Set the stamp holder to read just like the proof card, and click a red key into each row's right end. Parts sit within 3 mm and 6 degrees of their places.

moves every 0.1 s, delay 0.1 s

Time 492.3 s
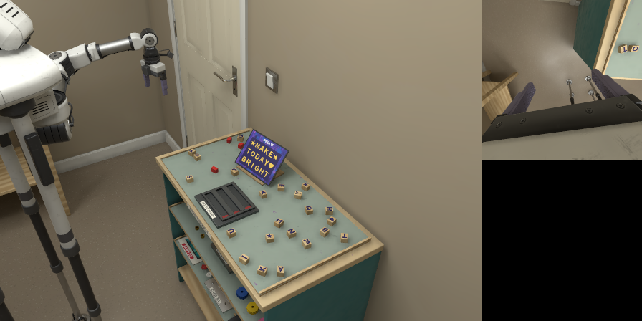C536 R406712671500600500573500432110e324668640

hold
B501498499
B502494496
B504488492
B507482488
B510475484
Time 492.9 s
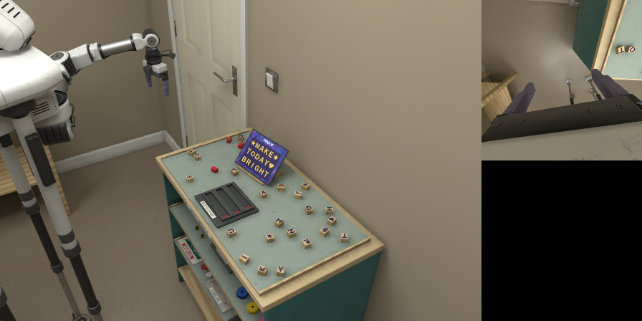C536 R410712669500600500572500431110e327668639

B511470480
B512466477
B514462475
B515459473
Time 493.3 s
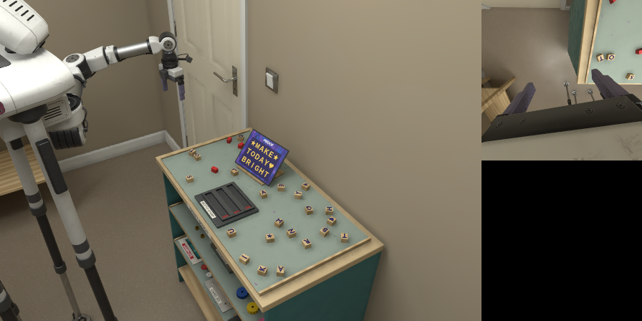C536 R430712658500600500568500427110e345669632

B516457472
B516456471
B516455471
B515456471
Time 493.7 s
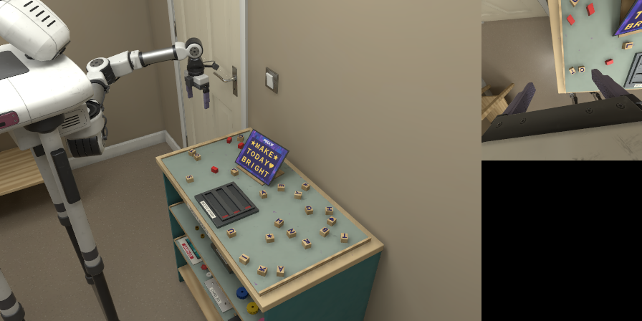C536 R458712640500600500562500422110e372668621

B515457472
B514460473
B513464476
B512469479
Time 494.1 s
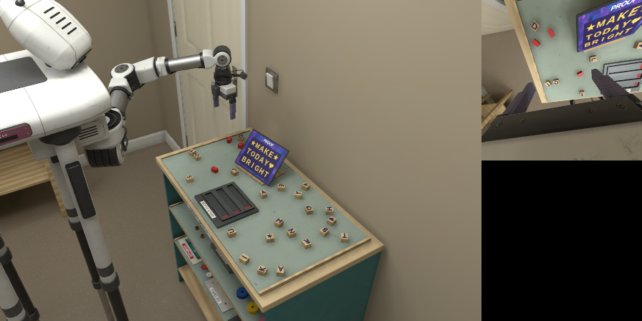C536 R485712619499600500556500417110e397668607

B510473482
B508478485
B506484490
B504491494
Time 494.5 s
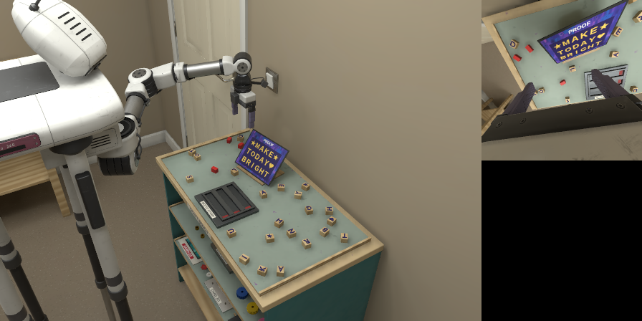C536 R502712604499600500551500414110e414668597

hold
hold
hold
hold
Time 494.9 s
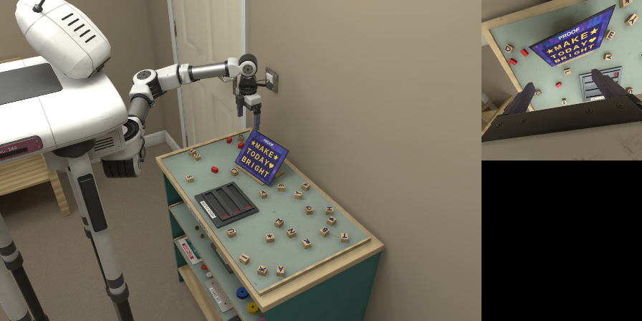C536 R505712601499600500550500414110e417668595

hold
R505505488500497500500
R509510473500494500500
R516514455500491500500
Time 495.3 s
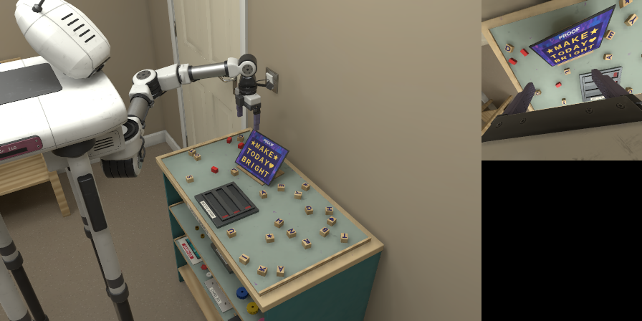C536 R505713600500600500552500414110e417669595

R520514444500488500500
R523513438500487500500
R523513437500487500500
R523513437499487500500
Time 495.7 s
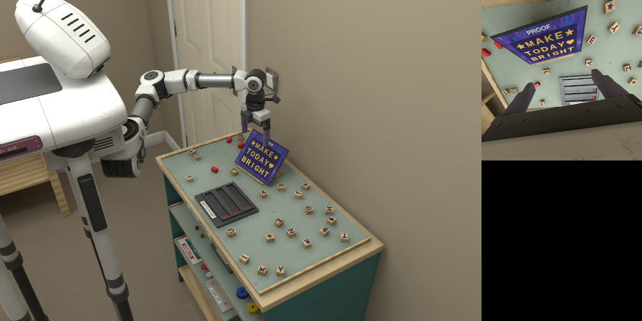C536 R513719579500600501564501423110e425669594

R522513439499487500500
R518513450499489499500
R513512463500492499500
R507508481500495500500
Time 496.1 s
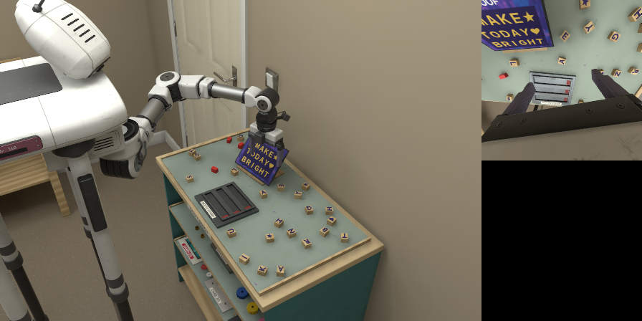C536 R521724555500600500577500436110e439669590

hold
hold
hold
hold
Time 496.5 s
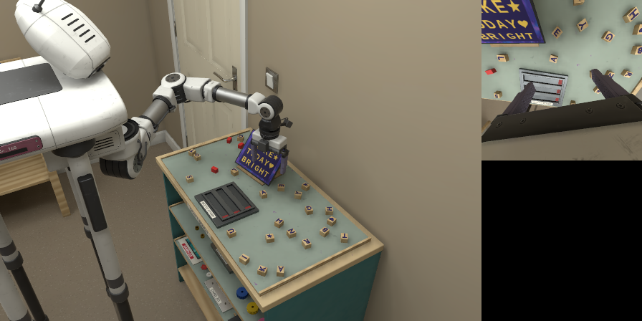C536 R523726550500600501579501439110e442669589

hold
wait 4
R492495491498500501500
R483489481496500503500
R473485468494500504500
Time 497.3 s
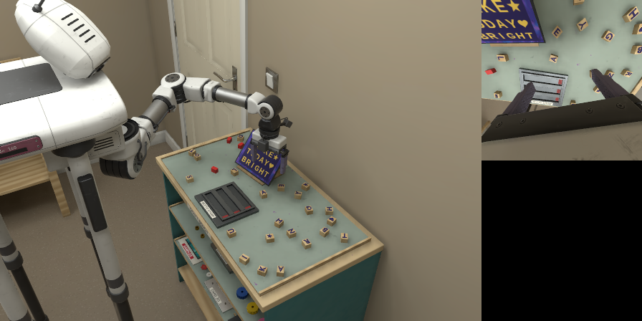C536 R522725549499600499579500439110e442669589

R466485459492500506500
R462485454491500507500
R462485453490500507500
R462485453490500507500
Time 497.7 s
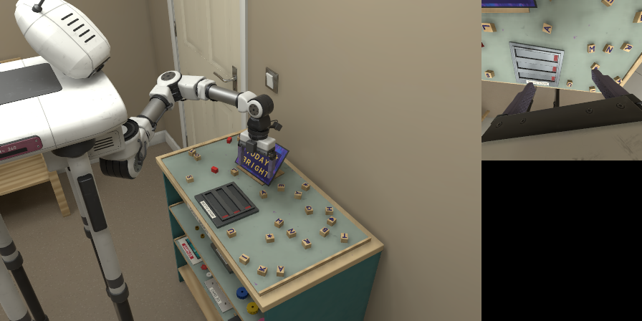C536 R509719534492599490579500439110e439668590

R463485455491500507500
R469485462492500506500
R477486472494501505500
R488491484
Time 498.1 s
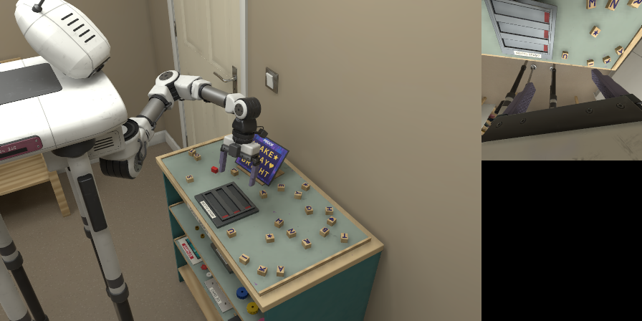C536 R494713517484596479579500439110e438668590

hold
hold
hold
hold
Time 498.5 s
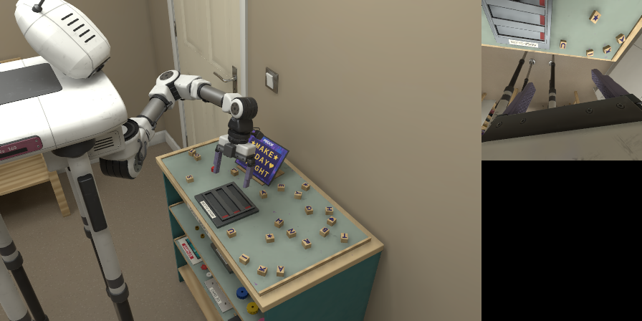C536 R491711513481595476579500439110e439667590

R507517497502494500460
R517533493505488500460
R528542489509480500460
R535542486512475499500
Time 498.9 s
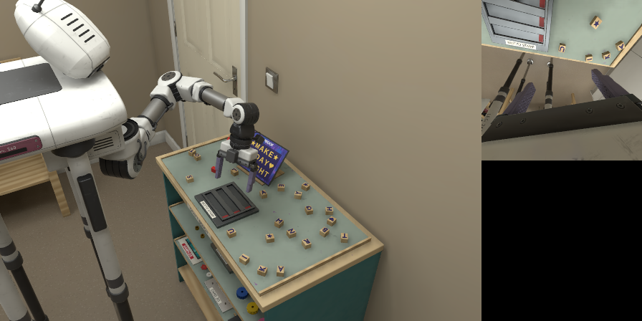C536 R494717511483596477584502445109e442668589

R538542484512472498460
R539541484512471497460
R540541485511470495467
R539541485510471495500
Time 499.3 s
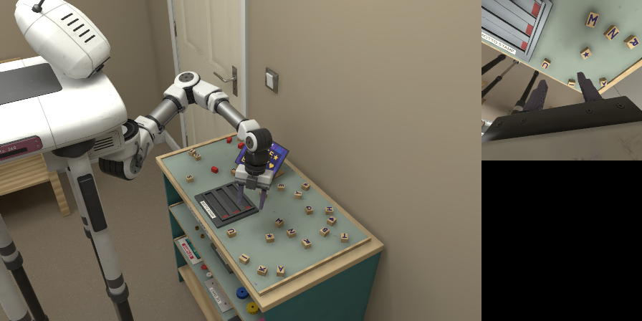C536 R508735505490599489598507480051e457665581

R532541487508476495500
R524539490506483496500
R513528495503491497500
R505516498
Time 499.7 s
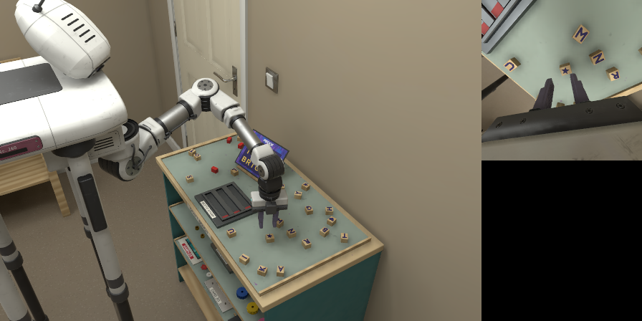C536 R520749500498600498599502512033e472667570

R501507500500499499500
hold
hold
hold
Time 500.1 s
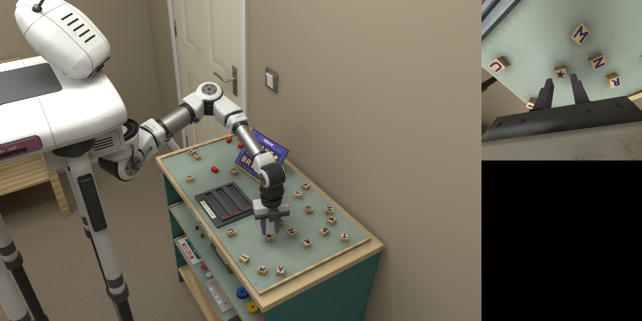C536 R523756499500600500598500518033e473669569

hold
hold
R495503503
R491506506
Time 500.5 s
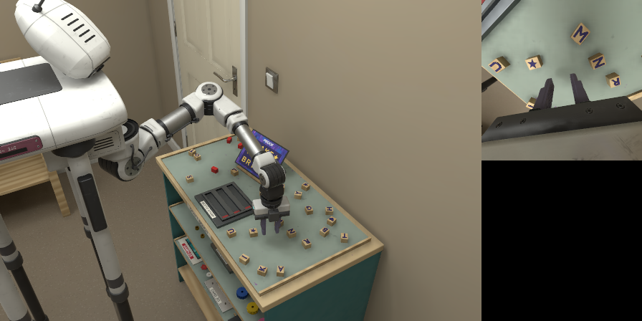C536 R523756499500600500598500518033e473669569

R493510505
R497513502
R499515500
R500514500
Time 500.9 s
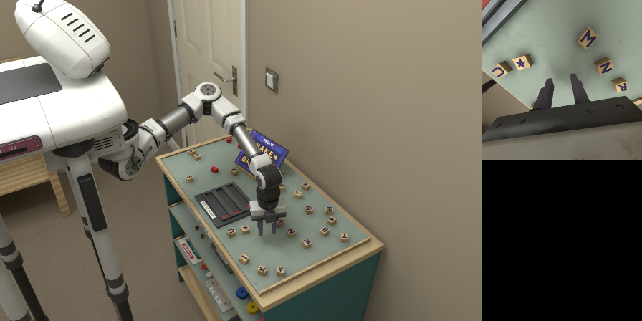C536 R520759501500600499598500517033e472671571

R500508500
hold
R500500500
R500500500500499500483
hold
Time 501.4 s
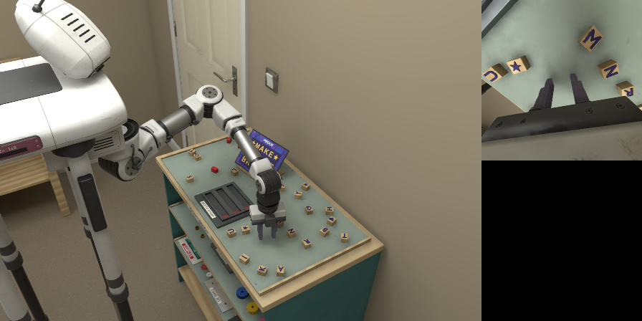C536 R520763501500600500598500517033e473673571

hold
hold
hold
hold
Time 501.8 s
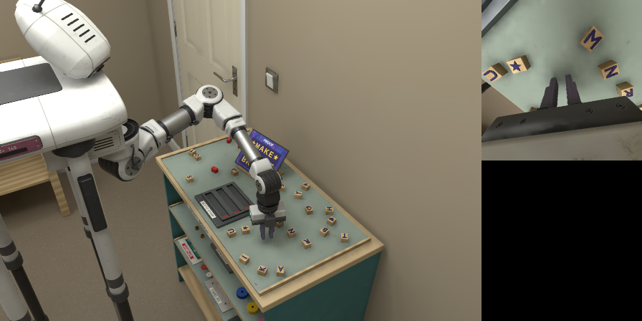C536 R520763501500600500598500518016e473673570

hold
hold
R500500500500500500517
hold
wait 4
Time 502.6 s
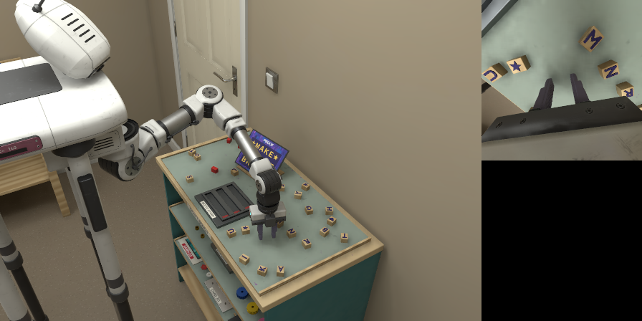C536 R520763501500600500598500518033e473673570

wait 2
R500482500
R500466500
R500471500
hold
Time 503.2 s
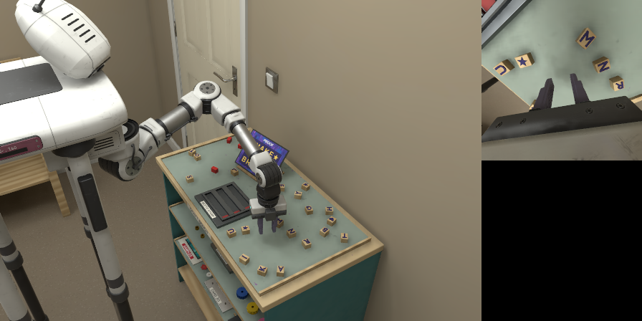C536 R520754501500600500598500518033e471669571

R500503500
R500507500
R500506500
hold
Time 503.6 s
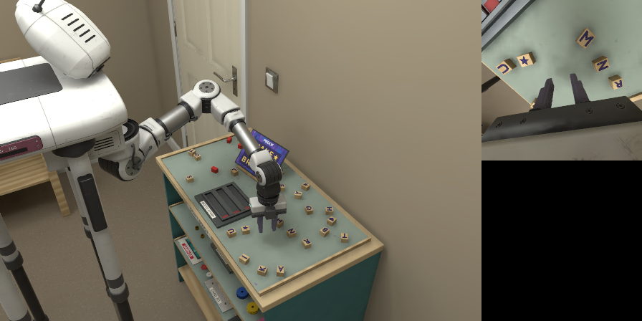C536 R520755501500600500598500518033e471668571

hold
R500501500
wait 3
R491498504
R481497508500499500500
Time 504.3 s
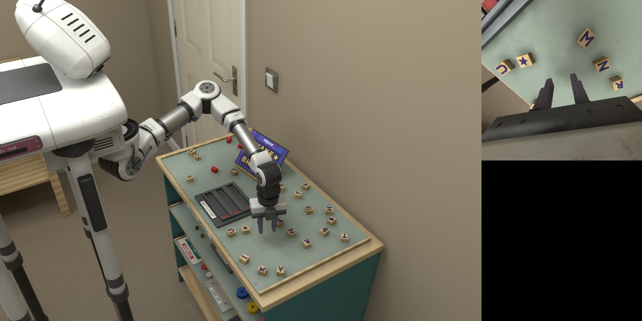C536 R520756501500600500598500518033e471669571

R469496514500498500500
R463496517500498500500
R466496516500498500500
R474498512500498500500
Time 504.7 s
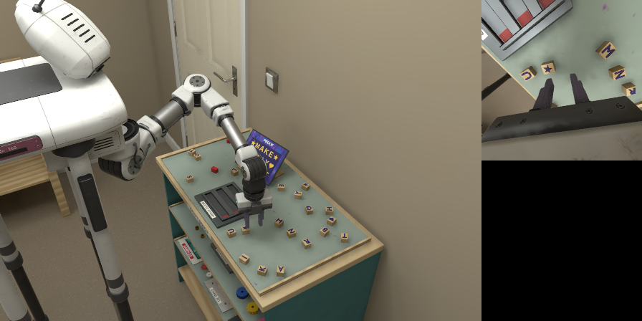C536 R507754507500600500598500521033e463666577

R486502506
R495506502
R500506500
hold
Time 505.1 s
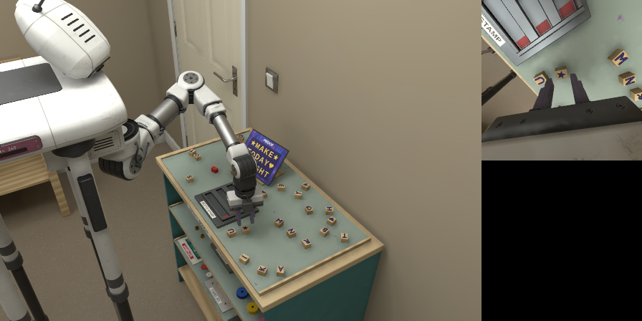C536 R502755509501600500598500522033e457664581

R500501500
hold
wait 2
R500509500
R499518500500501500500
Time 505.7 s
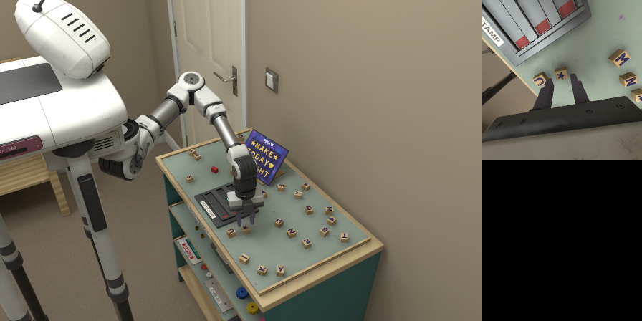C536 R502756509500600500598500522033e457665580

R500520500
R500516500
R500508500
R500503500
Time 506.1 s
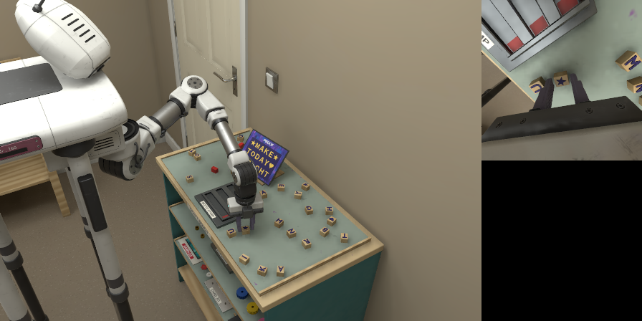C536 R502763509500600500598500521033e459669580

hold
R500500500500500500483
hold
hold
hold
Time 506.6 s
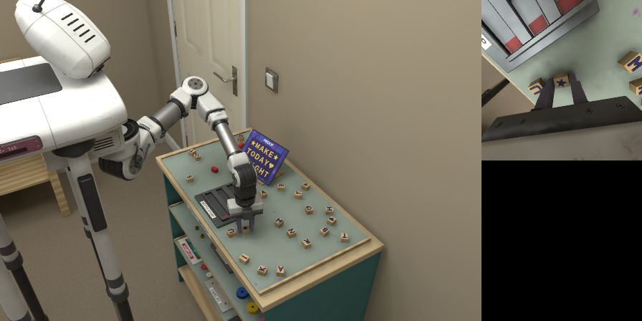C536 R502763509500600500598500521025e459669580

hold
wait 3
R500487500
R500472502
R497460513500498500500
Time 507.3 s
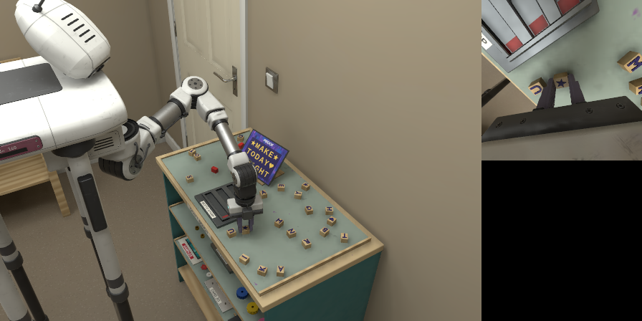C536 R502762509500600500598500521025e459668580

R492459528500496501500
R487473546500492501500
R484489559500490500500
R482499566500489500500
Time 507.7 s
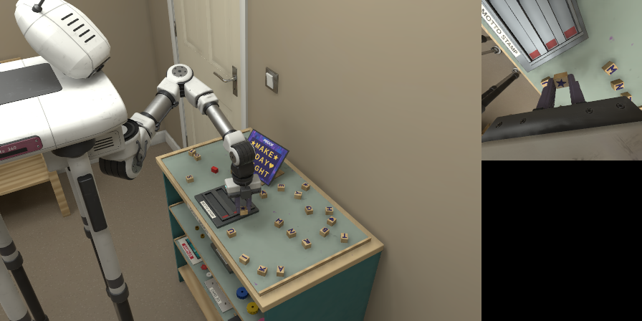C536 R500748517500600500597500525025e445659585

R482501568501489500500
R482501567501489501500
R483501565501489500500
R485505554500491500500
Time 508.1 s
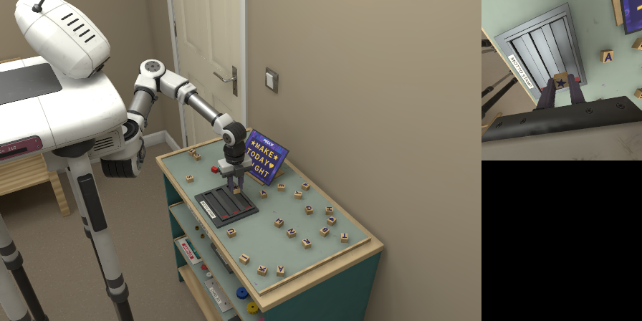C536 R493747547500600500591500541025e421658591

R489510540500494500500
R495512521
R499510507501499500500
R500506500
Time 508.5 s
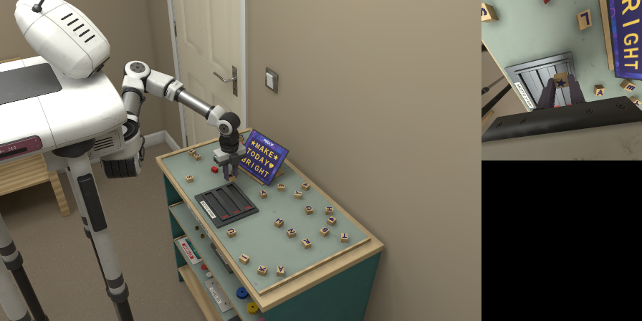C536 R489750564500600499587500550025e409660593

R500503499
hold
hold
hold
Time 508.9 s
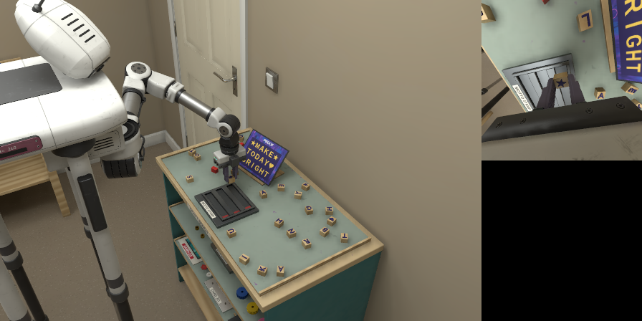C536 R488752564500600500587500550025e410661593

R500510500
R499520500
R499522500
R500515501
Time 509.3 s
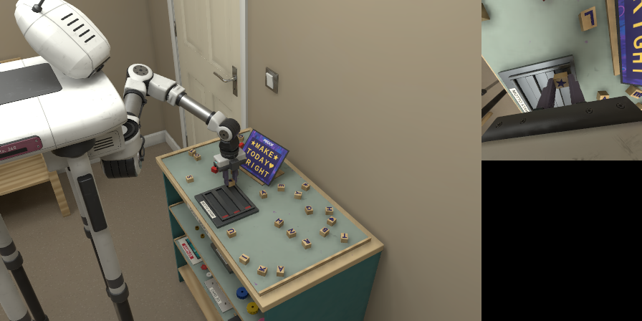C536 R488757564500600500587500550025e411663594

R500509502
R499505502
hold
hold
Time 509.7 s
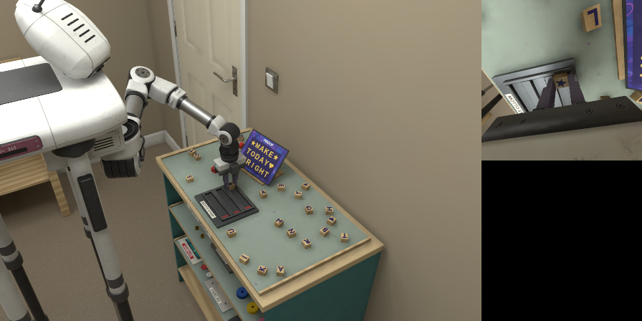C536 R488760565500600500587500550025e411665594

hold
R500500500500500500510
R500500500500500500508
hold
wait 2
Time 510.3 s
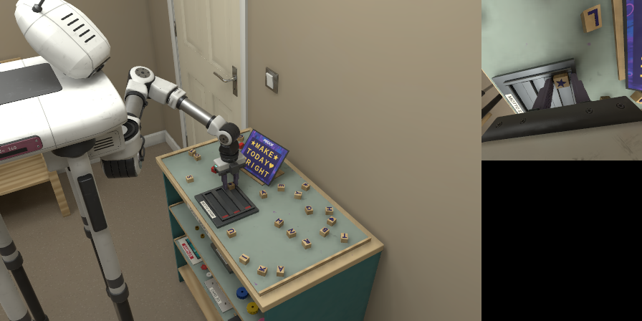C536 R488760565500600500587500550035e411666594

hold
hold
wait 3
R500487500
R501476499
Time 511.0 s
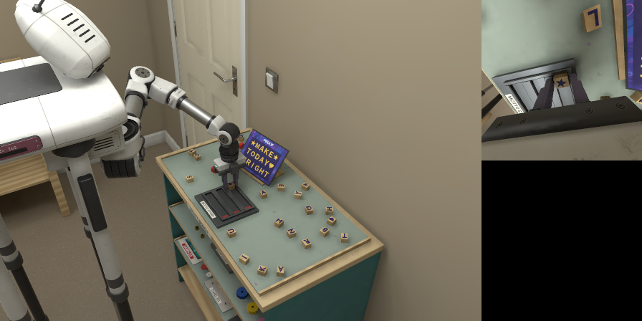C536 R488760565500600500587500550033e411665594

R508475491500498501500
R518483481500496501500
R531492469500494500500
R539498460500492500500
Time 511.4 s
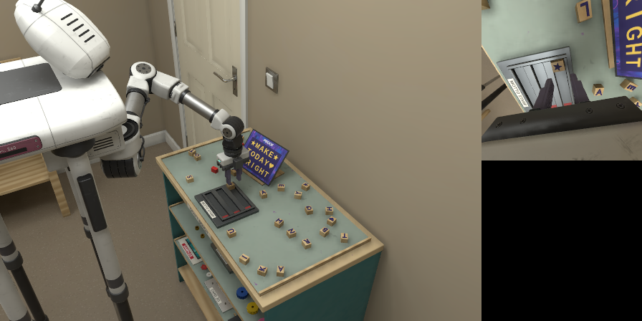C536 R493751560499600500585500553033e414661593

R543500454500491500500
R544500454500491500500
R544500454499491499500
R543500455499491499500
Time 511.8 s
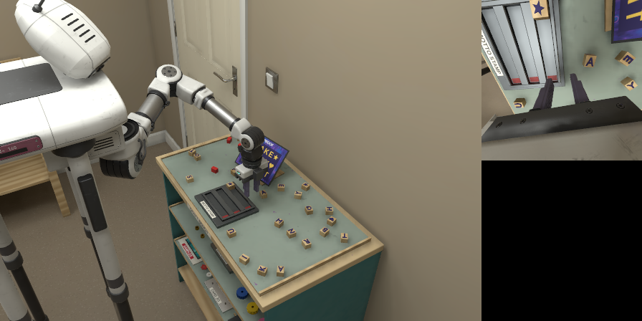C536 R510751541499600500577500563033e437662589

R543500455500491500500
R542500456500491500500
R535505463500492499500
R525509474500495499500
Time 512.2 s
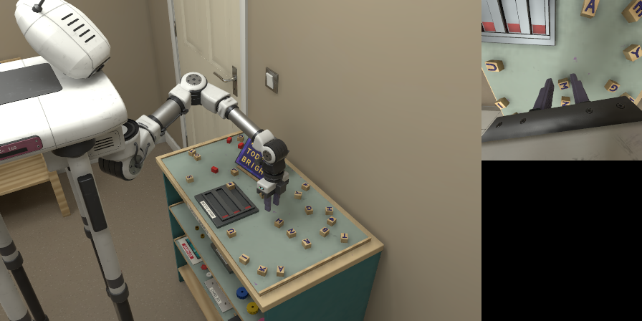C536 R527751523499600500569501573033e460665579

R514511487500497500500
R505510496
R500506500
R500503501
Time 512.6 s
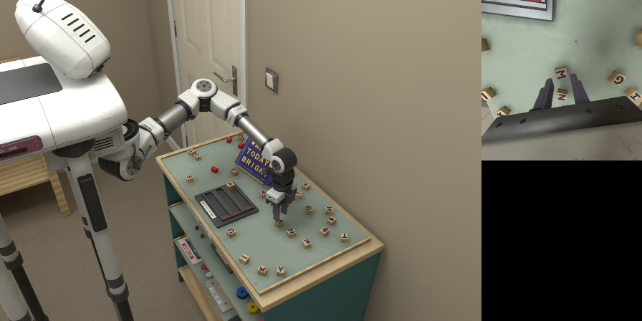C536 R532756517499600500566500575033e468668574

R500501500
hold
hold
hold
R500508500500499499500
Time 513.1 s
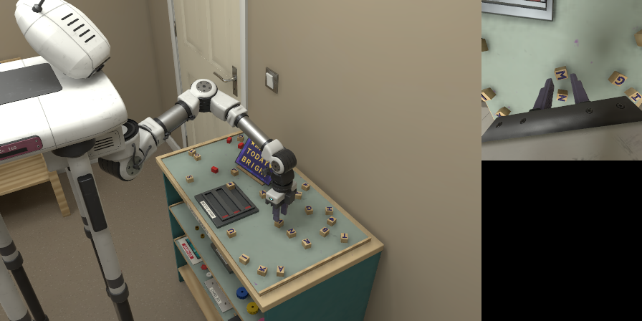C536 R532756517499600500566500575033e468669574

R499516500500498499500
R499519500500498500500
R500515500
R500509500
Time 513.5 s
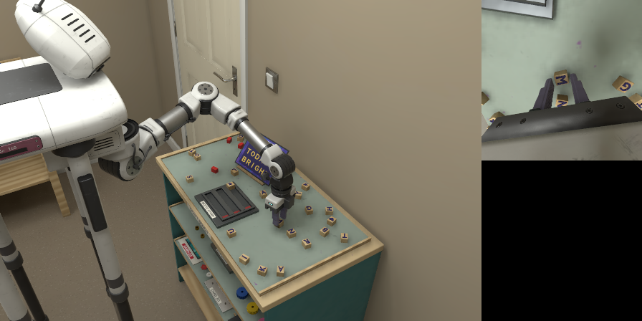C536 R532761517500600500564500577033e469671574

hold
hold
R500500500500500500483
hold
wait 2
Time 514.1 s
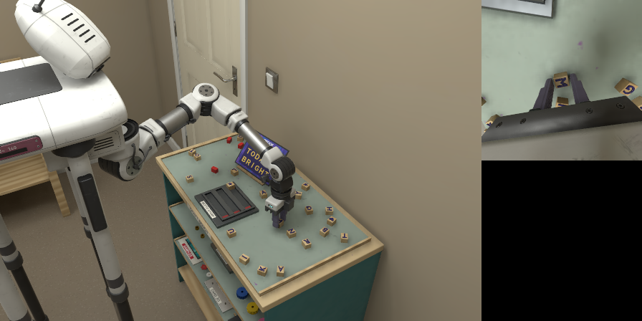C536 R532763517500600500564500577033e469672574

hold
hold
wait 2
R500486500
R499472501
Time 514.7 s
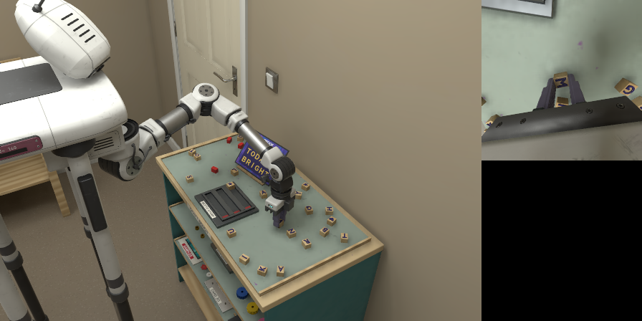C536 R531763517500600500564500577025e469672574

R490461510500503500500
R479462521500505500500
R465475535500508500500
R455490545500511501500
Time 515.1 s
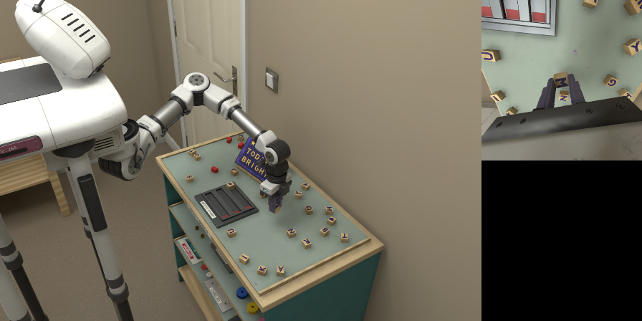C536 R526748523501600500568499574025e462664577

R450499550500512501500
R450501551500512501500
R450501550500513501500
R451501549501512501500
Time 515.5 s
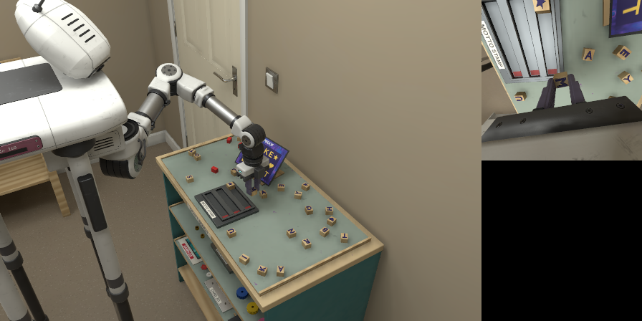C536 R506747544500600500579500561025e438661588

R459505540501510501500
R470510529500507501500
R485512515500504500500
R495510506
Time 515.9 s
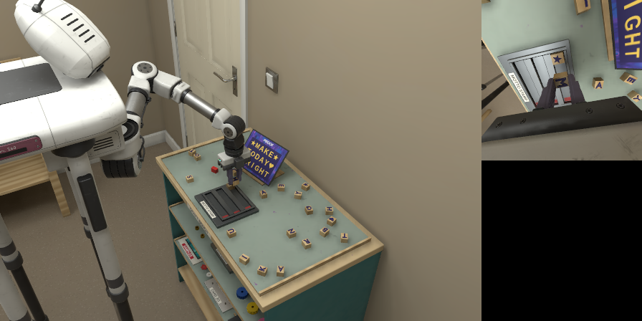C536 R492750559499600500586501550025e416660593

R500506501
R501503500
hold
hold
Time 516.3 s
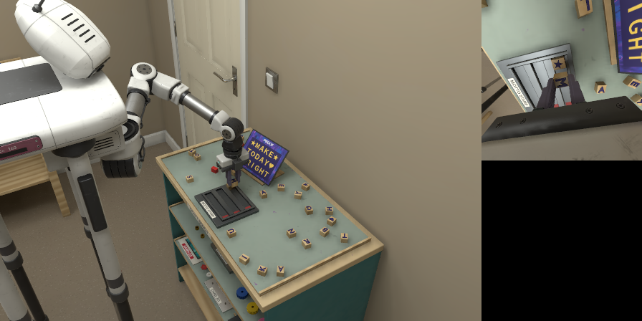C536 R491752559500600500587500550025e414662593

hold
R500510500
R500520500500500501500
R500521500
R500515501
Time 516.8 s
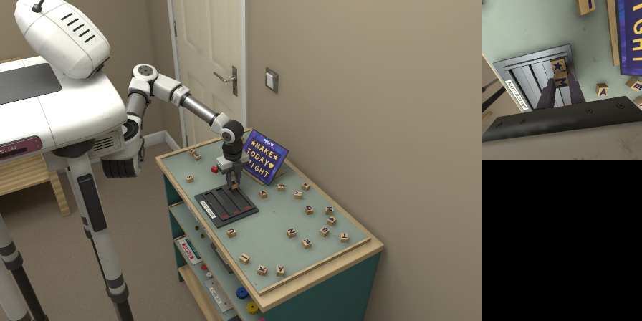C536 R491756559499600500587500550025e416664594

R499509502
R499508502
hold
R500502501
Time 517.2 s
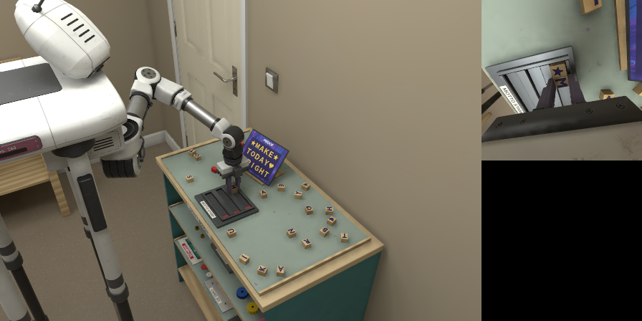C536 R491760560499600500587501550025e417666594

hold
hold
R500500500
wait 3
R500500500500500500510
R500500500500500500508
hold
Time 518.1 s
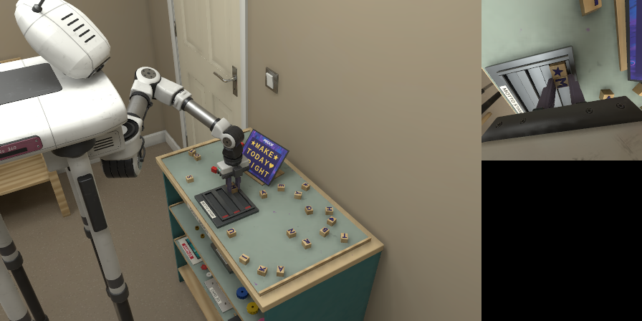C536 R491760560499600500587501550025e417666594

hold
hold
hold
hold
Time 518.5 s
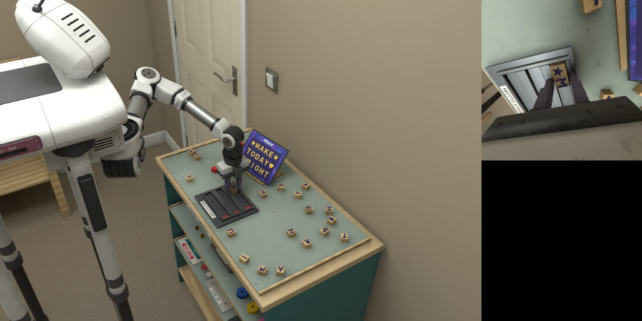C536 R491760560499600500587501550033e417666594

hold
hold
hold
R501500500
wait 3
R499489500
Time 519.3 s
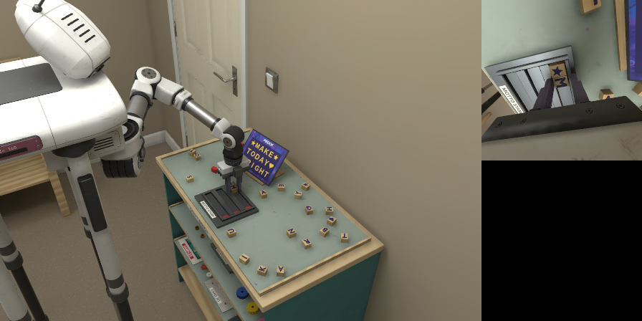C536 R491760560499600500587501550033e417666594

R500478500500498500500
R506475500500490500500
R514482499500480500500
R524490497500467500500
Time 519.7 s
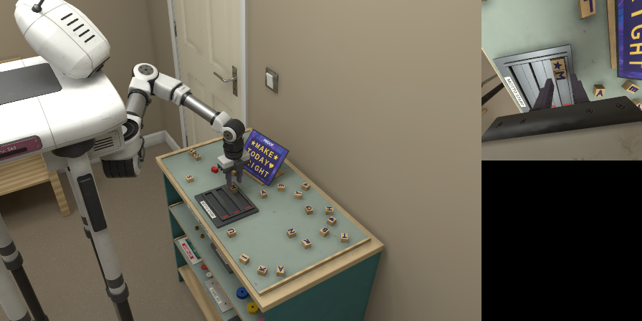C536 R493753560499600500582501558033e416662593

R531497495500457500500
R535500495500451499500
R535500495500450499500
R534500496500450500500
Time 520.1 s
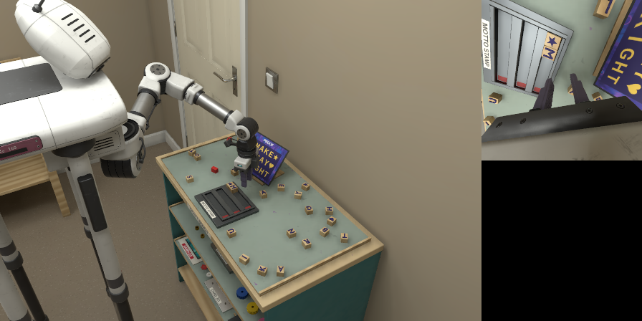C536 R505751558499600500534500594033e427661592

R533501496500452500500
R528505496500460499500
R520509497500471499500
R511511499500484500500
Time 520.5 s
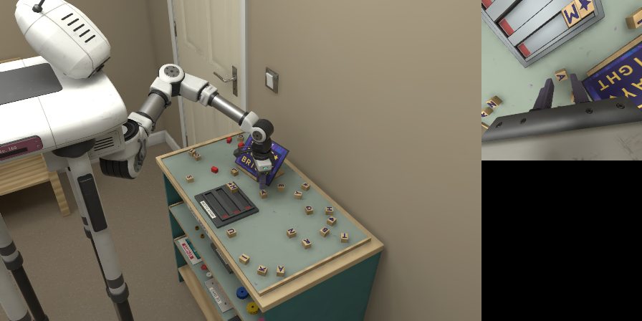C536 R517752556500600500474500596033e439661588

R504510500
R500506500
R500503500
hold
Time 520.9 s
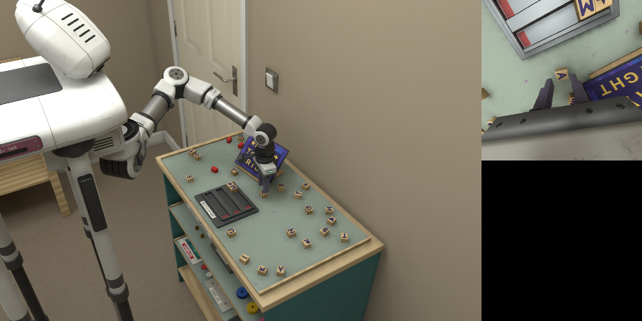C536 R519756556500600500465500594033e442663588

hold
hold
R500508500
R500516501
R500520501500501500500
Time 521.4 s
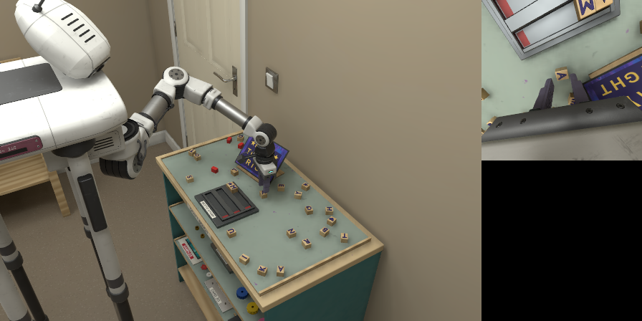C536 R519757556500600500465500594033e443664588

R500516501
R500509500
hold
hold
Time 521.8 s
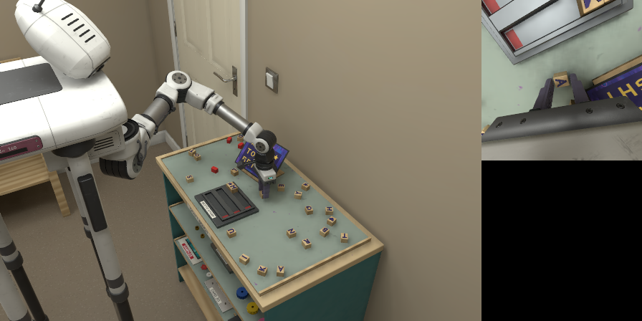C536 R519763556500600500466500594033e444668588

R500500500500500500483
hold
hold
hold
hold
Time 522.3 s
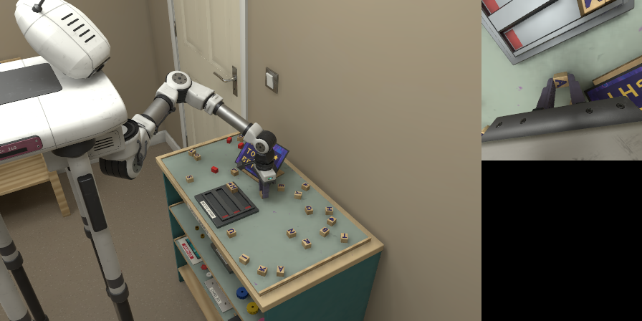C536 R519763556500600500466500594025e444668588

hold
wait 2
R500486500
R499472500500501500500
R494461500500509500500
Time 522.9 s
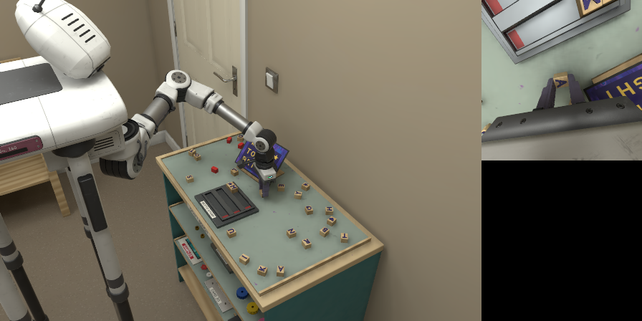C536 R519760556500600500466500594025e444667588

R487462499500520500500
R479474498500534500500
R472490497500543501500
R470499497500548501500
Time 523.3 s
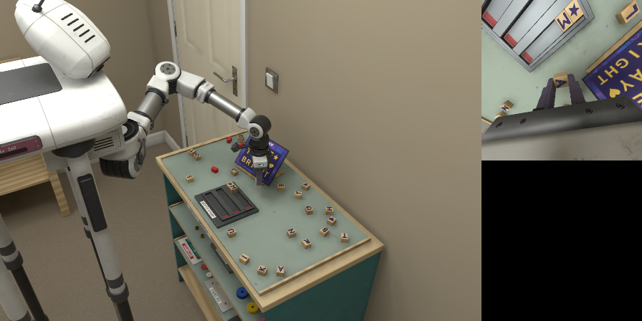C536 R513747556500600500500500600025e436659588

R469501498500549500500
R469500498500550500500
R470501498500548501500
R476505497500540501500
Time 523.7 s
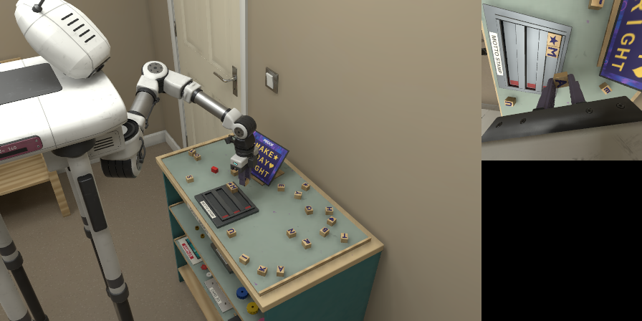C536 R500747555500600501564500577025e425660591

R483510498500529501500
R490512499500516500500
R496510500
R499506500
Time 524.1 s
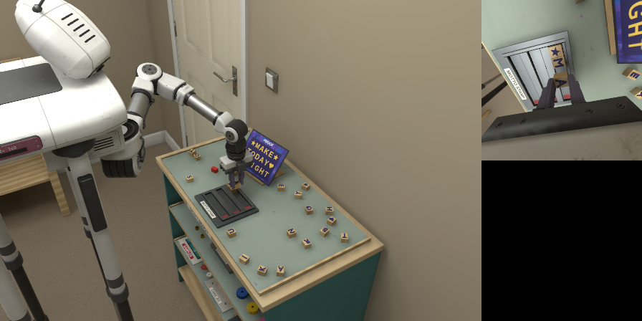C536 R494751554500600501587500550025e419662593

R501503500
R501501500
hold
hold
R500510500
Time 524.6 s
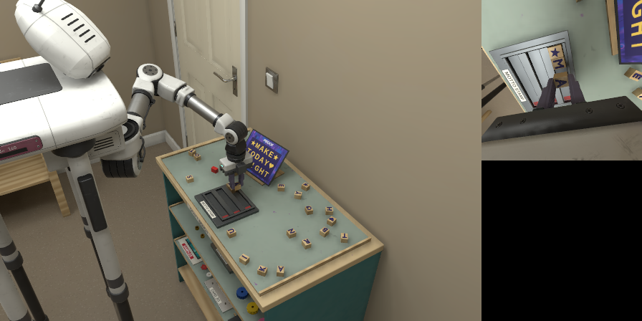C536 R494752554499600501587500550025e420663593

R500519500
R500520500
R500514501
R499508501
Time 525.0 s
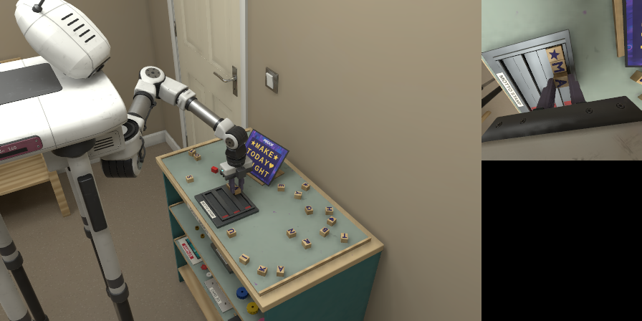C536 R494758554499600501587500550025e421666594

R499506502
hold
hold
hold
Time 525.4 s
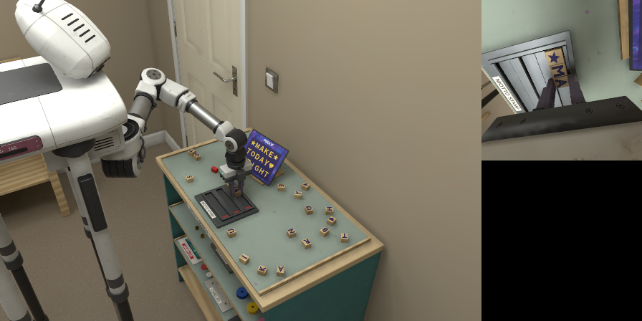C536 R494760555499600501587500550025e421667594

R500500500500500500510
R500500500500500500508
hold
hold
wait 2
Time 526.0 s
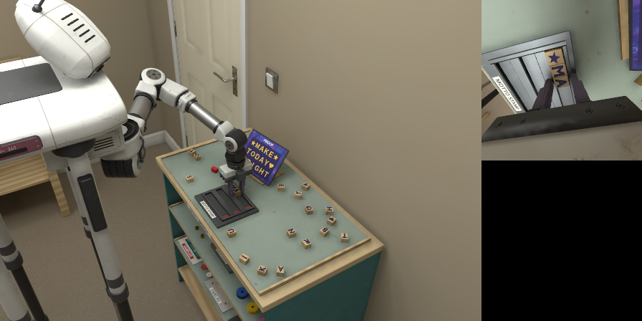C536 R494760555499600501587500550033e421667594

hold
hold
R500488500
R500476498500498500500
R503475486500490500500
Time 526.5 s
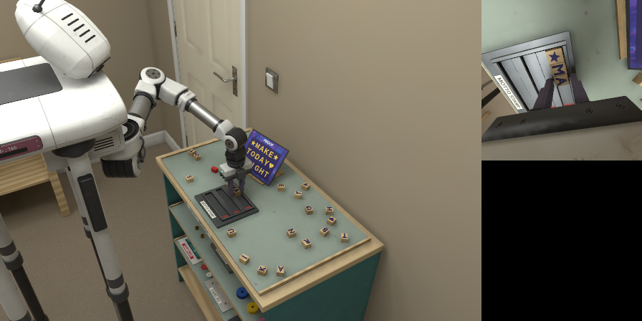C536 R494757555500600501586500550033e421666594

R507483470500479500500
R513492451499467500500
R517497438500457500500
R518499431500452500500
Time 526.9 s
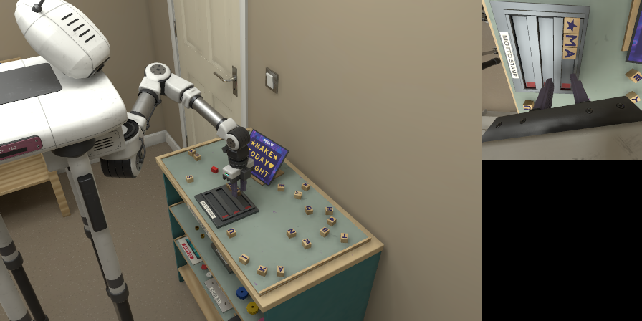C536 R496751544500600500570500571033e427661591

R518500430500450500500
R518500430499449500500
R518500429499449500500
R518500428500448500500
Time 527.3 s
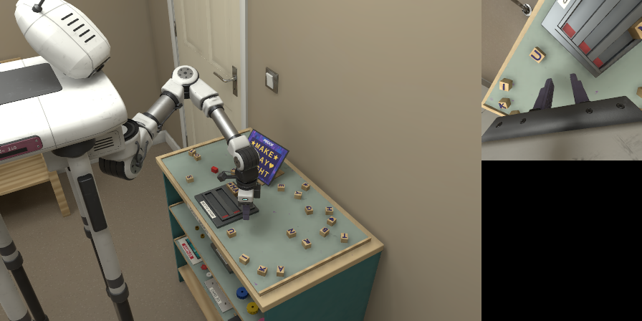C536 R504751512499600500500500600033e453660582

R518500427500448500500
R519500427500448500500
R519500428500449500500
R515504439500456499500
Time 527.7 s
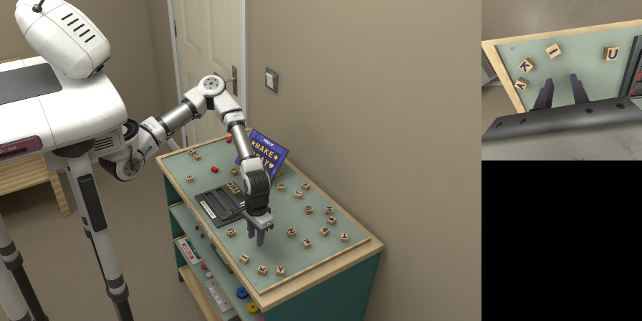C536 R510751486499600500441499580033e477660562

R511508454500466499500
R506511474499480500500
R503510490499492500500
R501507499
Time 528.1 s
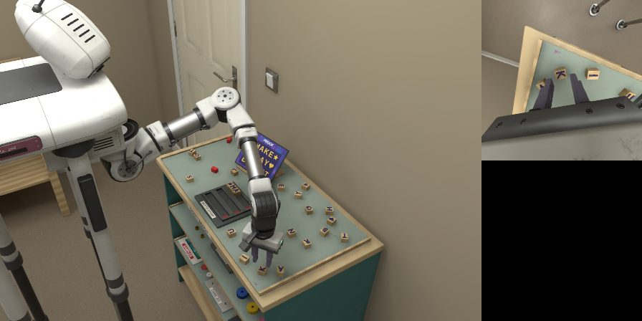C536 R515755465499600500409499542033e489662545

R500503501
hold
hold
hold
R501508501
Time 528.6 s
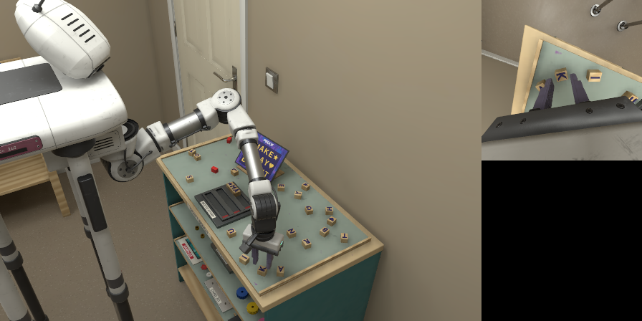C536 R515756465500600500409500542033e489663544

R501516502500499500500
R500519502
R500515501
R500509500
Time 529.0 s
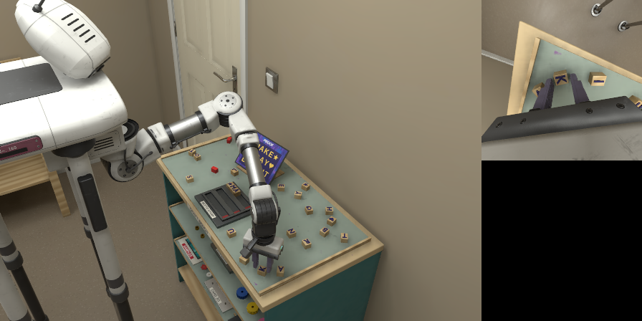C536 R515762466500600500409500541033e490666544

hold
hold
R500500500500500500483
hold
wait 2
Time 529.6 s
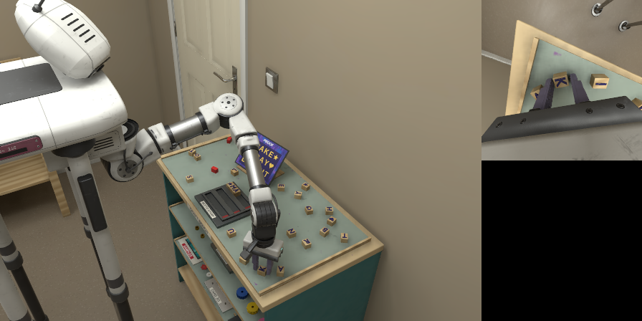C536 R515763466500600500409500541032e490667544

hold
hold
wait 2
R500486500
R500472502500502500500
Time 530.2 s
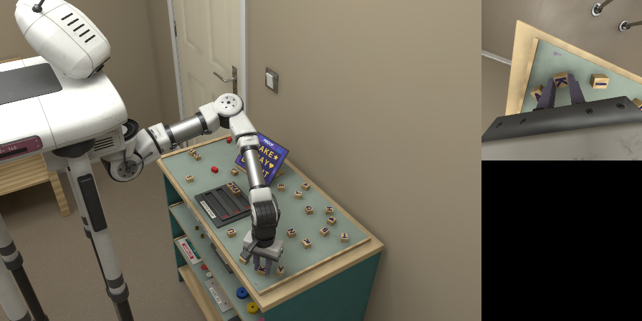C536 R515763466500600500409500541025e490667544

R497462513500510500500
R493463528500521500500
R489475547500535500500
R486490561500545500500
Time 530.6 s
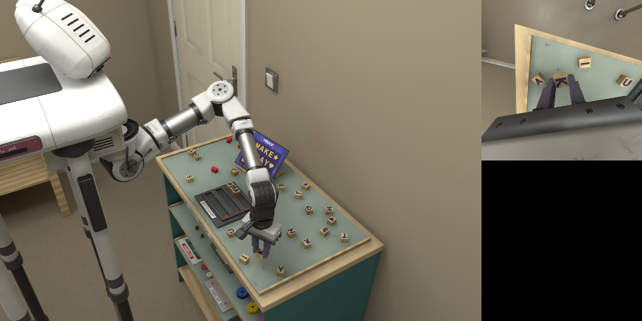C536 R514748473500600500419500559025e485659550

R484499568500550500500
R484501568501552500500
R484501568501552500500
R484500568501552501500
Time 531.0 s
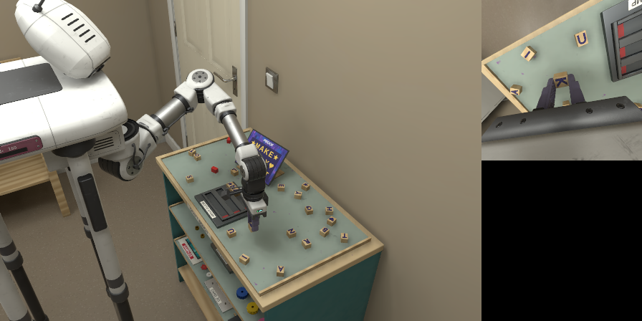C536 R508748497500600500467500594025e467659571

R484500568500552501500
R484500567500552501500
R484501566500551500500
R485501564500550500500
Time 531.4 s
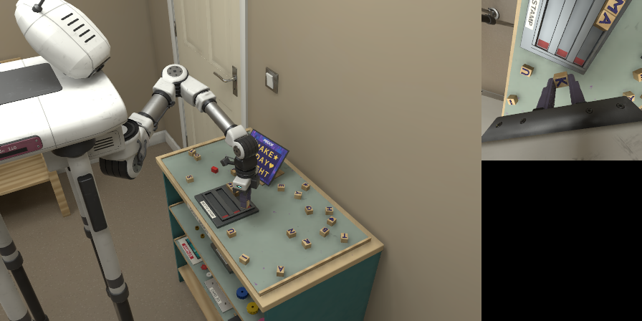C536 R502747529499600500546500589025e443661586

R487504554501542500500
R490509541501532500500
R495511523501518500500
R499510509500507500500
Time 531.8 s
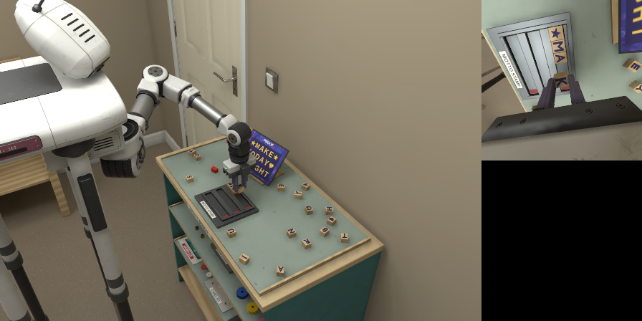C536 R497749547499600501583500556025e425664593

R500507501
R500504499
hold
hold
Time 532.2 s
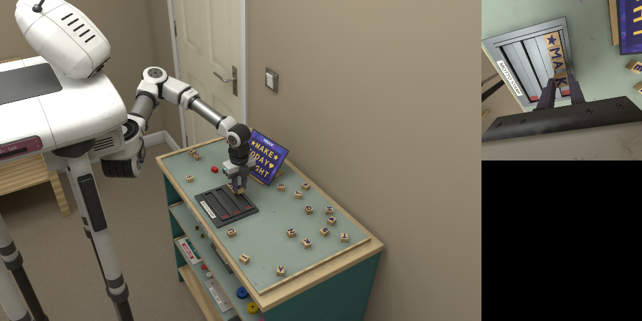C536 R497752550499600501586500550025e424666593

hold
R500509499
R500518499
R499520500500501500500
R499514501
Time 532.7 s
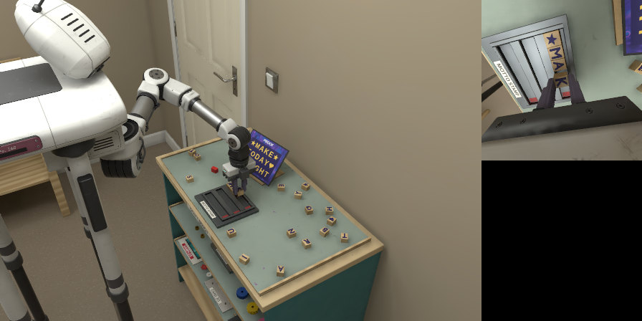C536 R497756549499600501586500550025e425668593

R499509502500500500500
R499505502
hold
hold
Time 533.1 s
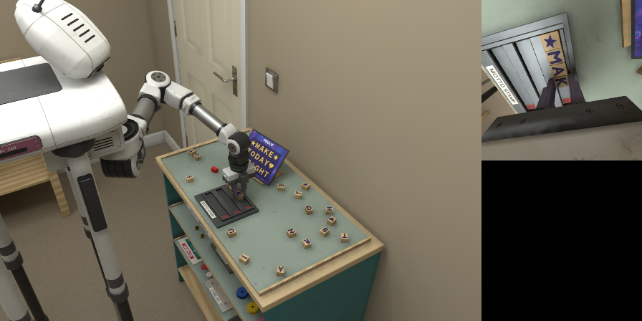C536 R497760550499600500587500550025e425670594

hold
R500501500500500500510
R500501500500500500508
hold
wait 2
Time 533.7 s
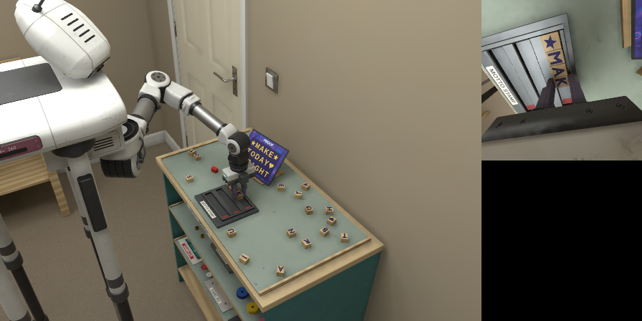C536 R496760550499600500587500550027e425670594

hold
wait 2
R500487500
R502476501500501500500
R513475505500506500500
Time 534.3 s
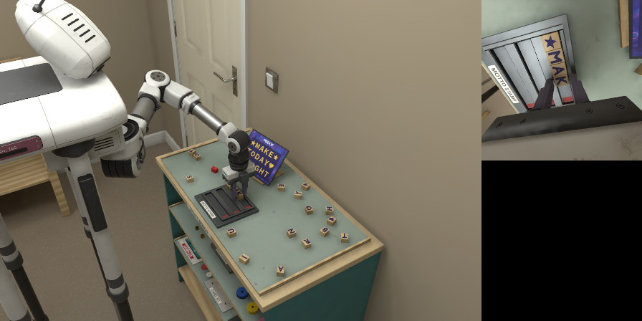C536 R497759550499600500587500550033e425669594

R527483510500512500500
R545492517500519500500
R558498523500525500500
R564500525500528500500
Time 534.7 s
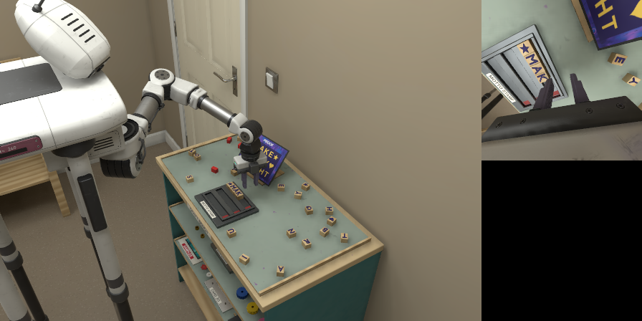C536 R507751554499600500593500536033e430667592

R563501525500528499500
R552505521500523499500
R538510515500517499500
R521511508500510500500
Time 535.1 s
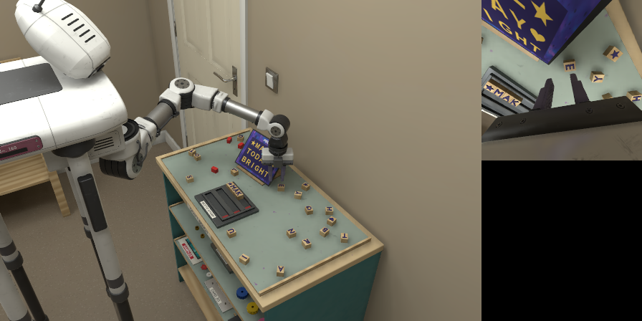C536 R531752563499600500600501500033e447674588

R508510503
R501507501
hold
hold
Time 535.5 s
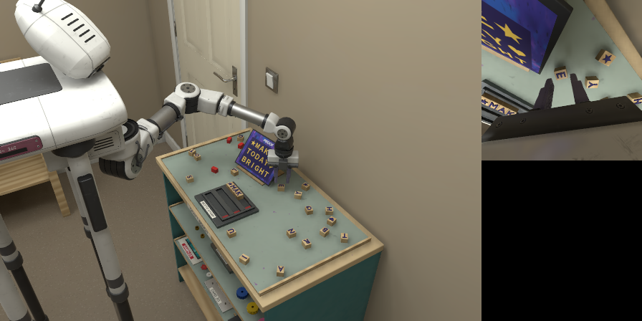C536 R537756565499600499600501491033e452677586

hold
R500500500
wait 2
R500509500500499499500
R499517500
R499520500500499500500
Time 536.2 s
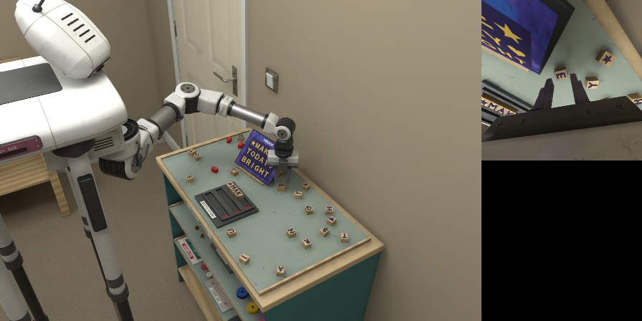C536 R537756565499600500600501491033e452678586

R500515500
R500509500
hold
hold
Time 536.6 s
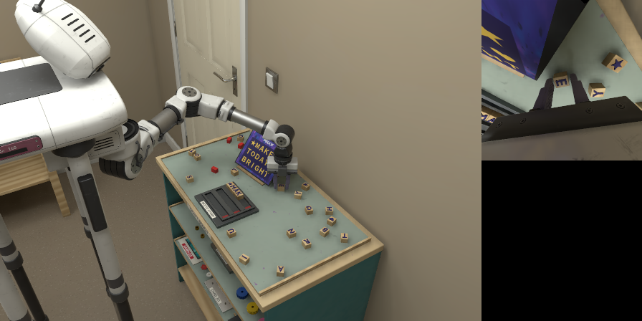C536 R536763565500600500600500492033e452681586

R500500500500500500483
hold
hold
hold
hold
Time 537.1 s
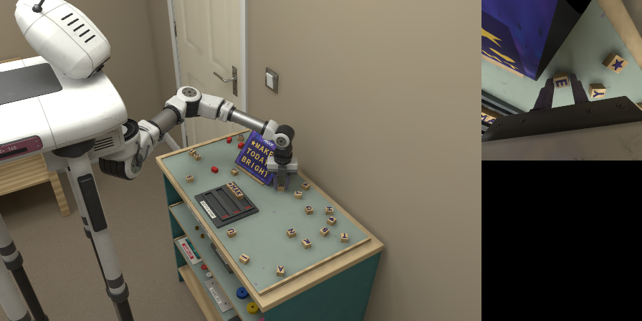C536 R536764565500600500600500492025e452681586

hold
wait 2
R500486500
R498472499500499500500
R489461494501494500500
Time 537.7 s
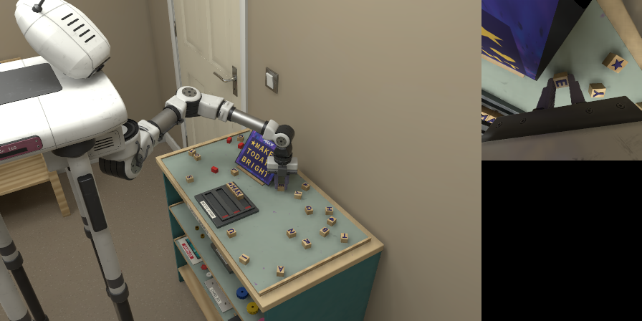C536 R536762565500600500600500492025e452680586

R475462485500488500500
R459474476500481500500
R447490469500476501500
R441499466500473501500e463487509
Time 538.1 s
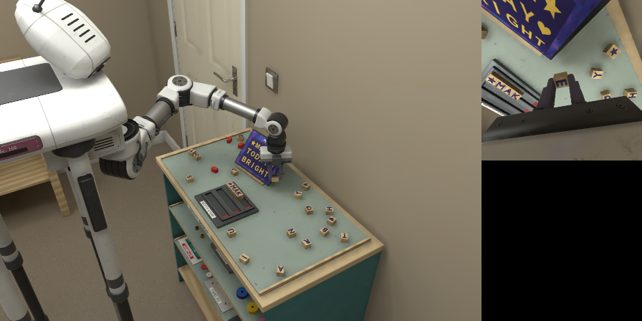C536 R527748560501600501600499508025e444670589

R442502466499472501500e467488506
R452506472499477501500e475492504
R465510479500483501500e484496503
R481512488500491501500
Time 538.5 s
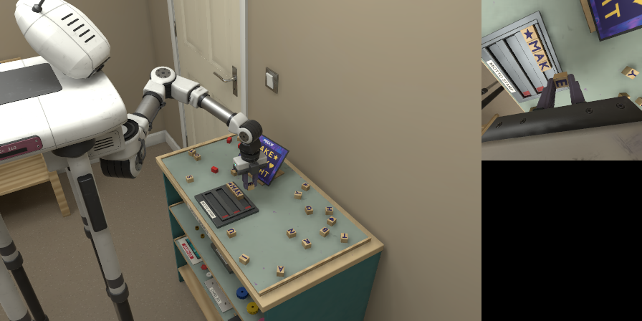C536 R505748548500600501590500543025e431665592

R493510495
R499507500
hold
hold
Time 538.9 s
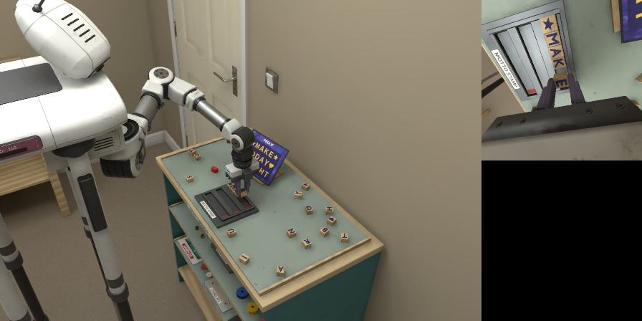C536 R500752545499600501587500550025e429666592

hold
hold
R500510500
R500519500499499499500
R500520500
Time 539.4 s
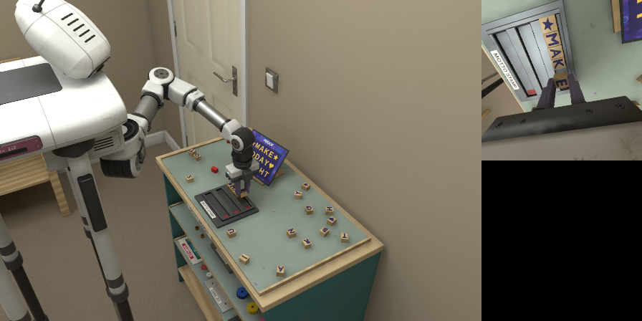C536 R500753545499600501587500550025e430666592

R500514501
R499508502
R499505502
hold
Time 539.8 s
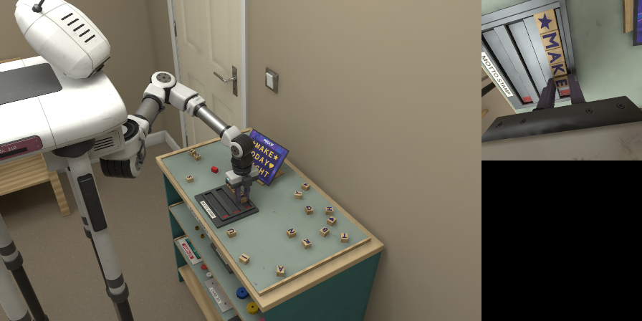C536 R499760545500600500586500550025e430670593

hold
hold
R500500500500501500510
R500500500500501500508
R500500500500500500500
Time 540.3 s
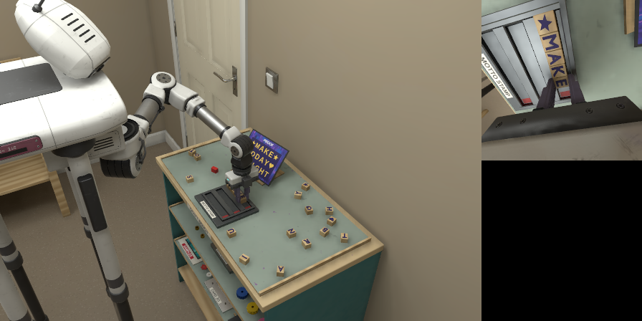C536 R499761545500600500587500550025e430670593

hold
hold
hold
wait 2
R500487500
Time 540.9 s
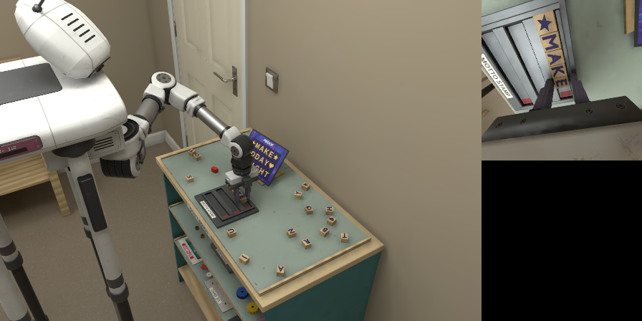C536 R499761545500600500587500550033e430670593

R502476501500501500500
R511475504500507500500
R524483509500515500500
R541492515500524500500
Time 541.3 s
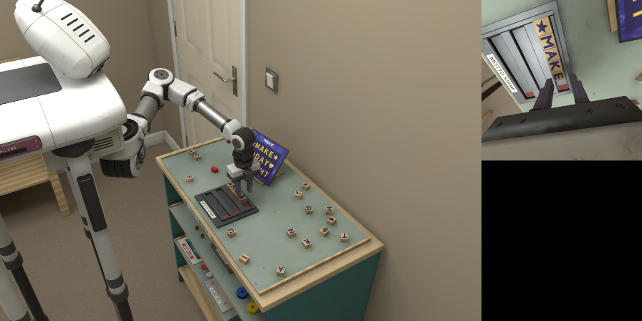C536 R502753546500600500590500544033e429667592

R553497519500531500500
R559500521500535500500
R559500522500536500500
R559500522500537499500
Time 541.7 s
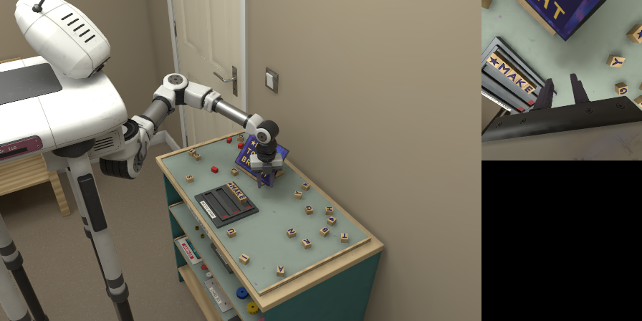C536 R521751553499600500600501509033e442670589

R560500522500536499500
R560501522501536499500
R558502521501535499500
R548506518501529499500
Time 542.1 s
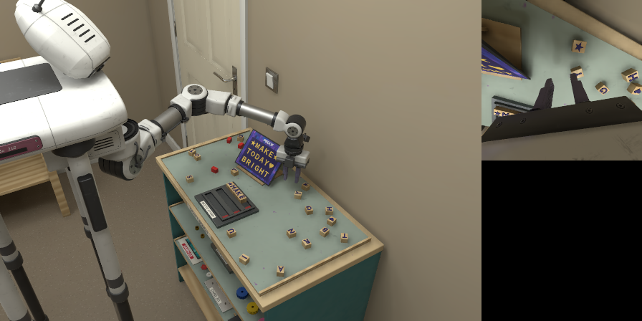C536 R545751561499600499591500459033e459677582

R535509514501521499500
R519511508501512499500
R507510503
R501507501
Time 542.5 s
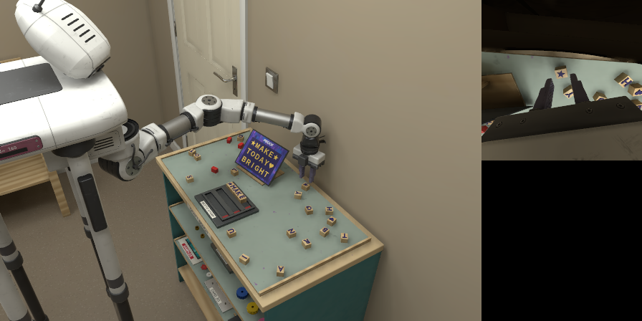C536 R560755566499600500573500432033e471683573

hold
R500501500
hold
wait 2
R499509500500501500500
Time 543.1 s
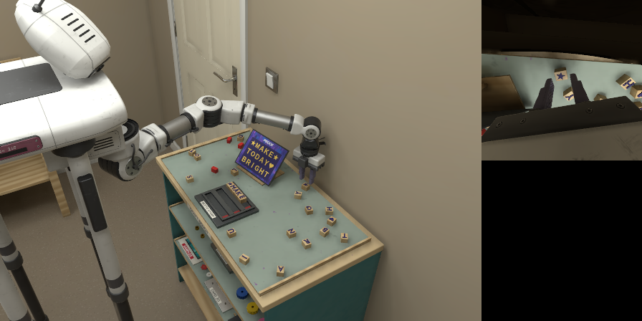C536 R560756566500600500573500432033e472684573

R499517500500502500500
R499520500500502500500
R500516500
R500509499
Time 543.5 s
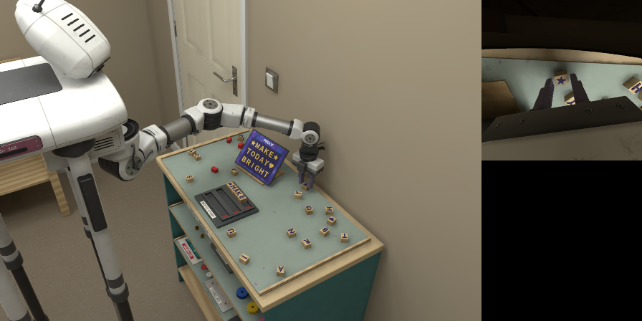C536 R560762566500600500572500430033e472686573

hold
hold
R500500500500500500483
hold
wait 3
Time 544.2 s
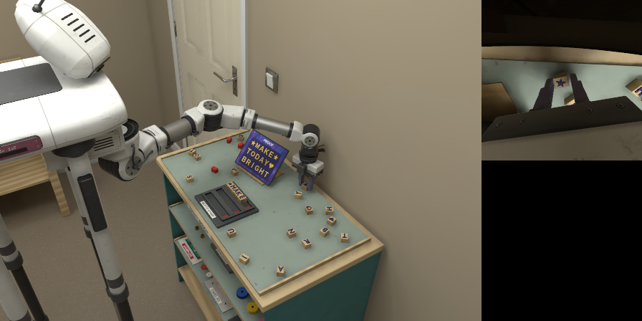C536 R560764566500600500572500430033e472688572

hold
hold
hold
R500486500
R498472499500499500500
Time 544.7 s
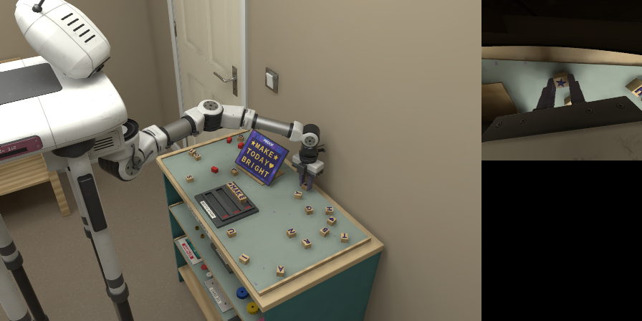C536 R560763566500600500572500430025e472688573

R489460495500493500500
R477460489500485500500
R462473482500475500500
R450490476499468501500
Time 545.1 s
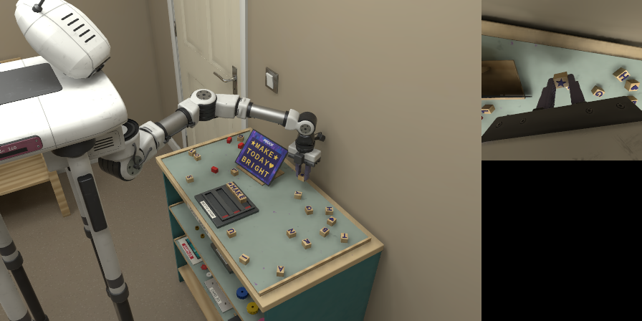C536 R554748563501600501581500441025e467679576

R444500474499464501500
R443501473499463501500
R443500473499463501500
R444500472499463501500
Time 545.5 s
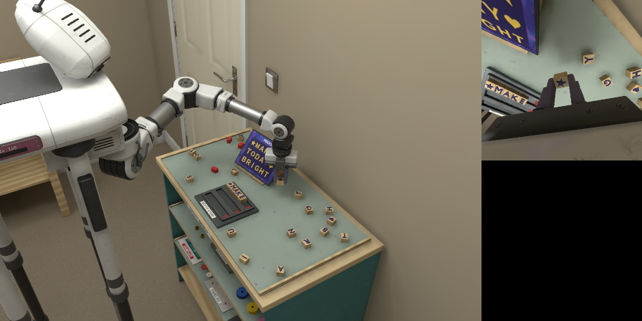C536 R531747553500600501599500487025e452672585

R444501473500463501500
R446502473500464501500
R454505478500470501500
R466509484499478500500
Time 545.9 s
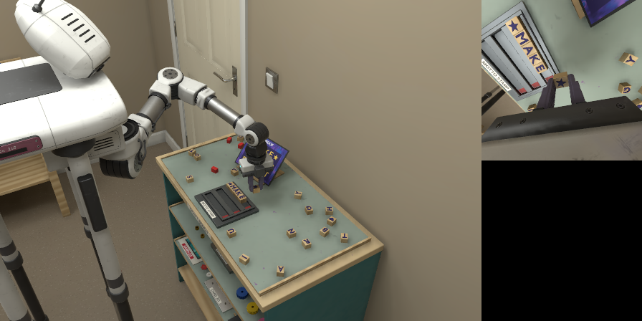C536 R509748543500600501593500537025e438665590

R482512492499488500500
R494511496
R500507499
hold
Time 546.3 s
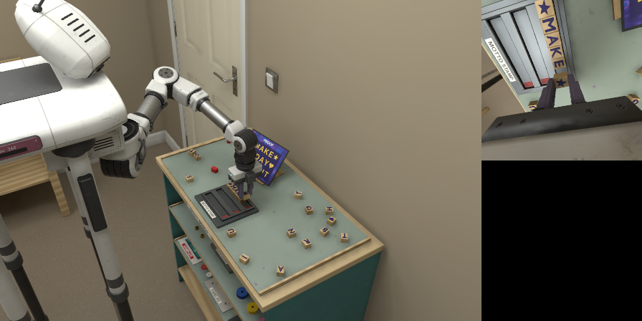C536 R502752540499600500587500550025e434664591

hold
R500500500
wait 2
R500510500
R499519501
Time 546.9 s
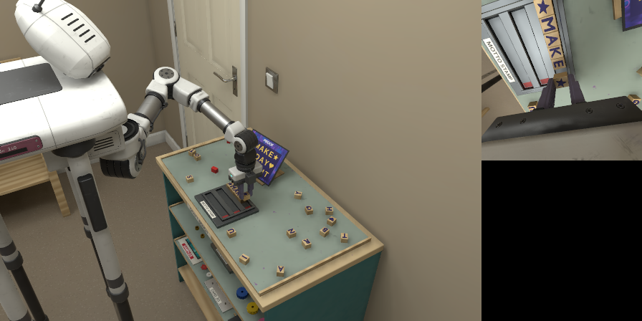C536 R503752540500600500587500550025e434665591

R499521501
R499514501
R499508501
R499505501
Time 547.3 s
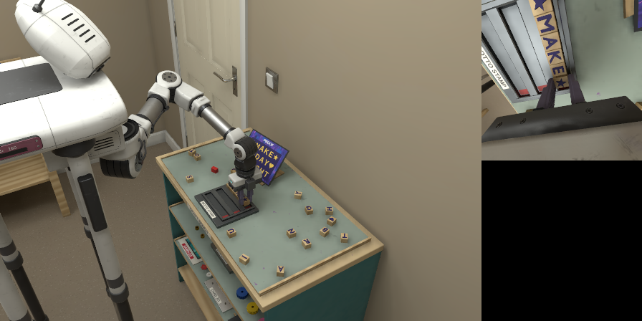C536 R502759541499600500587500550025e435669591

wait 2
R500500500
hold
R500500500500500500510
R500500500500500500508
hold
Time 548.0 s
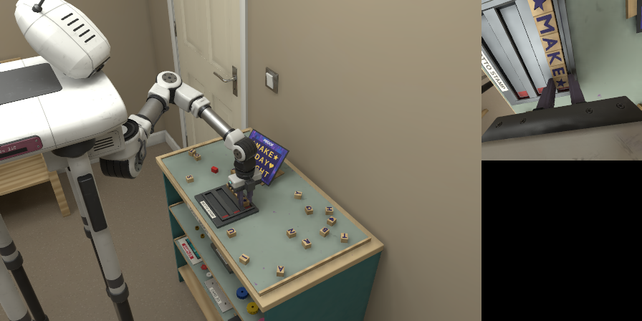C536 R502760541500600500587500550025e435669591

hold
hold
hold
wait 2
R500487500
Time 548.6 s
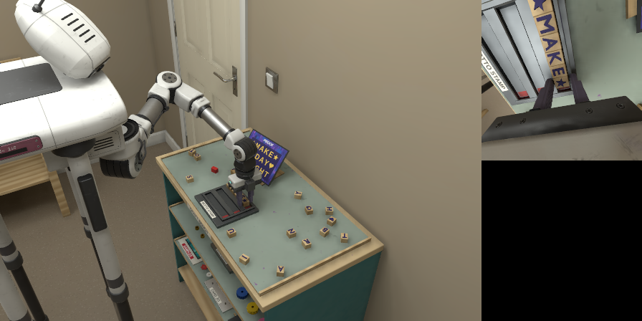C536 R502760541500600500587500550033e435669591

R499476501500498500500
R494475508500490500500
R488484518500479500500
R480492529500465500500
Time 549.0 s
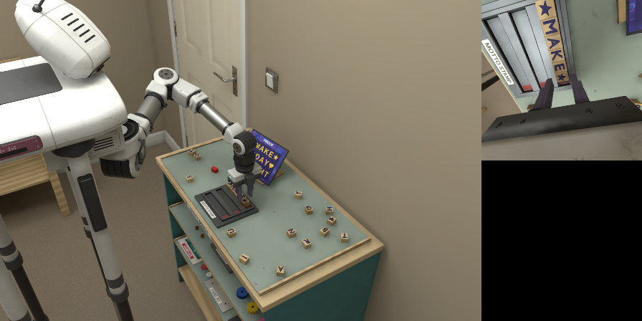C536 R502754541500600500586500552033e432665591

R474497537500455500500
R471500540500450500500
R471501541500449500500
R471501541500449500500
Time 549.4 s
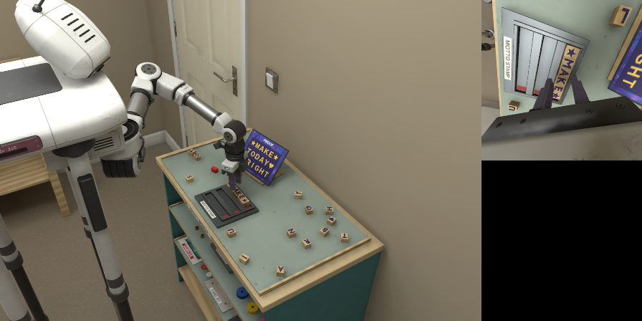C536 R492751556500600500540500591033e416661593

R471500542500449500500
R471499542500450500500e456509497
R471500541500450500500e458512496
R471501541500449500500e463507494
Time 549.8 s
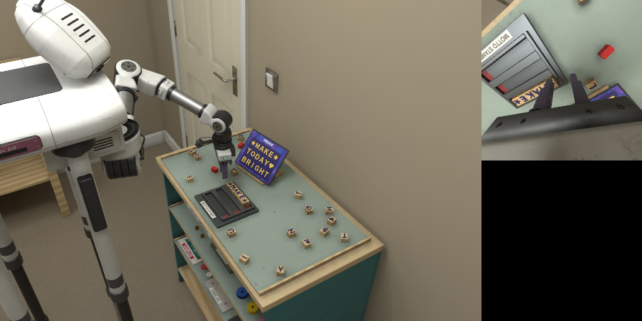C536 R480751573500600500470500595033e399660592

R471500541500449501500
R471499541500449500500
R471500541501449500500
R471500541500449500500
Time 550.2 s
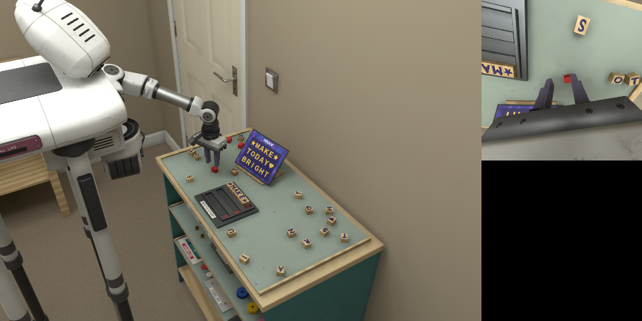C536 R469751590500600500414500551033e385661589

R471500541500450500500
R471500541500450500500
R471500541500449501500
R471500541500449501500
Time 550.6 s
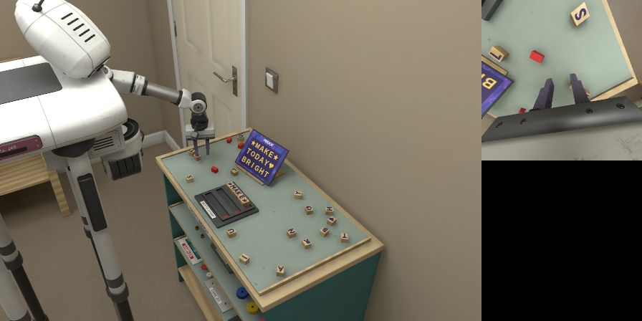C536 R457751607500600500402500482033e376659585

R472501540500451500500
R476505533500459500500
R483509524501470500500
R492511512501484500500
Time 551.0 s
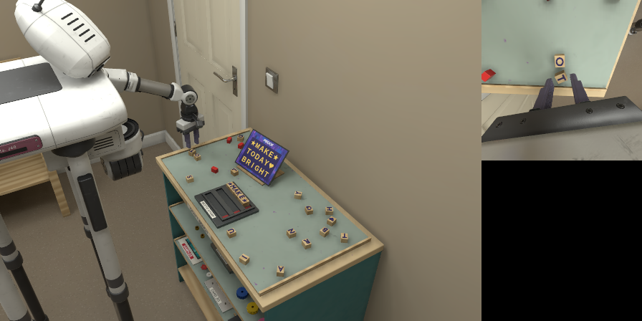C536 R447752621500600500430500429033e373658584

R498510504
R500506500
R500503500
hold
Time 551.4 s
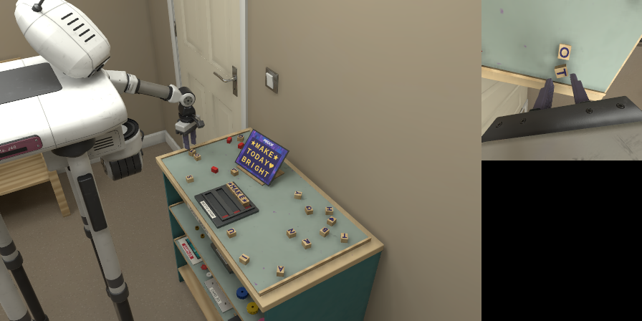C536 R444756626500600500446500416033e373660584

hold
hold
R502508498500499500500
R503516496
R503519496
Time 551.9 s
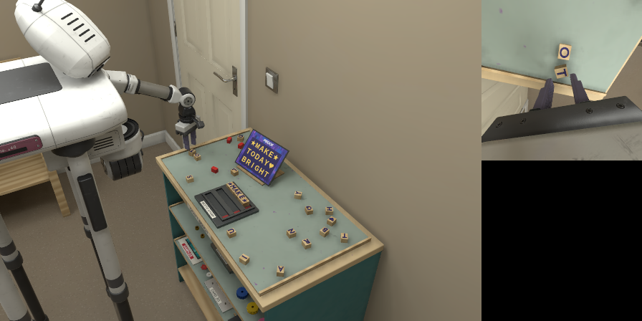C536 R444757626500600500446500416033e374660585

R501516498
R500509500
hold
hold
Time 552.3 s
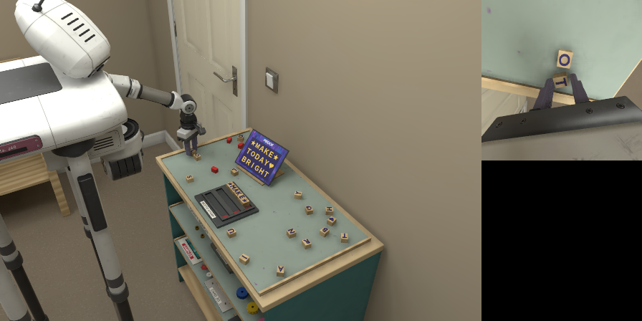C536 R445763625500600500446500416033e375663586

R500500500500500500483
hold
hold
hold
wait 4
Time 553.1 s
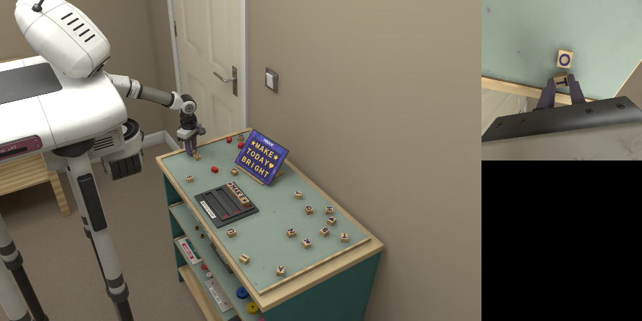C536 R445763625500600500447500416025e375663586

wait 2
R500486500e497496497
R500472499500501500500
R503460493500510500500
R507459486500521500500e490492492
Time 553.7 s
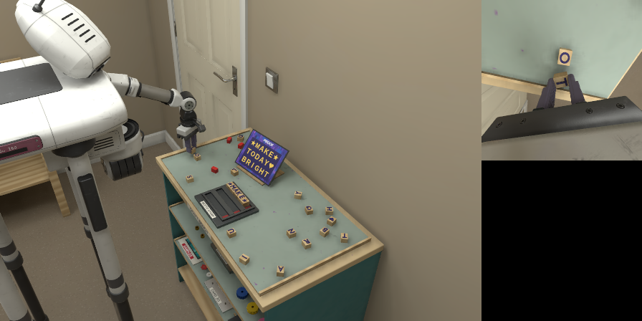C536 R445758625500600500446500416025e374661585

R512472478500535501500e490503496
R515490472499545501500
R517500468499550500500
R518501468500551500500
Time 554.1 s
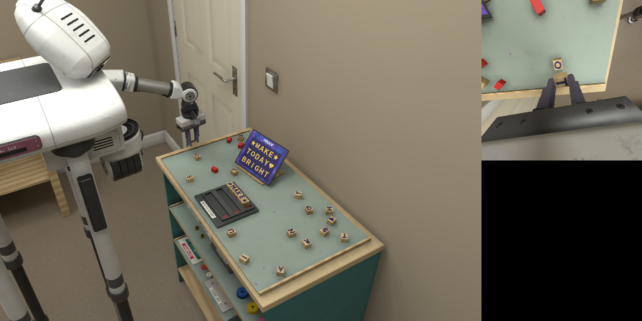C536 R449747617499600500415500447025e371660583

R517500467500551500500
R517500467500551500500
R517501468500551500500
R518500468500551500500
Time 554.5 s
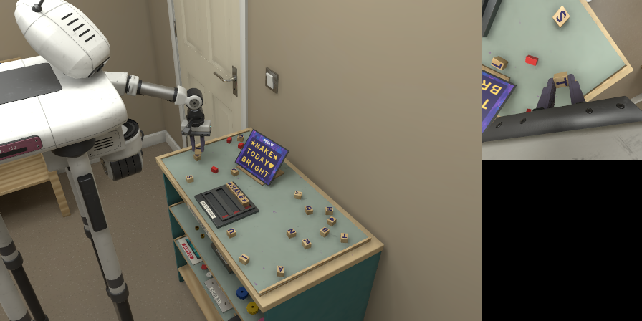C536 R455747605499600501400499507025e372661584

R517500468499551500500
R517500468499551500500
R517500468500551500500
R518500468500551500500
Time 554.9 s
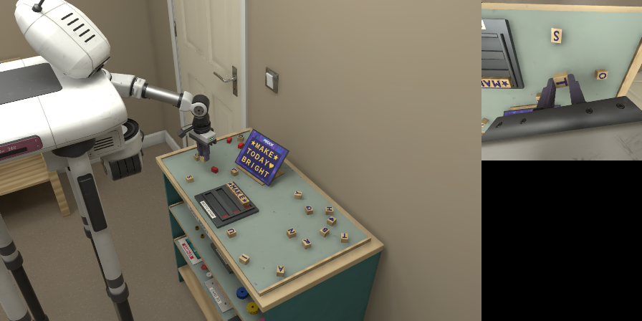C536 R462747590500600500437500578025e376663586

R517500468500551500500
R517500468500551501500e521507509
R517500468500551501500
R517500468499551500500
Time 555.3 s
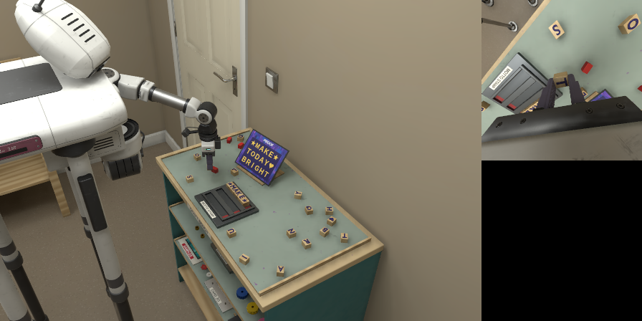C536 R469747577499600501504499600025e384664590

R517500468499551500500
R516501469499549500500
R514505475500541500500
R510510481500530500500
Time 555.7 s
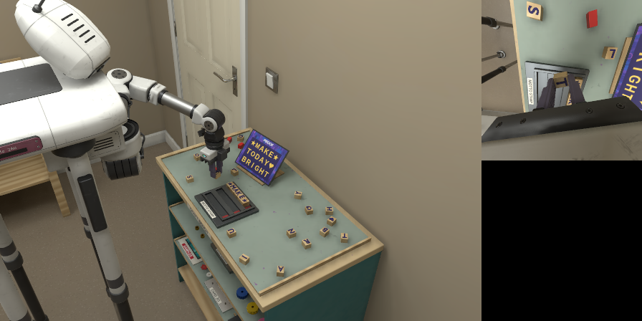C536 R476747564499600500569500572025e394667593

R506511490500516500500
R502510496
R500506500
R500503500500500500500
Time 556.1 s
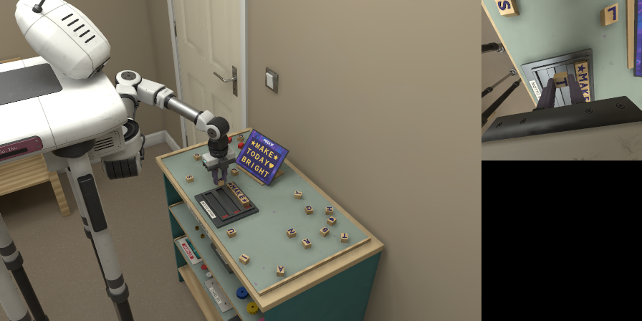C536 R479751558499600501586500550025e400669594

R500501501
hold
hold
hold
R500510499
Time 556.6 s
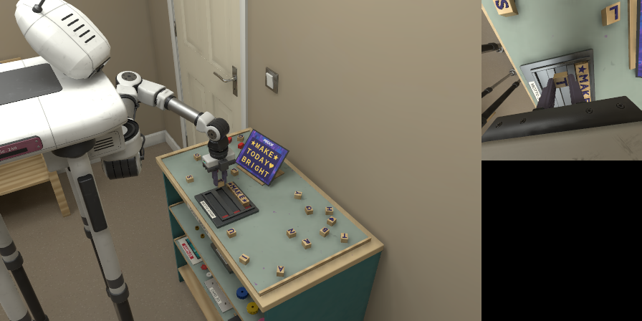C536 R479752558499600501586500550025e400670594

R500519499
R500521500
R499515501
R499509501
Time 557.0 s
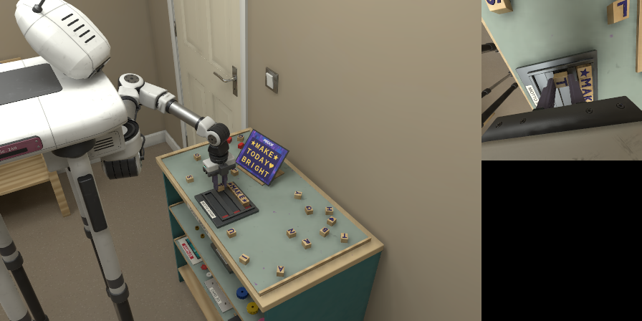C536 R479757558499600500586501550025e401673595

R499505502
hold
hold
R500500500
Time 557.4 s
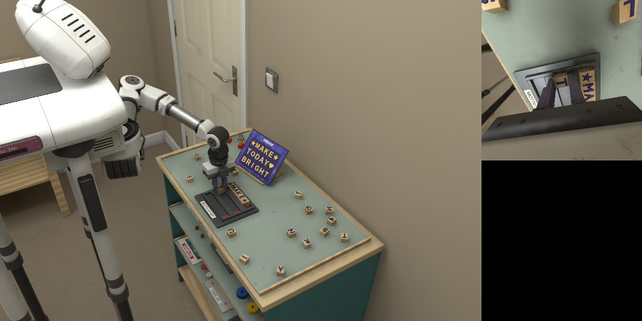C536 R478760559499600500586501550025e401674595

hold
R500500500500500500510
R500500500500501500508
hold
R500500500500500500500
hold
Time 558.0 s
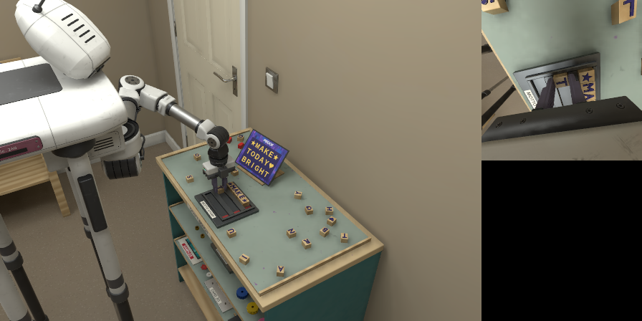C536 R478760559499600500587500550027e401674595

hold
hold
hold
R500487500
R499476502500501500500
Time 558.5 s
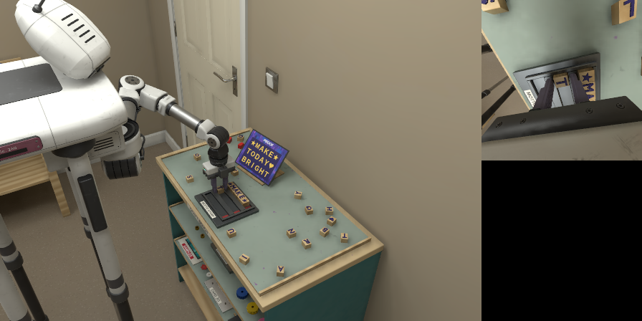C536 R478760559499600500587500550033e401674595

R494476511500508500500
R488484523500517500500
R481492538500528500500
R476497550500537500500
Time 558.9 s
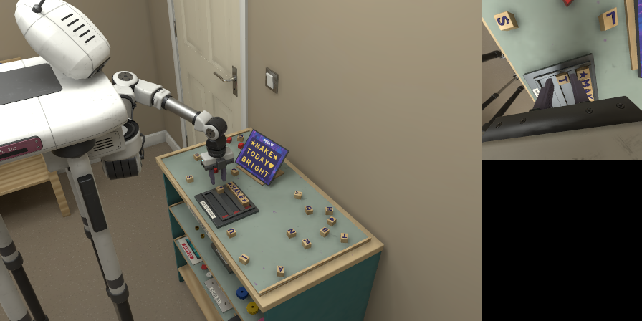C536 R476752563499600501592500540033e395669594

R473500555500541500500
R472500556500542500500
R472500556500542500500e469508489
R472500556500542500500
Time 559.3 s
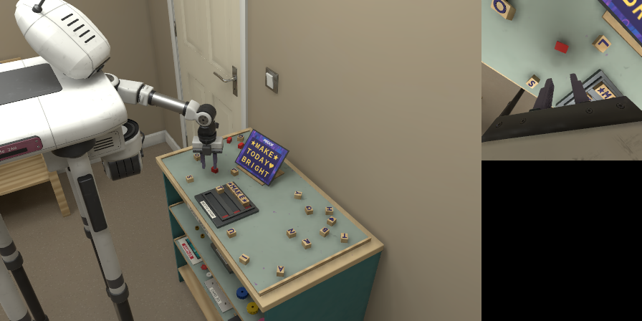C536 R466751585500600500599500487033e379669589

R472501556500542500500
R473502554501541500500
R478505544501534500500
R484509532501525500500
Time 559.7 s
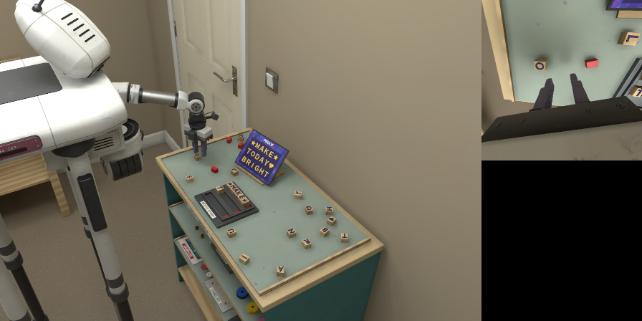C536 R455751608500600499576500435033e370673586

R491511517501514500500
R497510506
R500507500
R501504500500500500500
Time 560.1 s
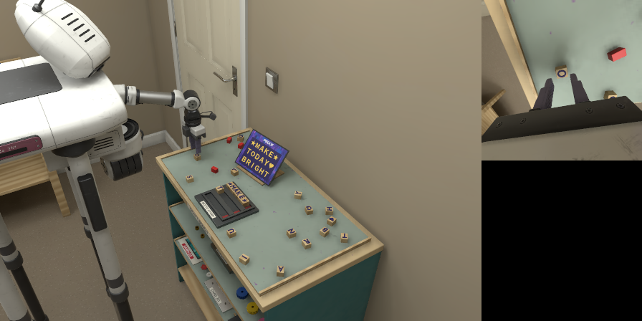C536 R451755616500600500558500419033e369676586

hold
hold
hold
R501508500500501500500
R502516500
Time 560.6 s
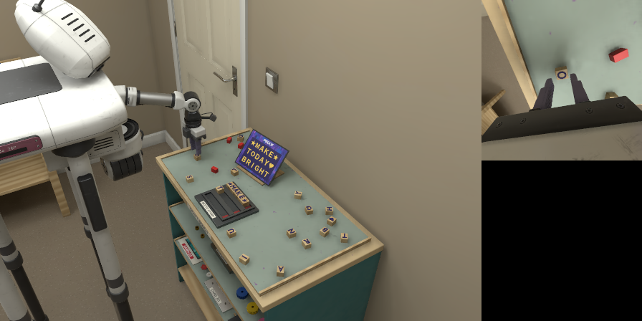C536 R451756616500600500558500419033e369677586

R502520500500501500500
R501516500
R500509500
hold
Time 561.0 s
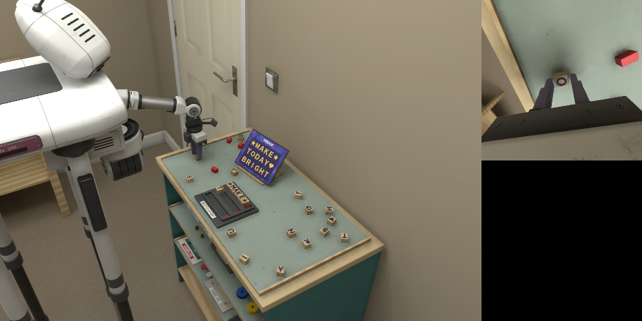C536 R451762616500600500557500418033e370680587

hold
R500500500500500501483
hold
R500500500500500500500
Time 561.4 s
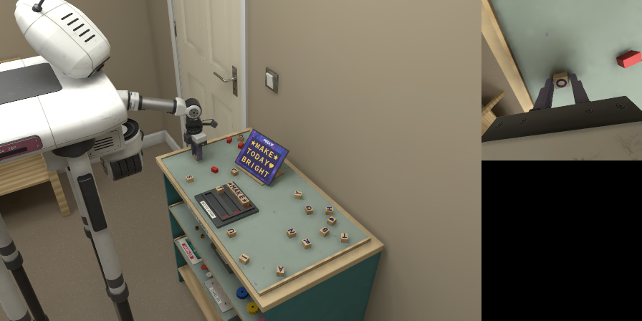C536 R451764616500600500557500418033e370680587

hold
hold
hold
R500486500
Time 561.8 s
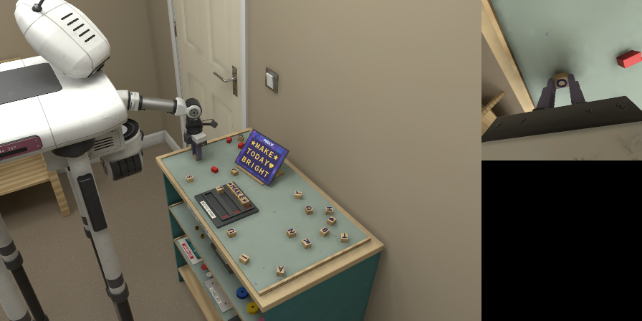C536 R451763616500600500557500418025e370680587

R501472498500499500500
R506460488500492500500
R513460474500483500500
R522473458500472500500
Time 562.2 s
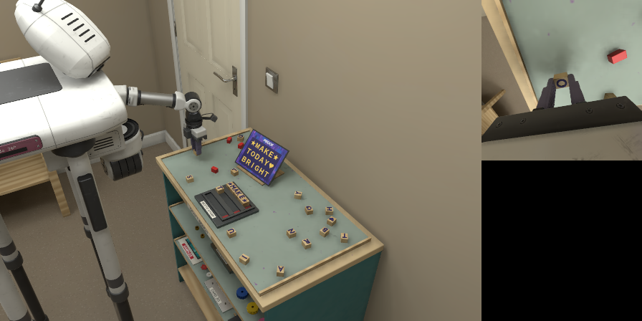C536 R452754615500600500560500420025e369675586

R527489446499463500500
R530499440499459500500
R531500439500458500500
R531501438500458500500e533494512
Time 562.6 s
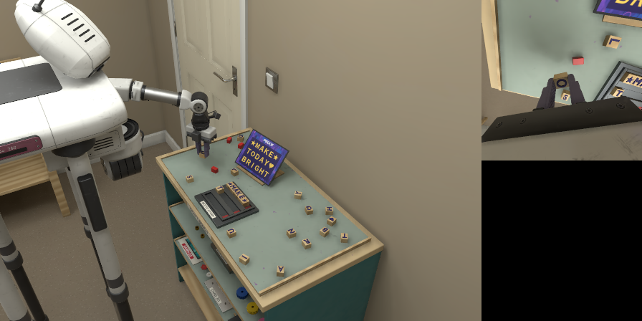C536 R462747595500600501590501456025e375668587

R531500438499457500500e539496513
R530500439499457500500e546496512
R529501441500459500500e550494511
R524506451500466500500e545501509
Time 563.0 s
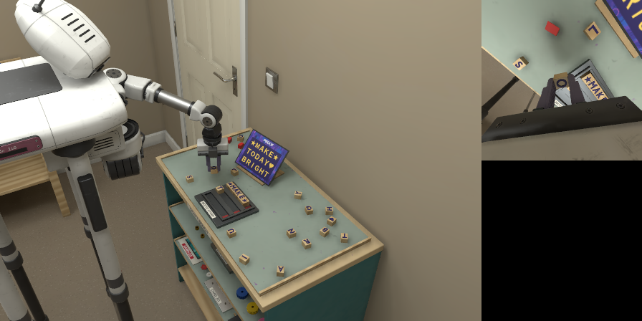C536 R473747572499600501600501507025e391665592

R518509465500474499500e535505506
R510511481499485499500e520506503
R504510493
R500506500
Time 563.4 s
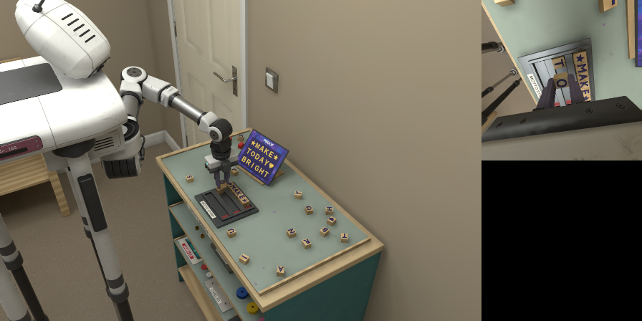C536 R481750554499600501587500549025e406666594

R500503501
hold
R500500500
hold
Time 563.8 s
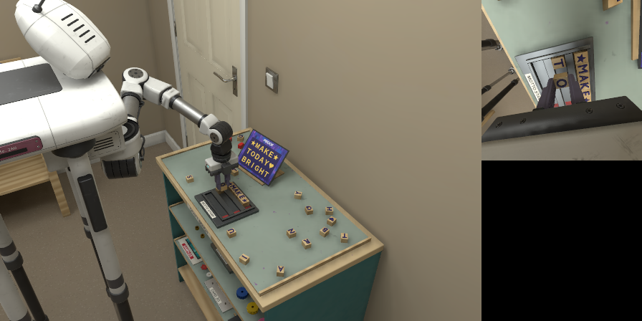C536 R481752553499600500587500550025e406667594

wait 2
R499510500
R499520501
R499521501
R499514501
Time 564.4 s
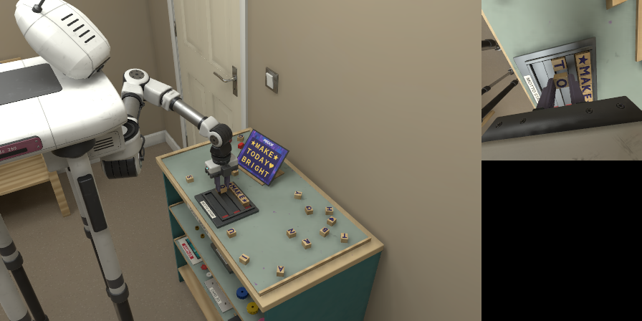C536 R481756554499600500587501550025e407668595

R499508501
R499505502
hold
hold
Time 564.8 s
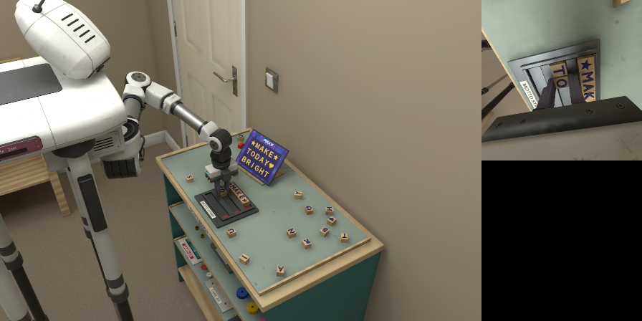C536 R481760554499600500587500550025e407671595

R500500500
hold
R500500500500500500510
R500500500500500500508
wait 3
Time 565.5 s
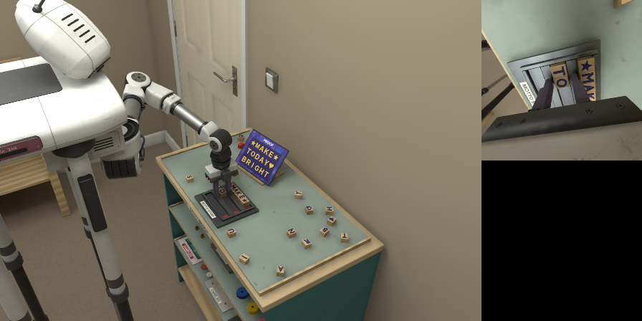C536 R481760554499600500587500550033e407671595

hold
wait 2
R500487500
R501476502500501500500
R502476514500504500500
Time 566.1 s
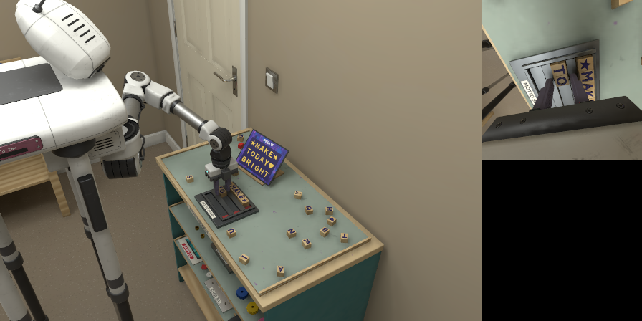C536 R481757554499600500587500550033e407670595

R504484529500507500500
R507488548500511500500
R509489561500514500500
R509489568500515500500
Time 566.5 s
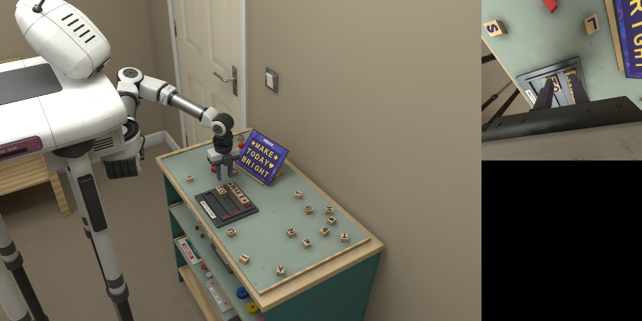C536 R483750568499600500592501539033e402666594

R509490569500516500500
R510490569500516500500
R510490569501517500500
R510490569501517500500
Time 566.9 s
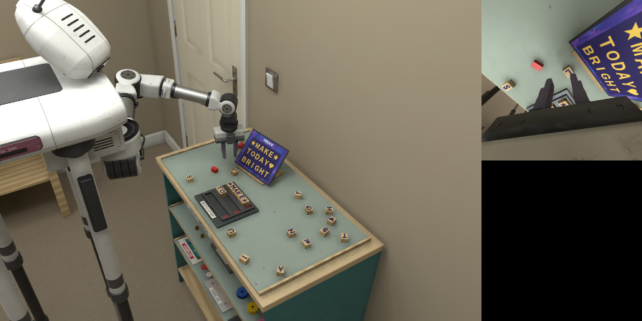C536 R488746596499600499598501518033e400668594

R510491569501516500500
R510494569501516500500
R510499569501516499500
R510511569501517499500
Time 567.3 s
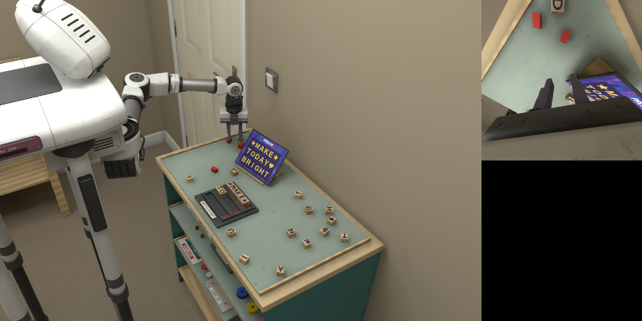C536 R492742624499600500600501495033e407672595

R510522567501516500500
R509528555501513500500
R507528540501510500500
R504521522
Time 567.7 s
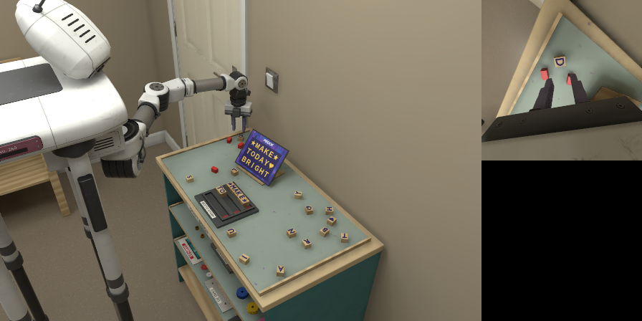C536 R496751649500600499597500476033e423681596

R502514508
R501507501
hold
R501501500
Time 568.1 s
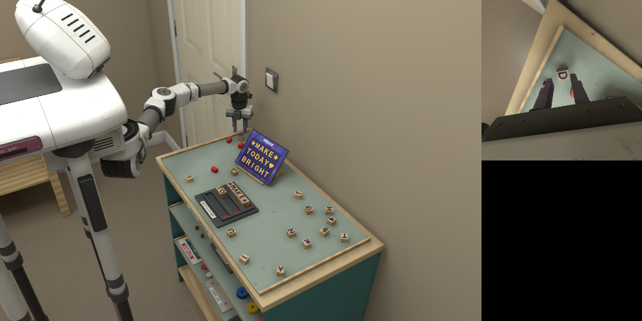C536 R496756653500600499596500472033e429686595

R501501500
hold
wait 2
R501508499500503500500
R502516498500504500500
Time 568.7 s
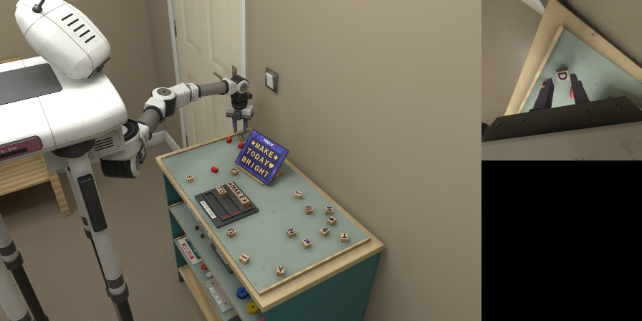C536 R497756653500600500596500473033e429686595

R502519498500503500500
R501515499
R500509500
hold
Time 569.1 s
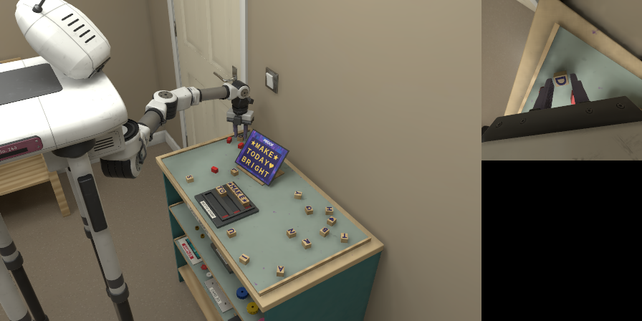C536 R497762652500600500595500469033e429689594

hold
R500500500500500500483
hold
hold
hold
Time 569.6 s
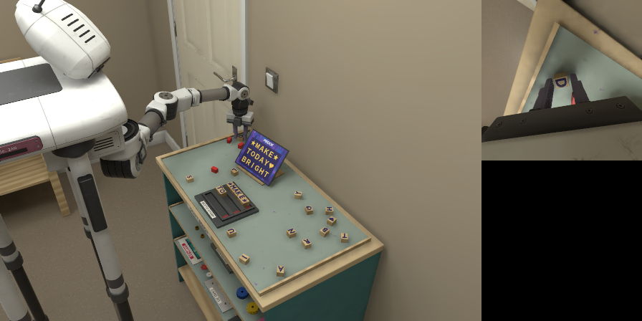C536 R497763652500600500595500469032e430690594

hold
hold
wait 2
R500486500
R500472498
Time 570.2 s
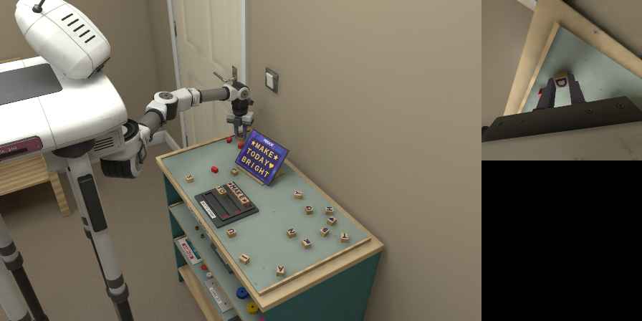C536 R497763652500600500595500469025e430690594

R499460486500497500500
R497459469500493500500
R494465450500489500500
R492476435499485500500
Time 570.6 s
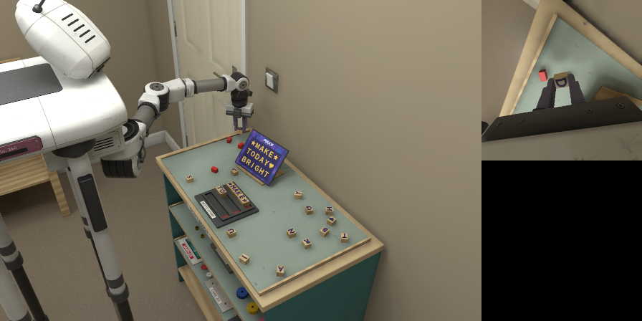C536 R497750646500600501596500473025e423681596

R492488427499483501500
R492496426499483501500
R492502426499483500500
R492504426499483500500
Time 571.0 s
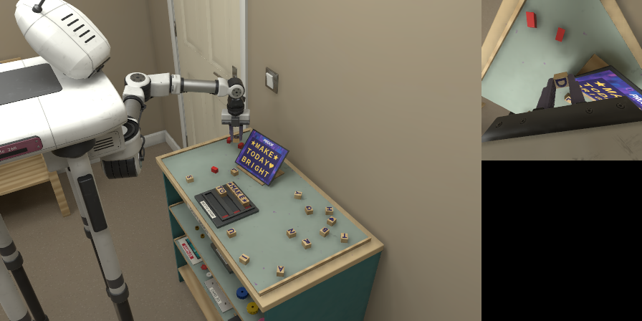C536 R493743616499600502600501498025e408672595

R492505426499483500500
R492506427499483500500
R493506426499483500500
R493505426499483500500
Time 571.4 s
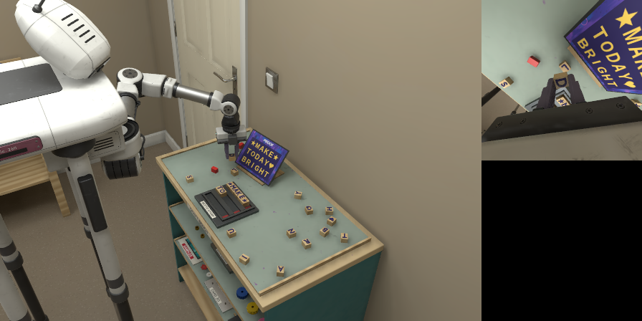C536 R489745586500600502598500521025e402667594

R493505426499483500500
R492506429499483500500
R494508441499486500500
R496511456499490500500
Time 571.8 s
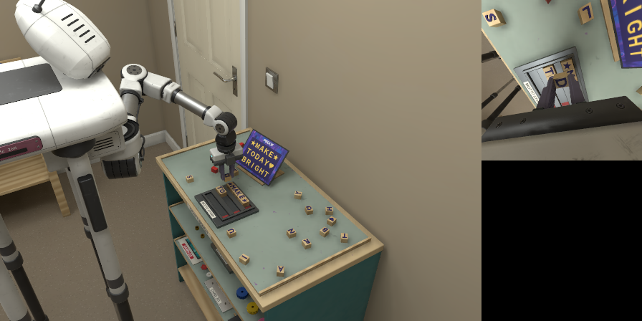C536 R485747561499600502591500541025e406663593

R498512476499495500500
R499510491
R500506499
R500503500
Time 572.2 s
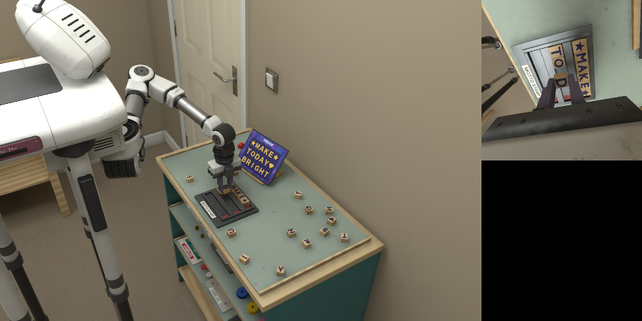C536 R484751549499600501587500549025e412664594

hold
hold
hold
R500510500
R500519500500499500500
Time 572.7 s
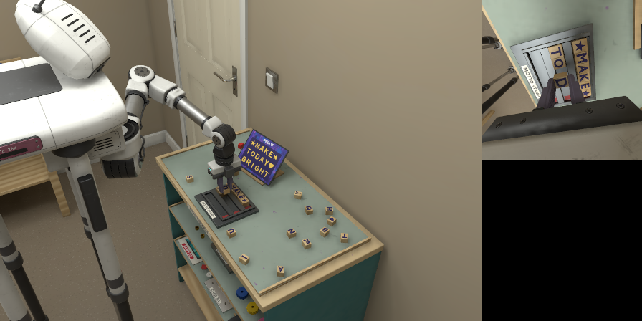C536 R484752549499600501587500549025e412664594

R500520501
R500515501
R499509501
R499505501
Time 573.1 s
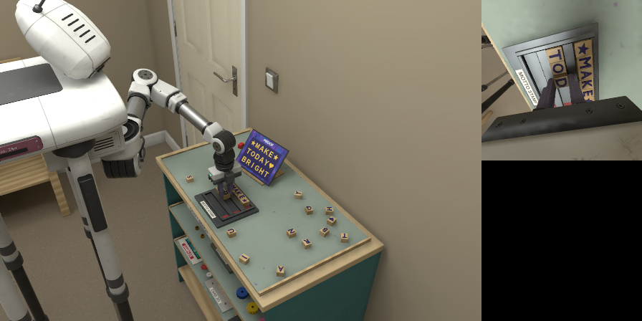C536 R484759549499600500587500550025e414668595

R499502502
hold
hold
hold
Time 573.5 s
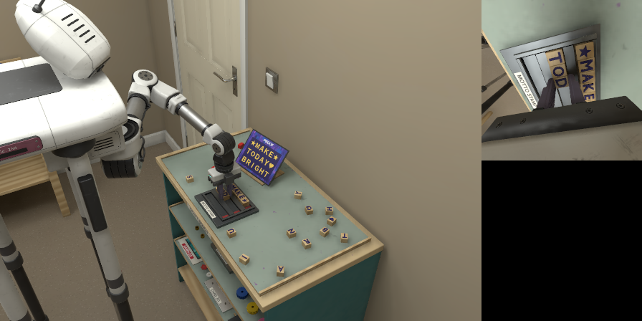C536 R484760549499600501587500550025e414669595

R500500499500500500510
R500500499500500500508
R500500500
hold
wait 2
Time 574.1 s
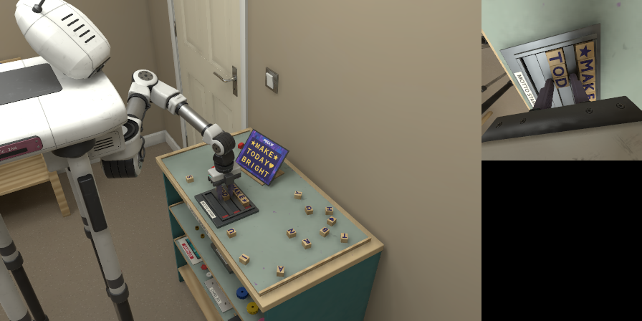C536 R484760549499600501587500550033e414669595

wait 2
R500487500
R501476498500502500500
R506476488500509500500
R513484476500519500500
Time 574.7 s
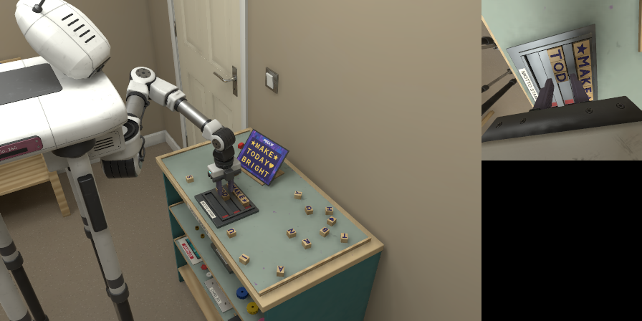C536 R484754549499600501588500548033e413666594

R523493460500531500500
R530498449500540501500
R533500442500544501500
R533500441499545500500
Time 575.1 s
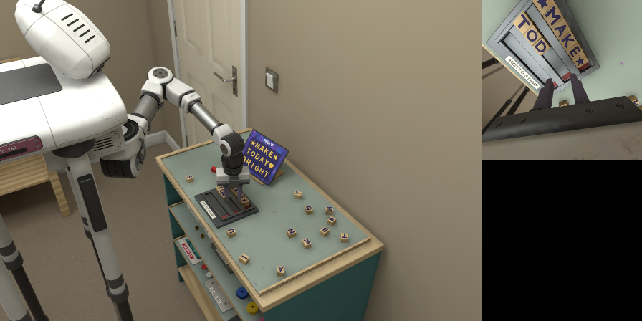C536 R493751532499600501600501504033e429665592

R532500442499545500500
R532500443499545499500
R533500442499545499500
R533500442499545500500
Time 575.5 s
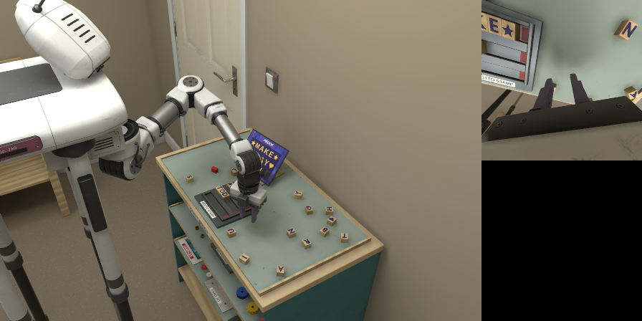C536 R506751508499600500582501443033e456669582

R533500442500545500500
R532500442500545499500
R532500442499545499500
R531501444499544500500
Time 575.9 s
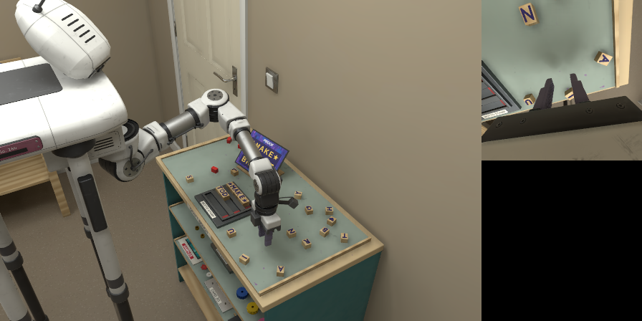C536 R519751483499600501532501405033e479673564

R526506454499537500500
R519510467500527499500
R510512483500514499500
R504510494500505499500
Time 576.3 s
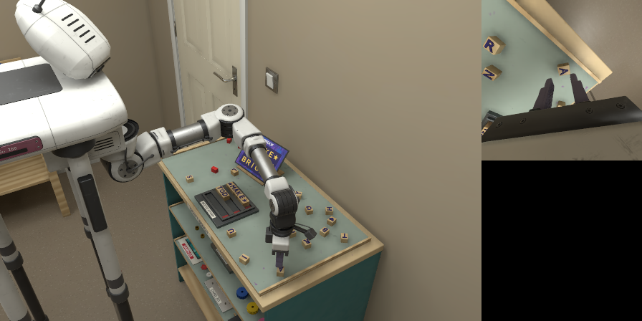C536 R528754466499600501486500401033e491678547

R501506500
R500503501
hold
hold
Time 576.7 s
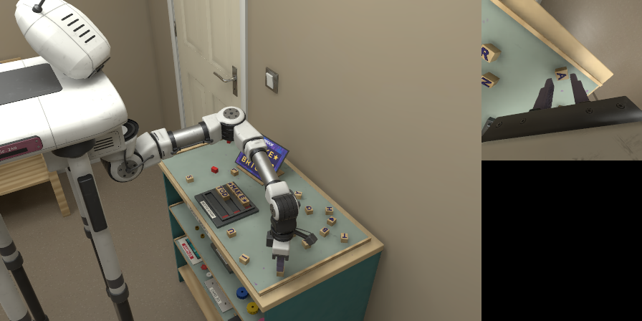C536 R529756466500600501484500401033e492679545

hold
R500508500
R500516500
R500519500
R500515500
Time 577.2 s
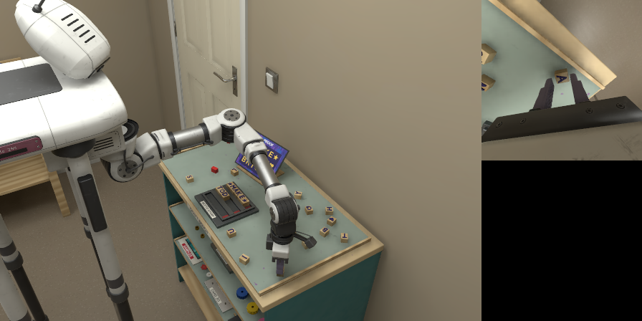C536 R529761466500600500484500401033e492681545

R500509500
hold
hold
R500499500500501500483
hold
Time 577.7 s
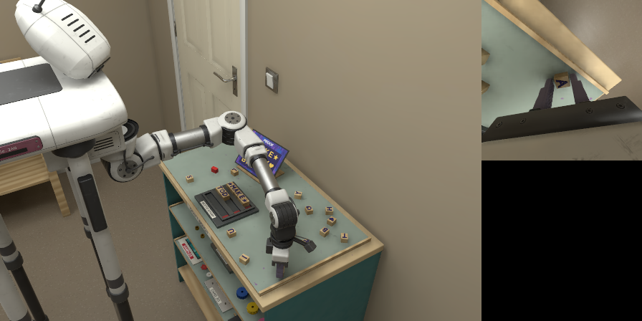C536 R529764466500600500484500401033e492683544

hold
hold
hold
hold
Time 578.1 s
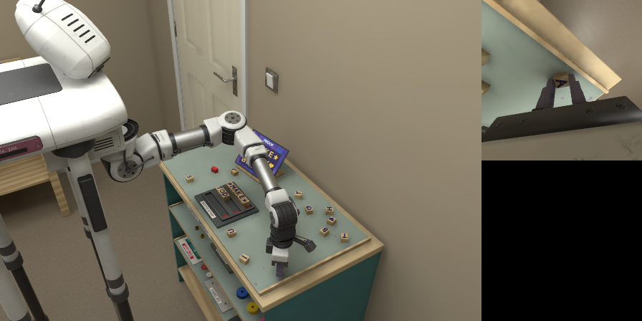C536 R529764466500600500483500401025e492683544

hold
hold
R500487500
R499473502500498500500
R493461512500489500500
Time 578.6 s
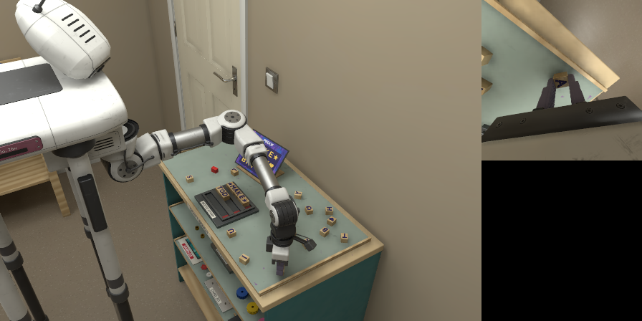C536 R529760466500600500484500401025e492682545

R485460526500478500500
R476473544500464500500
R469490557500454501500e461490551
R465500563500448501500e453492553
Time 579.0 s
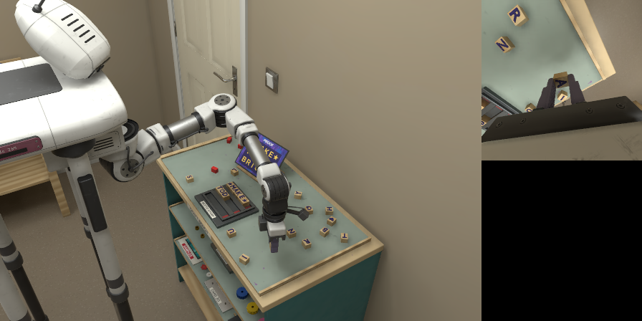C536 R524748475501600500512500401025e485673555

R465501564500447501500
R464501564501447501500
R464500563501447501500
R464500563501447501500
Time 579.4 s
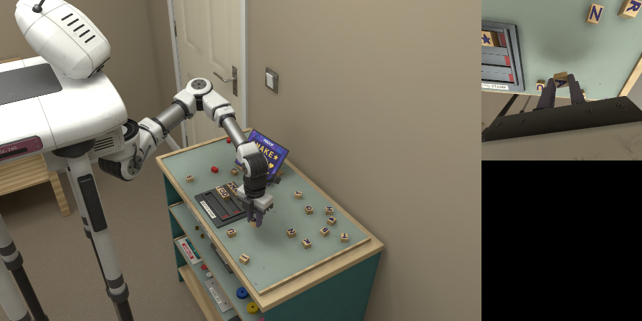C536 R510748501500600500576500435025e465669576

R465500563500447500500
R465500564500447500500
R466501561501448500500
R472505551501457501500
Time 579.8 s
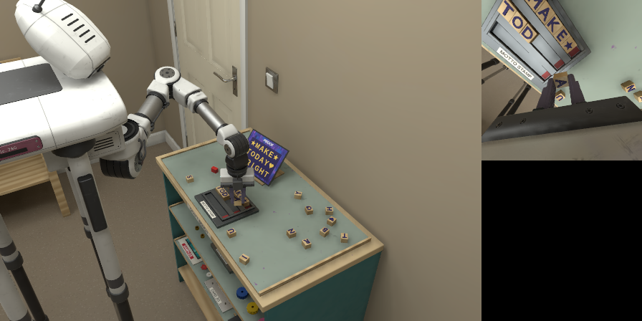C536 R494748531500600500599500514025e436664590

R480509537501469501500
R489511520500483500500
R496510507
R500507500
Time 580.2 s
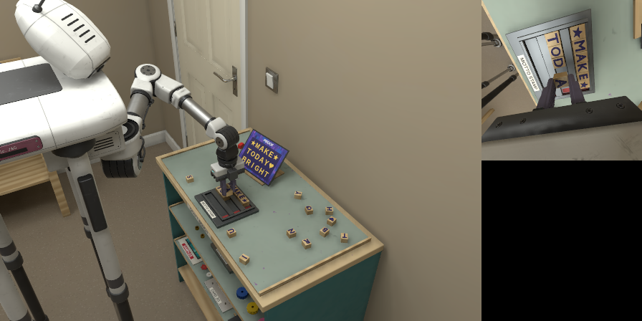C536 R487751544499600500587501550025e418663593

hold
R501501500
R500500500
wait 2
R500509500
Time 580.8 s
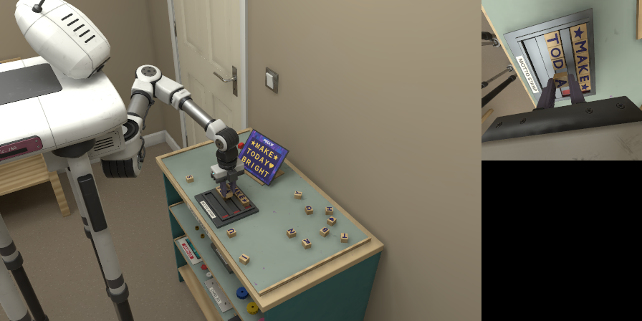C536 R487752544499600501587500550025e418664593

R500518500
R500520500
R500514500
R499509501
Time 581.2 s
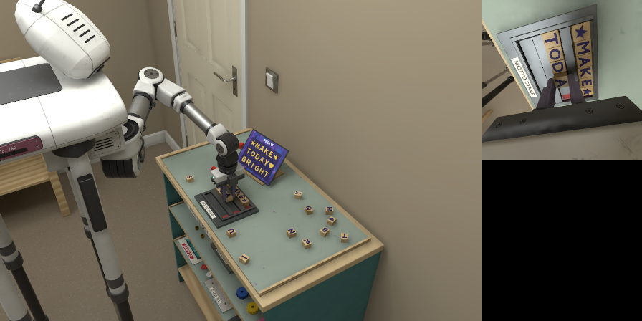C536 R487758544499600500587501550025e420667594

R499505502
hold
hold
hold
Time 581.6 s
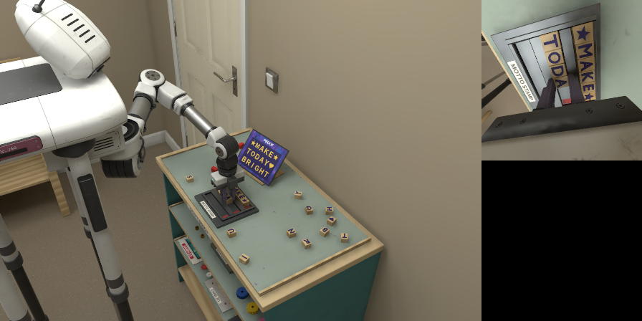C536 R487760545499600501587500550025e420668594

R500500500500500500510
R500500500500500500508
hold
hold
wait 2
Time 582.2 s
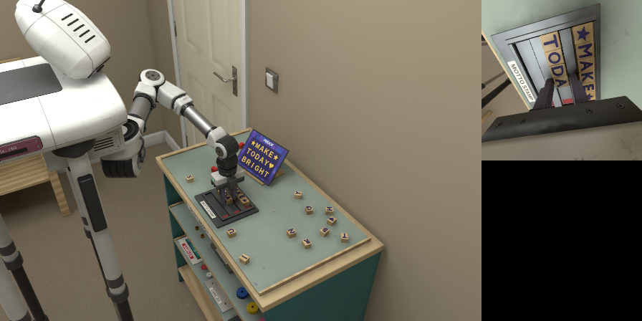C536 R487760544499600501587500550033e420668594

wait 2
R500488500
R501476500500498500500
R510475502500489500500
R522484504500477500500
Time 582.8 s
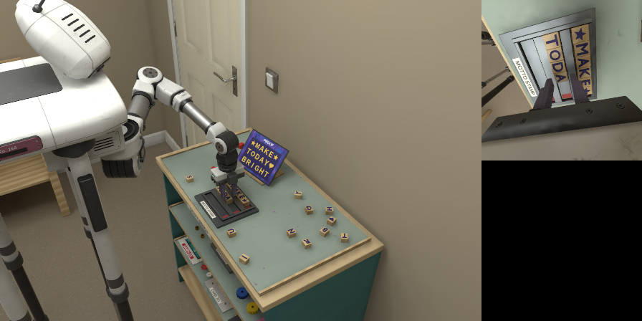C536 R487754545499600501586500552033e419666594

R537493506500463500500
R547498508500452500500
R552500509500446500500e541508494
R553500510501444500500
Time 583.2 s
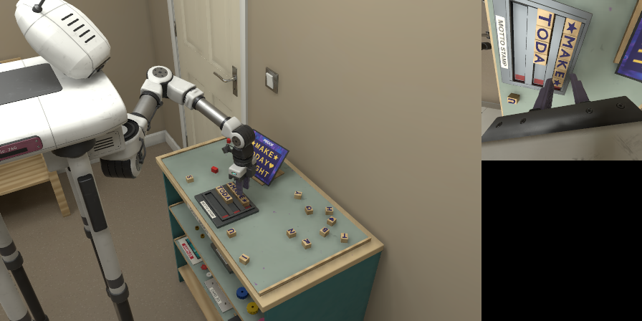C536 R503751547499600500545500589033e428664592

R553500509501444499500
R553500509501445499500
R553500509500445499500
R553500510500445499500
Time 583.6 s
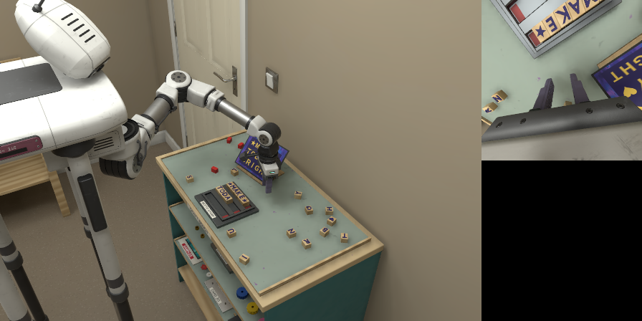C536 R524751550499600500469499595033e445667587

R553501510500444499500
R551501509501446499500
R542505507501455500500
R531509505500467500500
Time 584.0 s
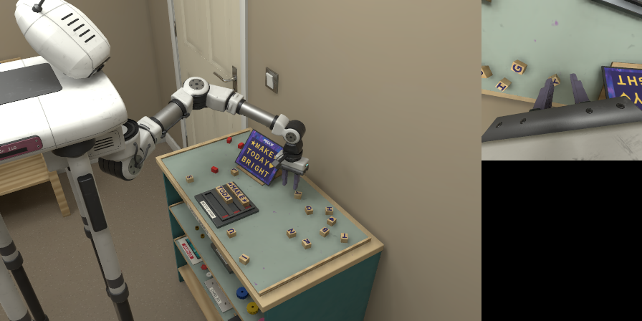C536 R546752554499600500412499547033e461669579

R517511504500482499500
R506510502
R500507500
hold
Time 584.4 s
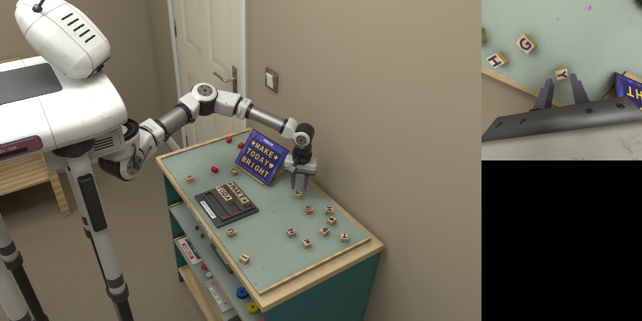C536 R552756555500600500403500526033e468673575

R500501500
hold
hold
R499508500
R499516500500501500500
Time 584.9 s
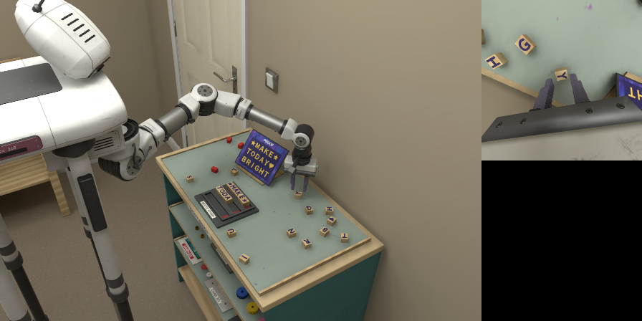C536 R552756555500600500403500526033e468673575

R499519500
R500516500
R500509501
hold
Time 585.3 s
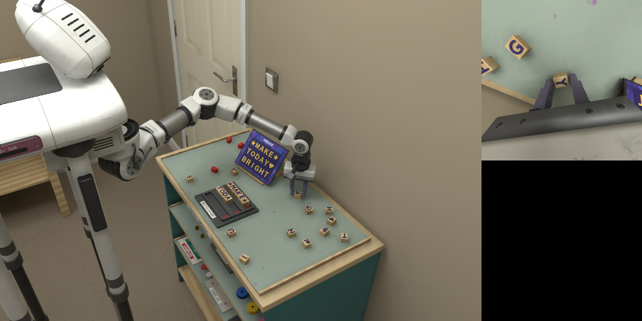C536 R551763554500600500404500527033e468677575

R500500500
R500500500500500500483
hold
hold
hold
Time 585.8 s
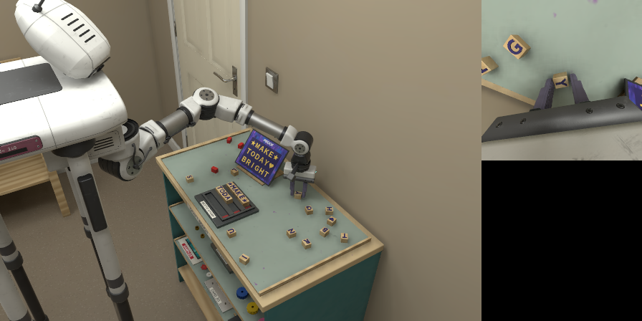C536 R551764555500600500404500527026e469677575

hold
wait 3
R500486500
R498472499500502500500
R490461497500511500500
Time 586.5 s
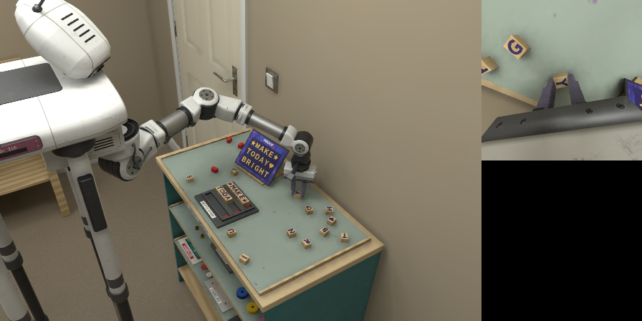C536 R551763555500600500404500527025e468676575

R479461494500522500500
R466473491500537500500
R456490488500548501500
R450500487500554501500
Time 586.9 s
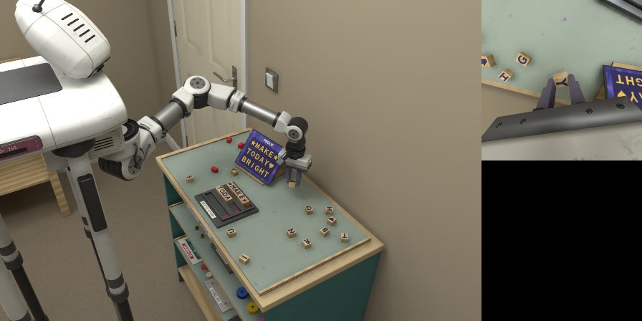C536 R544748553500600501416500554025e460667579

R449501486500556501500
R449500486500556501500
R450500486500555501500
R450501487500555501500
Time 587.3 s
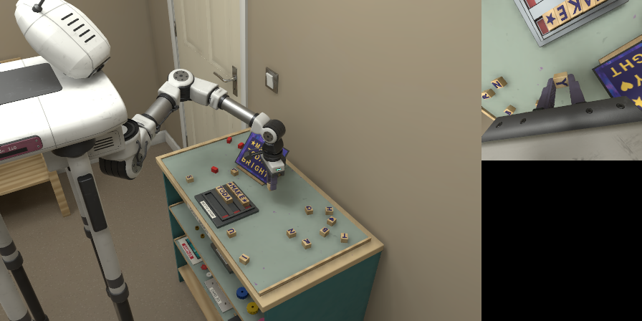C536 R523747547500600501478499597025e446665586

R450501486500555501500
R449500486500555502500
R451501487500554502500
R460505490499545501500
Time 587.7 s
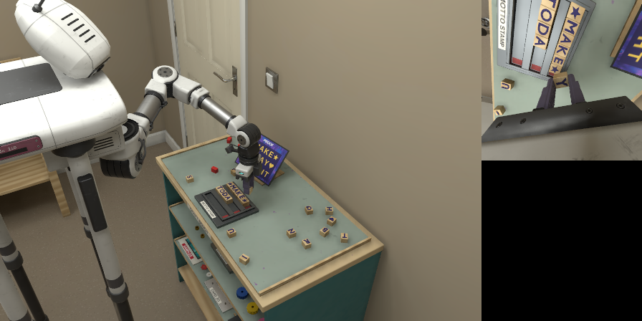C536 R503747542500600501552499585025e432663591

R471510492499533501500
R484511496500517501500
R494510498500506501500
R500507500
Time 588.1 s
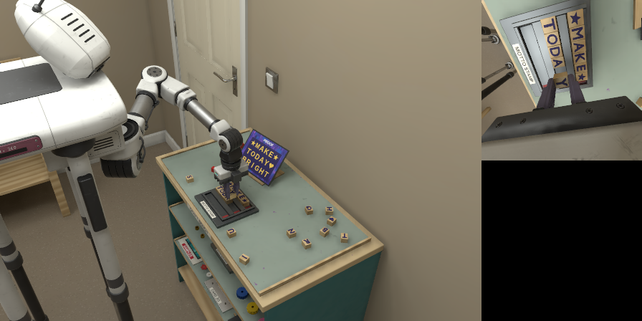C536 R490750539499600501586500550025e424665593

hold
hold
hold
hold
R500510499e502510502
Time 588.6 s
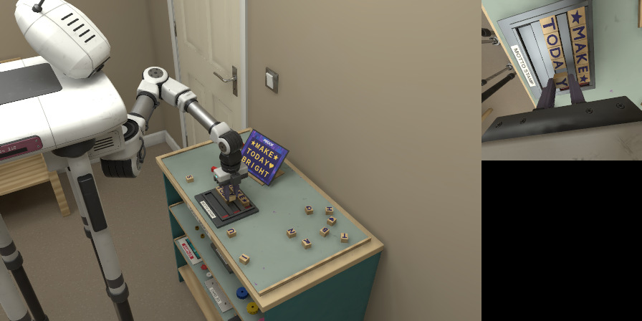C536 R490752539499600501587501550025e424666593

R500519499500500499500e504515502
R500521500
R499515501
R499508502
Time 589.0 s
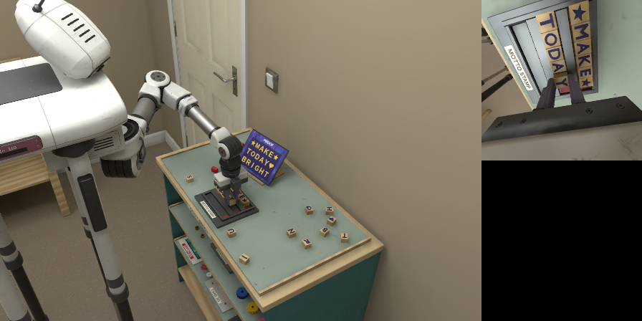C536 R490757539499600501587500550025e425670594

R499504502
hold
R500501501
R500501500
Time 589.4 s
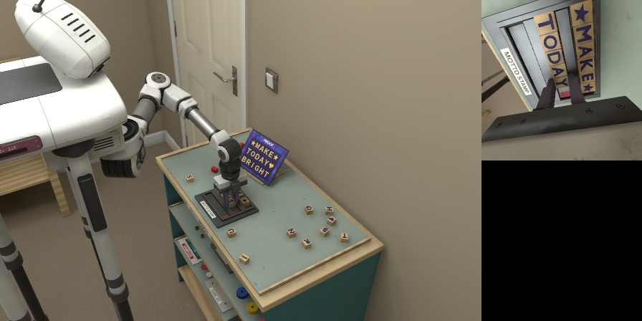C536 R489760540500600501587500550025e425671594

hold
R500500500500500500510
R500500500500500500508
hold
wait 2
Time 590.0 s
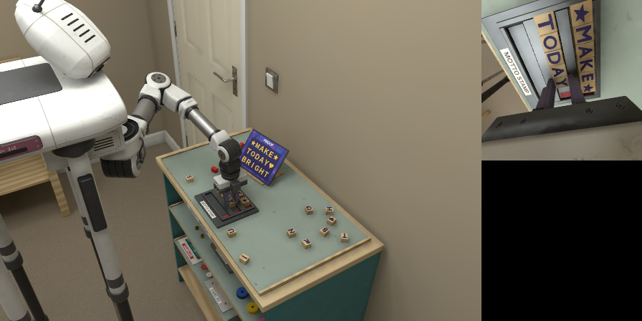C536 R489761540500600501587500550025e425671594

hold
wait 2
R500488500
R501476499500498500500
R509475498500490500500
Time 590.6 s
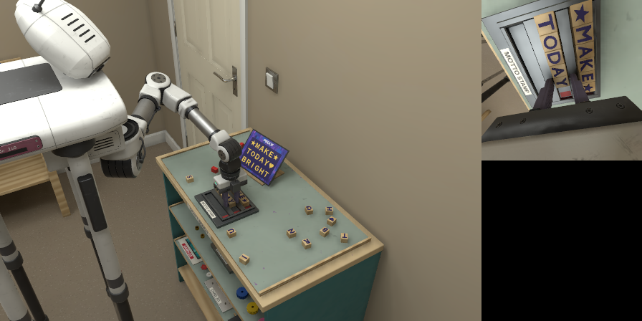C536 R489759540500600501587500550033e425670594

R520483496500478500500
R534492493500464500500
R543497491500453500500
R547500490500448500500
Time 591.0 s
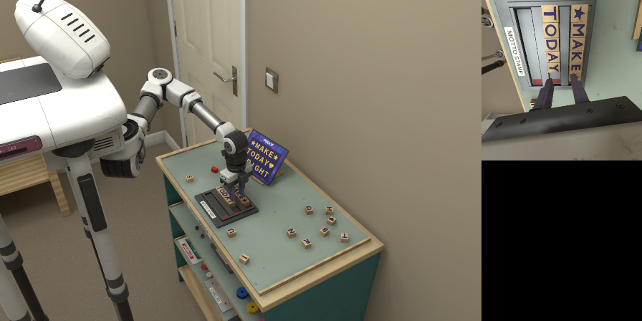C536 R497751538500600501569500573033e431667592

R547500490500446500500
R547500490500446499500
R548500490500446499500
R548500490500446499500
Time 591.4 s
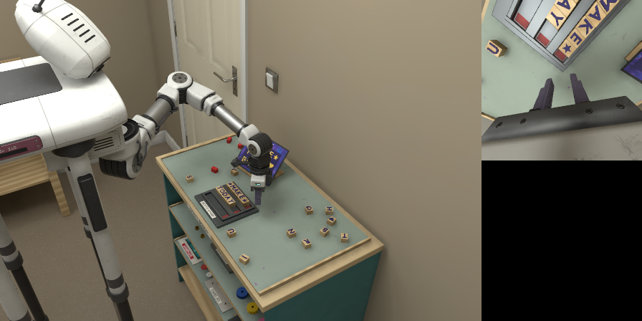C536 R516751534499600501501499600033e448668586

R548500490500446499500
R547500489500446499500
R547500490500447499500
R548500490500447500500
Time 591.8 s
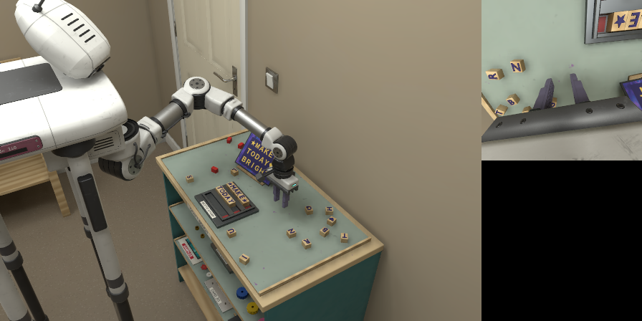C536 R536751529499600500432500573033e464669577

R548500490500446500500
R548500489500446500500
R548500490501446499500
R547500490501447499500
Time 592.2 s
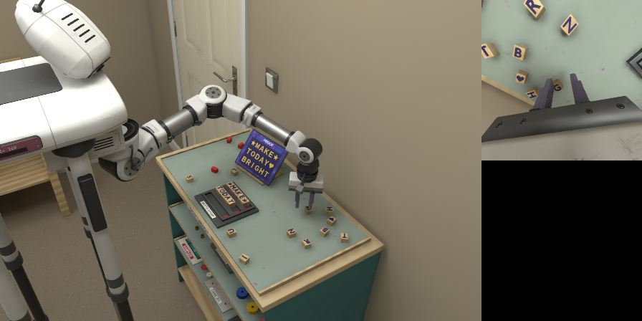C536 R555751524499600500400499506033e478671565

R546501490500448499500
R538505492500457499500
R528509495500468500500
R515511498500483500500
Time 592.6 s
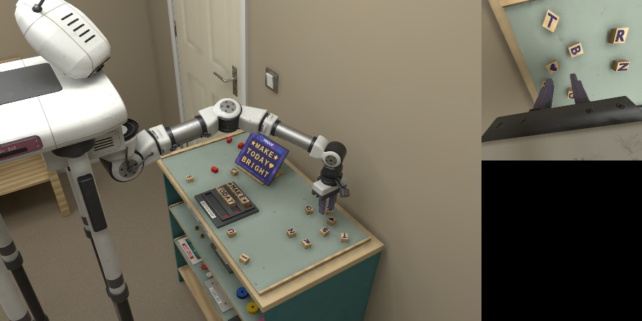C536 R573752520500600500420500440033e490675549

R505510500
R500507500
hold
hold
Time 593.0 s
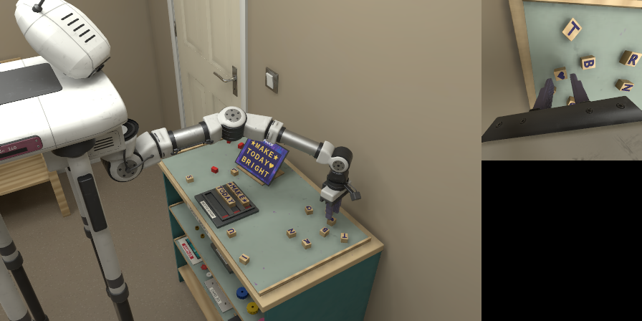C536 R577756519500600500430499428033e492679544

hold
hold
R501508501
R501516501
R500520500
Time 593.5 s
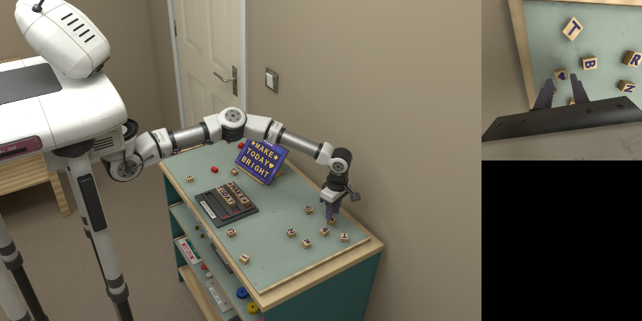C536 R577758520500600500430500429033e492679544

R500516500
R500509500
hold
hold
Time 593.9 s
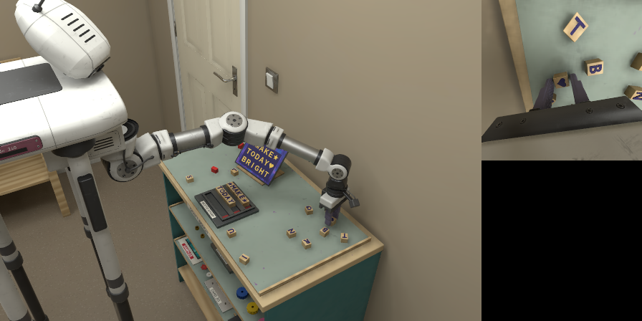C536 R577763520500600500430500429033e493683543

R500500500500500500483
hold
hold
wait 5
R500486500
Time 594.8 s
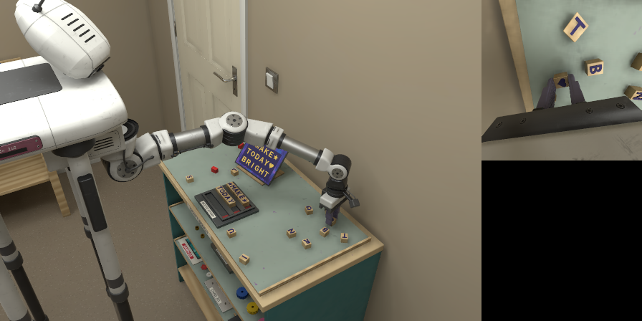C536 R577763520500600500430500429025e493683543

R498472500500502500500
R491460501500511500500
R480461503500522500500
R469474505500536500500
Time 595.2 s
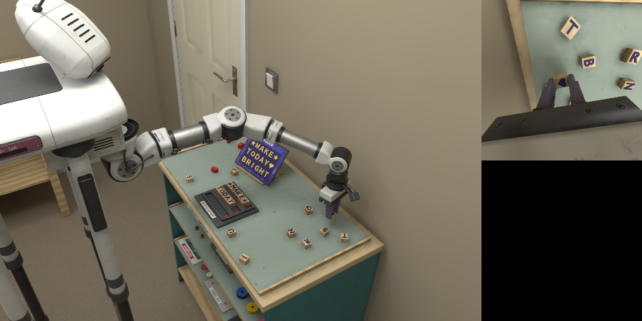C536 R576754520500600500426500433025e491677546

R459490507500547500500
R454499507500552501500
R454500507500553501500e470495535
R454500507500553501500e469498533
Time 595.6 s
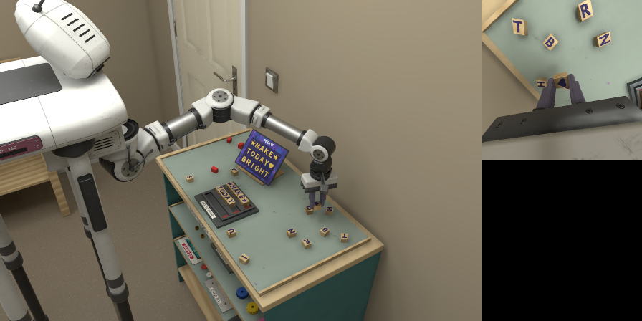C536 R561747522500600500401500486025e481669560

R454501507500554501500
R454501508500554501500
R454500507500553500500
R454500507500553500500
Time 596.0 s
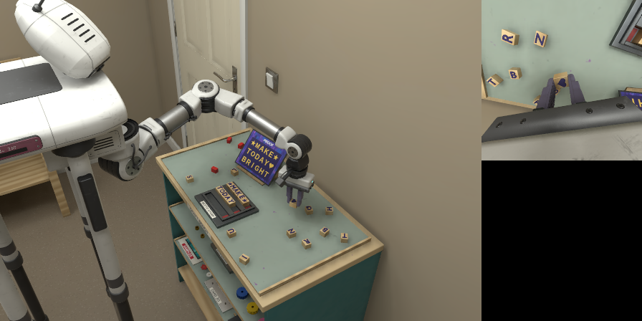C536 R544747525500600501414500551025e469668573

R454500507500554501500
R454500508500554501500
R454501508500553501500
R454500507500553501500
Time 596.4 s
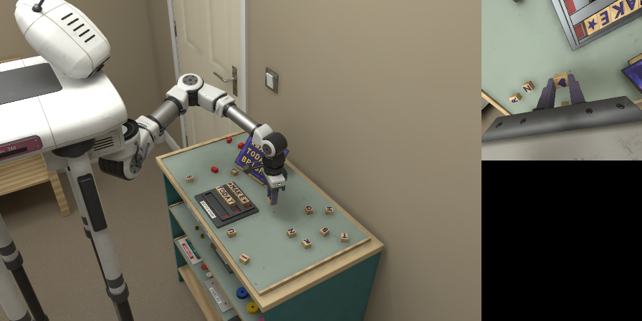C536 R523747529500600501481499598025e455667583

R454500507500554501500
R454500507500554501500
R456501507500552501500
R464505506500543501500
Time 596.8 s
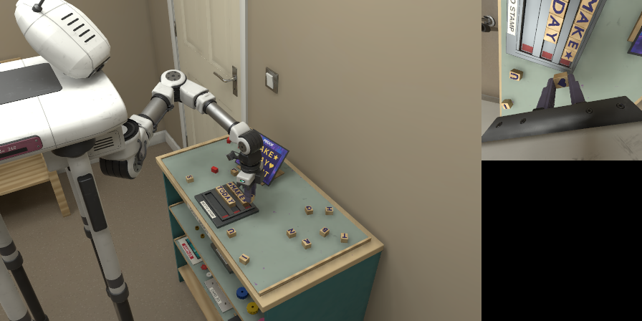C536 R504747532500600501554499584025e439667590

R473509504500531501500
R485511502500517501500
R495510501
R500507500
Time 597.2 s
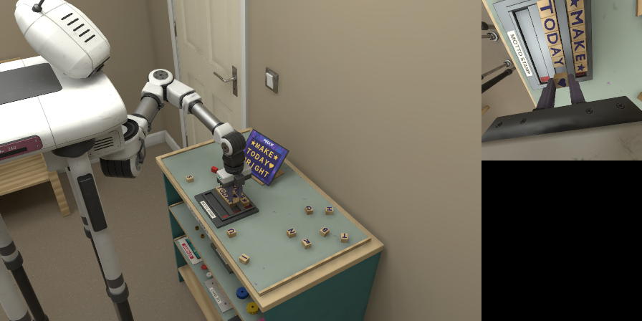C536 R493750534499600501586500551025e429668593

R501504500
hold
R500500500
hold
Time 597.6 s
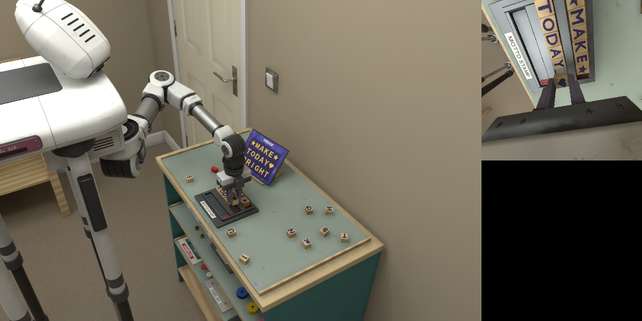C536 R492752534499600501586500550025e430669593

hold
R500509500
R500518500
R499520501
R499515501500501499500
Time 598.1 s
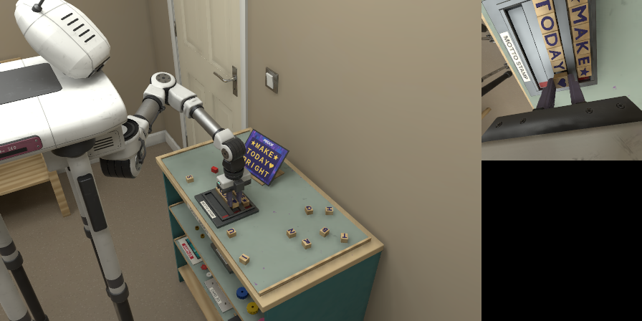C536 R492757534499600501586500550025e430671593

R499509502
R499505502500500500500
hold
hold
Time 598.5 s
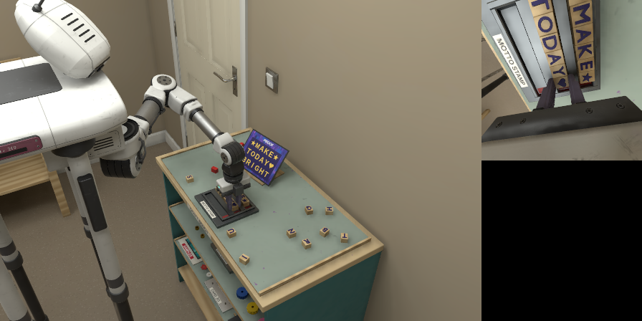C536 R492760535500600501587500550025e430673593

hold
R500500500500500500510
R500500500500500500508
hold
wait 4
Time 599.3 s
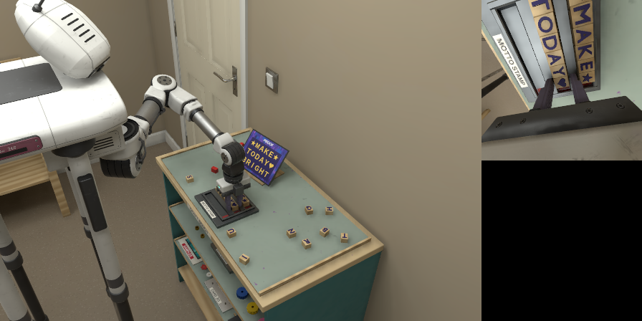C536 R492760535499600501587500550033e430673593

hold
R500487500
R501476499500498500500
R508476497500490500500
R517484494500479500500
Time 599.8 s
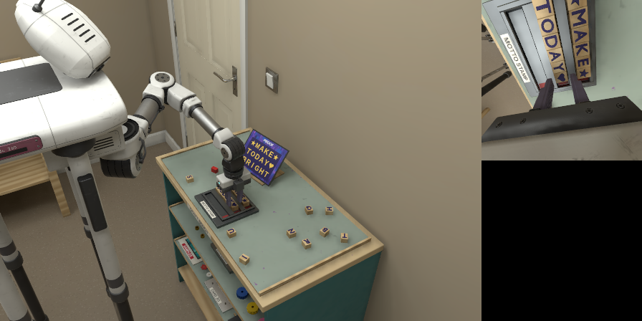C536 R492754535500600501585500552033e429670593

R529493490500464500500
R538498487500453500500e537505491
R542500485500448499500
R542500485500447499500
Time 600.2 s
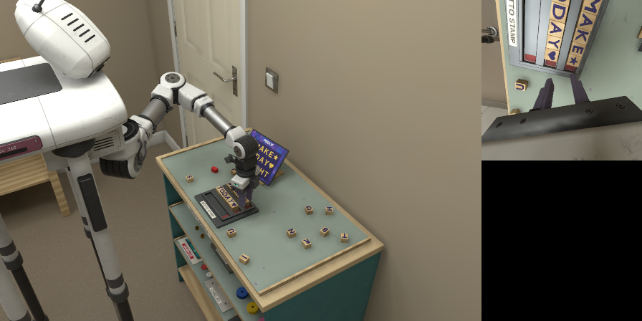C536 R503751531499600501555500583033e440669590

R542500485500447499500
R542500485500447500500
R542500485500447500500
R541500485500447499500
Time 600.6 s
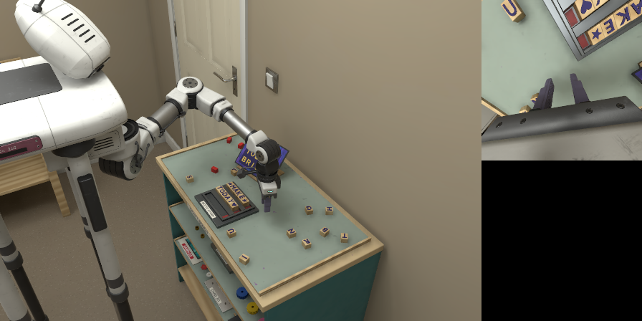C536 R522751524499600501475499597033e456671583

R541500485500447499500
R542500485500447499500
R542500485500447499500
R542500485500447499500
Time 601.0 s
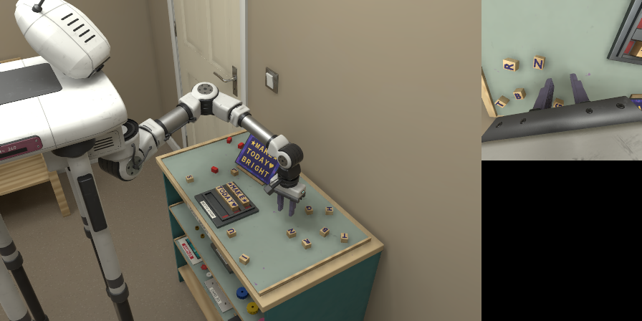C536 R539751518499600500415499553033e469671573

R542500486500447500500
R542500486500447500500
R542500485500447499500
R540500485500449499500
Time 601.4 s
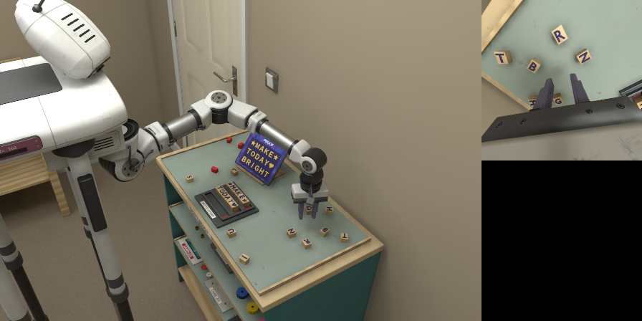C536 R554751512499600500400499491033e481673561

R533504488500457499500
R524509492500468500500
R513512496500483500500
R505510499
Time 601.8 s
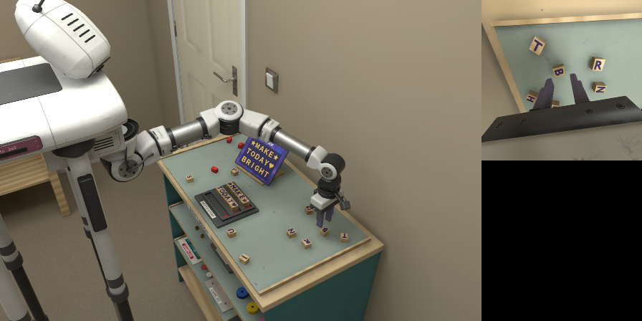C536 R568754507499600500426499433033e490676548

R501506500
R500503500500500499500
hold
hold
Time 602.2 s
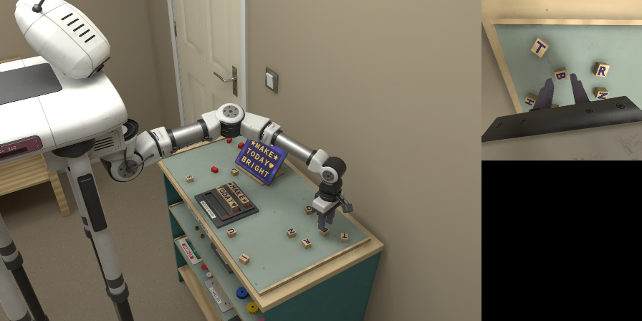C536 R569756506500600500428500431033e491678547

hold
R500508500
R500516500
R500520500
R501516500
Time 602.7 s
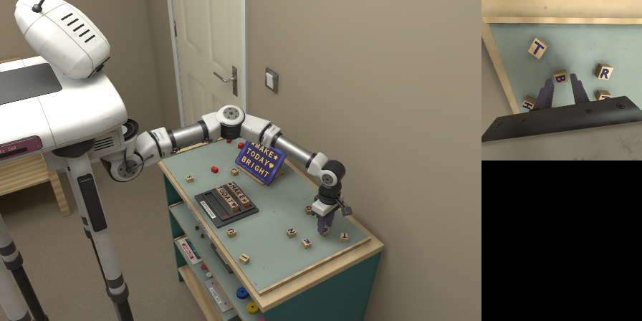C536 R569760506500600500427500431033e491679547

R500509500
hold
R500500501
R501499501500500500483
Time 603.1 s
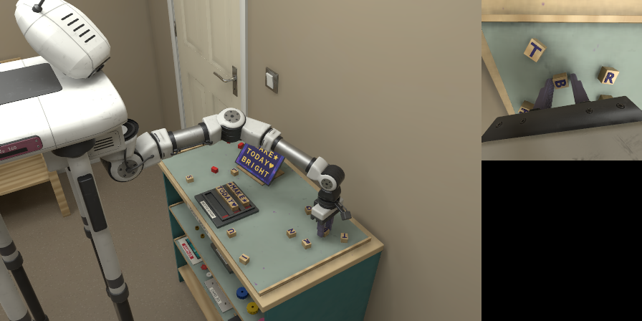C536 R569764506500600500427500431033e491681546

hold
R500500500
hold
hold
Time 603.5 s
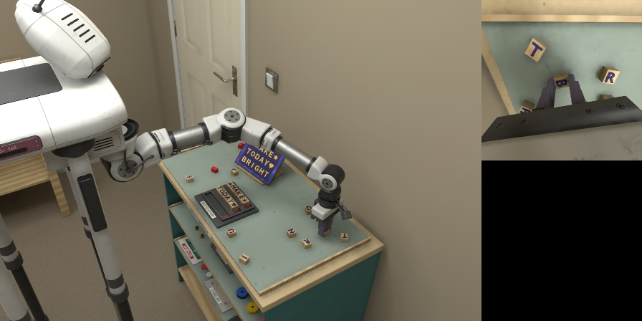C536 R569763507500600500427500431025e491681546

hold
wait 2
R500487500
R498472501500502500500
R489459504500511500500e490478514
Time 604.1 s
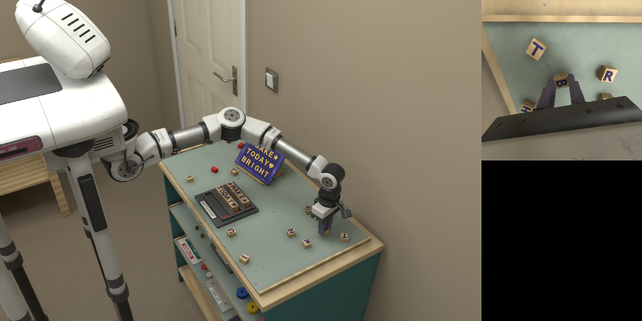C536 R569762507500600500427500431025e491681546

R477459509500522500500e482477525
R463472516500536500500
R451489522500546501500
R445499524501552501500
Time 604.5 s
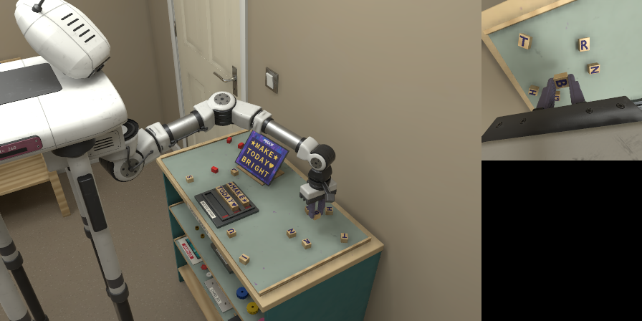C536 R561747510501600500411501455025e485672556

R444501524501553501500
R444501524500553501500
R445500525500553501500
R445500524500554501500
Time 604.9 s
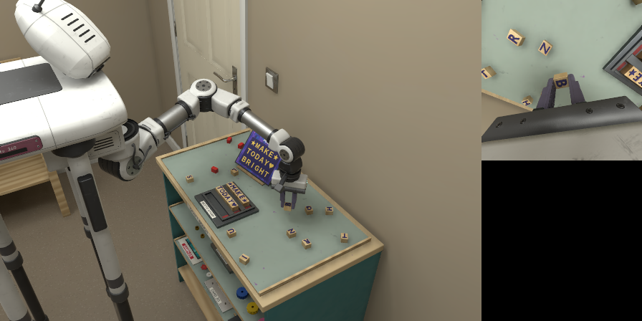C536 R536747522500600501406500535025e468668573

R444501524500554501500
R444501524500553501500
R445501524500553501500
R445500524500553501500e443502520
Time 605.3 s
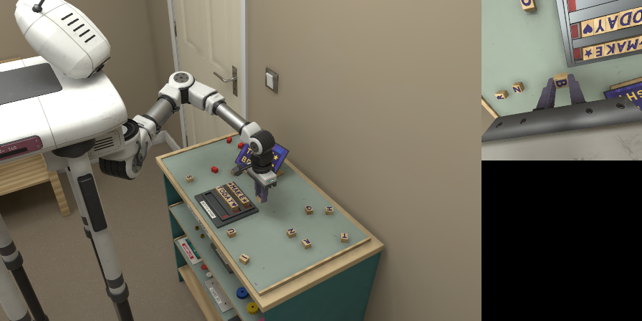C536 R516747531500600501448500585025e448667586

R445500524500553501500e441504516
R445500524500553501500
R445501524500553501500
R445500524500553501500
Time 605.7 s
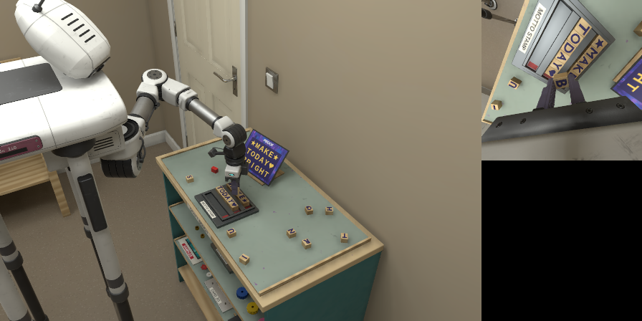C536 R494747541500600501520499598025e424668594

R447501524500551501500
R456505520500543501500
R468509514500532501500
R483511507500518501500
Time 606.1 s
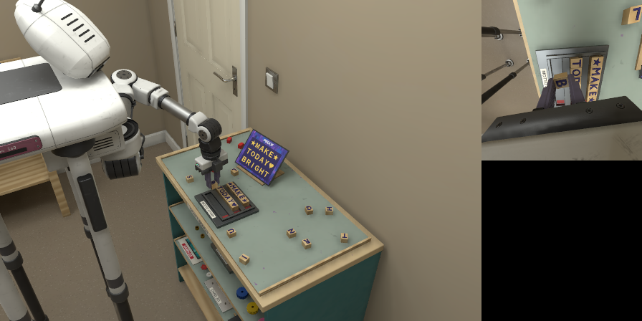C536 R471748552500600501581500559025e397668594

R495510503
R500507500
R501503500
R500501500
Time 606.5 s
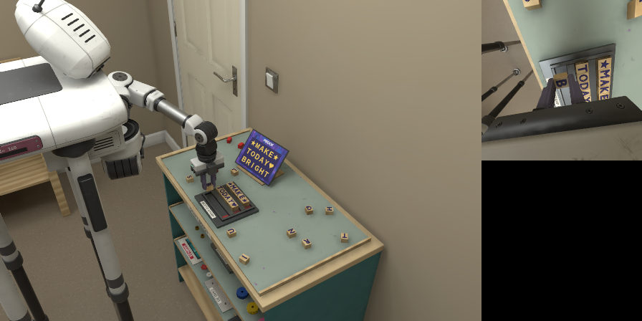C536 R469751553499600501587500550025e392669593

hold
hold
R499511500501500499500
R499520500
R499521500
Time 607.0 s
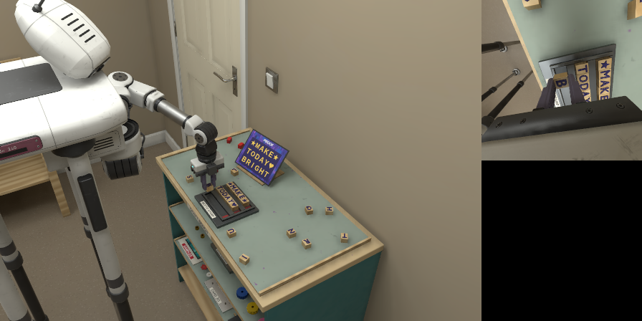C536 R469753553499600501587500550025e393670593

R500514501
R499509502
R499505502
hold
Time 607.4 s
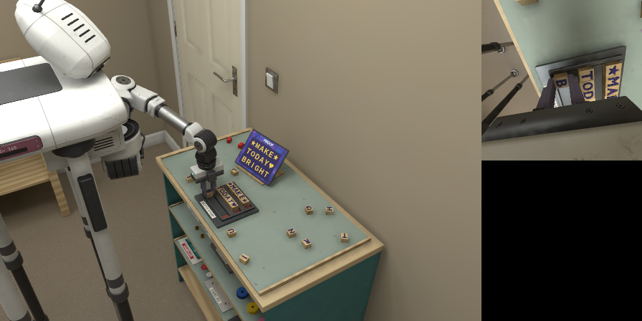C536 R468760553500600502587499550025e393674594

hold
hold
R500500500500500500510
R500500500500500500508
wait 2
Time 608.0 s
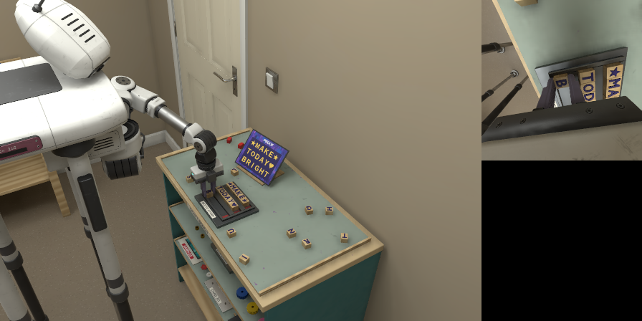C536 R468760553500600501587499550030e393674594

hold
hold
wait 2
R500488500
R502476499500501500500
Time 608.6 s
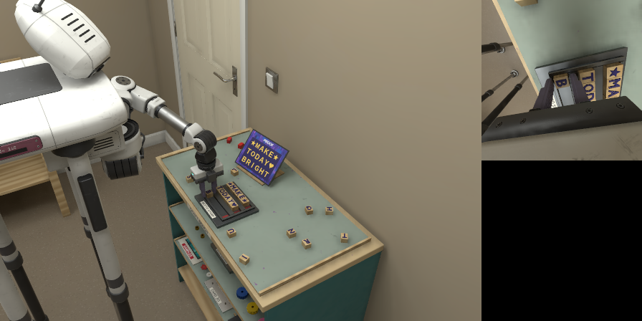C536 R468760553500600501587499550033e393674594

R511475492500507500500
R524484483500514500500
R541493472500523501500
R553498464500530501500
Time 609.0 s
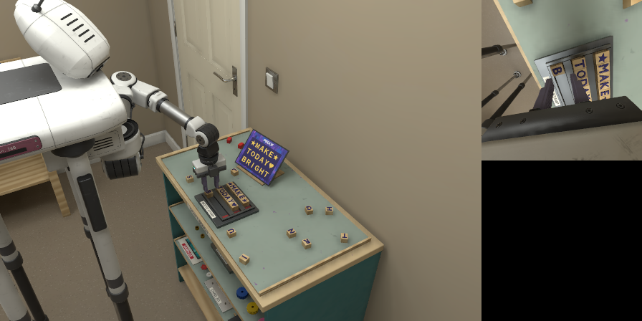C536 R471752551500600501590499544033e398669594

R559500459499534500500
R560500458499534500500
R559500458500534500500e577511485
R559500459500534500500
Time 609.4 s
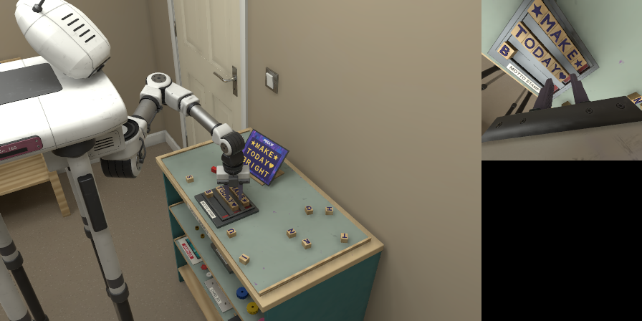C536 R492751536500600501600500504033e431672593

R560500459499534499500
R560500459499534499500
R559500459500534499500
R559500459500534500500
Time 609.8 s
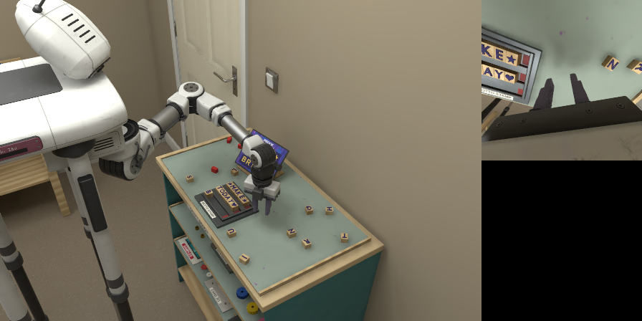C536 R516751519500600500590500457033e459676582

R560500459500534500500
R558501461500533499500
R548505468500527499500
R535510477500519499500
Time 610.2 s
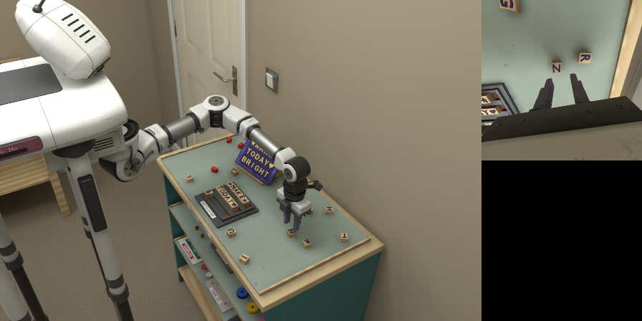C536 R543751499499600501555501416033e481680563

R519512489500510499500
R507510498
R501506502
R500503502500500499500
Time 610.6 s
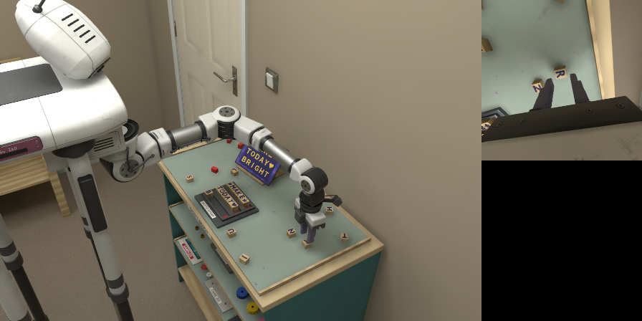C536 R552755493499600501539501408033e488683553

hold
hold
R500500500
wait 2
R500508501
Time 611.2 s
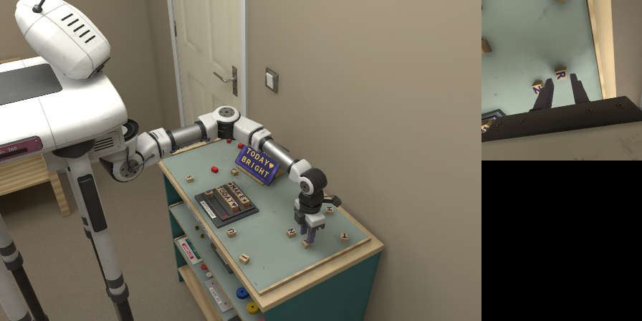C536 R552756493500600501539500408033e487684554

R500515501
R500518501
R500515500
R500509500
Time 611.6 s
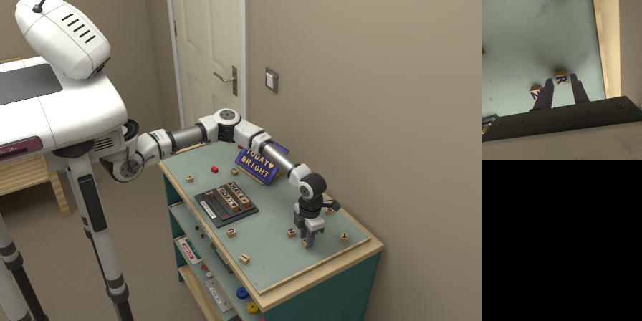C536 R552761493500600501539501408033e488686554

hold
hold
R500500500500500500483
hold
hold
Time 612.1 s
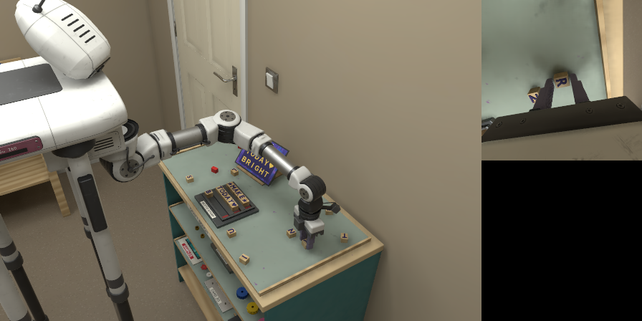C536 R552763493500600501539500408032e488687553

hold
hold
hold
R500486500
R498472501
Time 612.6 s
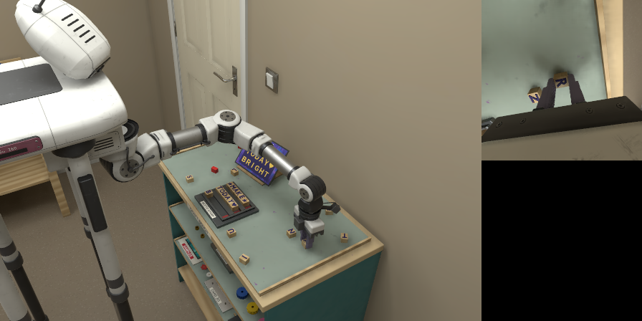C536 R552763493500600501539501408025e488687553

R489461507500494500500
R476462515499486500500
R461474526500476500500
R450489533500470501500
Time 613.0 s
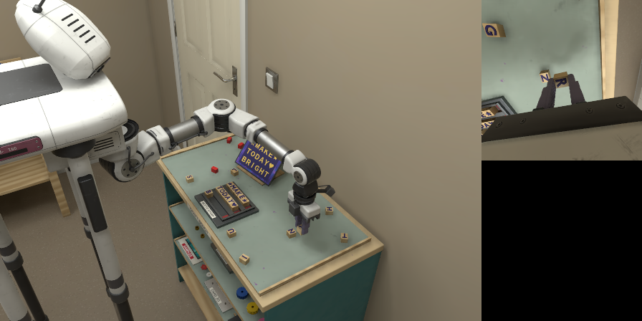C536 R546748498501600500550500414025e484679559

R444499536500467501500
R442501537499466501500e449493542
R442501538500465501500e446495539
R442500538500465501500
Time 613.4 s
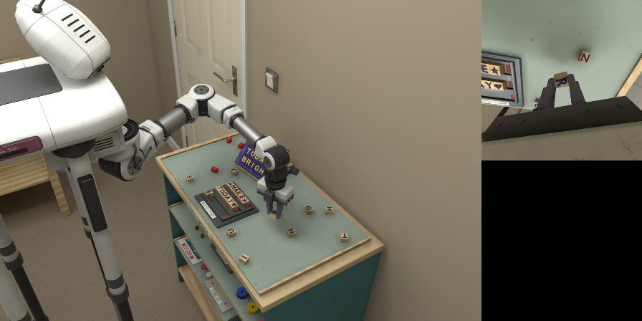C536 R526747511501600501580500440025e466674576

R443500537500465501500
R443501537500466500500
R443501537500466500500
R442500537500466500500
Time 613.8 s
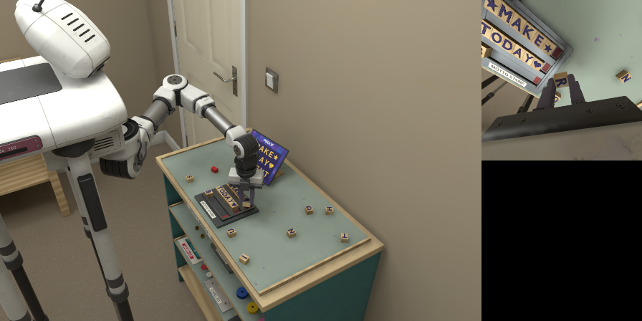C536 R500747528501600501600499491025e442671590

R442500537500465501500
R444501536500467501500
R454505530500473501500
R467509521500480500500
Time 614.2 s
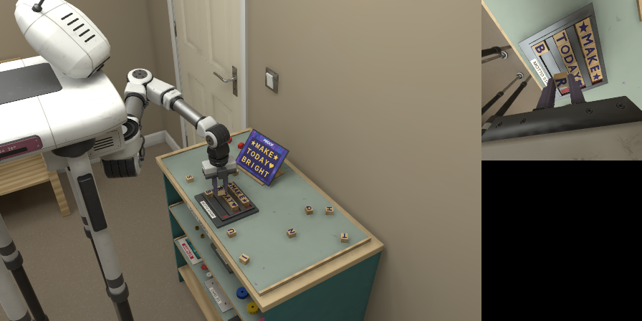C536 R478747544500600501593500537025e411668595

R483511511500489500500
R494511504
R500507501
hold
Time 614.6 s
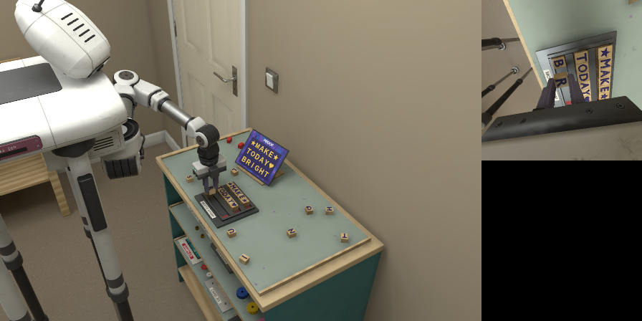C536 R471752548500600501587500550025e398669594

hold
hold
hold
R500510501
R500519501
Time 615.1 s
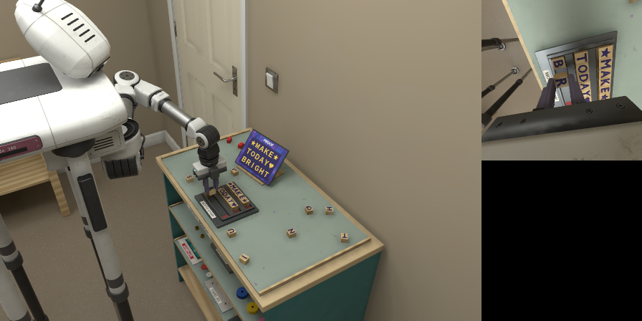C536 R471752548500600501587499549025e398669594

R500520501
R500514500
R499509501
R499506502
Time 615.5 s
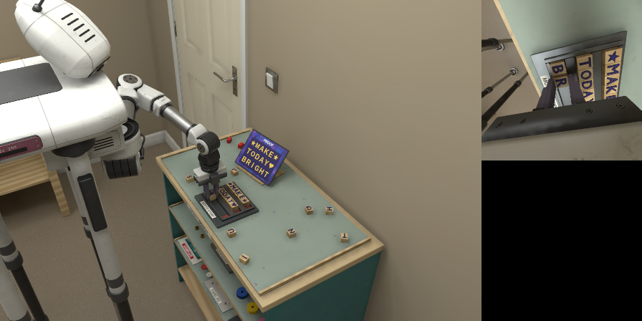C536 R471759548500600501587499549025e400673595

hold
hold
hold
R500500500500500500510
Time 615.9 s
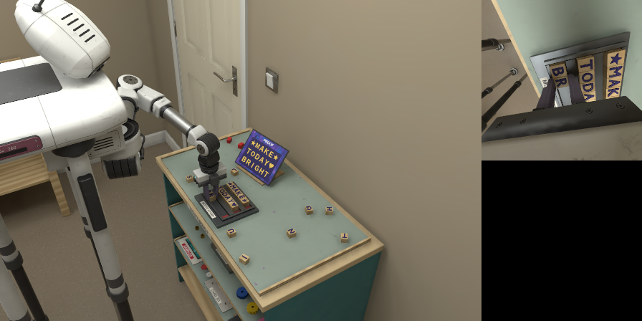C536 R471760548500600501587500550025e399673595

R500500500500500500508
hold
hold
hold
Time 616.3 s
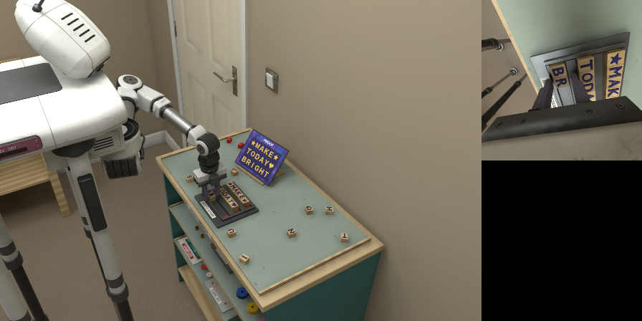C536 R471760549500600501587500550035e399673595

hold
hold
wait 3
R500488500
R501476498500501500500
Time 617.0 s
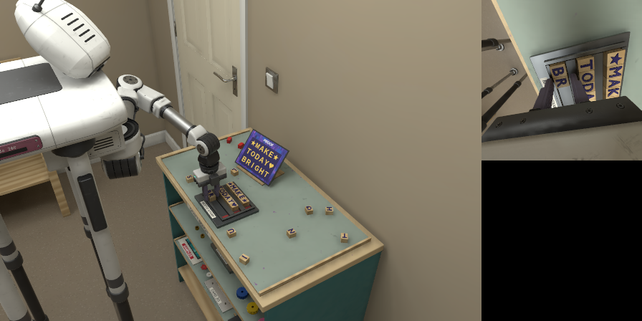C536 R471760548500600501587500550033e399673595

R505476489500505500500
R510484476500511500500e524496502
R518493461500519500500e548503503
R523498449500525500500e565505502
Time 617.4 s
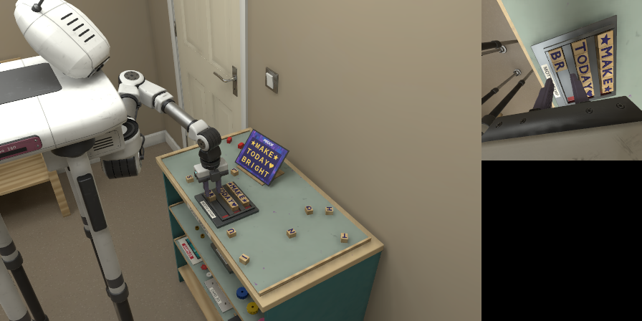C536 R474751542500600501592499540033e403669595

R525500443500527501500e577506497
R525500442500527500500
R526500442499527500500
R526500442499528500500
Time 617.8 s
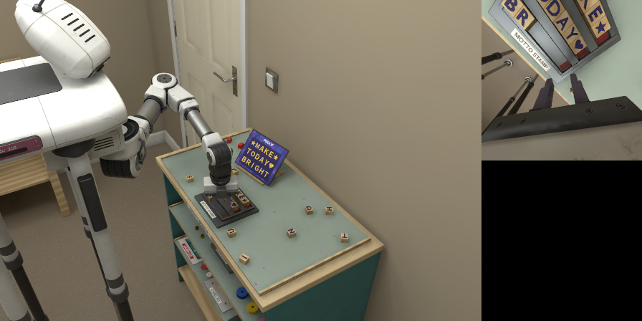C536 R483751519500600501600500503033e432671593

R526500442500528500500
R525500442500528500500
R525500442499527500500
R525501444499526500500
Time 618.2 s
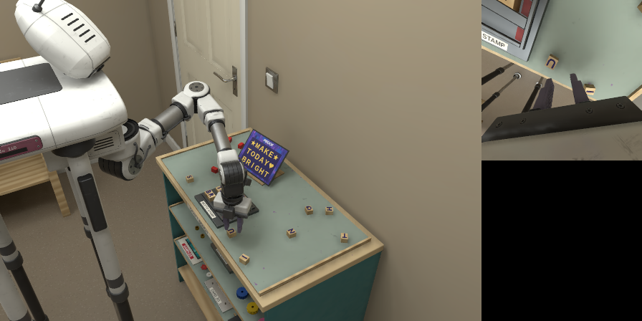C536 R494751495500600501593501464033e462673580

R521505454499522500500
R515510466500516499500
R508511482500509499500
R503510494
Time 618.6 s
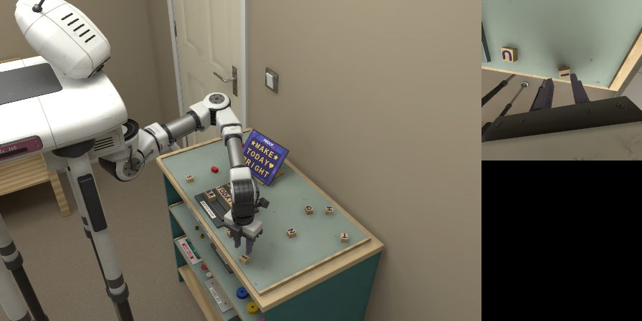C536 R501754478500600501580501440033e479676564

R500507501
hold
hold
hold
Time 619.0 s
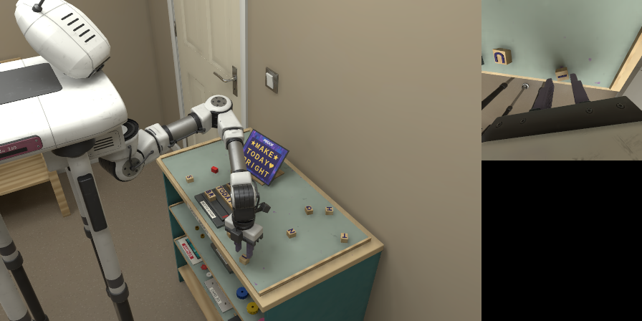C536 R501756477500600501579500439033e481678562

hold
R501508500
R501516499
R501519499
R500515499
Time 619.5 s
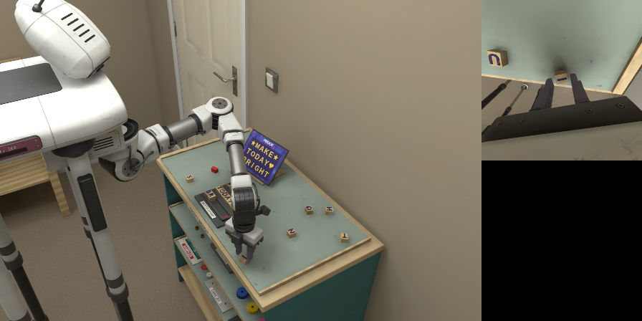C536 R501759477500600501579500439033e481679562

R499509500
hold
hold
R500500500500500500483
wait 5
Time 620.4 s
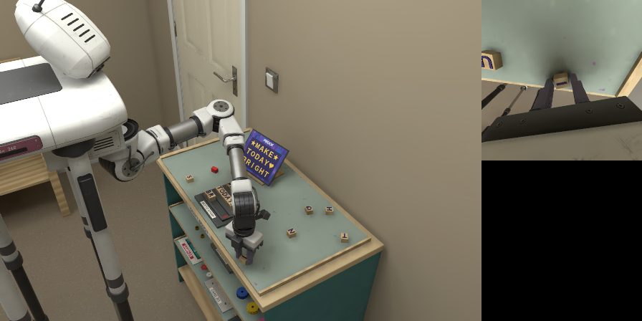C536 R501764477500600501579500439033e482682561

hold
hold
hold
hold
R500486500
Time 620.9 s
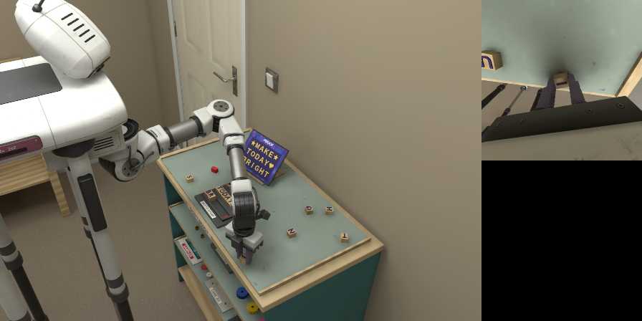C536 R501764477500600501579500439025e482682561

R500472502500499500500e495488505
R495461512500494500500
R488462527500486500500
R481474545500477500500
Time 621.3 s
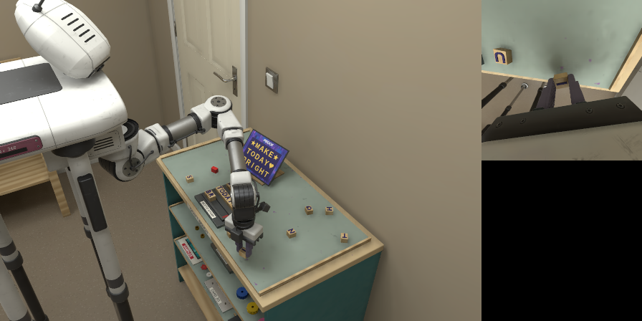C536 R501754479500600501581500441025e480677564

R475490557500471501500
R472499563500468501500
R472501565500467500500
R472500565501467500500
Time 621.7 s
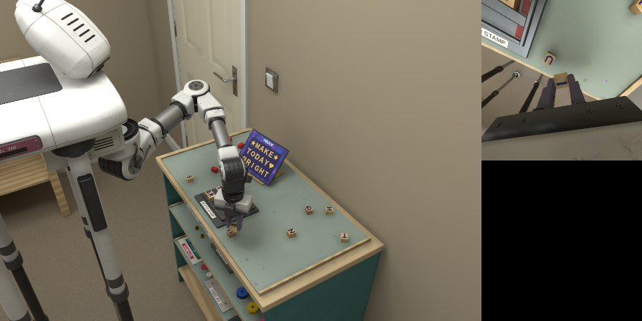C536 R493747497500600500595500469025e458671582

R472500564501467500500
R472500564501467500500e416497517
R473501562500468500500
R477505552500473500500
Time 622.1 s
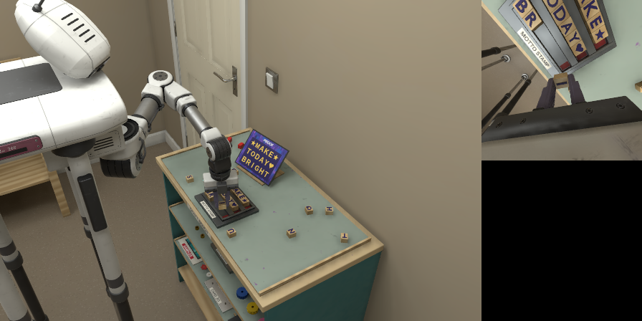C536 R481748526501600501598499522025e425669594

R483509538501480501500
R492511520501489501500
R498510508
R500507501
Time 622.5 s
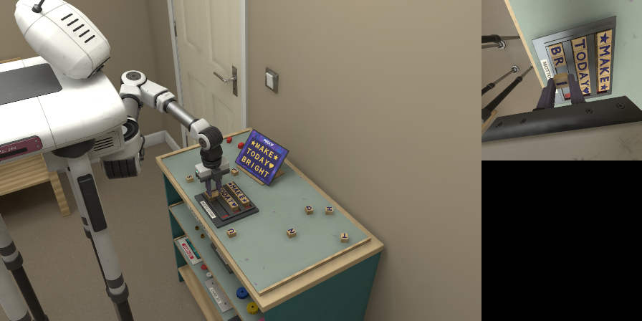C536 R474750543500600501587500550025e404670595

hold
hold
R501500500
hold
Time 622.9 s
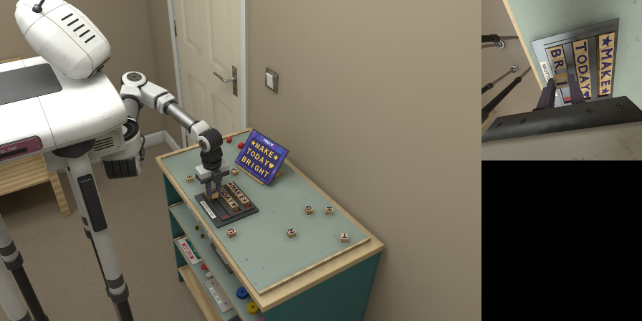C536 R474752543500600501587500550025e405671595

hold
hold
R500510500
R500519500
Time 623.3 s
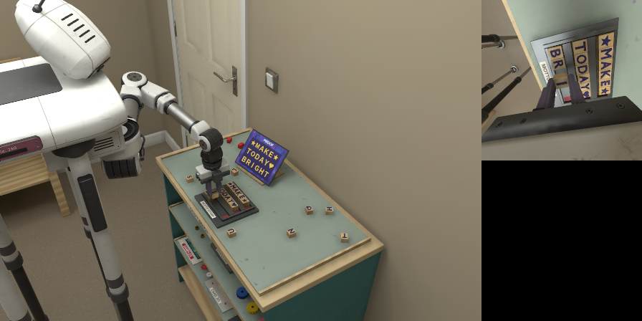C536 R474752543500600501587500550025e405671595

R500520500
R500514501
R499508501
R499505502
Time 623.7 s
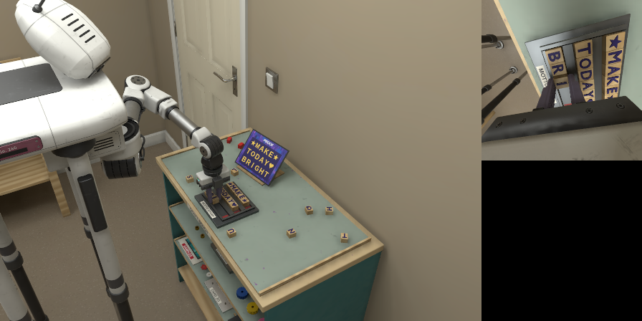C536 R474759543500600501587500550025e406674596

R500504502499500500500
R500501501
hold
hold
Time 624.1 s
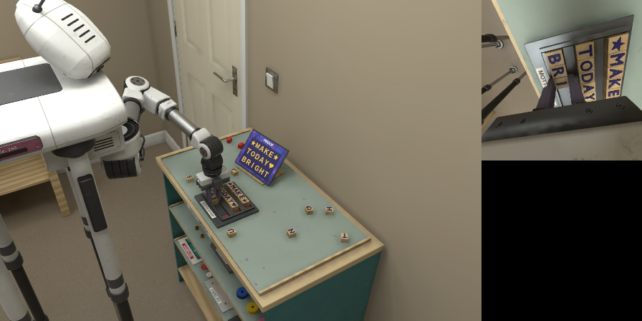C536 R474760544500600500587500550025e406675596

R500500500500500500510
R500500500500500500508
hold
hold
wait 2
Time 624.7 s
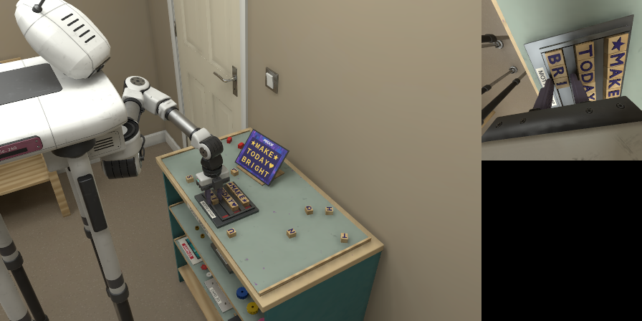C536 R474760544500600500587500550033e405675596

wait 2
R500487500
R503476500500502500500
R514476499500509500500
R529484497500518500500
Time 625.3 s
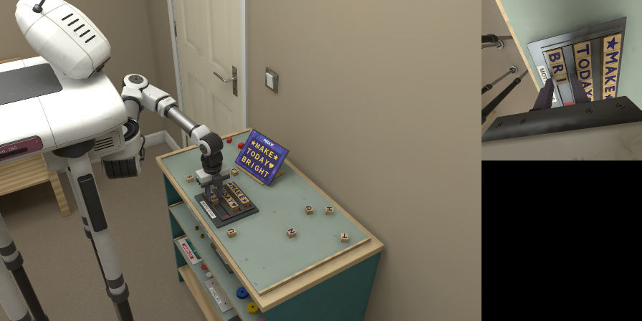C536 R474756544500600500587500549033e405672595

R548492495500529500500
R562497493500538500500
R569500492500543500500
R570500493500544500500
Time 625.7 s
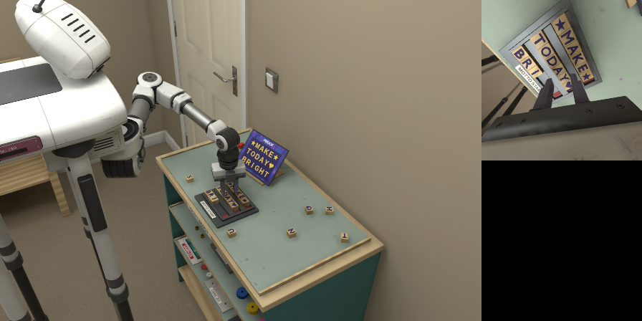C536 R492751542500600500599500514033e422672595

R570500494500545500500
R570500493500545499500
R570501493500544499500
R570500493500544499500
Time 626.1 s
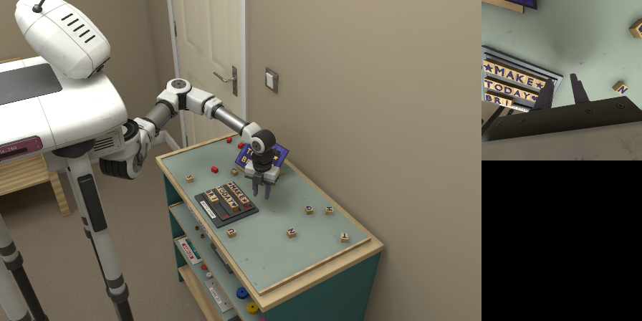C536 R516751539499600500592501460033e448676588

R570500493500544499500
R568501494500543499500
R556505496501535499500
R541509497501526498500
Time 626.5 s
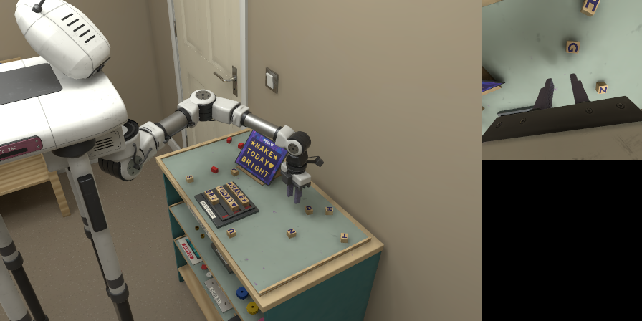C536 R548751535499600499544500410033e469680575

R522511499501514498500
R508511501500505499500
R501507502
R500503501
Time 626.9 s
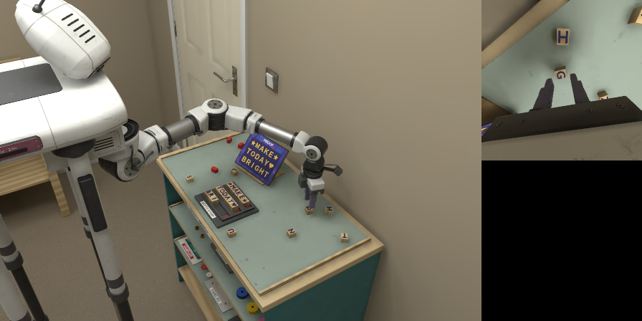C536 R559755533500600500521500402033e477684567

hold
hold
hold
R500509500
R500517500500499500500
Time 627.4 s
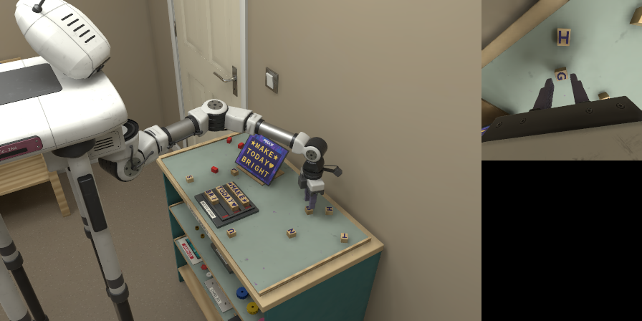C536 R559756534500600500522500402033e477684568

R500520500
R500515501
R500508500
hold
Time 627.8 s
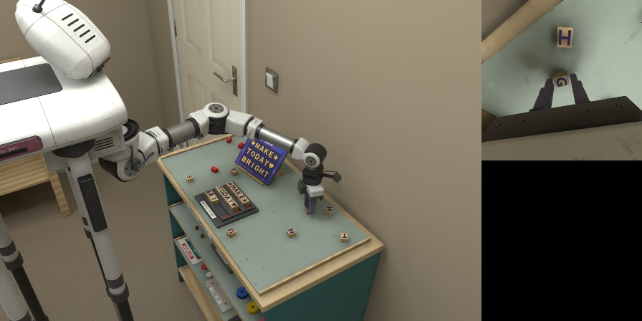C536 R559762534500600500523500403033e477688567

hold
R500500500500499500483
hold
hold
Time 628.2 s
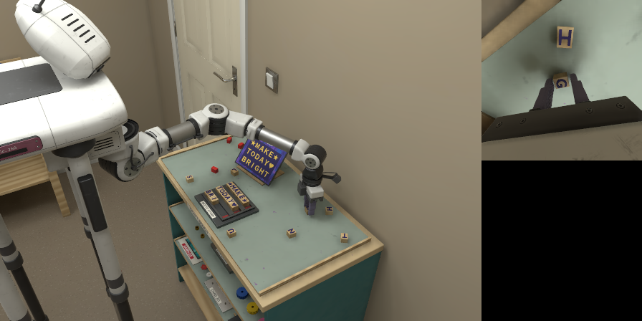C536 R559763533500600500523500403033e477688567

hold
hold
hold
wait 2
R500487500
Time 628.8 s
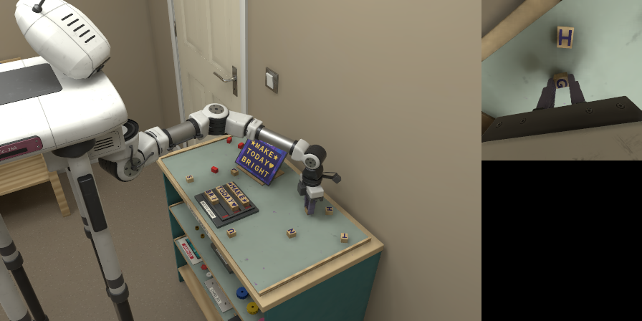C536 R559763533500600500523500403025e477688567

R498472500500499500500
R487460501500492500500
R472460501500482500500
R454473502500470500500
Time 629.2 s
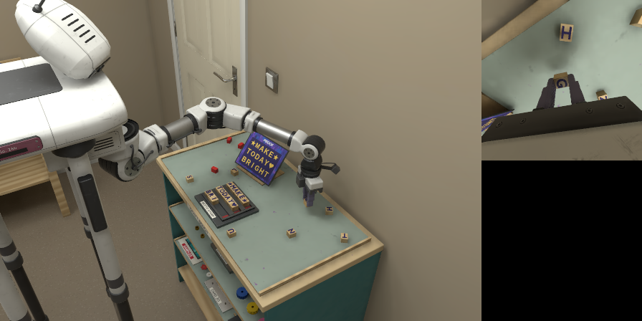C536 R556752534500600500530500405025e475683569

R440489503500462501500
R433499503499457501500
R432501503499456501500e451492528
R432501502500456501500e449491525
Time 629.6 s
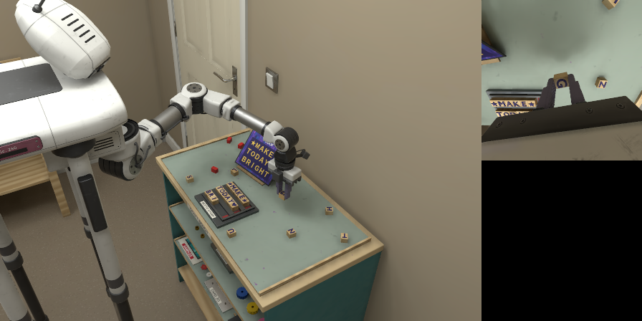C536 R536747535501600501569500428025e459675581

R432501502500456501500e450491520
R432501502499456501500
R432500503499456501500
R432500503500455501500
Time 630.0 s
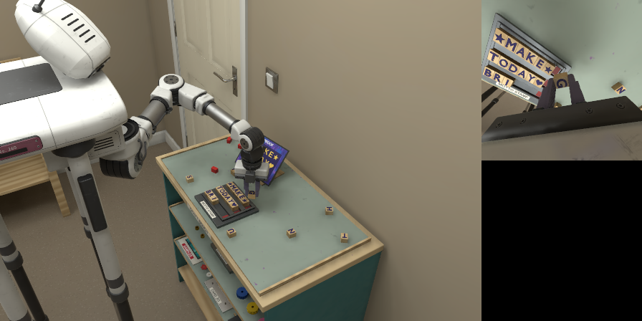C536 R505747537500600501599500489025e439671591

R434501502500457500500
R445506502500464500500
R460510501499474501500
R479511500499486501500
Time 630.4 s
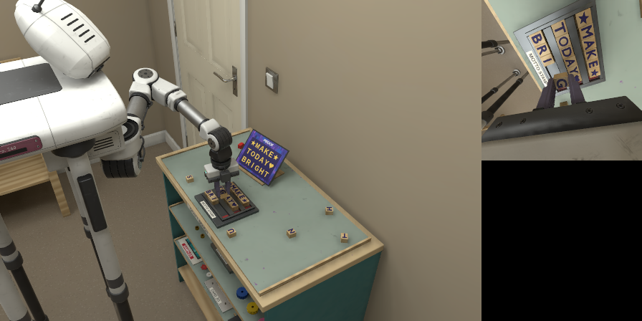C536 R480748538500600501591499542025e416667594

R492510500
R499507500500499500500
hold
hold
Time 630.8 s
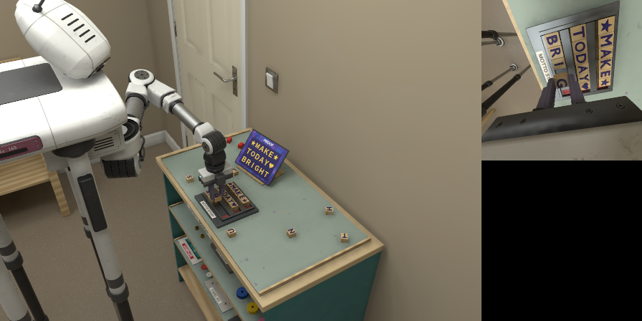C536 R477752538500600501587500550025e412668595

hold
hold
R500510500
R500519500
R500520500
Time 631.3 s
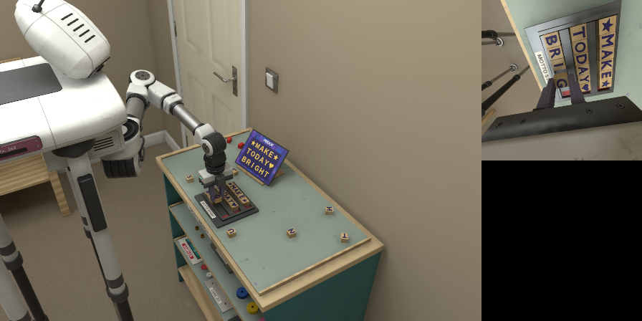C536 R477754538500600500587500550025e412669595

R499515501
R499509501
R499506502
hold
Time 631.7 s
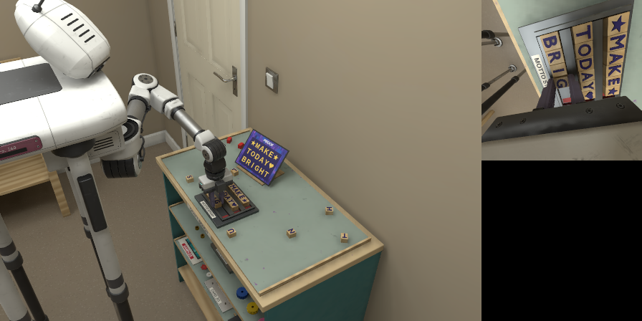C536 R477760539500600501587500550025e413673595

hold
hold
R500500501500500500510
R500500501500500500508
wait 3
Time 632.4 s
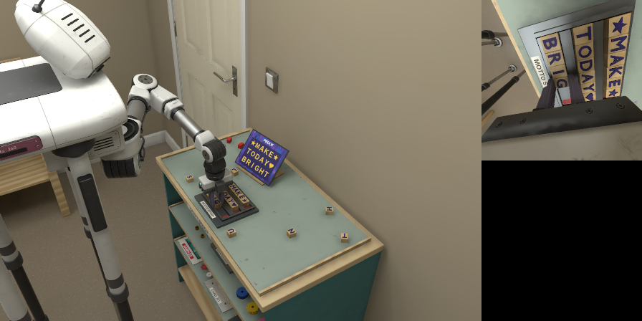C536 R476760539500600500587500550027e413673596

hold
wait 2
R500487500
R502476499
R514475499500502500500
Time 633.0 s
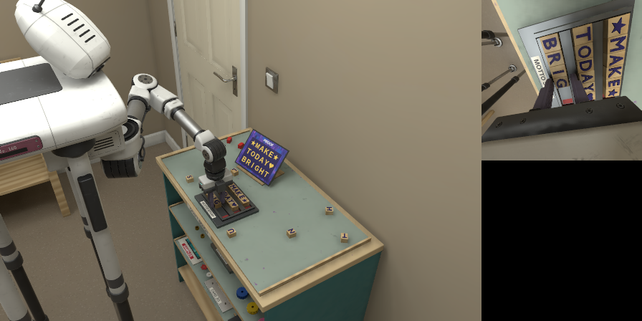C536 R477759539500600500587500550033e412672595

R529484498500505500500
R549493498500508500500
R563498497500510500500
R569500497500512500500
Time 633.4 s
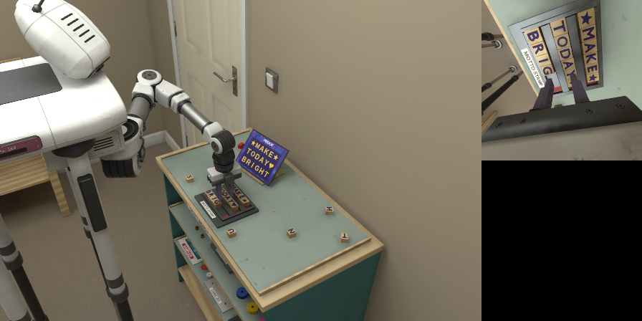C536 R488751538500600501590500544033e421669594

R570500497500512500500
R570500496500512500500
R571500496500512499500
R571500497500512499500
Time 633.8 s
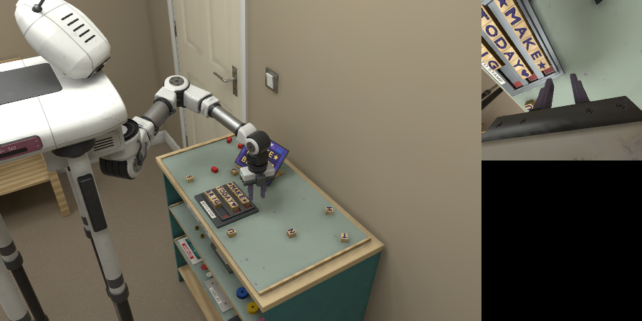C536 R516751536499600500596501529033e446673588

R571501497500511499500
R570501497500511499500
R570501497500512499500
R571500498501512499500
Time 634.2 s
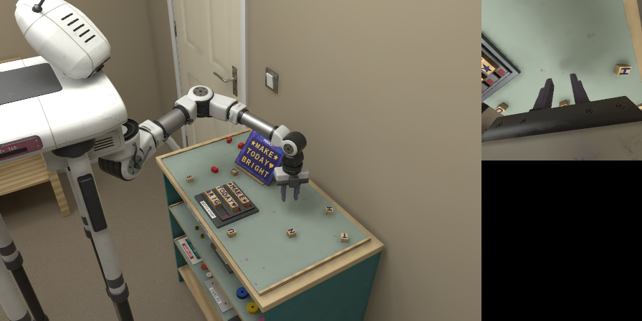C536 R545751534499600500599501513033e467677576

R569501498501511499500
R557506498501509499500
R542510499500507499500
R523512501
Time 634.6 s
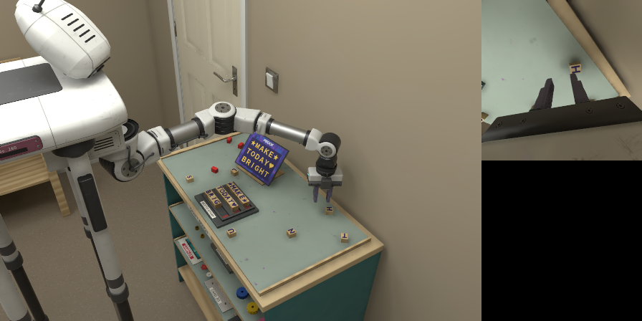C536 R571752532499600500600501498033e486683556

R509510501501502498500
R501507502
R499503501
hold
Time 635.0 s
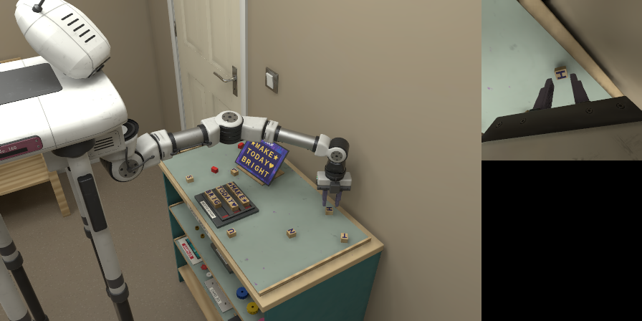C536 R577756532500600500600500493033e490686550

hold
hold
R500508500500499500500
R500516500
R500519500
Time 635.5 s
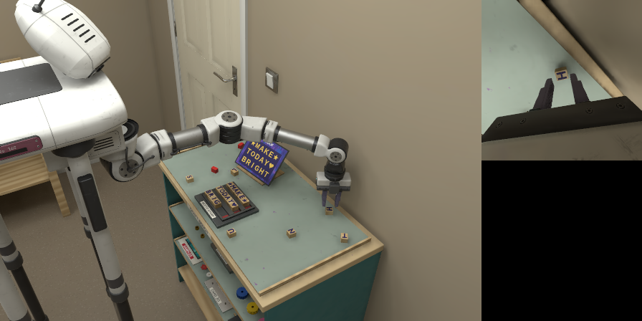C536 R577757532501600500600499494033e489687550

R500516500
R500509500
hold
R500500500
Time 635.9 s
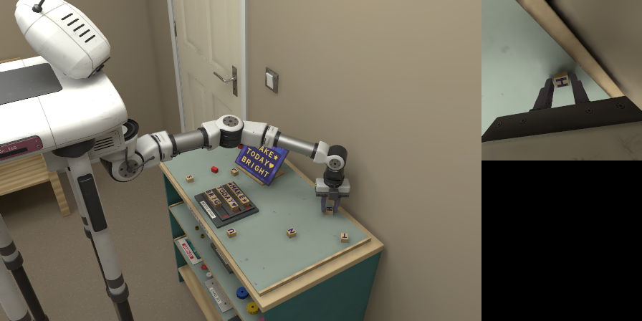C536 R577763532500600500600500494033e490690550

R500500500500500500483
hold
hold
hold
hold
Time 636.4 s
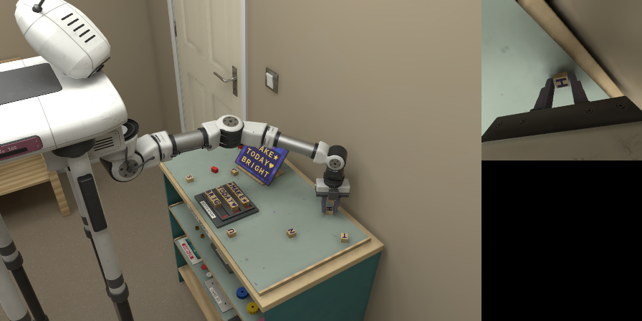C536 R577763532500600500600500494025e490690550

hold
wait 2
R500487500
R498472500500499500500
R486460500500497500500
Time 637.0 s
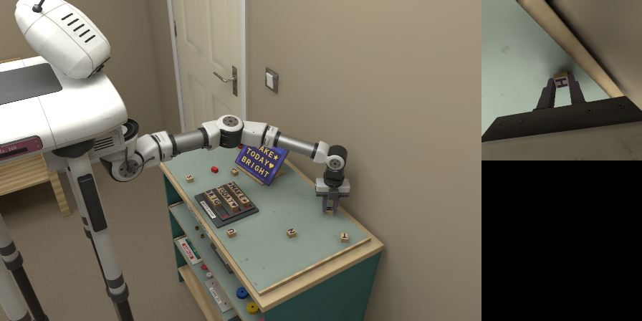C536 R577762532500600500600500494025e490689550

R471460500499495501500
R453473500499492501500
R440490500500490501500
R432499500500489501500
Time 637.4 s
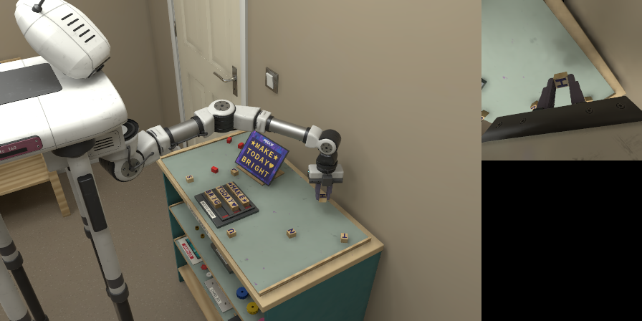C536 R567747532500600500600500501025e482679561

R431501500499489501500
R431500500499488501500e453492535
R431501499500488501500e452493531
R431500499500488501500
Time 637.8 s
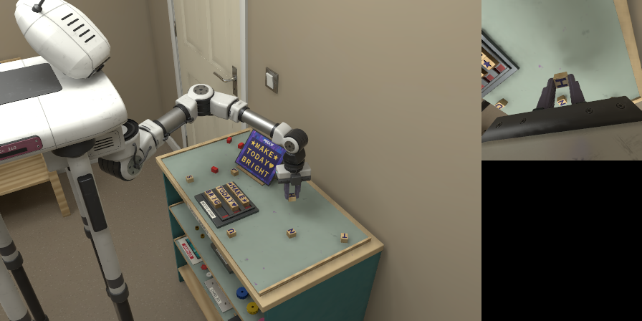C536 R539747533501600500599499517025e463674579

R431501499500488501500
R431501500499488501500
R431501500499489501500
R431500500500489501500
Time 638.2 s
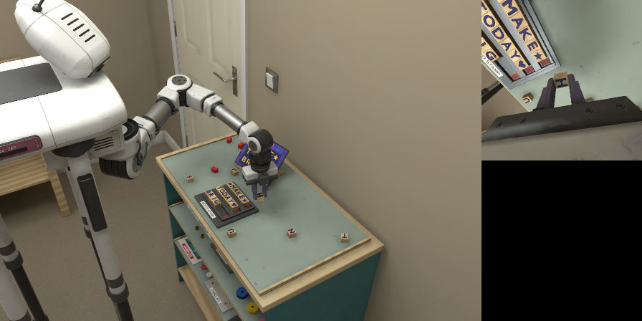C536 R511747533500600501594499533025e443670589

R433501500500489501500
R444505500500490501500
R460510499499493501500
R478511499500496501500
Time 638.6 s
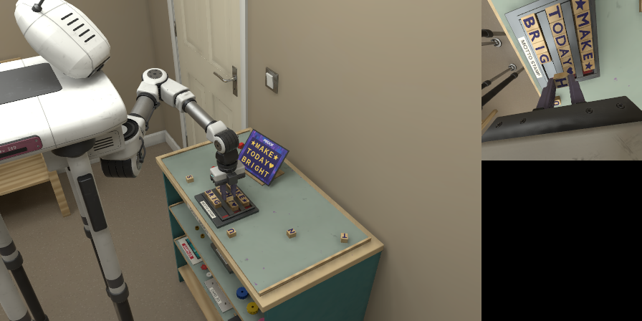C536 R488747534500600501589500545025e422667594

R492510500
R499507500
hold
hold
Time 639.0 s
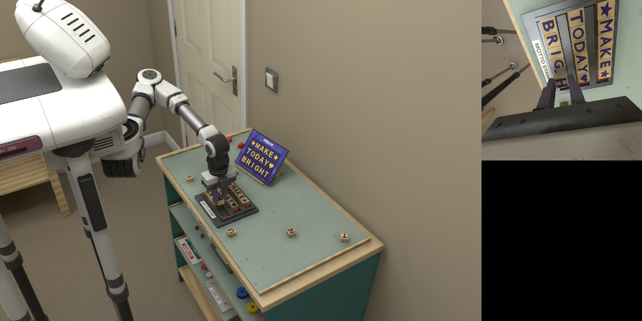C536 R480751534499600501587500550025e419668594

hold
hold
R500510500
R500519500499500500500
R500520500
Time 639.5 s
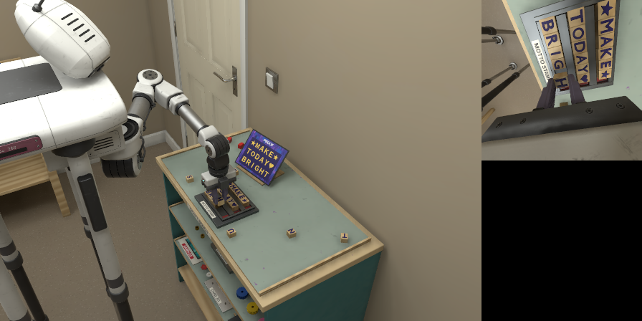C536 R480753534499600501587500550025e419669594

R500514501
R499509502
R499506502
R500503502
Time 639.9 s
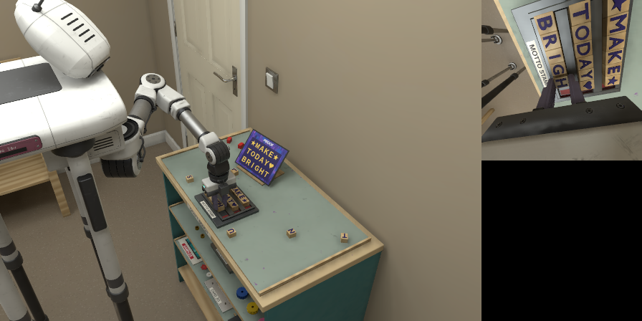C536 R479759534499600500587501550025e420673595

hold
hold
R500500500500500499510
R500500500500500499508
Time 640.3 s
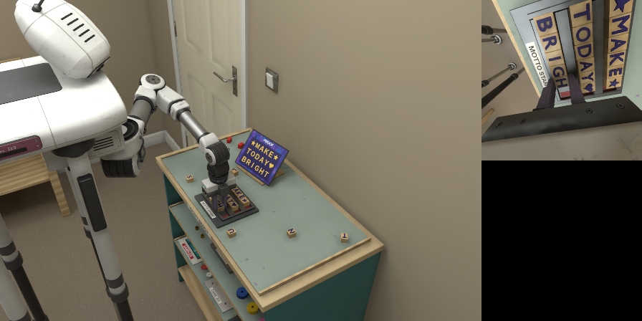C536 R479760534499600500587501550025e420673595

hold
hold
hold
hold
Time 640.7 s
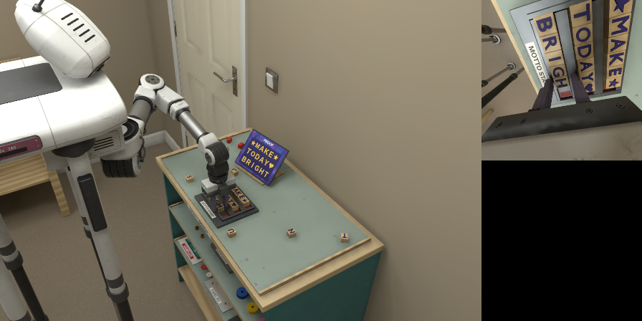C536 R479760534500600500587500550035e419673595

hold
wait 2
R500488500
R502476500500501500500
R513475496501507500500
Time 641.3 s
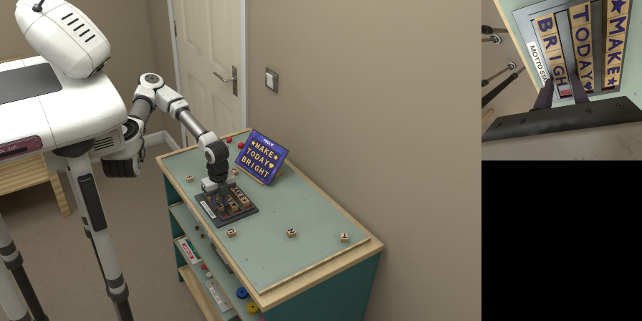C536 R479757534500600500587500550033e419672595

R527484492500515500500
R545493486500524501500
R558498482500532500500
R564500479500536500500
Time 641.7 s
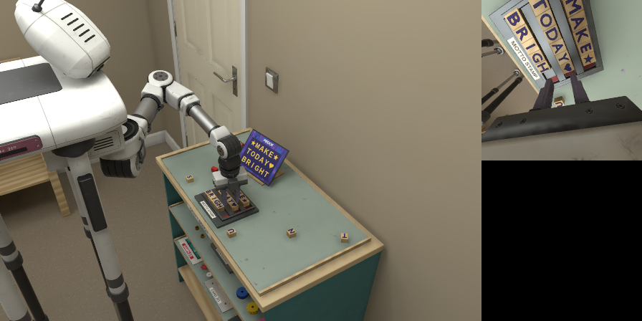C536 R493751530499600500596501527033e429669593

R564500480500536499500
R564500480500536499500
R565500480500537499500
R565500480500537499500
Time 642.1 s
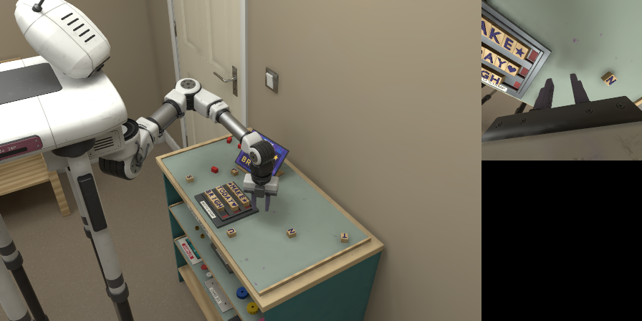C536 R519751521500600500597500476033e454673584

R565500480500536499500
R565500481500536499500
R565500481500536499500
R566501481500537499500
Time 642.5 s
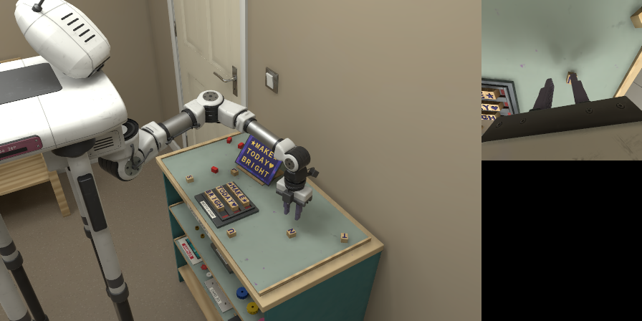C536 R545751512499600500572500431033e474677570

R565500480501537499500
R564500481501536499500
R562500482500534498500
R552505485500528498500
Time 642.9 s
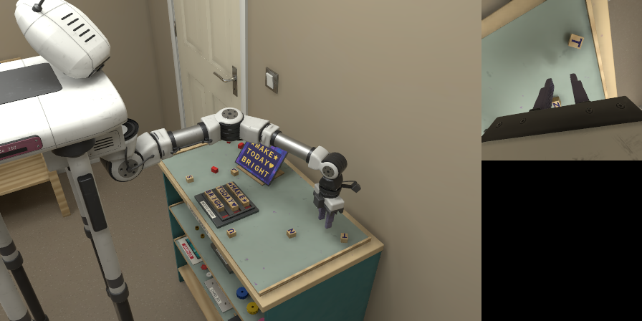C536 R571751504499600500529500404033e490682548

R540510489500522499500
R523513495501513499500
R509511499
R502507502
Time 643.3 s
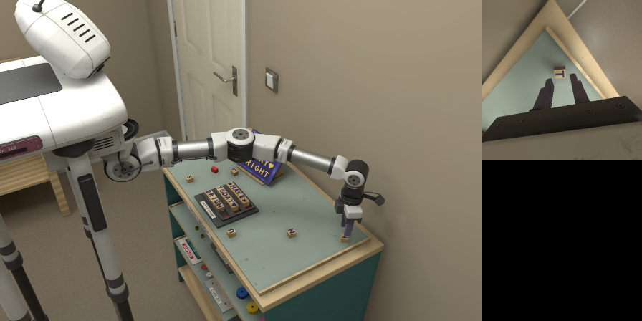C536 R584755499499600500502500400033e499687526

R500503502
hold
hold
hold
R500503501500509500500
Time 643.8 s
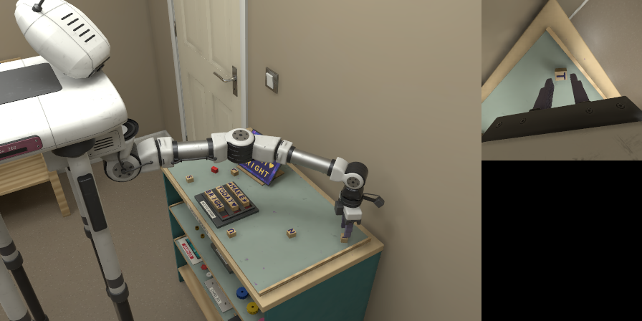C536 R584756499500600500503500400033e499688526

R499506502500517500500
R499510502500515500500
R499513501
R500515500
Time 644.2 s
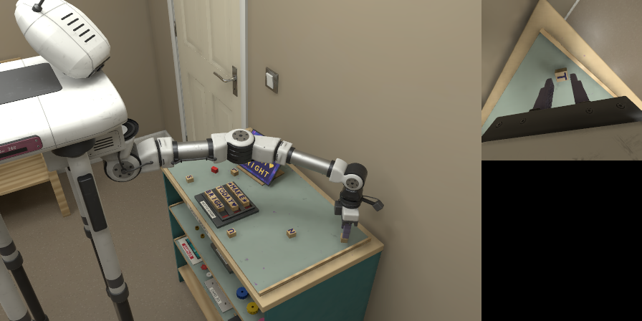C536 R584758500500600500486500401033e499689527

R500514500500500500483
R500508500
R500503500
hold
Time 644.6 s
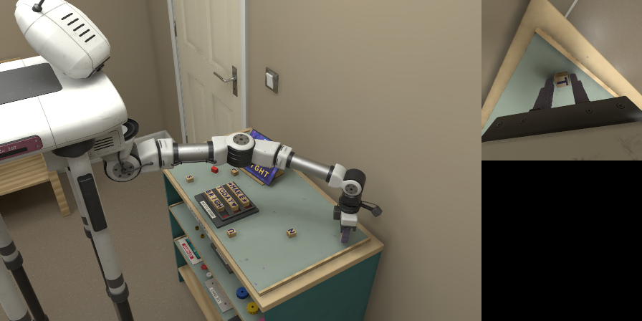C536 R584763500500600500485500401031e499692526

hold
hold
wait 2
R500487500
R498472500500498500500
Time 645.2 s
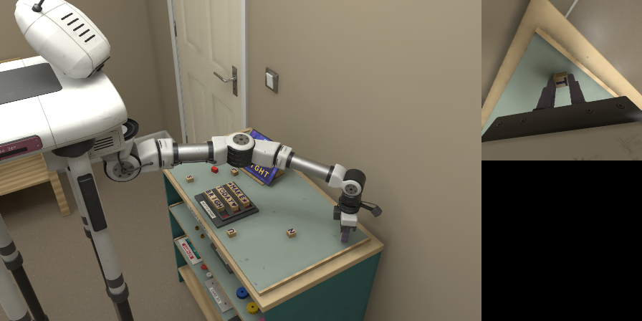C536 R584763500500600500485500401025e499692526

R486460504500491500500
R471460508500482501500
R454473514500471501500
R441489516499463501500
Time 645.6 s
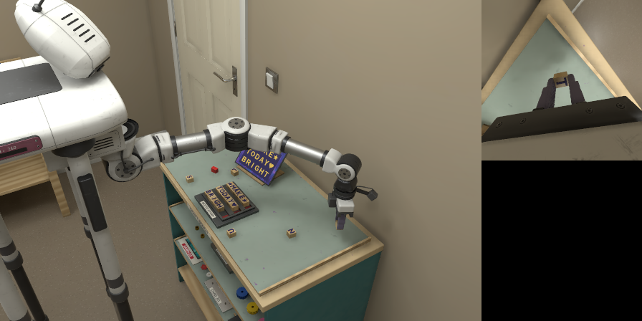C536 R579750501501600500498500400025e496684536

R432499518499458501500
R428501519499456501500
R427501519500455501500
R427501519500454502500
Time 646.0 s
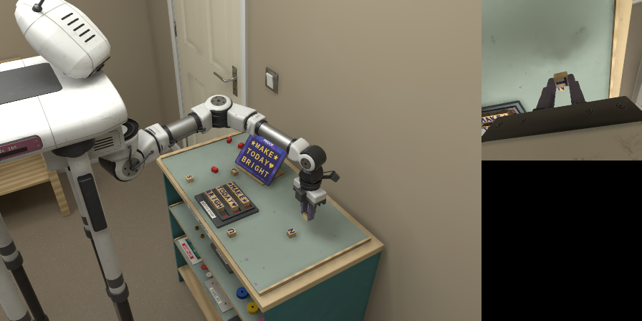C536 R550747510501600500557500418025e481677562

R427501519499454502500
R427501520499454501500
R427501519500454501500e445490533
R427500519500454501500
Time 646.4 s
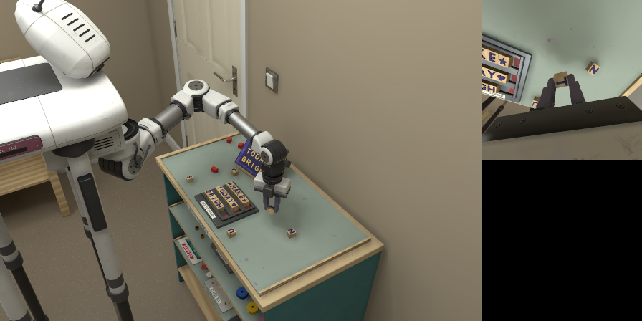C536 R521747518501600500595499468025e461672579

R428501519500454501500
R429501519500455501500
R439504516500461501500
R453509512500470501500
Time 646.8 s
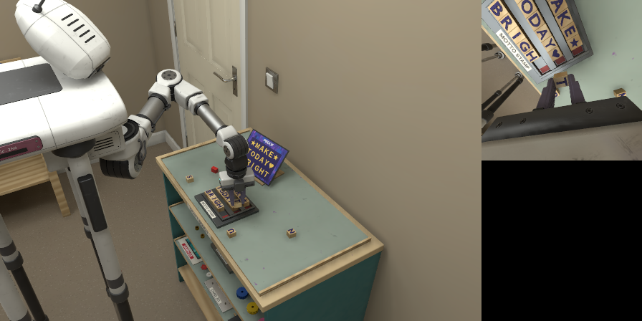C536 R492747526500600501595500530025e437667590

R473511507500482501500
R489511502
R499507500
R500504500
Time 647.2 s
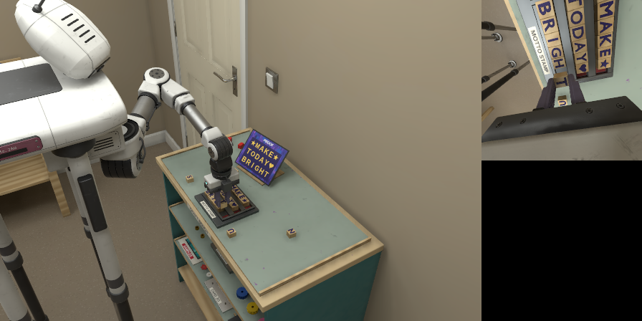C536 R482751529499600501587500550025e426666593

hold
hold
hold
R500510500
R500520500499500499500
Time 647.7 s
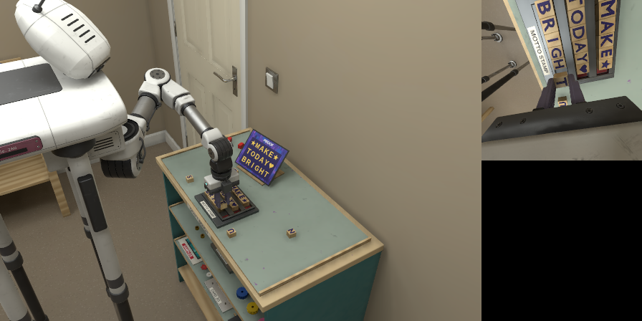C536 R482752529499600501587500550025e426667593

R500521501
R500515501
R499508501
R499507502
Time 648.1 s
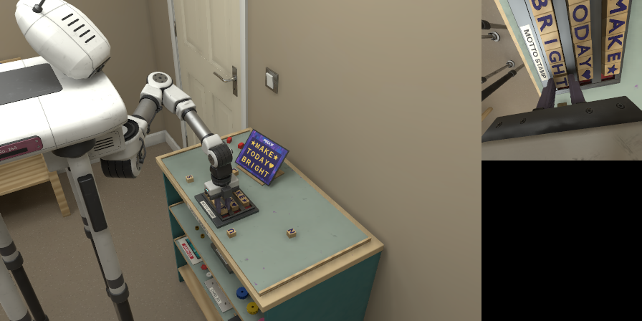C536 R482758529500600500587500550025e427671594

hold
hold
hold
R500501500500500500510
R500501500500500500508
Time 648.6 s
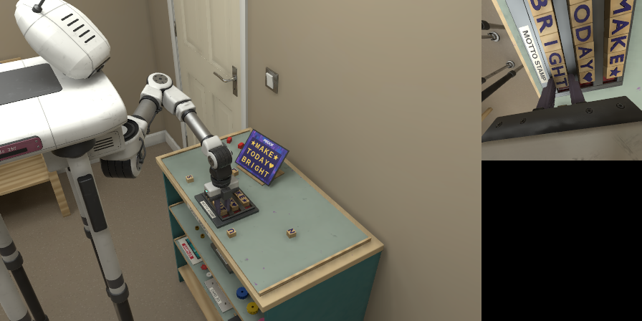C536 R482760529500600500587500550025e427672594

hold
hold
hold
hold
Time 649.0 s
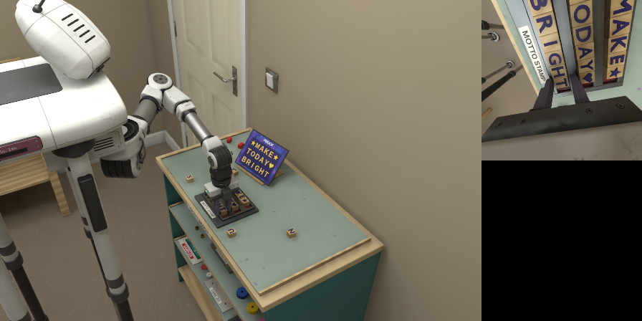C536 R482761530500600500587500550033e427672594

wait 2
R500487500
R499475502500501500500
R497475513500507500500
R495483527500514500500
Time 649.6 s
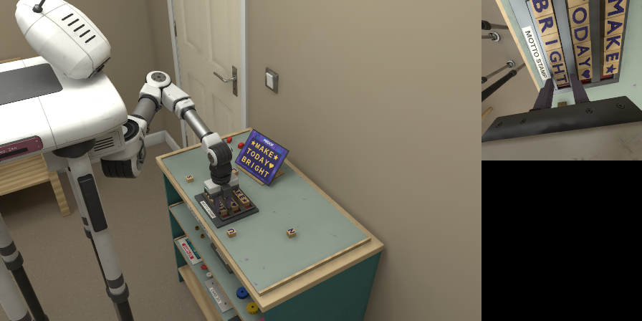C536 R482756530500600500587500550033e425669594

R492492544500522500500
R490497556500529500500
R488500562500533500500
R488500563501534500500
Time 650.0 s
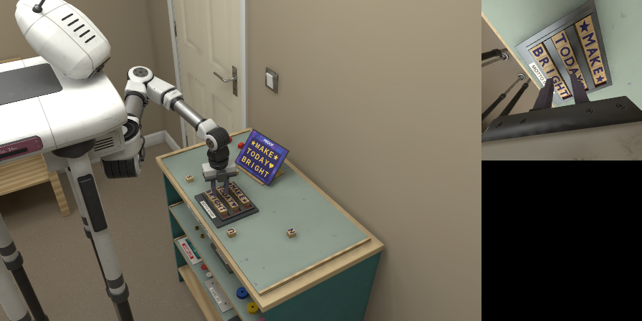C536 R479751546500600499597500523033e408665594

R488501563501534500500
R488500562501534500500
R488500563500534500500
R488501561500533500500
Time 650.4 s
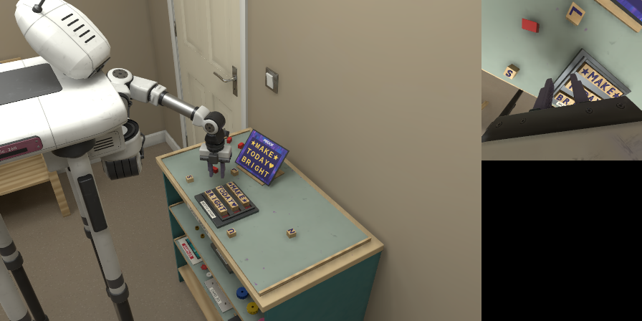C536 R475751568500600500598500482033e391666592

R490505550501527500500
R493510536501520500500
R497511519501511500500
R499510508
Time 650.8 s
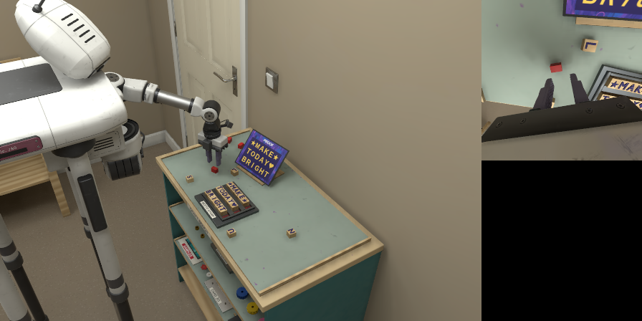C536 R471753592500600499581500442033e385670591

R500506501
hold
R500501499
hold
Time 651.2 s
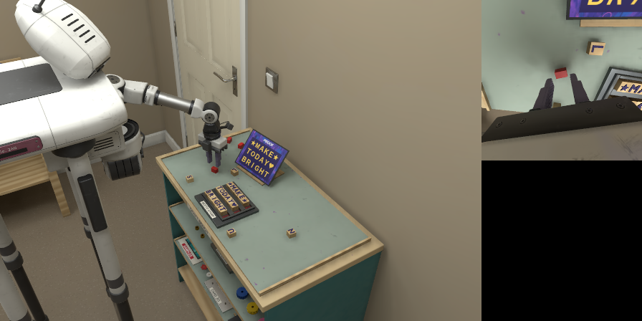C536 R471756594500600500579500439033e385671591

hold
hold
R500508500500501500500
R500516500
R500519500
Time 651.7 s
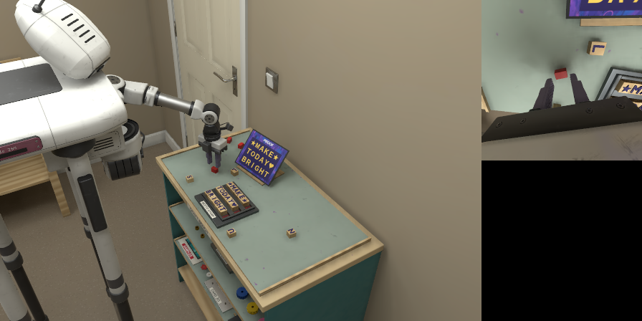C536 R471758594500600500579500438033e385672592

R500516500
R500509500
hold
hold
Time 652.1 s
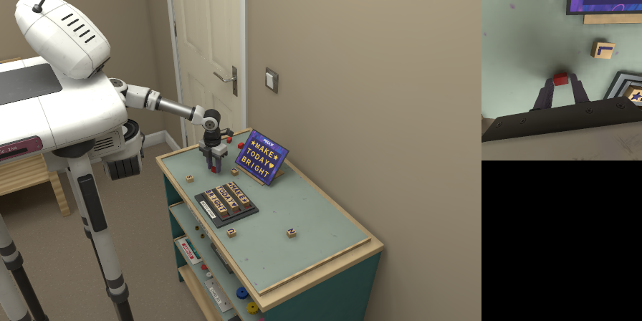C536 R471763594500600500579500438033e386675592

R500500500500500500467
hold
hold
hold
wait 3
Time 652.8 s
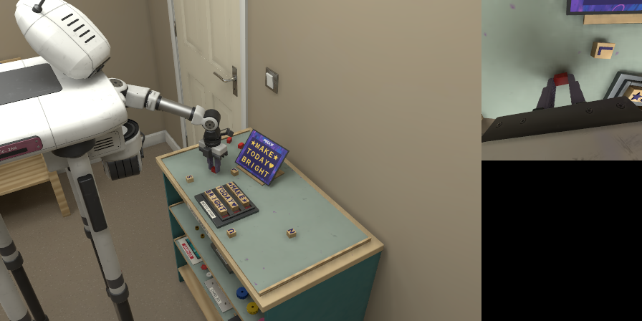C536 R471763594500600500579500438025e386675592

hold
R500486500
R501472499
R506461489500494500500
R513461477500486500500
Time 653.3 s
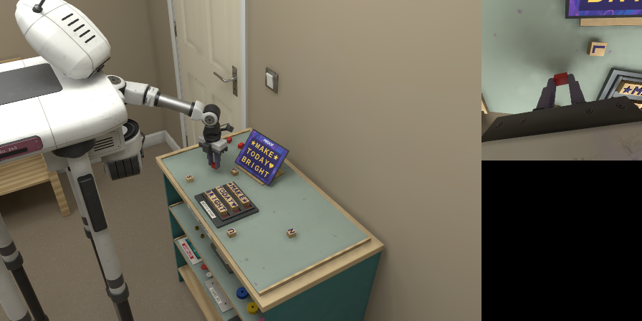C536 R471756594500600500579500439025e385672592

R524474461500477500500
R531490451499471500500e535492507
R534500445499467500500e543498509
R534501444499466500500
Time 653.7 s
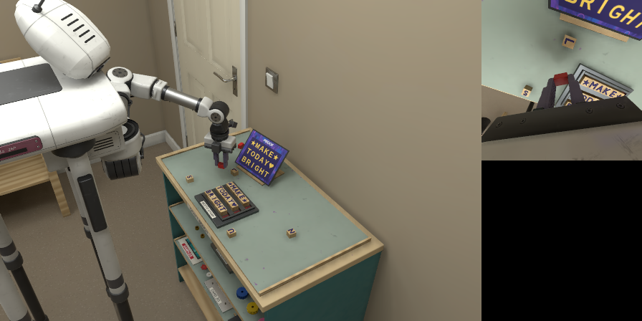C536 R481747577500600500595500469025e393665592

R534500444500466500500
R534500444500466500500
R534500444500466500500
R533501446499467500500
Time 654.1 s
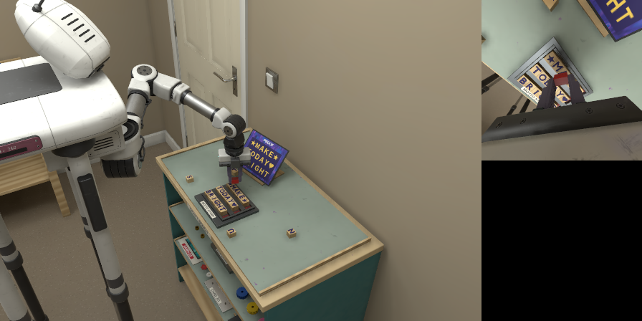C536 R494747554500600501599500516025e415663594

R528504456500473500500
R520509467500480500500
R511511482500489499500
R504510494
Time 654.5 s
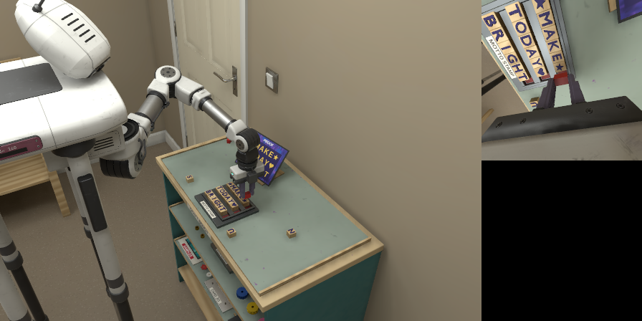C536 R504750537499600501588501548025e436663590

R500506500
hold
hold
hold
hold
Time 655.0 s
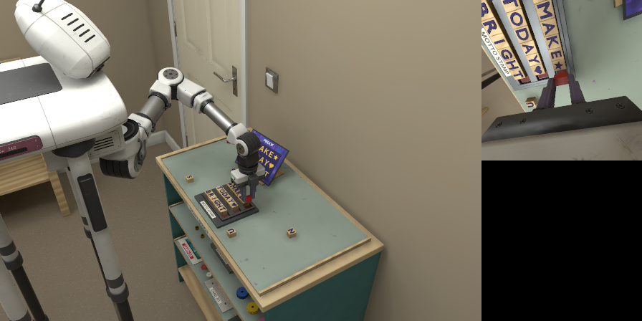C536 R505752536500600501587500550025e438665590

R500510500
R500519500500499501500
R500520499
R500514500
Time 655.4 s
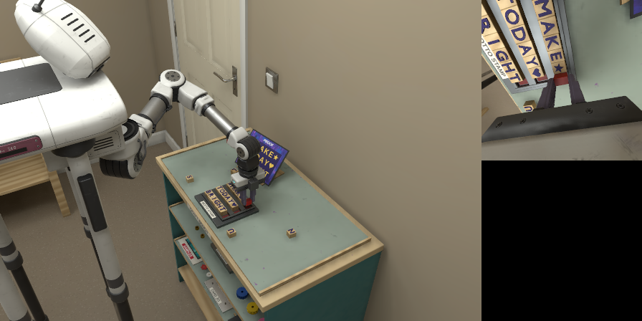C536 R505756536499600500587500550025e439667590

R500507500
R500503500
hold
hold
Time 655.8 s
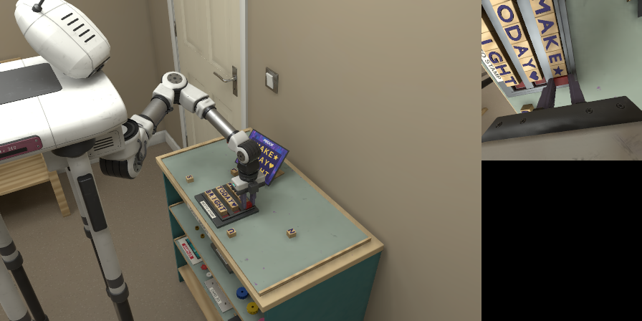C536 R505759536499600501586501550025e441669590

R500502500
R500504500
R500506500
R500506500
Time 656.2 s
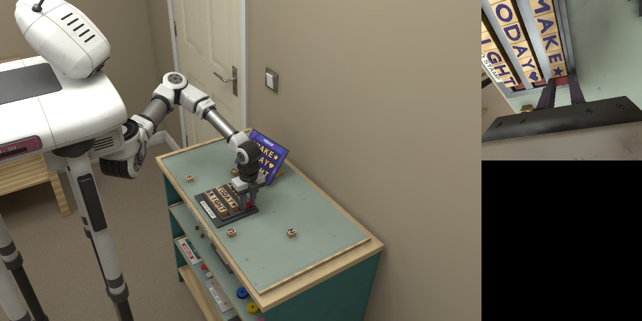C536 R505760536499600501586500550025e441669590

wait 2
R500504501
R500502501
R500500500
R500499500
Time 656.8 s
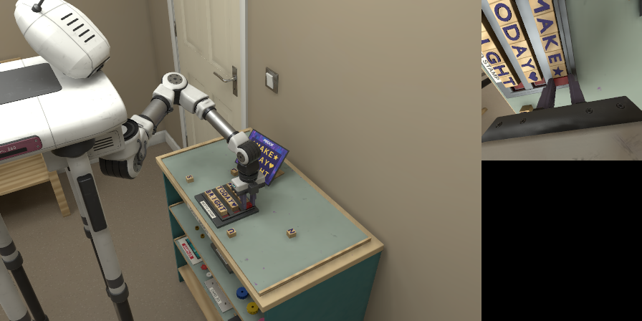C536 R505760536499600500586500550025e441670590

hold
hold
R500499500500500500510
R500499500500500500508
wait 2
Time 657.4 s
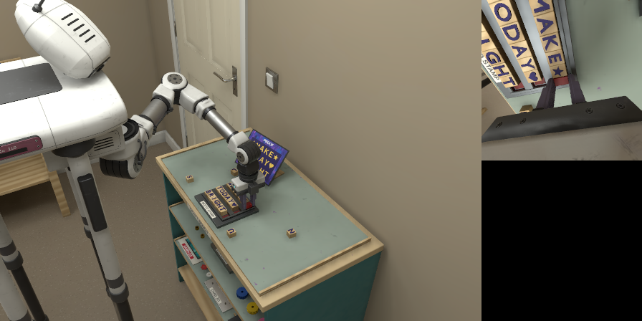C536 R505760536500600500586500550033e440669590

hold
hold
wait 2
R500488500
R499476503
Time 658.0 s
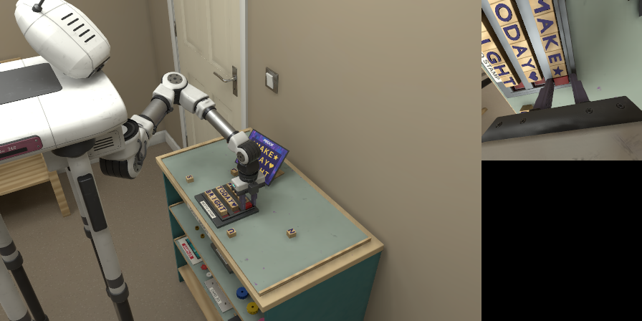C536 R505760536499600500586500550033e441669590

R497475514500498500500
R494483529500495500500
R491490547500492500500
R488494561500489500500
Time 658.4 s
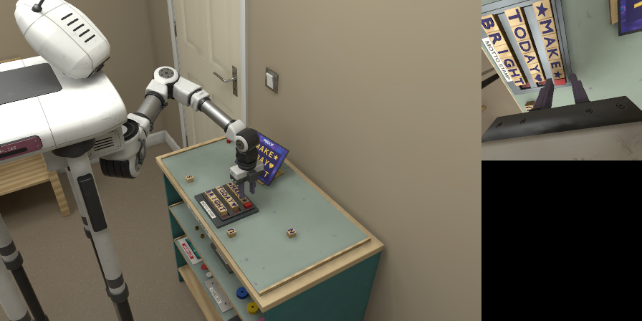C536 R503751544500600500584500554033e434664591

R487495568500488500500
R487495569500488500500
R487495569500488500500
R487495569500488500500
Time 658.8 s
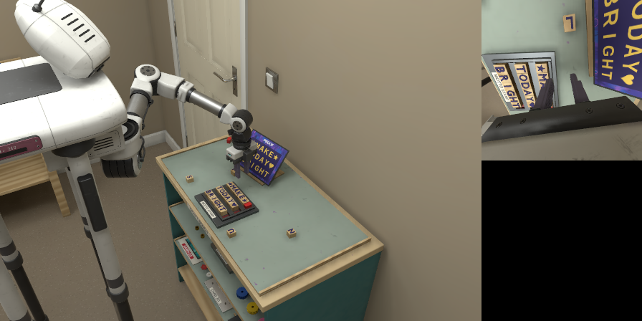C536 R499749571500600500574501567033e418663593

R486495569501488500500
R486495568501488500500
R487497568501488500500
R487500568500488500500
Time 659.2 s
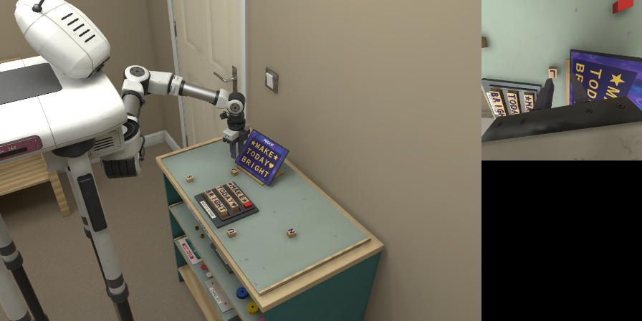C536 R494747599500600500561500579033e408665594

R487505569500488500500
R487509569500488500500
R487511568501488500500
R487512566501488500500
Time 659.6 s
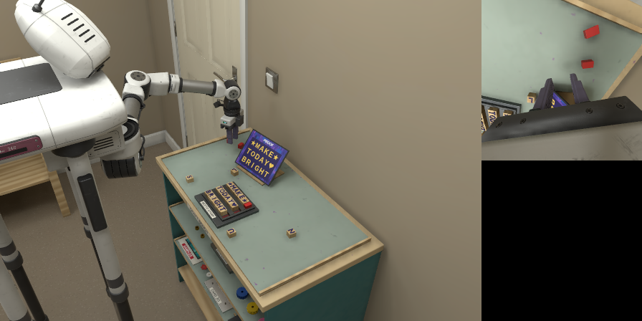C536 R489749628500600499547501588033e407670595

R490512554501490500500
R493512540501493500500
R497511521
R500510508501499500500
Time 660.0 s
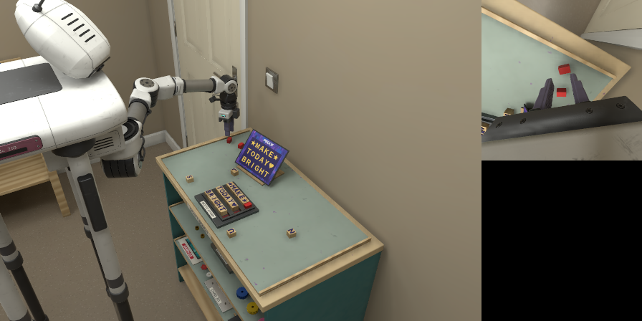C536 R485753647500600499536501593033e413677596

R501507500
hold
hold
hold
hold
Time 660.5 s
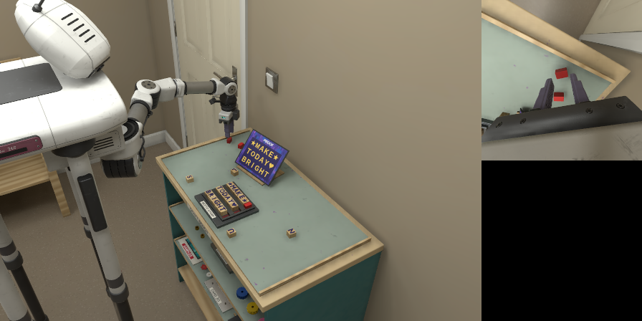C536 R485756649500600500535500594033e414679596

R501508500
R500516501
R500519500
R500515500
R500508500
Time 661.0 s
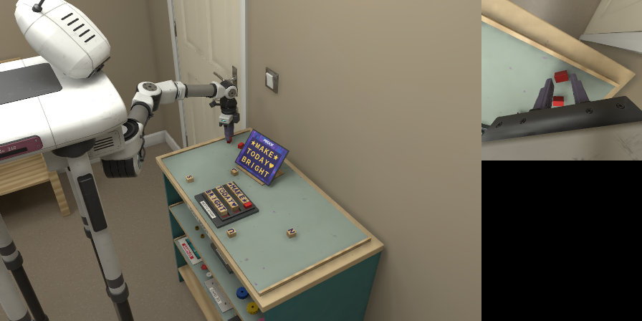C536 R485761649500600500535500594033e415682596

R500503500
hold
R500501500500501500467
hold
R500500500
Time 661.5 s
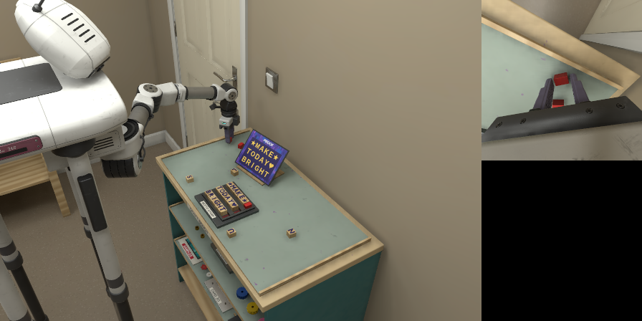C536 R485763649500600500536500593033e415683596

hold
hold
hold
hold
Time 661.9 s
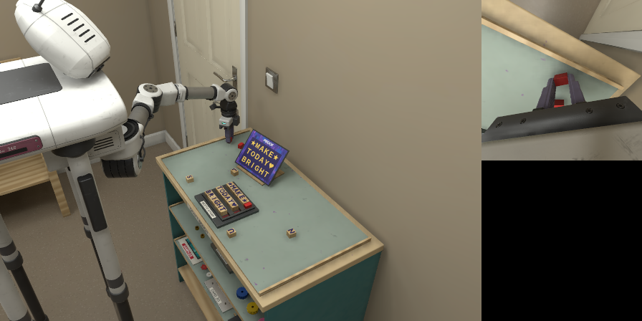C536 R485763649500600500536500593025e415683596

hold
R500486500
R500472498
R501460486500502500500
R503461470500505500500
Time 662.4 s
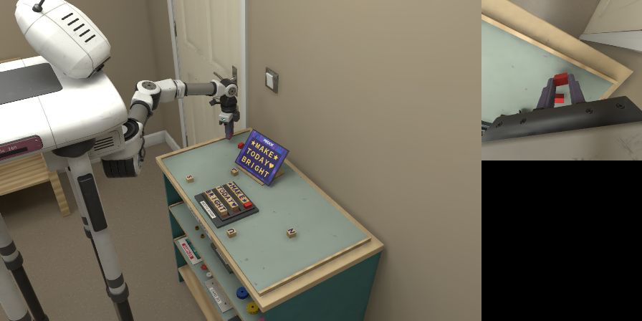C536 R485756648500600500536500593025e414680596

R505473450500508500500
R507489436500510500500
R508499428499512500500
R508501427499512500500
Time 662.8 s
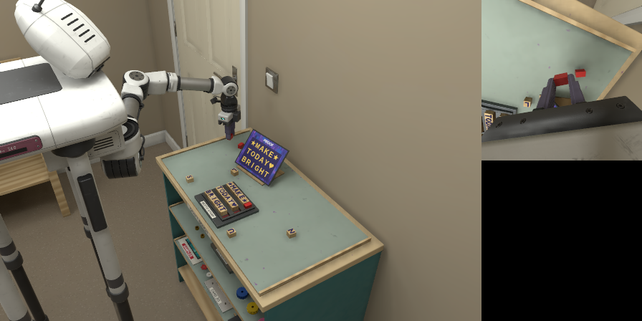C536 R487747627500600501547499588025e406669595

R507501427499512500500
R508500427499512500500
R508500427499512500500
R508501427499512500500
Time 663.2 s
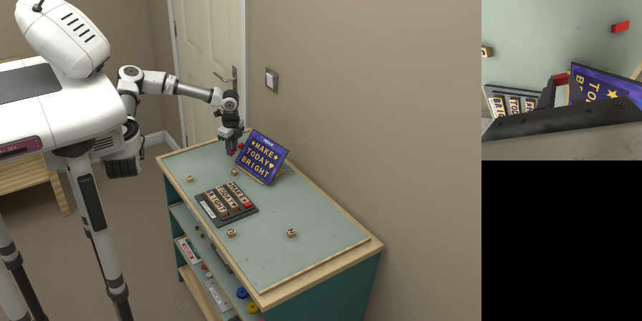C536 R489747597500600501561499579025e402664593

R508501427499512500500
R508500427499512501500
R508500427500512501500
R508500427500512500500
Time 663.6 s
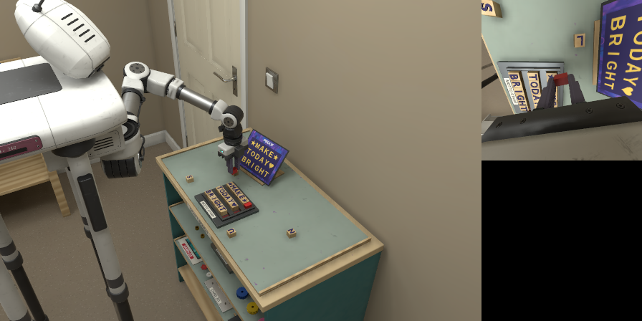C536 R492747568499600501574500567025e409661593

R508500427499512500500
R508501430499512500500
R506505442499510500500
R504509458500507500500
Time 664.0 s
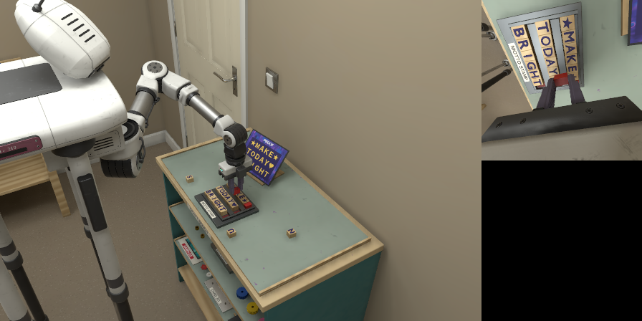C536 R494747542499600501583500556025e425659591

R502511478
R501510492
R501507499499500500500
hold
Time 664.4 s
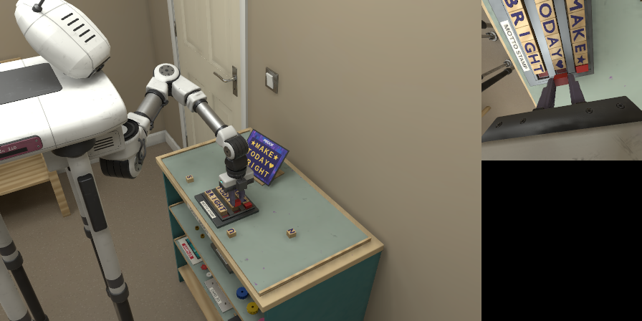C536 R495751530499600501586500550025e435661589

hold
R500500501
hold
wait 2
R499510500501500500500
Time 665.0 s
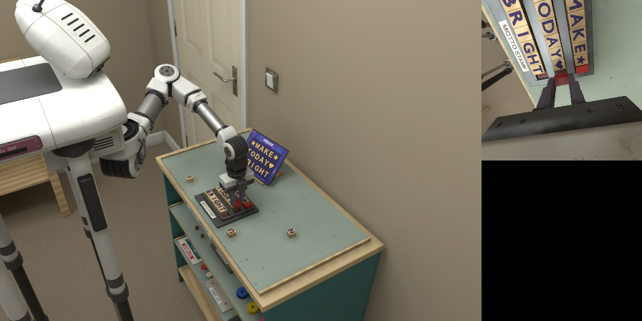C536 R495752531499600500586500550025e435662590

R498518501
R499520500
R500514500
R500507500
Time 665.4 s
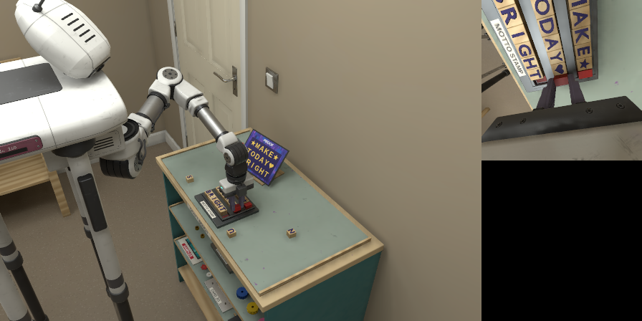C536 R495757531499600501586500550025e437665590

hold
hold
R500503500
R500505500
R500506500
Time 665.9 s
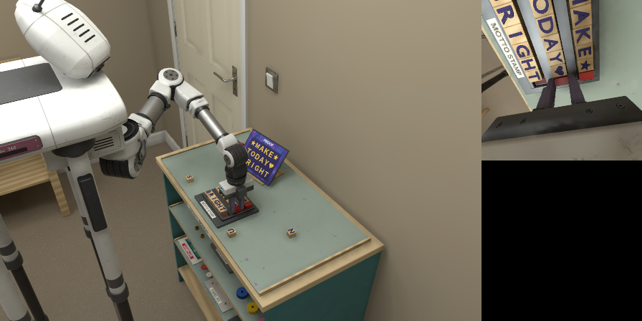C536 R495759531500600501586500550025e438666590

R500506501
hold
hold
R500503501
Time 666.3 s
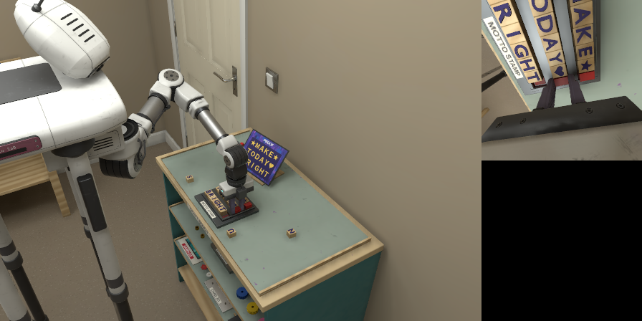C536 R495760531500600501587500550025e438667590

R500502501
R500500501
R500499501
hold
hold
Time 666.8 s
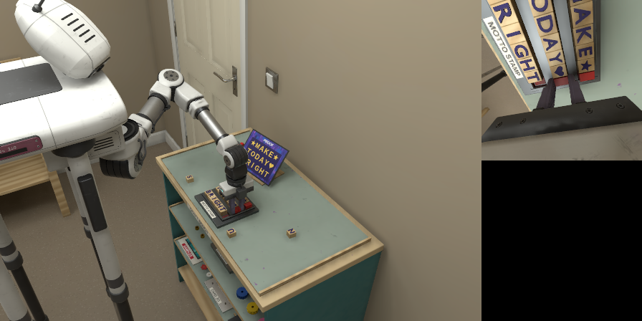C536 R495760531500600500586500550025e437666590

R500499501501500500510
R500499501501500500508
hold
hold
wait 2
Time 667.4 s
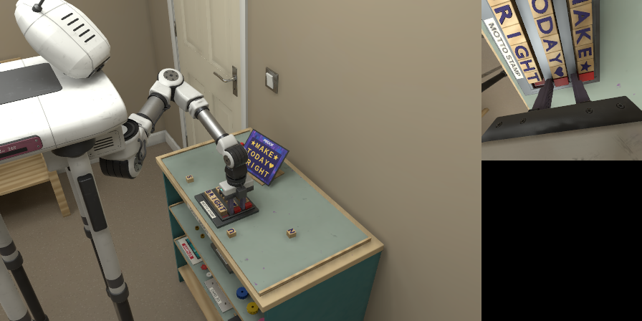C536 R495760531500600501586500550033e437666590

hold
hold
R500488500
R500476502500501500500
R500472515500505500500
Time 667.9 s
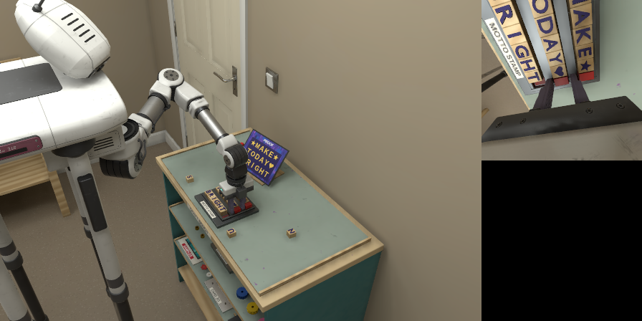C536 R495758531500600501586500550033e437665590

R500476531500510500500
R501481552500515500500
R501484566500520501500e456501507
R501485574500522501500
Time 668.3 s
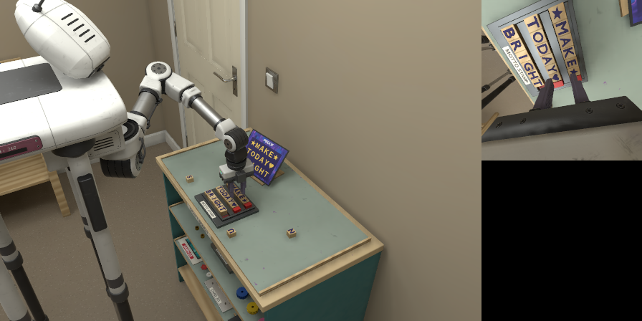C536 R495748542500600501592499539033e426660591

R502485575500523500500
R502485575500524500500
R502485575500524500500
R502485575500523500500
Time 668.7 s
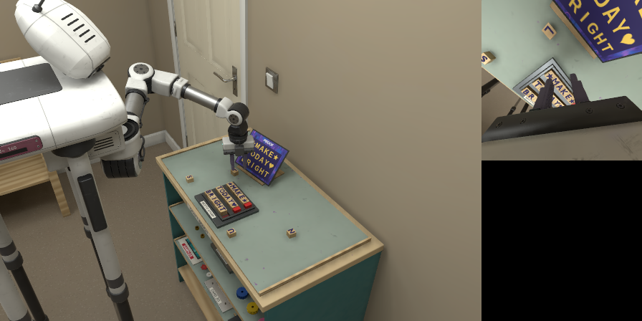C536 R496742573500600500600500508033e412662593

R502485575501523500500
R502485575501524500500
R502486575501524500500
R502491575501523500500
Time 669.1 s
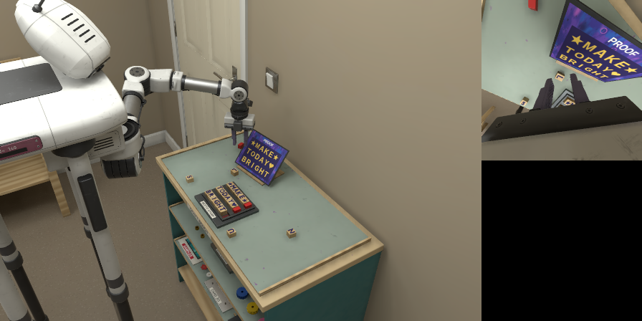C536 R497736603500600500597500476033e409665594

R502500572501522499500
R502524559501519500500
R502546544501514500500
R503552524501508500500
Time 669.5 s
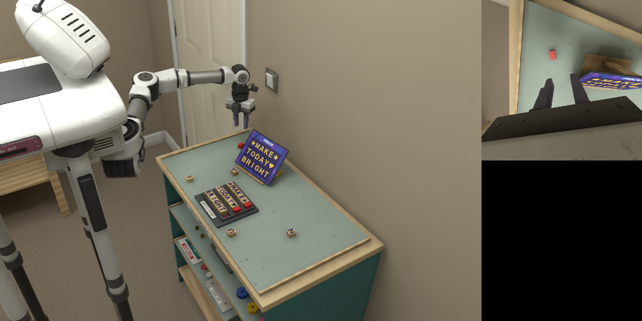C536 R498736632500600499586499448033e416672595

R502543509
R502528500
R501516499
R501508499
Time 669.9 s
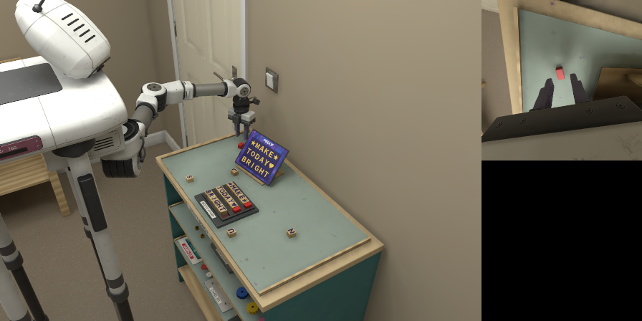C536 R499754638500600500582500442033e420682596

hold
hold
hold
hold
R500492500
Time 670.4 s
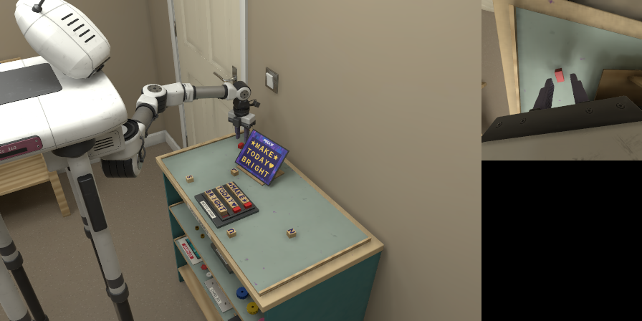C536 R499756638500600500582500442033e420683596

R500486500500499500500
R500487500499490499500
R499496500498477499500
R498500501497462498500
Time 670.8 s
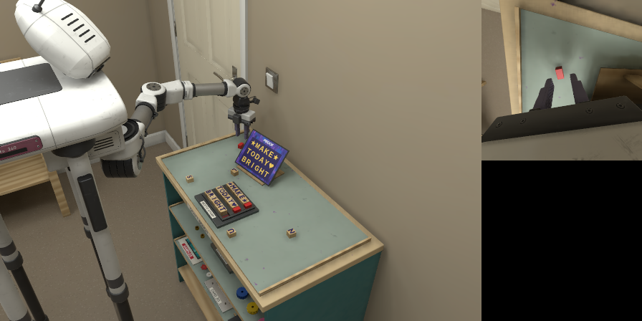C536 R499752638501600500584499446033e420681596

R498501501497452498500
R498502500496447498500
R498503500495445498500
R498503501494445499500
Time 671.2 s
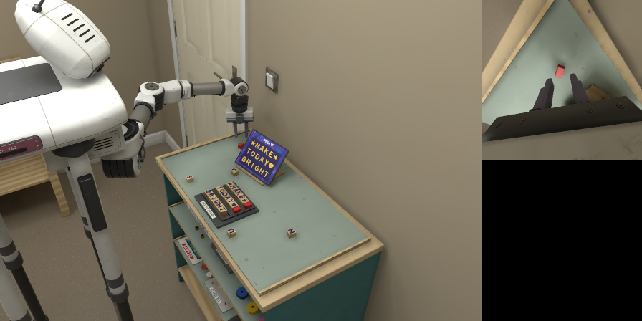C536 R498752638504600497600496505033e418681596

R498502501493447499500
R498502500494456499500
R498503500496467500500
R500506500497482500500
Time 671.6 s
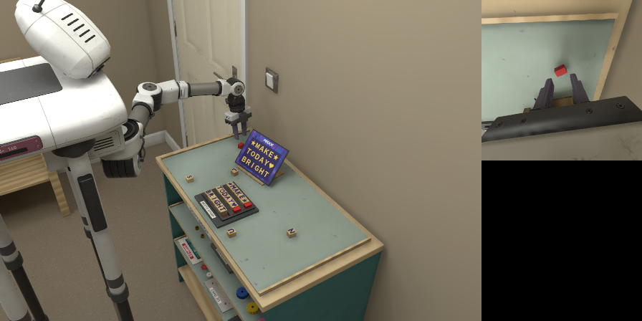C536 R497753638509599493571498570033e416682596

R501508500
R501507500500499500500
hold
hold
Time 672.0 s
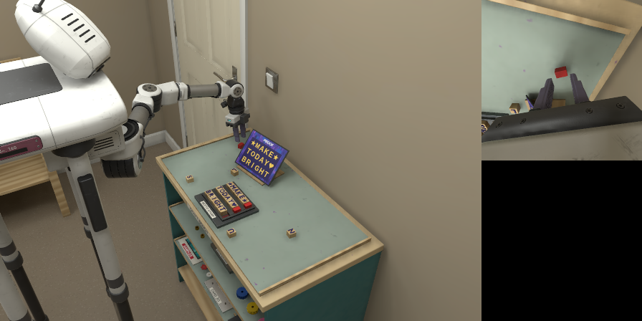C536 R497755638510599492559500581033e416683596

R500500500
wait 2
R501508499
R502516499500499500500
R502519499
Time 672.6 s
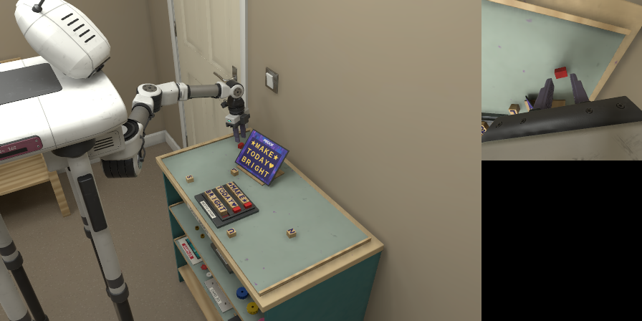C536 R497757638510599493559500581033e416683596

R501515499
R500509499
hold
hold
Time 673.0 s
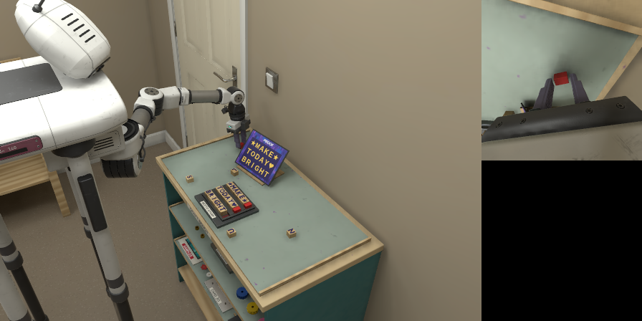C536 R498763638510599493558500581033e417686596

R500500500500500500467
hold
hold
hold
hold
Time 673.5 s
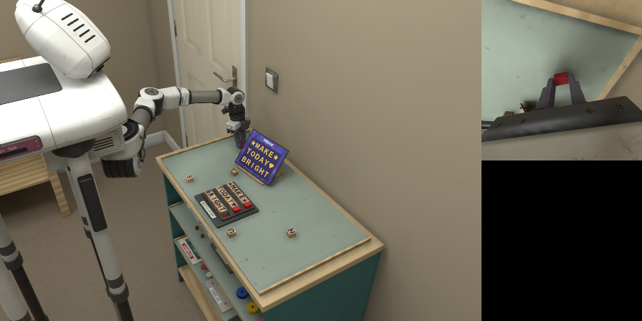C536 R498763638510599493558500581026e417687596

hold
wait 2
R499486501
R498472500
R497460488500501500500
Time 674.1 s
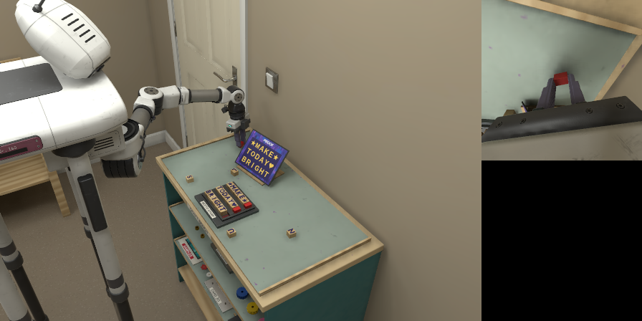C536 R498760638510599493558500581025e416686596

R496458471500503500500
R495459453500505500500
R494465438499507500500
R494481430499508501500
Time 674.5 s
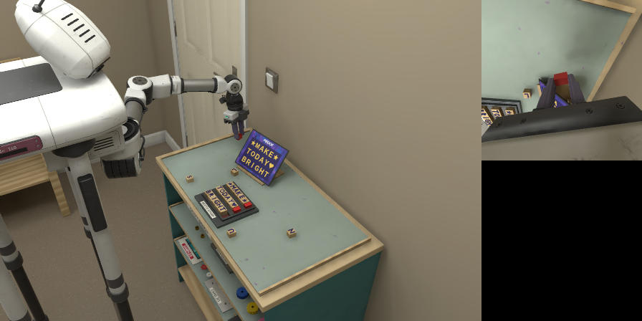C536 R496745628510599494561499579025e409675596

R493497429499508501500e481483495
R494506430499508501500
R494507430499508500500
R494507429499508500500
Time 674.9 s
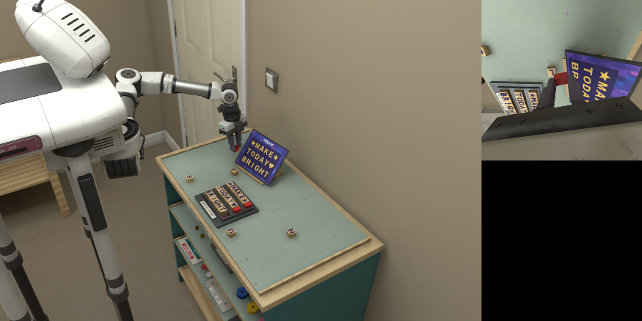C536 R493741596508599493570500571025e400667594

R493506429500507500500
R494506429500507500500
R494506429499508500500
R494507430499508501500
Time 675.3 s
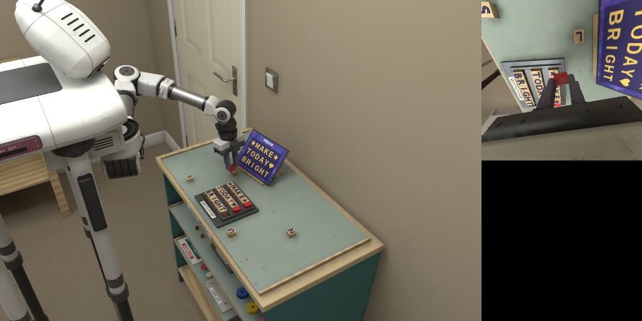C536 R490744568508599492577499564025e400664593

R494506431499508501500
R493506430499508500500
R493506432499507500500
R494509444500506500500
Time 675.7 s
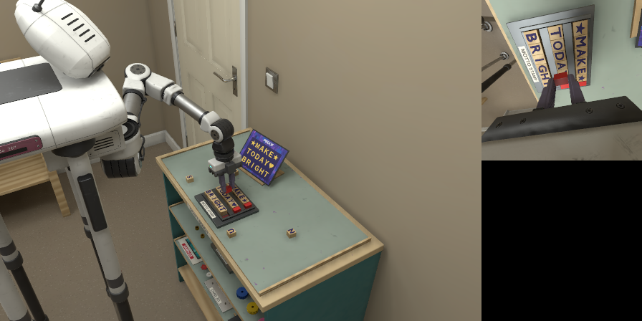C536 R487746543506599491583500555025e410662593

R497511460500505500500
R499511478
R500509492
R500506499
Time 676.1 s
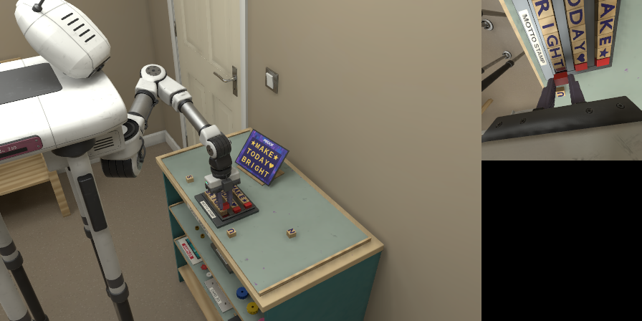C536 R485750525506599491587500550025e423663593

R500503501
hold
hold
hold
R500510501
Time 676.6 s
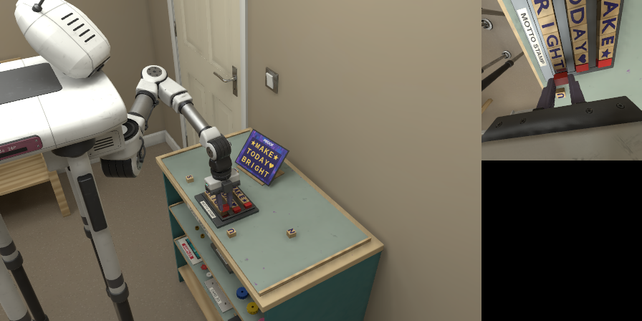C536 R485752525506599491587500550025e424664593

R500519501499500501500
R500520500
R500514500
R500508500
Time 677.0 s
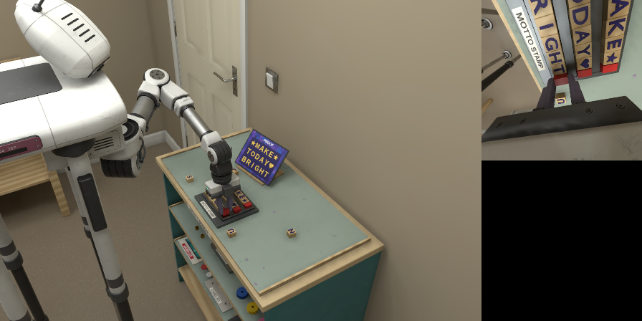C536 R485757525505599490587501550025e425668593

hold
hold
hold
R499501501
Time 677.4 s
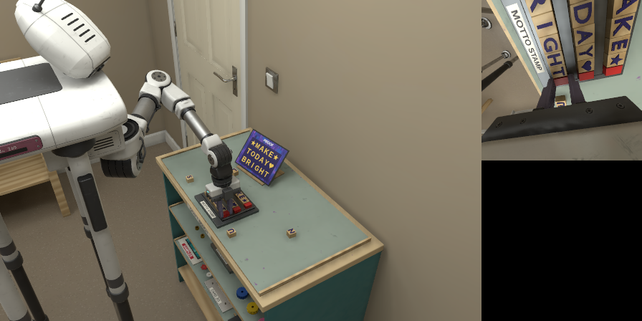C536 R485760525505599489587501550025e426669594

R500504501
R500505501
R500506501
R500507501
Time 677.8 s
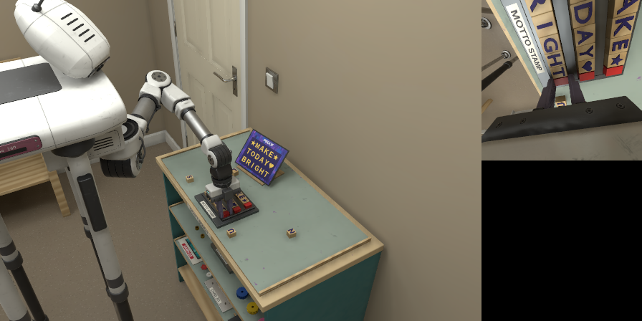C536 R485760525505599489587501550025e426669594

hold
hold
R499504502
R499502502
R499500502
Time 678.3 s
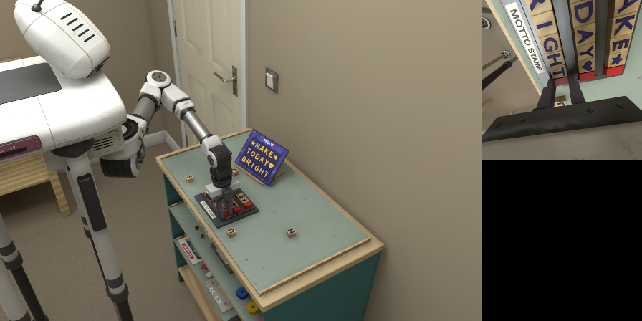C536 R485760525506599489587501550025e426670594

hold
R500499502
hold
hold
R500500500500500500500
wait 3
R500500500500500500510
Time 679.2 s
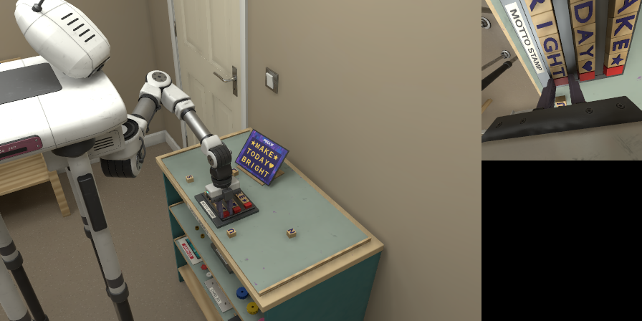C536 R485760525506599489587501550025e426669594

R500500500500500500508
hold
hold
hold
hold
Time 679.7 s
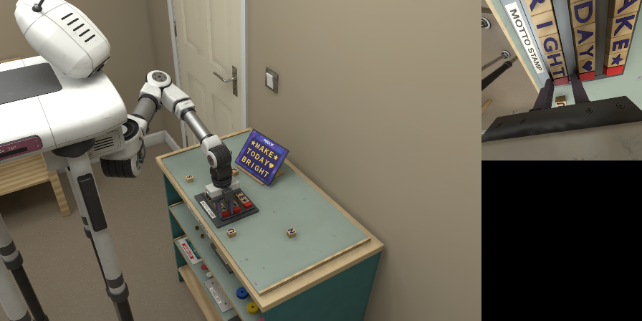C536 R485760525505599489587501550033e426669594

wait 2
R500487501
R500473502501500500540
R505465502502500501540
R511464502503500502540
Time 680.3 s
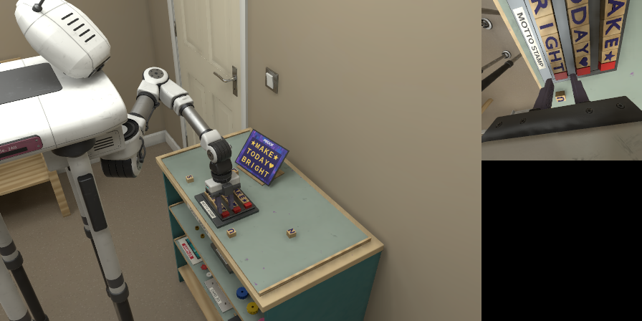C536 R485753525505599490587500550033e424666593

R520463504505500503540
R525462504506500503540e522487492
R523462503505500503540e520497495
R516465502504500503540e513496496
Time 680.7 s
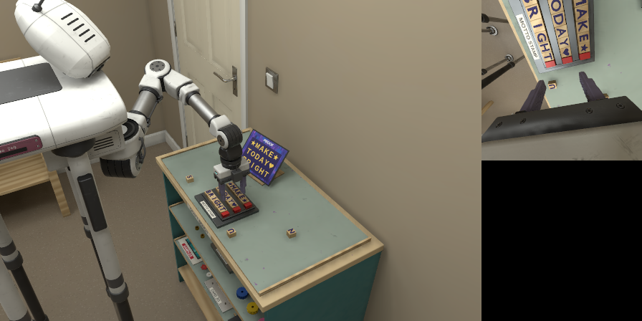C536 R492740526502600496587500550065e429658590

R508478502502500501537
R503492501501500500500
hold
hold
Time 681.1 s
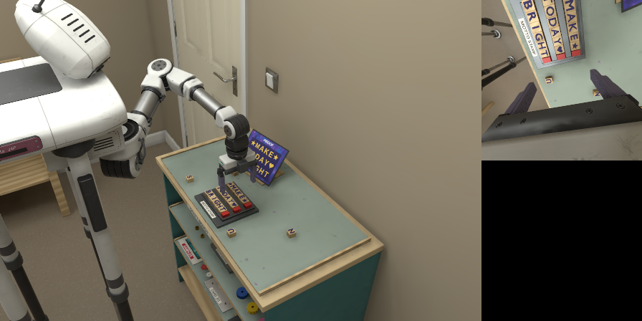C536 R496730527500600500587500550110e432656589

R500500500
hold
hold
hold
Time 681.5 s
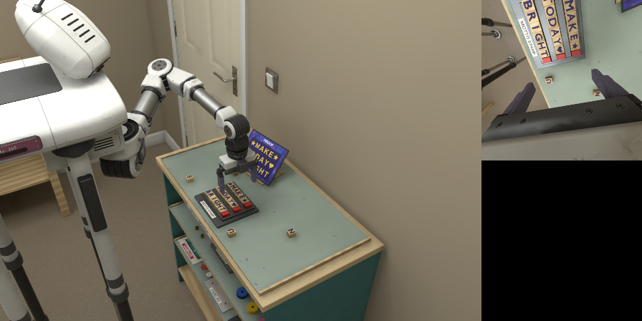C536 R496730527500600500587500550110e432656589

hold
hold
hold
hold
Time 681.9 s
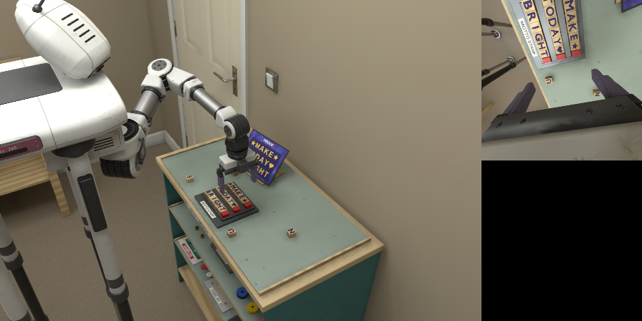C536 R496730527500600500587500550110e432656589

done
